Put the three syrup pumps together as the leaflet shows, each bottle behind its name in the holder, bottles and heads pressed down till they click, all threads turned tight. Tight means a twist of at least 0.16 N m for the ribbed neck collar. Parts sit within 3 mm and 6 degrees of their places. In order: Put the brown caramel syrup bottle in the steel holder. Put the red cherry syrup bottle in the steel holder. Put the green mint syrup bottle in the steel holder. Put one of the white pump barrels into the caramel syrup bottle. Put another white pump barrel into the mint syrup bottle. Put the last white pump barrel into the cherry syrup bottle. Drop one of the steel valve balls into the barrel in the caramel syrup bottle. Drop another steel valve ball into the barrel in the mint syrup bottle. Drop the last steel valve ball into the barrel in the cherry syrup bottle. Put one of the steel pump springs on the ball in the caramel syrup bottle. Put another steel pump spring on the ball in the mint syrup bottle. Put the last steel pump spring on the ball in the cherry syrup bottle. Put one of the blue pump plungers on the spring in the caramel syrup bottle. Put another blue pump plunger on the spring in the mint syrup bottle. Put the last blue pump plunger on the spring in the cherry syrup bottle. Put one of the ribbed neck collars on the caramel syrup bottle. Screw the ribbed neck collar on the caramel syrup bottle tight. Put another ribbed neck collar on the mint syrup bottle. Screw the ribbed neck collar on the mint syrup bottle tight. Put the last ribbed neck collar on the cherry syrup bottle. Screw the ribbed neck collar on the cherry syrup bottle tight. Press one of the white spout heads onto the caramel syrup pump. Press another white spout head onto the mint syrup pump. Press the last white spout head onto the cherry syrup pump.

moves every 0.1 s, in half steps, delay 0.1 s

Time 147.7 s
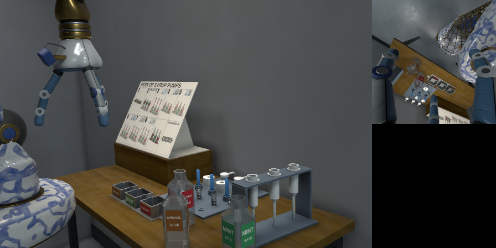C509 R449523424500600500433500574142t500418647i571541647m429541647e368458435

hold
R500494500
R500480500e500482500
R500464500e500464500
R500456500e500456500
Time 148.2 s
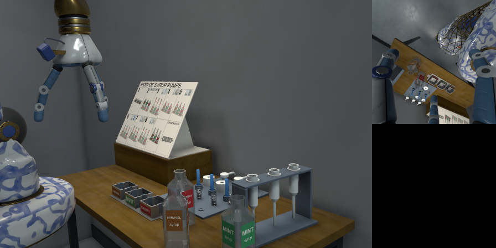C509 R449519424500600500433500574142t500418647i571541647m429541647e368454435

R500454500e500458500
R500458500e500458500
R500472500e500462500
hold
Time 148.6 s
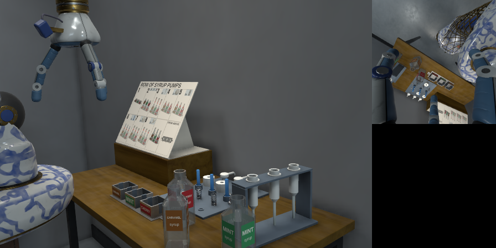C509 R449510424500600500433500574142t500418647i571541647m429541647e368445435

hold
hold
hold
hold
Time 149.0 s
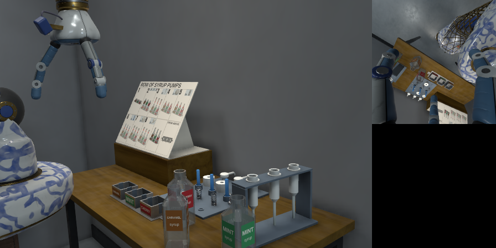C509 R449510424500600500433500574142t500418647i571541647m429541647e368444435

B501498500
B504490500
B509477500
B515465500
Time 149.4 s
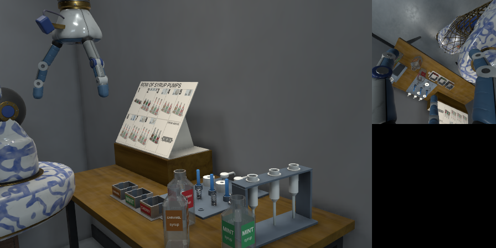C509 R453510422500600500433500574142t500418647i571541647m429541647e373444433

B519455500
B522450501
B522449501
B519453500
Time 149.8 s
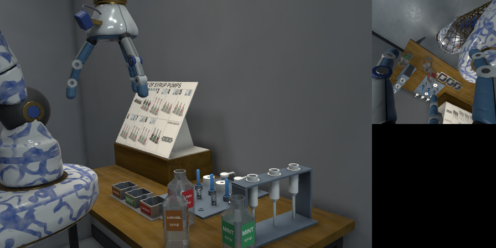C509 R475510413500600500432500574142t500418647i571541647m429541647e394444424

B516461500
B512473500
B506486500
hold
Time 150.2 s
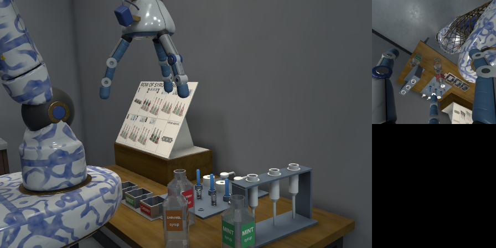C509 R487510407500600500432500574142t500418647i571541647m429541647e406444418

hold
hold
hold
hold
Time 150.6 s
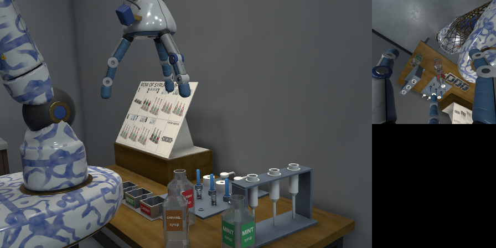C509 R487510407500600500432500574142t500418647i571541647m429541647e406444418

hold
hold
hold
hold
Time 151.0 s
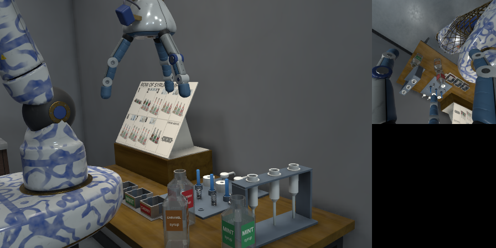C509 R487510407500600500432500574142t500418647i571541647m429541647e406444418

hold
hold
hold
hold
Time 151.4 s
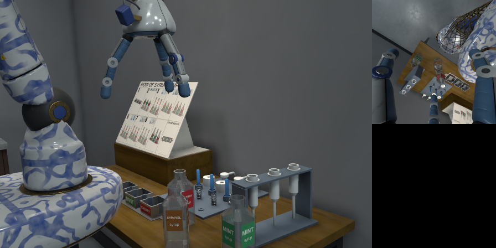C509 R487510407500600500432500574142t500418647i571541647m429541647e406444418

hold
hold
hold
R500492500t500502500i499499500m501499500
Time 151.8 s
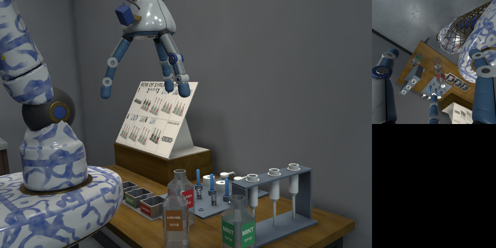C509 R487510407500600500432500574142t500418647i571541647m429541647e406444418

R500484500t500507500i494497500m506497500
R500476502500502500500t500512500i490494500m510494500
R501474506500504500500t500511500i490495500m510495500
R502484516500512500500t500509500i491495500m509495500
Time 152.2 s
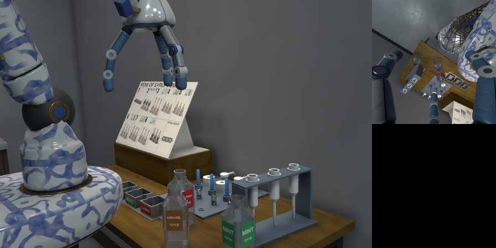C509 R487506408500600500434500575125t500429647i561535647m439535647e405444418

R504498526500520500500t500506500i491495500m509495500
R505512534500526500500t500505500i491494500m509494500
R504524538500530500500t500505500i491495500m509495500
R505532542500532500500t500506500i491495500m509495500
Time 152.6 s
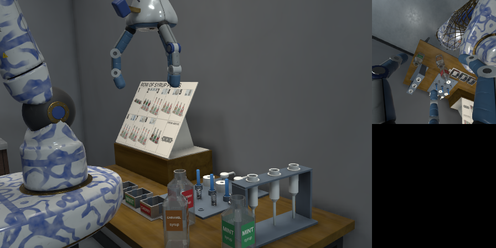C509 R487508414500600500449501586105t500437647i551529647m449529647e406443422

R505538544500534500500t500507500i491495500m509495500
R507540543502534500500t500508500i490494500m509494500
R507540541502532500500t500508500i490494500m510494500
R504542540502530500500t500508500i490494500m510494500
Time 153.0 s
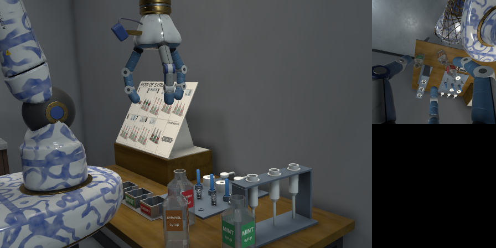C509 R489517424500600500472500596082t500446647i540523647m459523647e408441426

R504544538500530500500t500508500i490494500m511494500
R504544538500530500500t500509500i490494500m510495500
R506544538500528500500t500512500i495497500m505497500
R506544536502528500500t500512499i496498499m504498499
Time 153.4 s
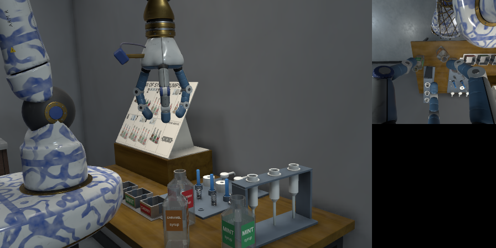C509 R489527432499600499494501600058t500457647i529517647m471517647e412440431

R505546534502528498500t500505499i498499499
R503548532500526498500t500508498i487493496m513492496
R503548532500524500500t500502500i499500500m501500500
R505548532502522500500t500504501i502501501
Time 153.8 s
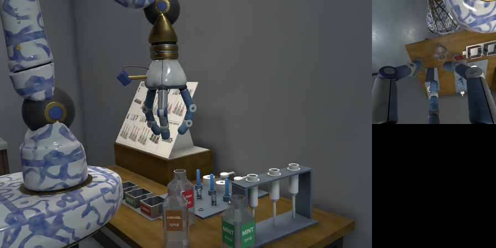C509 R490537439499600499514501599040t500467646i522513645m478513645e418438435

R505550530502522500500
R502550526500520498500
R502552524500518498500t500501500
R503550518502514500500m499500500
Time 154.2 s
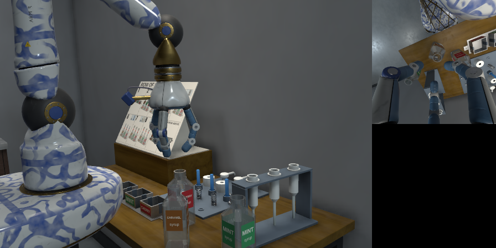C509 R491547445500600499528501596047t500468647i527516647m473516646e423438439

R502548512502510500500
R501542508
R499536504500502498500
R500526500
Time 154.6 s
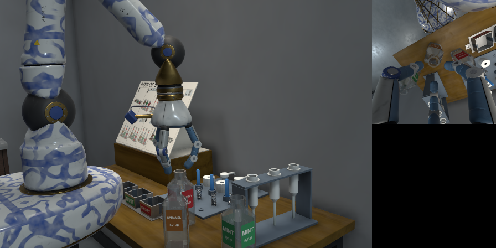C509 R491558447500600500534500594048t500468647i528516647m472516646e433438447

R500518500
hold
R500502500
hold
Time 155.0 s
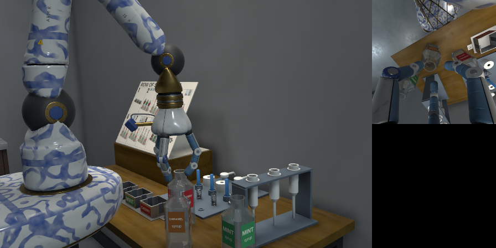C509 R491561447500600500534500594048t500468647i528516647m472516646e435438448

hold
hold
R501480496
R506462489
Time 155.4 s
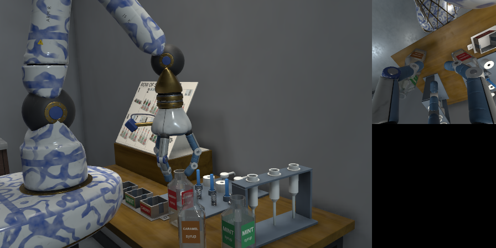C509 R492559447500600500534500594048t500468647i528516647m472516646e434438447

R517452467500502502500
R530458449
R534494446500502500500
R527530453500502500500
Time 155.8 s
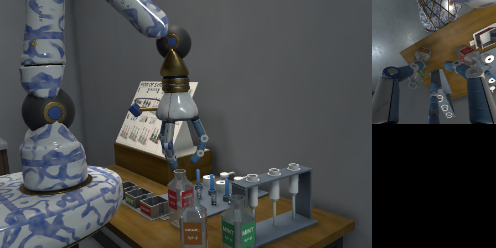C509 R497552438500600500536500593048t500468647i528516647m472516646e434438446

R516544473
R505540491
R500522500
R500506500
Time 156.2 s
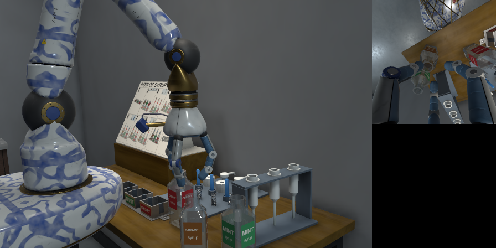C509 R499560434499600500536500593048t500468647i528516647m472516646e444440450

R500500500
hold
R500498500
R502486498
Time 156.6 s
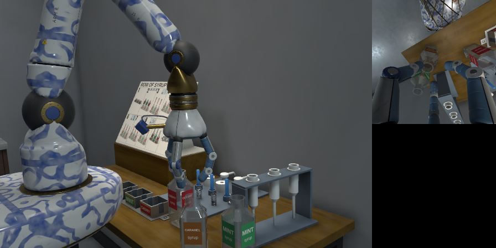C509 R499560434500600500536500593048t500468647i528516647m472516646e443440450

R503470495
R506462489
R509466482
R510496484
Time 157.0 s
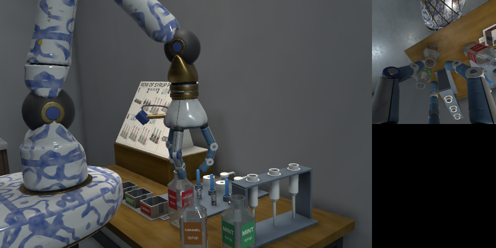C509 R500553432500600500536500593048t500468647i528516647m472516646e439439448

R508528489
R505538495
R502530498
R498516500
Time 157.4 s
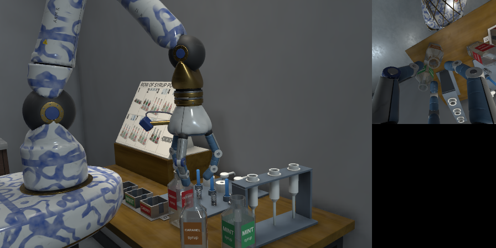C509 R502559430500600500536500593048t500468647i528516647m472516646e446441450

R498506500
hold
hold
hold
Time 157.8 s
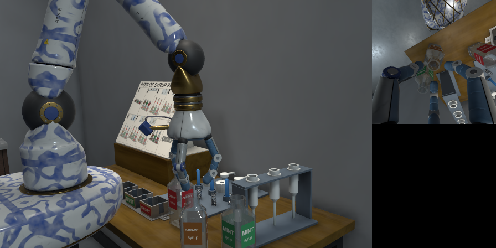C509 R501560430500600500536500593048t500468647i528516647m472516646e446441450

hold
R502514502
R504530501
R502536500
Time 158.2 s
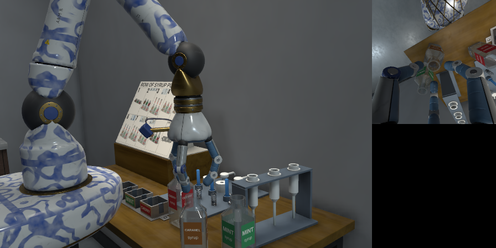C509 R502563431500600500536500593048t500468647i528516647m472516646e450442451

R500534500500498498500
R498530500
R498524500
R500512500
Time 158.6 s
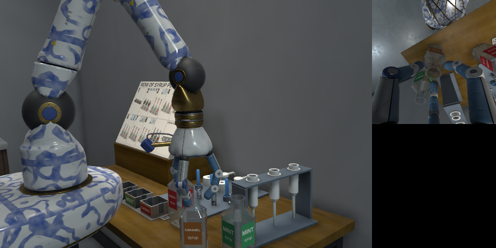C509 R502570431500600500535500594048t500468647i528516647m472516646e455444452

hold
R500500500
Rt500503500i497498500m502499500
Rt500506500i495497500m504498500
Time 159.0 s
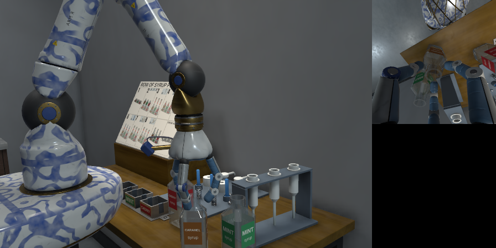C509 R502571431500600500535500594047t500469647i527516647m473516646e456444452

hold
Rt500506500i495497500m504498500
Rt500505500i495497500m504498500
Rt500505500i495497500m504497500
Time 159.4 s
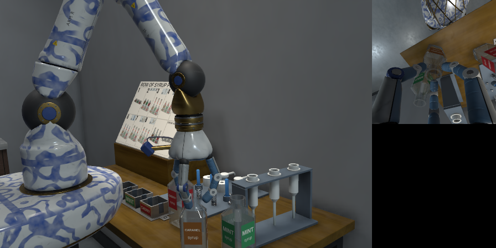C509 R502571431500600500535500594034t500476647i521512647m477514646e456444452

Rt500506500i495497500m504497500
Rt500501500i499499500m504497500
Rt500502499i498499499m501500500
Rt500511495i486492493m512493494
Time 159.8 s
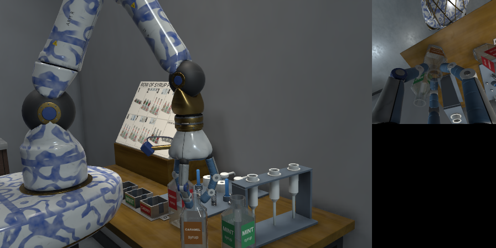C509 R502571431500600500535500594029t500478647i520511648m480512647e456444452

Rt500521490i475485485m523487487
Rt500520490i475485485m523487486
hold
Ri477486486
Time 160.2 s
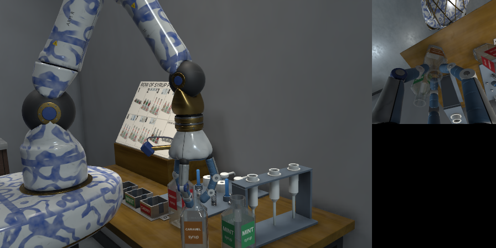C509 R502571431500600500535500594026t500480646i518511646m481511646e456444452

Rm522487487
hold
hold
R500478500
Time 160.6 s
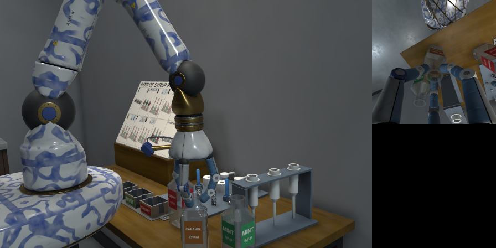C509 R502571431500600500535500594026t500480646i518511646m481511646e456444452

R500454500
R497430507t500520490i475485484m523486486
R492412515500498500500
R483406531500494502500t500522488i472483481m526484483
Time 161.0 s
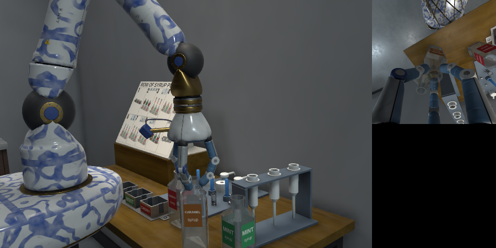C509 R501556432501600500535500594026t500480646i518511646m481511646e442440449

R473408547500490502500t500524486i470481478m529483480
R467422562500486502500t500526486i469481477m530482479
R461434573500484502500
R454448584500484502500t500525486
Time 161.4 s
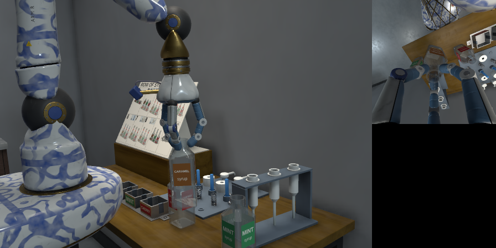C509 R494539445501600500526500597025t500481646i517511646m481511646e421438438

R453462588500482502500
R452472593500480502500
R450478595502480502500
R448486597502480502500
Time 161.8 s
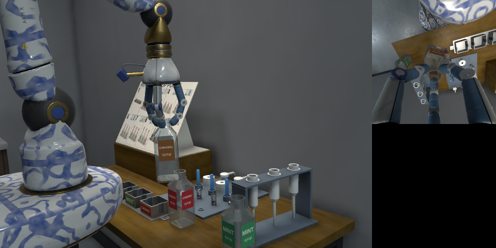C509 R483532465501600499512501599025t500481646i517511646m481511646e414439433

R448494597502480502500
R449500599502480502500
R447504599502478502500
R447508599502478502500
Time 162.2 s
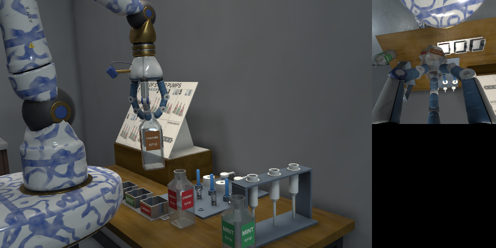C509 R472531485502600499497501600025t500481646i517511646m481511646e415439434

R448512597503480504500
R448516595502480502500
R448520595502480502500
R448526597502480502500
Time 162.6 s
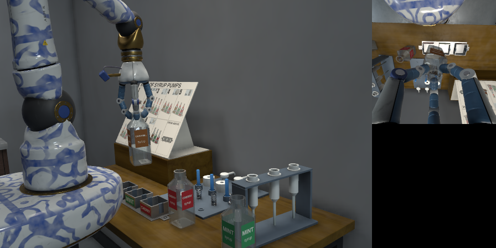C509 R461534506501600499482501598025t500481646i517511646m481511646e421438443

R450532595502480502500
R452538593502480502500
R453544588502482502500
R458556578502484502500
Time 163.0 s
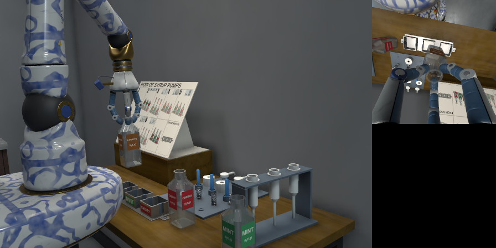C509 R450542526501600499468501595025t500481646i517511646m481511646e428439459

R465564562502488502500
R481560535502492502500
R492548511
R498526500
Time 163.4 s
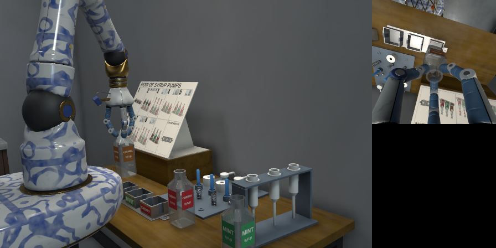C509 R445555534501600499462501592025t500481646i517511646m481511646e433442471

Ri469480477m531483479
Rt500523488i472481480m528485482
Rt500518492i478484486m522488487
R498502500502500500500
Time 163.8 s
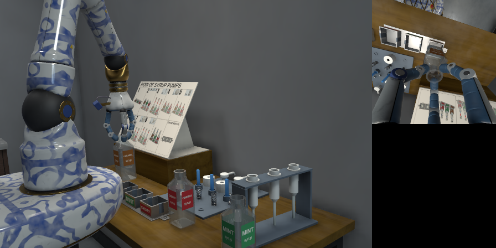C509 R445556534500600500462500592025t500480646i518510646m482511646e433442472

R495510497m522487487
R493520495502498502500t500519491i477486486
R493524497
R498524498
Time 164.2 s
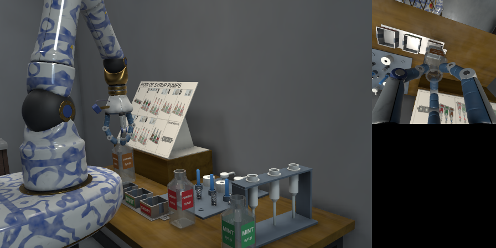C509 R444559534500600501461499592026t500480647i518510646m482511646e433442472

R500522500
R500520500
R500514500
Rt500521489i474484483m524486485
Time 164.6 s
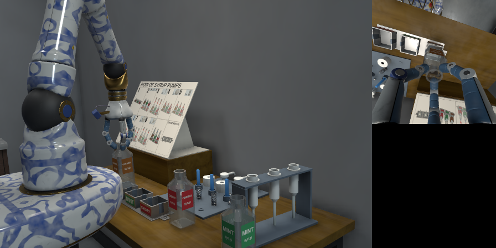C509 R444562533500600502461498592025t500480646i518510646m482511645e434443475

Rt500524487i471484481m527484483
Rt500526485i468482478m529482480
R502510500
R502500500
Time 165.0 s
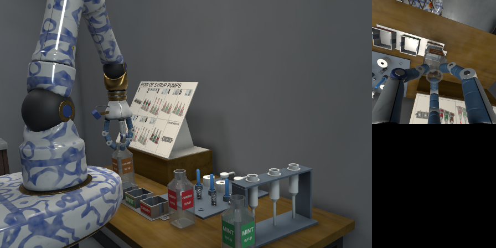C509 R444563533499600502461498592025t500480646i518510646m482511645e434443475

R502488502
R502478500
R500474500t500520490i474485484m524486486
R500484500t500518491i476486486m521487488
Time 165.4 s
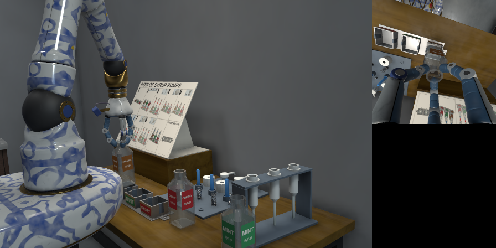C509 R444559533500600502461498592025t500480646i518510646m482511645e433442472

hold
Rm522487487
hold
hold
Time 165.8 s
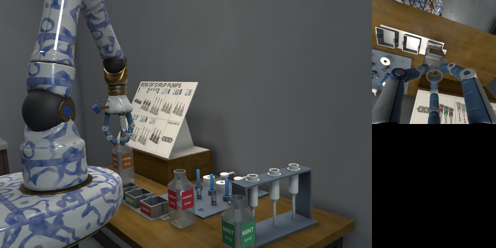C509 R444558534500600501461499592026t500480646i518511646m482511646e433442472

R500506500498502502500
R500512500
R500516500498502502500
R500518498
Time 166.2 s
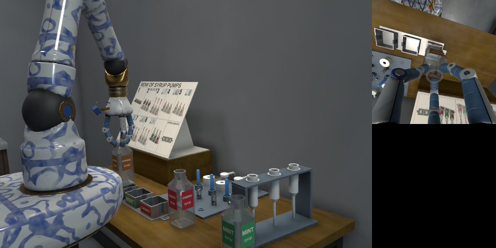C509 R444561534498600500462499593026t500480646i518511646m482512646e434443474

R500518500
R500516500
R500510500
hold
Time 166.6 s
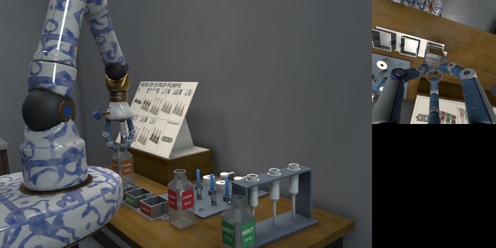C509 R444564534498600500463499593026t500480646i518511646m482512646e435444476

hold
hold
R500514500t500518492i476485485
R500528500
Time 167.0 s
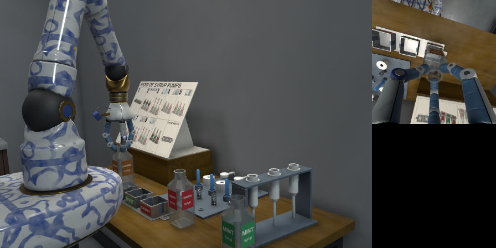C509 R444565533498600500463499593026t500480646i518511646m482511646e435444477

R500530500
R500524500t500520490i475484484m524487486
R500520500t500518491i476485485m522488487
R500520500t500520490i475485484m524487486
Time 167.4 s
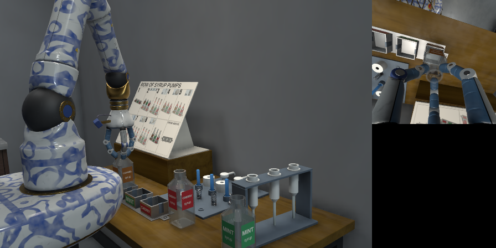C509 R444570534498600500463499593025t500480646i518510646m482511645e437446480

R502520500t500523488i472484482m526484484
R500516498t500525486i470483480m529483481
R500508498t500526485i469482478m530482479
R500500498m530482480
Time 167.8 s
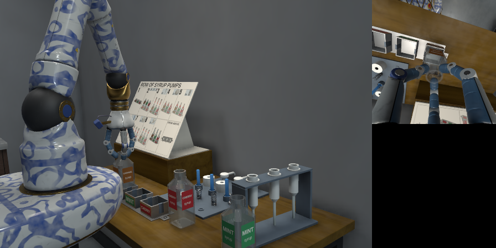C509 R444570534498600501463499593025t500480646i518510645m482511645e437446480

R498496498
R498494498
hold
R498494500
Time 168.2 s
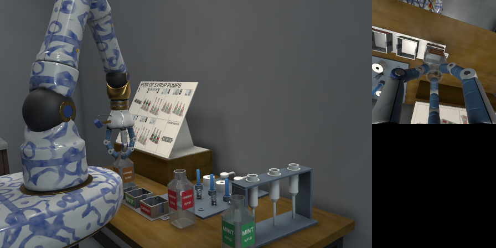C509 R444570533498600500463499593025t500480646i518510646m481511646e437446480

hold
hold
Rt500514494i483490491m516490492
Rt500501500i499500500m501500500
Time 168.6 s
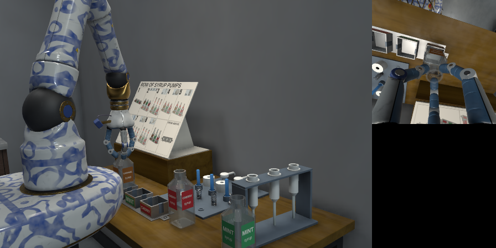C509 R444570534498600500463499593025t500480646i518510646m481511646e437446480

Rt500499500i501500500m499500500
Rt500499500i501501500m499501500
Rt500499499i501501499m499501499
Rt500498499i502501499m499501499
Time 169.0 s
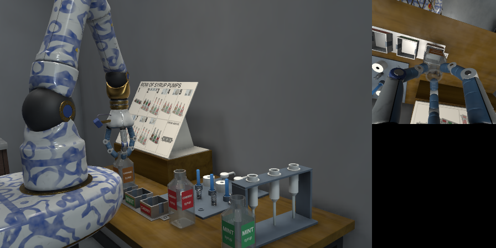C509 R444570534498600500463499593031t500477647i520511646m479513646e437446480

Rt500491499i507504500m493504499
Rt500490500i507504501m493504500
Rt500493501i506503501m495503501
Rm498501501
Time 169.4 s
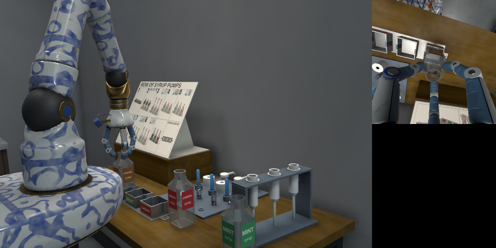C509 R444569534498600500463499593046t500468646i526515646m473516646e436446480

Ri502501500
hold
hold
R502478498
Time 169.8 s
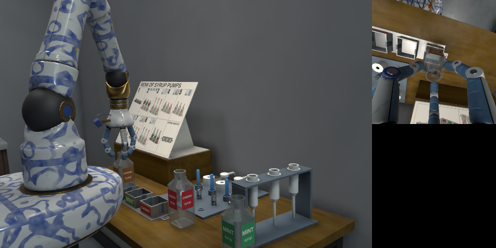C509 R444569534498600500463499593048t500468647i528516646m472517647e437446480

R505456493
R519438477500506500500
R536432456500512500500
R553438437500516498500
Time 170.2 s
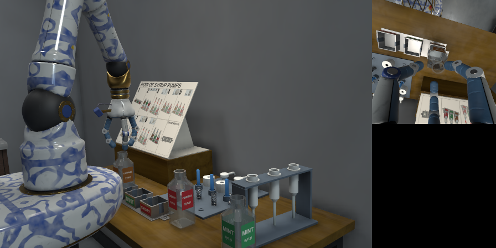C509 R448557529498600501467499594048t500468647i528516646m472517647e433441468

R563450425498520498500
R567462421498520500500
R568472418498520500500
R570478414498522498500
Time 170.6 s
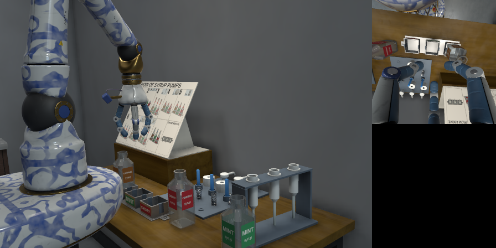C509 R462548512499600501481498598048t500468647i528516646m472516647e429438455

R572484414498522498500
R572492414498522498500
R573498414498522498500
R572506414498522498500
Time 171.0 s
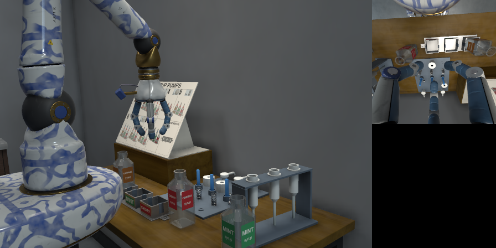C509 R478546494499600502497498600048t500468647i528516646m472516647e427438449

R570518416498522498500
R562540428498520498500
R550556442498516498500
R527556467
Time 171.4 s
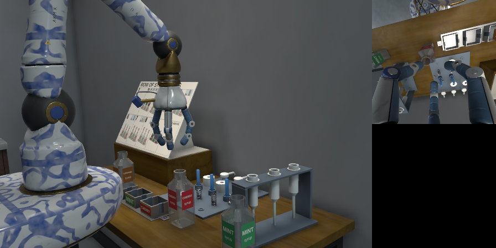C509 R491553479499600501511499599048t500468647i528516646m472516647e435439452

R510548486
R502526498
R500508500
hold
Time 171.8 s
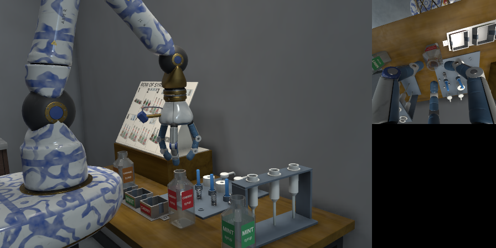C509 R493560477500600501512499599048t500468647i528516646m472516647e439440455

hold
R504516499498502500500
R506532499
R506538501
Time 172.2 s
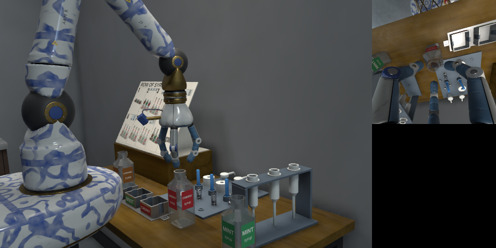C509 R493563477500600500513500599048t500468647i528516646m472516647e442440457

R502534500
R498530500
R500524500e513508518
R500512500e506504513
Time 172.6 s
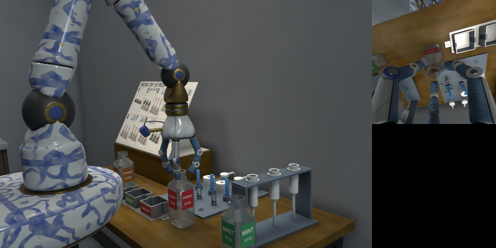C509 R493570477500600500513500599048t500468647i528516646m472516647e447442461

R500504500
hold
Rt500504500i498499500m502498500
Rt500506500i496498500m504497500
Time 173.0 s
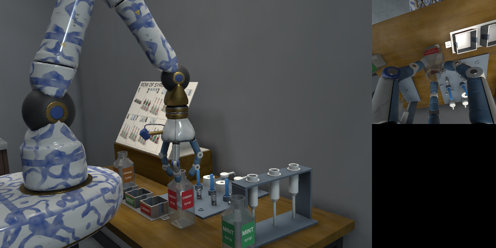C509 R494571477500600500513500599047t500469647i528516646m472516647e448443462

hold
Rt500506500i496498500m504498500
Rt500506500i496498500m504498500
Rt500506500i496498500m504498500
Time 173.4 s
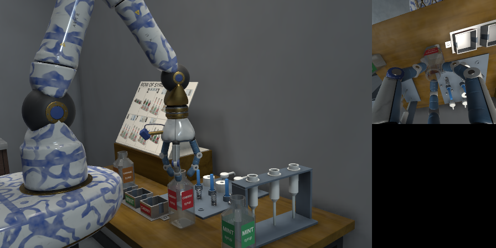C509 R493571477500600500513500599035t500476647i523513646m477513647e448443462

Rt500506500i496498500m504498500
Rt500506500i496497500m504498500
Rt500501500i500499500m501500500
Rt500510495i488492494m513492494
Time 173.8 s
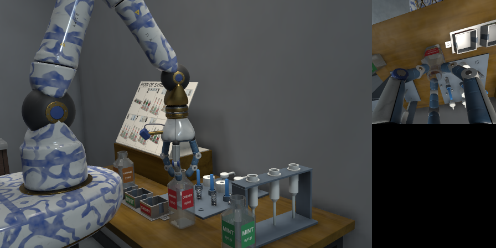C509 R493571477500600500513500599029t500480648i521512647m479512647e447443462

Rt500520489i476486485m524485485
Rt500527484i468482477m532481477
Rt500525485i469482478m530482478
Ri470482479m530482479
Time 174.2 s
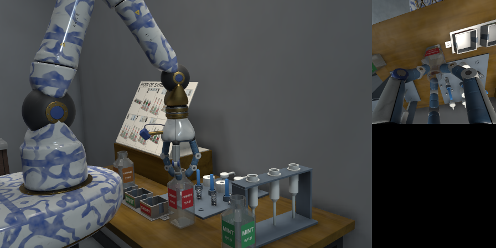C509 R493571477500600500513500599025t500482646i519512646m481511646e448443462

hold
hold
R500482500
R498462502
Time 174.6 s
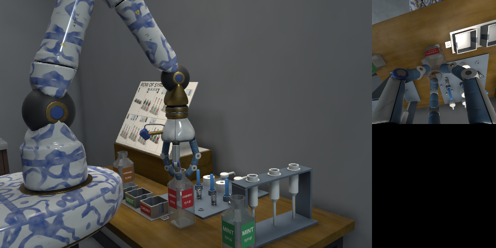C509 R493569477500600500513500599025t500483646i519512646m481511646e446442461

R487442510
R477430522
R461428536
R449440547
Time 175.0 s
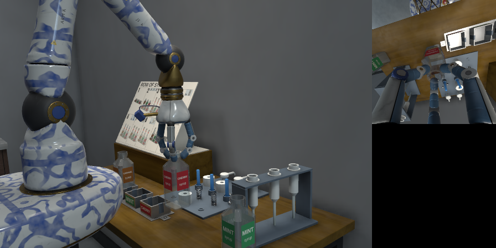C509 R488555482500600500513500599025t500483646i519512646m481511646e434439453

R440454556
R436470559500502502500
R445498551
R461524536
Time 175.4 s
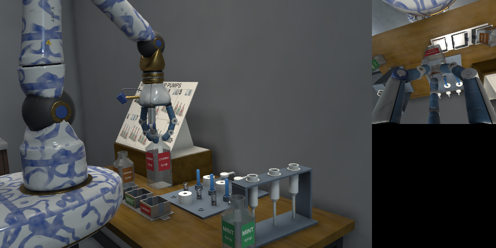C509 R476549493501600500514500599025t500483646i519512646m481511646e427438449

R479536522
R493534507
R498522500
hold
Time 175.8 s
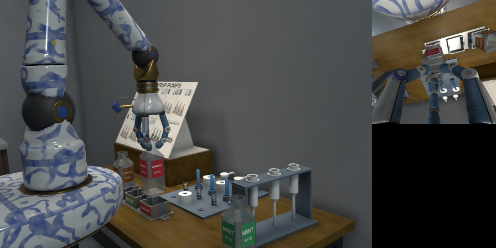C509 R473556496500600500514500599025t500483646i519512646m481511646e431438453

hold
hold
R502510498502502498500
R501520496506502497500
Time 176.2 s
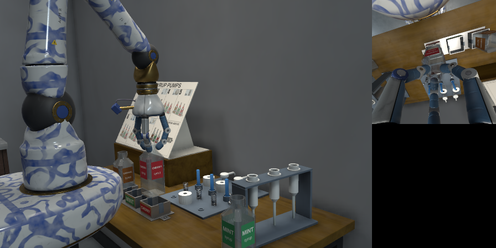C509 R473557495500600500515500599025t500483646i519512646m481511646e431438453

R502522498
R502522500
R500524500
R500522500
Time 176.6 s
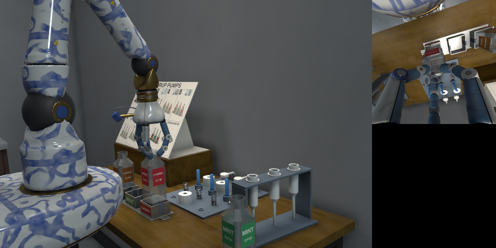C509 R473562495501600502515498599025t500483646i519512646m481511646e433439455

R500512500
hold
hold
R500514500
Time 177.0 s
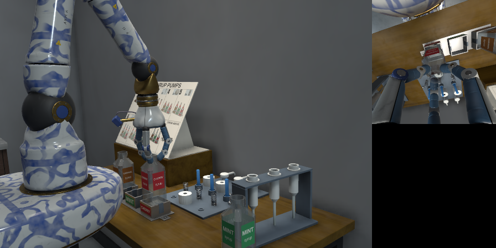C509 R473564495501600502515498599025t500483646i519512646m481511646e434439457

R500530500
R500530500
R500524500
R500522498i469483479m531482478
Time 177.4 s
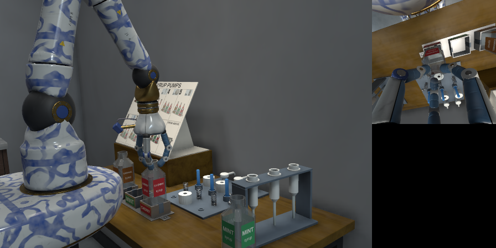C509 R473570495501600502515498599025t500483646i519512646m481511646e438440462

R500518500
R500520500i470482480m530482479
R500516500
R500508500
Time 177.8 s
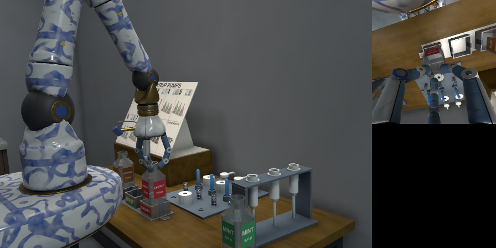C509 R473570495501600503515497599025t500482645i519512645m481511646e439440463

R500500498
R500496498
R500492500
hold
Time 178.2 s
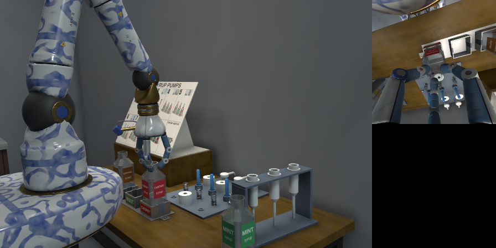C509 R473570495501600502515498599025t500483646i519512646m481512646e438441462

hold
Rt500519490i476486486m524486486
Rt500507497i491495496m509495496
Rt500499500i501500500m499500500
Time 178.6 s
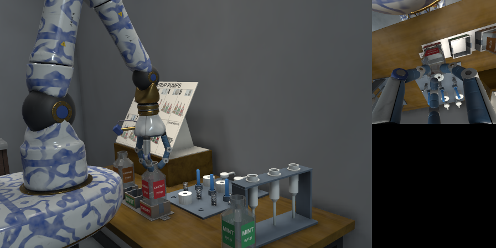C509 R473570495501600502515498599026t500482646i519512646m481512646e438440462

Rt500499500i501500500m499500500
Rt500499500i501501500m499501500
Rt500498499i501501499m499501499
Rt500493499i504503499m496503499
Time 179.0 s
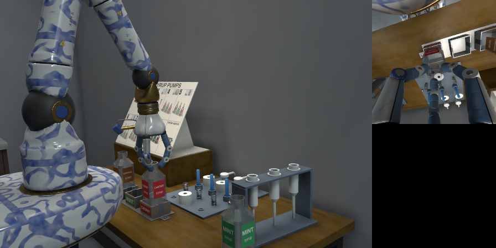C509 R473569495501600502515498599031t500479646i522513646m479513646e438440462

Rt500489500i508504500m493504500
Ri506503501m494503501
Ri503501501
hold
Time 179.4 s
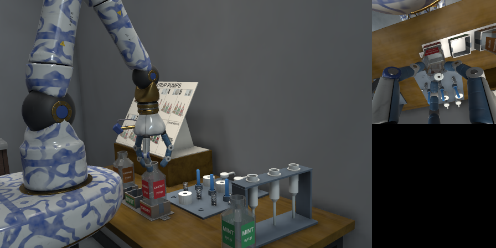C509 R473569495501600502515498599047t500469646i528516646m473516647e438440462

hold
R500478498
R503456493500498500500
R518442473500494498500
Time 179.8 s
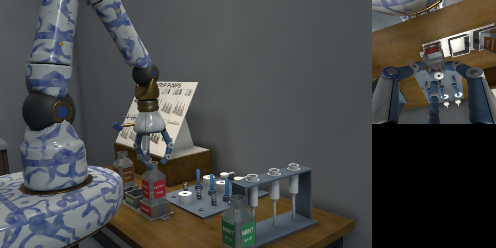C509 R473565495501600502514497599048t500469646i528516647m473516647e435439458

R535436452500490500500
R548442434498486500500
R554454421498484500500
R560464416498482500500
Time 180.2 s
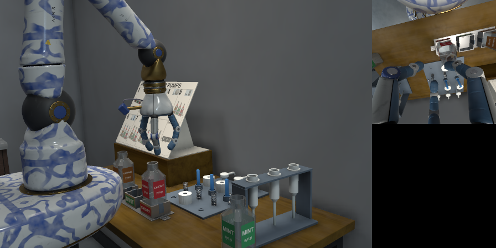C509 R483552482501600503505497600048t500469646i528516647m473516647e428438448

R563472411496482501500
R563478411496482501500
R563482411496480499500
R565486409498480498500
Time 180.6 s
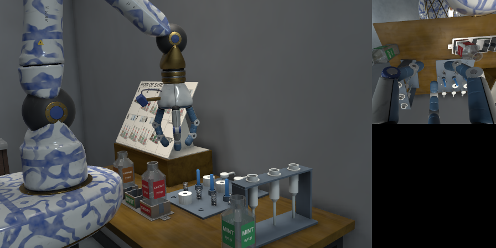C509 R495547465500600502493498600048t500469646i528516647m473516647e430438447

R565492409498482500500
R567498409496482501500
R565502409496480499500
R565510409498480498500
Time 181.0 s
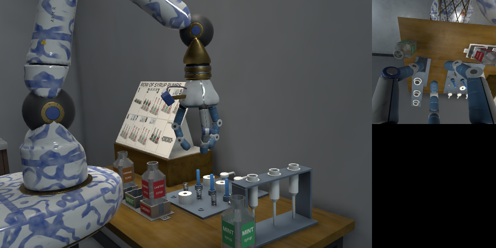C509 R511546443500600501476499597048t500469646i528516647m473516647e442440450

R563520411498482498500
R557540422498484498500
R543554437498486498500
R524554462
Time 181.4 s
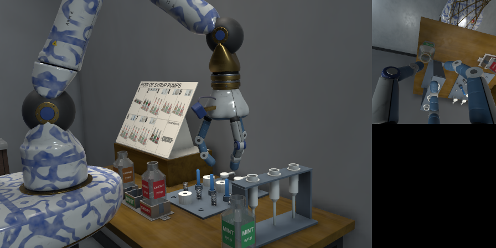C509 R523554427499600501464499593048t500469646i528516647m473516647e460446450

R510546486
R502528500
hold
hold
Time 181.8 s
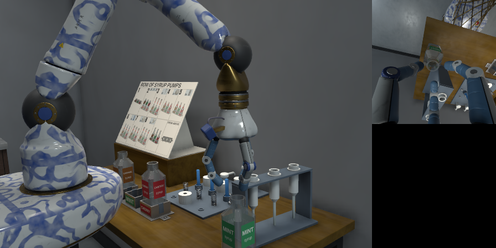C509 R524560425500600500464500593048t500469646i528516647m473516647e464448450

hold
R504516501
R506530501500498500500
R506536501
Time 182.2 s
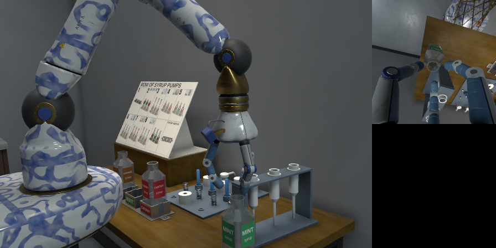C509 R525563425500600500463500593048t500469646i528516647m473516647e466449450

R502536500
R500532500
R500526500
R500514500
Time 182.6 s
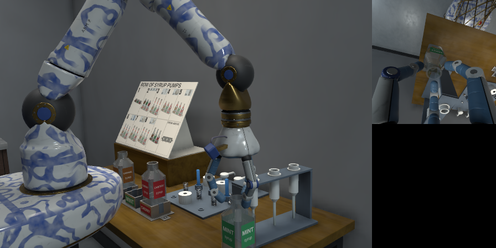C509 R525570425500600500463500593048t500469646i528516647m473516647e471452450

hold
hold
Rt500502500i498499500m503498500
Rt500504500i496497500m504497500
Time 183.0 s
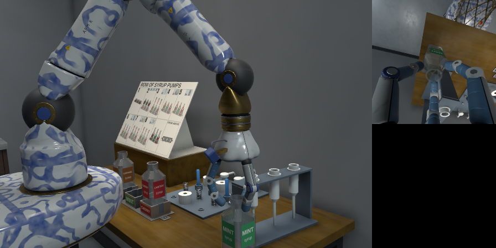C509 R525571425500600500463500593047t500469646i527516647m473516647e471452450

Rm504497500
Rt500504500i496497500m505497500
Rt500504500i496498500m505497500
Rt500504501i495498500m505497500
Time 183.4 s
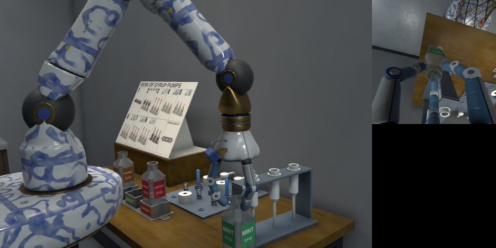C509 R525571425500600500463500593035t500474646i523513647m478512647e471452450

Rt500504501i495498500m505497500
Rt500504500i496498500m505497500
Rt500506500i499500500m501500500
Rt500510496i488493494m513493494
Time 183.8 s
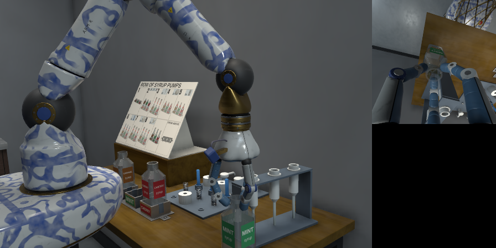C509 R525571425500600500463500593029t500477647i520512647m481511648e471452450

Rt500519490i476486485m524486484
Rt500526485i467480476m533480475
Ri468481477
Rt500524486m531481477
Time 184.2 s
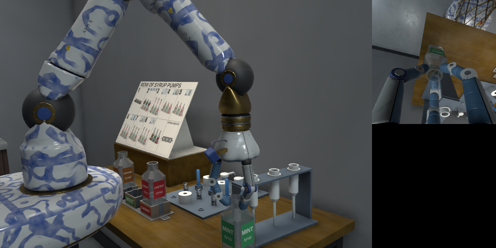C509 R525571425500600500463500593025t500480646i518511646m483510646e471452450

Ri469482478
hold
hold
R500478500e487492510
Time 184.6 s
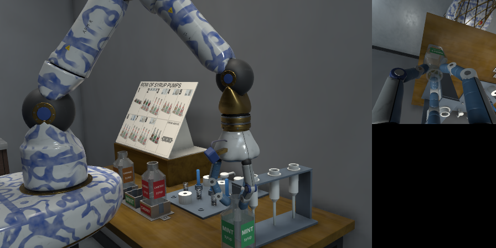C509 R525571425500600500463500593025t500480646i518511646m483510646e471452450

R498454502
R493428509
R488410516
R475408534
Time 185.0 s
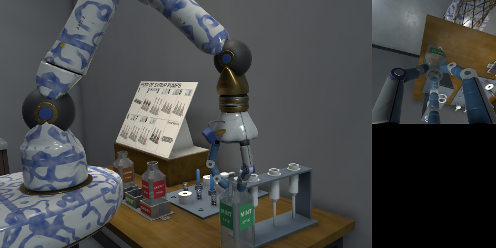C509 R524556427501600500463500593025t500480646i518511646m483510646e461447451

R462416553
R452426566
R447436573
R443442578
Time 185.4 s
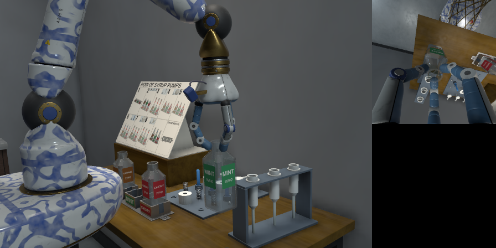C509 R514540440501600500463500593025t500480646i518511646m483510646e441440449

R442448582
R440456584
R438462585
R437466587
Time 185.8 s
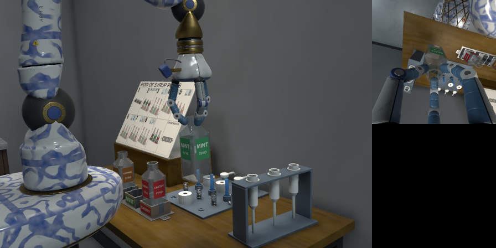C509 R501530458501600500463501593025t500480646i518511646m483510646e425438443

R437470589500498502500
R435474591
R435480591
R435488591
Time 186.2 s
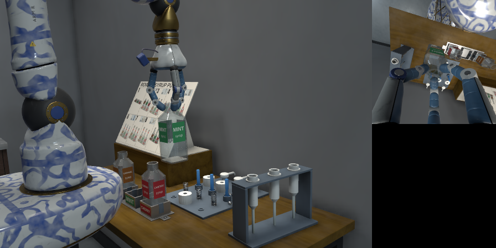C509 R487524477501600499462501593025t500480646i518511646m483510646e418438439

R436496593i468483478
R435506591
R435514589
R439528587
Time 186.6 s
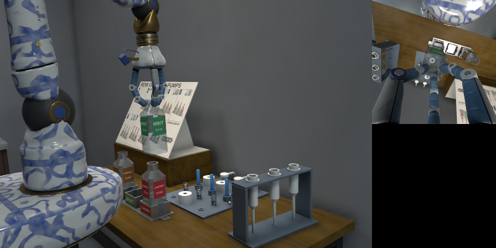C509 R472525497501600499462501593025t500480646i518512646m483510646e419438441

R442544584
R449566575
R457582559
R470592541
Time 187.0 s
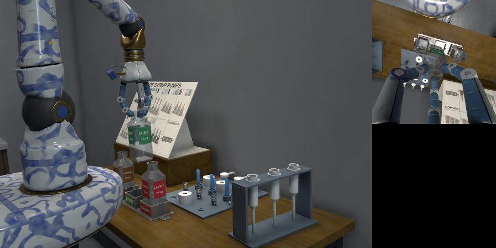C509 R461538512500600499462501593025t500480646i518512646m483510646e425438450

R481594523t500523488i469482478m532482477
R491578509
R496554503
R498528500
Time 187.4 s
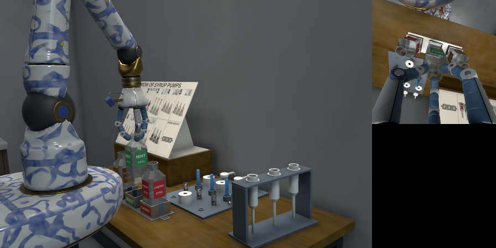C509 R459554515500600499462501593025t500480646i518511646m483511646e432439460

hold
hold
hold
R502508498502498500500
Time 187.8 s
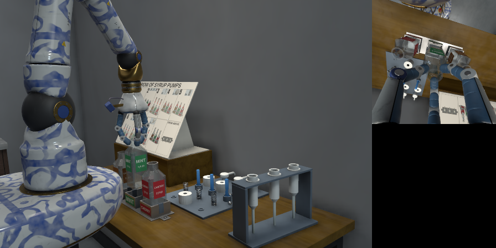C509 R459556515500600500462500593025t500480646i518511646m483511646e432439460

R501514496504496499500
R502516498
R500516498502500500500
R500518500
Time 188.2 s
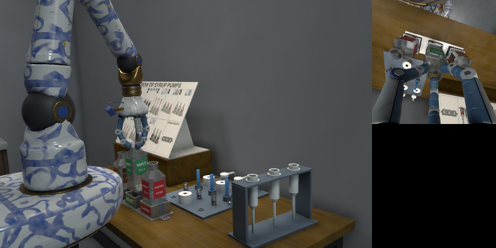C509 R459559515500600502461498592025t500480646i518511646m483511646e433439461

R500520500
R500520500
R500518500
R500510498
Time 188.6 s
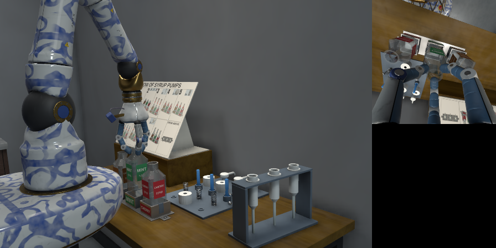C509 R459564515500600502461498592025t500480646i518511646m483511646e435440464

hold
hold
hold
R500514500
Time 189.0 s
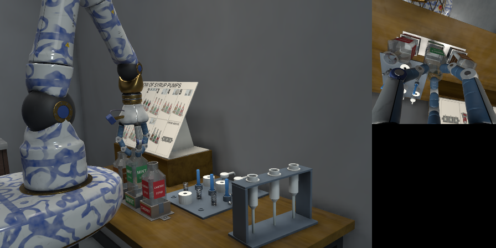C509 R459564515500600502461498592025t500480646i518511646m483511646e435440464

R500528500
R500530502
R500526500
R500522498m532483476
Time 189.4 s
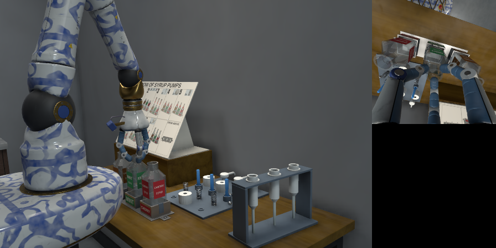C509 R459570515500600502461498592025t500480646i518511646m483511646e438442469

R500520498
R500520500t500524486i470482479m531482477
R500516500
R500508500
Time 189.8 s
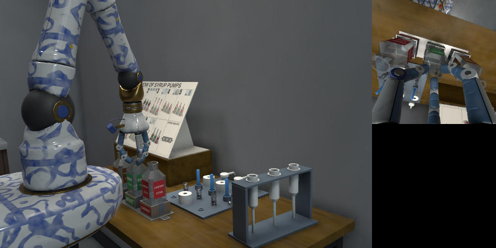C509 R459570515500600502461498592025t500480645i518511645m483510646e439442469

R500500498
R500496498
R502494500
R502494500
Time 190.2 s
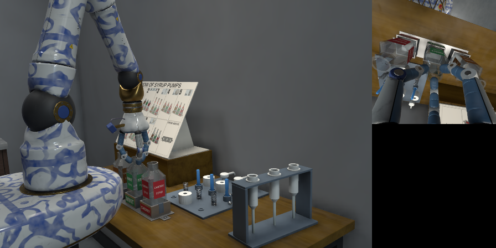C509 R459570515500600502461498592025t500480645i518511645m483510646e438442469

hold
hold
Rt500513494i483490491m517490491
R500494498t500499500i499500500m501500500
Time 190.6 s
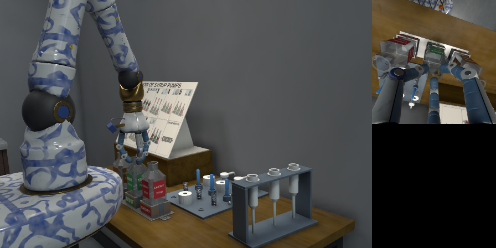C509 R459570515500600502461498592025t500480645i518511646m483511646e438442469

Ri501500500m499500500
Rt500499500i501500500m499500500
Rt500499499i501500499m499500499
R500498500t500498500i501501499m499501499
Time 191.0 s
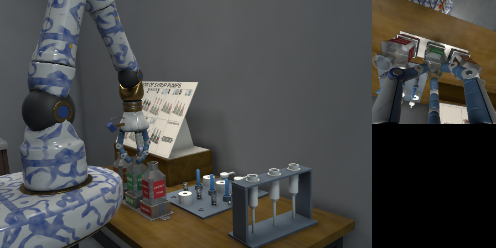C509 R459569515500600502461498592031t500478646i521513646m480512647e438442468

Rt500492500i507504499m492504499
Rt500492501i507504500m492504500
Ri505502501
Rt500497501
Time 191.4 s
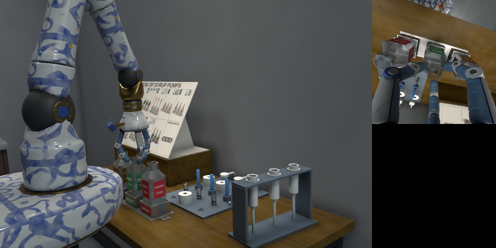C509 R459569515500600502461498592046t500470646i527516646m473516646e438442468

Ri501500501
hold
hold
R502480500t500504500i496497500m504498500
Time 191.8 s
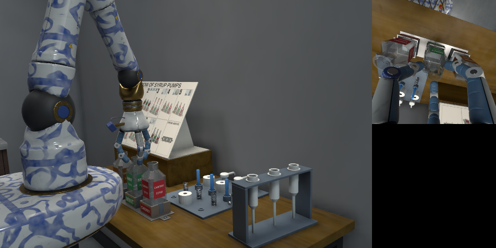C509 R459569515500600502461498592048t500468647i528516647m472516646e438442468

R505456495
R525442478500502500500t500504500
R547438462498504500500t500504499i496498499m503498499
R565444447498506500500t500509497i490494496m509494497
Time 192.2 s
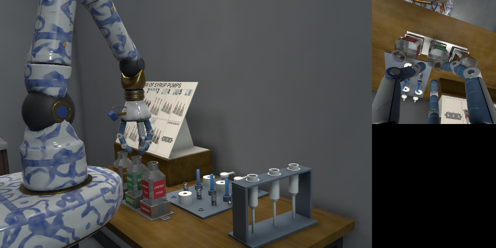C509 R465558510500600502462498593038t500473647i524513647m476514646e433439459

R576456440498508500500t500499500i500501500m501499500
R581464435498510500500t500497501i502501501m499501501
R583470434498510500500i505503502
R584476432498508500500
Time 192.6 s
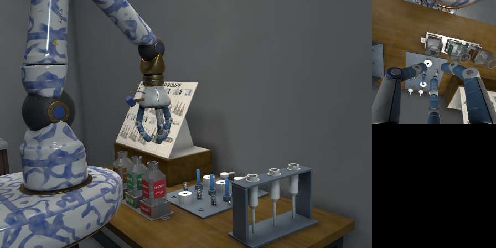C509 R482549497500600502469498595036t500473646i522513646m478513646e432438453

R584482432498508498500
R586484430498510498500
R584488430498510498500
R584492432498508498500
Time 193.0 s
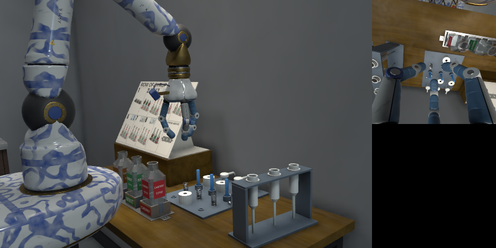C509 R500545482500600502475498597038t500473647i523513647m477513646e437439453

R586494432498508498500
R588498429498510500500
R588504429498510498500
R586512430498510498500
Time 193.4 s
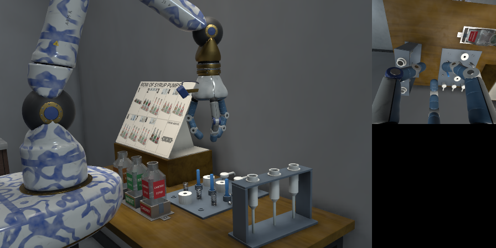C509 R519545467499600501481499598038t500473647i523513647m477513646e450442455

R583520432498508498500
R574536440500508498500
R560550454500506498500
R534552472
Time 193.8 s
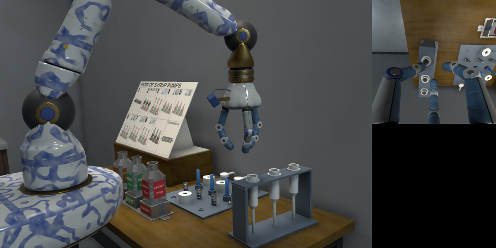C509 R535552455499600501487499599038t500473647i523513647m477514646e465449455

R513546490
R502526500
hold
R498502500
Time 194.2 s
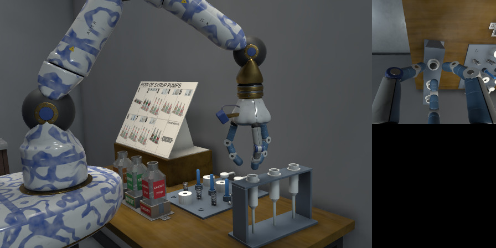C509 R537558454500600500487500599038t500473647i523513647m477514646e469451455

hold
R500502500
R504512501500502500500
R504524501
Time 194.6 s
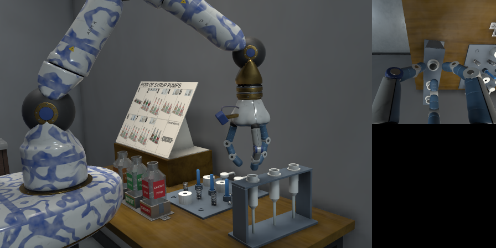C509 R537559454500600500488500599038t500473647i523513647m477514646e469452455

R502528502
R500526500
R500524500500500498500
R500520500
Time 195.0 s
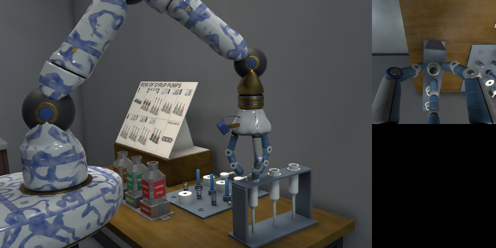C509 R537565454500600500488500599038t500473647i523513647m477514646e472454456

R500512500
hold
hold
Rt500503500i498499500m502499500
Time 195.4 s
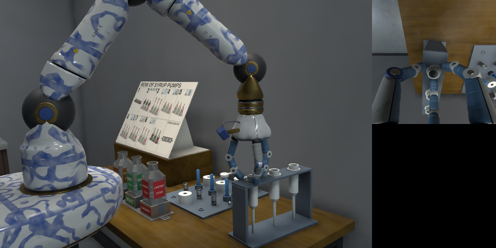C509 R537567454500600500488500599038t500473647i523513647m477514646e473454456

Rt500505500i496498500m503498500
Rt500505500m504498500
Rt500505500i496498500m504498500
Rt500505500i496498500m504498500
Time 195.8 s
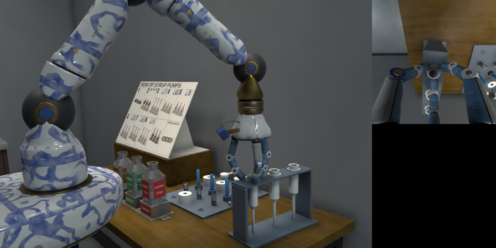C509 R537567454501600500488500599029t500478647i520511647m481512646e473454456

Rt500505500i496497500m504498500
Rt500505500i496497500m504497500
Rt500500499i496497500m499500500
Rt500499500i495497500
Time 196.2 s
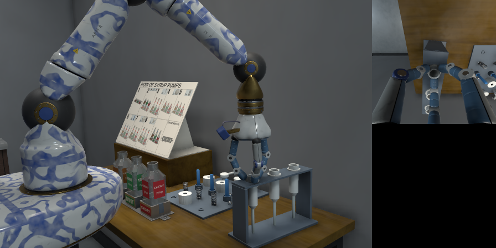C509 R537567454501600500488500599022t500482647i516509647m483511647e473454456

Rt500507497i493496496m508495496
Rt500514494i487493492m516491492
Rt500514494i488493492m517490492
hold
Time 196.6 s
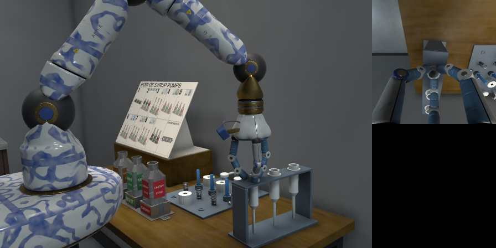C509 R537567454501600500488500599019t500483646i514508646m483511646e473454456

hold
R500480500
R500454500m515489492
R500426500
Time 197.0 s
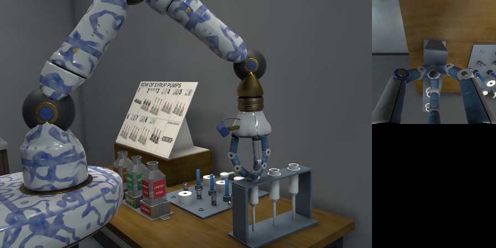C509 R537562454501600500488500599019t500483646i514507646m483511647e470452455

R500406500i486494493m516488491
R500396498t500514493i484493491m518486489
R500390500t500515493i483492490m520485488
R500394500t500516492i482491489m521485487
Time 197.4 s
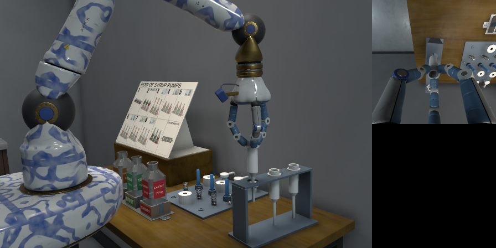C509 R537543454501600500488500599019t500483646i514508646m483511647e463448454

R496396503
R477412520m520485487
R456428539
R438446554
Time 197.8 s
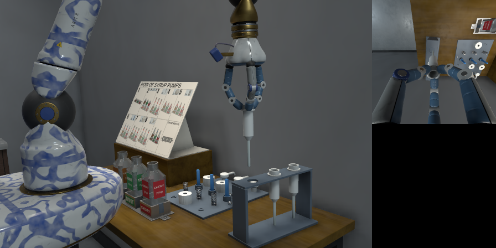C509 R534523457501600500488500599019t500484646i514508646m483511647e455444453

R425462566
R420472571
R418478574
R418484572
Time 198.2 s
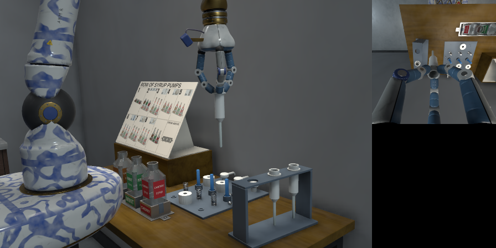C509 R518514470501600500488500599019t500484646i514508646m483511647e440439451

R416486574500500502500
R416490574i482492490m520484487
R416492574
R416494574
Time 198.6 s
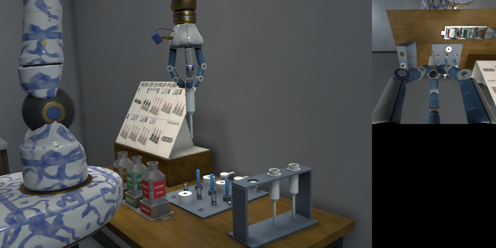C509 R497511488501600500488500599019t500484646i513508646m483510647e427438447

R416496574
R418500574
R416502574
R416506574
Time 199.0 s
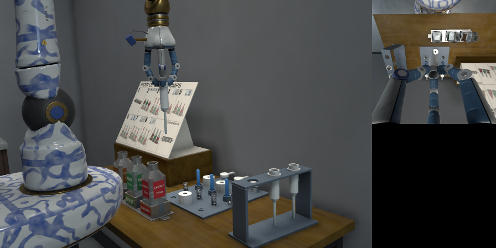C509 R479511504501600499488501599019t500484646i513508646m482510647e422438446

R416506574
R418510574
R418514574
R418520574
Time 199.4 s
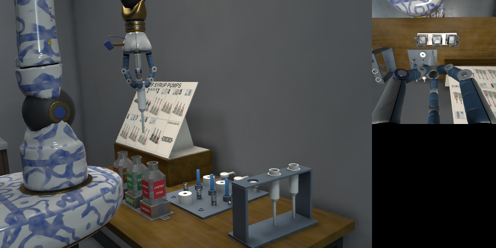C509 R461513519501600499488501599019t500484646i513508646m482510647e422438448

R420526571
R429540564
R441552552t499515493m521485486
R465554532
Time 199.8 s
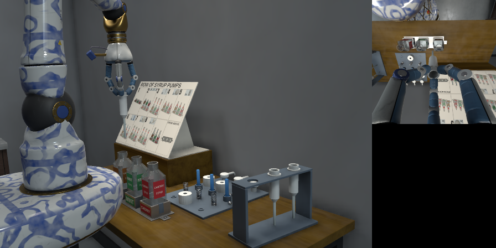C509 R445521533501600499488501599019t500484646i513509646m482510647e427438456

R487544510t499515493i483491490
R498526500t499515492m522486486
Rt499516492
Rt499511496i490494495m516489491
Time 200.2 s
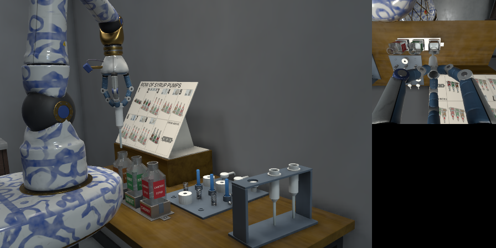C509 R443528534500600500488500599019t500484646i513509646m482510647e428439458

Rt499511496
R502500500t499511496i490494495m518488490
Rt499511495
R502500500t499511494m518488489
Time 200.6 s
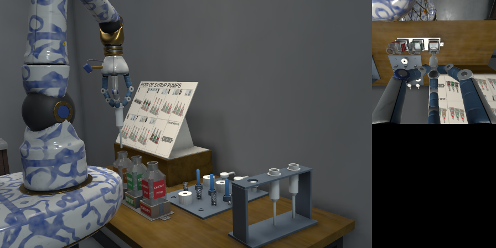C509 R444528534500600500488500599019t500483647i514509646m483510647e428439458

R502500500t499512494
Rt499511494
Rt499511495
Rt499511495
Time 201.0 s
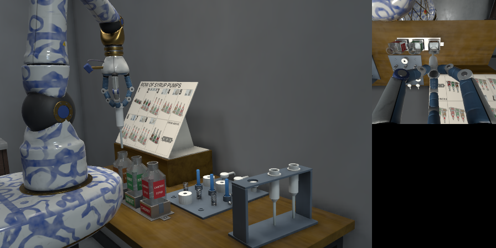C509 R444528534500600500488500599019t500483646i514509646m483510646e428439458

Rt499511495
R502508500504500499500t499511495
R502524498508500499500t499511495
R501546496508500499500t499511495
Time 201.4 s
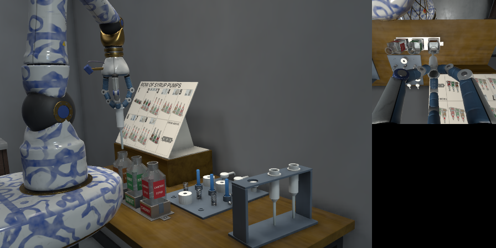C509 R444530534501600503488497599019t500483646i514509646m483510646e428438458

R500568498t499512495i489493494m518488489
R500574500t499514493i487492492m520487487
R500564500502500500500t499515493i484491491m522486486
R500552500t498516492i483491490m522485485
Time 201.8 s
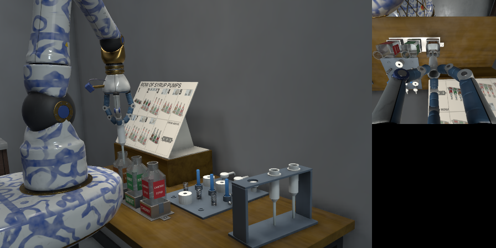C509 R444544534501600504488496599019t500483646i514508646m483510646e430439461

R500542500t498516492
R500542500t498516492m521486486
R502552500t500514493i484491490m518489490
R504562499t500515493i482489489m519488489
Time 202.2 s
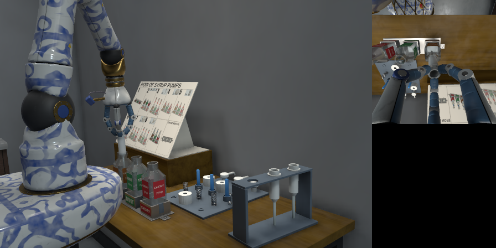C509 R444555534501600505488495599019t500484646i515509646m484510646e434441468

R502548500t500516492i481488488m520488488
R500536498
R500528500t500513494i484490491m517488490
R500516502t500511495i487492493m514489492
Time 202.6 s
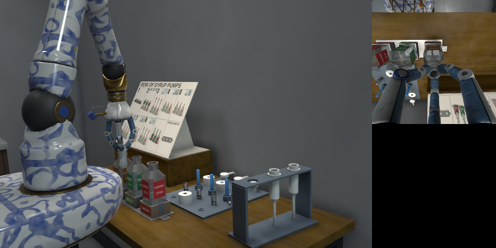C509 R444564534501600505488495599019t500484646i515508646m484511646e437443473

hold
Rt500512494i486493492m515489491
Rt500514493i484492491m517488490
Rt500516492i482491490m519487488
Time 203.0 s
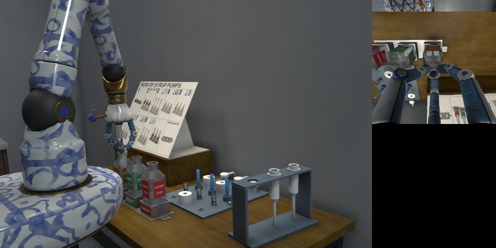C509 R444565534501600505488495599019t500483646i515508646m484511646e438444474

Rt500508497i491495496m510493495
Rt500499500i500500501m501500500
Ri501501500m499500500
Rt500498500i502501500m498501500
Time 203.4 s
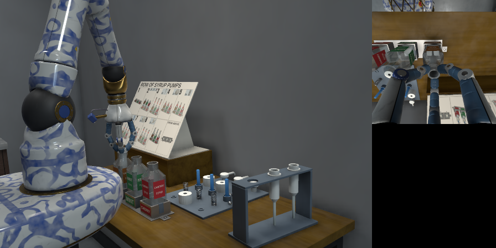C509 R444565534501600505488495599022t500482647i515508646m483512647e438444474

Rt500498500i502501500
Rt500497500i503502500m498501500
Rt500492500i507505500m494503500
Rt500491500i508505500m495502500
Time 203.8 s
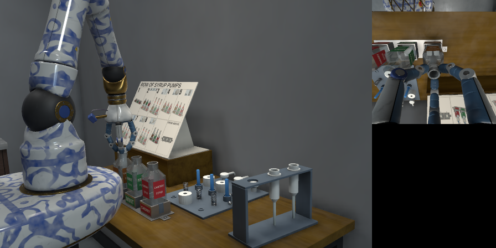C509 R444565534501600505488495599028t500478646i519510646m480513647e438444474

Rt500494500i505503500
Rt500498500m499500500
Rt500501500
Rt500501500
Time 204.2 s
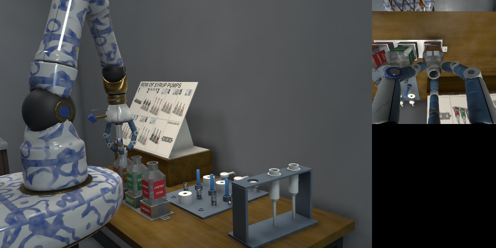C509 R444565534501600505488495599038t500472646i524513646m477514647e438444474

hold
hold
hold
hold
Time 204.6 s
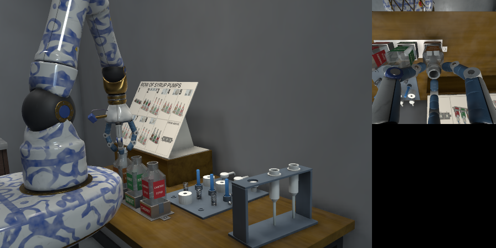C509 R444565534501600505488495599038t500473646i524513646m477514647e438444474

hold
R498498498
hold
R500500500
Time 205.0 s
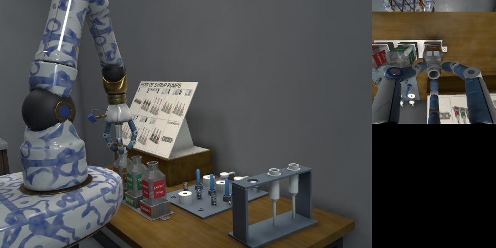C509 R444565534501600505488495599038t500473646i524513646m477514647e438444474

hold
R500498500
R500480498
R505460495
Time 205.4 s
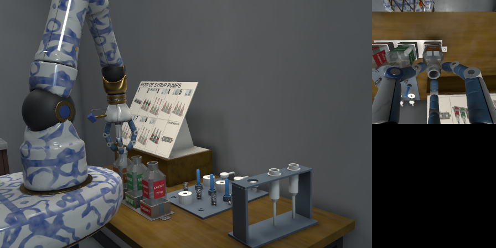C509 R444563534501600505488495599038t500473646i524513646m477514647e437443473

R527448482
R549446466
R568452453498500502500
R579462447
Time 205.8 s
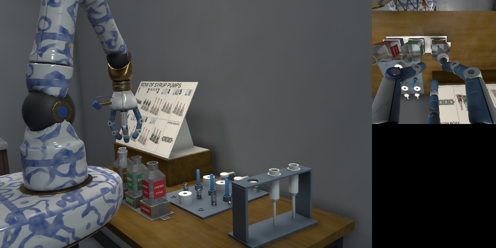C509 R454552527501600505488495599038t500473646i524513646m477514647e433440462

R584472444
R584478442496500499500
R586480442
R588482444
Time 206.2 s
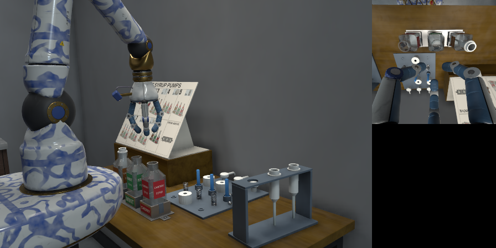C509 R472547515500600504488496599038t500473646i524513646m477514647e433439457

R586486442
R588488442498500498500
R588490442
R588494442
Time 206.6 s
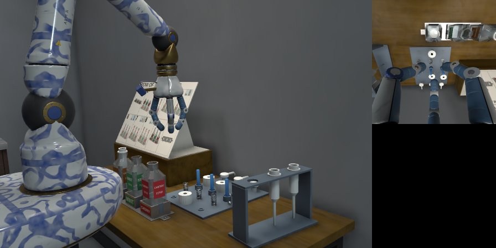C509 R492544503500600504488496599038t500473646i524513646m477514647e437439456

R588494440496500499500
R586496442
R588498442
R588500442
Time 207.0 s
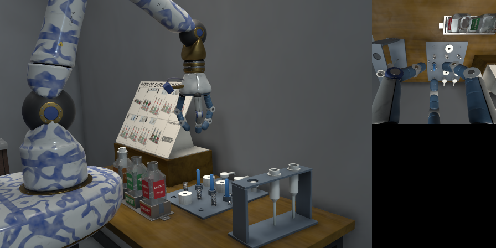C509 R511543490500600502488498599038t500473646i524513646m477514647e447441456

R588500442
R588504442498500498500
R588508442
R586510442
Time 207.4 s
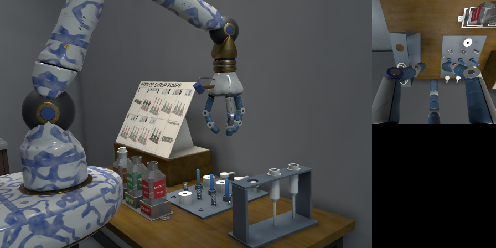C509 R530544477500600501487499599038t500473646i524513646m477514647e459446456

R586516442498500498500
R583524447
R572538454
R559548462
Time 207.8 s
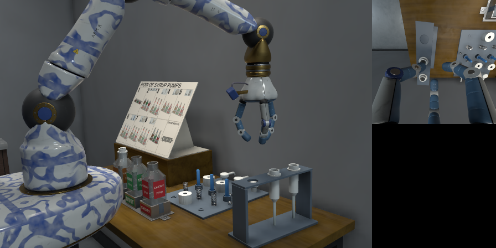C509 R548549466500600501487499599038t500473646i524513646m477514647e474455454

R533548479
R511542494
R498524502
hold
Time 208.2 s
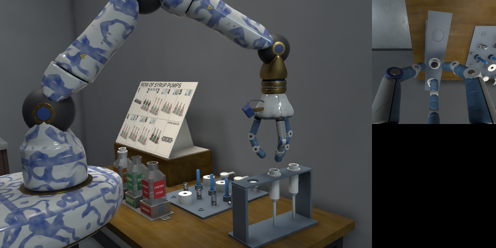C509 R552558463500600500487500599038t500473646i524513646m477514647e479459454

hold
hold
R503514504
R505526505498502502500
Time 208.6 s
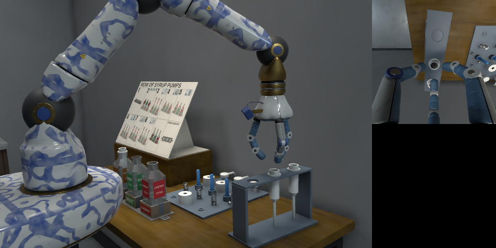C509 R553559463501600500487500599038t500473646i524513646m477514647e480460454

R503532504
R500532500
R500526500
R500522500
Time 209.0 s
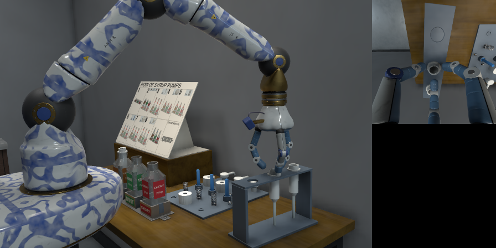C509 R553565464499600500488500599038t500473646i524513646m477514647e483462455

R500512500
hold
hold
R500500500t500502500i499499500m502498500
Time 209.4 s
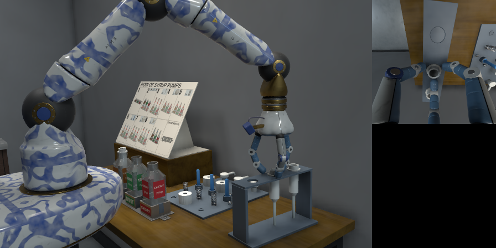C509 R553567464500600500488500599038t500473646i524513646m477514647e483463455

Rt500504500i497498500m504497500
Rt500504500m504497500
Rt500504500i497498501m504497500
Rt500504500i497498500m504497500
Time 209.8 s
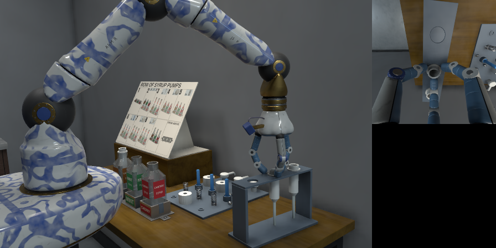C509 R553567464500600500488500599030t500477646i521512646m481511647e483463455

Rt500504500i496498500m505497500
Rt500504500i495498500m505497500
Rt500505500i496498500m505497500
Rt500501500i499500500m502499499
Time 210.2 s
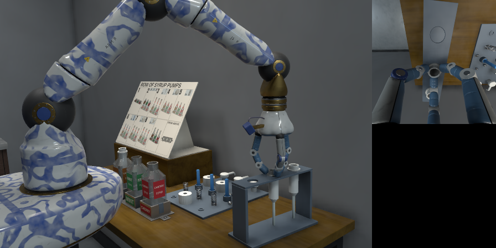C509 R553567464500600500488500599022t500481647i518510647m484509647e483463455

Rt500506497i491495496m509495495
Rt500512494i484491491m517491490
Rt500516492i480488488m520488487
hold
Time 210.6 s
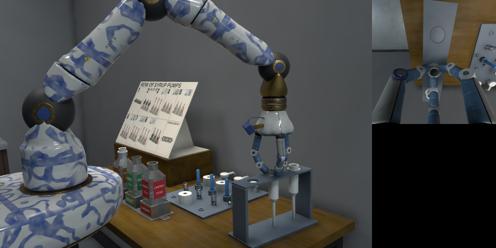C509 R553567464500600500488500599019t500483646i517509646m486508646e483463455

Rm519489488
hold
hold
R500480500
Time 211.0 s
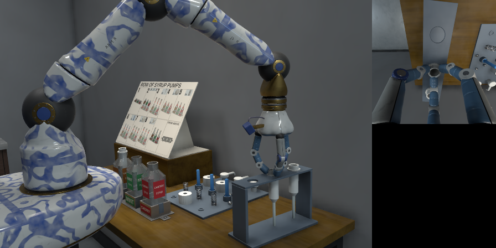C509 R553567464500600500488500599019t500483646i517509646m486508646e483463455

R500456500
R500428500e474476504
R498410500
R498398500
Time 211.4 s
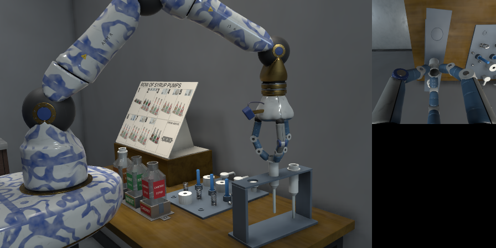C509 R553553464500600500488500599019t500483646i517510646m486508646e478458455

R500394498
R500396500
R496398503
R478410514500496500500
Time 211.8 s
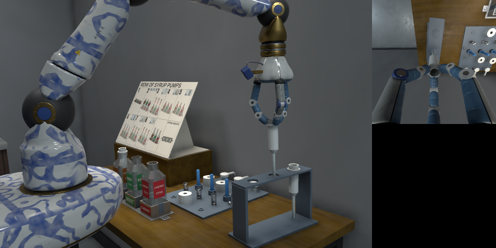C509 R552530464500600500488500599019t500483646i517510646m486508646e473454454

R455422525500492500500
R435442539500488502500
R418458547500486502500
R411470550500486502500
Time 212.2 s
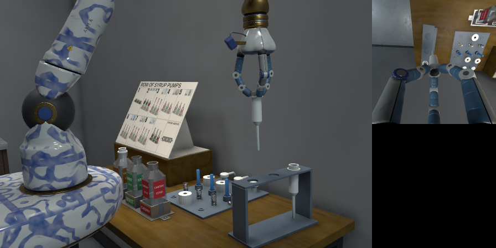C509 R539516471500600500480500598019t500483646i517510646m486508646e459446454

R407476551500486502500
R407482553500484502500
R407486555498484502500
R407490555498484502500
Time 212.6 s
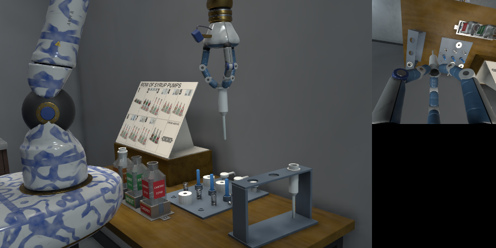C509 R519512482501600500469501595019t500483646i517510646m486508646e443440453

R407494553500484502500
R407496553500484502500
R403498554500484502500t500514493i481488488m519490489
R405502555500486502500
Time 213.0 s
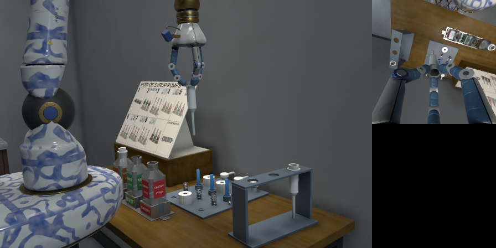C509 R498511493501600499458501591019t500483646i517510646m486508646e430438450

R407504555500486502500
R407508555500484502500
R405512555500484502500
R407520553500484502500
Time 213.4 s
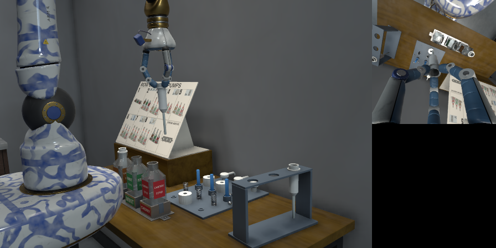C509 R477512505501600499449501586019t500483646i517509646m486508646e421437447

R411528550500484502500
R422540545502488502500
R437554536502490502500
R465554520
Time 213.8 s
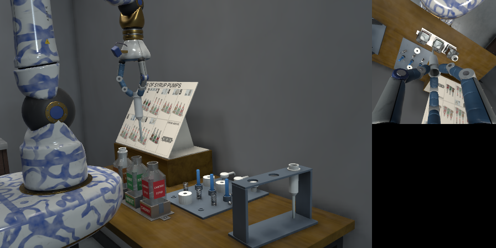C509 R460521514501600499441501580019t500483646i517509646m486508646e420438447

R489544508
R498524500
R500506500
R500500500
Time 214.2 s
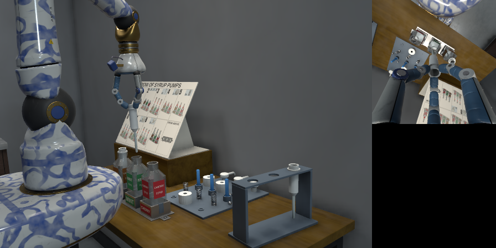C509 R459527515500600500440500580019t500483646i517509646m486508646e421438448

hold
R502502500
R504516499505500503500
R506534501509500507500
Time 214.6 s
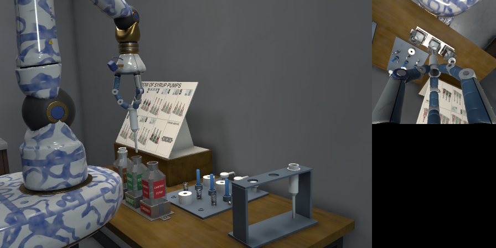C509 R459529515499600501440499580019t500483646i517509646m486508646e421438449

R504556501507498505500
R502572500
R500574500
R500564500
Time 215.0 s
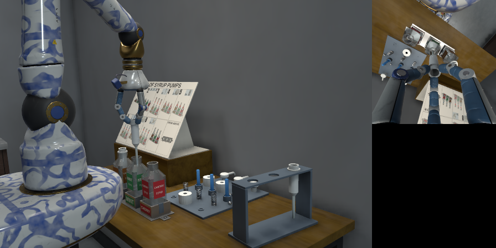C509 R460543516497600504439495579019t500483646i517509646m486508646e427438453

R500550500
R500544500i480488487m518490489
R500548500
R500554500
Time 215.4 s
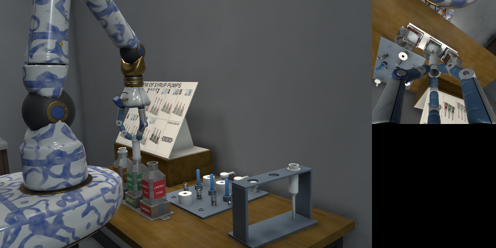C509 R460554516497600504439495579019t500483646i517509646m486508646e433439458

R500552500
R500544500
R500534500
R500522500
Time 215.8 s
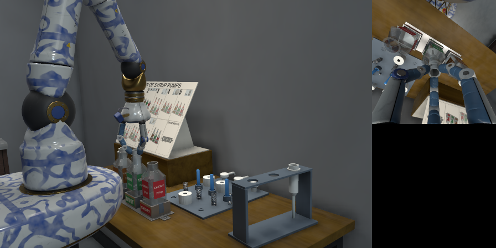C509 R459563516497600504439495579019t500483646i517509646m486508646e438440463

R500510500
hold
hold
Rt500507497i489494495m509495496
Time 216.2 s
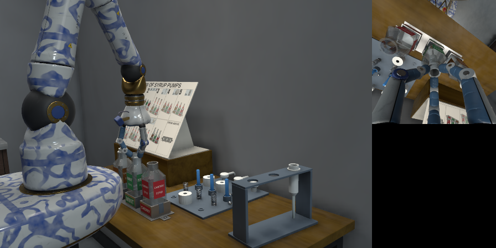C509 R459565516497600504439495579019t500483646i517509646m487508646e439441464

Rt500499500i499500500m500500501
Ri501500500m499500500
Rt500498500i502501500m498501500
Rt500498500m498501500
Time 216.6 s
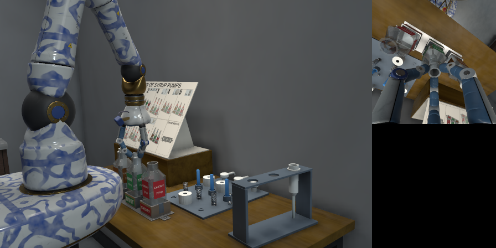C509 R459565516497600504440495579022t500481646i519510646m486509646e439441464

Rt500497500i502501500m497502500
Rt500492500i506504500m491505500
Rt500491501i507505500m491505500
Rt500492501m494503500
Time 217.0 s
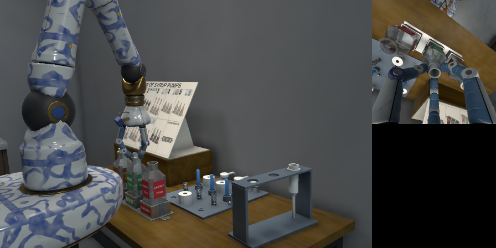C509 R459565516497600504440495579035t500474646i523513646m479513646e440441464

Rt500498501i501501501
Rt500501500i498499500
Ri498499500
hold
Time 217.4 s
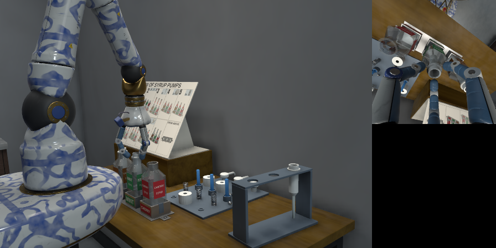C509 R459565516497600504439495579039t500473646i524514646m477514646e440441464

hold
R502480500
R506460497500502500500
R526448488500506500500
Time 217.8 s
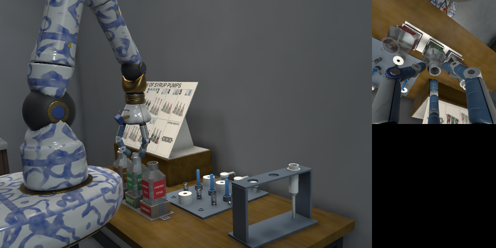C509 R460561515497600504440495580038t500473646i524514646m477514646e437440462

R553444479500508500500
R576450470498510500500
R587462464498512500500
R593470463498512500500
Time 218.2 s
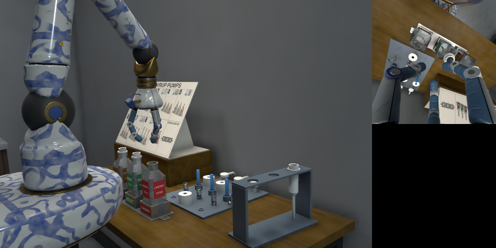C509 R475551510497600504446495584038t500473646i524514646m477514646e435439457

R595476461498512498500
R595480461498514498500
R595484461498514498500
R597486460498514498500
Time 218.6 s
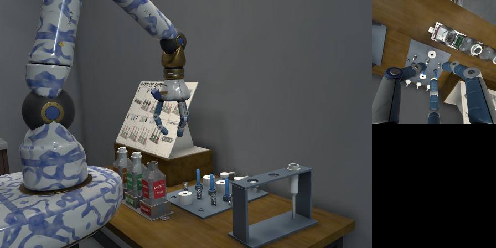C509 R496546501497600503455496589038t500473646i524514646m477514646e443440457

R595488461498514498500
R595492461498514498500
R595494461498512498500
R597496460497512496500
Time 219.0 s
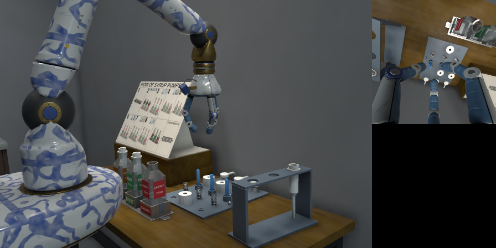C509 R517544493497600502464497593038t500473646i524514646m477514646e454444458

R597498460499514496500
R595500461500514498500
R595502461498514498500
R595506463497514496500
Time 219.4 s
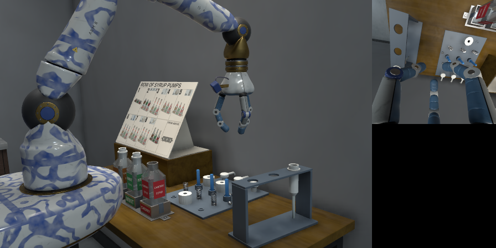C509 R538544484498600501473499596038t500473646i524514646m477514646e468451459

R597510462499514496500
R595516461500514498500
R591524463500512498500
R580540469499510496500
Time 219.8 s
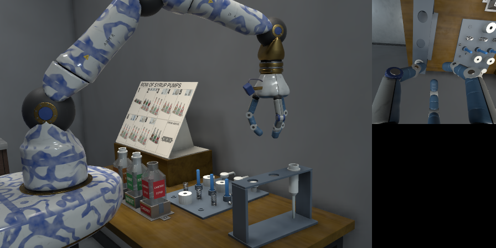C509 R559547476499600500483499599038t500473646i524514646m477514646e483464459

R563552474499510496500
R536550486
R512542496
R500524502
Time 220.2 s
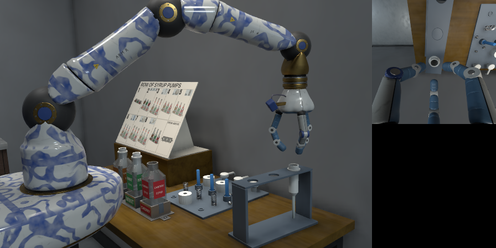C509 R568557473499600500488500599038t500473646i524514646m477514646e491473458

hold
hold
hold
R498512500
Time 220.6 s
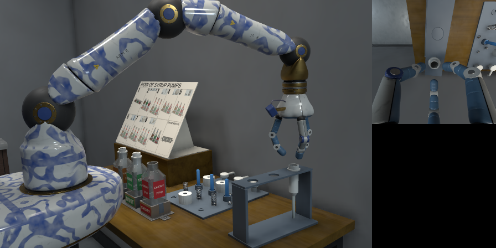C509 R568558473500600500487500599038t500473646i524514646m477514646e491473458

R498526500
R498530500
R498528500
R500526500
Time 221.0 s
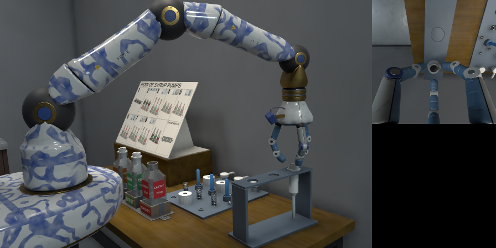C509 R568564473500600500487500599038t500473646i524514646m477514646e492474458

R500522500
hold
hold
R500500500t500502500i498499500m501499500
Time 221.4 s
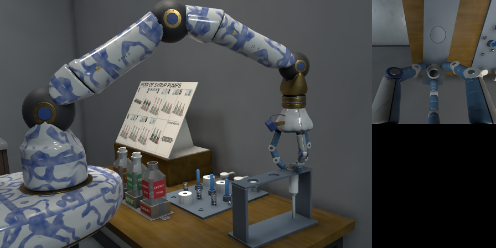C509 R568567473500600500487500599038t500473646i524514646m477514646e493475458

Rt500504500i497498500m503498500
Rt500504500i497498500
Rt500504500i497498500m503498500
Rt500504500i497498500m503498500
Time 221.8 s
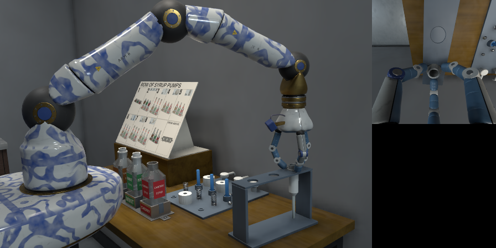C509 R568567473500600500488500599031t500477646i521512646m479512646e493475459

Rt500504500i497498500m503498500
Rt500504500i496498500m503498500
Rt500504500m504498500
Rt500504500i496498500
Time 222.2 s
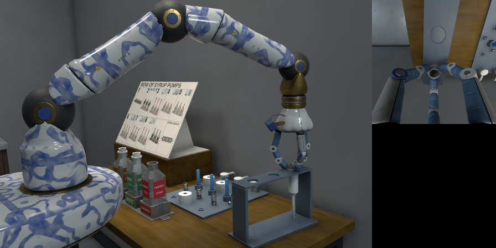C509 R568567473500600500488500599023t500481647i518510646m482510646e493475459

Rt500502499i497499499m503499499
Rt500505497i493496496m507496496
Rt500506497i492495496m508495496
Rt500508497i490494496m509494496
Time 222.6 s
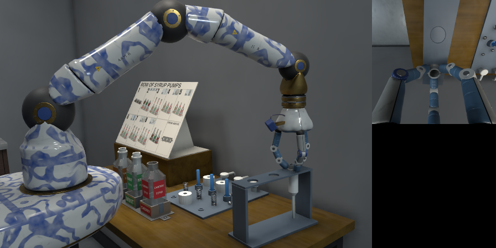C509 R568567473500600500487500599021t500482646i516509646m484509646e493475459

Rt500509497i490494496m510494496
Rt500510496i489494495m511494495
R500498500t500511495i488493494m512493494
R500482500t500511495i487492494m513493494
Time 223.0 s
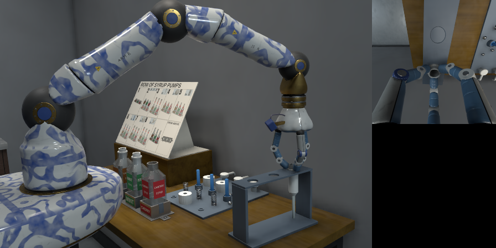C509 R568567473500600500487500599020t500483646i516509646m484509646e493475458

R500458500t500512495i486491493m514492493
R500428500t500512494i485490492m515491492
R498406500t500513494i484490491m516491491
R498396500t500514493i483489490m517490490
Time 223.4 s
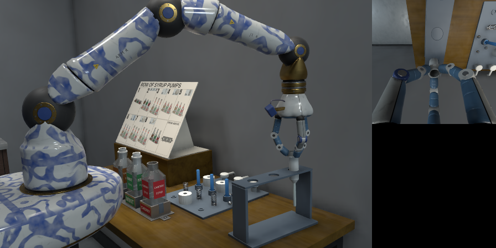C509 R568553473501600500487500599019t500484646i516509646m484509646e489470458

R500392500i482488489m518489490
R502394500t500515492i481488488m519489489
R496396501
R473410506500506502500
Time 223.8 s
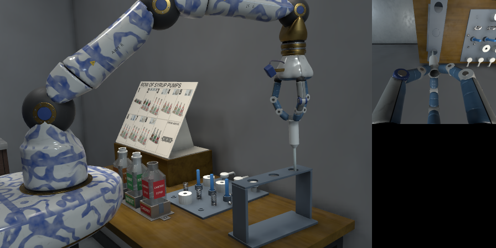C509 R567529473501600500487500599019t500484646i516510646m484509646e487467457

R446422515500514502500
R420440521500520500500
R405456525500522500500
R399470526500524502500
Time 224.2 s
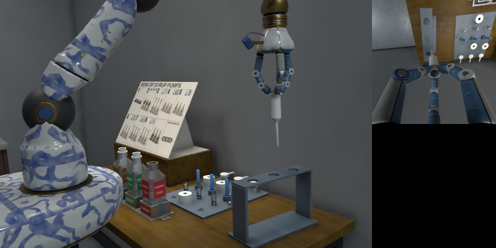C509 R552516477501600500501500600019t500484646i516510646m484509646e472454458

R397476528500524502500
R395482529498524502500
R393486527498526502500i481487488
R395490527500526502500
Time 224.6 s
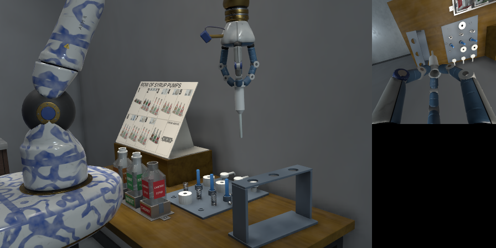C509 R529512482501600500520500598019t500484646i516510646m485509646e451443456

R395494527500524502500
R393498529500524502500
R393502529500526502500
R393506529500526502500
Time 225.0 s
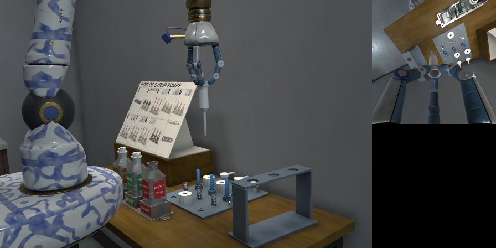C509 R506511488502600500538500592019t500484646i516509646m485509646e433438451

R393510529501526504500
R397518526501524504500
R399528526500524502500
R411542524500522502500
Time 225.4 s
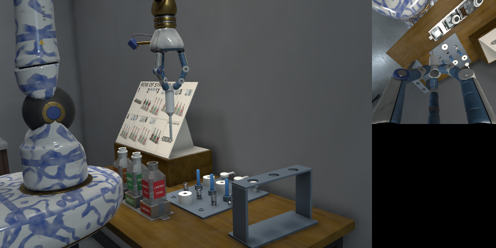C509 R483515494501600500555499584019t500484646i516509646m485509646e419438444

R428554519500516502500
R459554512500510502500
R486544504
R500526500
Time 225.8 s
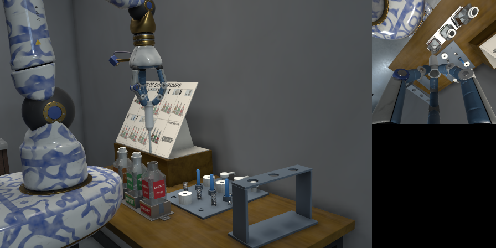C509 R473526496501600499562500579019t500484646i516509646m485509646e416438443

R500508500
hold
hold
R500514498507500495500
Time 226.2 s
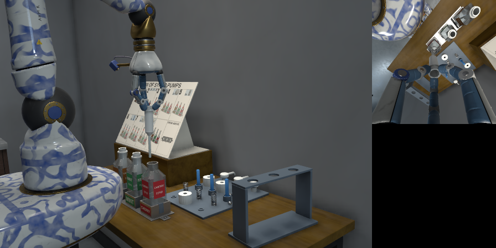C509 R473527496500600500562500579019t500484646i516509646m485509646e417438443

R499532496513500492500t500514493i480486487m519489488
R497554496509500494500
R500572500
R502572502
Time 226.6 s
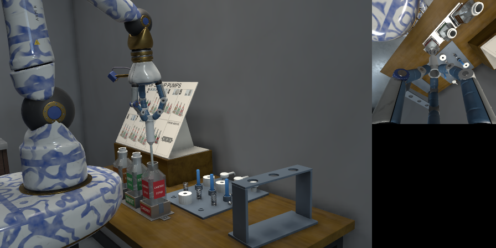C509 R473538496504600506562493579019t500484646i516509646m485509646e417438444

R500562500
R498550500
R500544500
R502548500
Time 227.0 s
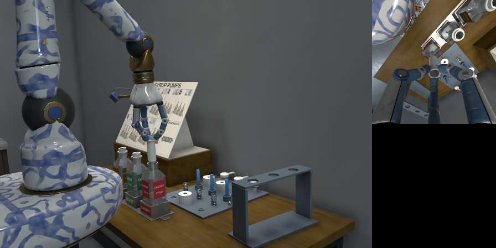C509 R473549496504600506561493579019t500484646i516509646m485509646e422437447

R500554500
R500552500
R500544500
R500534498
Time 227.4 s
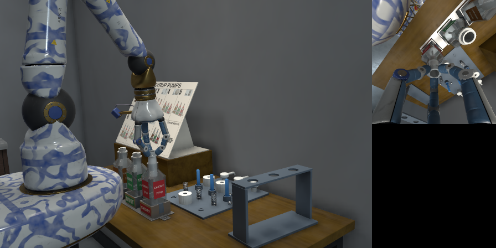C509 R473562496504600506561493579019t500484646i516509646m485509646e432438454

R500522498
R500512500
hold
hold
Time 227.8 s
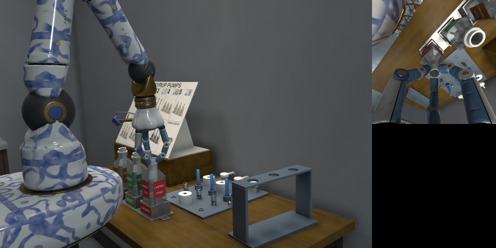C509 R473565496504600506561493579019t500484646i516509646m485509646e435439456

hold
Rt500507497i489493494m510494495
Rt500499500i499500500m501500500
Ri501500500m499500500
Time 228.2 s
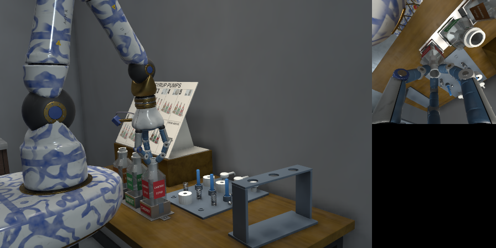C509 R473565496504600506561493579020t500483646i516509646m484509646e435439456

R500500500t500499500i502501500m499501500
Rt500498500i502501500m498501500
Rt500497500i502501500
Rt500491500i506503500m494503500
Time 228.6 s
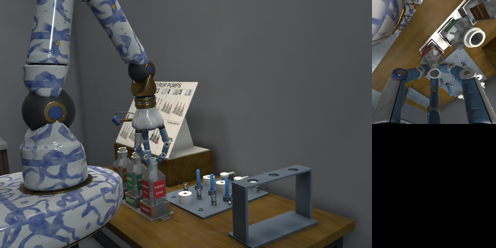C509 R473565496504600506561493579025t500481646i519511647m482511647e435439456

Ri505503500
hold
hold
hold
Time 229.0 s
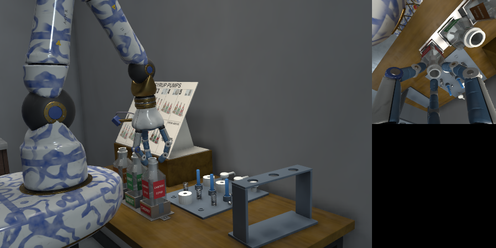C509 R473565496504600506561493579038t500473646i523513647m477513647e435439456

hold
R500484500
R500468500
R500464500
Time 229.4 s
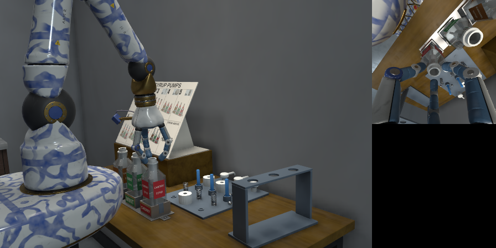C509 R473561496504600506562493579038t500473646i523513647m477513647e432438454

R500470500
R500482500
hold
hold
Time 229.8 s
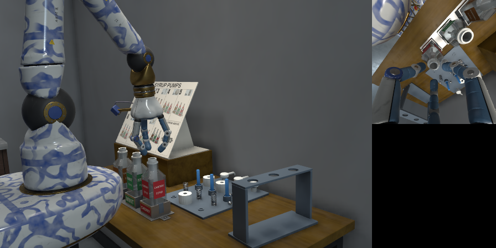C509 R473557496504600506561493579038t500473646i523513647m477513647e428438451

hold
Rt500497502i502501501m498501501
Rt500484505i514508504m486508504
Rt500467505i531518504m469518504
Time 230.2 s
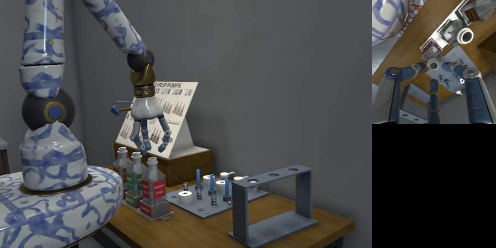C509 R473557496504600506561493579046t500468648i527515648m474515648e429438451

Rt500457501i541524500m459524500
Rt500463496i535520496m465520496
Rt500475495
hold
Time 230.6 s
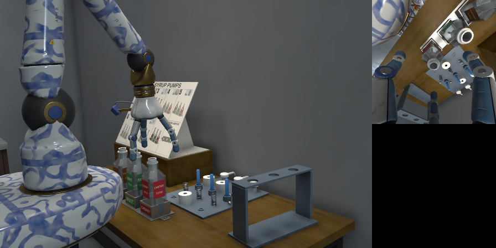C509 R473557496504600506561493579140t500422648i568539648m433539648e429438451

hold
hold
R500492500t500511500i496498500m504498500
R500486500t500513500i491495500m509495500
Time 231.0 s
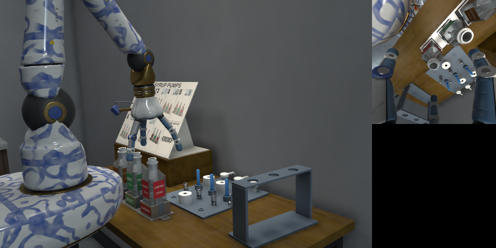C509 R473557496504600506561493579142t500419647i570540647m431540647e428438451

R500480500i490495500m510494500
R502476500t500508499i491495499m509495499
R510478498500496500500t500506499i491495499m509495499
R520484501500494500500t500505500i491494500m509494500
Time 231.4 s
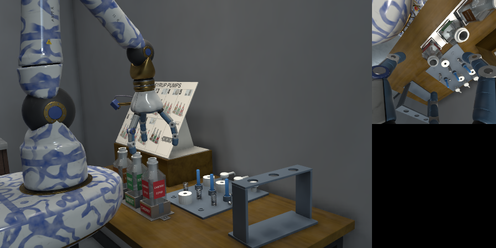C509 R474552496504600506561493579116t500434647i557533647m443533647e425438449

R531492503498492500500t500505500i490494500m510494500
R537502504498490500500t500506500i489494500m511494500
R541508504498488500500t500508500i490494500m510494500
R545512503498488498500t500508500i490494500m511494499
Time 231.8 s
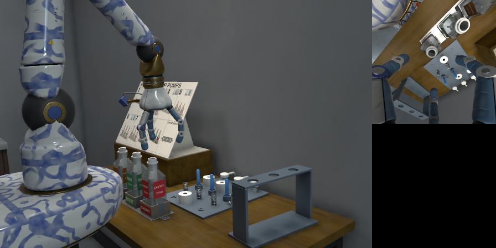C509 R481552497503600505555494584093t500441647i545526647m455526646e431438452

R547516503498488498500t500508500i490494495m510494495
R547518503498488500500t500508500i490494492m510494491
R547518505498488500500t500509500i489494488m511494487
R545520505498488500500t500510498i490494490m510494491
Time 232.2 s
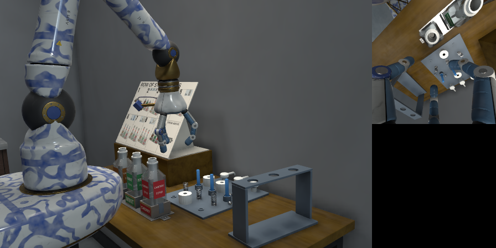C509 R492556498502600504547496588065t500451647i532518639m469518638e441440457

R545522503500488500500t500512493i490494494m510494495
R545524503500488498500t500512489i491495497m510495498
R543524503498488498500t500512488i494497499m505497499
R541526504498488500500t500510492i495497499m505497499
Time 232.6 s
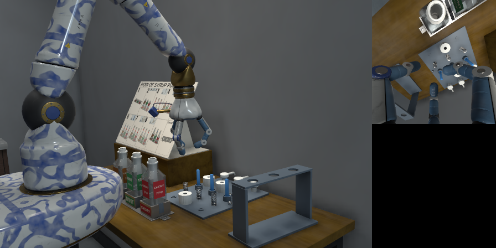C509 R501561498502600503538497592039t500466636i521512633m480512633e451444462

R541528504500488500500t500508496i496498500m503498500
R541528504500490500500t500506499
R541526504498490498500t500505500
R539528504498490498500t500505500
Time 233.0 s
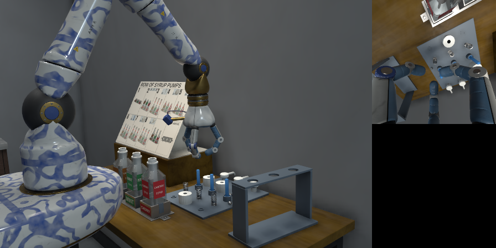C509 R509566499501600502531498595029t500474633i518510633m482510633e458447464

R539530504500490500500t500503499i499499499m501499499
R539532502500490500500t500504498i495497497m505497497
R537532502500490500500t500501500i499499500m501500500
R535534503500490500500t500503499i495497498m505498498
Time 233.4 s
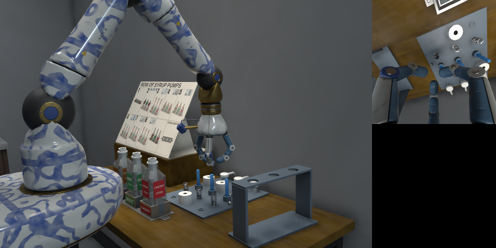C509 R519574500500600501523499597021t500479631i515509631m485509631e470455467

R533536503498490498500t500501501i502501501m498501501
R531538503498492498500m498501501
R527540504500492500500
R525540502500494500500i502501501m498501501
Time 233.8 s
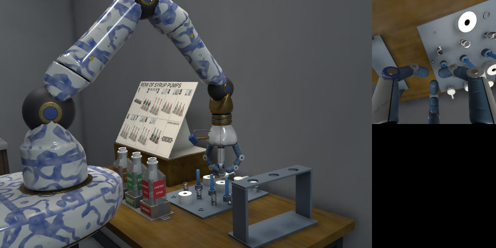C509 R525583501500600500516500599022t500480632i516509632m484509632e478462470

R518540501500496498500
R510536500
R504532499500498500500
R500526500
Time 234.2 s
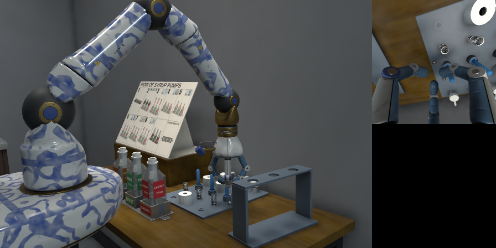C509 R528591501500600500514500599023t500480632i517510632m483510632e483467472

R500520500
R498514500
R500506500
hold
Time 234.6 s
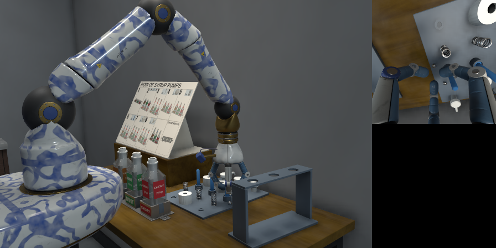C509 R528594501500600500513500599023t500480632i517510632m483510632e484469473

hold
R502516500502500498500
R502532500
R502538500
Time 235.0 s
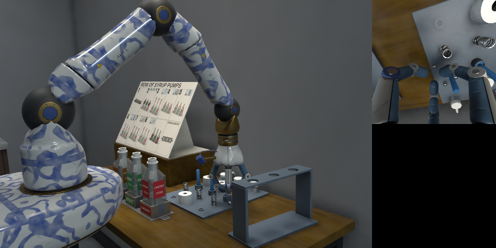C509 R529598501501600500513500599023t500480632i517510632m483510632e485471473

R500536500
R500532500
R500524500
R500514500
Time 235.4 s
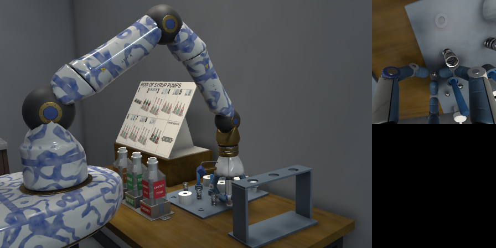C509 R529605501500600500513500599023t500480632i517510632m483510632e488476475

hold
hold
Rt500503500i498499500m502499500
Rt500505500i496498500m504498500
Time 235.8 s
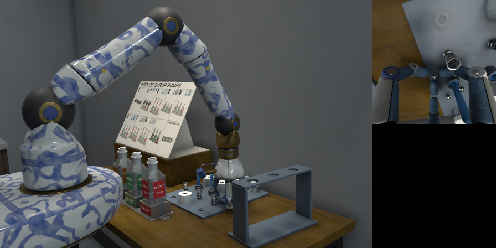C509 R529605501501600500513500599023t500481632i517510632m483510632e488476475

hold
Rt500504500i496498500m504498500
Rt500504500i496498500m504497500
Ri496498500m504497500
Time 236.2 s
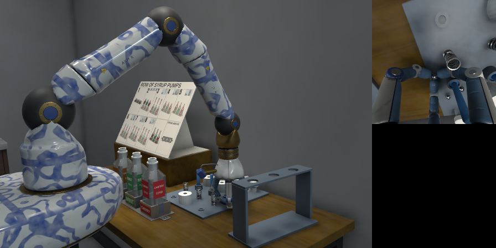C509 R529605501501600500513500599012t500487632i512507633m488507632e488476475

Rt500504500i496497500m504497500
Rt500500499i499499499m501499499
Rt500502498i496498497m504498497
Rt500504496i493496494m507497494
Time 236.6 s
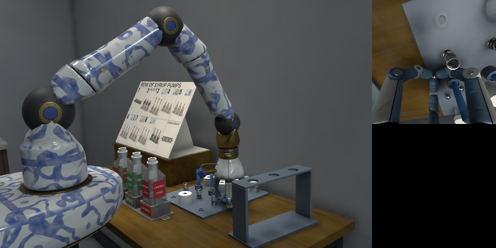C509 R529605501501600500513500599010t500487633i511506633m489506633e488476475

hold
hold
R500480500i494497496m506497496
R498456500
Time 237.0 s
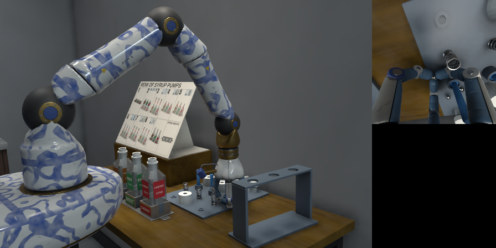C509 R529604501501600500513500599008t500488631i511506632m490506632e488475475

R492432503
R481416507
R462414514500498502500
R443420523500494502500
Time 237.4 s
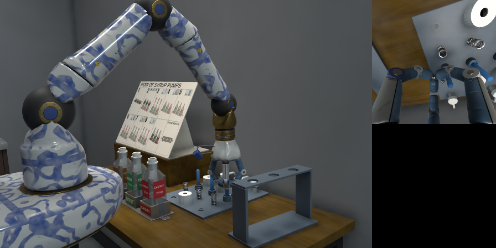C509 R524587503501600501513499599008t500488631i510506632m490506632e479463472

R430428529500492500500
R422436530498494500500
R416442533498494502500
R416448535500492502500
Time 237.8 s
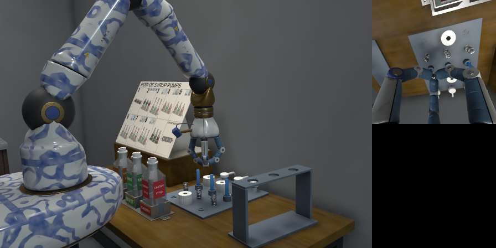C509 R508573509502600501508499600008t500488631i510506632m490506632e464452471

R413452536500490502500
R411456536498492502500
R409458537498492502500
R409462537500492502500
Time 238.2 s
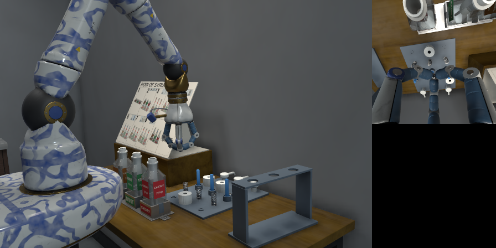C509 R489563517501600500502500600008t500488631i510506632m490506632e450445469

R409466537500492502500
R405468539498492502500
R405470539498490502500
R405474537500490502500
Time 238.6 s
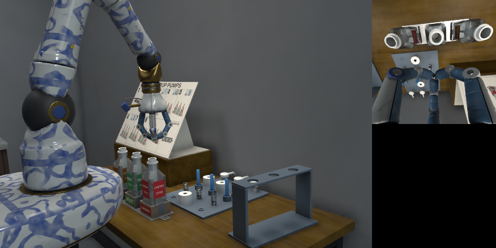C509 R468556525501600500495500600008t500488631i510506632m490506632e440442467

R405480537500492502500
R407488539500492500500
R420502535500492500500
R439516526500494502500
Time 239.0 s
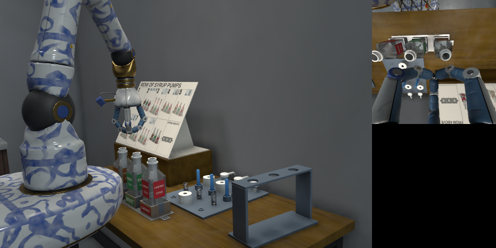C509 R448553532502600500489500599008t500488631i510506632m490506632e435441468

R468528513
R490534504
R500522500
hold
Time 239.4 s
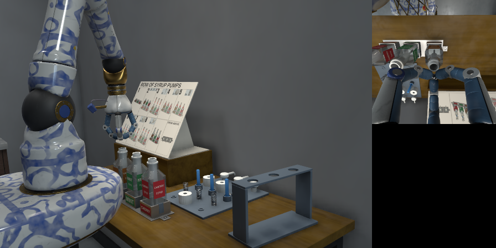C509 R444559534501600500488500599008t500488631i510506632m490506632e437443473

hold
R502506500
R502512500500500502500
R502518500
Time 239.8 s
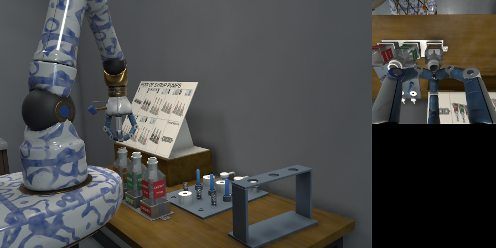C509 R444560534501600500488500599008t500488631i510506632m490506632e437443473

R502524500
R500522500
R500516500
R500508498
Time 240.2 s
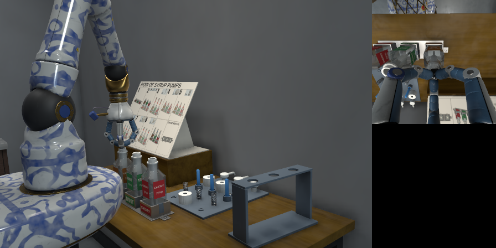C509 R445565534500600500488500599008t500488631i510506632m490506632e439445476

R500502500
hold
hold
Rt500502499i496497497m504497497
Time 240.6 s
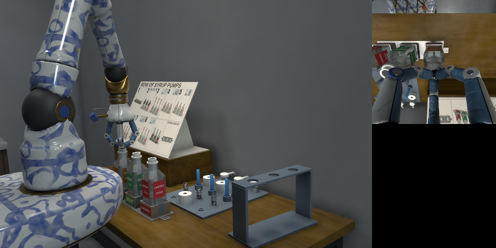C509 R445565534500600500488500599008t500488631i510506632m490506632e439445476

Rt500501500i498499499m501499499
Rt500499500i501500500m500501500
Rt500499500i501501500m499501500
Rt500498500i502501500m499501500
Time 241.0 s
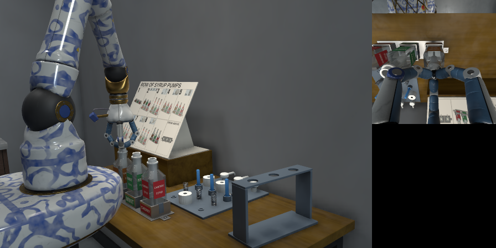C509 R445565534500600500488500599011t500487632i512506632m488507632e439445476

Rt500497500i502501500m498501500
Rt500496500i503502500m496502500
Ri503502500
Rt500497500
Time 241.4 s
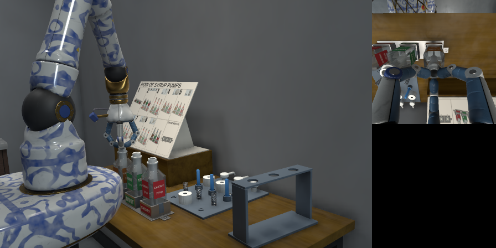C509 R445565534500600500488500599018t500483632i514508632m485508632e439445476

Ri502501500
hold
hold
Rt500500501
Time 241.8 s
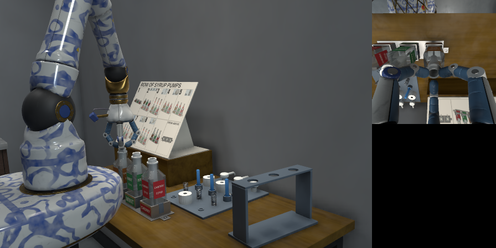C509 R445565534500600500488500599021t500481632i516509632m484509632e439445476

hold
hold
R500478500t500499500i501501500m498501500
R508458497
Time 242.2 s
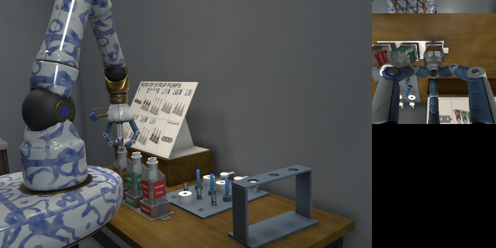C509 R445563534500600500488500599021t500481633i516509632m484509632e438444475

R539454490500506500500
R572462483500514500500
R594480479500518500500
R604496478498520500500
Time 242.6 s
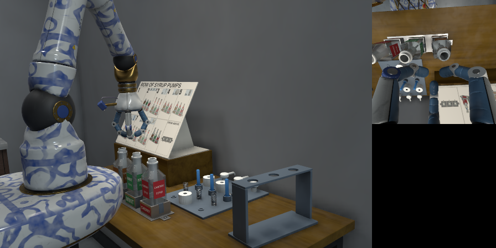C509 R455556532500600501494499600024t500480633i517510632m482510632e438442470

R608510477498522500500
R605518475500522500500
R605522475500520498500
R606526477500520498500
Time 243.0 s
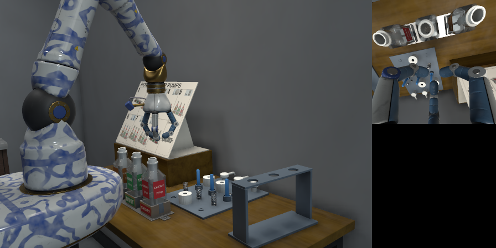C509 R481559526499600500512500599024t500480633i517510632m482510632e449445472

R604530478500520498500
R602532478500520498500
R600534478502520498500
R600538478502518498500
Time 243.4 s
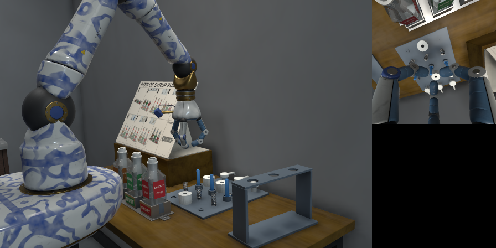C509 R504566522499600500527500596024t500480633i517510632m482510632e461452475

R602544476500518498500
R598546479500518498500e566550506
R592552481502518498500
R590558482502518498500
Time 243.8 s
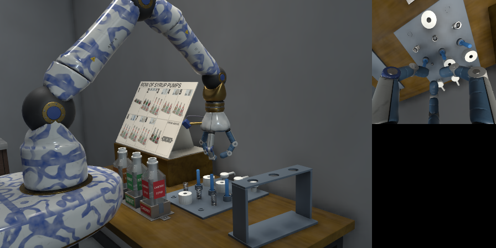C509 R526576517499600500540500592024t500480633i517510632m482510632e476463476

R576568484500516498500
R561572488500512498500
R534564495
R510548498502502498500
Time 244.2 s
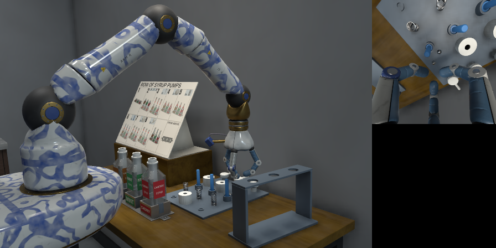C509 R539591514499600500548501588024t500480633i517510632m482510632e487477479

R500526502
hold
hold
hold
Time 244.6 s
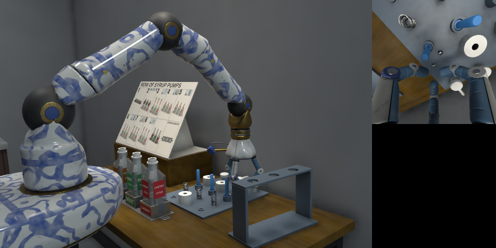C509 R539594514500600500548500588024t500480633i517510632m482510632e488479479

R500516500500500498500
R500532500
R498538500
R500536500
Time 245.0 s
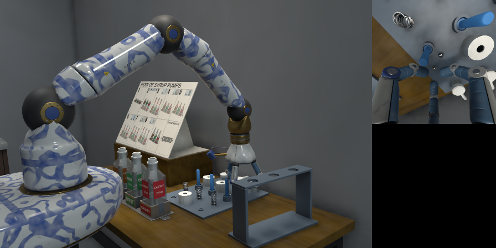C509 R539600514500600500548500588024t500480633i517510632m482510632e489482480

R500532500
R500524502
R498514500
hold
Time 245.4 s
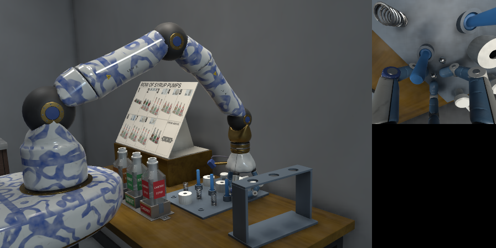C509 R539605514500600500548500588024t500480633i517510632m482510632e491485481

hold
Rt500503500i498499500m502499500
Rt500505500i496498500m504498500
Rt500505500
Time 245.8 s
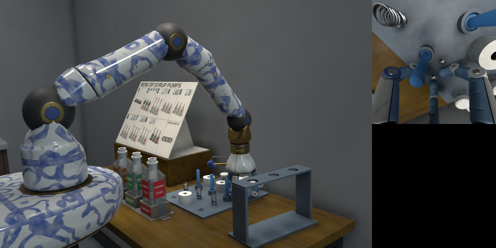C509 R539605514501600500548500588020t500483633i516509632m484509632e491485481

Rt500504500i496498500m504498500
Rt500504500i496497500m504498500
Rt500504500i496497500m504498500
Rt500504500i496497500m504498500
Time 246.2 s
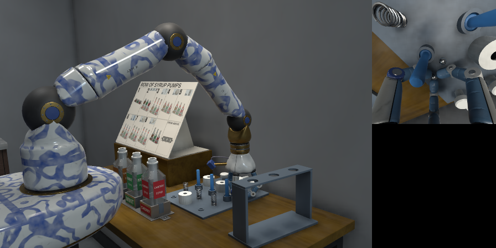C509 R539605514501600500548500588010t500488633i512507633m488507633e491485481

Rt500500499i499500499m501499499
Rt500502498i497498497m503498497
Rt500504496i494497495m506496495
Ri493496495m507496495
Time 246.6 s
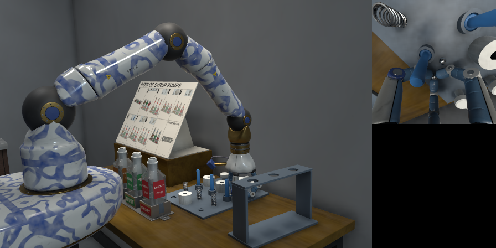C509 R539605514501600500548500588009t500488632i511506632m489506632e491485481

hold
Rm506497496
hold
hold
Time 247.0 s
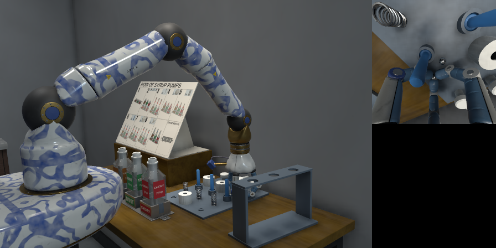C509 R539605514501600500548500588008t500489632i510506632m489506632e491485481

R500480500
R500456500
R498430498
R492412499
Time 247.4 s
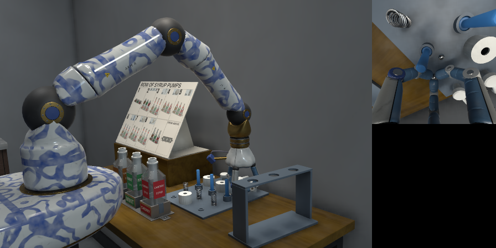C509 R539596514501600500548499588008t500489632i510506632m489506632e488479480

R465410499498494500500
R441416501498486500500
R423426502500482502500
R413434501500480502500
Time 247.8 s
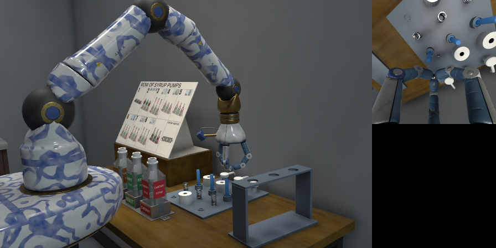C509 R528578514501600501540499591008t500489632i510506632m489506632e477464476

R407442502498480502500
R405448503498480502500
R403452503498478502500
R401454501498478502500
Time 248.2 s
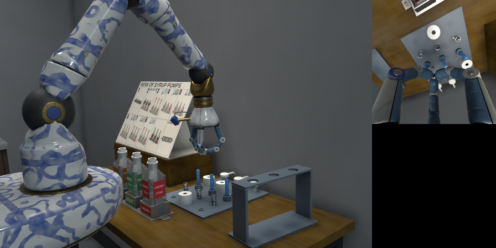C509 R507566515502600501526499597008t500489632i510506632m489506632e462451471

R399458502500476502500
R397460502500476502500
R399464502498478502500
R395468504498476502500
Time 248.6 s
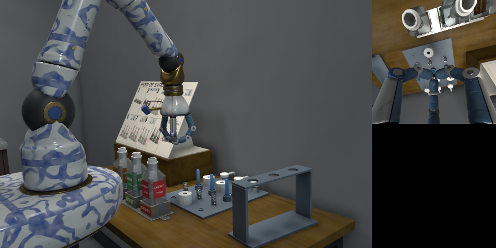C509 R485557515502600501509499600008t500489632i510506632m489506632e446443464

R393472505498476502500
R397480502500476502500
R411496502500480502500
R430512503498484502500
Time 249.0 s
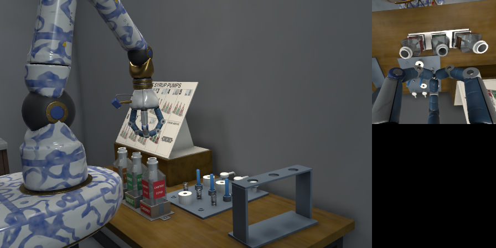C509 R464553515502600501492499600008t500489632i510506632m489506632e433439458

R460526502498490502500
R486534500
R498524500
hold
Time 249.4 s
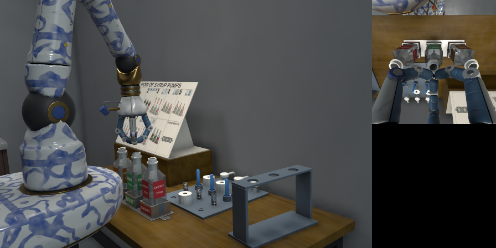C509 R458559515501600501488500599008t500489632i510506632m489506632e435440461

hold
hold
R504506499
R504512499
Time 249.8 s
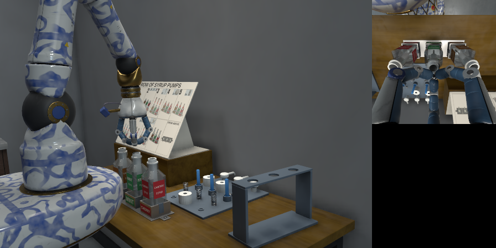C509 R459560515501600501488500599008t500489632i510506632m489506632e435440461

R504518501
R502520502
R500520500
R500516500
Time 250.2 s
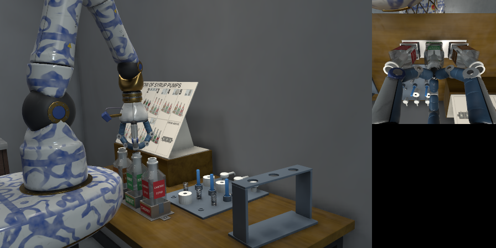C509 R459564515501600501488500599008t500489632i510506632m489506632e438441464

hold
hold
hold
Rt500502499i497498498m503498498
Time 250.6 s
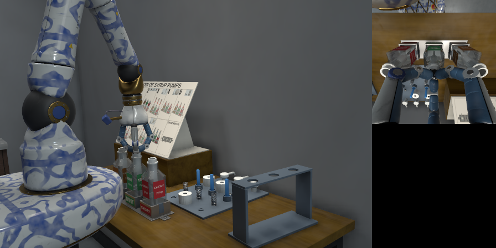C509 R459565515501600501488499599008t500489632i510506632m489506632e439441465

Rt500501500i499500500m501500500
Rt500499500i501500500m499500500
Rt500498500i501501500m499501500
Rt500497499i502501499m498501499
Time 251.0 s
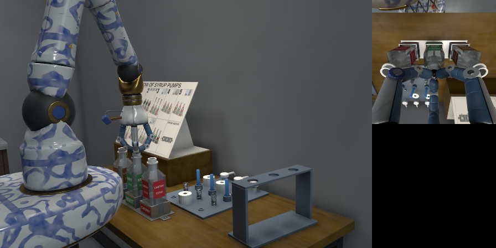C509 R459565515501600501488499599011t500487632i512506632m488507632e439441465

Rt500497499i502502499m498502499
Rt500495500i504502500m496502500
Rt500496501m497502501
Ri503502501
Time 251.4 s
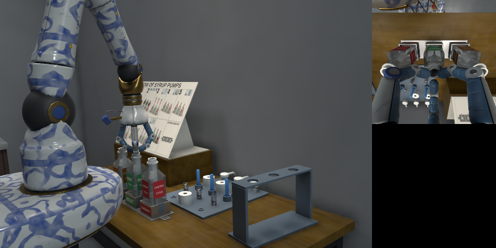C509 R459565515501600501488499599019t500482632i515508632m485509632e439441465

hold
hold
hold
R502480500t500499500i501500500m499501500
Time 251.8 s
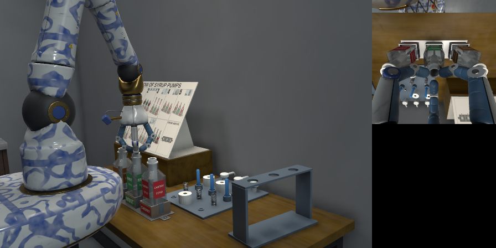C509 R459565515501600501488499599021t500482632i516510632m484509632e439441465

R508464499500506502500
R536466498498524502500t500499500m499501500
R571480501498544500500
R598498503498558500500
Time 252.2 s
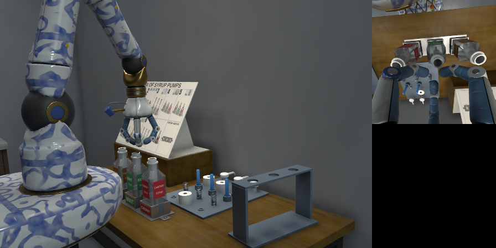C509 R467559515500600500505500600023t500481632i517510632m483510632e439441463

R606512504498566500500
R608524503498568498500
R608530503497568496500
R606534502497568496500
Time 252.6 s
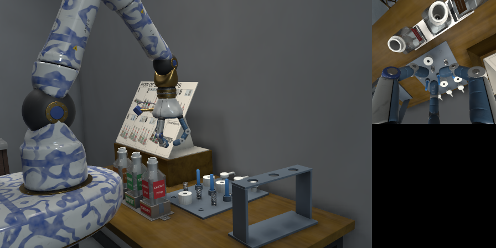C509 R490563516499600498553502585023t500481632i517509632m483510632e452446470

R604538502497566496500
R602542502497564496500
R600548503499562496500
R598556503499560496500
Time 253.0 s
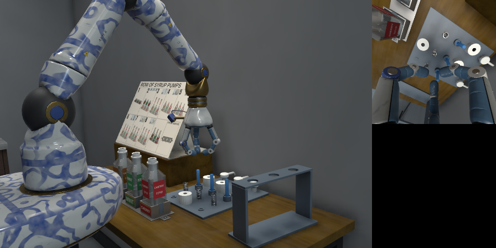C509 R513572517499600496587503550023t500481632i517509632m483510632e466457479

R592562504499558496500
R576572504499548496500
R557578503499536496500
R533568501499520496500
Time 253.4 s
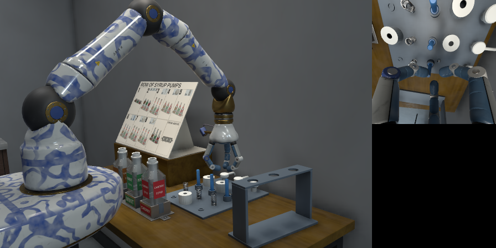C509 R529587518498600495599503516023t500481632i517509632m483510632e478472487

R510550500
R500526502
R498508500502500498500
hold
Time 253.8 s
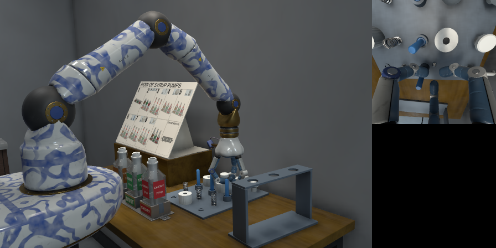C509 R531594518499600495599501512023t500481632i517509632m483510632e481476488

hold
R500516500
R500532498498500500500
R500540498
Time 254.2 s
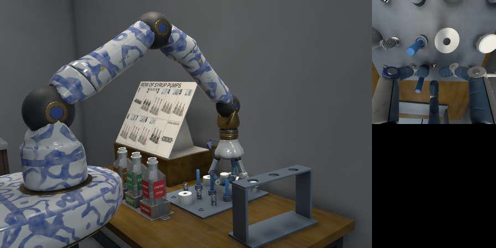C509 R531598517499600495599501512023t500481632i517509632m483510632e481478489

R500538500
R498534500
R498526500
R500512500
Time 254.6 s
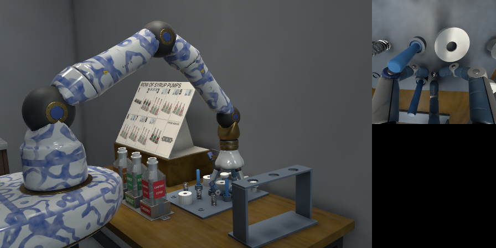C509 R531604517499600494599501512023t500481632i517509632m483510632e483482491

hold
hold
R500500500t500505500i496498500m504497500
hold
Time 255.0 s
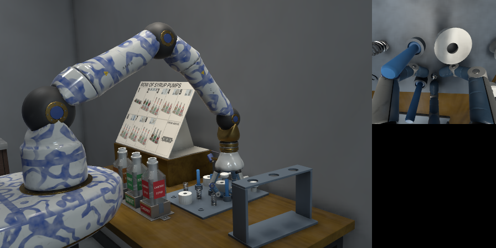C509 R531605518500600494599501512022t500481632i517509632m484510632e484483491

Rt500505500
Rt500504500i496498500m504498500
Rt500504500i496498500m504498500
Rt500504500i496498500m504498500
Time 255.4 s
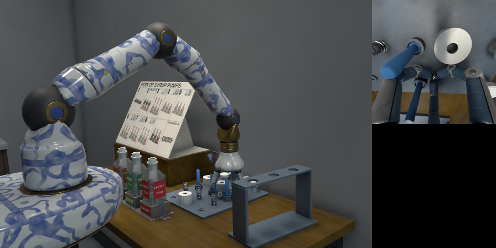C509 R531605518500600494599501512011t500487632i512507632m488507633e484483491

Rt500499500i500501500m501500500
Rt500501499i497499498m503498498
Rt500503497i495497496m505497495
Rt500505496i493496495m507496494
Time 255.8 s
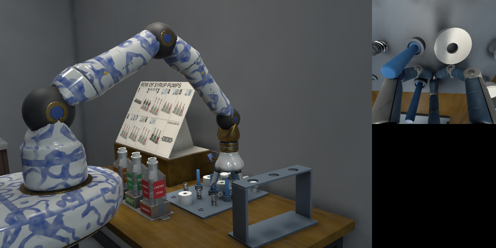C509 R531605517500600494599501512009t500488632i511506632m489506632e484483491

R500500500
Rm506497496
Rt500504498
hold
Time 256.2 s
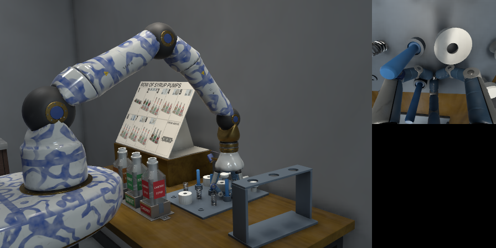C509 R531605518500600494599501512008t500489631i511506631m490506631e484483491

hold
R500480500
R500456500
R498430498
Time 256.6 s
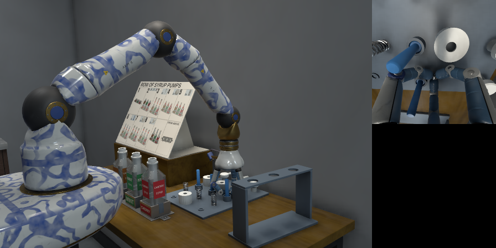C509 R531601518500600494599501512008t500489631i511506631m490506631e482480490

R496412499500498500500
R483404495500486502500
R466406487500474502500
R450412479500462502500
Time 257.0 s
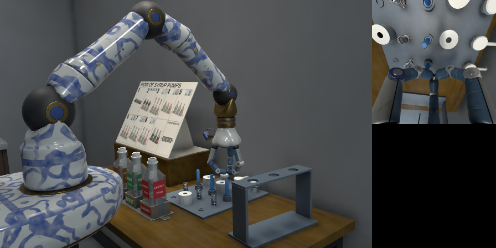C509 R527581516500600495598501522008t500489631i511506631m490506631e474467484

R436418478500450502500
R427430475500442500500
R421436472500438500500
R414442469500434502500
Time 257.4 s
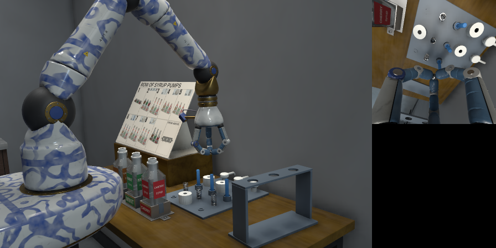C509 R514567511503600497584500555008t500489631i511506631m490506631e464454476

R412448469498432502500
R410454468498430500500
R408462468498428500500
R404470467498424500500
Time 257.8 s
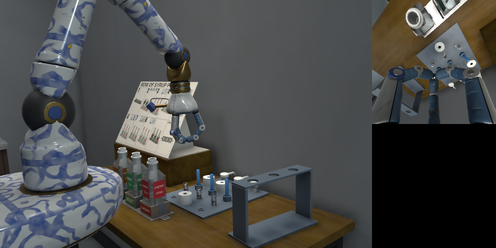C509 R492555503505600499539499592008t500489631i511506631m490506631e443441460

R406478466498426500500
R418496470496436501500
R433516476496448501500
R464530487498470502500
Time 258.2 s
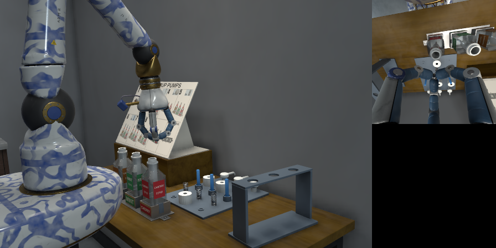C509 R474554497507600500492501600008t500489631i511506631m490506631e428438452

R490534498
R500524500
R500508500
hold
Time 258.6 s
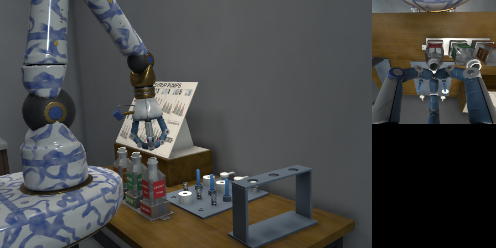C509 R473559496506600500488501599008t500489631i511506631m490506631e431438454

hold
R502508500501500506500
R504516499500500510500
R504520499499500508500
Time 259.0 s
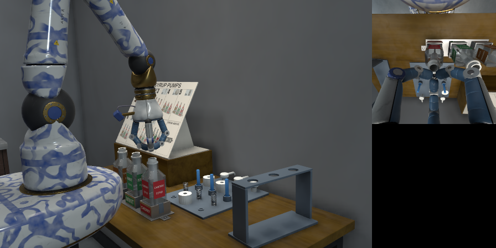C509 R473560496502600500488500599008t500489631i511506631m490506631e434439455

R502522500
R500520498
R500516500i494496496m505497497
R500508500
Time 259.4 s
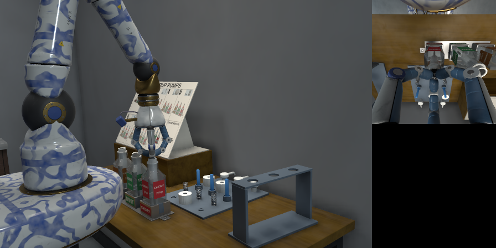C509 R473565496500600500488500599008t500489631i511506631m490506631e438440458

hold
hold
Rt500502499i497498498m503499499
Rt500500499i499500500m501500500
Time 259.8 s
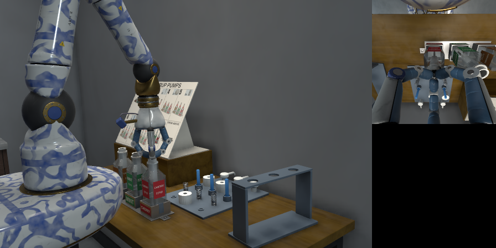C509 R473565496500600500488500599008t500489632i511506631m489506632e438440458

Rt500499500i501500500m499500500
Rt500498500i501501500m498501500
Rt500498500i502501499m498501499
Rt500497499i502502499m498502499
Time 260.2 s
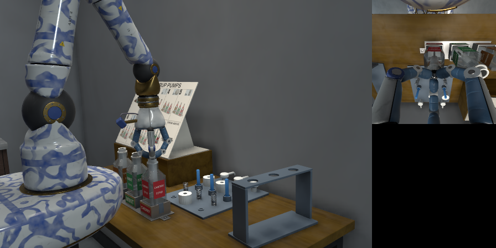C509 R473565496500600500488500599012t500486632i512507632m488507632e438440458

Rt500495500i504502500m497502500
Ri503502501m497502501
Rt500497501
Rm498501501
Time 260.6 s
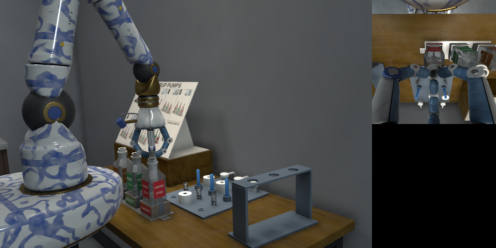C509 R473565496500600500488500599020t500482632i516509632m485509632e438440458

hold
hold
R500484500
R500468500
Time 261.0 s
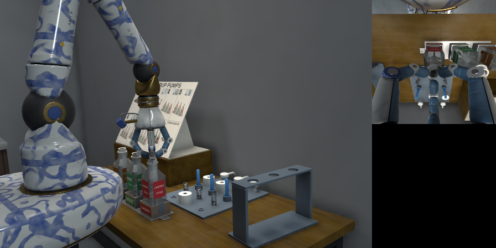C509 R473564496500600500488500599021t500481632i516509632m484509633e437439457

R500464500
R500470500
R500482500
hold
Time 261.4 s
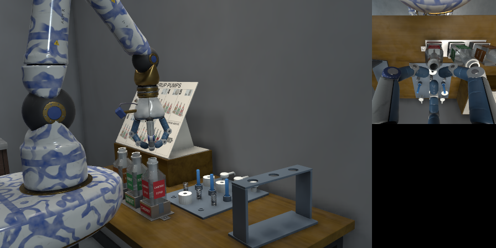C509 R473558496501600500488500599021t500481632i516509632m484509633e432438454

hold
hold
Rt500497503i503502503m498501502
Rt500484511i514508511m486508511
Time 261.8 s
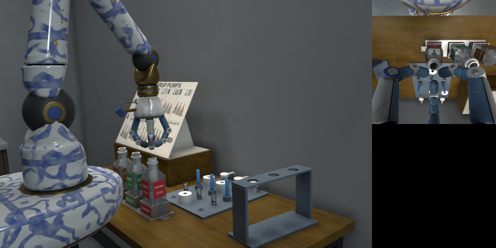C509 R473558496500600500488500599022t500481633i516509633m483510633e432438454

Rt500465516i534520517m466519517
Rt500448512i547527512m453527512
Rt500457504i542524503m458524503
Rt500470498
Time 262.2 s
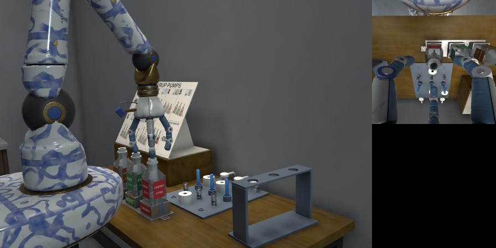C509 R473558496500600500488500599122t500431649i560535649m440535650e432438454

hold
hold
Ri501501500
R500498500t500508500i495497500m504498500
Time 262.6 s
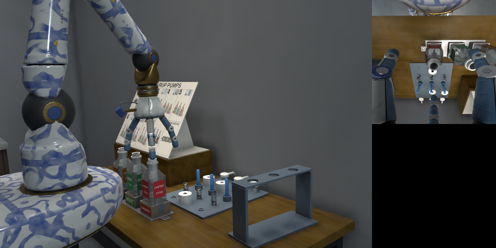C509 R473558496500600500488500599142t500418647i571540646m429541647e432438454

R500492500t500513500i489494500m509495500
R500486500m510495500
R500482500t500508499i491495499m509495499
R502478500t500506500i490494500m509495500
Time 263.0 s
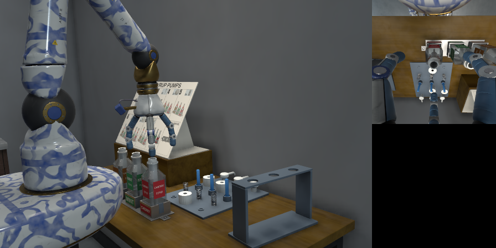C509 R473555496500600500488500599122t500431647i559534647m440535647e430438453

R505476503t500505500i490494500m509495500
R511480506500504500500t500505500i489494500m510494500
R520488511500508500500t500506500i489494500m509494500
R527496516500510502500t500507500i489494500m509494500
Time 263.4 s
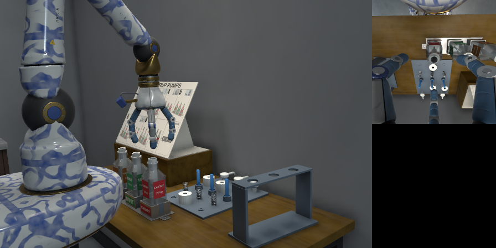C509 R476551498500600500491500600099t500438647i547527646m451528647e430438452

R531502519500512500500t500508500i489494500m510494500
R533510519500512500500t500508500i490494500m510495500
R533514519500512500500t500509500i490494500m510494500
R536516521500512500500t500509500i490494500m511494500
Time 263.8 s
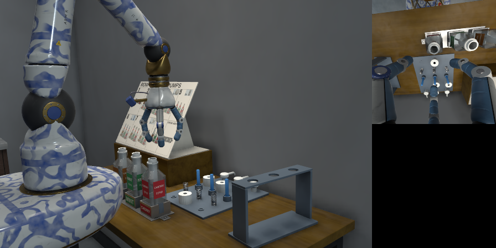C509 R483553502500600500500500600075t500448647i535520647m462522647e438439457

R534518521502512498500t500509500i490494500m511494500
R531518519502512498500t500512500i490494500m511494500
R531520519500512500500t500512500i490494500m511494500
R531522519500510500500t500513500i495497500m507496500
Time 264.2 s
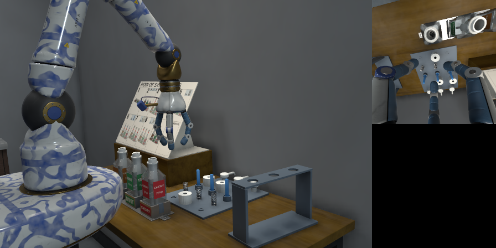C509 R489556506500600500508500600051t500459647i525514647m473516647e444441461

R531524517502510498500t500513500i496498500m505497500
R529526518502510498500t500513500i498499500m504498500
R527528518500510500500t500503499i494497498m507496498
R527528518500510500500t500502500i499499500m502499500
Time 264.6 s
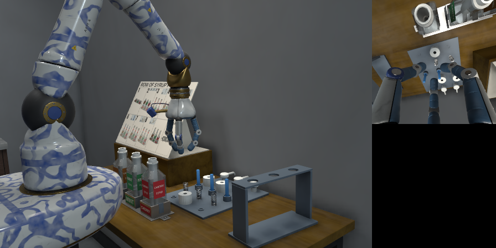C509 R496563511500600500517500599030t500476647i519511646m481511647e453446467

R527528516502510498500t500502500
R525530514502510498500
R525532514500508500500m499500500
R522534513500508500500
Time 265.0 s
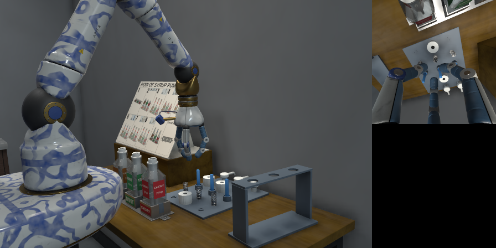C509 R502569514500600500524500597028t500477647i519510647m481511647e460451472

R520536511502508500500
R516538510502506498500
R511536506500504498500
R509534505
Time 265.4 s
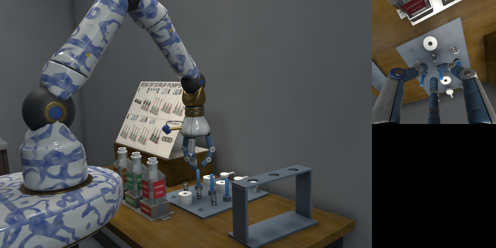C509 R506578516500600500528500596028t500478647i519510647m481511647e466456477

R505532503500502500500
R502526502
R500522500
R500518498
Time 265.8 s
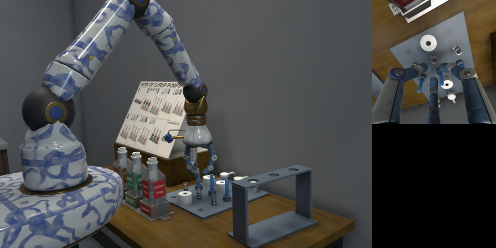C509 R506583517500600500529500596028t500478647i519510647m481511647e468459479

R500514500
R500508500
hold
hold
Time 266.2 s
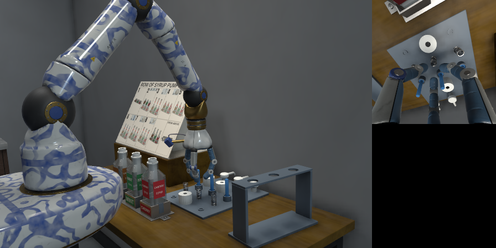C509 R506586517500600500529500596028t500478647i519510647m481511647e470460480

hold
R498514498
R498528498502500500500
R500534498
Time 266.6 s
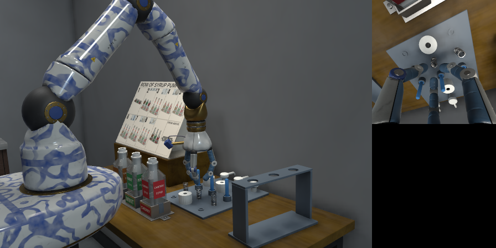C509 R506589517500600500529500596028t500478647i519510647m481511647e471462481

R500532500
R500528500
R500522500
R500512500
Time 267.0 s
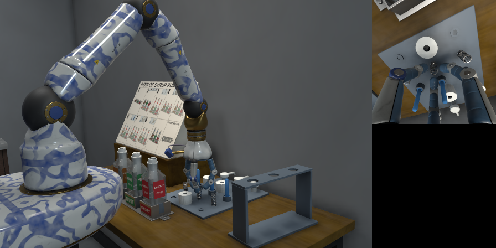C509 R506595516500600500529500596028t500478647i519510647m481511647e474465483

R500502500
hold
Rt500503500i497499500m503499500
R500500500t500506500i496498500m505498500
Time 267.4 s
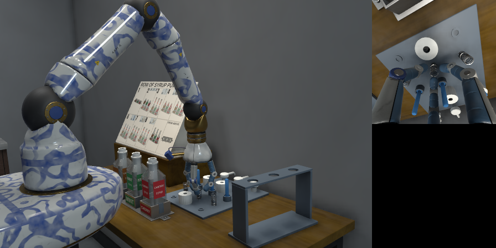C509 R506596516500600501529499596027t500478647i519510647m481511647e474465483

Ri495498500
Rt500506500i495497500m505497500
Rt500506500i495497500m505497500
Rt500506500i495497500m505497500
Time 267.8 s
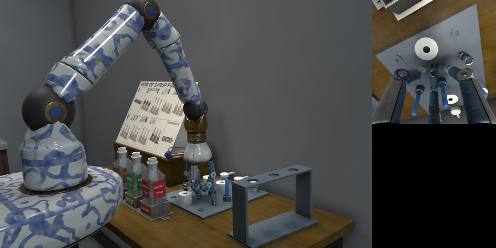C509 R506596516500600501529499596015t500485647i513508647m487508647e474466483

Rt500502499i497498499m503498499
Rt500505497i493496496m507496496
Rt500508495i489494493m511493493
Rt500509495i488494493m512493493
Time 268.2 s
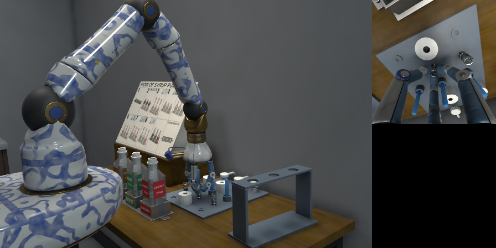C509 R506596516500600501529499596013t500486647i513507647m487507647e474465483

Rm511494493
Ri489494494
hold
hold
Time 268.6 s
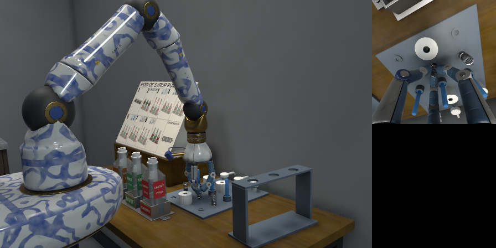C509 R506596517500600501529499596012t500487646i512507647m488507646e474466483

R500480500
R498458500
R488436502500498500500
R477420508500496500500
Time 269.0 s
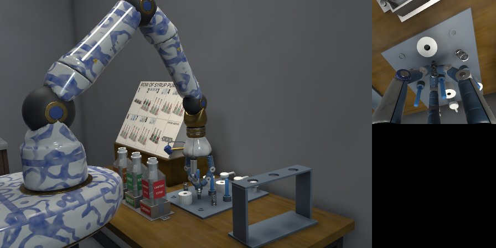C509 R505588517501600501528499596012t500487646i512507647m488507646e470460480

R457416513498492500500
R442420517498488500500
R432426521500486502500
R428430521500486502500
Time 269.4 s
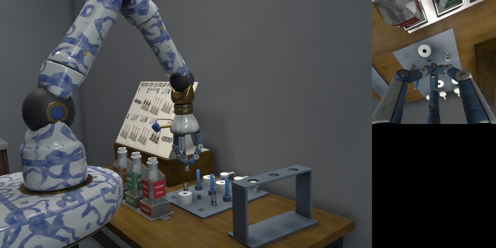C509 R494570520501600501521499598012t500487646i512507647m488507646e457450474

R423434524498484502500
R419436525498484502500
R419442525500484502500
R417444525500484502500
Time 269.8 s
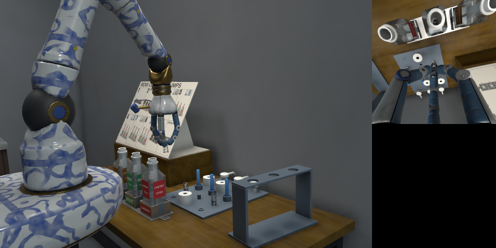C509 R477556525501600501509499600012t500487646i512507647m488507646e444443469

R413446528498482500500m511495494
R411450528498482500500
R409456528500482502500
R413464528500482502500
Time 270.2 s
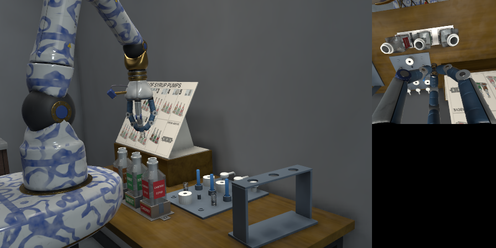C509 R457545531501600501496499600012t500487646i512507647m488507646e434440464

R427484524498486502500
R446506517498490502500
R471522509500494502500
R490530504
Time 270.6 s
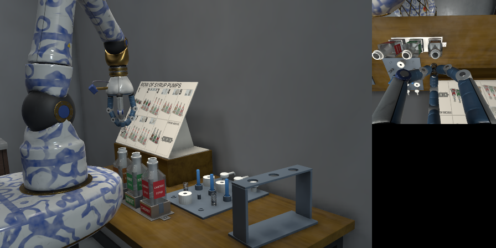C509 R445545534501600500488500599012t500487646i512507647m488507646e432440465

R498522500
hold
R500500500
hold
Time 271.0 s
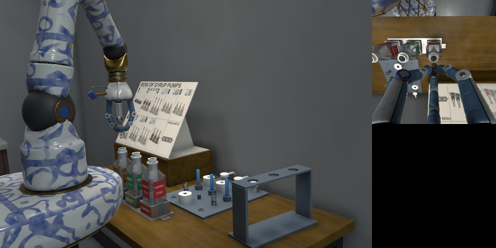C509 R445548534500600501488499599012t500487646i512507647m488507646e433441467

Ri488494493m511495494
hold
R499506496504500501500
R499516492509500505500
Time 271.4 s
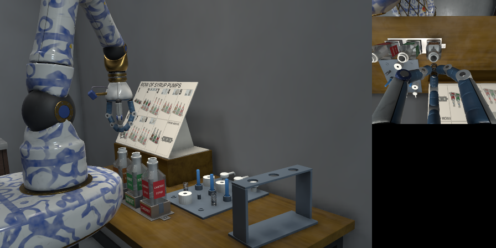C509 R445549534500600502488498599012t500487646i512507646m488507646e433441466

R498524490509500507500
R499530494507500503500
R500526500
R500520500
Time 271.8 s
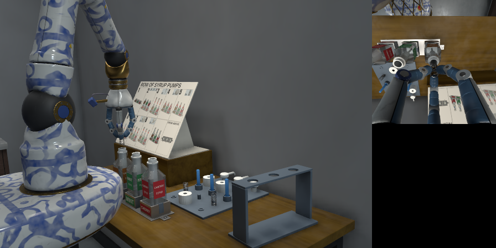C509 R445554533497600506488493599012t500487646i512507646m488507646e434441466

R500516500
R500514500
R500510500
hold
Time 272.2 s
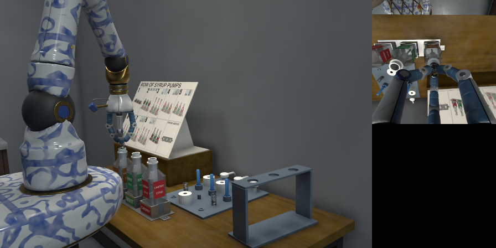C509 R445558533497600507488493599012t500487646i512507646m488507646e435441468

hold
hold
R500508500
R500516500
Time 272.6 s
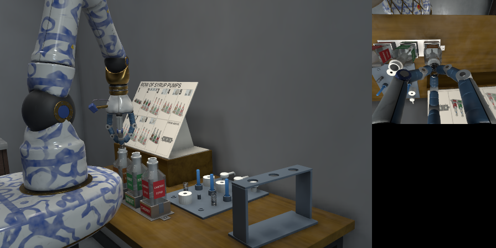C509 R445558533497600507488493599012t500487646i512507646m488507646e436442469

R500516500
R500514500
R500508500
hold
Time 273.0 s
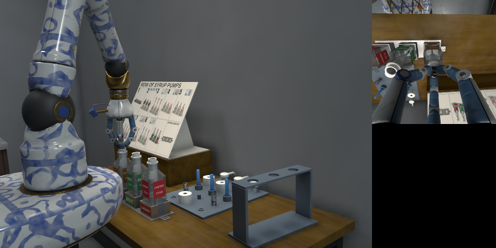C509 R445561533497600506488493599012t500487646i512507646m488507646e437442471

hold
hold
Rt500504498i494497497m506498497
Rt500501500i499500500m501500500
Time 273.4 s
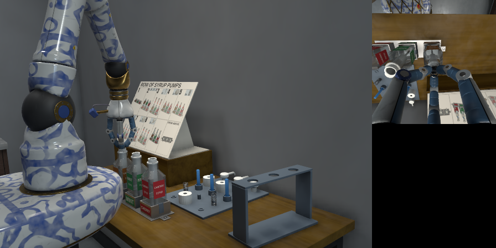C509 R445561533497600507488493599012t500487646i512507646m487508646e437442471

Rt500499500i501500500m499500500
Rt500498500i501501500m499500500
Rt500498499i502501499m498501499
Rt500497500m498501500
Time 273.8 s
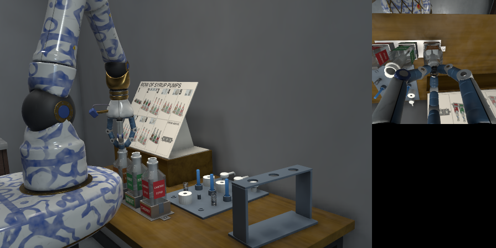C509 R445561533497600507488493599016t500484646i514508647m486508646e437442471

Rt500495500i504502500m495503500
Rt500495500m497502500
hold
Rt500498500i502501500
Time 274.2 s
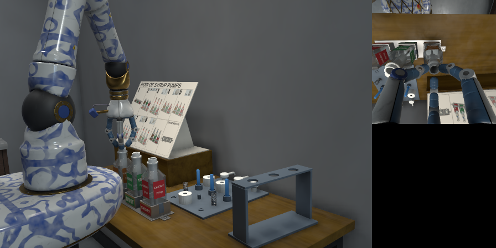C509 R445561533497600507488493599025t500479646i518510647m482510646e437442471

Rm499500500
hold
hold
R500482500
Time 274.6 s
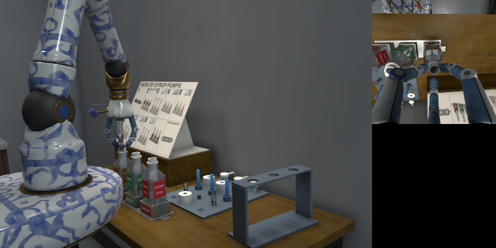C509 R445561533497600507488493599027t500479646i519511646m481511646e437442471

R506464499
R530464495498506500500
R560474495496514501500
R582494495496520501500
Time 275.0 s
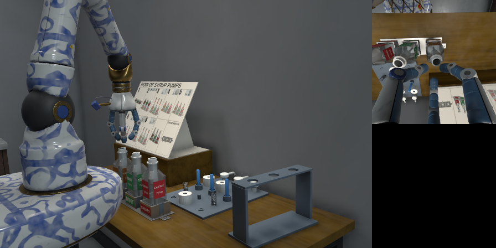C509 R451554533497600506493494600027t500478646i519511646m481511646e436441467

R592514494496522499500
R596526495496522499500
R596534495496522499500
R594542493497522496500
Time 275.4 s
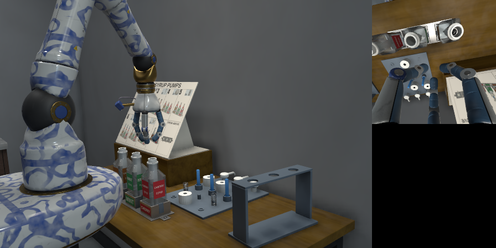C509 R472559532498600503510498599027t500478646i519511646m481511646e446445473

R588546494497522496500
R582554495497520496500
R574564494498518498500
R558574497500514498500
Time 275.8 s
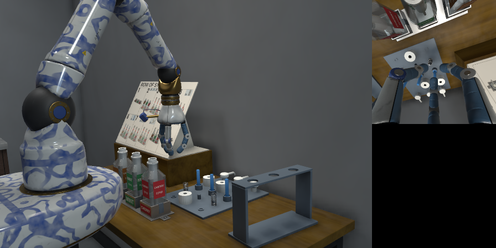C509 R490572531499600500525500597027t500478646i519511646m481511646e458453481

R540574498499508496500
R520562499499504496500
R504544501
R498522500
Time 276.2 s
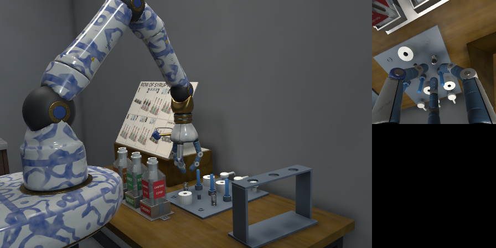C509 R496585531500600500529500596027t500478646i519511646m481511646e465461487

hold
hold
hold
R498514500
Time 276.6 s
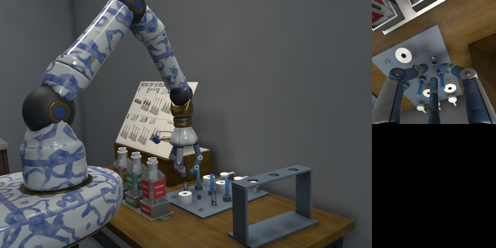C509 R496586530501600500529500596027t500478646i519511646m481511646e465461487

R498530500500500502500
R498536502
R498534500
R498528500
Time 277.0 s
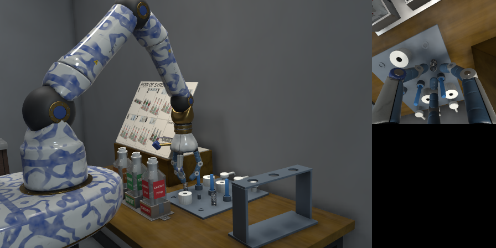C509 R495593531500600500529500596027t500478646i519511646m481511646e467465490

R500522500
R500514500
hold
hold
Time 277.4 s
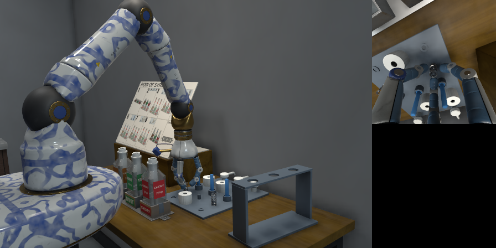C509 R495596531500600500529500596027t500478646i519511646m481511646e469467492

Rt500502500i498499500m502499500
Rt500504500i496498500m504498500
Rt500504500
Rt500504500i496498500m504498500
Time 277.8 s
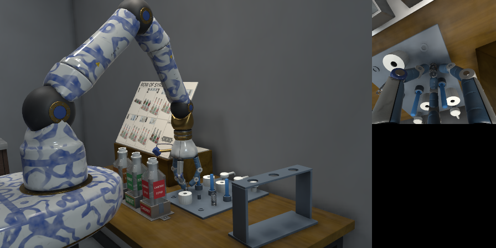C509 R495596531500600500529500596021t500482646i516509647m484509646e468467492

Rt500504500i496497500m504498500
Rt500504500i496497500m504498500
Rt500504500i496497500m504498500
Rt500501500i498499499m502499499
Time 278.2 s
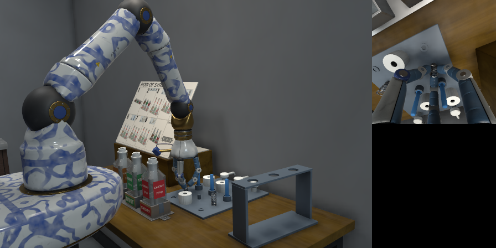C509 R495596531500600500529500596014t500485647i513507647m487508647e468467492

Rt500504497i494497496m506496496
Rt500507496i490494494m510494494
Rt500508496i489494494m511494494
hold
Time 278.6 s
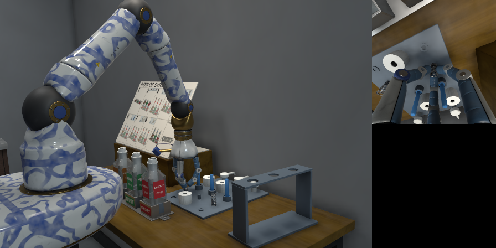C509 R495596531500600500529500596013t500485646i512507646m488507646e468467492

hold
R500478498
R500454498
R491430495500498500500
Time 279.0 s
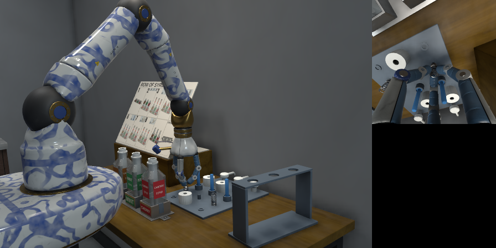C509 R495591530500600500529500596012t500486646i512507646m488507646e467464489

R481412493500494500500
R468402487500490500500
R454404481500486500500
R446410478498482502500
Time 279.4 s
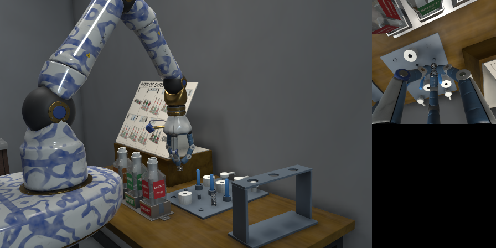C509 R489571528501600501522499598012t500486646i512507646m488507646e456451479

R439412475498480502500
R435416474498478500500
R431418470498476500500
R428426469498476502500
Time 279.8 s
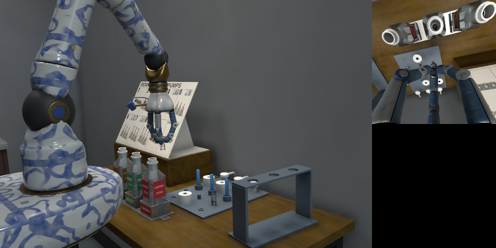C509 R475553522501600501506499600012t500486646i512507646m488507646e441441465

R426436469498474502500
R433460474498478502500
R448488480496482503500
R472516490
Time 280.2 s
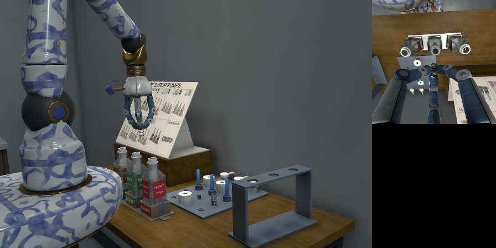C509 R461544516501600500489500599012t500486646i512507646m488507646e428438454

R490530498498496502500
R498522498
R500508500
hold
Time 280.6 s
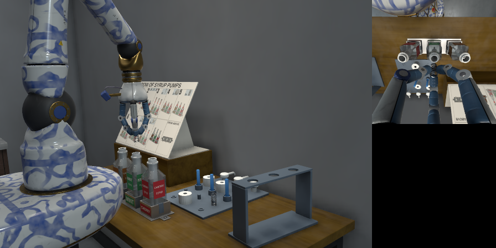C509 R459548516500600500487500599012t500486646i512507646m488507646e430438456

hold
R498512498501500504500
R495524497499500506500
R498528498
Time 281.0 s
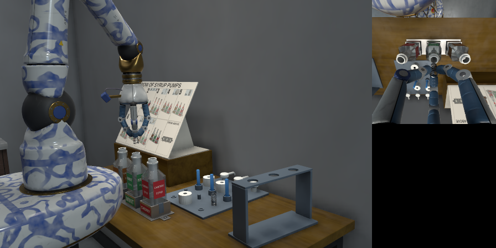C509 R459551515497600499487500599012t500486646i512507646m488507646e431439458

R500528500500500502500
R500522500
R500516500
R500514500
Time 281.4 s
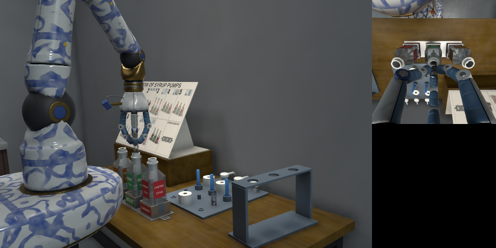C509 R459556515496600499487500599012t500486646i512507646m488507646e434440460

R500512500
R500506500
hold
hold
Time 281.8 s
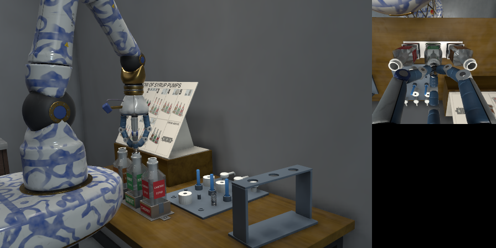C509 R459558515497600499487500599012t500486646i512507646m488507646e435440461

R500508500
R500514500
R500516500
R500514500
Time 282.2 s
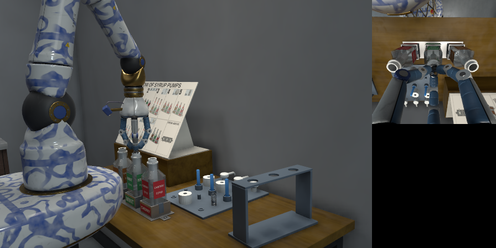C509 R459560515497600499487500599012t500486646i512507646m488507646e437440463

R500510500
hold
hold
hold
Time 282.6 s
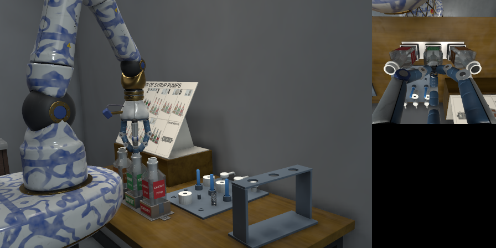C509 R459561515497600499487500599012t500486646i512507646m488507646e437441464

Rt500504498i495497497m505497497
R500498500t500501500i499500500m501500500
Rt500499500i501500500m499500500
Rt500498500i501501500m499501500
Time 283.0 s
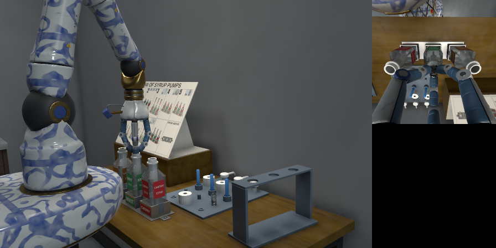C509 R459561515497600499487500599014t500485646i513507647m487508647e437441463

Rt500498500i502501500m498501500
Rt500497500i502501500m498501500
Rt500496500i504503500m496502500
hold
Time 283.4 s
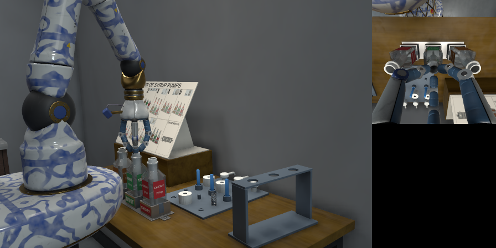C509 R459561515497600499487500599020t500481646i516509647m484509646e437441463

Rt500497500i503502500m497502500
hold
hold
hold
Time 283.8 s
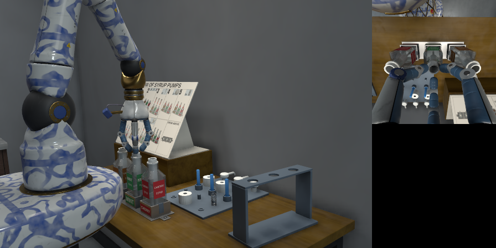C509 R459561515497600499487500599026t500479646i518511647m482510646e437441463

R502480500
R508462497500502500500i501500500
R537464490500508500500
R570478483500514498500
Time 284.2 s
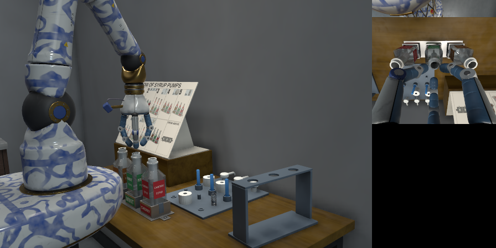C509 R462555514497600500490500599027t500479646i519511647m481511646e435440460

R592496479500520498500
R600512476498522498500
R603526476500522498500
R603534476499520496500
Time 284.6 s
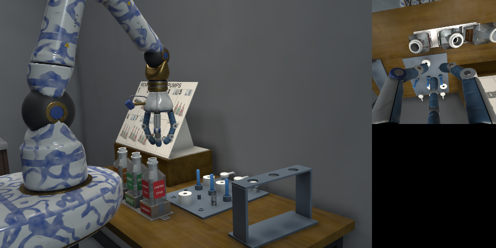C509 R483557510497600500506500600027t500479646i519511647m481511646e444442463

R599538474499520496500
R596544477501520496500
R594554479501520496500e573536515
R586562480499520496500
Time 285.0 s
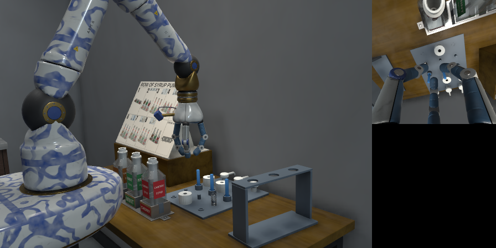C509 R505567505499600500520500598027t500479646i519511647m481511647e459449467

R570572483500516498500
R553580488502510498500
R530568495501506496500
R510550498
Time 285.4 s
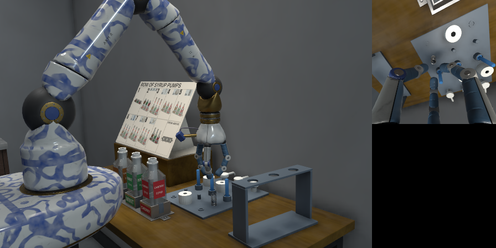C509 R517583502499600500529500596027t500478646i519511647m481511647e473458472

R498526500
R498508500
hold
hold
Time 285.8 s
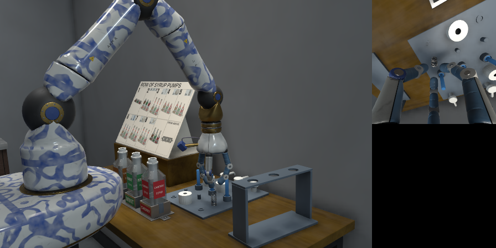C509 R517586502500600500529500596027t500478646i519511647m481511647e474460473

R498514502
R499528504
R500534502
R500534500500498500500
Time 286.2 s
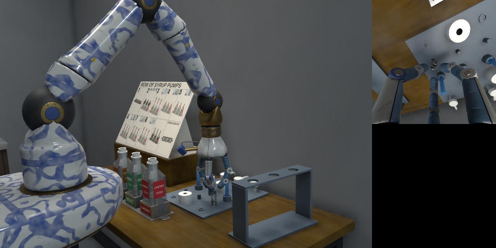C509 R517591503500600500529500596027t500478646i519511647m481511647e477463474

R498530500
R500522502500500500500
R500512500
hold
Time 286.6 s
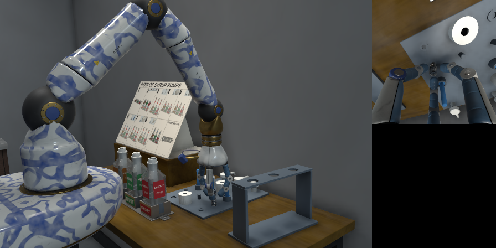C509 R517596503500600500529500596027t500478646i519511647m481511647e479466476

hold
Rt500502500i497499500m502499500
Rt500504500i495498500m504498500
Rt500504500
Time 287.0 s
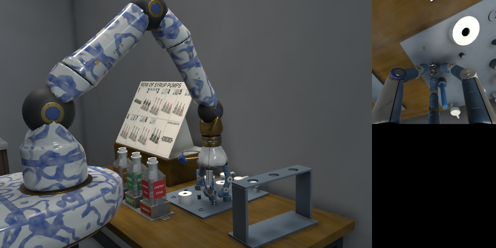C509 R517596503500600500529500596024t500480646i517510647m483510647e479466476

Rt500504500i495497500m504498500
Rt500504500i495497500m504498500
Rt500504500i495497500m504497500
Rt500504500i495497500m504497500
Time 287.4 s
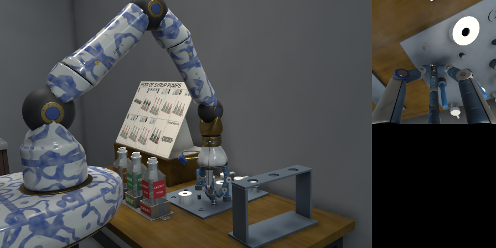C509 R517596503500600500529500596015t500484647i513507647m486508647e479466476

Rt500502499i496497498m504498498
Rt500505497i492495495m508496495
Rt500508495i489493492m512494493
Ri489494493m511494494
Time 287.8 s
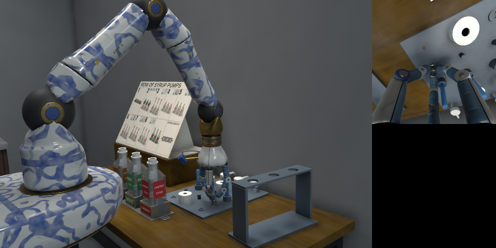C509 R517596503500600500529500596012t500485646i511506647m487507646e479466476

hold
hold
R500482500
R498460500
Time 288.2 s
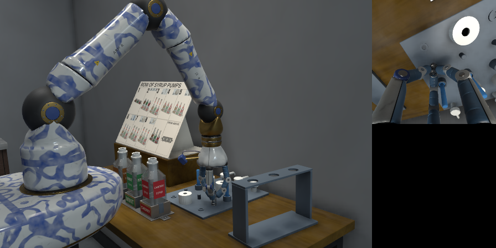C509 R517595503500600500529500596012t500485646i511506646m487507646e478465475

R492436499500498500500
R483420497500496500500
R471414494500492500500
R456412493500488502500
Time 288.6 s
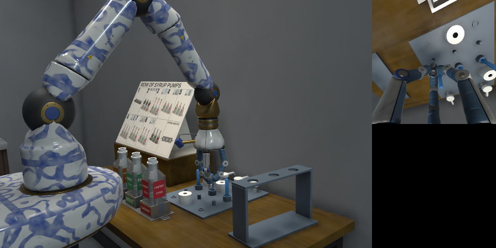C509 R514581503501600500527499596012t500485646i511506646m487507646e472458472

R446416492498484502500
R440418493498482502500
R436424492500482502500
R432428490500482500500
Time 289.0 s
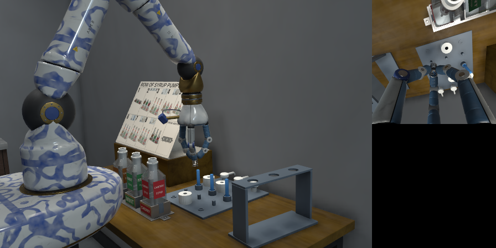C509 R500561501501600501513499599012t500485646i511506646m487507646e452444462

R429430489498480500500
R425434489498480502500
R423442490499478504500
R423450490498478502500
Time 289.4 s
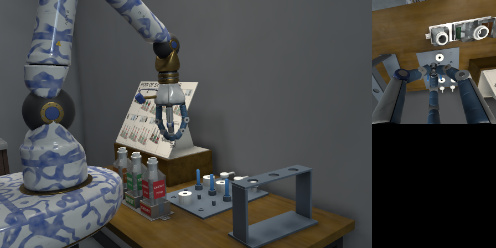C509 R486548498501600501500499600012t500485646i511506646m487507646e437439455

R436474492498482502500
R453500495500486502500i491495495
R475522498
R492530499
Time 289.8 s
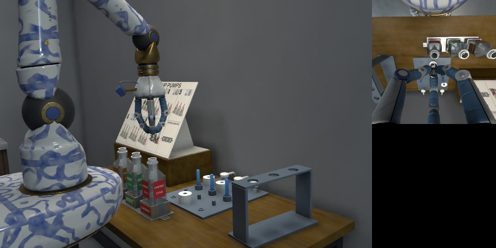C509 R474544497501600501488499599012t500485646i511506646m487507646e424438449

R500520500
hold
hold
hold
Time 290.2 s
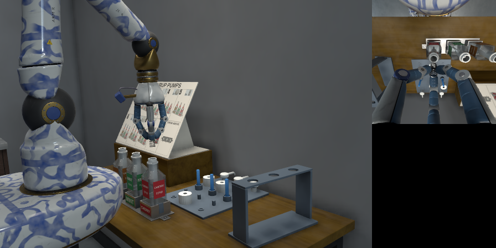C509 R474548497500600501488499599012t500485646i511506646m487507646e426438450

R498510498
R495520497502500500500
R496528499
R500530500
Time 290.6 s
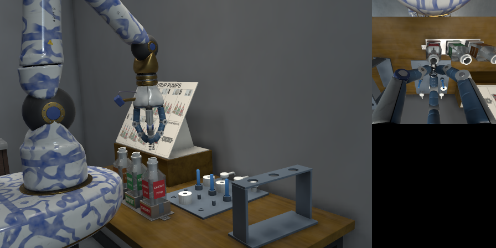C509 R473552496500600501488499599012t500485646i511506646m487507646e428438451

R500526500
R500518500
R500514500
R500512500
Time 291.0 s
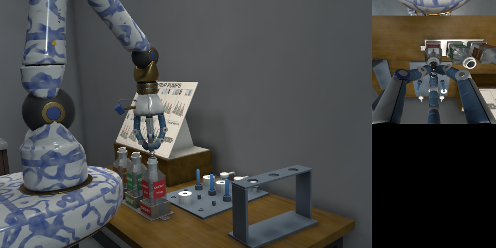C509 R473556496500600501488499599012t500485646i511506646m487507646e431438453

R500508500
hold
hold
hold
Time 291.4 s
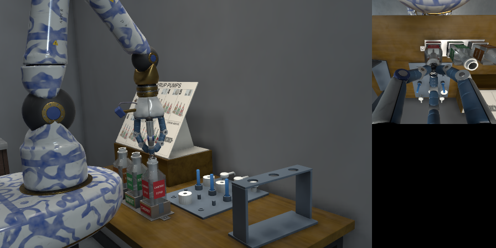C509 R473558496500600501488499599012t500485646i511506646m487507646e432438453

R500506500
R500514500
R500518500
R500516500
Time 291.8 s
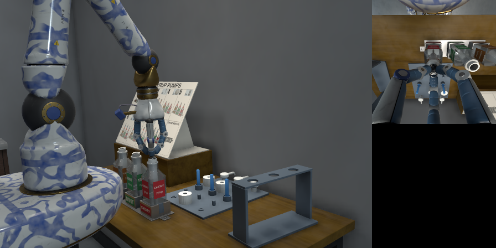C509 R473560496500600501488499599012t500485646i511506646m487507646e434439455

Rm511493494
R502502500
hold
hold
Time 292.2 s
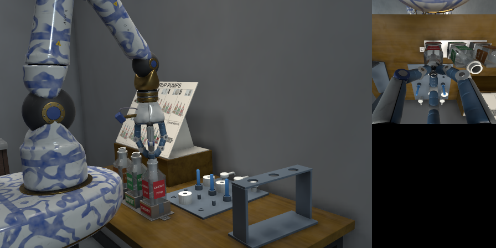C509 R473561496500600501488499599012t500485646i511506646m487507646e435439455

Rt500506497i493496496m508495495
Rt500502499i498499499m503498499
Rt500499500i501500500m499500500
R500498500t500499500i501501500m499501500
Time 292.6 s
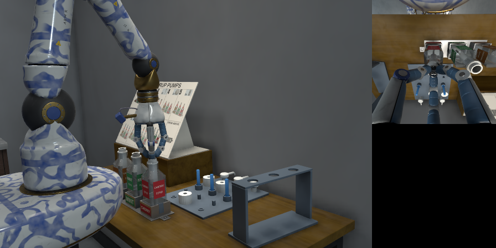C509 R473561496500600501488499599014t500484646i512507647m486507647e435439455

Rt500498500i501501500m498501500
Rt500498500i502501500
Rt500495500i505503500m496503500
Rt500496500i505503500
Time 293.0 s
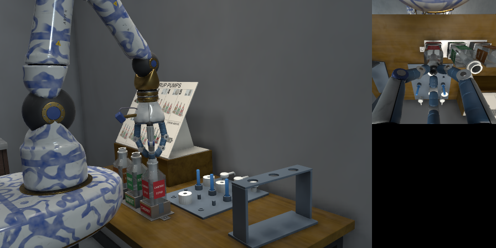C509 R473561496500600501488499599019t500481646i514508647m484508647e434439455

Rt500498500
hold
hold
hold
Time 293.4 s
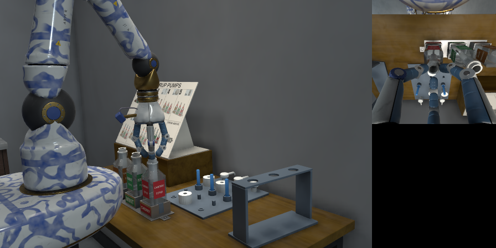C509 R473561496500600501488499599026t500479646i518510647m481510647e434439455

R500482500i498499499m503499499
R505466503t500504499i493496497m507496497
R525462516t500501500i498499499m502499499
R549466531t500503499i496497498m504498498
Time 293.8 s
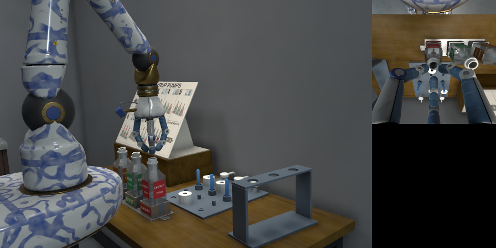C509 R475555498501600502488498599018t500481646i514508645m486508645e432438454

R570482544t500499501i503502502m497502502
R579500550498500500500
R583514554
R583522554
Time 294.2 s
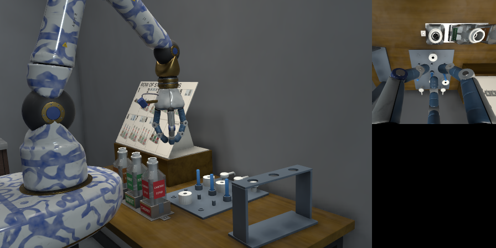C509 R492554509500600500488500599023t500480647i517510647m483510647e446442462

R581528550
R578536548
R574546547
R568556544
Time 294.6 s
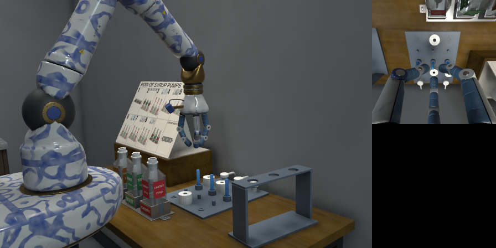C509 R509562520499600500488500599023t500480647i517510647m483510647e463452472

R552566534
R536574523500500498500
R518562511
R505544503
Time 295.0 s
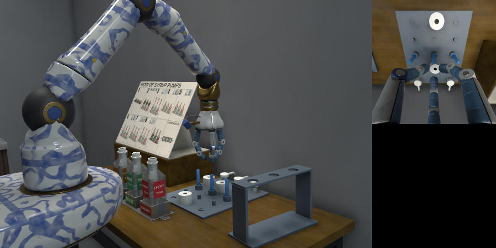C509 R517576525499600499488501599023t500480647i517510647m483510647e473462479

R498522500
hold
R500502500
hold
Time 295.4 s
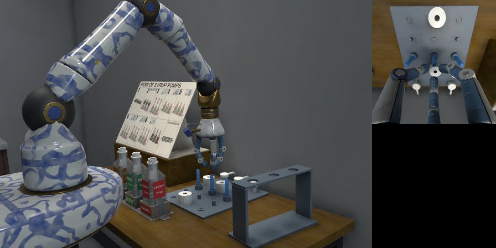C509 R517579525500600500488500599023t500480647i517510647m483510647e474464480

R500500500
hold
R498506500
R498522498502498500500
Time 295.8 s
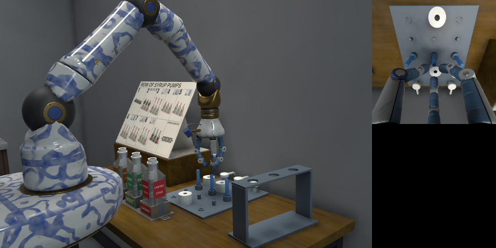C509 R517580525500600500488500599023t500480647i517510647m483510647e474464480

R498532498
R500534500
R500532500
R500526500
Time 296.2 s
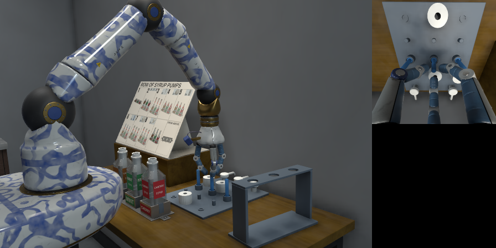C509 R517587525500600501487499599023t500480647i517510647m483510647e477467482

R500518500
R500508500
hold
hold
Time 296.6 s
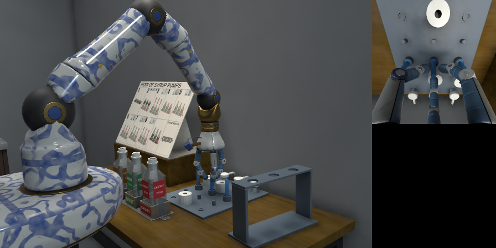C509 R517589525500600501487499599023t500480647i517510647m483510647e478468483

Rt500505500i495497500m505497500
hold
Rt500505500m505497500
Rt500505500i495497500m505497500
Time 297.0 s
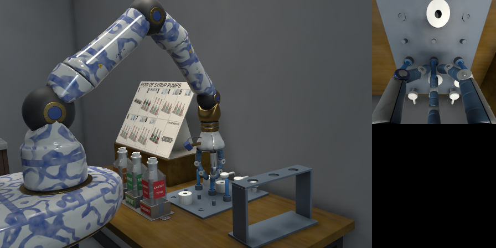C509 R517589525500600501487499599014t500485647i513508647m487507647e477468483

Rt500505500i495497500m505497500
Rt500505500i495497500m505497500
Rt500501499i498499498m503498498
Rt500505497i493496495m508495495
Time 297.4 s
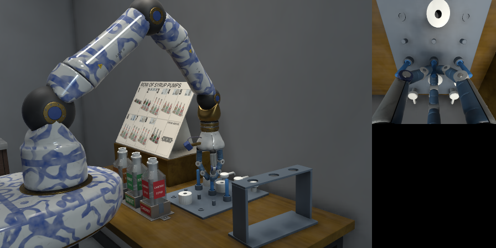C509 R517589525500600501487499599008t500488647i510506648m490506648e477468482

Rt500509495i488493492m513493492
Rt500511494i486492491m514492491
hold
hold
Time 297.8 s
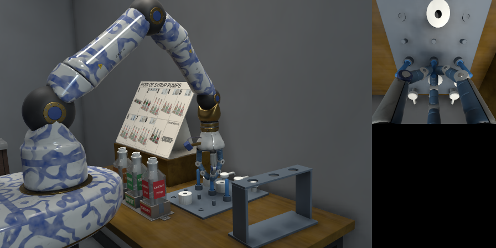C509 R517589525500600501487499599006t500489646i509505646m491505647e477468483

R500478500
R496454501
R482430501
R466416503
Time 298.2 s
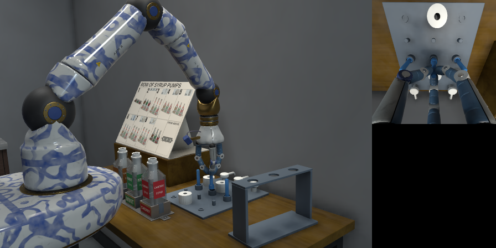C509 R515580525501600501487499599006t500489646i509505646m491505647e473463480

R446414506
R429420509
R419428511
R413432512
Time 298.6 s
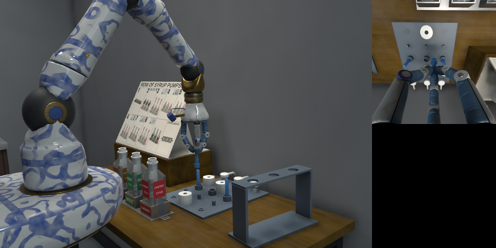C509 R501563527501600501487499599006t500489646i509505646m491505647e460451475

R409436512
R407440513
R405444513
R405446513
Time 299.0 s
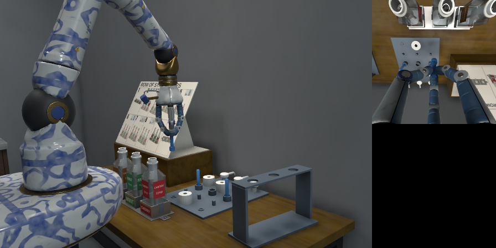C509 R481549529501600501487499599005t500489646i509505646m491505647e445444469

R401448514
R401454514
R399458514
R399466514
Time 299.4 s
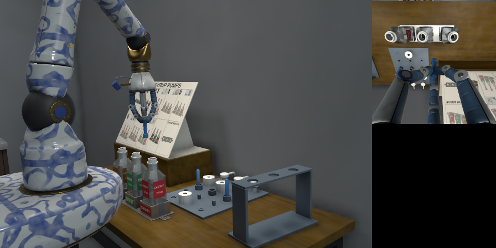C509 R459539532501600501487499599005t500489646i509505646m491505647e434440463

R411484512
R431502511
R461520508
R486532502
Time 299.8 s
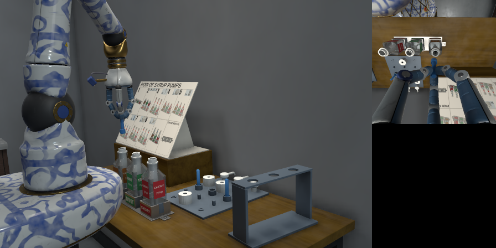C509 R444539534501600501487500599005t500489646i509505646m491505647e430439462

R498524498
R500508500500500500500
hold
R500500500i487493493m513491491
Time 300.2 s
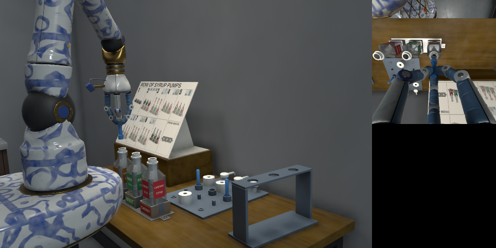C509 R444542534501600500487500599005t500489646i509505646m491505647e431440463

hold
R500508500
R500518500
R502528500
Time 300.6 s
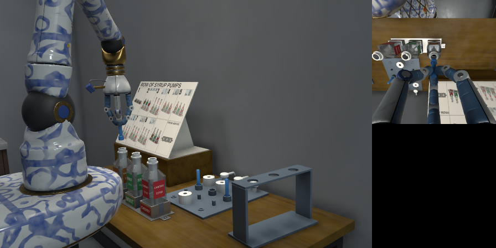C509 R444544534501600500487500599005t500489646i509505646m491505646e432440464

R502536498
R500536500
R500530500
R500526500
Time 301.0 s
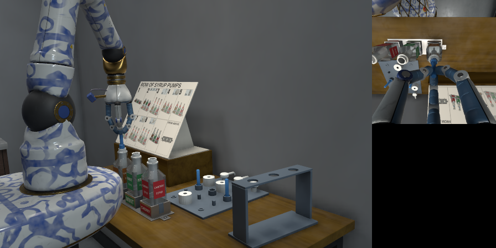C509 R444552534500600500487500599005t500489646i509505646m491505646e434441468

R500524500
R500516500
hold
hold
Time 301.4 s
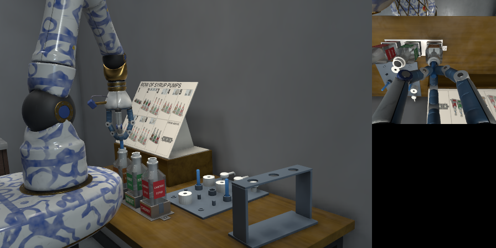C509 R444555534501600500487500599005t500489646i509505646m491505646e435442470

hold
Rt500505497i494496496m507496496
R500498500t500499500i499500500m501500500
Ri501501500m499500500
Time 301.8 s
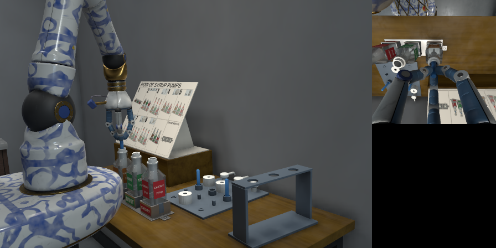C509 R444555534501600500487500599007t500488646i510505646m490505647e435442470

Rt500499500i501501500m499501500
Rt500498500i502501500m498501500
Rt500497500i502501500
Rt500493500i507504500m493504500
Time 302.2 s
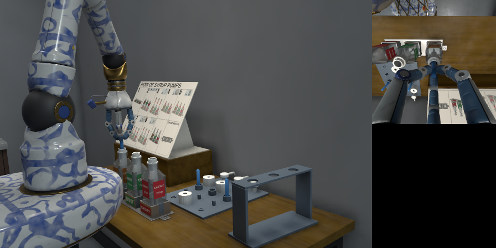C509 R444555534501600500487500599012t500485646i512507647m488507647e435442470

hold
Rm495503500
hold
hold
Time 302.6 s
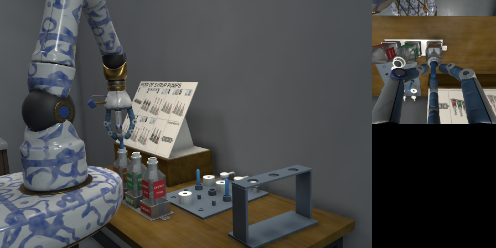C509 R444555534501600500487500599025t500480646i518510647m482510647e435442470

hold
R500480500m501500500
R504458499i499500500
R524440498
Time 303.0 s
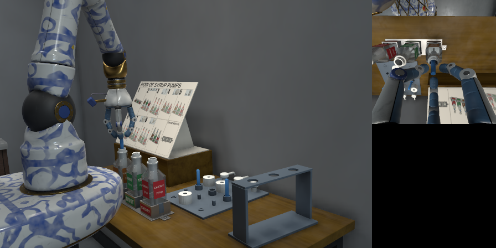C509 R444550534501600501487499599025t500480646i518510647m483510647e434441467

R549434502
R576456506
R596488507
R604514508
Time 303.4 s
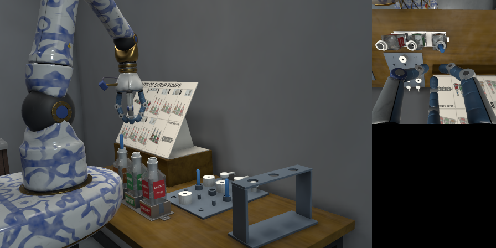C509 R460541535500600501487499599024t500479646i517510647m483510647e437441466

R604528506
R602538506
R598546507
R592554506
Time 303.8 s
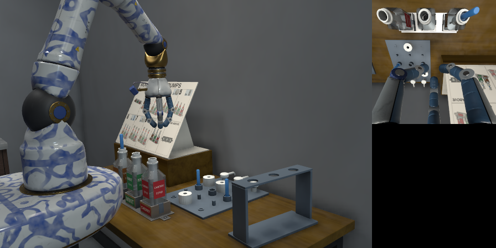C509 R482549537500600500487500599024t500479646i517510647m483510647e449446474

R590560506
R584566505500502500500
R578574506
R562580507
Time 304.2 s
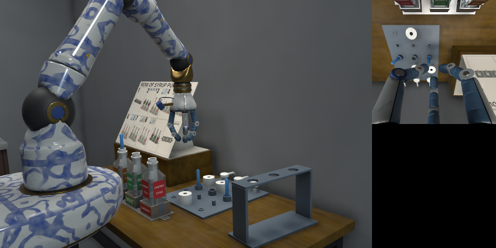C509 R500563538499600499488500599024t500479646i517510647m483510647e463456481

R545582503
R525568502
R508550501
R498526500
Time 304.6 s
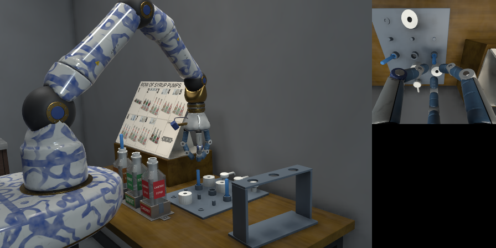C509 R507578539499600500488500599024t500479646i517510647m483510647e470465486

R498508500
hold
hold
R498514500
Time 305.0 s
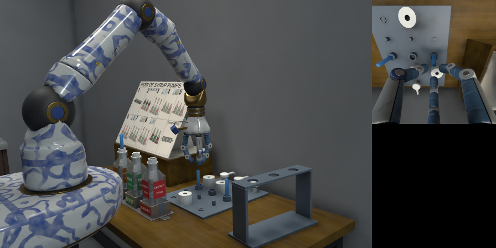C509 R506579539500600500488500599024t500479646i517510647m483510647e470465487

R498530500
R498536500
R498534498
R500528498
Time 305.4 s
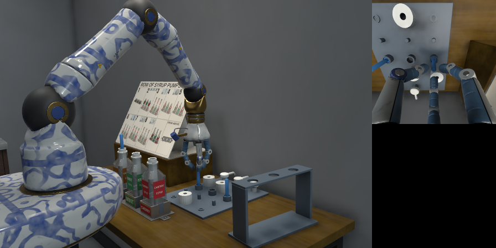C509 R506586539500600500488500599024t500479646i517510647m483510647e472468489

R500524500
hold
R500504500
hold
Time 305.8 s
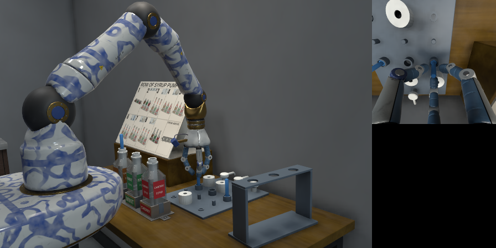C509 R506589539500600500488500599024t500479646i517510647m483510647e473470490

Rt500505500i496497500m505497500
hold
Rt500505500i496497500m505497500
Rt500505500i495497500m506497499
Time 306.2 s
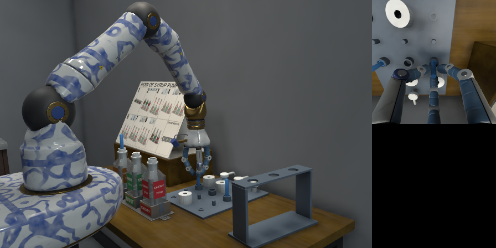C509 R506589539500600500488500599015t500484646i514508647m487507647e473470490

Rt500505500i495497500m505497499
Rt500505500i495497500m505497500
Rt500501499i498499499m501499499
Rt500504498i493496496m506496496
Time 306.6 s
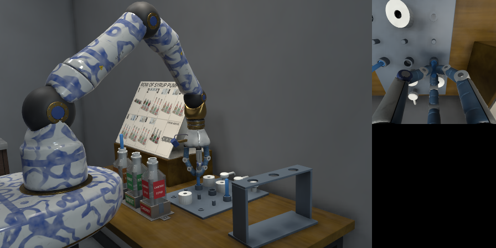C509 R506589539500600500488500599008t500488647i511506648m490506648e473470490

Rt500508495i488493492m511493492
Rt500511494i486492491m514492491
hold
hold
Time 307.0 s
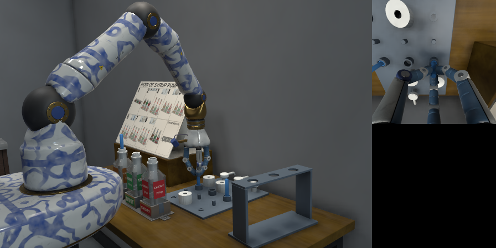C509 R506589539500600500488500599006t500488646i509506646m491505646e473470490

R500478500
R498456498i488492492
R489432494
R478416489
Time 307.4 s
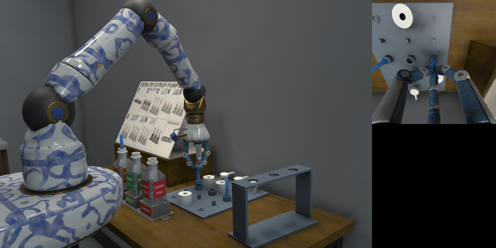C509 R505581538500600500488500599006t500488646i509505646m491505646e470465487

R463408482
R448414476500500500500
R439420471
R432422468
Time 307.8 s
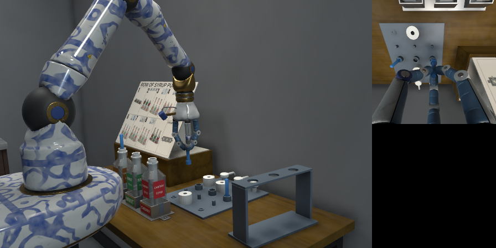C509 R495562533501600501488499599006t500488646i509505646m491505646e458452477

R430428466
R425430463
R423434463
R421438462
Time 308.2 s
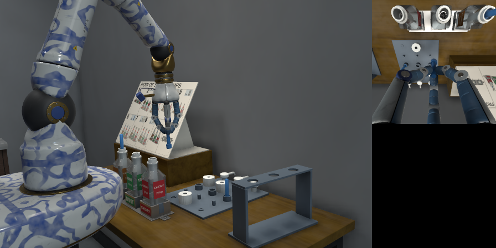C509 R479547525501600501488499599006t500488646i509505646m491505646e442442465

R417446460
R417454460
R430474466496500501500
R445498474
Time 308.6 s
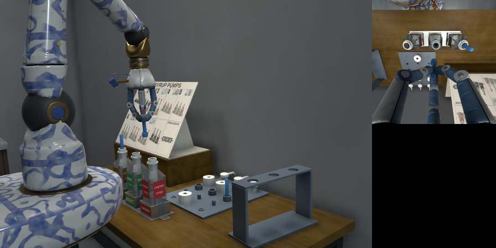C509 R462537517502600500488500599006t500488646i509505646m491505646e427438453

R470520487
R491530497
R500524500
R500508500
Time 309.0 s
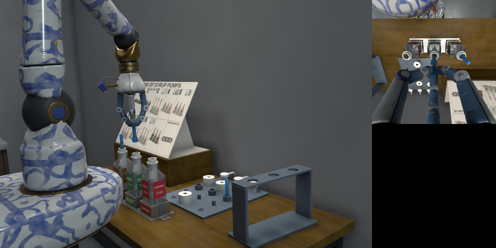C509 R459542515501600499488501599006t500488646i509505646m491505646e426438453

hold
hold
R502512500503500504500
R502524498505500505500
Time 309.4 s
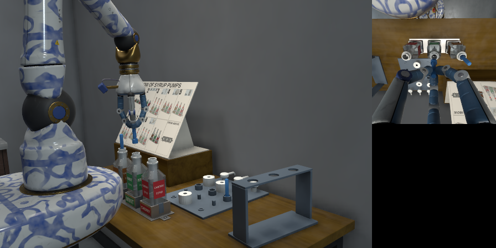C509 R458543515500600500488500599006t500488646i509505646m491505646e427438453

R502530498
R500534500
R498532502
R500528500
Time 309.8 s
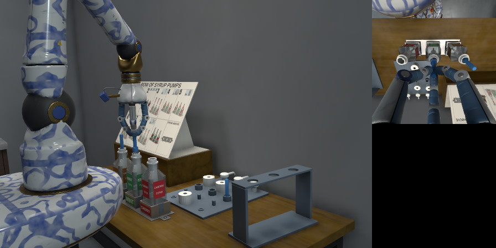C509 R458550515499600501488499599006t500488646i509505646m491505646e430439456

R500524498
R500524500
R500514500
R500504500
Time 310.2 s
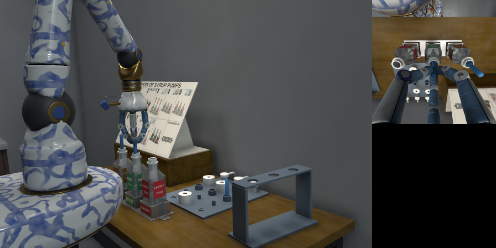C509 R458555515499600501488498599006t500488646i509505646m491505646e432439458

hold
hold
Rt500505498i494496497m507496497
Rt500499500i499500500m501500500
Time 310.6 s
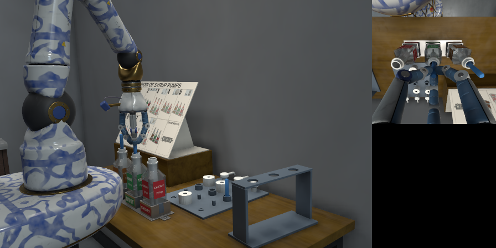C509 R458555515499600501488498599006t500488646i509505646m491505646e432439459

Ri501500500m499500500
Rt500499500i501501500m499501500
Rt500498499i502501499m498501499
Rt500497499i502501499m498501499
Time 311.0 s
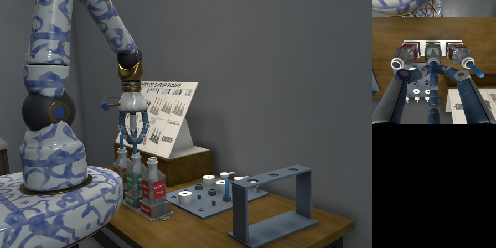C509 R458555515499600501488498599010t500486646i511507647m489506646e432439459

Rt500493500i506503500m493504500
Rt500495501
hold
Ri502502500
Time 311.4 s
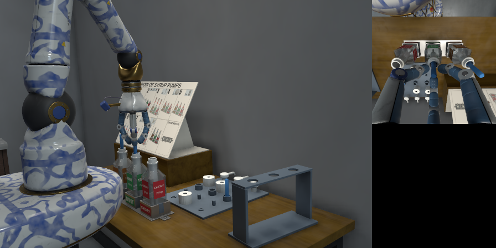C509 R458555515499600501488498599023t500480646i516509647m483509646e432439459

Ri501501500
hold
hold
R500480500
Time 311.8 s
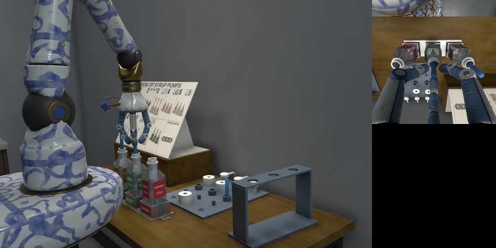C509 R458555515499600501488498599024t500480647i517510646m482510646e432439459

R504460499
R520442497
R542436497
R570454495
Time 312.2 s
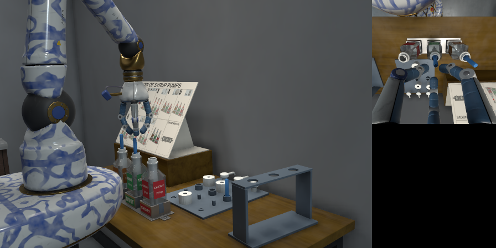C509 R463544515499600502488498599024t500480647i517510646m482510646e428438454

R590480494
R600502494
R600516492
R598528493
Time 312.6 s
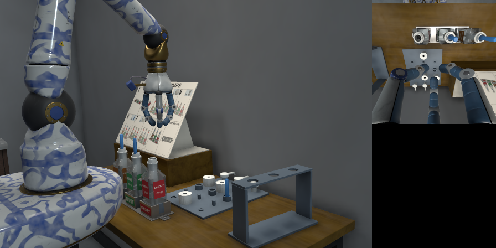C509 R484543514498600501488498599024t500480647i517510646m482510646e438440459

R596536493500500498500
R594542493
R590546494499500496500
R588552494
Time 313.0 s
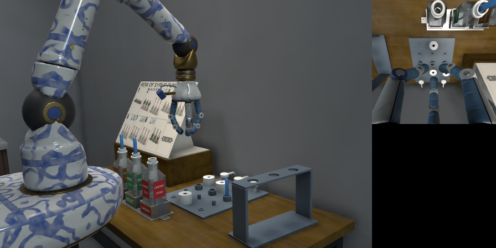C509 R501550512498600501488499599024t500480647i517510646m482510646e450444464

R586556495
R582562493500500498500
R572568497
R558576497
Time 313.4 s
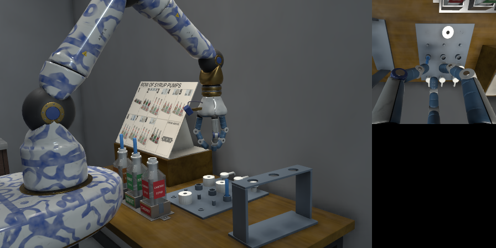C509 R520563511498600500488500599024t500480647i517510646m482510646e465453470

R542576497
R522562499499500496500
R506546501
R498524502
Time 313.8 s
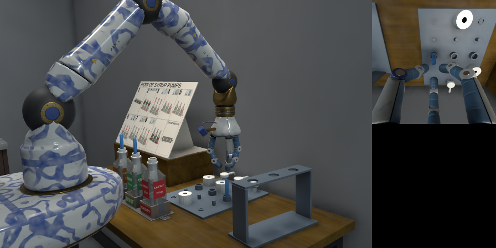C509 R527578511499600500488500599024t500480647i517510646m482510646e477463474

hold
hold
R500500500
R500502500
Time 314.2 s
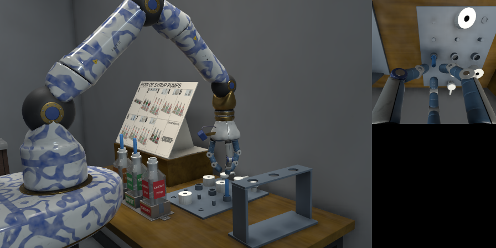C509 R527579511500600500488500599024t500480647i517510646m482510646e477464475

R500514500
R500528500502500500500
R500536498
R500534498
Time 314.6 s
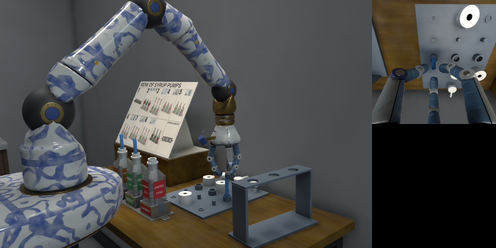C509 R527584511500600501488499599024t500480647i517510646m482510646e479466475

R500528500
R500524500
R500514500
hold
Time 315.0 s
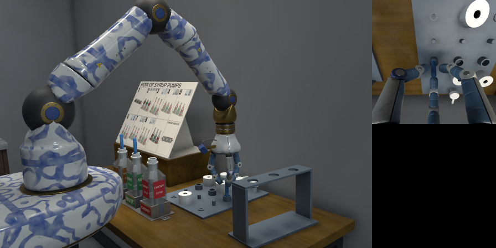C509 R527590511500600501488499599024t500480647i517510646m482510646e481469477

hold
Rt500503500i498499500m502499500
Rt500505500i496497500m504498500
Rt500505500m504498500
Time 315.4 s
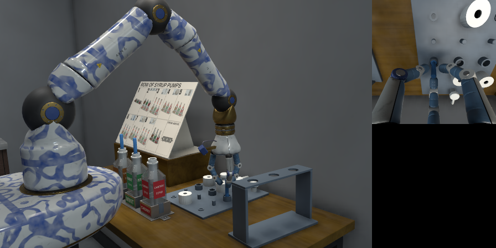C509 R527590511500600501488499599021t500482647i516509647m484509647e481469477

Rt500505500i496497500m504498500
Rt500505500i496498500m504498500
Rt500505500i496498500m504498500
Rt500505500i495498500m504498500
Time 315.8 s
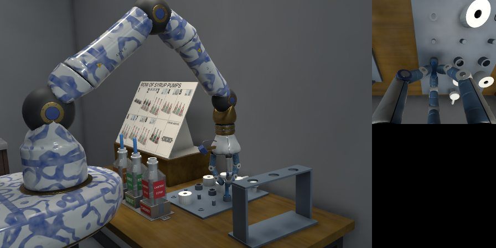C509 R527590511500600501488499599010t500488647i512507647m488507647e481469477

Rt500505500i495497500m505497500
Rt500503498i496498497m504497497
Rt500506496i491495494m509494494
Rt500510493i486492490m514492490
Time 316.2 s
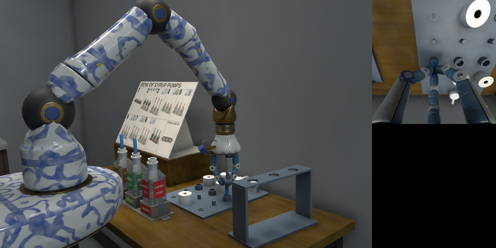C509 R527589511500600501488499599007t500490647i510506647m489506647e481469477

hold
Ri487493492m513493492
hold
hold
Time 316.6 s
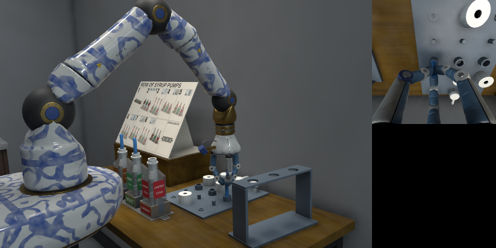C509 R527590511500600501488499599005t500490646i510505646m490506646e481469477

R500478500
R498454498
R487430496
R474414492
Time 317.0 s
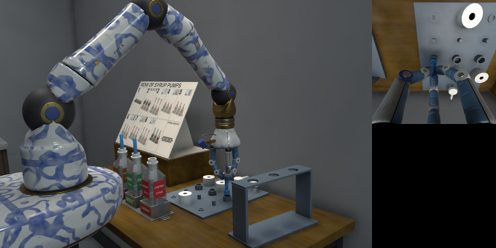C509 R526581511500600501487499599005t500490646i510505646m490506646e477463474

R456410489
R441414485
R430418481
R424424480
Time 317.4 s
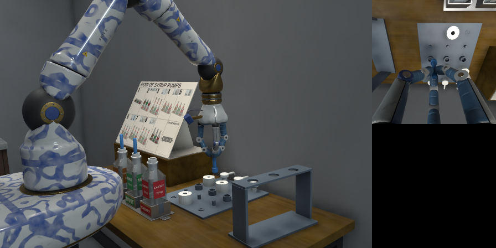C509 R514562507501600501488499599005t500490646i510505646m490506646e462450467

R420428480
R416432479
R413436477
R411440477
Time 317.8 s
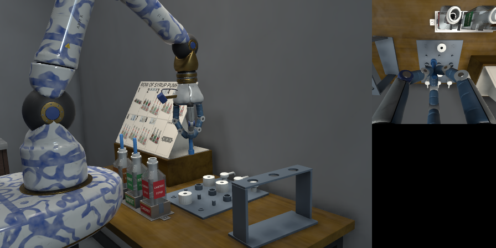C509 R497547503501600501488499599005t500490646i510505646m490506646e442441458

R407446476
R409454476
R422474480
R437498484
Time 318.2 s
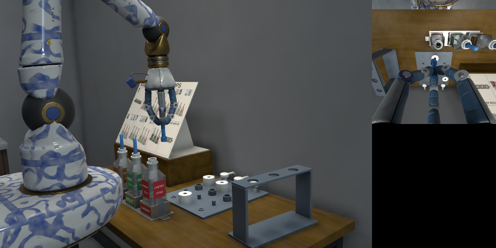C509 R478537497501600501488499599005t500490646i510505646m490506646e423438448

R464520491
R488532498
R498524500
R500508500
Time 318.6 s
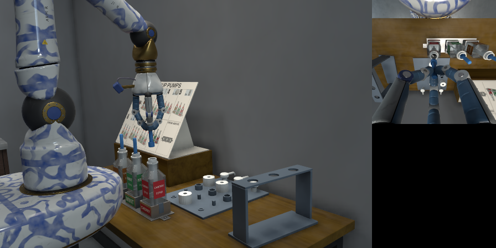C509 R473542496500600501488499599005t500490646i510505646m490506646e422438447

hold
hold
R502510498502500502500
R502522498505500503500
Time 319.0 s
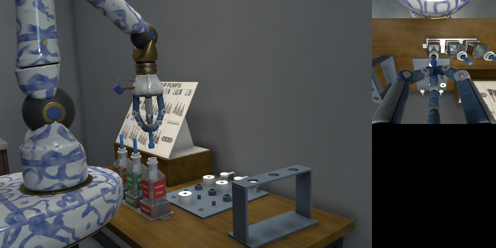C509 R473543496500600501488499599005t500490646i510505646m490506646e423438448

R502530498
R500534500
R500532500
R500528500
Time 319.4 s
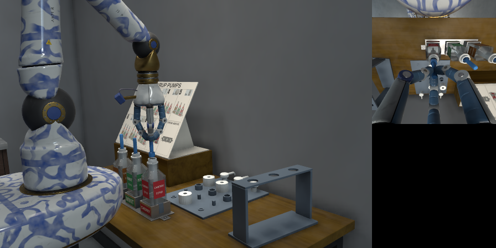C509 R473550496498600503488497599005t500490646i510505646m490506646e427438450

R500526500
R500522500
R500514500
hold
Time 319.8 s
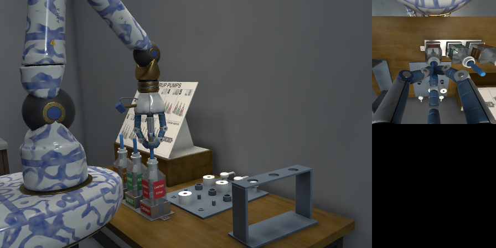C509 R473555496498600503488497599005t500490646i510505646m490506646e430438452

hold
hold
Rt500505498i493496497m507497497
Rt500499500i499500500m501500500
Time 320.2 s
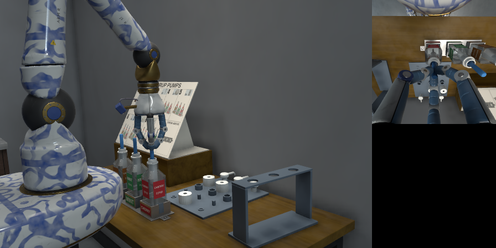C509 R473555496499600503488497599006t500490646i510505646m490506646e430438452

Ri501500500m499500500
Rt500499500i501501500m499501500
Rt500498499i502501499m498501499
Rt500497499i502502499m498501499
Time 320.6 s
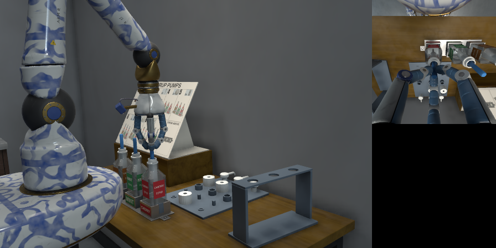C509 R473555496499600503488497599010t500488646i512506647m488507646e430438452

Rt500492500i506504500m494504500
Rm495503501
hold
hold
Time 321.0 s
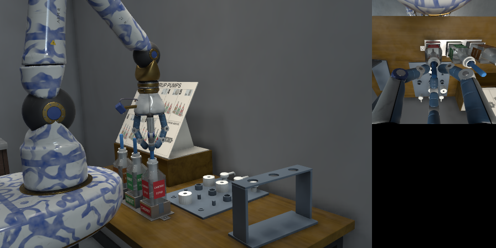C509 R473555496499600503488497599023t500481646i517510647m483510647e430438452

Rt500499500
hold
hold
R500478500t500494500i505503500m495503500
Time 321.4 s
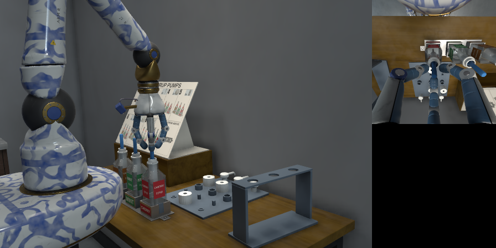C509 R473555496499600503488497599024t500480646i518510647m483510647e430438452

R502458502500498500500t500489500i509506500m490506500
R515456508500488500500t500486500i512507500m487507500
R531472519498478500500
R543506530498472498500
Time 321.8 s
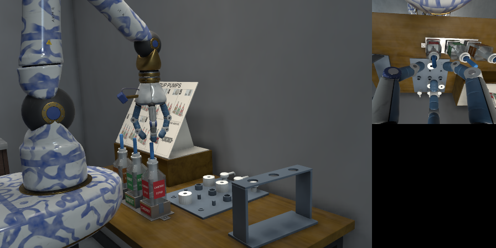C509 R477547498499600502479497598050t500466646i528516647m472516647e428438451

R550540535498468498500
R552566534500464498500m499501500
R552580534500464498500
R545590531500468498500
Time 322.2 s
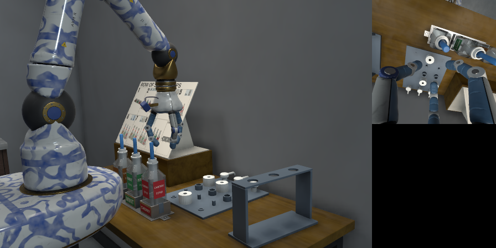C509 R488560506499600500455499589054t500465646i530518647m469518647e446442462

R539598528500472498500
R532600521502478498500
R523598515502486498500
R511576508501494496500
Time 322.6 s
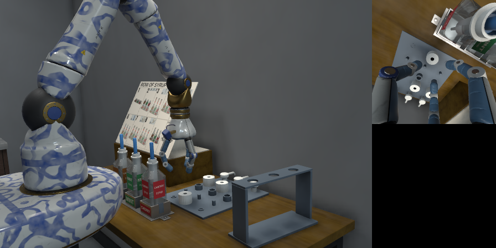C509 R495581511499600500440499580055t500465646i530518647m469518647e464453473

R502552502
R498526498
hold
R500500500500500500500
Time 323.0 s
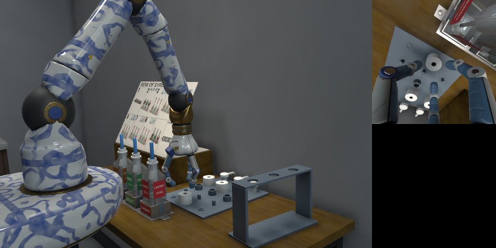C509 R495588511500600500440500580055t500465646i530518647m469518647e467457477

hold
hold
R500518498
R500536498
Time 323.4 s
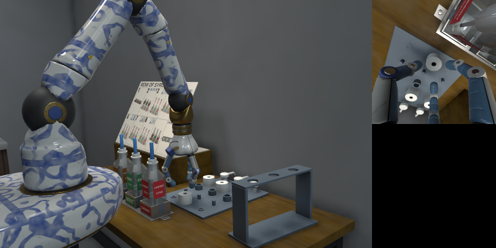C509 R495590511500600500440500580055t500465646i530518647m469518647e468457477

R502544500
R500544500
R498538500
R500528500
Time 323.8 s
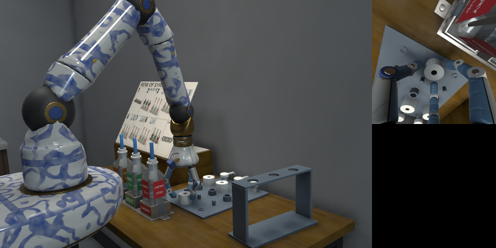C509 R495599511500600500440500580055t500465646i530518647m469518647e472463482

R500514498
hold
R500500500
Rt500502500i497498500m503498500
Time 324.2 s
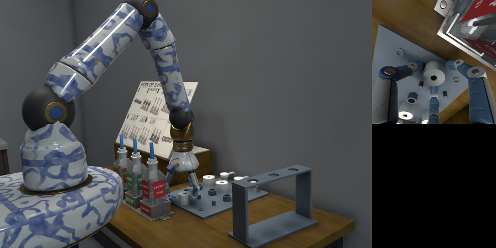C509 R495601511500600500440500580055t500465646i530518647m469518647e473465483

Rt500504500i496497500m505497500
Ri496497500
Rt500504501i495497500m505497500
Rt500504501i495498500m505497500
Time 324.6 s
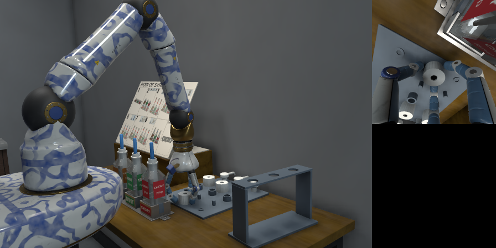C509 R495601511500600500440500580045t500469646i526515647m474515647e473465483

Rt500505500i495498500m505497500
Rt500506500i495498500m505497500
Rt500502500i499499500m501499500
Rt500506498i493496497m507496497
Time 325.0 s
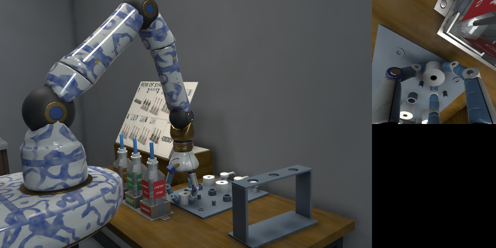C509 R495601511500600500440500580038t500473647i523513647m477513648e473464483

Rt500511495i487492493m514492493
Rt500514494i482490491m518490491
hold
hold
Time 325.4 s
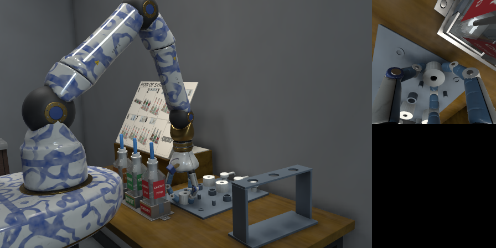C509 R495601511500600500440500580035t500474646i522513646m478513646e473465483

R500480500
R498456500
R492430501
R487414506
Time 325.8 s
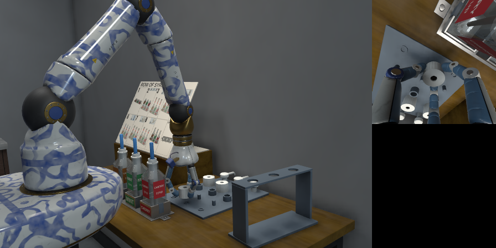C509 R495594511500600500440500580035t500474646i522513646m478513646e471461481

R478404512
R466404515
R454406519500502500500
R449410524
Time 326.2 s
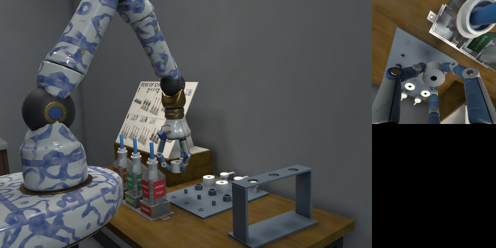C509 R488571514501600501440500580035t500474646i522513646m478513646e455447470

R444414527498504502500
R438420530
R430424533500504502500
R427428536500504502500
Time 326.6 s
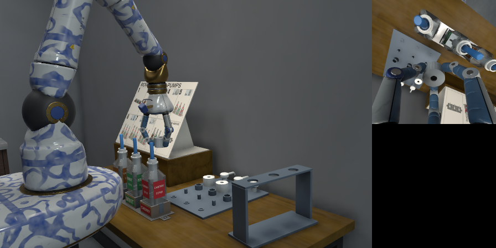C509 R474554520501600500442500582035t500474646i522513646m478513646e441441464

R423434536
R421442537498504502500
R417448541
R415458542500504502500
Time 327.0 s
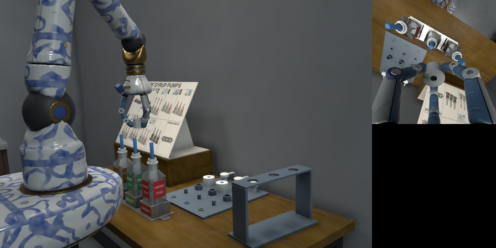C509 R457540528501600500445500583035t500474646i522513646m478513646e432439460

R427482536500504502500
R442504527
R468524515500502502500
R491532506
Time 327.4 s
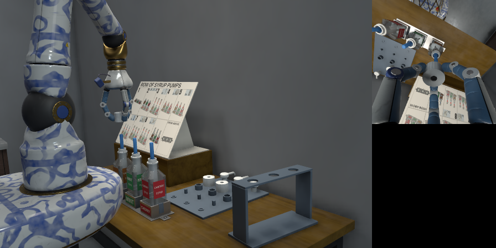C509 R444540533500600500447500585035t500474646i522513646m478513646e431440462

R498522500
R500508500i483492492m518491492
hold
hold
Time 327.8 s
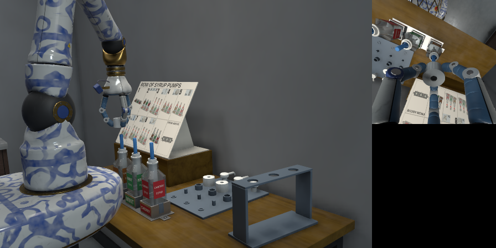C509 R444543534500600500447500585035t500474646i522513646m478513646e432440464

R500510500
R500522500502500498500
R500540502
R500554500
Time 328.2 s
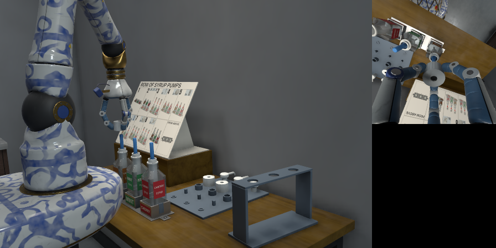C509 R444548534501600501447500585035t500474646i522513646m478513646e434441466

R502556500
R502550500
R500544500
R498540500
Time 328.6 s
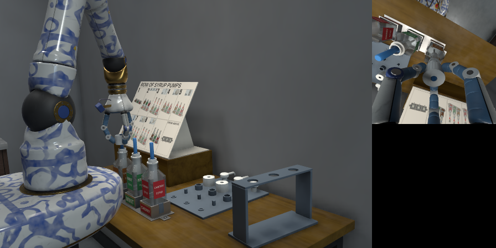C509 R444560534501600501447500585035t500474646i522513646m478513646e438443473

R500532500
R500524498
R500514498
R500504500
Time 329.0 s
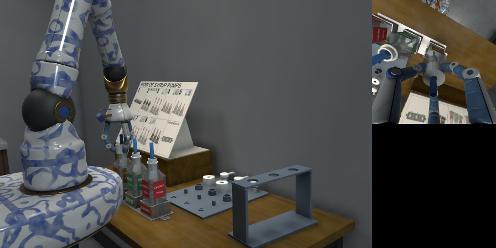C509 R444565534501600501447500585035t500475646i522513646m478513647e439445476

hold
hold
R502500500500542500500t500514494i480490490m521490489
R502500500500586500500t500519492i474486486m527487485
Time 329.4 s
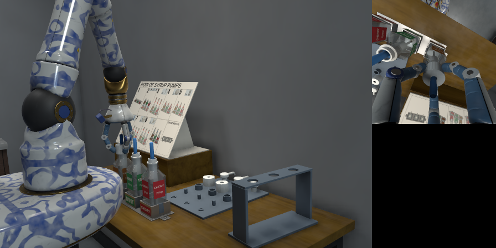C509 R444565534501600501458500591035t500475646i522513646m479513646e439445476

R500500500500602500500t500519491i473486485m527485484
R500500500502602500500
R500500500502602500500t500519491i472486485
R500500500502602502500
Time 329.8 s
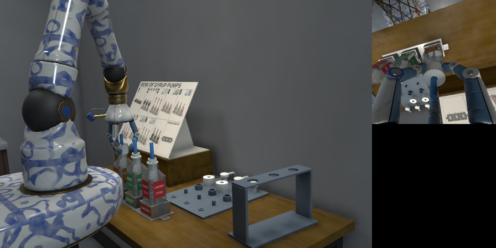C509 R444565534501600501533499594034t500475646i522513646m479513646e435444477

R500500500502602502500
R500500500500600500500
R500500500500600500500
R500500500502602500500
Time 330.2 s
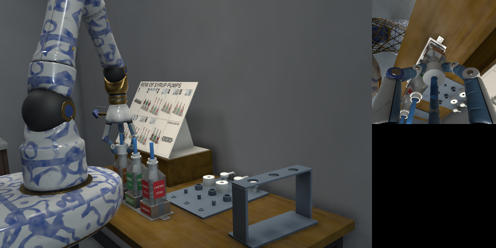C509 R444566534501600500589499545034t500475646i522513646m479513646e432444478

R500500498502604500500
R500500498502602502500
R500500500502602502500
R500500500500602500500i471487484
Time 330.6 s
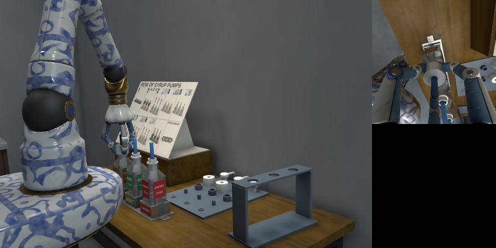C509 R444566534501600501595500469034t500475646i522513646m479513646e429444478

R500500500500604500500
R500500498502602500500
R500500498502602500500
R500500500500596502500t500515494i478490489m521488489
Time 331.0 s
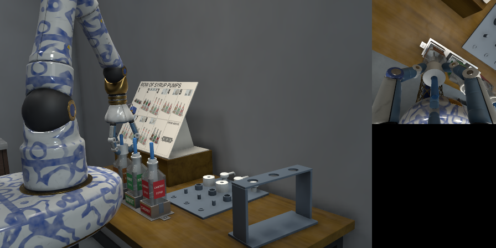C509 R444566534501600501545500411034t500475646i522513646m479513646e426444479

R500500500500562502500t500505498i492496497m507496497
R500500498500524500500t500499500i501500500m499500500
R500500498500502500500t500499500i501501500m499501500
R500500500500490500500t500499500i501501500m499501500
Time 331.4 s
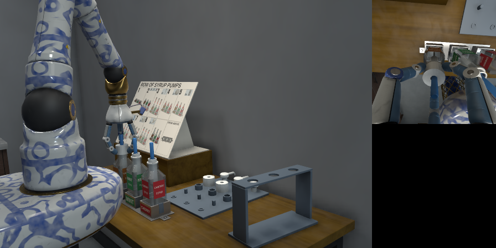C509 R444566534500600501519501402038t500473646i524513646m477514646e425445480

R500500500500452500500t500499500i501502500m498501500
R500500500498414500500t500497500i503502500m497502500
R500500500498396500500
R502500500500394500500m497501500
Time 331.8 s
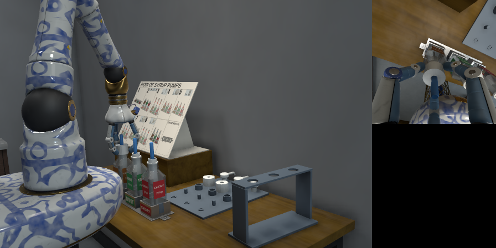C509 R444566534500600500567500426044t500470646i526516646m475516646e427445479

R502500500500394500500t500499500
R500500500500396500500t500499500
R500500500500394500500t500499500m499500500
R500500500500394500500t500499500
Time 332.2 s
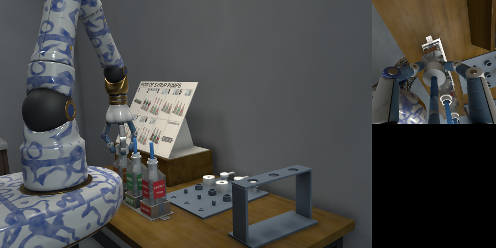C509 R444566534501600500600499496046t500469646i527516647m473516646e431444478

R500498500500394500500
R500500500500394500500
R500500500498394500500
R500500500498394500500
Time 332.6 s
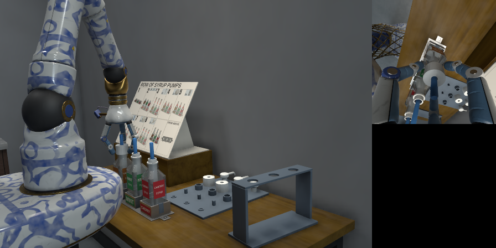C509 R444566534501600500572499570047t500468646i527516647m473516646e434444478

R500500500500396500500
R502500500500394500500
R502498500498394500500
R500500500498394500500
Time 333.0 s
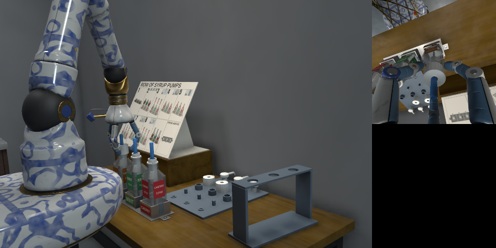C509 R444566534500600500500500600047t500468646i527516647m473516646e437445477

R500500500500394500500
R500500500500396500500
R500500500500396500500
R500500500500396500500
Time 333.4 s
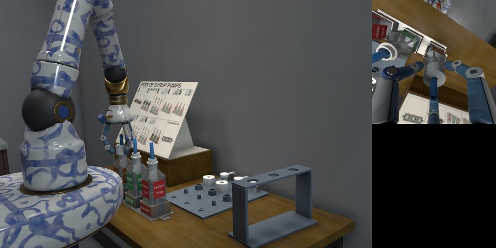C509 R444566534500600500428500569047t500468646i527516647m473516646e441445476

R500498500500394500500
R500498500500394500500
R500500500500394500500
R500500500500394500500
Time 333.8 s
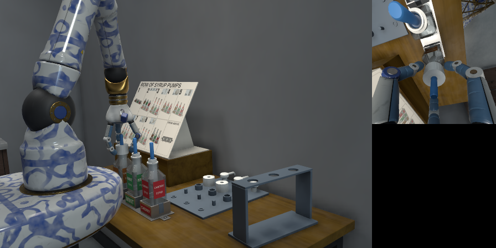C509 R444566534500600500400500496047t500468646i527516647m473516646e446446475

R502500500500396498500
R500500500500394498500
R500500500500396500500
R500500500500402500500t500502500i498499500m502499500
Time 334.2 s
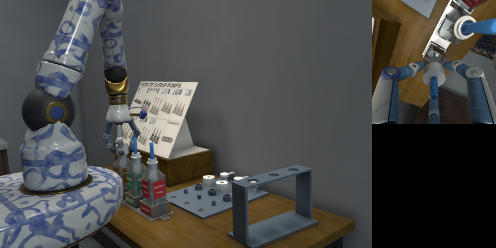C509 R444566534500600500433500426047t500468646i527516647m473516646e452448474

R502500498500438500500t500504500i496497500m504498500
R500500498500474500500t500504500
Rt500504500i496497500m504498500
Rt500504500i496498500m504498500
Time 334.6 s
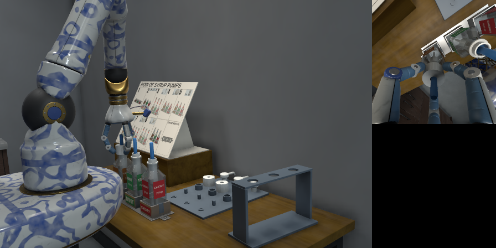C509 R444566534500600500458500409039t500472646i524513647m476514647e454448473

Rt500499500i496498500m500499500
Rt500504499i495497498m505497498
R500500500500508500500t500512495i485491493m516491493
R500500500500546500500t500520492i477487487m524486487
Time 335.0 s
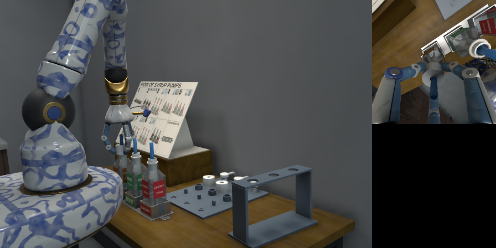C509 R444566534500600500457500410037t500473647i522512647m477513647e454448473

R500500500500584500500t500515494i482490491m519489491
R500500500500602500500t500515494i481490490m519487490
R500498500500606500500t500517492i478489488m521486488
R500498500500608500500t500519491i475487486m524484486
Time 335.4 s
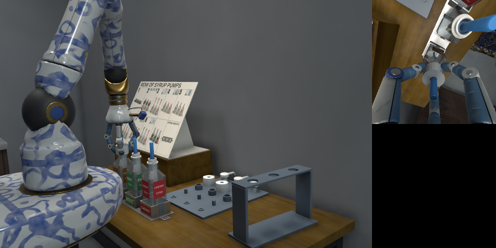C509 R444566534500600500412500452034t500474646i521512646m478514646e450447474

R500498500500606500500t500520491i474487485m525483485
R500498500500604500500
R502498500500606500500
R502498500500606500500
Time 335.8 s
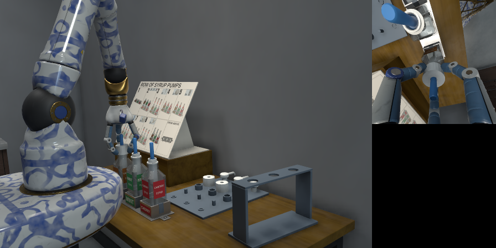C509 R444566534500600500408500540034t500475646i521512646m478514646e443446476

R500498500500606500500
R500498500502606500500
R502498500502604500500
R502498500500606500500
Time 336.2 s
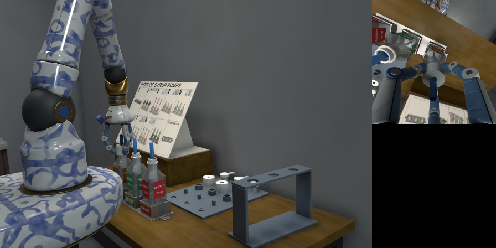C509 R444566534500600501456500590034t500475646i521512646m478514646e440445477

R502498500500606500500
R502498500500606500500
R502498498500606500500
R502498498500606500500
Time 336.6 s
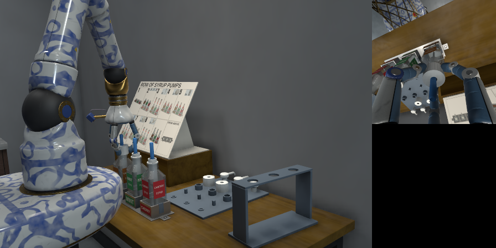C509 R444566534500600500543500590034t500475646i521512646m478514646e435445478

R502498498500606500500m524482485
R502498498500606500500
R500498498500606500500
R500498498500606500500
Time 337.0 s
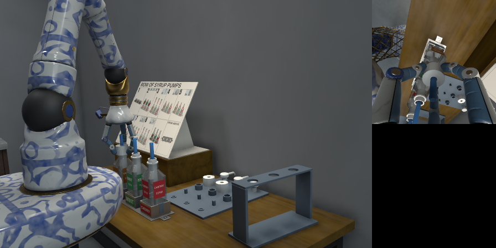C509 R444566534500600500595500531034t500475646i521512646m478513646e432445479

R500498498500606500500
R500498498500608500500
R500498498500606500500
R500498498500604500500
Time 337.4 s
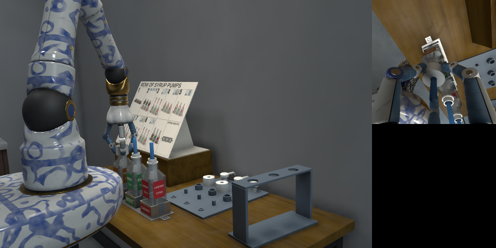C509 R444567534500600500588500453034t500475646i521512646m478513646e429445480

R498498498500606500500
R498498498500606498500
R498498498500598498500t500515494i480490490m519486490
R498498498500562500500t500505498i493496497m507495497
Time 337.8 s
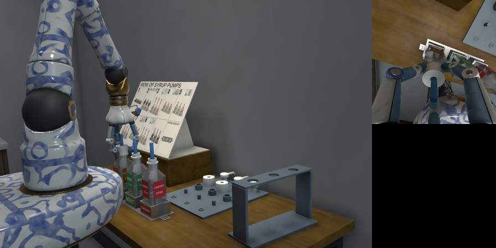C509 R444567534500600500529500404034t500475646i521512646m478513646e425445480

R498498498500524500500t500499500i501500500m499500500
R498498500500504500500t500499500i501501500m499501500
R500500500500490500500t500499500i501501500m498501500
R500500500500452500500t500498500i501501500m498501500
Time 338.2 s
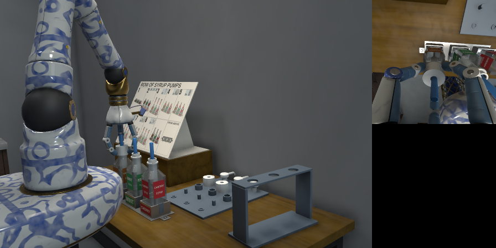C509 R444567534500600500522500402039t500472646i524513647m477515646e425445480

R500500500500414500500t500497500i502502500m497501500
R500498500500398500500t500497500
R500498500500394500500t500499500
R500500500500394500500t500499500i502501500m498500500
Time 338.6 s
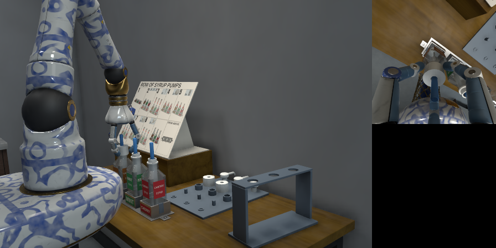C509 R444566534500600500580500441044t500469646i526515647m474516646e428445480

R500500500500394500500i502501500
R502500500500394500500t500499500
R502500500500394500500
R500500500500394500500
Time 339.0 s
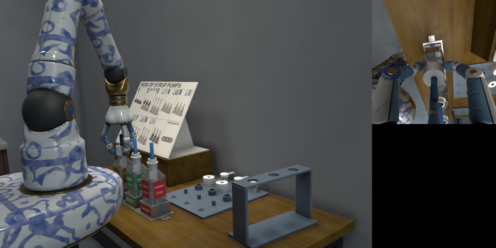C509 R444567534500600500599500517047t500469646i527516647m473516647e432445479

R500500500500396500500
R500500500500394500500
R500500500498394500500
R500498500498396500500
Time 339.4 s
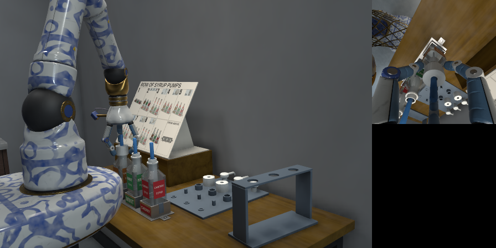C509 R444567534500600500557500582047t500468646i528516647m473516647e435445478

R500498500500394500500
R500500498500394500500
R500500498500396500500
R502500500500394500500
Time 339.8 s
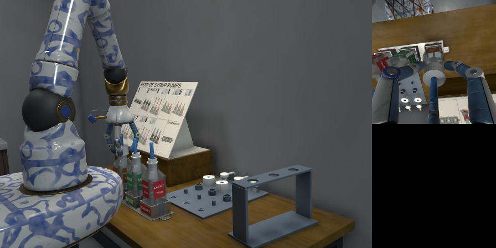C509 R444567534500600500480500598047t500468646i528516647m473516647e439445477

R502500500500396500500
R500500500500396500500
R500500500500394500500
R500500500500396498500
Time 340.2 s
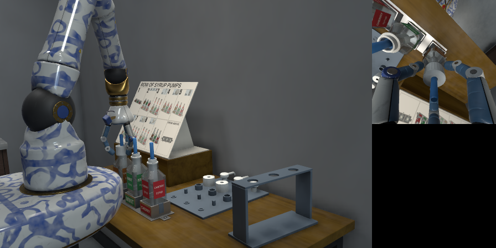C509 R444567534500600500416500554047t500468646i528516647m473516647e443446476

R500498500500396498500
R500498500500394500500
R500500500500394500500
R500500500498394500500
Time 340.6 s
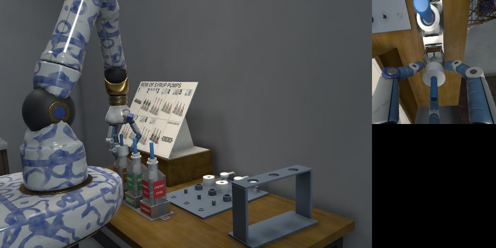C509 R444566534500600501401500487047t500468646i528516647m473516647e446446475

R500500500498396500500
R500500500500394500500
R500500500500400500500t500502500i497499500m502499500
R500500498500438500500t500504500i496498500m504498500
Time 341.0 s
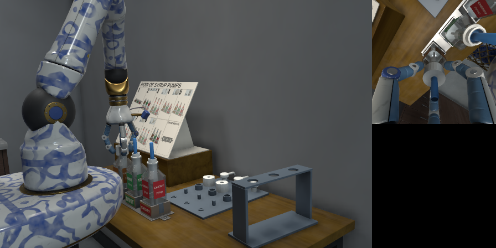C509 R444566534500600500447500415047t500469646i527516647m473516647e454449474

R500500500500476500500t500504500i496498500m504498500
Rt500504500i496497500m504498500
Rt500504500i496497500m504498500
Rt500499500i496497500m501500500
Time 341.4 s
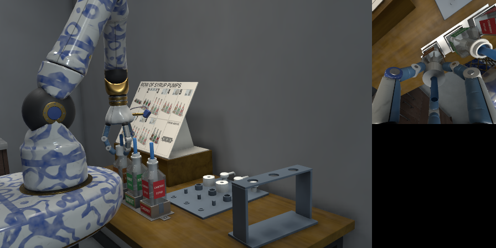C509 R444567534500600500457500410038t500473647i523513647m476514647e455449474

Rt500504499i494497498m506496498
R500500500500506500500t500513495i484491492m516490492
R500500500502544500500t500520492i477487487m524486487
R500500500502586500500
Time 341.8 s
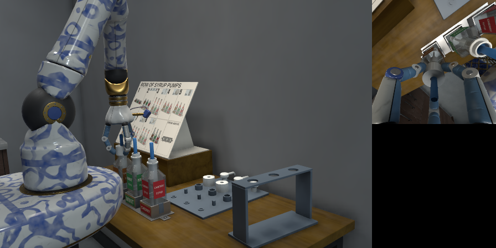C509 R444567534500600500445500417035t500474646i522512646m478514646e453448474

R500500500500602500500t500519492i476487487m523485487
R500498500500604500500t500520490i474487485m525483485
R500498500500606500500
R500500500500608500500
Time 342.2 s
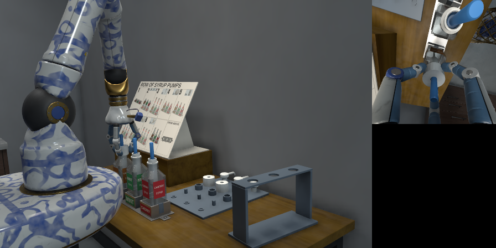C509 R444567534500600500402500481034t500475646i521512646m478514646e447447476

R500498500500606500500
R500498500500606500500
R500498500502604500500
R500498500502606500500
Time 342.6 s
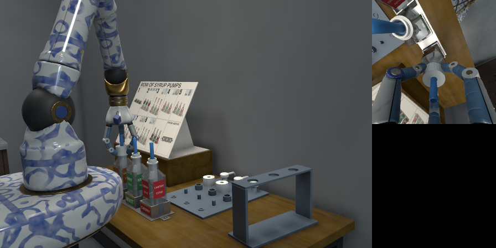C509 R444567534500600500418500558034t500475646i521512646m478514646e442446476

R502498500500606500500
R502498500500606500500
R500498500500604500500t500519491m524482485
R502498500500606500500
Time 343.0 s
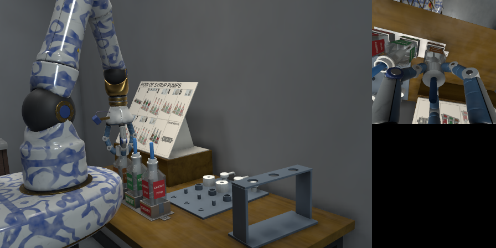C509 R444567534500600500484500599034t500475646i521512646m478514646e438445478

R502498500500606500500
R502498500500606500500
R502498498500608500500
R500498498502606500500
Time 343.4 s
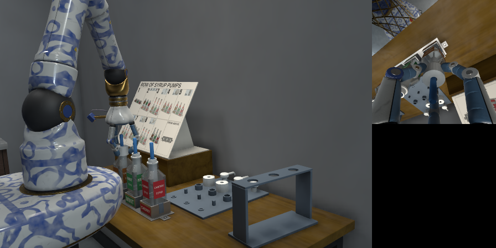C509 R444567534500600500561500580034t500475646i521512646m478514646e435445479

R500498498502606500500
R502498498500606500500
R500498498500606500500i474488485m523481485
R500498498500604500500
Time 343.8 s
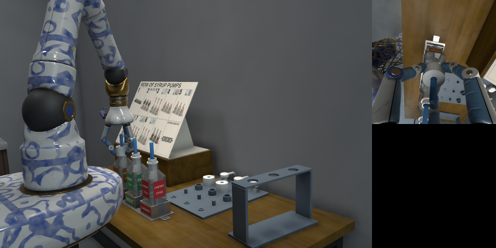C509 R444567534500600500599500511034t500475646i521512646m478513646e431445479

R500498498500606500500
R500498498500606500500
R500498498500606500500
R500498498500606500500
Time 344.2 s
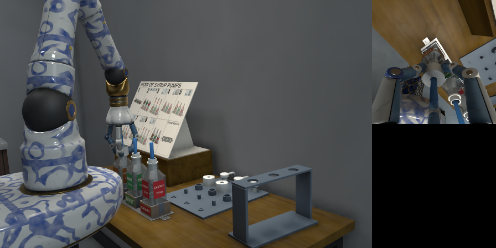C509 R445567534500600500577500436034t500475646i521512646m478513646e428445480

R498498498500604500500
R498498498500598500500t500515494i480491490m519486490
R498498498500564500500t500505498i493497497m507495497
R498498498500524500500t500499500i501500500m499500500
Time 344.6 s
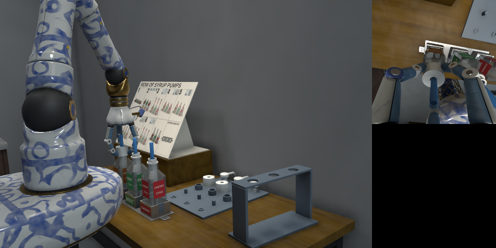C509 R445567534500600500521500402035t500474646i521512646m478513646e425445481

Rt500499500i501501500m499500500
R498498500500490500500t500499500i501501500m498500500
R498500500500452500500t500498500i501501500m498501500
R500500500500414500500t500497500i501501500m497501500
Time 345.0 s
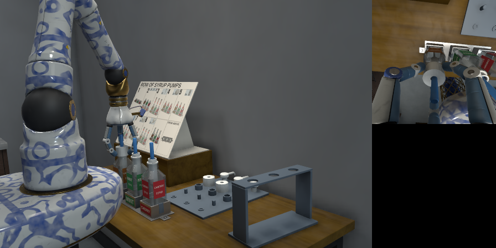C509 R444567534500600500526500403039t500472646i524514646m476514646e425445481

R500500500500396500500t500498500
R502500500500392500500
R502498500500394500500i501501500m499501500
R500498500500396500500i502501500
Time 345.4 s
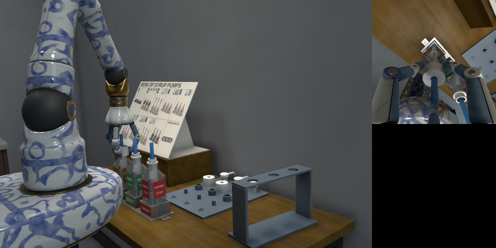C509 R444567534500600500591500458044t500470646i525514646m473515647e429445480

R500500500500396500500t500499500m499501500
R500500500500394500500i502501500
R500500500500394500500
R500500500500392500500t500499500
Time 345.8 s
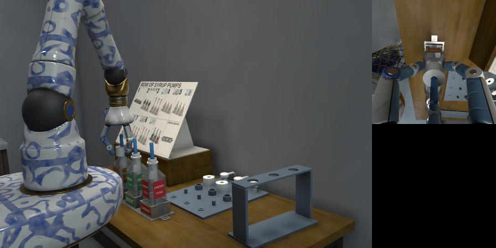C509 R444567534500600500593500536047t500469646i527516647m473516647e432445479

R502500500500394500500
R500500500500396500500
R500498500500394500500
R500498500500396500500
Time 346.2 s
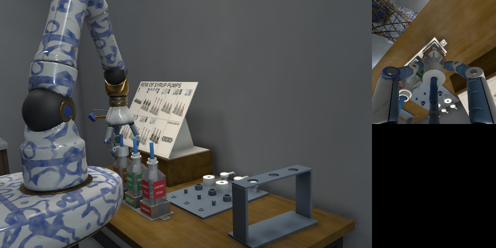C509 R444567534500600501539499592047t500468646i527516647m473516647e436445478

R500500500498396500500
R500500500498396500500
R500500500500394500500
R500500498500394500500
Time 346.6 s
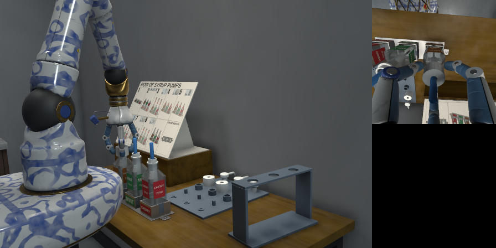C509 R444567534500600500461500592047t500468646i527516647m473516647e440445477

R502500498500394500500
R502500500500396500500
R500500500500394500500
R500500500500394498500
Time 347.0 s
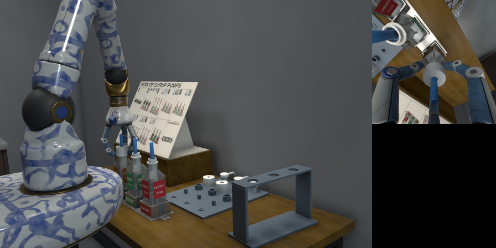C509 R444567534500600500407500536047t500468646i527516647m473516647e444446476

R500500500500394498500
R500500500500394500500
R500498500500394500500
R500498500500394500500
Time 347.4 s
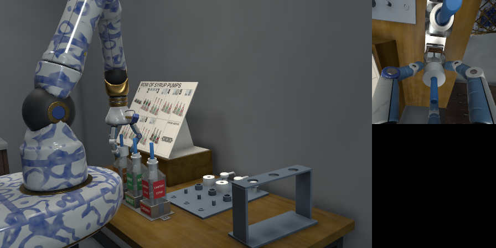C509 R444567534500600500409500458047t500468646i527516647m473516647e449447475

R500500500498394500500
R502500500500402500500t500502500i498499500m502499500
R502500500500438500500t500504500i496497500m504497500
R500500498500476500500
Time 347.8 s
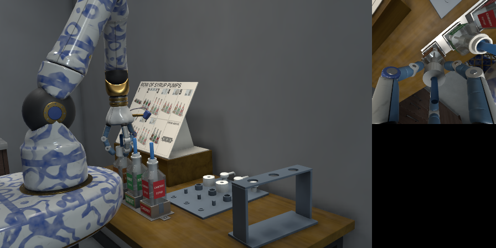C509 R444567534500600500455500411044t500470646i526515647m474515647e455449474

Rt500504500i496497500m504498500
R500500500t500504500i496498500m505498500
Rt500499500i495498500m501500500
Rt500503499i494497498m506497498
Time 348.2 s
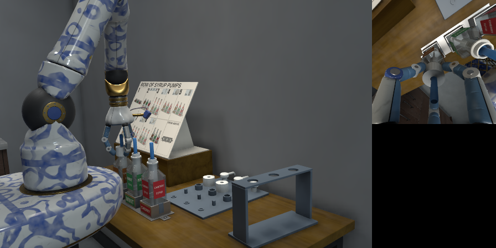C509 R444567534500600500457500410038t500473647i523513647m476514647e455449474

R500500500500508500500t500512495i484491492m516491492
R500500500500546500500t500516494i481489490m520488490
R500500500500586500500
R500500500500604500500i480489490m520488490
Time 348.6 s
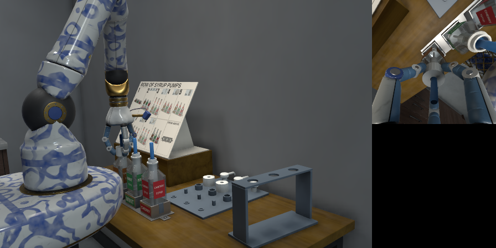C509 R444567534500600500430500429035t500474646i522512646m478513646e453448475

R500500500500608500500t500517493i478488488m522486488
R500498500500608500500t500519492i475487486m524485486
R500498500500608500500t500520491i474486485m526484485
R500500500500608500500
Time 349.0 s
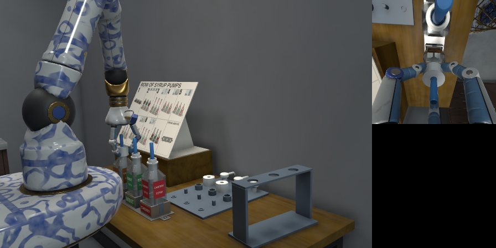C509 R444567534500600500400500503034t500475646i522512646m478513646e446447476

R500500500500608500500t500519491
R502498500500608500500
R502498500500608500500
R500500500500608500500
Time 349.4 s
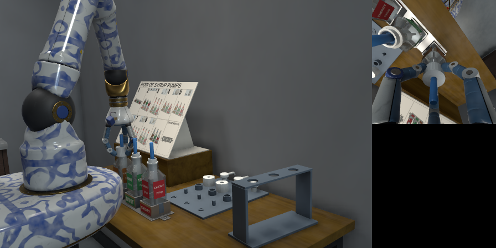C509 R444568534500600500434500575034t500475646i522512646m478513646e442446477

R500498500500608500500
R502498500500608500500
R500500500500606500500
R500498498500608500500
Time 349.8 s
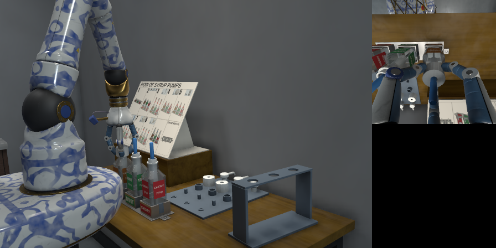C509 R444568534500600500509500600034t500475646i522512646m478513646e438445478

R500498498500610500500
R500500500500608500500
R500498498500608500500
R500498498500608500500i474486484m524483485
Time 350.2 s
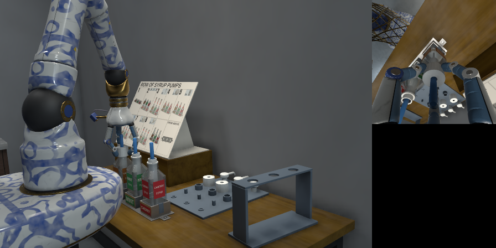C509 R444568534500600500580500560034t500475646i522512646m479513646e434445479

R500500498500606500500
R500498498500608500500
R500498498500608500500
R500500498500608500500
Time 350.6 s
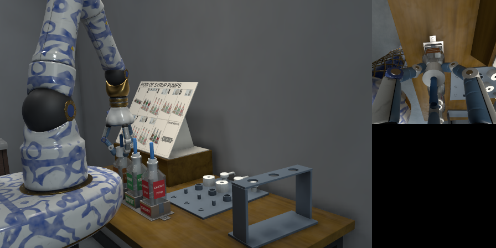C509 R444568534500600500599500484034t500475646i521512646m478512646e430445480

R500498498500602500500
R498498498500572500500
R498498498500538500500
R498498500500524500500
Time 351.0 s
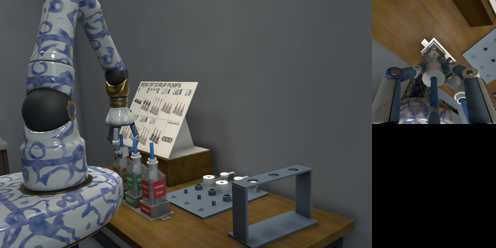C509 R444568534500600501576501435034t500475646i522512646m479513646e428445481

R500498500500522500500
R500498500500520500500
R500498500500520500500
R500498500500522500500i472488485m522481486
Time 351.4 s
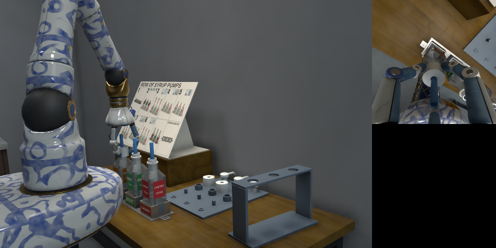C509 R444568534500600501565501424034t500474646i523510646m480515646e427445481

R500498500500522500500
R500498500500522500500i471490485m520479486
R500498500500522500500
R500498500500522500500i470491484m519478486
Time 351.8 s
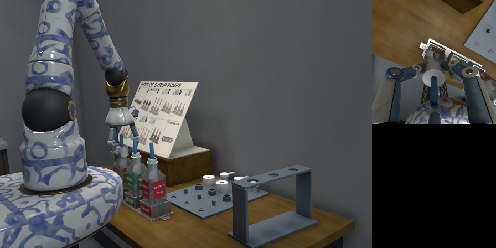C509 R444568534500600501552501415034t500475646i524509646m481515646e426445481

R500498500500520500500
R500498500500514500500i469493484m518476485
hold
hold
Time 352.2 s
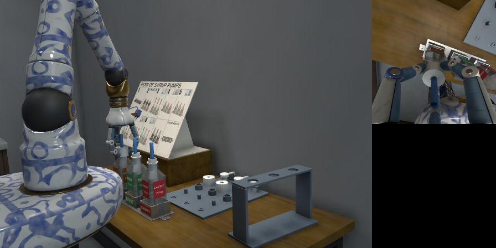C509 R444568534500600501544501410034t500475646i524508646m481516646e426445481

Ri469495484m517474485
hold
hold
R498496500i468496484m517473485
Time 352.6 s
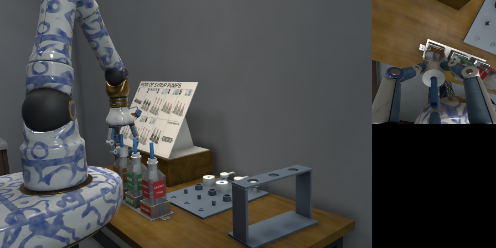C509 R444568534500600501545501410034t500475646i523509646m481515646e426445481

hold
hold
Rt500510496i484495494m510486494
Rt500501500i500499500m501500500
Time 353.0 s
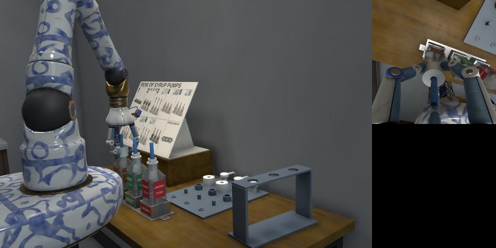C509 R444568534500600501545501410034t500474646i523509646m480515646e426445481

Rt500499500i501500500m499500500
Rt500499500i500501500m498500500
R500498500t500498499i500502499m498500499
Rt500497499i501502499m498500499
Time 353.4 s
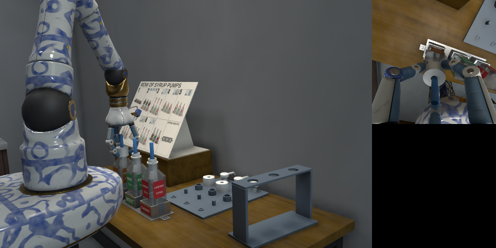C509 R444568534500600501544501410039t500472646i526510647m479517646e426445481

Rt500493500i505506499m492502500
Ri505507500m492501501
Rt500496501i503506501
hold
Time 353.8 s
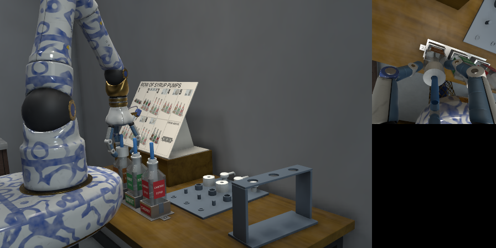C509 R444567534500600501543501410052t500466646i530516646m472518646e426445481

hold
hold
Rm499499500
hold
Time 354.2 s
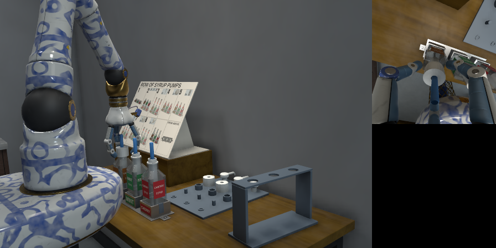C509 R444568534500600501543501410053t500466646i531517647m471518647e426445481

hold
R502500500
hold
R500500500
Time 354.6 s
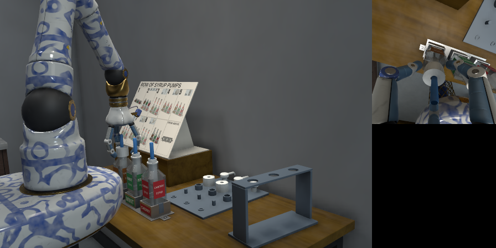C509 R444568534500600501543501410053t500466646i531517647m470517647e426445481

hold
R500496500t500499500m499501500
R500480498
R502460500500496500500
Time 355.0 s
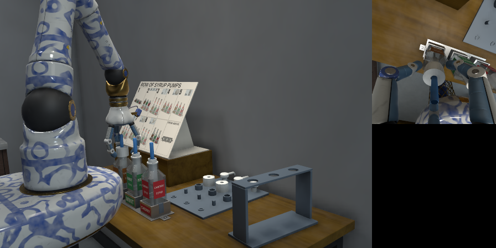C509 R444566534500600501543501410054t500465646i531517647m469518647e426445480

R512442502498482500500
R527434504498464498500
R544452507500440498500
R556476511500418500500
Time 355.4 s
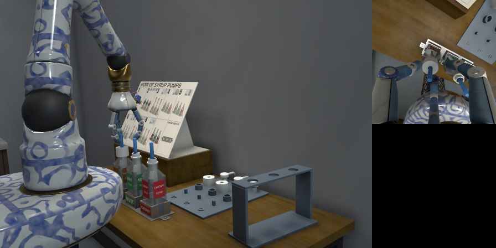C509 R448554534500600501560500420055t500465646i531517647m469518647e426442474

R565494514498408500500
R567502514498406500500
R565506512500406500500
R565510512502406500500
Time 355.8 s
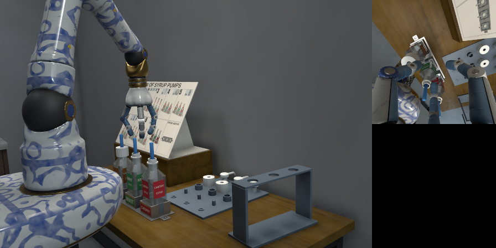C509 R464553538500600500599500485055t500465646i531518647m469518647e434445478

R565514512502406500500
R565516512500408498500
R565518514500406498500
R565520514502406500500
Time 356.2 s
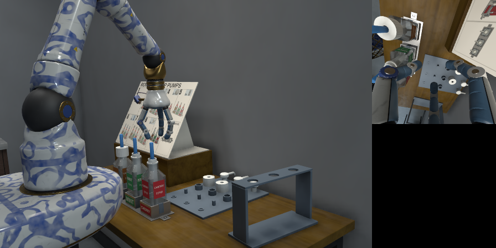C509 R478557541500600500584500554055t500465646i531518647m469518647e443449483

R565522512502408500500
R565524512500406500500
R563526512500406500500
R565530512502406498500
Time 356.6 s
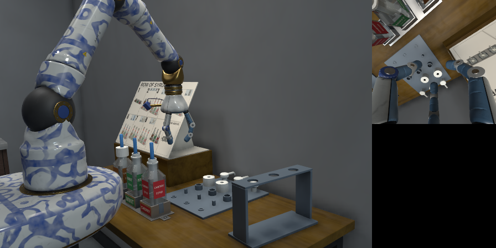C509 R492562544499600499529501596055t500465646i531517647m469518647e455455487

R565534512502408498500
R565538512502406500500
R565544514500406500500
R563548512500410498500
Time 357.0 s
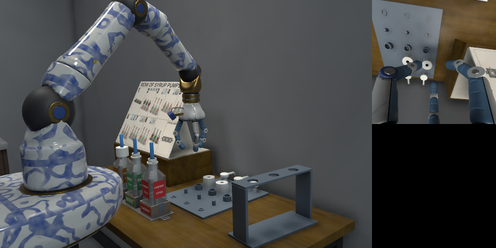C509 R506571547499600500460500591055t500465646i531518647m469518647e469465489

R554562512502418498500
R546572509502432500500
R527564506502460500500
R509546503
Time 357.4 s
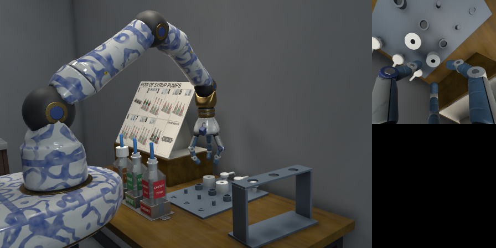C509 R516585549499600500421499562055t500465646i531517647m469518647e480478491

R498524500
hold
hold
hold
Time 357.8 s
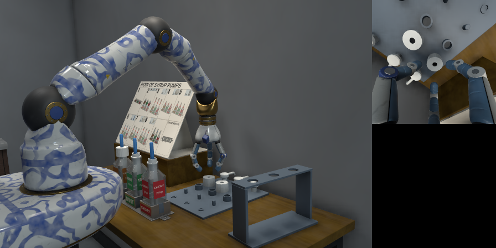C509 R516588549500600500421500561055t500465646i531517647m469518647e480479492

R498518500
R496536501500500498500
R498544500
R498544498
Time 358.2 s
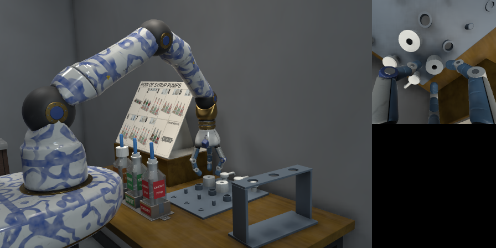C509 R515594549500600500421500561055t500465646i531517647m469518647e481482493

R500538500500500500500
R500528500
R500514500
hold
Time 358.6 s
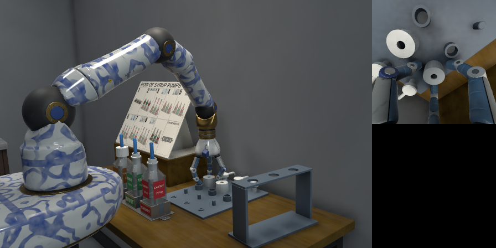C509 R515601549500600500421500561055t500465646i531517647m469518647e482486495

hold
Rt500502500i497499500m503498500
Rt500504500i495497500m504497500
Rt500504500m504497500
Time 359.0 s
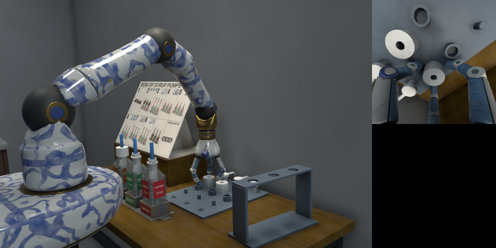C509 R515601549500600500421500561051t500466646i528517647m471517647e482486495

Rt500504500i495497500m504497500
Rt500504500i495497500m505498500
Rt500504500i495497500m505498500
Rt500504500i495497500m505498500
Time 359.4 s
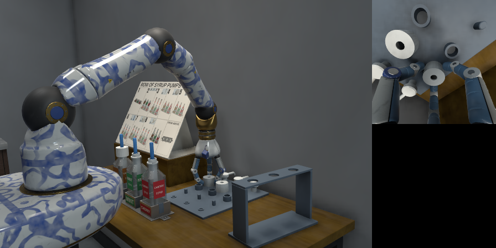C509 R515601549500600500421500561039t500471646i523513647m476514647e482486495

Rt500504500i499500500m505497500
Rt500502499i495497498m504497498
Rt500507497i489493495m510494495
Rt500509497i487492494m512493494
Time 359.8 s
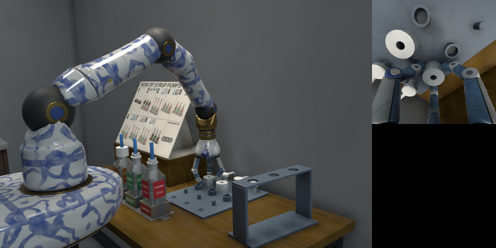C509 R515601549500600500421500561036t500472646i522512647m478513647e482486495

Rt500509497m511494495
Ri488494495
hold
hold
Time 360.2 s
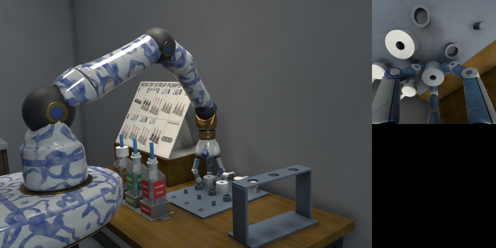C509 R515601549500600500421500561035t500472646i521512646m478513646e482486495

R500480498
R495456497
R480432489500504500500
R467416481500506500500
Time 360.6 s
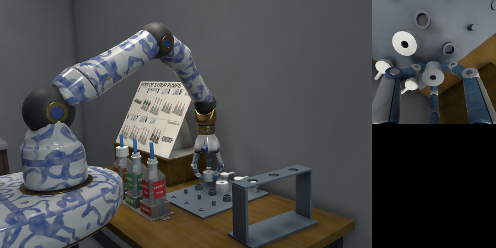C509 R514592548501600500422500562035t500472646i521512646m478513646e480479492

R451412471500508500500t500509497
R442414467498510502500t500511496i486492494m513492495
R438418465498510502500t500512496i485491493m514491494
R433420462498510502500t500513495i484491492m515491493
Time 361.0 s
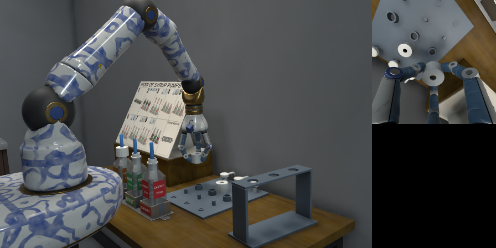C509 R502574541501600501426500568035t500473646i521512646m478513646e469462484

R429422459498512502500
R427424459498512502500
R427428459498512502500
R427432459498512502500
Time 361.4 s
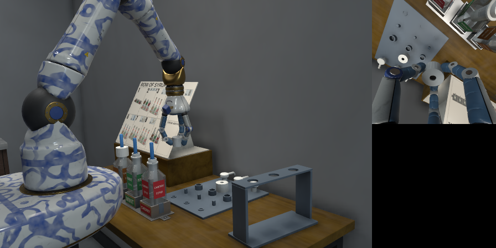C509 R487557532501600501433500574035t500473646i521512646m478513646e454448473

R422432458498514502500
R422436456498514502500
R420440454498514502500
R420446454498514502500
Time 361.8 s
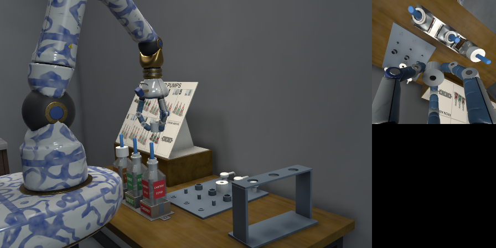C509 R473545524501600501440500580035t500473646i521512646m478513646e441441463

R429466461498512502500
R444488468498508502500
R469514483498504502500
R489530494
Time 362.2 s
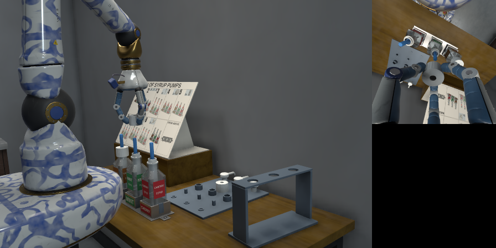C509 R458540515501600501446500584035t500473646i521512646m478513646e425438452

R498524500
hold
hold
hold
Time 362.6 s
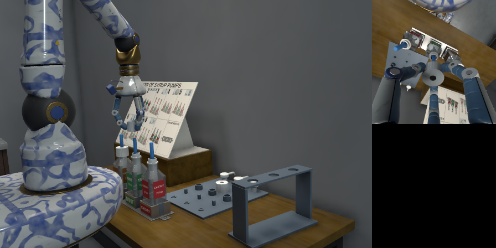C509 R458543515500600500446500584035t500473646i521512646m478513646e426438453

R502510502498500498500
R502524502
R500542500500500498500
R500554500
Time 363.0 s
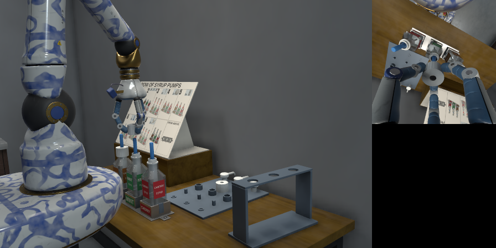C509 R458548515501600499447501584035t500473646i521512646m478513646e429438456

R500556500
R500550500
R500544500
R500540500
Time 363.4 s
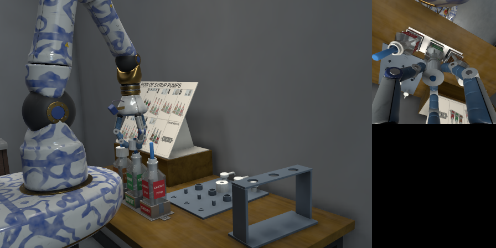C509 R458560515501600499447502585035t500473646i521512646m478513646e436440462

R500534500
R500524500
R500512500
R500504500i485492493m515490493
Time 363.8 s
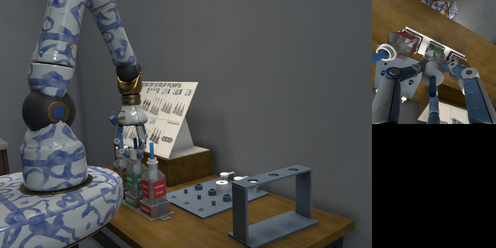C509 R458565515502600499447501585035t500473646i521511646m478512646e439441465

hold
hold
R502504502500546500500t500519492i478488489m522487488
R502504502502592500500t500521491i476487487m524485486
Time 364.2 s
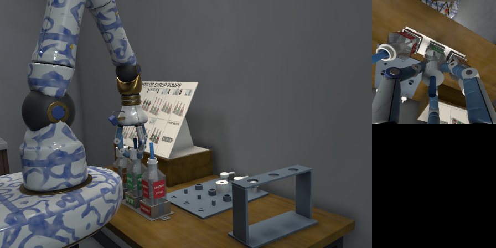C509 R458565515502600499458502591034t500473646i521511646m479513646e439441465

R502504502502610500500t500521490i475487486
R502504502502612500500
R500502502502612498500m524484486
R500502502502612498500
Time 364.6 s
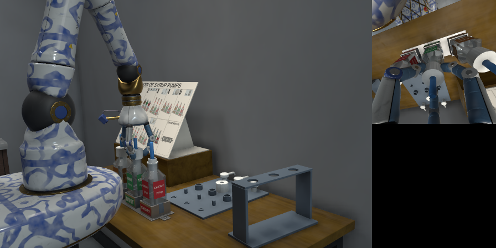C509 R459565515501600499529501596034t500473645i521511646m479513646e438441466

R502504500502610500500
R502502500504614499500
R502502500502612498500
R502502500502612498500
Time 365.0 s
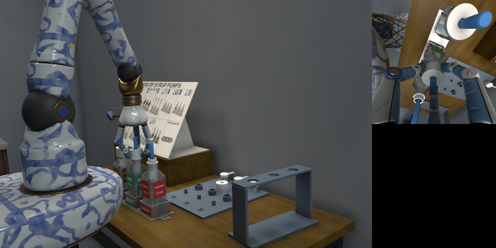C509 R459565515501600499594499533034t500474645i521511646m479513646e436441467

R500502500502610498500
R500502500502612498500
R500502500502612498500
R500502500504610497500
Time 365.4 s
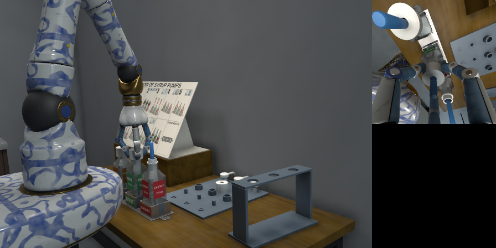C509 R459565515502600499592498462034t500474645i521512646m478513646e435441468

R500502498504610497500
R500502498502612500500
R500502500502612500500m524482485
R498502500502604498500t500515494i481489490m518486490
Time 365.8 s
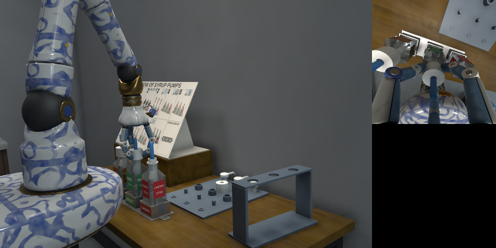C509 R459566515501600499524499403034t500474645i521512646m479513646e433441468

R498502500500568498500t500505498i493496497m507495497
R500502500500528500500t500499500i501500500m500501500
R500502502502506502500t500499500i501501500m499501500
R498502502503490504500t500498500i501501500m498500500
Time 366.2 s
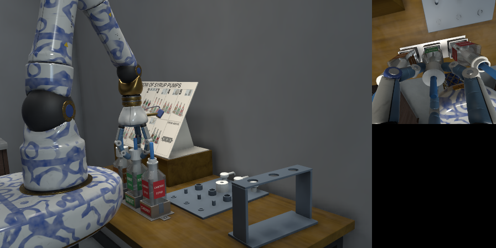C509 R459566515501600500494500400038t500472645i523513646m478515646e432441469

R498502502500454502500t500498500i501501500m498500500
R500502502500416500500t500497500m498500500
R500500500500400500500t500499500
R500498500500396500500t500501500i500499499
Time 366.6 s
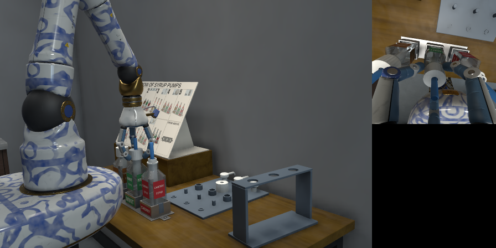C509 R459566515500600500545500411042t500470645i524514647m475515646e433441469

R500498500500396500500t500502500
R500500500500396500500
R500500500500396502500
R500500500498398502500
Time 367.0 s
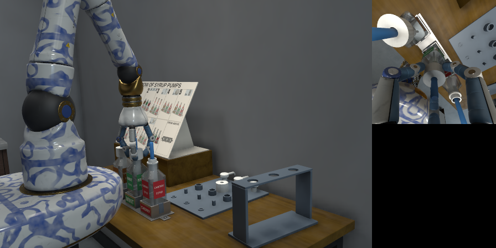C509 R459566515500600500595500470041t500472645i524513646m475515646e435441468

R500500500500396500500
R500500500500396500500
R500498500500396500500t500499500i502502501m498501500
R500500500500396500500i503502501
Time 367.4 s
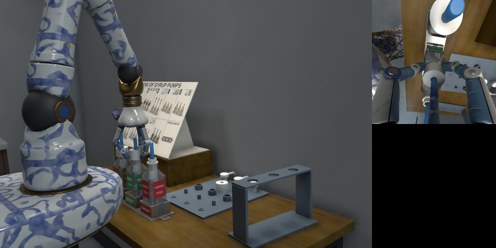C509 R459566515500600500589500547041t500472645i524514646m475515646e436441467

R500500500500396500500t500498501
R500500500500398500500t500498501i502501500
R502500500498396500500t500498501i501501500m499500500
R502500500498396500500
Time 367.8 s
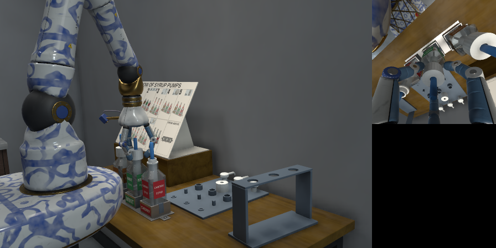C509 R459566515500600500529500596046t500469646i527515646m473516646e438441466

R500500500500396500500t500499500
R500500500500396500500
R500500500500396500500
R500500500500396500500
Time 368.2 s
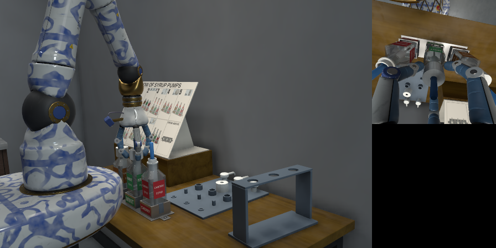C509 R459566515500600500453500588047t500468646i527516646m473516646e440442465

R500500498498396500500
R500500498498398500500
R500500500500396500500
R500498500500396500500
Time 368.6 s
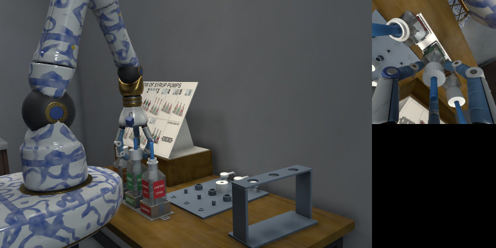C509 R459566515500600500408500538047t500468646i527516646m473516646e441442465

R500498500500396500500
R500500500500398500500
R500500500500396500500
R500500500500402500500t500502500i498499500m502499500
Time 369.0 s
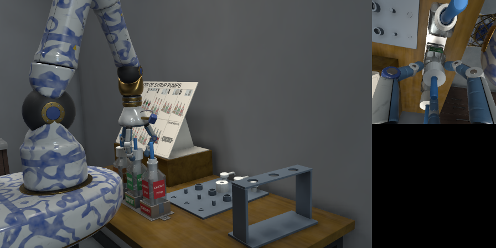C509 R459566515500600500412500452047t500468646i527516646m473516646e444442463

R500500500500438500500t500504500i496498500m504498500
R500500500500476500500
Rt500504500i496498500m504498500
Rt500504500i499499500m504498500
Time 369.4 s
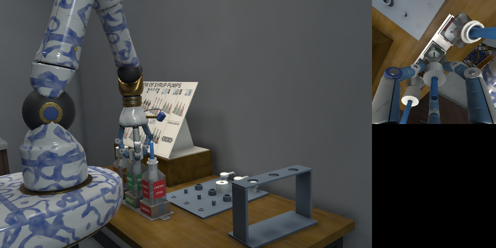C509 R459566515500600500430500429039t500472646i524514647m476514646e445442463

Rt500504500i501500500m504498500
Rt500503499i495497498m504497498
R500500500500508500500t500509496i485491494m513492494
R500500498500544500500t500514494i479488490m519489490
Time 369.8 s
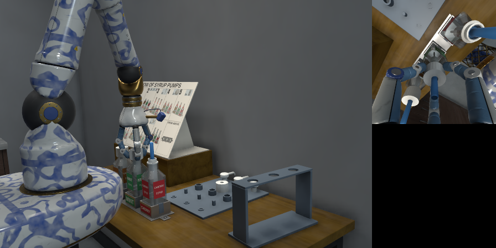C509 R459566515500600500428500431036t500474646i524513646m478513646e445442463

R500500500500582500500m518489491
R500500500500600500500t500515494i480489490m519489490
R500498500500604500500t500517493i477488489m521488489
R500498500500604500500t500519491i475486486m523486487
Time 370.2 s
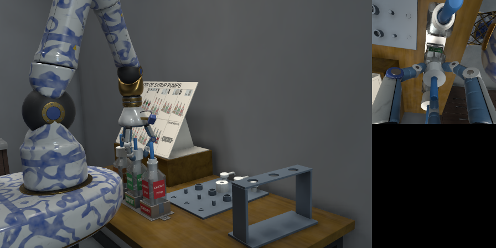C509 R459566515500600500400500493035t500475646i523513646m479513646e443442464

R500500500500606500500t500520491i474486486m524486486
R500500500500606500500
R500498500502604500500
R500498500502604500500
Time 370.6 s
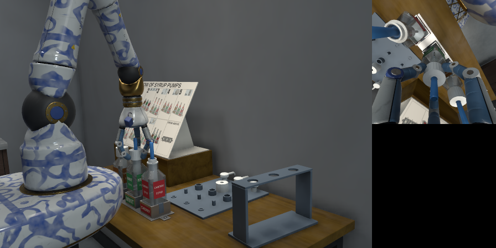C509 R459566515500600500426500567034t500475646i522513646m479512646e441442465

R500498500500604500500
R500498500500604500500
R498498500500604500500
R498498500500606500500
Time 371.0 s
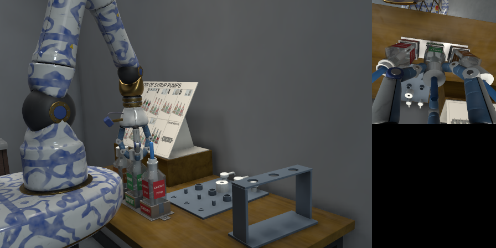C509 R459566515500600500495500600034t500475646i522513646m478512646e439442466

R500500502500604500500
R500498502502604500500
R500498500502604500500
R500500502500606500500
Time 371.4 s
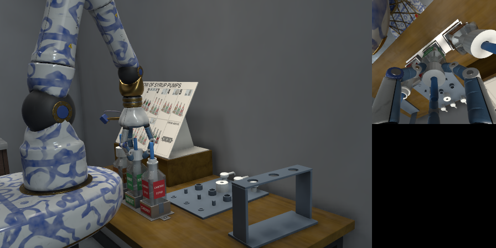C509 R459567515500600500567500574034t500475646i522513646m478512646e437441467

R500498502500606500500
R500498502500604498500
R498500502500606498500
R500498502500606500500
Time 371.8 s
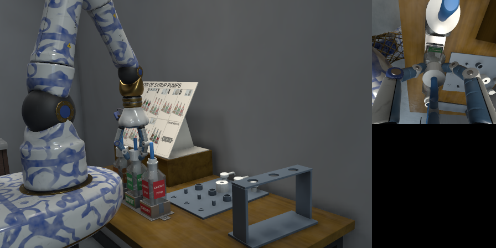C509 R459567515500600500599500514034t500475646i521513646m478512646e436442468

R500498502502604500500
R500500502502604498500i476484486m525487486
R500498500500602500500
R500498502500604500500
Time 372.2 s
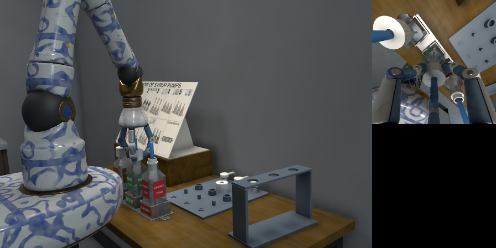C509 R459567515500600500573500432034t500475646i522513646m478513646e434441469

R500500502500606500500
R500498500500604500500
R500498500500598500500t500515493i481489490m519489490
R500498500500564500500t500505498i493496497m507496497
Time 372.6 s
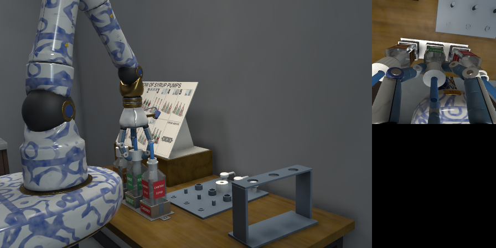C509 R459567515500600500504500400034t500475646i522512646m479513646e432442470

R500498500500522498500t500499500i500501500m499500500
Rt500499500i500501500m499501500
R500500500500490500500t500498500i501501500m498501500
R500500500500454500500t500498500i501501500m498501500
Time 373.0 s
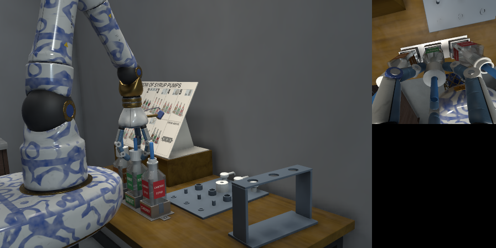C509 R459567515500600500497500400039t500473646i524514647m477514646e432441470

R500500500498416500500t500497500i502501500m497501500
R500500500498398500500i502501500m498501500
R500500500500394502500i502501500
R500498500500394502500t500499500m499501500
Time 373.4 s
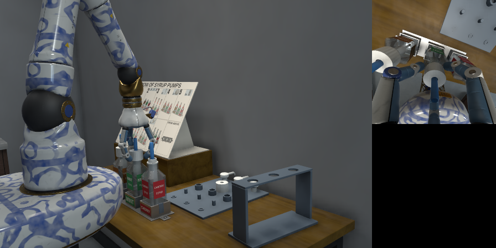C509 R459567515500600500562500421044t500470646i526515647m474515646e434442469

R500498500500396500500t500498500m499500500
R500500500500398500500i501500500m499500500
R500500500500396500500m499500500
R500500500500394500500
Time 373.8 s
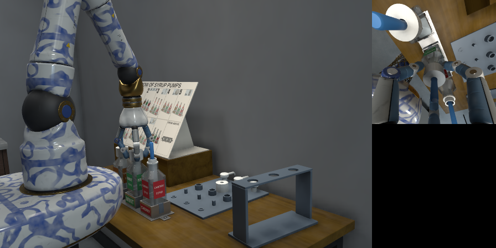C509 R459567515500600500599500488047t500468646i527516647m473516646e435441468

R500500500500396500500
R502500500500396500500
R502500500498396500500
R500500498498396500500
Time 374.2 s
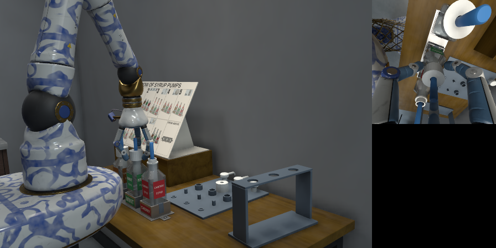C509 R459567515501600500578500563047t500468646i527516647m473516646e437442468

R500500500500396502500
R500498500500396502500
R500498500500396500500
R500500500500398500500
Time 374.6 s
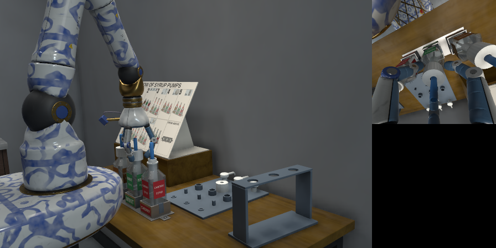C509 R459567515500600500510500599047t500468646i527516647m473516646e438442466

R500500500500396500500
R500500500500396500500
R500500500498394500500
R500500500498394500500
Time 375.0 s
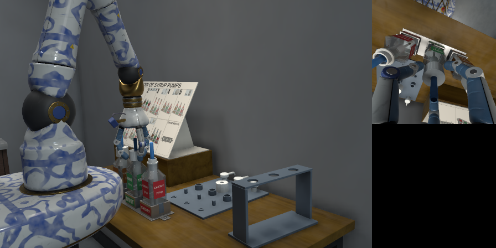C509 R459567515500600500436500577047t500468646i527516647m473516646e441442466

R500500500500396500500
R500500500502396500500
R500498500500396500500
R500498500500396500500e517502491
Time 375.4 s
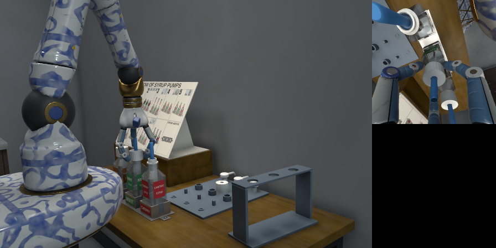C509 R459567515500600500400500509047t500468646i527516647m473516646e443442465

R500500500500396500500
R502500498500396500500
R500500500500404500500t500502500i497499500m502499500
R500500500500438500500t500504500i495498500m504498500
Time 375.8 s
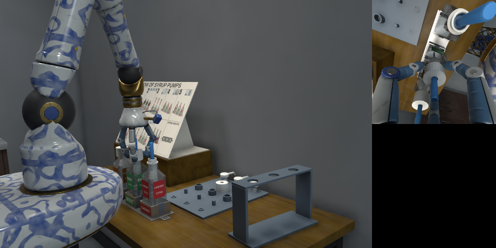C509 R459567515500600500422500437047t500468646i527515647m473516646e447443463

R500500500500476500500
Rt500504500i496497500m504498500
R500500500500500500500t500504501i500499500m504498501
Rt500504500m504498500
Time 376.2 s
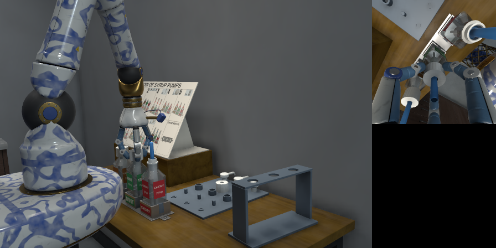C509 R459567515500600500429500429038t500473646i524514647m477514647e447443463

Rt500500499i497498499m501499499
R500500498500508500500t500506497i488493495m509494495
R500500498500544500500t500512495i481489491m516490492
R500500500500582500500t500515494i479489490m519489490
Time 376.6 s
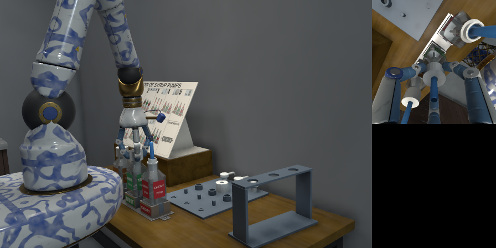C509 R459567515500600500420500440036t500474646i523512646m478513646e446443463

R500500502500600500500t500516494i479489490m520489490
R500498500500604500500t500517492i477488488m522487488
R500498500500606500500t500519491i474486486m524486487
R500500500500606500500t500520491i473486485m525484486
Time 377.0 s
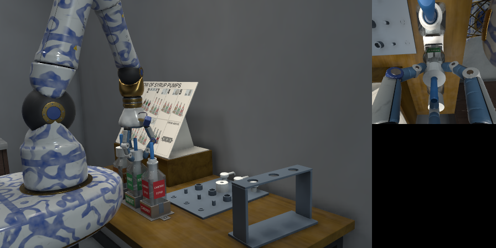C509 R459567515500600500400500504035t500475646i522512646m479513646e444442464

R500498500500604498500
R500498500500604498500
R500498500500604500500
R500498500502606500500
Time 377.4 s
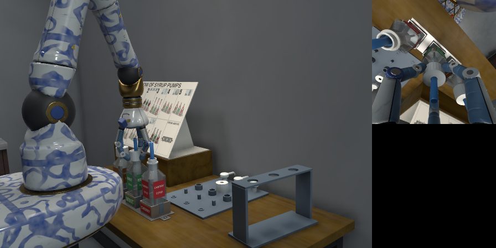C509 R459567515500600500440500580034t500475646i522513646m479513646e441442466

R500498500502604500500
R500498500500602500500
R500498502500604500500
R500498502500604500500
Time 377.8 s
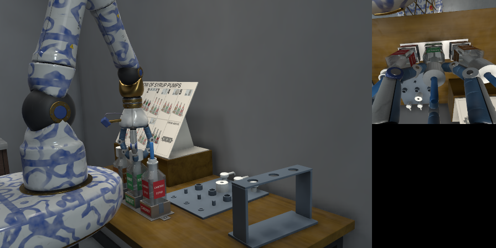C509 R459567515500600500515500599034t500475646i522512646m479512646e439442467

R500498500500604500500
R500500500500606500500
R500498500500604500500
R498498502502604500500
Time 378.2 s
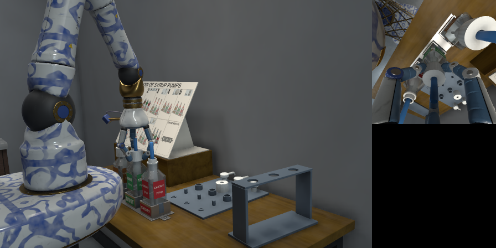C509 R459567515500600500574500567034t500475646i522513646m478512646e438442468

R498500502502604498500
R500498500500604500500
R500498500500604500500i475485486m526486485
R500500500500604500500
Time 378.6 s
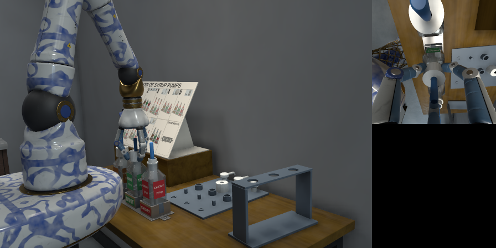C509 R459567515500600500599500485034t500475646i521513646m478512646e435442469

R500498502500606500500
R500498502500606500500
R500500500500604498500
R500500500500604498500
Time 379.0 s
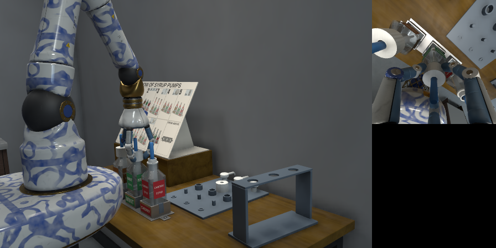C509 R459567515500600500558500418034t500475646i522512646m479513646e434442470

R500498502500604500500
R500498502502598500500t500515493i480489490m519487489
R500498500500564500500t500505498i493496497m507495497
R500498500500524500500t500499500i501500500m499500500
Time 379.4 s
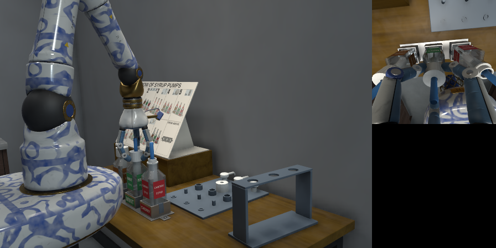C509 R459567515500600500495500400035t500474646i523512646m478513646e432442471

R500500502500502500500t500499500m499501500
R500500500500490500500t500498500i501501500m499501500
R500500500500454500500t500498500i501501500m499500500
R500500500500416500500t500496500i503501500m497501500
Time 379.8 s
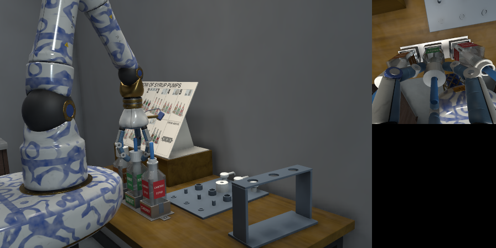C509 R459567515500600500508500400040t500472646i525514647m476515647e433442471

R500500500500398500500t500498500
R500498500500396500500
R500498500500396500500t500499500i501501500m498501500
R500500498500394500500
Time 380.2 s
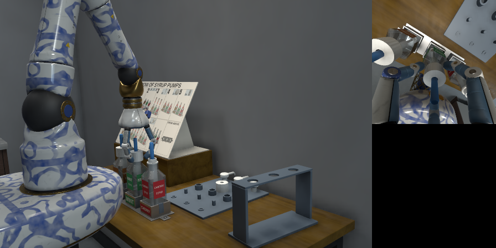C509 R459567515500600500576500436045t500470646i527515647m474516647e434442470

R500500500500396500500
R502500500500398500500
R502500500500396500500t500499501
R500500500500396500500i500501500
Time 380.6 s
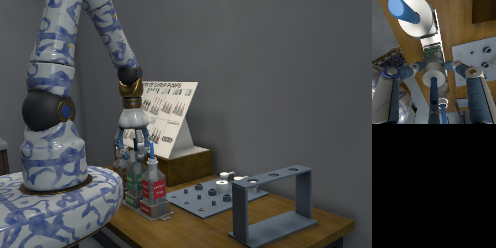C509 R459567515501600500600499509047t500469646i527515647m473516647e436442469

R500500500498396500500
R500500500498398500500
R500500500500398502500
R500498498500398502500
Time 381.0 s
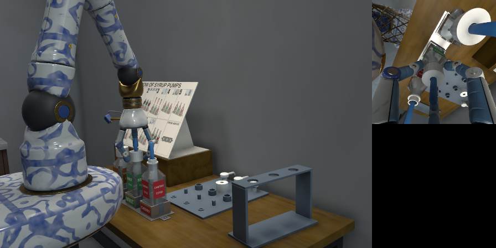C509 R459567515500600500571500570047t500468647i527516647m473516647e437442468

R500498500500396500500
R500500500500394500500
R500500500498396500500
R500500500498398500500
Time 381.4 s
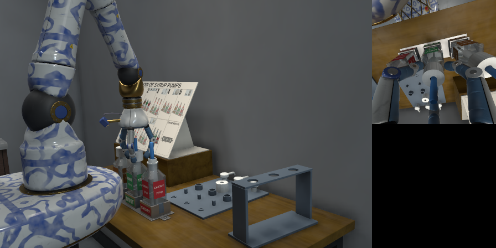C509 R459567515500600500490500600048t500468647i527516647m473516647e440442467

R500500500500396500500
R502500500500396500500
R502500500500398500500
R500500500500396500500
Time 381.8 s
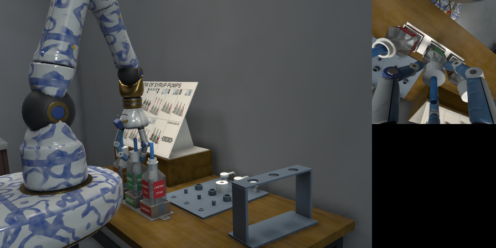C509 R459567515500600500423500563048t500468647i527516647m473516647e442442466

R500498498500396500500
R500498498500396500500
R500500500500396500500
R500500500498396500500
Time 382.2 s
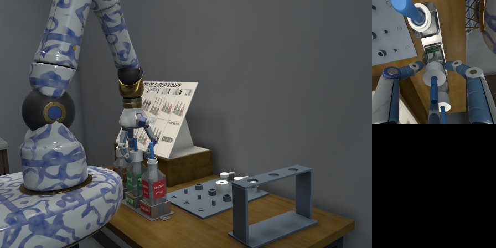C509 R459567515500600500400500499048t500468647i527516647m473516647e443442465

R500500500498396500500
R500500500500402500500t500504500i497498500m502498500e520504489
R500500500502438500500t500506500i495497500m504497500
R500500500500478500500t500506500m504497500
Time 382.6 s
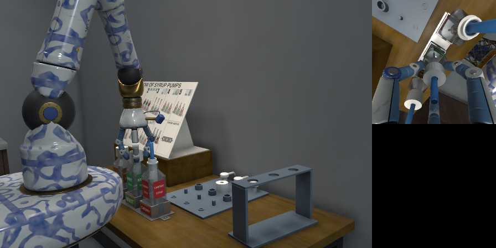C509 R459567515500600500428500431043t500471647i525515647m474515647e448443463

R500500500500494500500t500506500i495497500m505497500
Rt500501500i499499500m505497500
Rt500505498i495496498m505497498
Rt500512495i485491493m514492493
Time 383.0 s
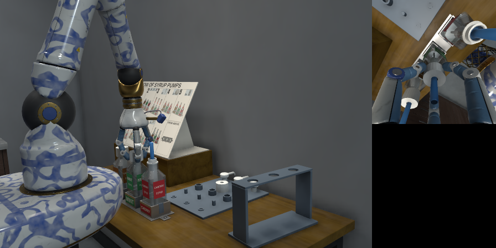C509 R459567515500600500430500429037t500474647i523514647m477513647e448443463

R500500500500508500500t500517492i479488489m520489489
R500500500500546500500m519489490
R500498500500586500500t500516493
R500498500500604500500t500516493i479487489m519488490
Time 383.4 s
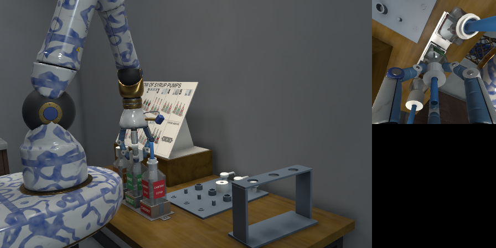C509 R459567515500600500410500456035t500475646i522513646m478513646e447443464

R500498500500606500500t500519492i477486487m522487488
R500498500500606500500t500521490i474485485m524486486
R500498500502606500500i473484484m525485485
R498498500502606500500
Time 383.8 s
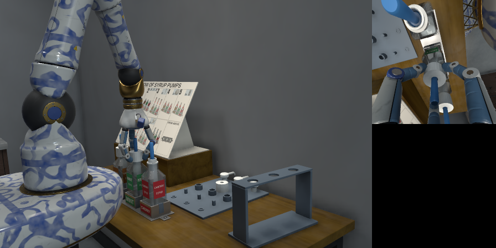C509 R459568515500600500406500534034t500476646i522513646m479513646e443442465

R498498500500606500500t500521490
R500498500500606500500
R500498502500606500500
R498498502500606500500
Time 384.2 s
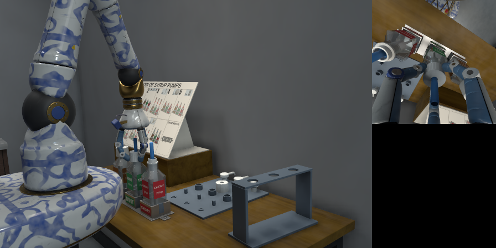C509 R459568515500600500460500591034t500475646i522513646m478512646e441442466

R498498502500606500500
R500498502500604500500
R500498502502606500500
R500498502502606498500
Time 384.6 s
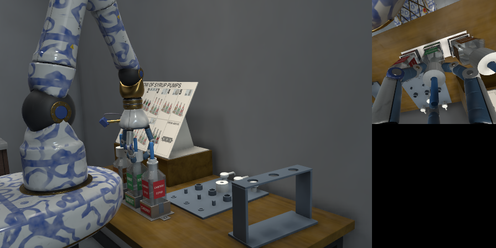C509 R459568515500600500538500592034t500475646i522513646m478512646e439442468

R500498502500606498500
R500498502500606500500
R500498502502604500500
R500498502502606500500
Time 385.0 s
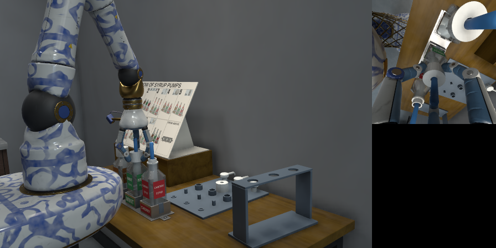C509 R459568515500600500593500537034t500475646i522513646m478512646e437442469

R500498502500606500500
R500498502500608500500
R500498502500608498500
R500498502500606498500
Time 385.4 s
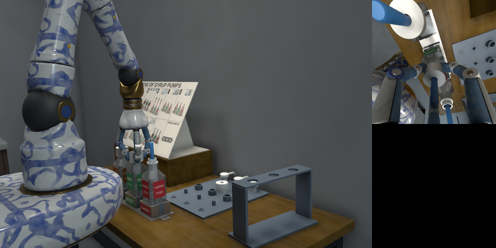C509 R459568515500600500595500467034t500475646i522513646m478512646e436442469

R500498502500600500500
R500498500500570500500
R500498500500536500500
R500498500500522500500
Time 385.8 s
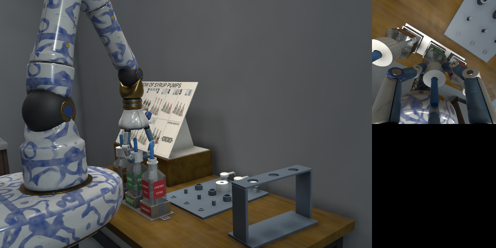C509 R459568515500600500557500418034t500476646i523512646m479514646e434442470

R502498500500522500500
R500498500500522500500
R500498502500520500500i472487485m523482485
R500498502500520500500
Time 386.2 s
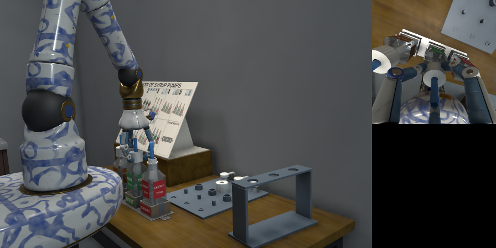C509 R459568515500600500545500411034t500476646i524511646m480515646e434442471

R500498500500522500500
R502498500500522500500i471489484m522480485
R502498502500522500500
R500498502500522500500i470491484m520478485
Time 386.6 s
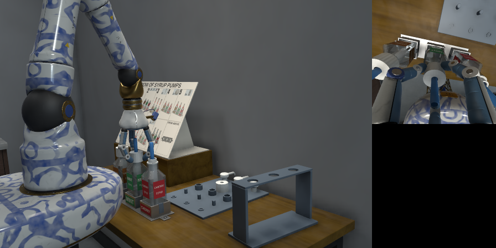C509 R459568515500600500529500404034t500476646i524510646m481516646e433442471

R500498500500520500500
R502498500500514500500i469492484m520476485
hold
Ri468494484m519475485
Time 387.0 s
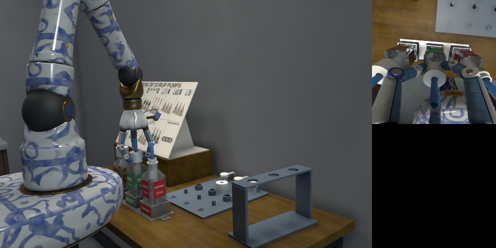C509 R459568515500600500520500402034t500476646i524509646m481516646e433442471

hold
Rt500516493i476492489m518483489
Rt500506498i491498497m505493497
R500496500t500499500i501500500m499500500
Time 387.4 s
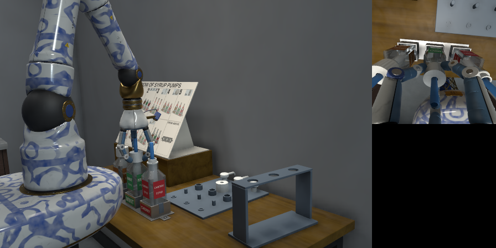C509 R459568515500600500520500402035t500475646i524509646m481517646e433442471

Rt500499500i501501500m499500500
Rt500498500i501501500m498500500
Rt500498500i501502500m498500500
Rt500494500i504504500m495501500
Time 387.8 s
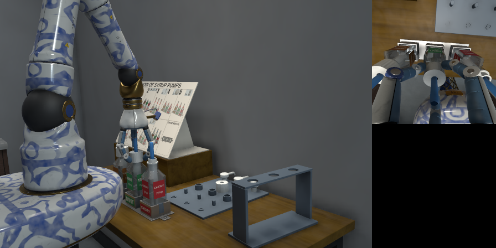C509 R459568515500600500519500402040t500473646i527510647m478518646e433442471

R500500500t500493500i505506500m492501500
Rt500494500i503505500m493500500
hold
Ri500502500
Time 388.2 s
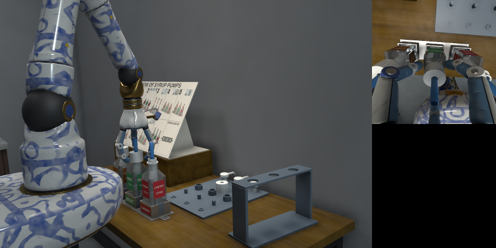C509 R459568515500600500519500402052t500466646i530516647m471518646e433442471

hold
hold
R500480500t500499500i501501500m499500500
R500456500
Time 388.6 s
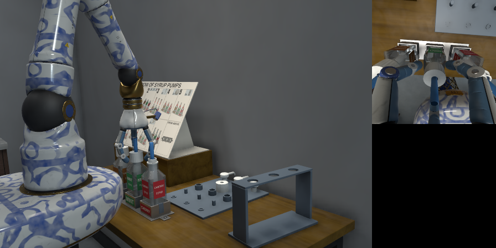C509 R459566515500600500519500402053t500465646i530517647m470518646e432441469

R502432498500498500500
R506418501500492500500
R525430506498462500500
R547454513498430500500
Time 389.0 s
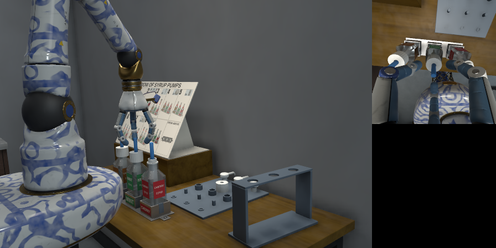C509 R461551516500600501531500405055t500465646i531518647m470518646e429439459

R561480517498414500500
R563498516500408500500
R565508516500406500500
R565512516500406498500
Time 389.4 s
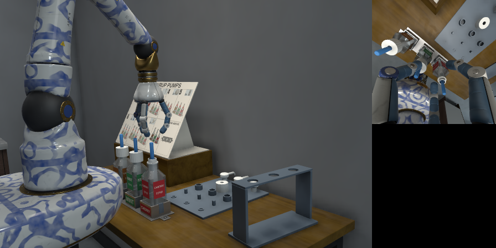C509 R474549519499600500584500446055t500465646i531518647m470518646e434441466

R565516516500406498500
R563520516500406500500
R563522514502406500500
R561526515502406500500
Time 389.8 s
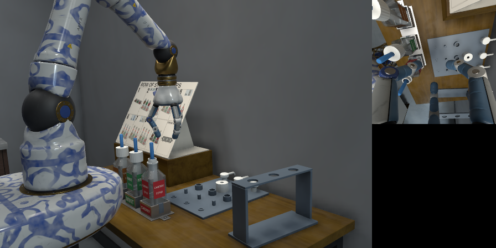C509 R488553523500600500599500514055t500465646i531518647m470518646e443445473

R563528514500404500500
R563530516500406498500
R563532516502406498500
R563536516502406500500
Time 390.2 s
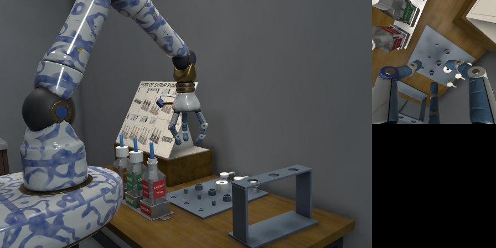C509 R502560527500600499565500576055t500465646i531518647m470518646e455451479

R563540516502406500500
R563544516502408500500
R563550514500406498500
R561556515500410498500
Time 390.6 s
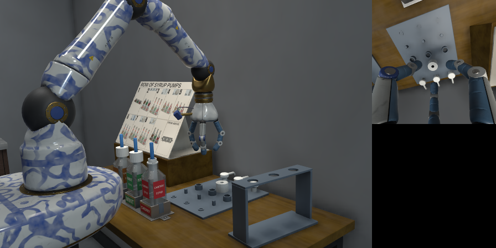C509 R516570530500600499500501600055t500465646i531518647m470518646e470461482

R555568514502418500500
R544574511502432500500
R525566506502460498500
R509548503
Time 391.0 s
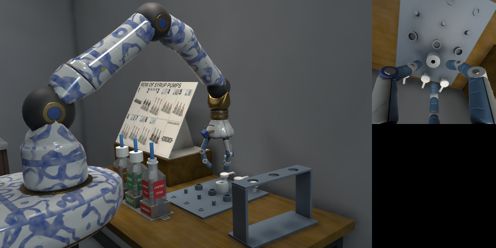C509 R526585533499600500453500588055t500465646i531518647m470518646e482474484

R500524500
R498506500
R498500500
hold
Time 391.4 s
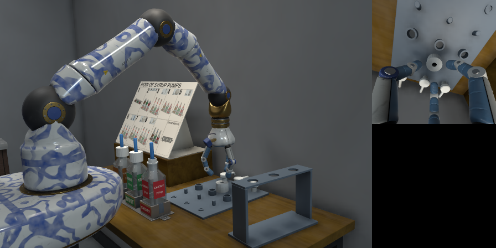C509 R526588533500600500453500588055t500465646i531518647m470518646e483476484

R500502500
R500516500
R498534502
R498544502
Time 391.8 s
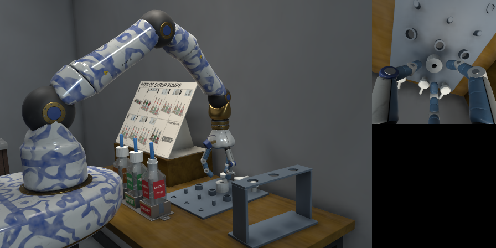C509 R526592533500600500453500588055t500465646i531518647m470518646e484478485

R500544500
R500538500
R500528500
R500514500
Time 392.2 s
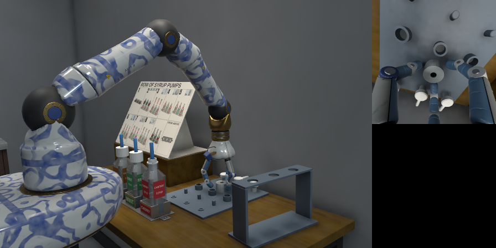C509 R525600533500600500453500588055t500465646i531518647m470518646e486483487

hold
hold
Rt500505500i495498500m504497500
hold
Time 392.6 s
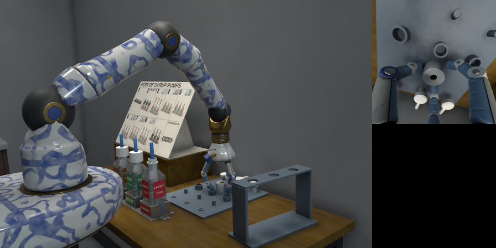C509 R526601533500600500453500588054t500465646i530517647m470518646e486483488

Rt500505500i496498500
Rt500505500i496497500m504498500
Rt500505500i496497500m504498500
Rt500505500i496497500m504498500
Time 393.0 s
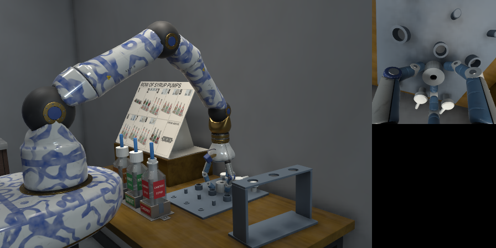C509 R526601533500600500453500588041t500472647i525514647m475515646e486483488

Rt500505500i496497500m504498500
Rt500499500i500500499m504498500
Rt500503499i496498498m503498499
Rt500508496i489494495m509495496
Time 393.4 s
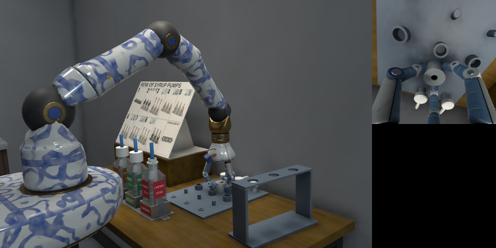C509 R526601533500600500453500588038t500473647i524514647m477513647e486483488

Rt500511496i487492495m510494495
hold
Rm510494496
hold
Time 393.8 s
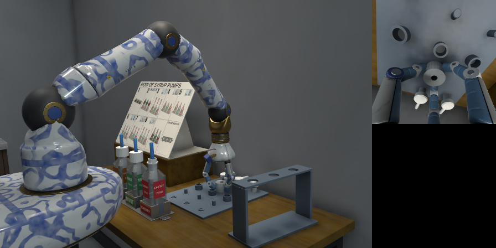C509 R526601533500600500453500588035t500475646i523513646m478513646e486483488

hold
R500480498
R495456497
R484432488500498500500
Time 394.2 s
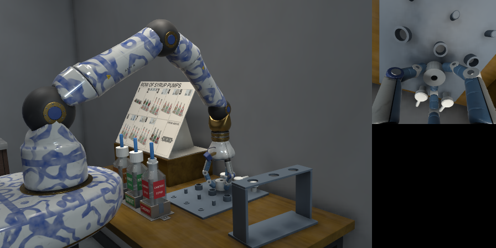C509 R525596533500600500453500588035t500475646i523513646m478513646e484480486

R470418478
R457412468i488492495m511494495
R446412464498498502500t500511496i486491494m512493494
R441416461498496502500t500513495i485490493m514492493
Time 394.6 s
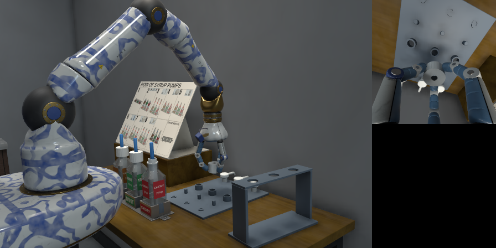C509 R517578527501600500452500588035t500475646i523513646m478513646e475464478

R439420457i484489493
R436424455m514492494
R434426456498498502500
R432428454498496502500
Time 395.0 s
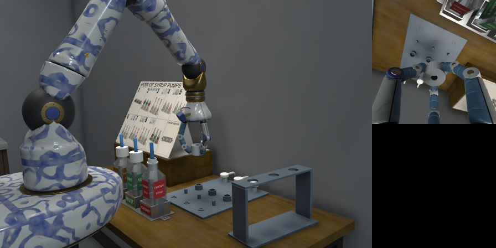C509 R503561517501600501450500587035t500475646i523513646m479513645e460449468

R430430452
R430432452498498502500
R428434453498496502500
R427438449
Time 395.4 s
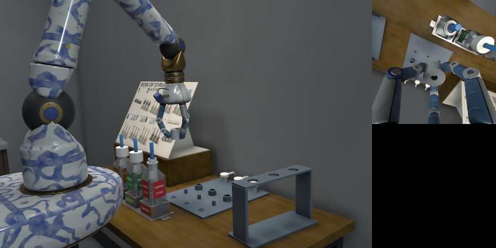C509 R490548508501600501449500586035t500475646i523513646m479513645e445442459

R427446449498498502500
R434466456498498502500
R448490466498498502500
R473514480
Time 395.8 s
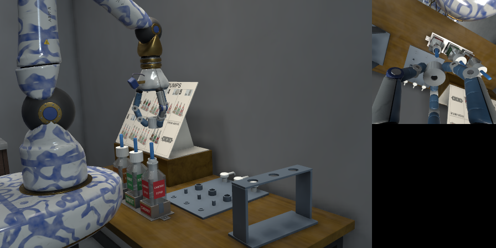C509 R474539497501600500447500585035t500475646i523513646m479513645e421438448

R491530493t500511496i486491494m511493495
R500524500t500510496i488492495m509493496
Rt500509497i489492496m508494497
hold
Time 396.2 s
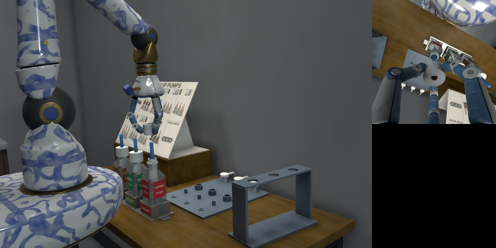C509 R473543496501600500447500585035t500475646i523513646m478512646e422438449

Ri489492495
R500502500m509494496
R500512500498500502500
R500526502496500503500
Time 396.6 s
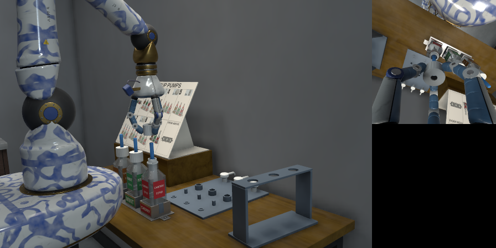C509 R473544496500600499447500585035t500474646i523513646m478512646e423438449

R502544502
R500556500
R500554500t500511496i488491495m511494496
R500548500t500513495i486490494m513493495
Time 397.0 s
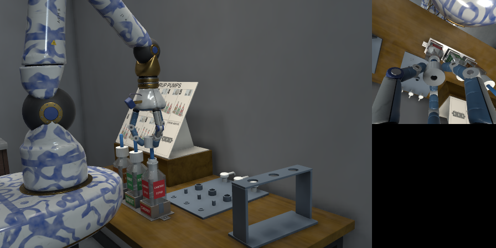C509 R473555496499600498447501585035t500474646i523513646m478512646e432438453

R500542500t500514495i485489493m514492494
R500538500500500500500t500514494
R500532500i484489492
R500524500t500512495i487491494m511493495
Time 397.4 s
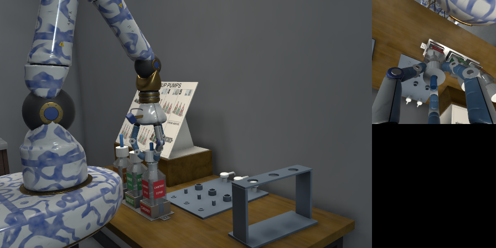C509 R473564496499600498447501585035t500475646i523513646m479512646e439440457

R500512500t500510496i488492495m509494496
Rt500509497i489492495m508494497
Rt500511496i487491494m510493496
Rt500513495i486490493m511493495
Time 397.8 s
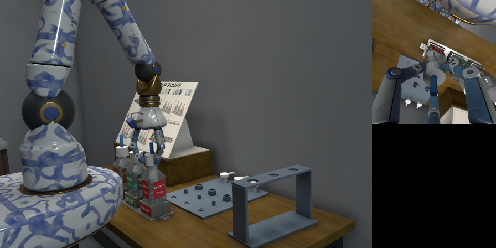C509 R473565496499600498447501585035t500474646i523512646m479512646e440440457

R500504500500506500500t500516493i481488490m516490492
R500504500500546500500t500521490i475485486m522487488
R500504500500588498500t500522490i474484486m522486488
R500502500500606498500
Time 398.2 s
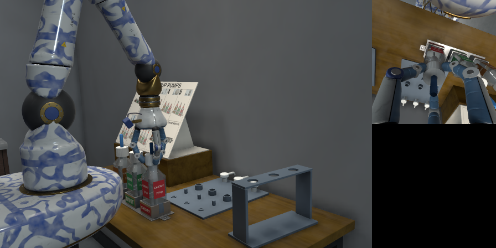C509 R473565496499600498478502597034t500475646i523512646m479512645e440440458

R498502500500608498500i474484485m522486488
R498504500500610498500
R498502500498612498500
R498502500498610498500
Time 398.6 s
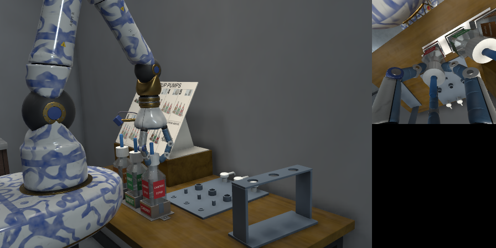C509 R473565496499600498556502583034t500475646i522512646m479512645e439440459

R498504500500610498500
R498502500500612498500
R498502500500610498500
R498504500498610498500
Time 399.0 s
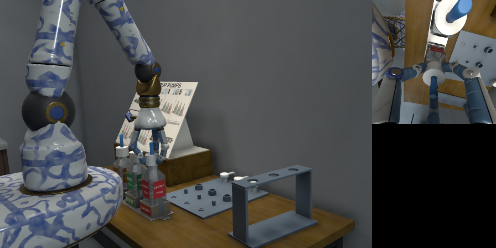C509 R473565496499600498599501515034t500475646i522512646m479512645e438440459

R498502502498612498500
R498502502500610498500
R498502502499610496500m523485487
R498502502498610498500
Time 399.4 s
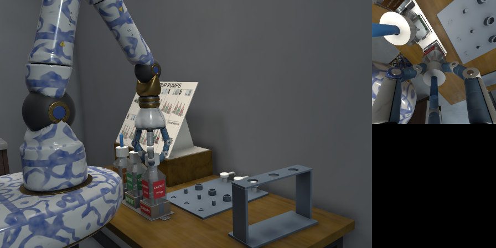C509 R473565496499600499578500438034t500475646i522513646m479512646e437440460

R498504502498612498500
R500504502498612498500
R500502502500612498500
R500502502500610498500
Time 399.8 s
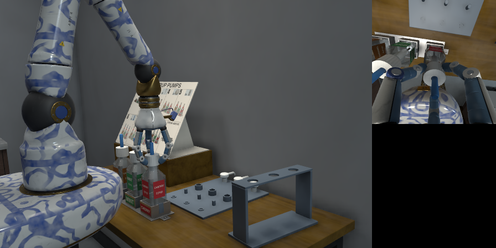C509 R473566496499600499506499400034t500476646i522513646m479512646e437440461

R500504502498602498500t500516493i481487490m518488490
R498502502498566498500t500506498i493495498m506496498
R498502502500526500500t500499500i500500501m499500500
R500502500502506500500t500498500i500501500m498500500
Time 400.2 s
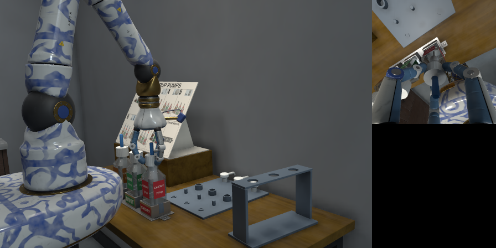C509 R473566497499600499457498410036t500475646i524514647m479514646e436440461

R502502498504492499500t500498500i500501499m498500500
R500502498502452500500t500498500i501501499m498500500
R500502500502410500500t500497500i502501499m497501500
R500500502500392500500t500497500i503501500
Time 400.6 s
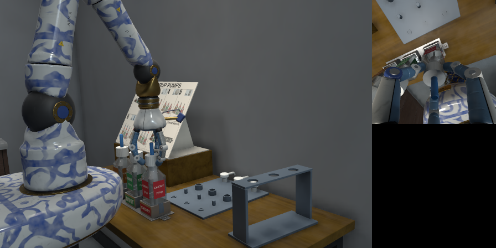C509 R473566496500600500491500400041t500472646i525515646m476514646e437440461

R500498500500392500500i502500500m498501500
R500498500500390500500m499501500
R500500500502390500500t500499500i501500500m499501500
R502500500502392500500i501501501
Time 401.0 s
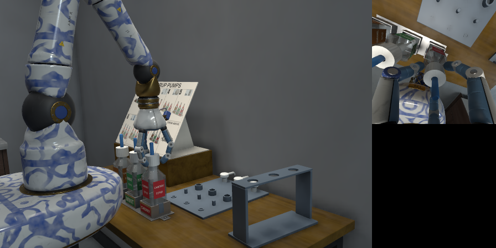C509 R473566497500600500568500426045t500469646i527515646m474515646e437440460

R502500500500392500500t500499501
R500500500500392500500m499501501
R500500500500390500500
R500500498500390500500
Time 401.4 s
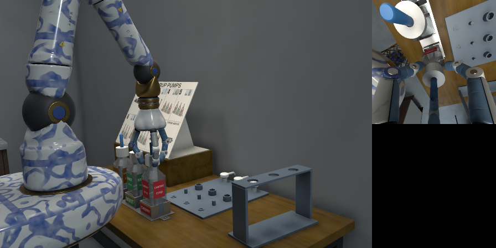C509 R473566496500600500600500499048t500468647i528516647m472516647e438440459

R500500500500390500500
R500500500500388500500
R500500500500390500500
R500500500500392500500
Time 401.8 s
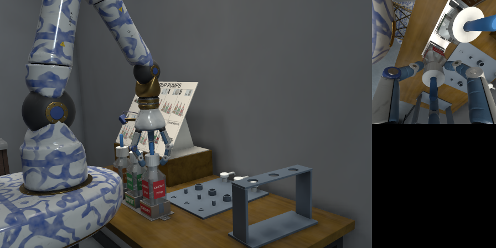C509 R473566496500600500567500574048t500468647i528516647m472516647e438440459

R500500500500390500500
R500498500500390500500
R500498500500392500500
R500500500500390500500
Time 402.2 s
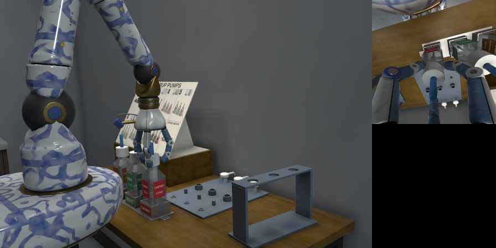C509 R473566496500600501502499600048t500468647i528516647m472516647e439440458

R500500500500390500500
R500500500500392500500
R500500500500390500500
R500500500500390500500
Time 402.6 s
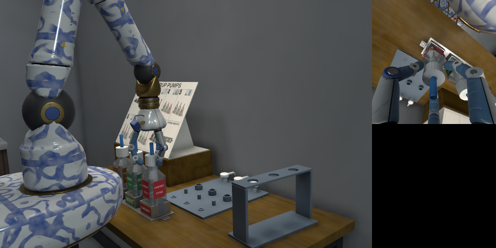C509 R473566496499600500420499560048t500468647i528516647m472516647e440440457

R500500500500392500500
R500500500500390500500
R500500500502398500500t500504500i497498500m503498500
R500500500502436500500t500506500i495497500m505497500
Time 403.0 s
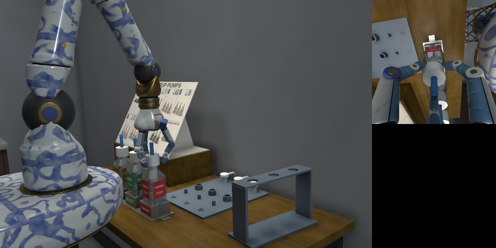C509 R473566497499600500401499484047t500469647i527516647m473516647e441440457

R500498498500474500500t500506500
Rt500506500i495497500m505497500
R500500500t500501500i495497500m505497500
Rt500503499i499499499m501499499
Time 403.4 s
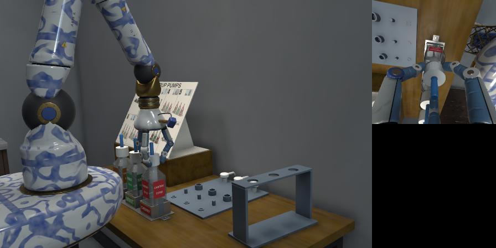C509 R473566496499600500404499472038t500473648i524514647m477513647e441440456

Rt500511496i489493495m511493495
R500500500500508500500t500519492i479488489m520488489
R500500500500546500500t500525488i472484483m527484483
R500500500500588500500i473484484m526484484
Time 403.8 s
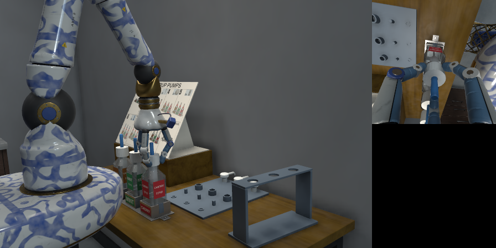C509 R473566496499600500401499487034t500475647i522513646m479513646e441440457

R500500500500606500500t500523489
R500498500500610500500i473485485m525483485
R498498500500610500500
R498498500500608500500
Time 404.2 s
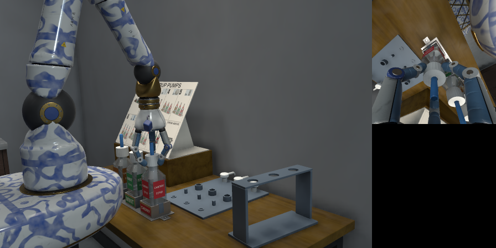C509 R473566496500600501423499564034t500475647i522512646m479513646e440440457

R500498500498610500500
R500498500498612500500
R498498502500610500500
R498498500502610500500
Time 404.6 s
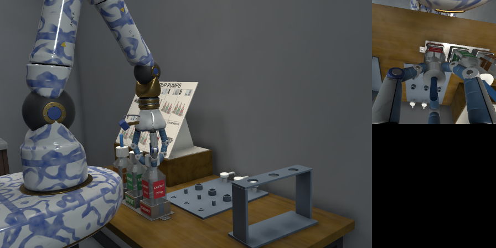C509 R473566496500600500496500600034t500475647i522512646m479513646e439440458

R500498500500608500500
R500498502500610500500
R500500502500612500500
R500498502500610500500
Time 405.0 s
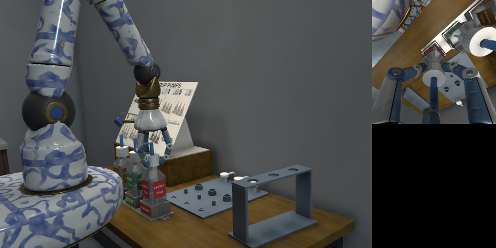C509 R473567496500600500571500570034t500475647i522512646m479513646e438440459

R500498502500608500500
R500498502500610500500
R500498502500610500500
R500500502500610500500i474486485m525482485
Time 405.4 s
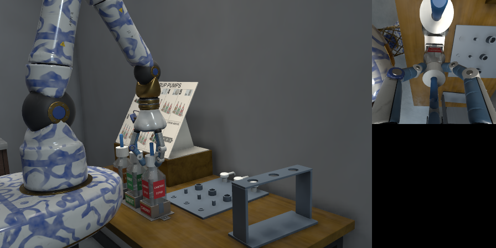C509 R473567496499600500600501495034t500475647i522513646m479513646e438440460

R500498502500610500500
R500498500500610500500
R500500500500610498500
R500498500500612498500
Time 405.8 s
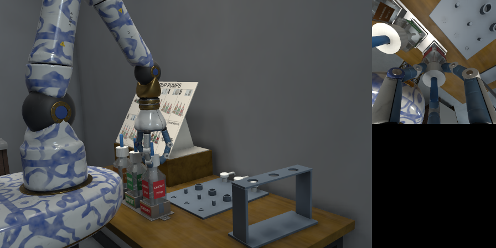C509 R473567496500600500563500423034t500475647i521513646m478513646e437440461

R500498500500610500500
R500500500500610500500
R500498500500610500500
R498498500500602500500t500517492i480488490m520486489
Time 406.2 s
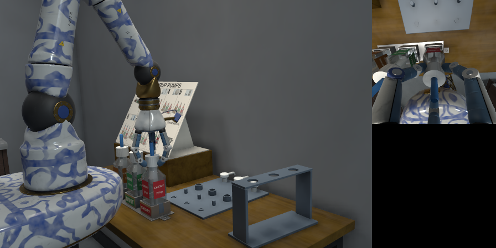C509 R473567496499600500485500401034t500475647i521513646m478513646e437440462

R498500500500566500500t500506498i493496497m507495497
R500498502500526500500t500499500i500501500m499500500
R500498502500504500500t500499500i500501500m499501500
R500500500500490500500t500498500i501501500m498500500
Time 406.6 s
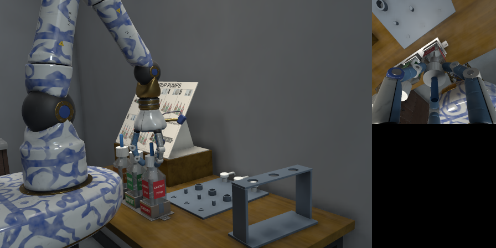C509 R473567496499600500457500410038t500473647i524515647m477514647e436440462

R500500500500450500500t500498500m498500500
R500500500500410500500t500495500i504502500m495502500
R500500500500394500500i505501500m496502500
R500500500500392500500i504501500
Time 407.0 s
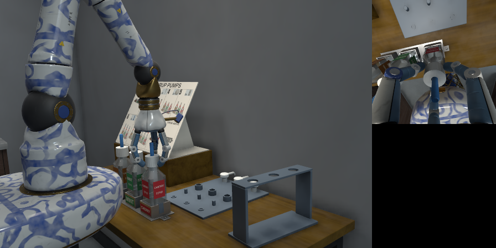C509 R473567496499600500512500401046t500469647i526516647m473515647e437440462

R500498500502390500500i501500500m499501500
R500498500502390500500
R500500498500392500500
R500500500500392500500
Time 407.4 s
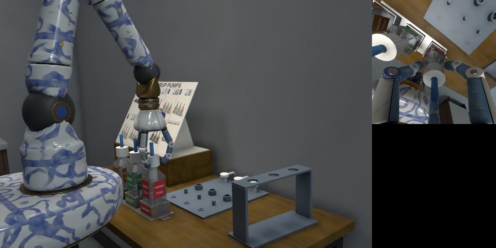C509 R473567496500600500574500433048t500468647i528516647m472516647e437440461

R500500500500390500500
R500500500500390500500
R500500500500390500500
R500500500500390500500
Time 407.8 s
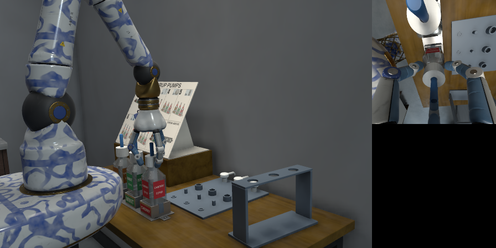C509 R473567496500600500598500521048t500468647i528516647m472516647e438440460

R500500500500392500500
R500500500500390500500
R500498500500390500500
R500498500500390500500
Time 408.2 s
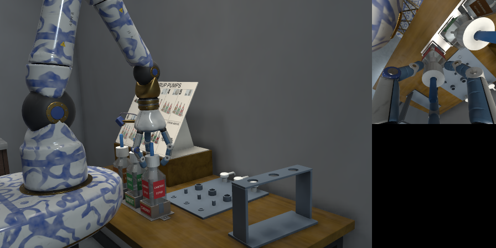C509 R473567497500600500551500586048t500468647i528516647m472516647e439440459

R500500500500390500500e511500492
R500500500500390500500
R502500498500390500500
R500500498500390500500
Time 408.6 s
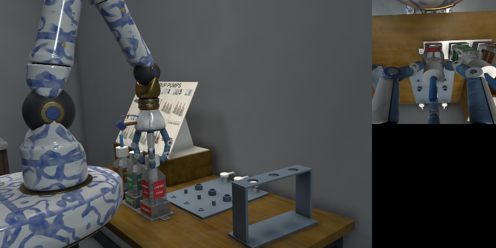C509 R473567496500600501471499596048t500468647i528516647m472516647e440440458

R500500500500390500500
R500500500500390500500
R500500500500390500500
R500500500500390500500
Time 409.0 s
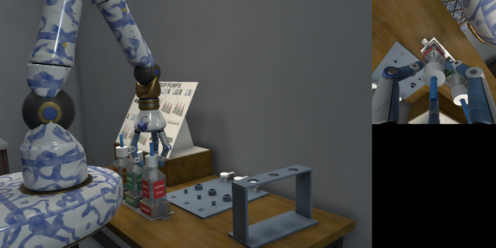C509 R473567496499600500410499543048t500468647i528516647m472516647e441440457

R500498500500390500500
R500498500500398500500t500504500i497498500m503498500
R500500500500436500500t500506500i495497500m505497500
R500500500500474500500t500506500
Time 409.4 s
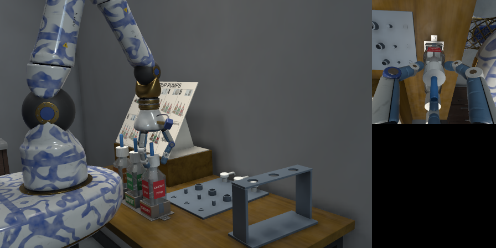C509 R473567496499600500402499478045t500470647i526515647m473516647e442440456

Rt500506500i495497500m505497500
Rt500501500i499499500m505497500
Rt500503499i498499499m502499499
Rt500511496i488493495m511494495
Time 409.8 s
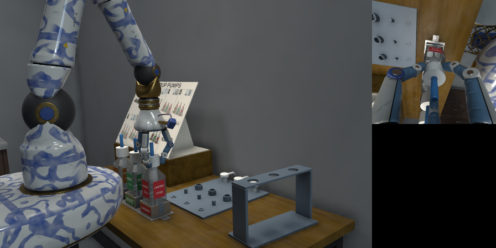C509 R473567496499600500404499473038t500473648i524514647m477513647e442440456

R500500500500506500500t500518493i479488490m519489490
R500500500500546500500t500518493i479488490m519488490
R500500500500588500500
R500500500500608500500t500517492i479488489m520487489
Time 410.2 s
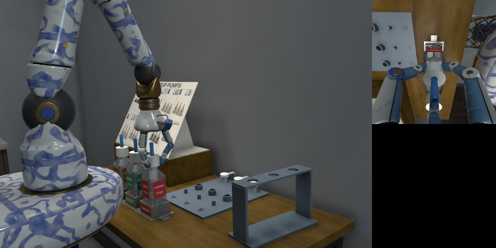C509 R473567496499600500400499507035t500475647i522513647m478513646e442440457

R500500500500608500500t500520491i477487487m522486488
R500498500500610500500t500522489i474485485m525485485
R498498500500610500500i473485484m526484484
R498500500500610500500t500522489
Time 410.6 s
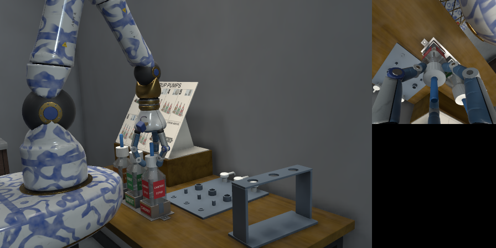C509 R473567496500600501437499578034t500475647i522513646m479513646e441440458

R498498500500612500500
R498498502498610500500
R500498502500610500500
R500498500500608500500
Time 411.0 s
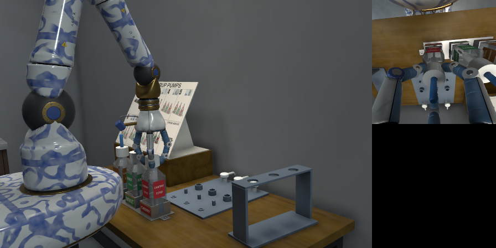C509 R473567496500600500517500599034t500475647i522513646m479513646e440440459

R498498500500608500500
R500498502500610500500
R500498502500610500500
R500498502500610500500
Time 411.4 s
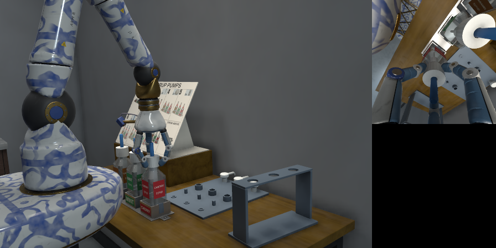C509 R473567496500600500584500554034t500475647i522513646m478513646e439440460

R500498502500610500500
R500498502500608500500
R500498502500610500500
R500498502500610500500
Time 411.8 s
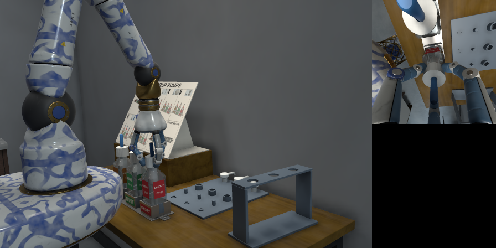C509 R473567496499600500597501475034t500475647i521513646m478513646e439440461

R500498502500610500500
R500498500500610500500i474485485m525483485
R500498500500612498500
R500498502500610498500
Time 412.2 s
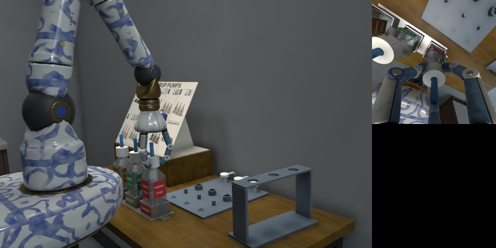C509 R473567496499600500555500417034t500475646i522513646m478513646e438440461

R500498502500610500500
R500498500500608500500
R500498500500604500500t500517493i480488490m520487490
R500498500500566500500t500506498i493496497m507495497
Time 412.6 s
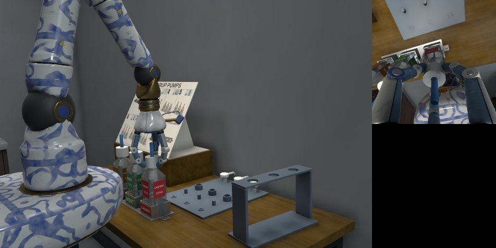C509 R473567496500600500467500405034t500475646i522513646m478513646e437440462

R500498500500526500500t500499500i500501500m499500500
Rt500499500i501501500m499501500
R500500500500490500500t500498500i501501500m499501500
R500500500500450500500i501501500m498501500
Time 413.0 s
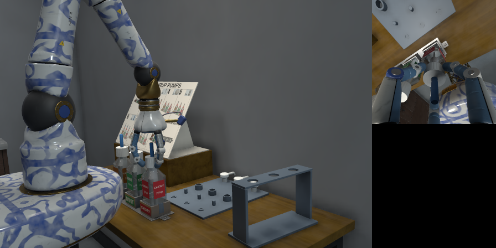C509 R473567496500600500459500409039t500473647i524515647m476514647e437440463

R500500500500410500500t500495500i504502500m496502500
R500498500500392500500
R500498500500390500500i503501500
R500500500502390500500i501500500
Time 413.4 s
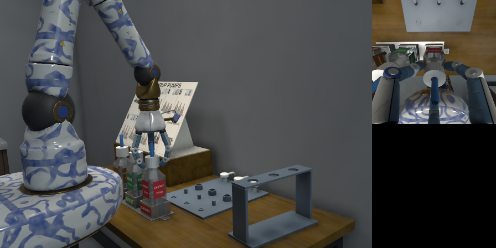C509 R473567496500600500532500405047t500468647i527516647m473516647e437440462

R500500500502392500500
R500500500500390500500
R500500500500390500500
R500500500500392500500
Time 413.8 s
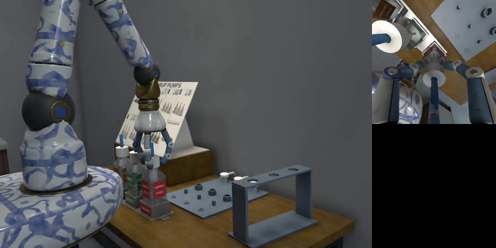C509 R473567497500600500592500460048t500468647i528516647m472516647e438440461

R500500498500392500500
R500500500500390500500
R500500500500390500500
R500500500500392500500
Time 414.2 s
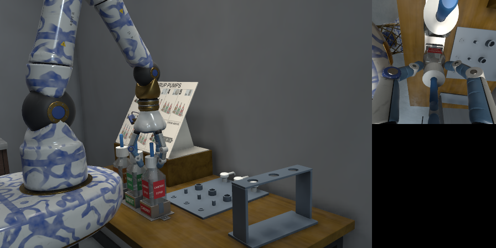C509 R473567496500600500591500541048t500468647i528516647m472516647e439440460

R500498500500392500500
R500498500500390500500
R500500500500390500500
R500500500500390500500
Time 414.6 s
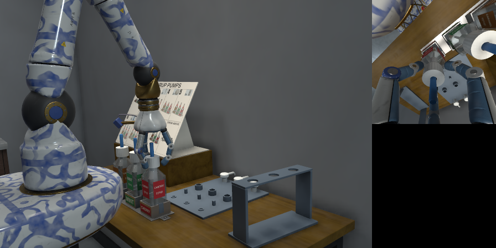C509 R473567496500600501532500595048t500468647i528516647m472516647e440440459

R500500500500390500500
R500500500500390500500
R500500500500390500500
R500500500500392500500
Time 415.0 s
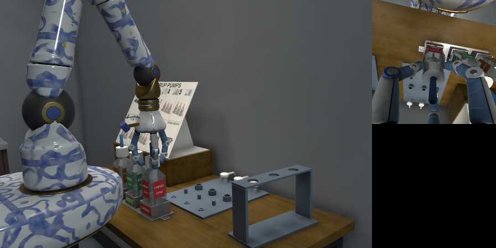C509 R473567497500600501451499587048t500468647i528516647m472516647e441440458

R500500500500390500500
R502498500500390500500
R500498500500390500500e508500489
R500500498500390500500
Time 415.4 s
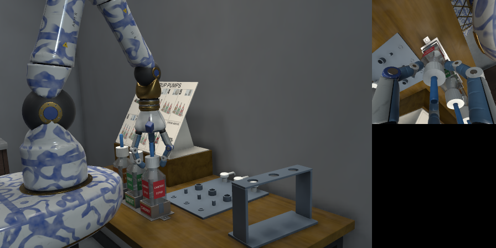C509 R473567497499600500403499523048t500468647i528516647m472516647e442440457

R500500498500398500500t500504500i497498500m503498500
R500500500500436500500t500506500i496497500m505497500
R500500500502476500500i496497500
R500500500502496500500t500506500i495497500m505497500
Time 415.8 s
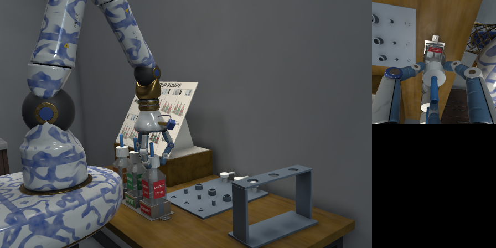C509 R473567496499600500404499473040t500473647i525514647m476514647e443441456

Rt500501500i498499500m505497500
Rt500505498i495497498m505497498
Rt500513495i484491493m515491493
R500500500500506500500t500521491i476486487m523487487
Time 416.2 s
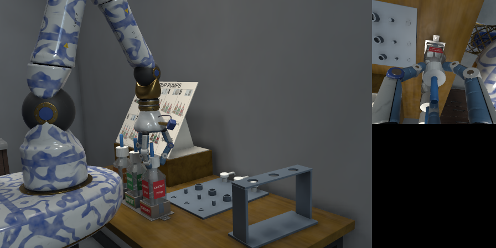C509 R473567496499600501404500473036t500474647i523513647m478513647e443441456

R500500500500542500500t500517493i480489490m519489490
R500498500500582500500t500516493
R500498500498600500500t500516493i479489490m519488490
R500500500498604500500t500519492i477487488m522487488
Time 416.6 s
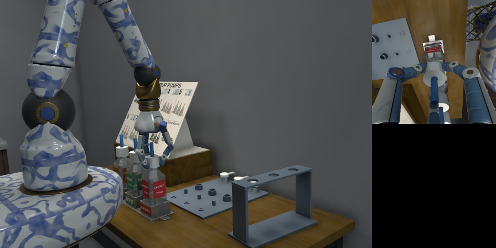C509 R473567496500600501401500514035t500475647i523513646m479513646e443440456

R498498500500604500500t500521490i474486486m524486486
R498498500500602500500i473485485m525485485
R498498500500602500500
R498498500500604500500
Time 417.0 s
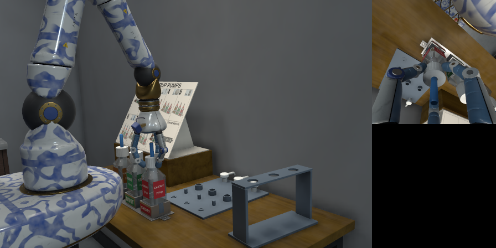C509 R473568496500600500448500586034t500475647i522512646m478512646e441440458

R498498500500602500500
R500498502500604500500
R500498502500604500500
R498498502500604500500
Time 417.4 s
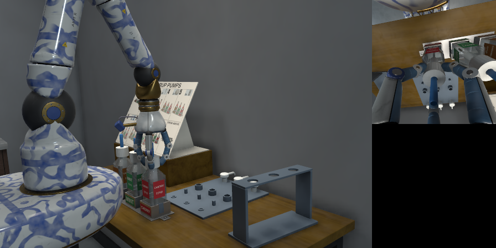C509 R473568496500600500523500597034t500475647i522512646m478512646e441440459

R498498502500604500500
R500498502500604500500
R500498502500604500500
R500498502500602500500
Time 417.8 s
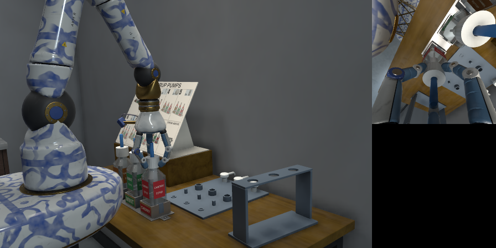C509 R473568496499600500586501552034t500475647i522513646m478512646e440440460

R500498502502602500500
R500498502502602500500
R500498502500604500500
R500498502500604500500
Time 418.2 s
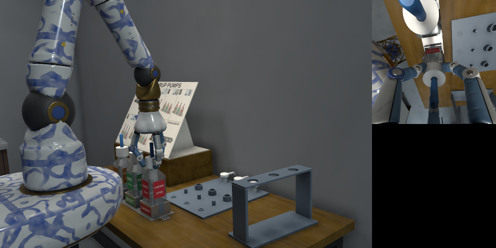C509 R473568496499600500597501477034t500475647i523512646m479513646e439440461

R500498502500606500500
R500498502500606500500
R500498502500604500500
R502498502500598500500t500521490i469492485m520480486
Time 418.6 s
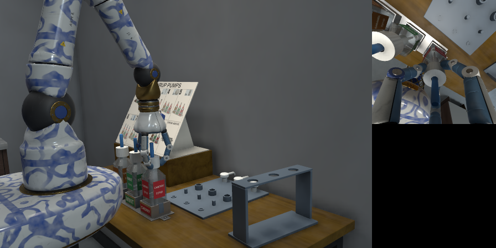C509 R473568496499600500561501421034t500476646i525507646m483518646e438440461

R500498502498570500500i468497485m517474486
R502498500498540498500t500521490i467502485m513469486
R498498498500526498500i469505486m512465485
R498496498500522500500i469508487m511463485
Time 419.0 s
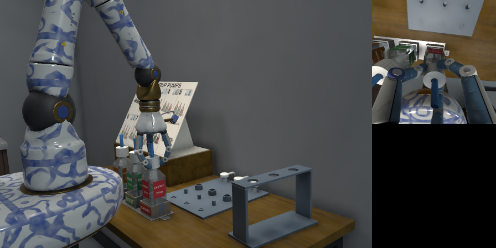C509 R474568497500600500519500402033t500477646i523501645m487524645e438440463

R498496498500522500500t501520490i469510488m510460485
R497496496500524500500t501520490i469512488
R497496496500526500500
R493496497498524500500
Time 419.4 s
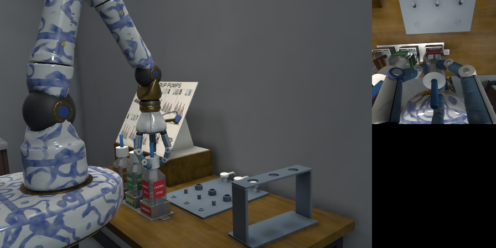C509 R474568497500600501503501400032t500478645i521500644m488526644e438441463

R493496497498524500500
R493496497500524500500t501519491m508458485
R493496495500524500500t501519491i471514489m507457485
R493496495500524500500t501519491
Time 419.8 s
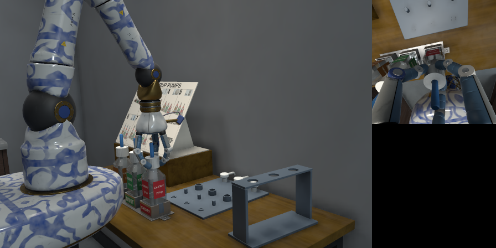C509 R474568497500600501488501401031t500479645i521498643m492528643e438441463

R491496495498516500500t502519490
Rt502518490
Rt502518491i471515489
Rt502518491
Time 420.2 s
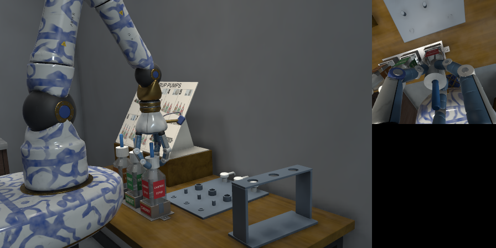C509 R474568497500600501483501402031t500479645i521497643m494529643e438441463

Rt501514494i477511493m508465489
Rt500505498i492503498m505490497
Rt500499500i501500500m499500500
Ri501502500m498501500
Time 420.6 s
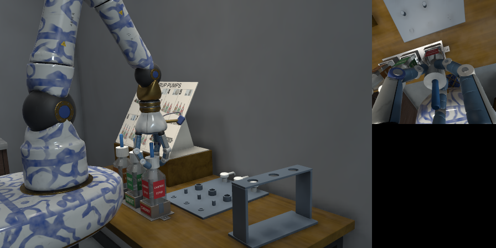C509 R474568497500600501482501402034t500478645i523495643m495529643e437440463

Rt500499499i500503500m497501500
R497496496t500499499i500504500m497501500
Rt500495500i503509501m491500501
Rt500488501i509514502m484496503
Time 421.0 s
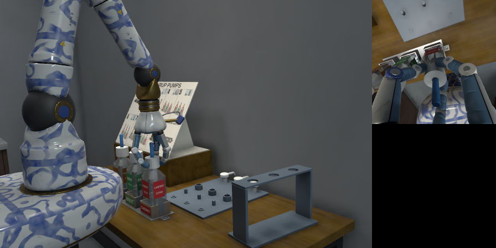C509 R473568497500600500481500402040t500474645i527498644m490530643e437440463

Rt500488501i508519502m485496503
Rt500494501i505517502m487493502
Ri499509501m492494501
Rm494493501
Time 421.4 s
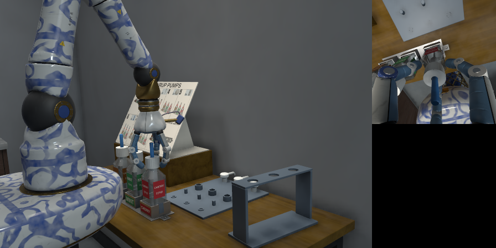C509 R473568496500600500481500402056t500464646i533518646m473523646e437440462

R500500500
Rm498497500
Ri499500500
hold
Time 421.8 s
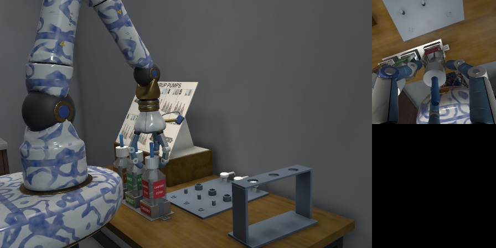C509 R473568496500600500481500402054t500465646i531517646m470518646e437440463

hold
R500478500t500504500i496498500m504497500
R500454500
R500426498t500504500
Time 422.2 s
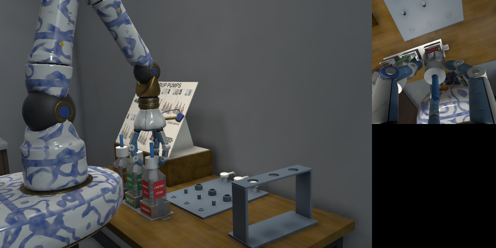C509 R473563496500600500481500402048t500468646i528516646m472516646e434439459

R504406501500492500500t500503499i497498499m503498499
R518406511500466500500t500509497i489493496m511494496
R532418521500440500500t500502500i498499500m502499500
R543442530500420500500t500506499i492496498m508495498
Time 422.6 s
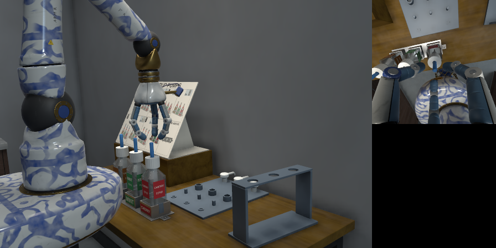C509 R477543499501600501505501400033t500474645i521512644m480512644e428438449

R548468533500410498500t500496502i505503502m494503502
R550486535500406498500
R550498535499406496500
R550506533499408496500m497502501
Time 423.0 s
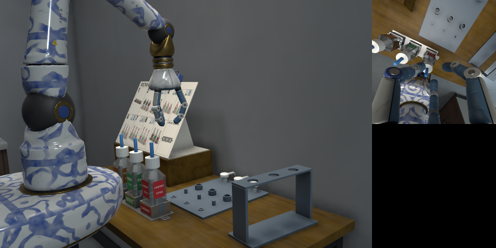C509 R487539506501600501568500427042t500471646i525514646m475514646e433439457

R548510533499406496500t500499500
R548514533499404496500
R550516533501404496500
R550520533501406496500
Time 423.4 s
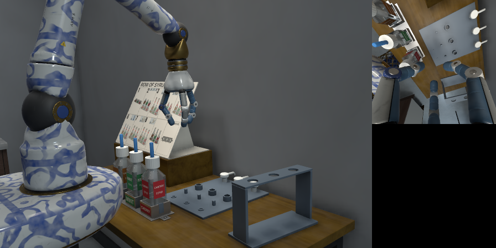C509 R498542514502600502599498489044t500470646i526515646m474515647e441442465

R550524533499406494500
R548526533499406494500
R550528533499404494500
R550530533497406494500
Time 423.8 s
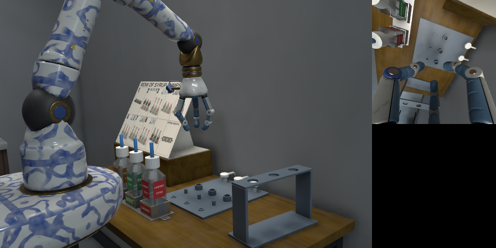C509 R509548521504600503582495558044t500470646i526515646m474515647e452447472

R548532533497408494500
R550534533497406494500
R550536533499406492500
R550540533499406492500
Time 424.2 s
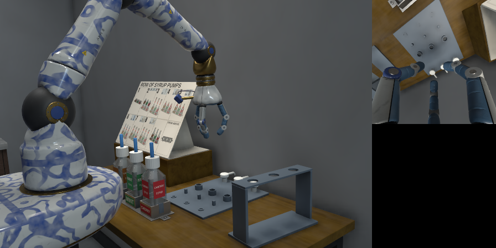C509 R520556529505600504524495597044t500470646i526515646m474515647e464455477

R548542533497406492500
R550546533495406493500
R550548533495406493500
R548554533497406492500
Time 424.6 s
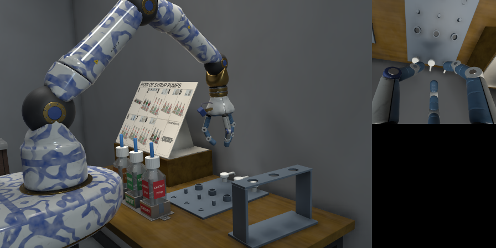C509 R530566536506600505455499589044t500470646i526515646m474515647e476466480

R547560531497408492500
R543570530497416492500
R537578527497428492500
R523568515499458494500
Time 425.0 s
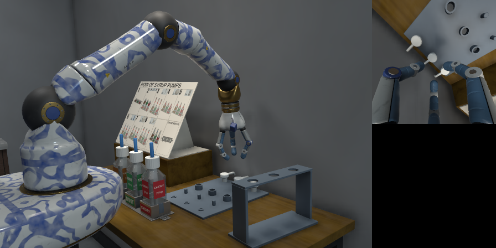C509 R540581543507600506411504545044t500470646i526515646m474515647e487482484

R507548505499486496500
R498524500
hold
hold
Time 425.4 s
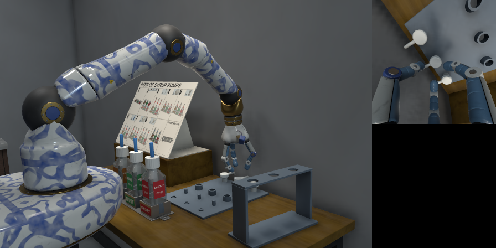C509 R540588543508599506408505539044t500470646i526515646m474515647e489486485

hold
R502516500
R502532500502500500500
R502536500
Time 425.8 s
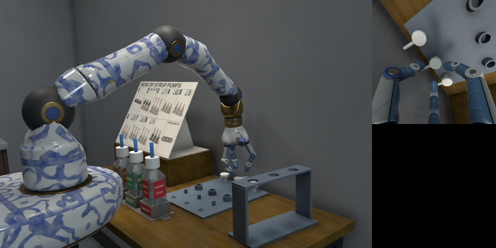C509 R541591543508599507408505539044t500470646i526515646m474515647e490488485

R500534498
R500530500
R500524500
R500514500
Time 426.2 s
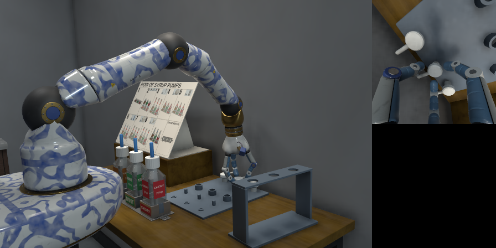C509 R541598543508599507408505539044t500470646i526515646m474515647e491491486

hold
hold
Rt500502500i499499500m502499500
Rt500505500i497498500m504498500
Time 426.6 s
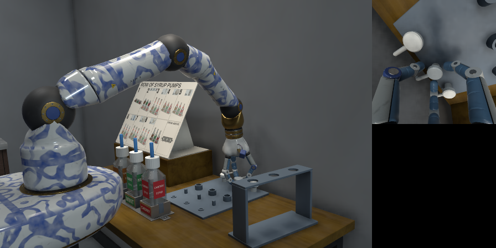C509 R541598543508599507408505539043t500470646i526515646m474515647e491492486

hold
Rt500505500i497498500m504498500
Rt500505500i497498500m504497500
Rt500505500i497498500m504497500
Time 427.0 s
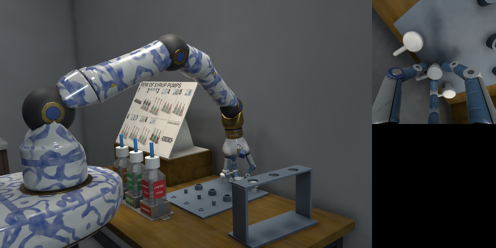C509 R541598543508599507408505539033t500477646i522513646m479512647e491492486

Rt500505500i497498500m504497500
Rt500502500i499500500m504498500
Rt500505498i494497498m507496497
Rt500515492i481490490m519489489
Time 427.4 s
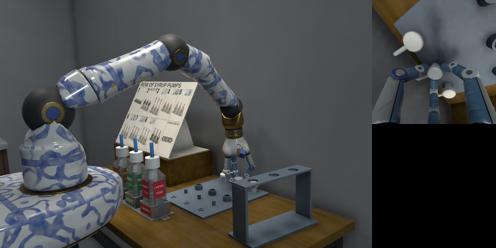C509 R541598543508599507408505539029t500479647i521512646m481511647e491492486

Rt500523487i472484482m528484481
Rt500518491i477487487m522487486
hold
Ri477487487m523487486
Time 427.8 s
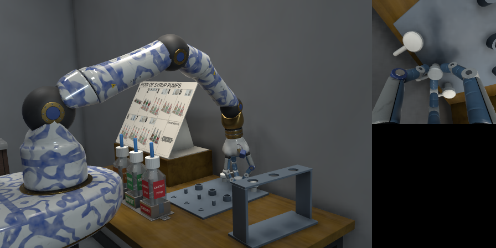C509 R541598543508599507408505539025t500481645i520511646m482510646e491492486

Ri476486486
Rt500518491m524486485
Ri475486485m525486484
R500496500t500519490i475485484
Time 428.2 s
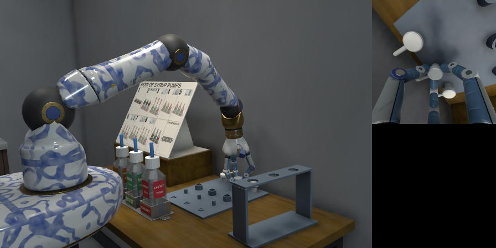C509 R541598543508599507408505539025t500481645i520511646m482510646e491492486

R498480500i474485484m526485483
R496460499500504500500t500520489
R484438499500516502500i473484483m527485482
R467424497501530504500t500521489i472484482m528485481
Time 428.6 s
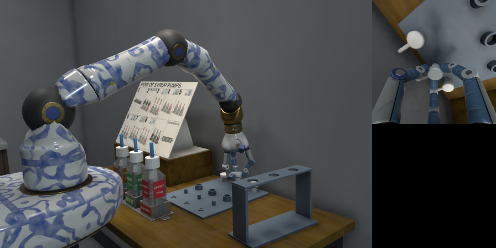C509 R539590543508599507410505544025t500481645i520511645m482510646e489486485

R447422496501548506500t500522488i471483481m529484480
R430426495501564508500t500523487i470483479m530483478
R422432492501572508500
R416434493501576508500
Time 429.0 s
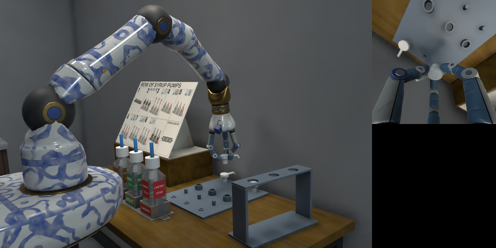C509 R526574542507600505438500578025t500482645i520511645m483510646e477469484

R414438493500580510500
R412442492500582510500
R412446492497582509500
R410446492497584509500
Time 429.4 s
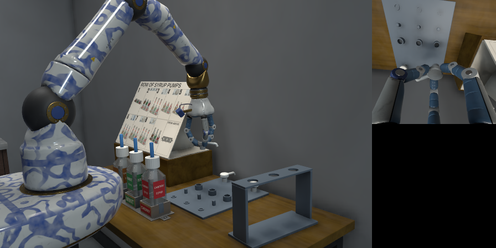C509 R507561540504600503494498600025t500482645i520511645m483510646e462456483

R408448494497584509500
R408450492497584507500
R410452492495586507500
R408452492495586507500
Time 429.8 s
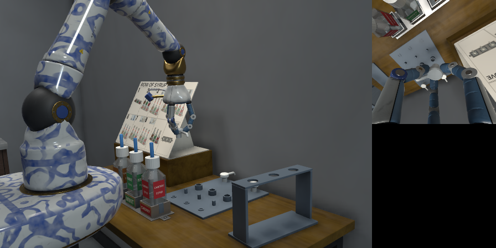C509 R487550538500600500555500584025t500482645i520511645m483510646e447448478

R408456492495584505500
R410458492493584505500
R410460492492586503500
R410464494492586503500
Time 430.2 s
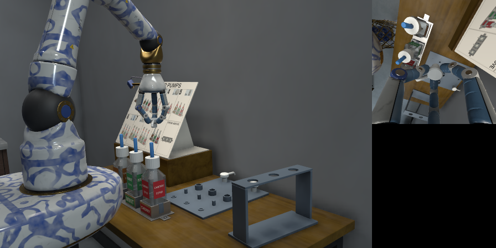C509 R467541536497600497594504534025t500482645i520511645m483510646e436443472

R408466492490584504500
R412472494490582504500
R424488494492572501500
R440504493492556501500
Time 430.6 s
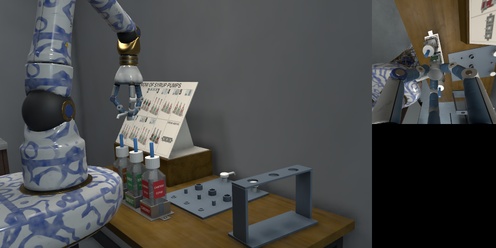C509 R450535534493600495598506481025t500482645i520511645m483510646e431441467

R467520497496532501500
R488530500
R498522500
R500508500
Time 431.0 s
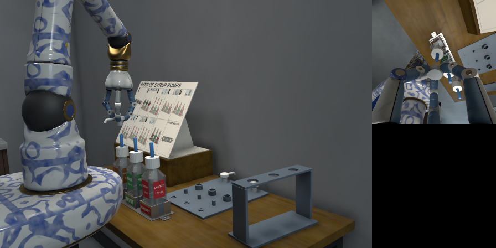C509 R444540534492599493592505461025t500482645i520511645m483510646e429441467

hold
hold
R502510502500498498500
R503522504
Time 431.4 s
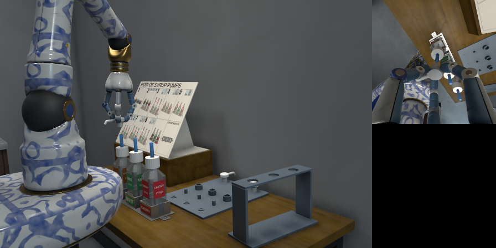C509 R444541534493600494592504462025t500482645i520511645m483510646e429441468

R500530502498498498500
R500532500
R500528500
R500524500
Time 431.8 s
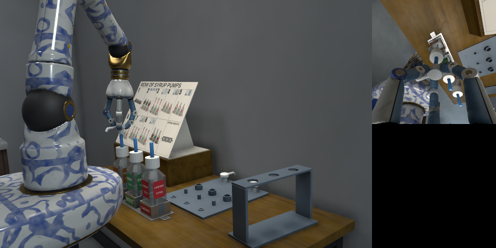C509 R444548534494599492593503463025t500482645i520511645m483510645e430442472

R500522500502500500500
R500524500
R500520500i470483480m530485479
hold
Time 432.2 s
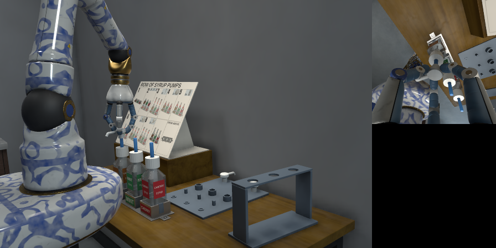C509 R444551534494600493593503463024t500482645i519511645m482510645e431442473

Ri471483481m530483479
hold
hold
R500506500
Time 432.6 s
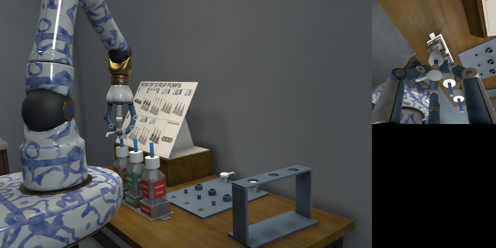C509 R444551534494600493593503463024t500482645i519511645m482510645e431442473

R500502500t500518491i477487487m524487486
R500500500t500506497i492495496m509495496
Rt500499500i500500501m500500501
Rt500499500i501500500m499500500
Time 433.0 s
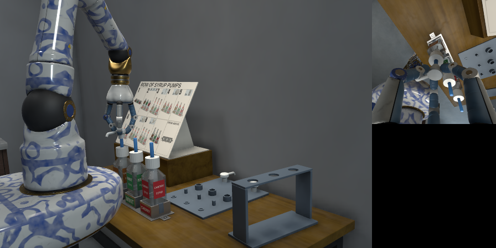C509 R444550534494600493593503463027t500480645i520512645m481510646e430442473

Rt500499500i501501500m499501500
Rt500498499i501501499m499501499
Rt500493500i505503500m495503500
Rt500490500i507504500m493504500
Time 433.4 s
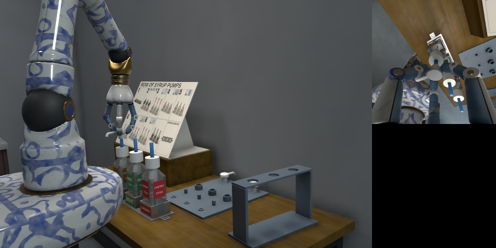C509 R444551534494600493593503463032t500477645i522513645m479512646e431442473

Rt500492501i506503501m494504501
Rt500496501i502501501
hold
hold
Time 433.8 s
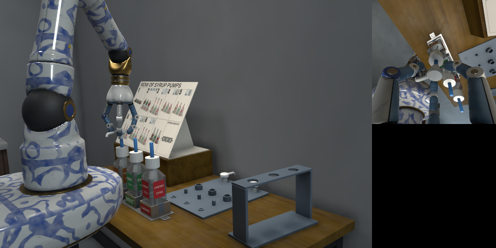C509 R444551534494600493593503463046t500469646i527516646m473515646e431442473

R502480500m501500500
R504460501500496500500t500504499i495497498m506497498
R523446504502478500500t500501500i499499500m501500500
R544442509504454501500t500503499i496498499m504498499
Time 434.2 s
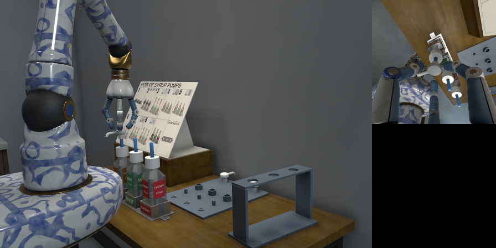C509 R446543535494600494595504470040t500471646i525514645m476514646e430441470

R563458514504434501500t500499501i501501501m498501501
R576480518506422501500i501501501
R578498522506418499500
R580508520506418499500
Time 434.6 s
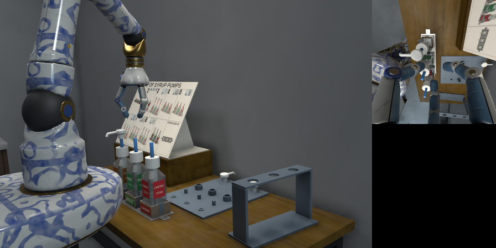C509 R461537539496600496597505525042t500470647i525515646m475515646e435443472

R580514520506416499500
R580518520506416497500
R580524520506416497500
R580528520504416497500
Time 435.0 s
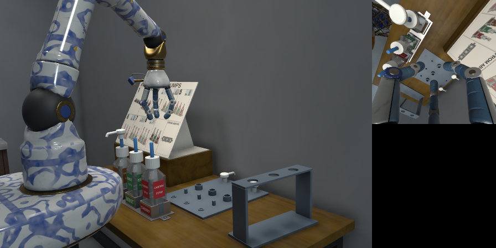C509 R479541543499600498563502578043t500470647i525515647m475515646e444447479

R580532520503416495500
R580536520505416495500
R578538520503418493500
R578542520503416493500
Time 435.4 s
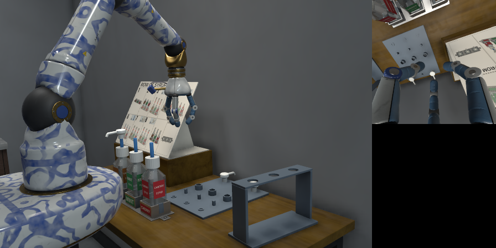C509 R497549548502600501505499600043t500470647i525515647m475515646e456454484

R578548520501416494500
R580550520501416494500
R578556520501418492500
R578564520501418492500
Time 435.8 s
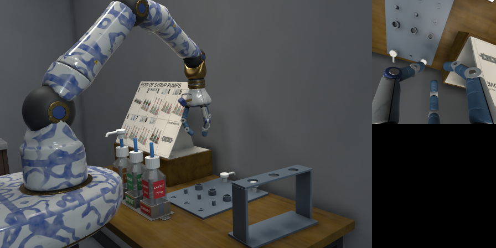C509 R512559552504600503451500587043t500470647i526515647m475515646e466462487

R572570519501424492500
R565576516501432492500
R549580513501448492500
R532582509501464494500
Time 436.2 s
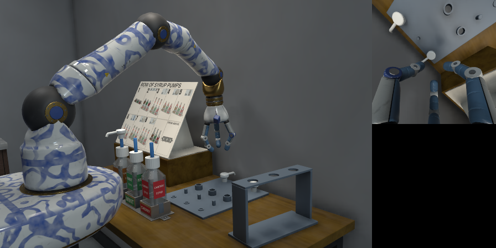C509 R528577556507600506411504546043t500470647i526515647m475515646e481481491

R515566506499482496500
R505546503
R498524500
hold
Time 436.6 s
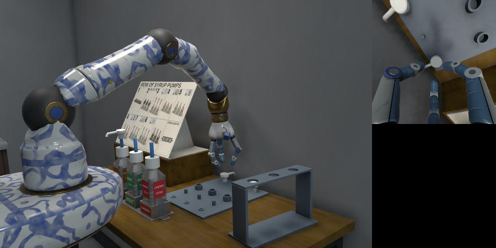C509 R530587557508600506408505539043t500470647i526515647m475515646e484487494

R500500500502500500500
hold
hold
R498514500
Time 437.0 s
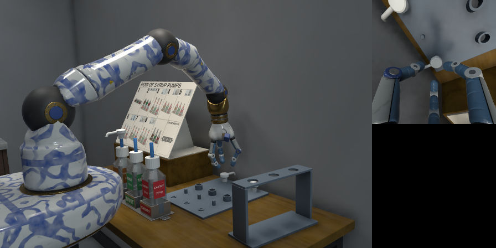C509 R530588557508599507408505539043t500470647i526515647m475515646e484487493

R496530501
R498538500500502500500
R500538500
R500532500
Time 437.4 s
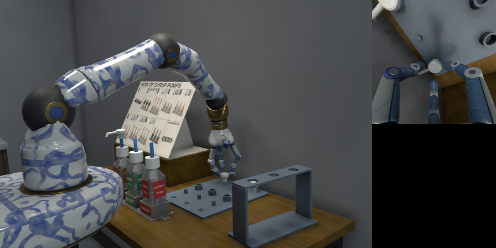C509 R530595557508599506408505540043t500470647i526515647m475515646e485491495

R498524500
R500512500
R500504500
hold
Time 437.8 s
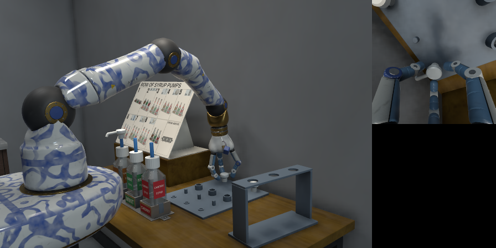C509 R530598557508599507408505540043t500470647i526515647m475515646e486493495

Rt500503500i498498500m502499500
Rt500506500i496497500m504498500
hold
Rt500506500i496498500m504498500
Rt500506500i495498500m504498500
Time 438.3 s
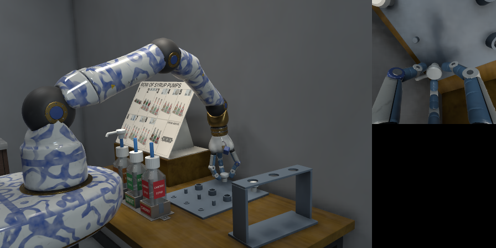C509 R530598557508599507408505540033t500476647i522512647m478513646e486493495

Rt500506500i496498500m504498500
Rt500500499i499500500m504497500
Ri500500499m502499500
Rt500512495i486492493m512493494
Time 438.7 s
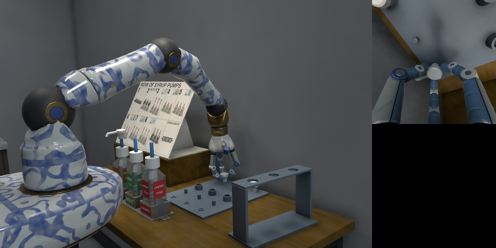C509 R530598557508599507408505540029t500478647i521512647m481511647e486493495

Rt500522490i475485486m522487487
Rt500522490i475485486m522487486
hold
hold
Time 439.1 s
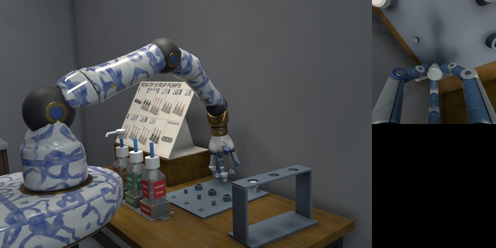C509 R530598557508599506408505540025t500480646i519512646m482510646e486493495

R500478500i477485486
R498454498500502500500
R484430490500518502500
R467416481501540504500
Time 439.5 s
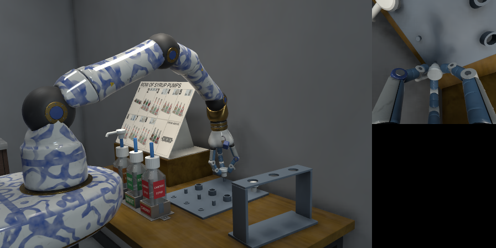C509 R529590557508599506411505545025t500481646i519512646m482510646e484486494

R451414471501560506500t500521490i476484485m523487486
R440418465501576508500t500523488i473482482m526485483
R431422460502586510500t500525486i470480479m529483480
R429428459502590510500t500526485i469480477m530482478
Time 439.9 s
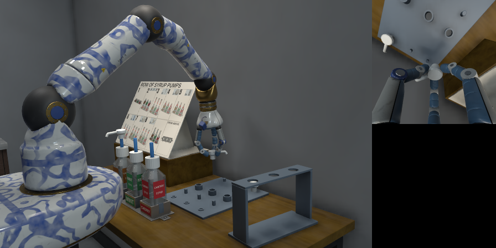C509 R516572549506600505446500584025t500481646i519512646m483511646e472468489

R429434459500590510500
R427438459498592510500i469480478
R427442459497592509500
R429444459497590509500
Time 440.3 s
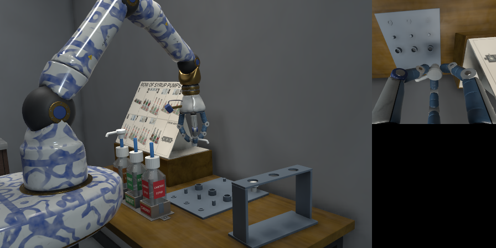C509 R500558540503600502512498599025t500481646i519512646m483510646e457454482

R429448459495590507500
R428450457495592507500
R429452459495590507500
R429454459493590505500
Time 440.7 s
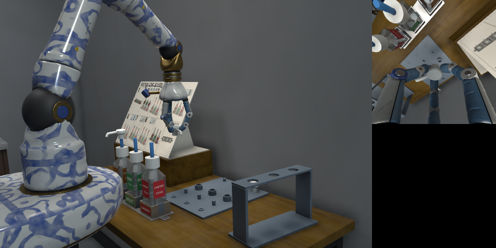C509 R485547531499600499571501570025t500481646i519512646m483510646e444445474

R429456459490590504500
R431458458492590503500
R431462458492590503500
R431468458490590504500
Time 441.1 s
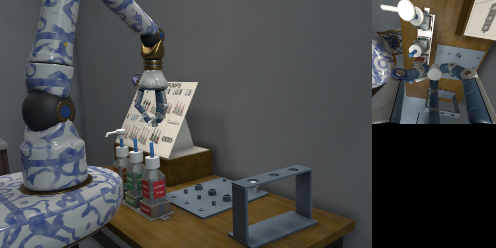C509 R470538521495600497599505509025t500481646i519512646m483510646e433440462

R436484464490580504500
R447500470490568502500
R469518481494542501500
R489530494
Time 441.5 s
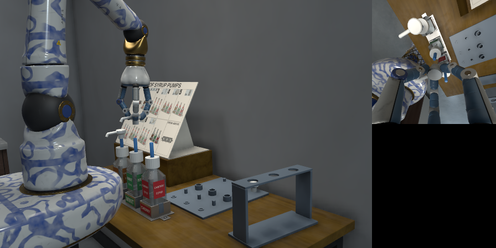C509 R459538515493600494592505462025t500481646i519512646m483510646e428438455

R498524500t500524487i471481480m527484481
Rt500519491i477484486m521487487
hold
hold
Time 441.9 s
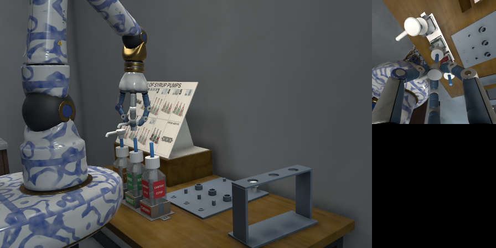C509 R458541515492599494592505461025t500480646i519511646m483510646e429438456

R502512502498500498500
R503524504497500496500
R502530502499500496500
R500530500
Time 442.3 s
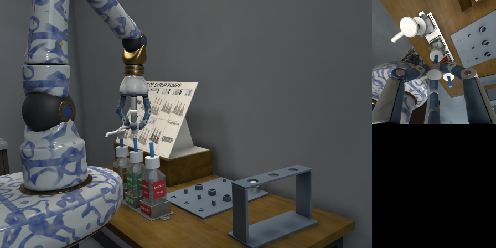C509 R459545515494600493592503461025t500480646i519511646m483510646e430439459

R500526500
R500524500
R500524498t500521490i476484485m523487486
R500524498t500523488i473482482m526485483
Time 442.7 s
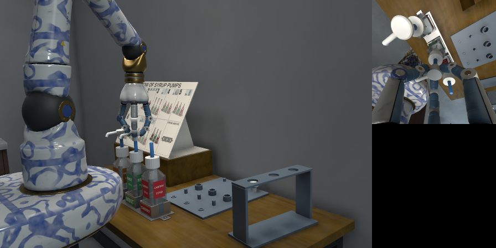C509 R459550515494600493592503461025t500480646i519511646m483510645e431439461

R500520500t500525486i470481479m528484480
Rt500527485i468482478m529483479
hold
hold
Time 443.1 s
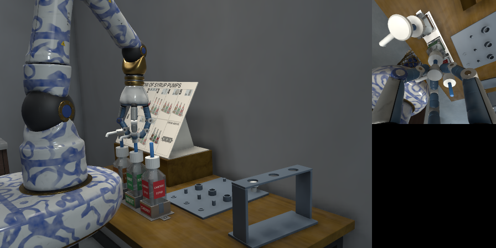C509 R459551515494600493592503461025t500481646i519512646m483510645e431439462

hold
R500506500
R500502500t500521489i475485485m523486486
R500502500t500507497i491494496m508495496
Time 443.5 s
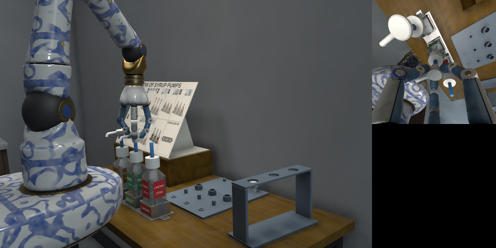C509 R459551515494600493592503461025t500481646i519512646m483510645e431439462

Rt500499500i500500501m500500501
Rt500499500i501500500m499500500
Rt500499500i501501500m499501500
R500502500t500498499i501501499m499501499
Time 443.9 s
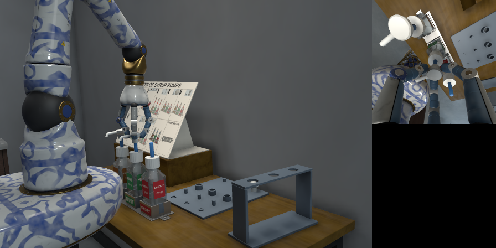C509 R459551515494600493592503461029t500478647i521513647m481511646e431440462

Rt500493500i505503500m496503500
Rt500490500i508504500m492505500
Rt500492500i506503500m493504501
Rt500497500i502501500m496502501
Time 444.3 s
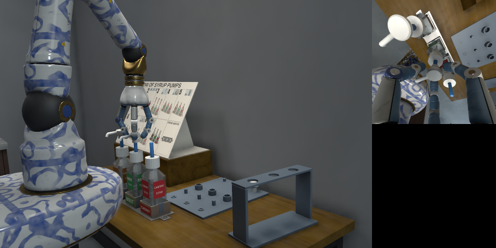C509 R459551515494600493592503461045t500469646i527516646m475515646e431440462

hold
hold
R500480498t500501500i499499500m501499500
R502460498500498500500t500505499i494496498m507495498
R508454501500492500500t500501500i499499500m502498500
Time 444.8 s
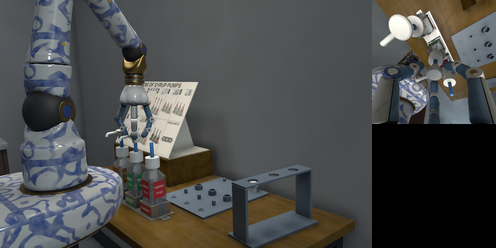C509 R459548515494600493592503461045t500470646i526516646m474515646e430439459

R519458503500482500500m499500500
R546474507502456502500t500498501m497502501
R572494509506430501500
R585510513506420501500
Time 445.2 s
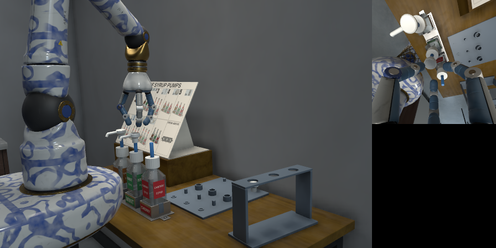C509 R466541516495600494599504485042t500471647i525515646m475514646e432439460

R587518513506416501500
R587522511506414499500
R587526511506414497500
R587528511506414497500
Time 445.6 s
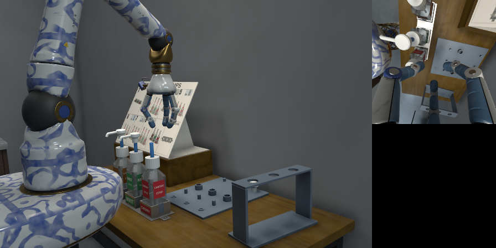C509 R485545519498600496588504546043t500470647i525515646m475515647e441443469

R589530512506414497500
R587532513506416497500
R587534513503414495500
R587536513503414493500
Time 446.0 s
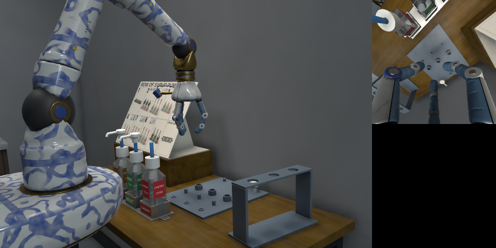C509 R504552522500600499542501591043t500470647i525515646m474515647e455449475

R585538511503414493500
R587540511503414493500
R587542513501414494500
R585546513501416494500
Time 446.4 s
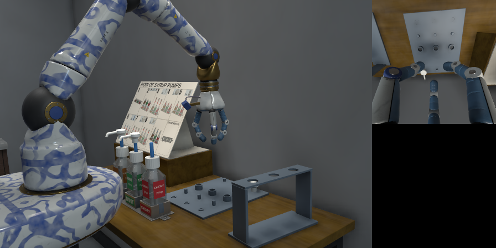C509 R523560525503600502478499598043t500470647i525515646m474515647e470459477

R585550513501416492500
R585556513500416490500
R581562514500420490500
R568568510501434492500
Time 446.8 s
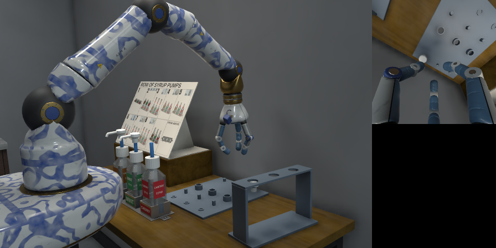C509 R542572528506600504425502566043t500470647i525515646m474515647e485474477

R552574508501448494500
R527562506501472494500
R509546503501490496500
R498522502
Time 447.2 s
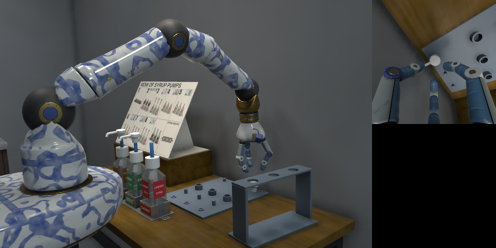C509 R551585529507600506408505539043t500470647i525515646m474515647e492484478

hold
R500500502
hold
R500502500
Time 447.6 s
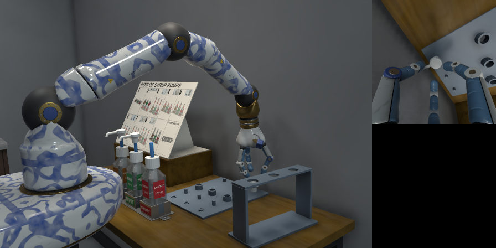C509 R551588529508599507408505539043t500470647i525515646m474515647e493485478

R500514502500502500500
R500528502
R500536502500502500500
R498536500
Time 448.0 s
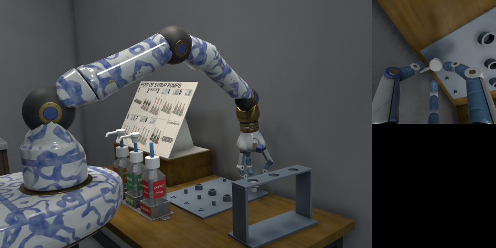C509 R551593530508599506408505540043t500470647i525515646m474515647e494489479

R498530500
R500522500
R500514500
hold
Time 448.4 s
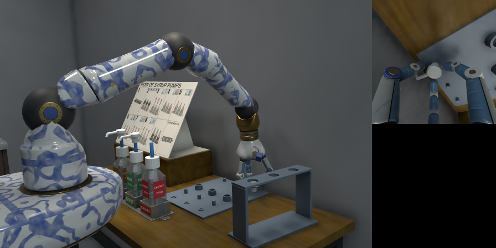C509 R551598530508599506408505540043t500470647i525515646m474515647e495492480

hold
Rt500503500i499499500m502499500
Rt500506500i497498500m504498500
hold
Rt500506500i497498501m504498500
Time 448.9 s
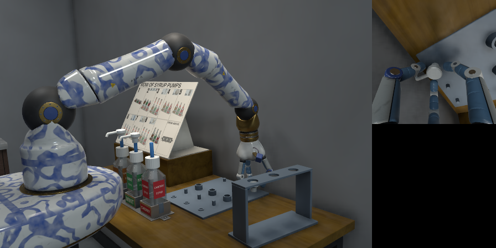C509 R551598530508599506408505540038t500474647i524514646m477514647e495492480

Rt500506500i497498501m504497500
Rt500505500i496498500m504497500
Rt500501500i495497500m504497500
Ri499499499m505498500
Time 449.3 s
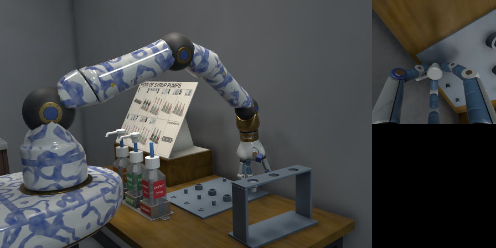C509 R551598530508599506408505540029t500479647i521512647m481511647e495491480

R500500500t500508497i492495497m507496497
Rt500519491i480488489m519490489
Rt500526486i470483481m527485481
Rt500520490i475486485m522487486
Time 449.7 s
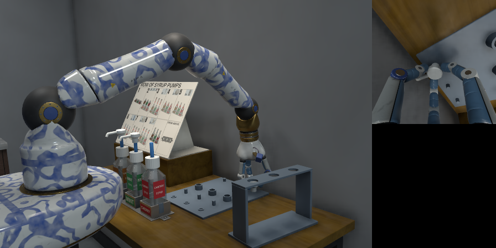C509 R551598530508599506408505540026t500480647i520512647m483510646e495492480

Rm521487487
hold
hold
R500478500
R496454499500504500500
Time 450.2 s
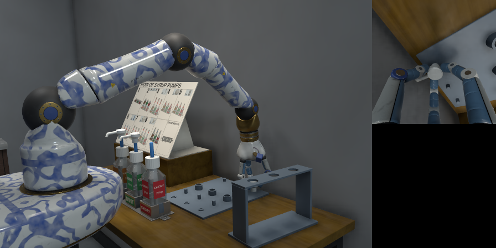C509 R551598530508599506408505540025t500481646i520512647m483510646e494490480

R483432493500520502500
R465416485501538506500
R446412478501560508500t500520490i474484484m522486486
R433418474501576508500t500523488i472483481m525485483
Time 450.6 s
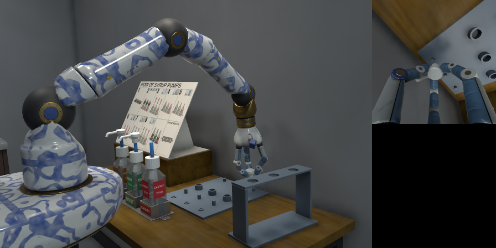C509 R546582527508600506418503558025t500481646i520512647m483510646e487476477

R425424471502586510500t500525486i469481478m528483480
R422432470502588510500t500526485i468481477m529482479
R422436468500590510500
R420438468498590510500
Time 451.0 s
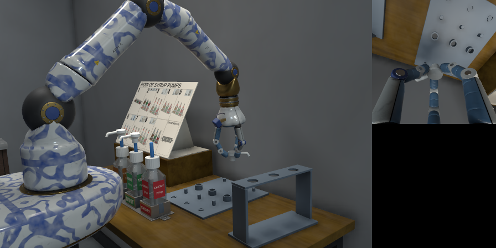C509 R530566521505600503469498595025t500481646i520511646m483510646e471459475

R420442468497590509500
R422444468497592509500
R420446468497592509500
R422450468495590507500
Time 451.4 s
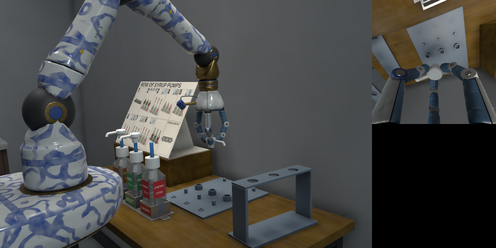C509 R513554513501600501536499593025t500481646i520512646m483510646e455447470

R420452468493592507500
R420454468493590505500
R420456468493590505500
R422460468492590503500
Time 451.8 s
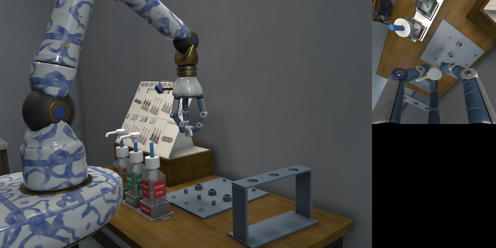C509 R496543506498600498587503550025t500481646i520512646m483510646e440441462

R422464468490592504500
R424470467490590504500
R431482472490580504500
R440498477492568501500
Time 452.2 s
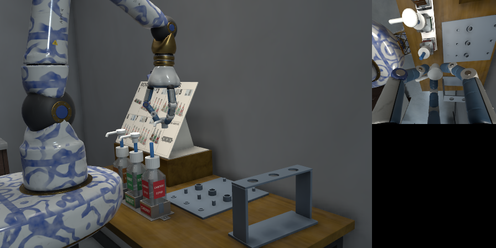C509 R481537500494600495600505493025t500481646i520512646m483510646e431438453

R463518486494540501500
R489530494496514503500
R500524500t500523487i471481480m527484481
Rt500518491i477485486m521488487
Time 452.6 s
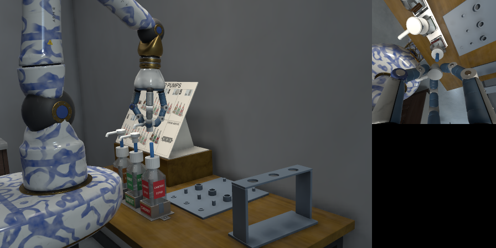C509 R473540496492599493592505461025t500481646i520512646m483510646e428438450

hold
hold
R502512502501500496500m521487487
R502526500503500491500
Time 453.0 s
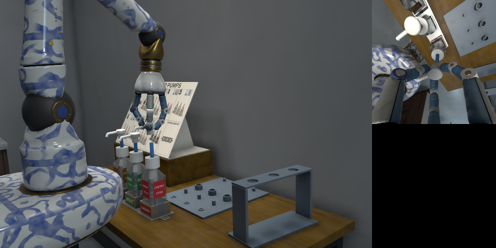C509 R473541496492599493592505461025t500481646i520511646m483510646e428438450

R500530500
R500526500t500521489i473483483m524485484
R502524500t500519491i476485485m521487486
R500522500
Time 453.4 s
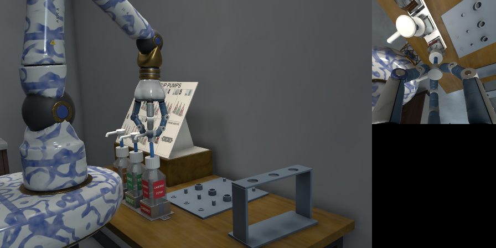C509 R473547496495600494592502461025t500481646i520511646m483510646e430438452

R500524500t500520490i475484484m523487485
R500524500t501522488i472483481m526485483
R500520498t501525486i470481479m528484481
Rt500526485i468482478m530483479
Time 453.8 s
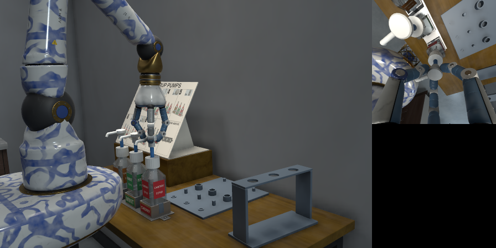C509 R473551496495600494592502461025t500481646i519511646m483509645e431438454

hold
hold
R500506500
R500502500t500520490i475485485m524487486
R500502500t500507497i491495496m509495496
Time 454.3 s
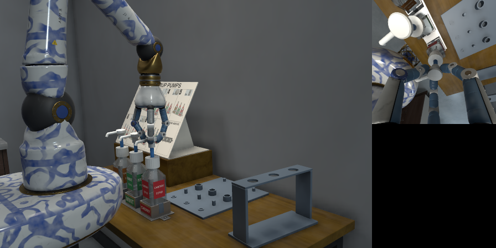C509 R473551496495600495592502461025t500481646i519512646m482510645e431438454

R500502500t500499500i500500501m500500501
Rt500499500i501500500m499500500
Rt500498500i501500500m499501500
Ri501501499m499501499
Rt500493500i504503500m496503500
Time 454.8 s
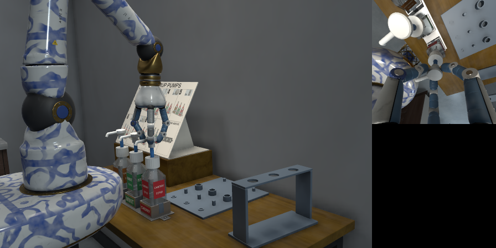C509 R473551496495600494592502461030t500478646i521513646m480511646e431438454

Rt500490500i508504500m492505500
Rt500492500i506503500m493504501
Ri503501500m496503501
hold
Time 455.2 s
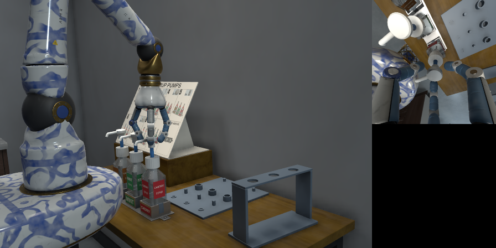C509 R473551496495600494592502461046t500469646i527516646m473515646e431438454

hold
R500482500t500493500i505503500m494503500
R500462500t500488500i510505500m490506500
R500444500
R500432500
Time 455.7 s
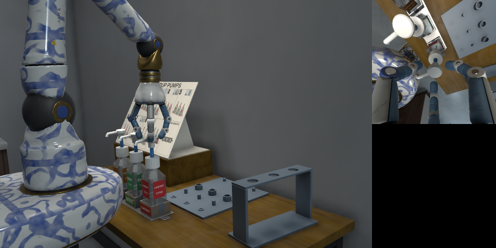C509 R473545496495600495592502461061t500461646i533519646m467519647e428438450

R500426500
R502426500
R502440500
R500460500
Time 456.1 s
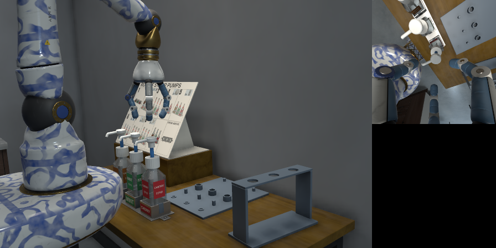C509 R473530496495600495592502461069t500457646i537521646m463521647e423438444

R500480500
hold
hold
hold
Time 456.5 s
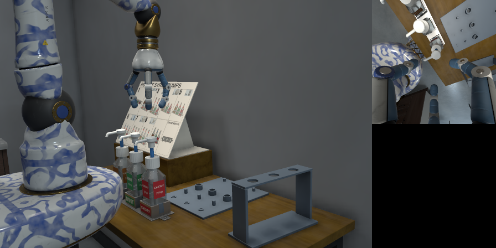C509 R473526496495600495592502461069t500457646i537521646m463522647e423438444

hold
hold
hold
hold
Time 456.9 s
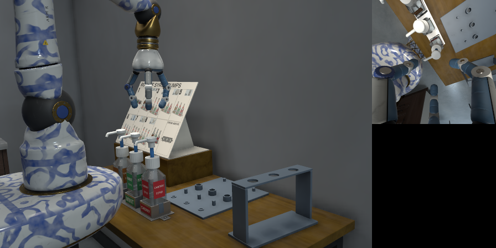C509 R473526496495600494592502461069t500457646i537521646m463522647e423438444

hold
hold
hold
hold
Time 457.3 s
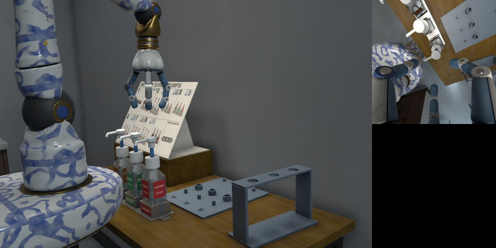C509 R473526496495600494592502461069t500457646i537521646m463522647e423438444

done
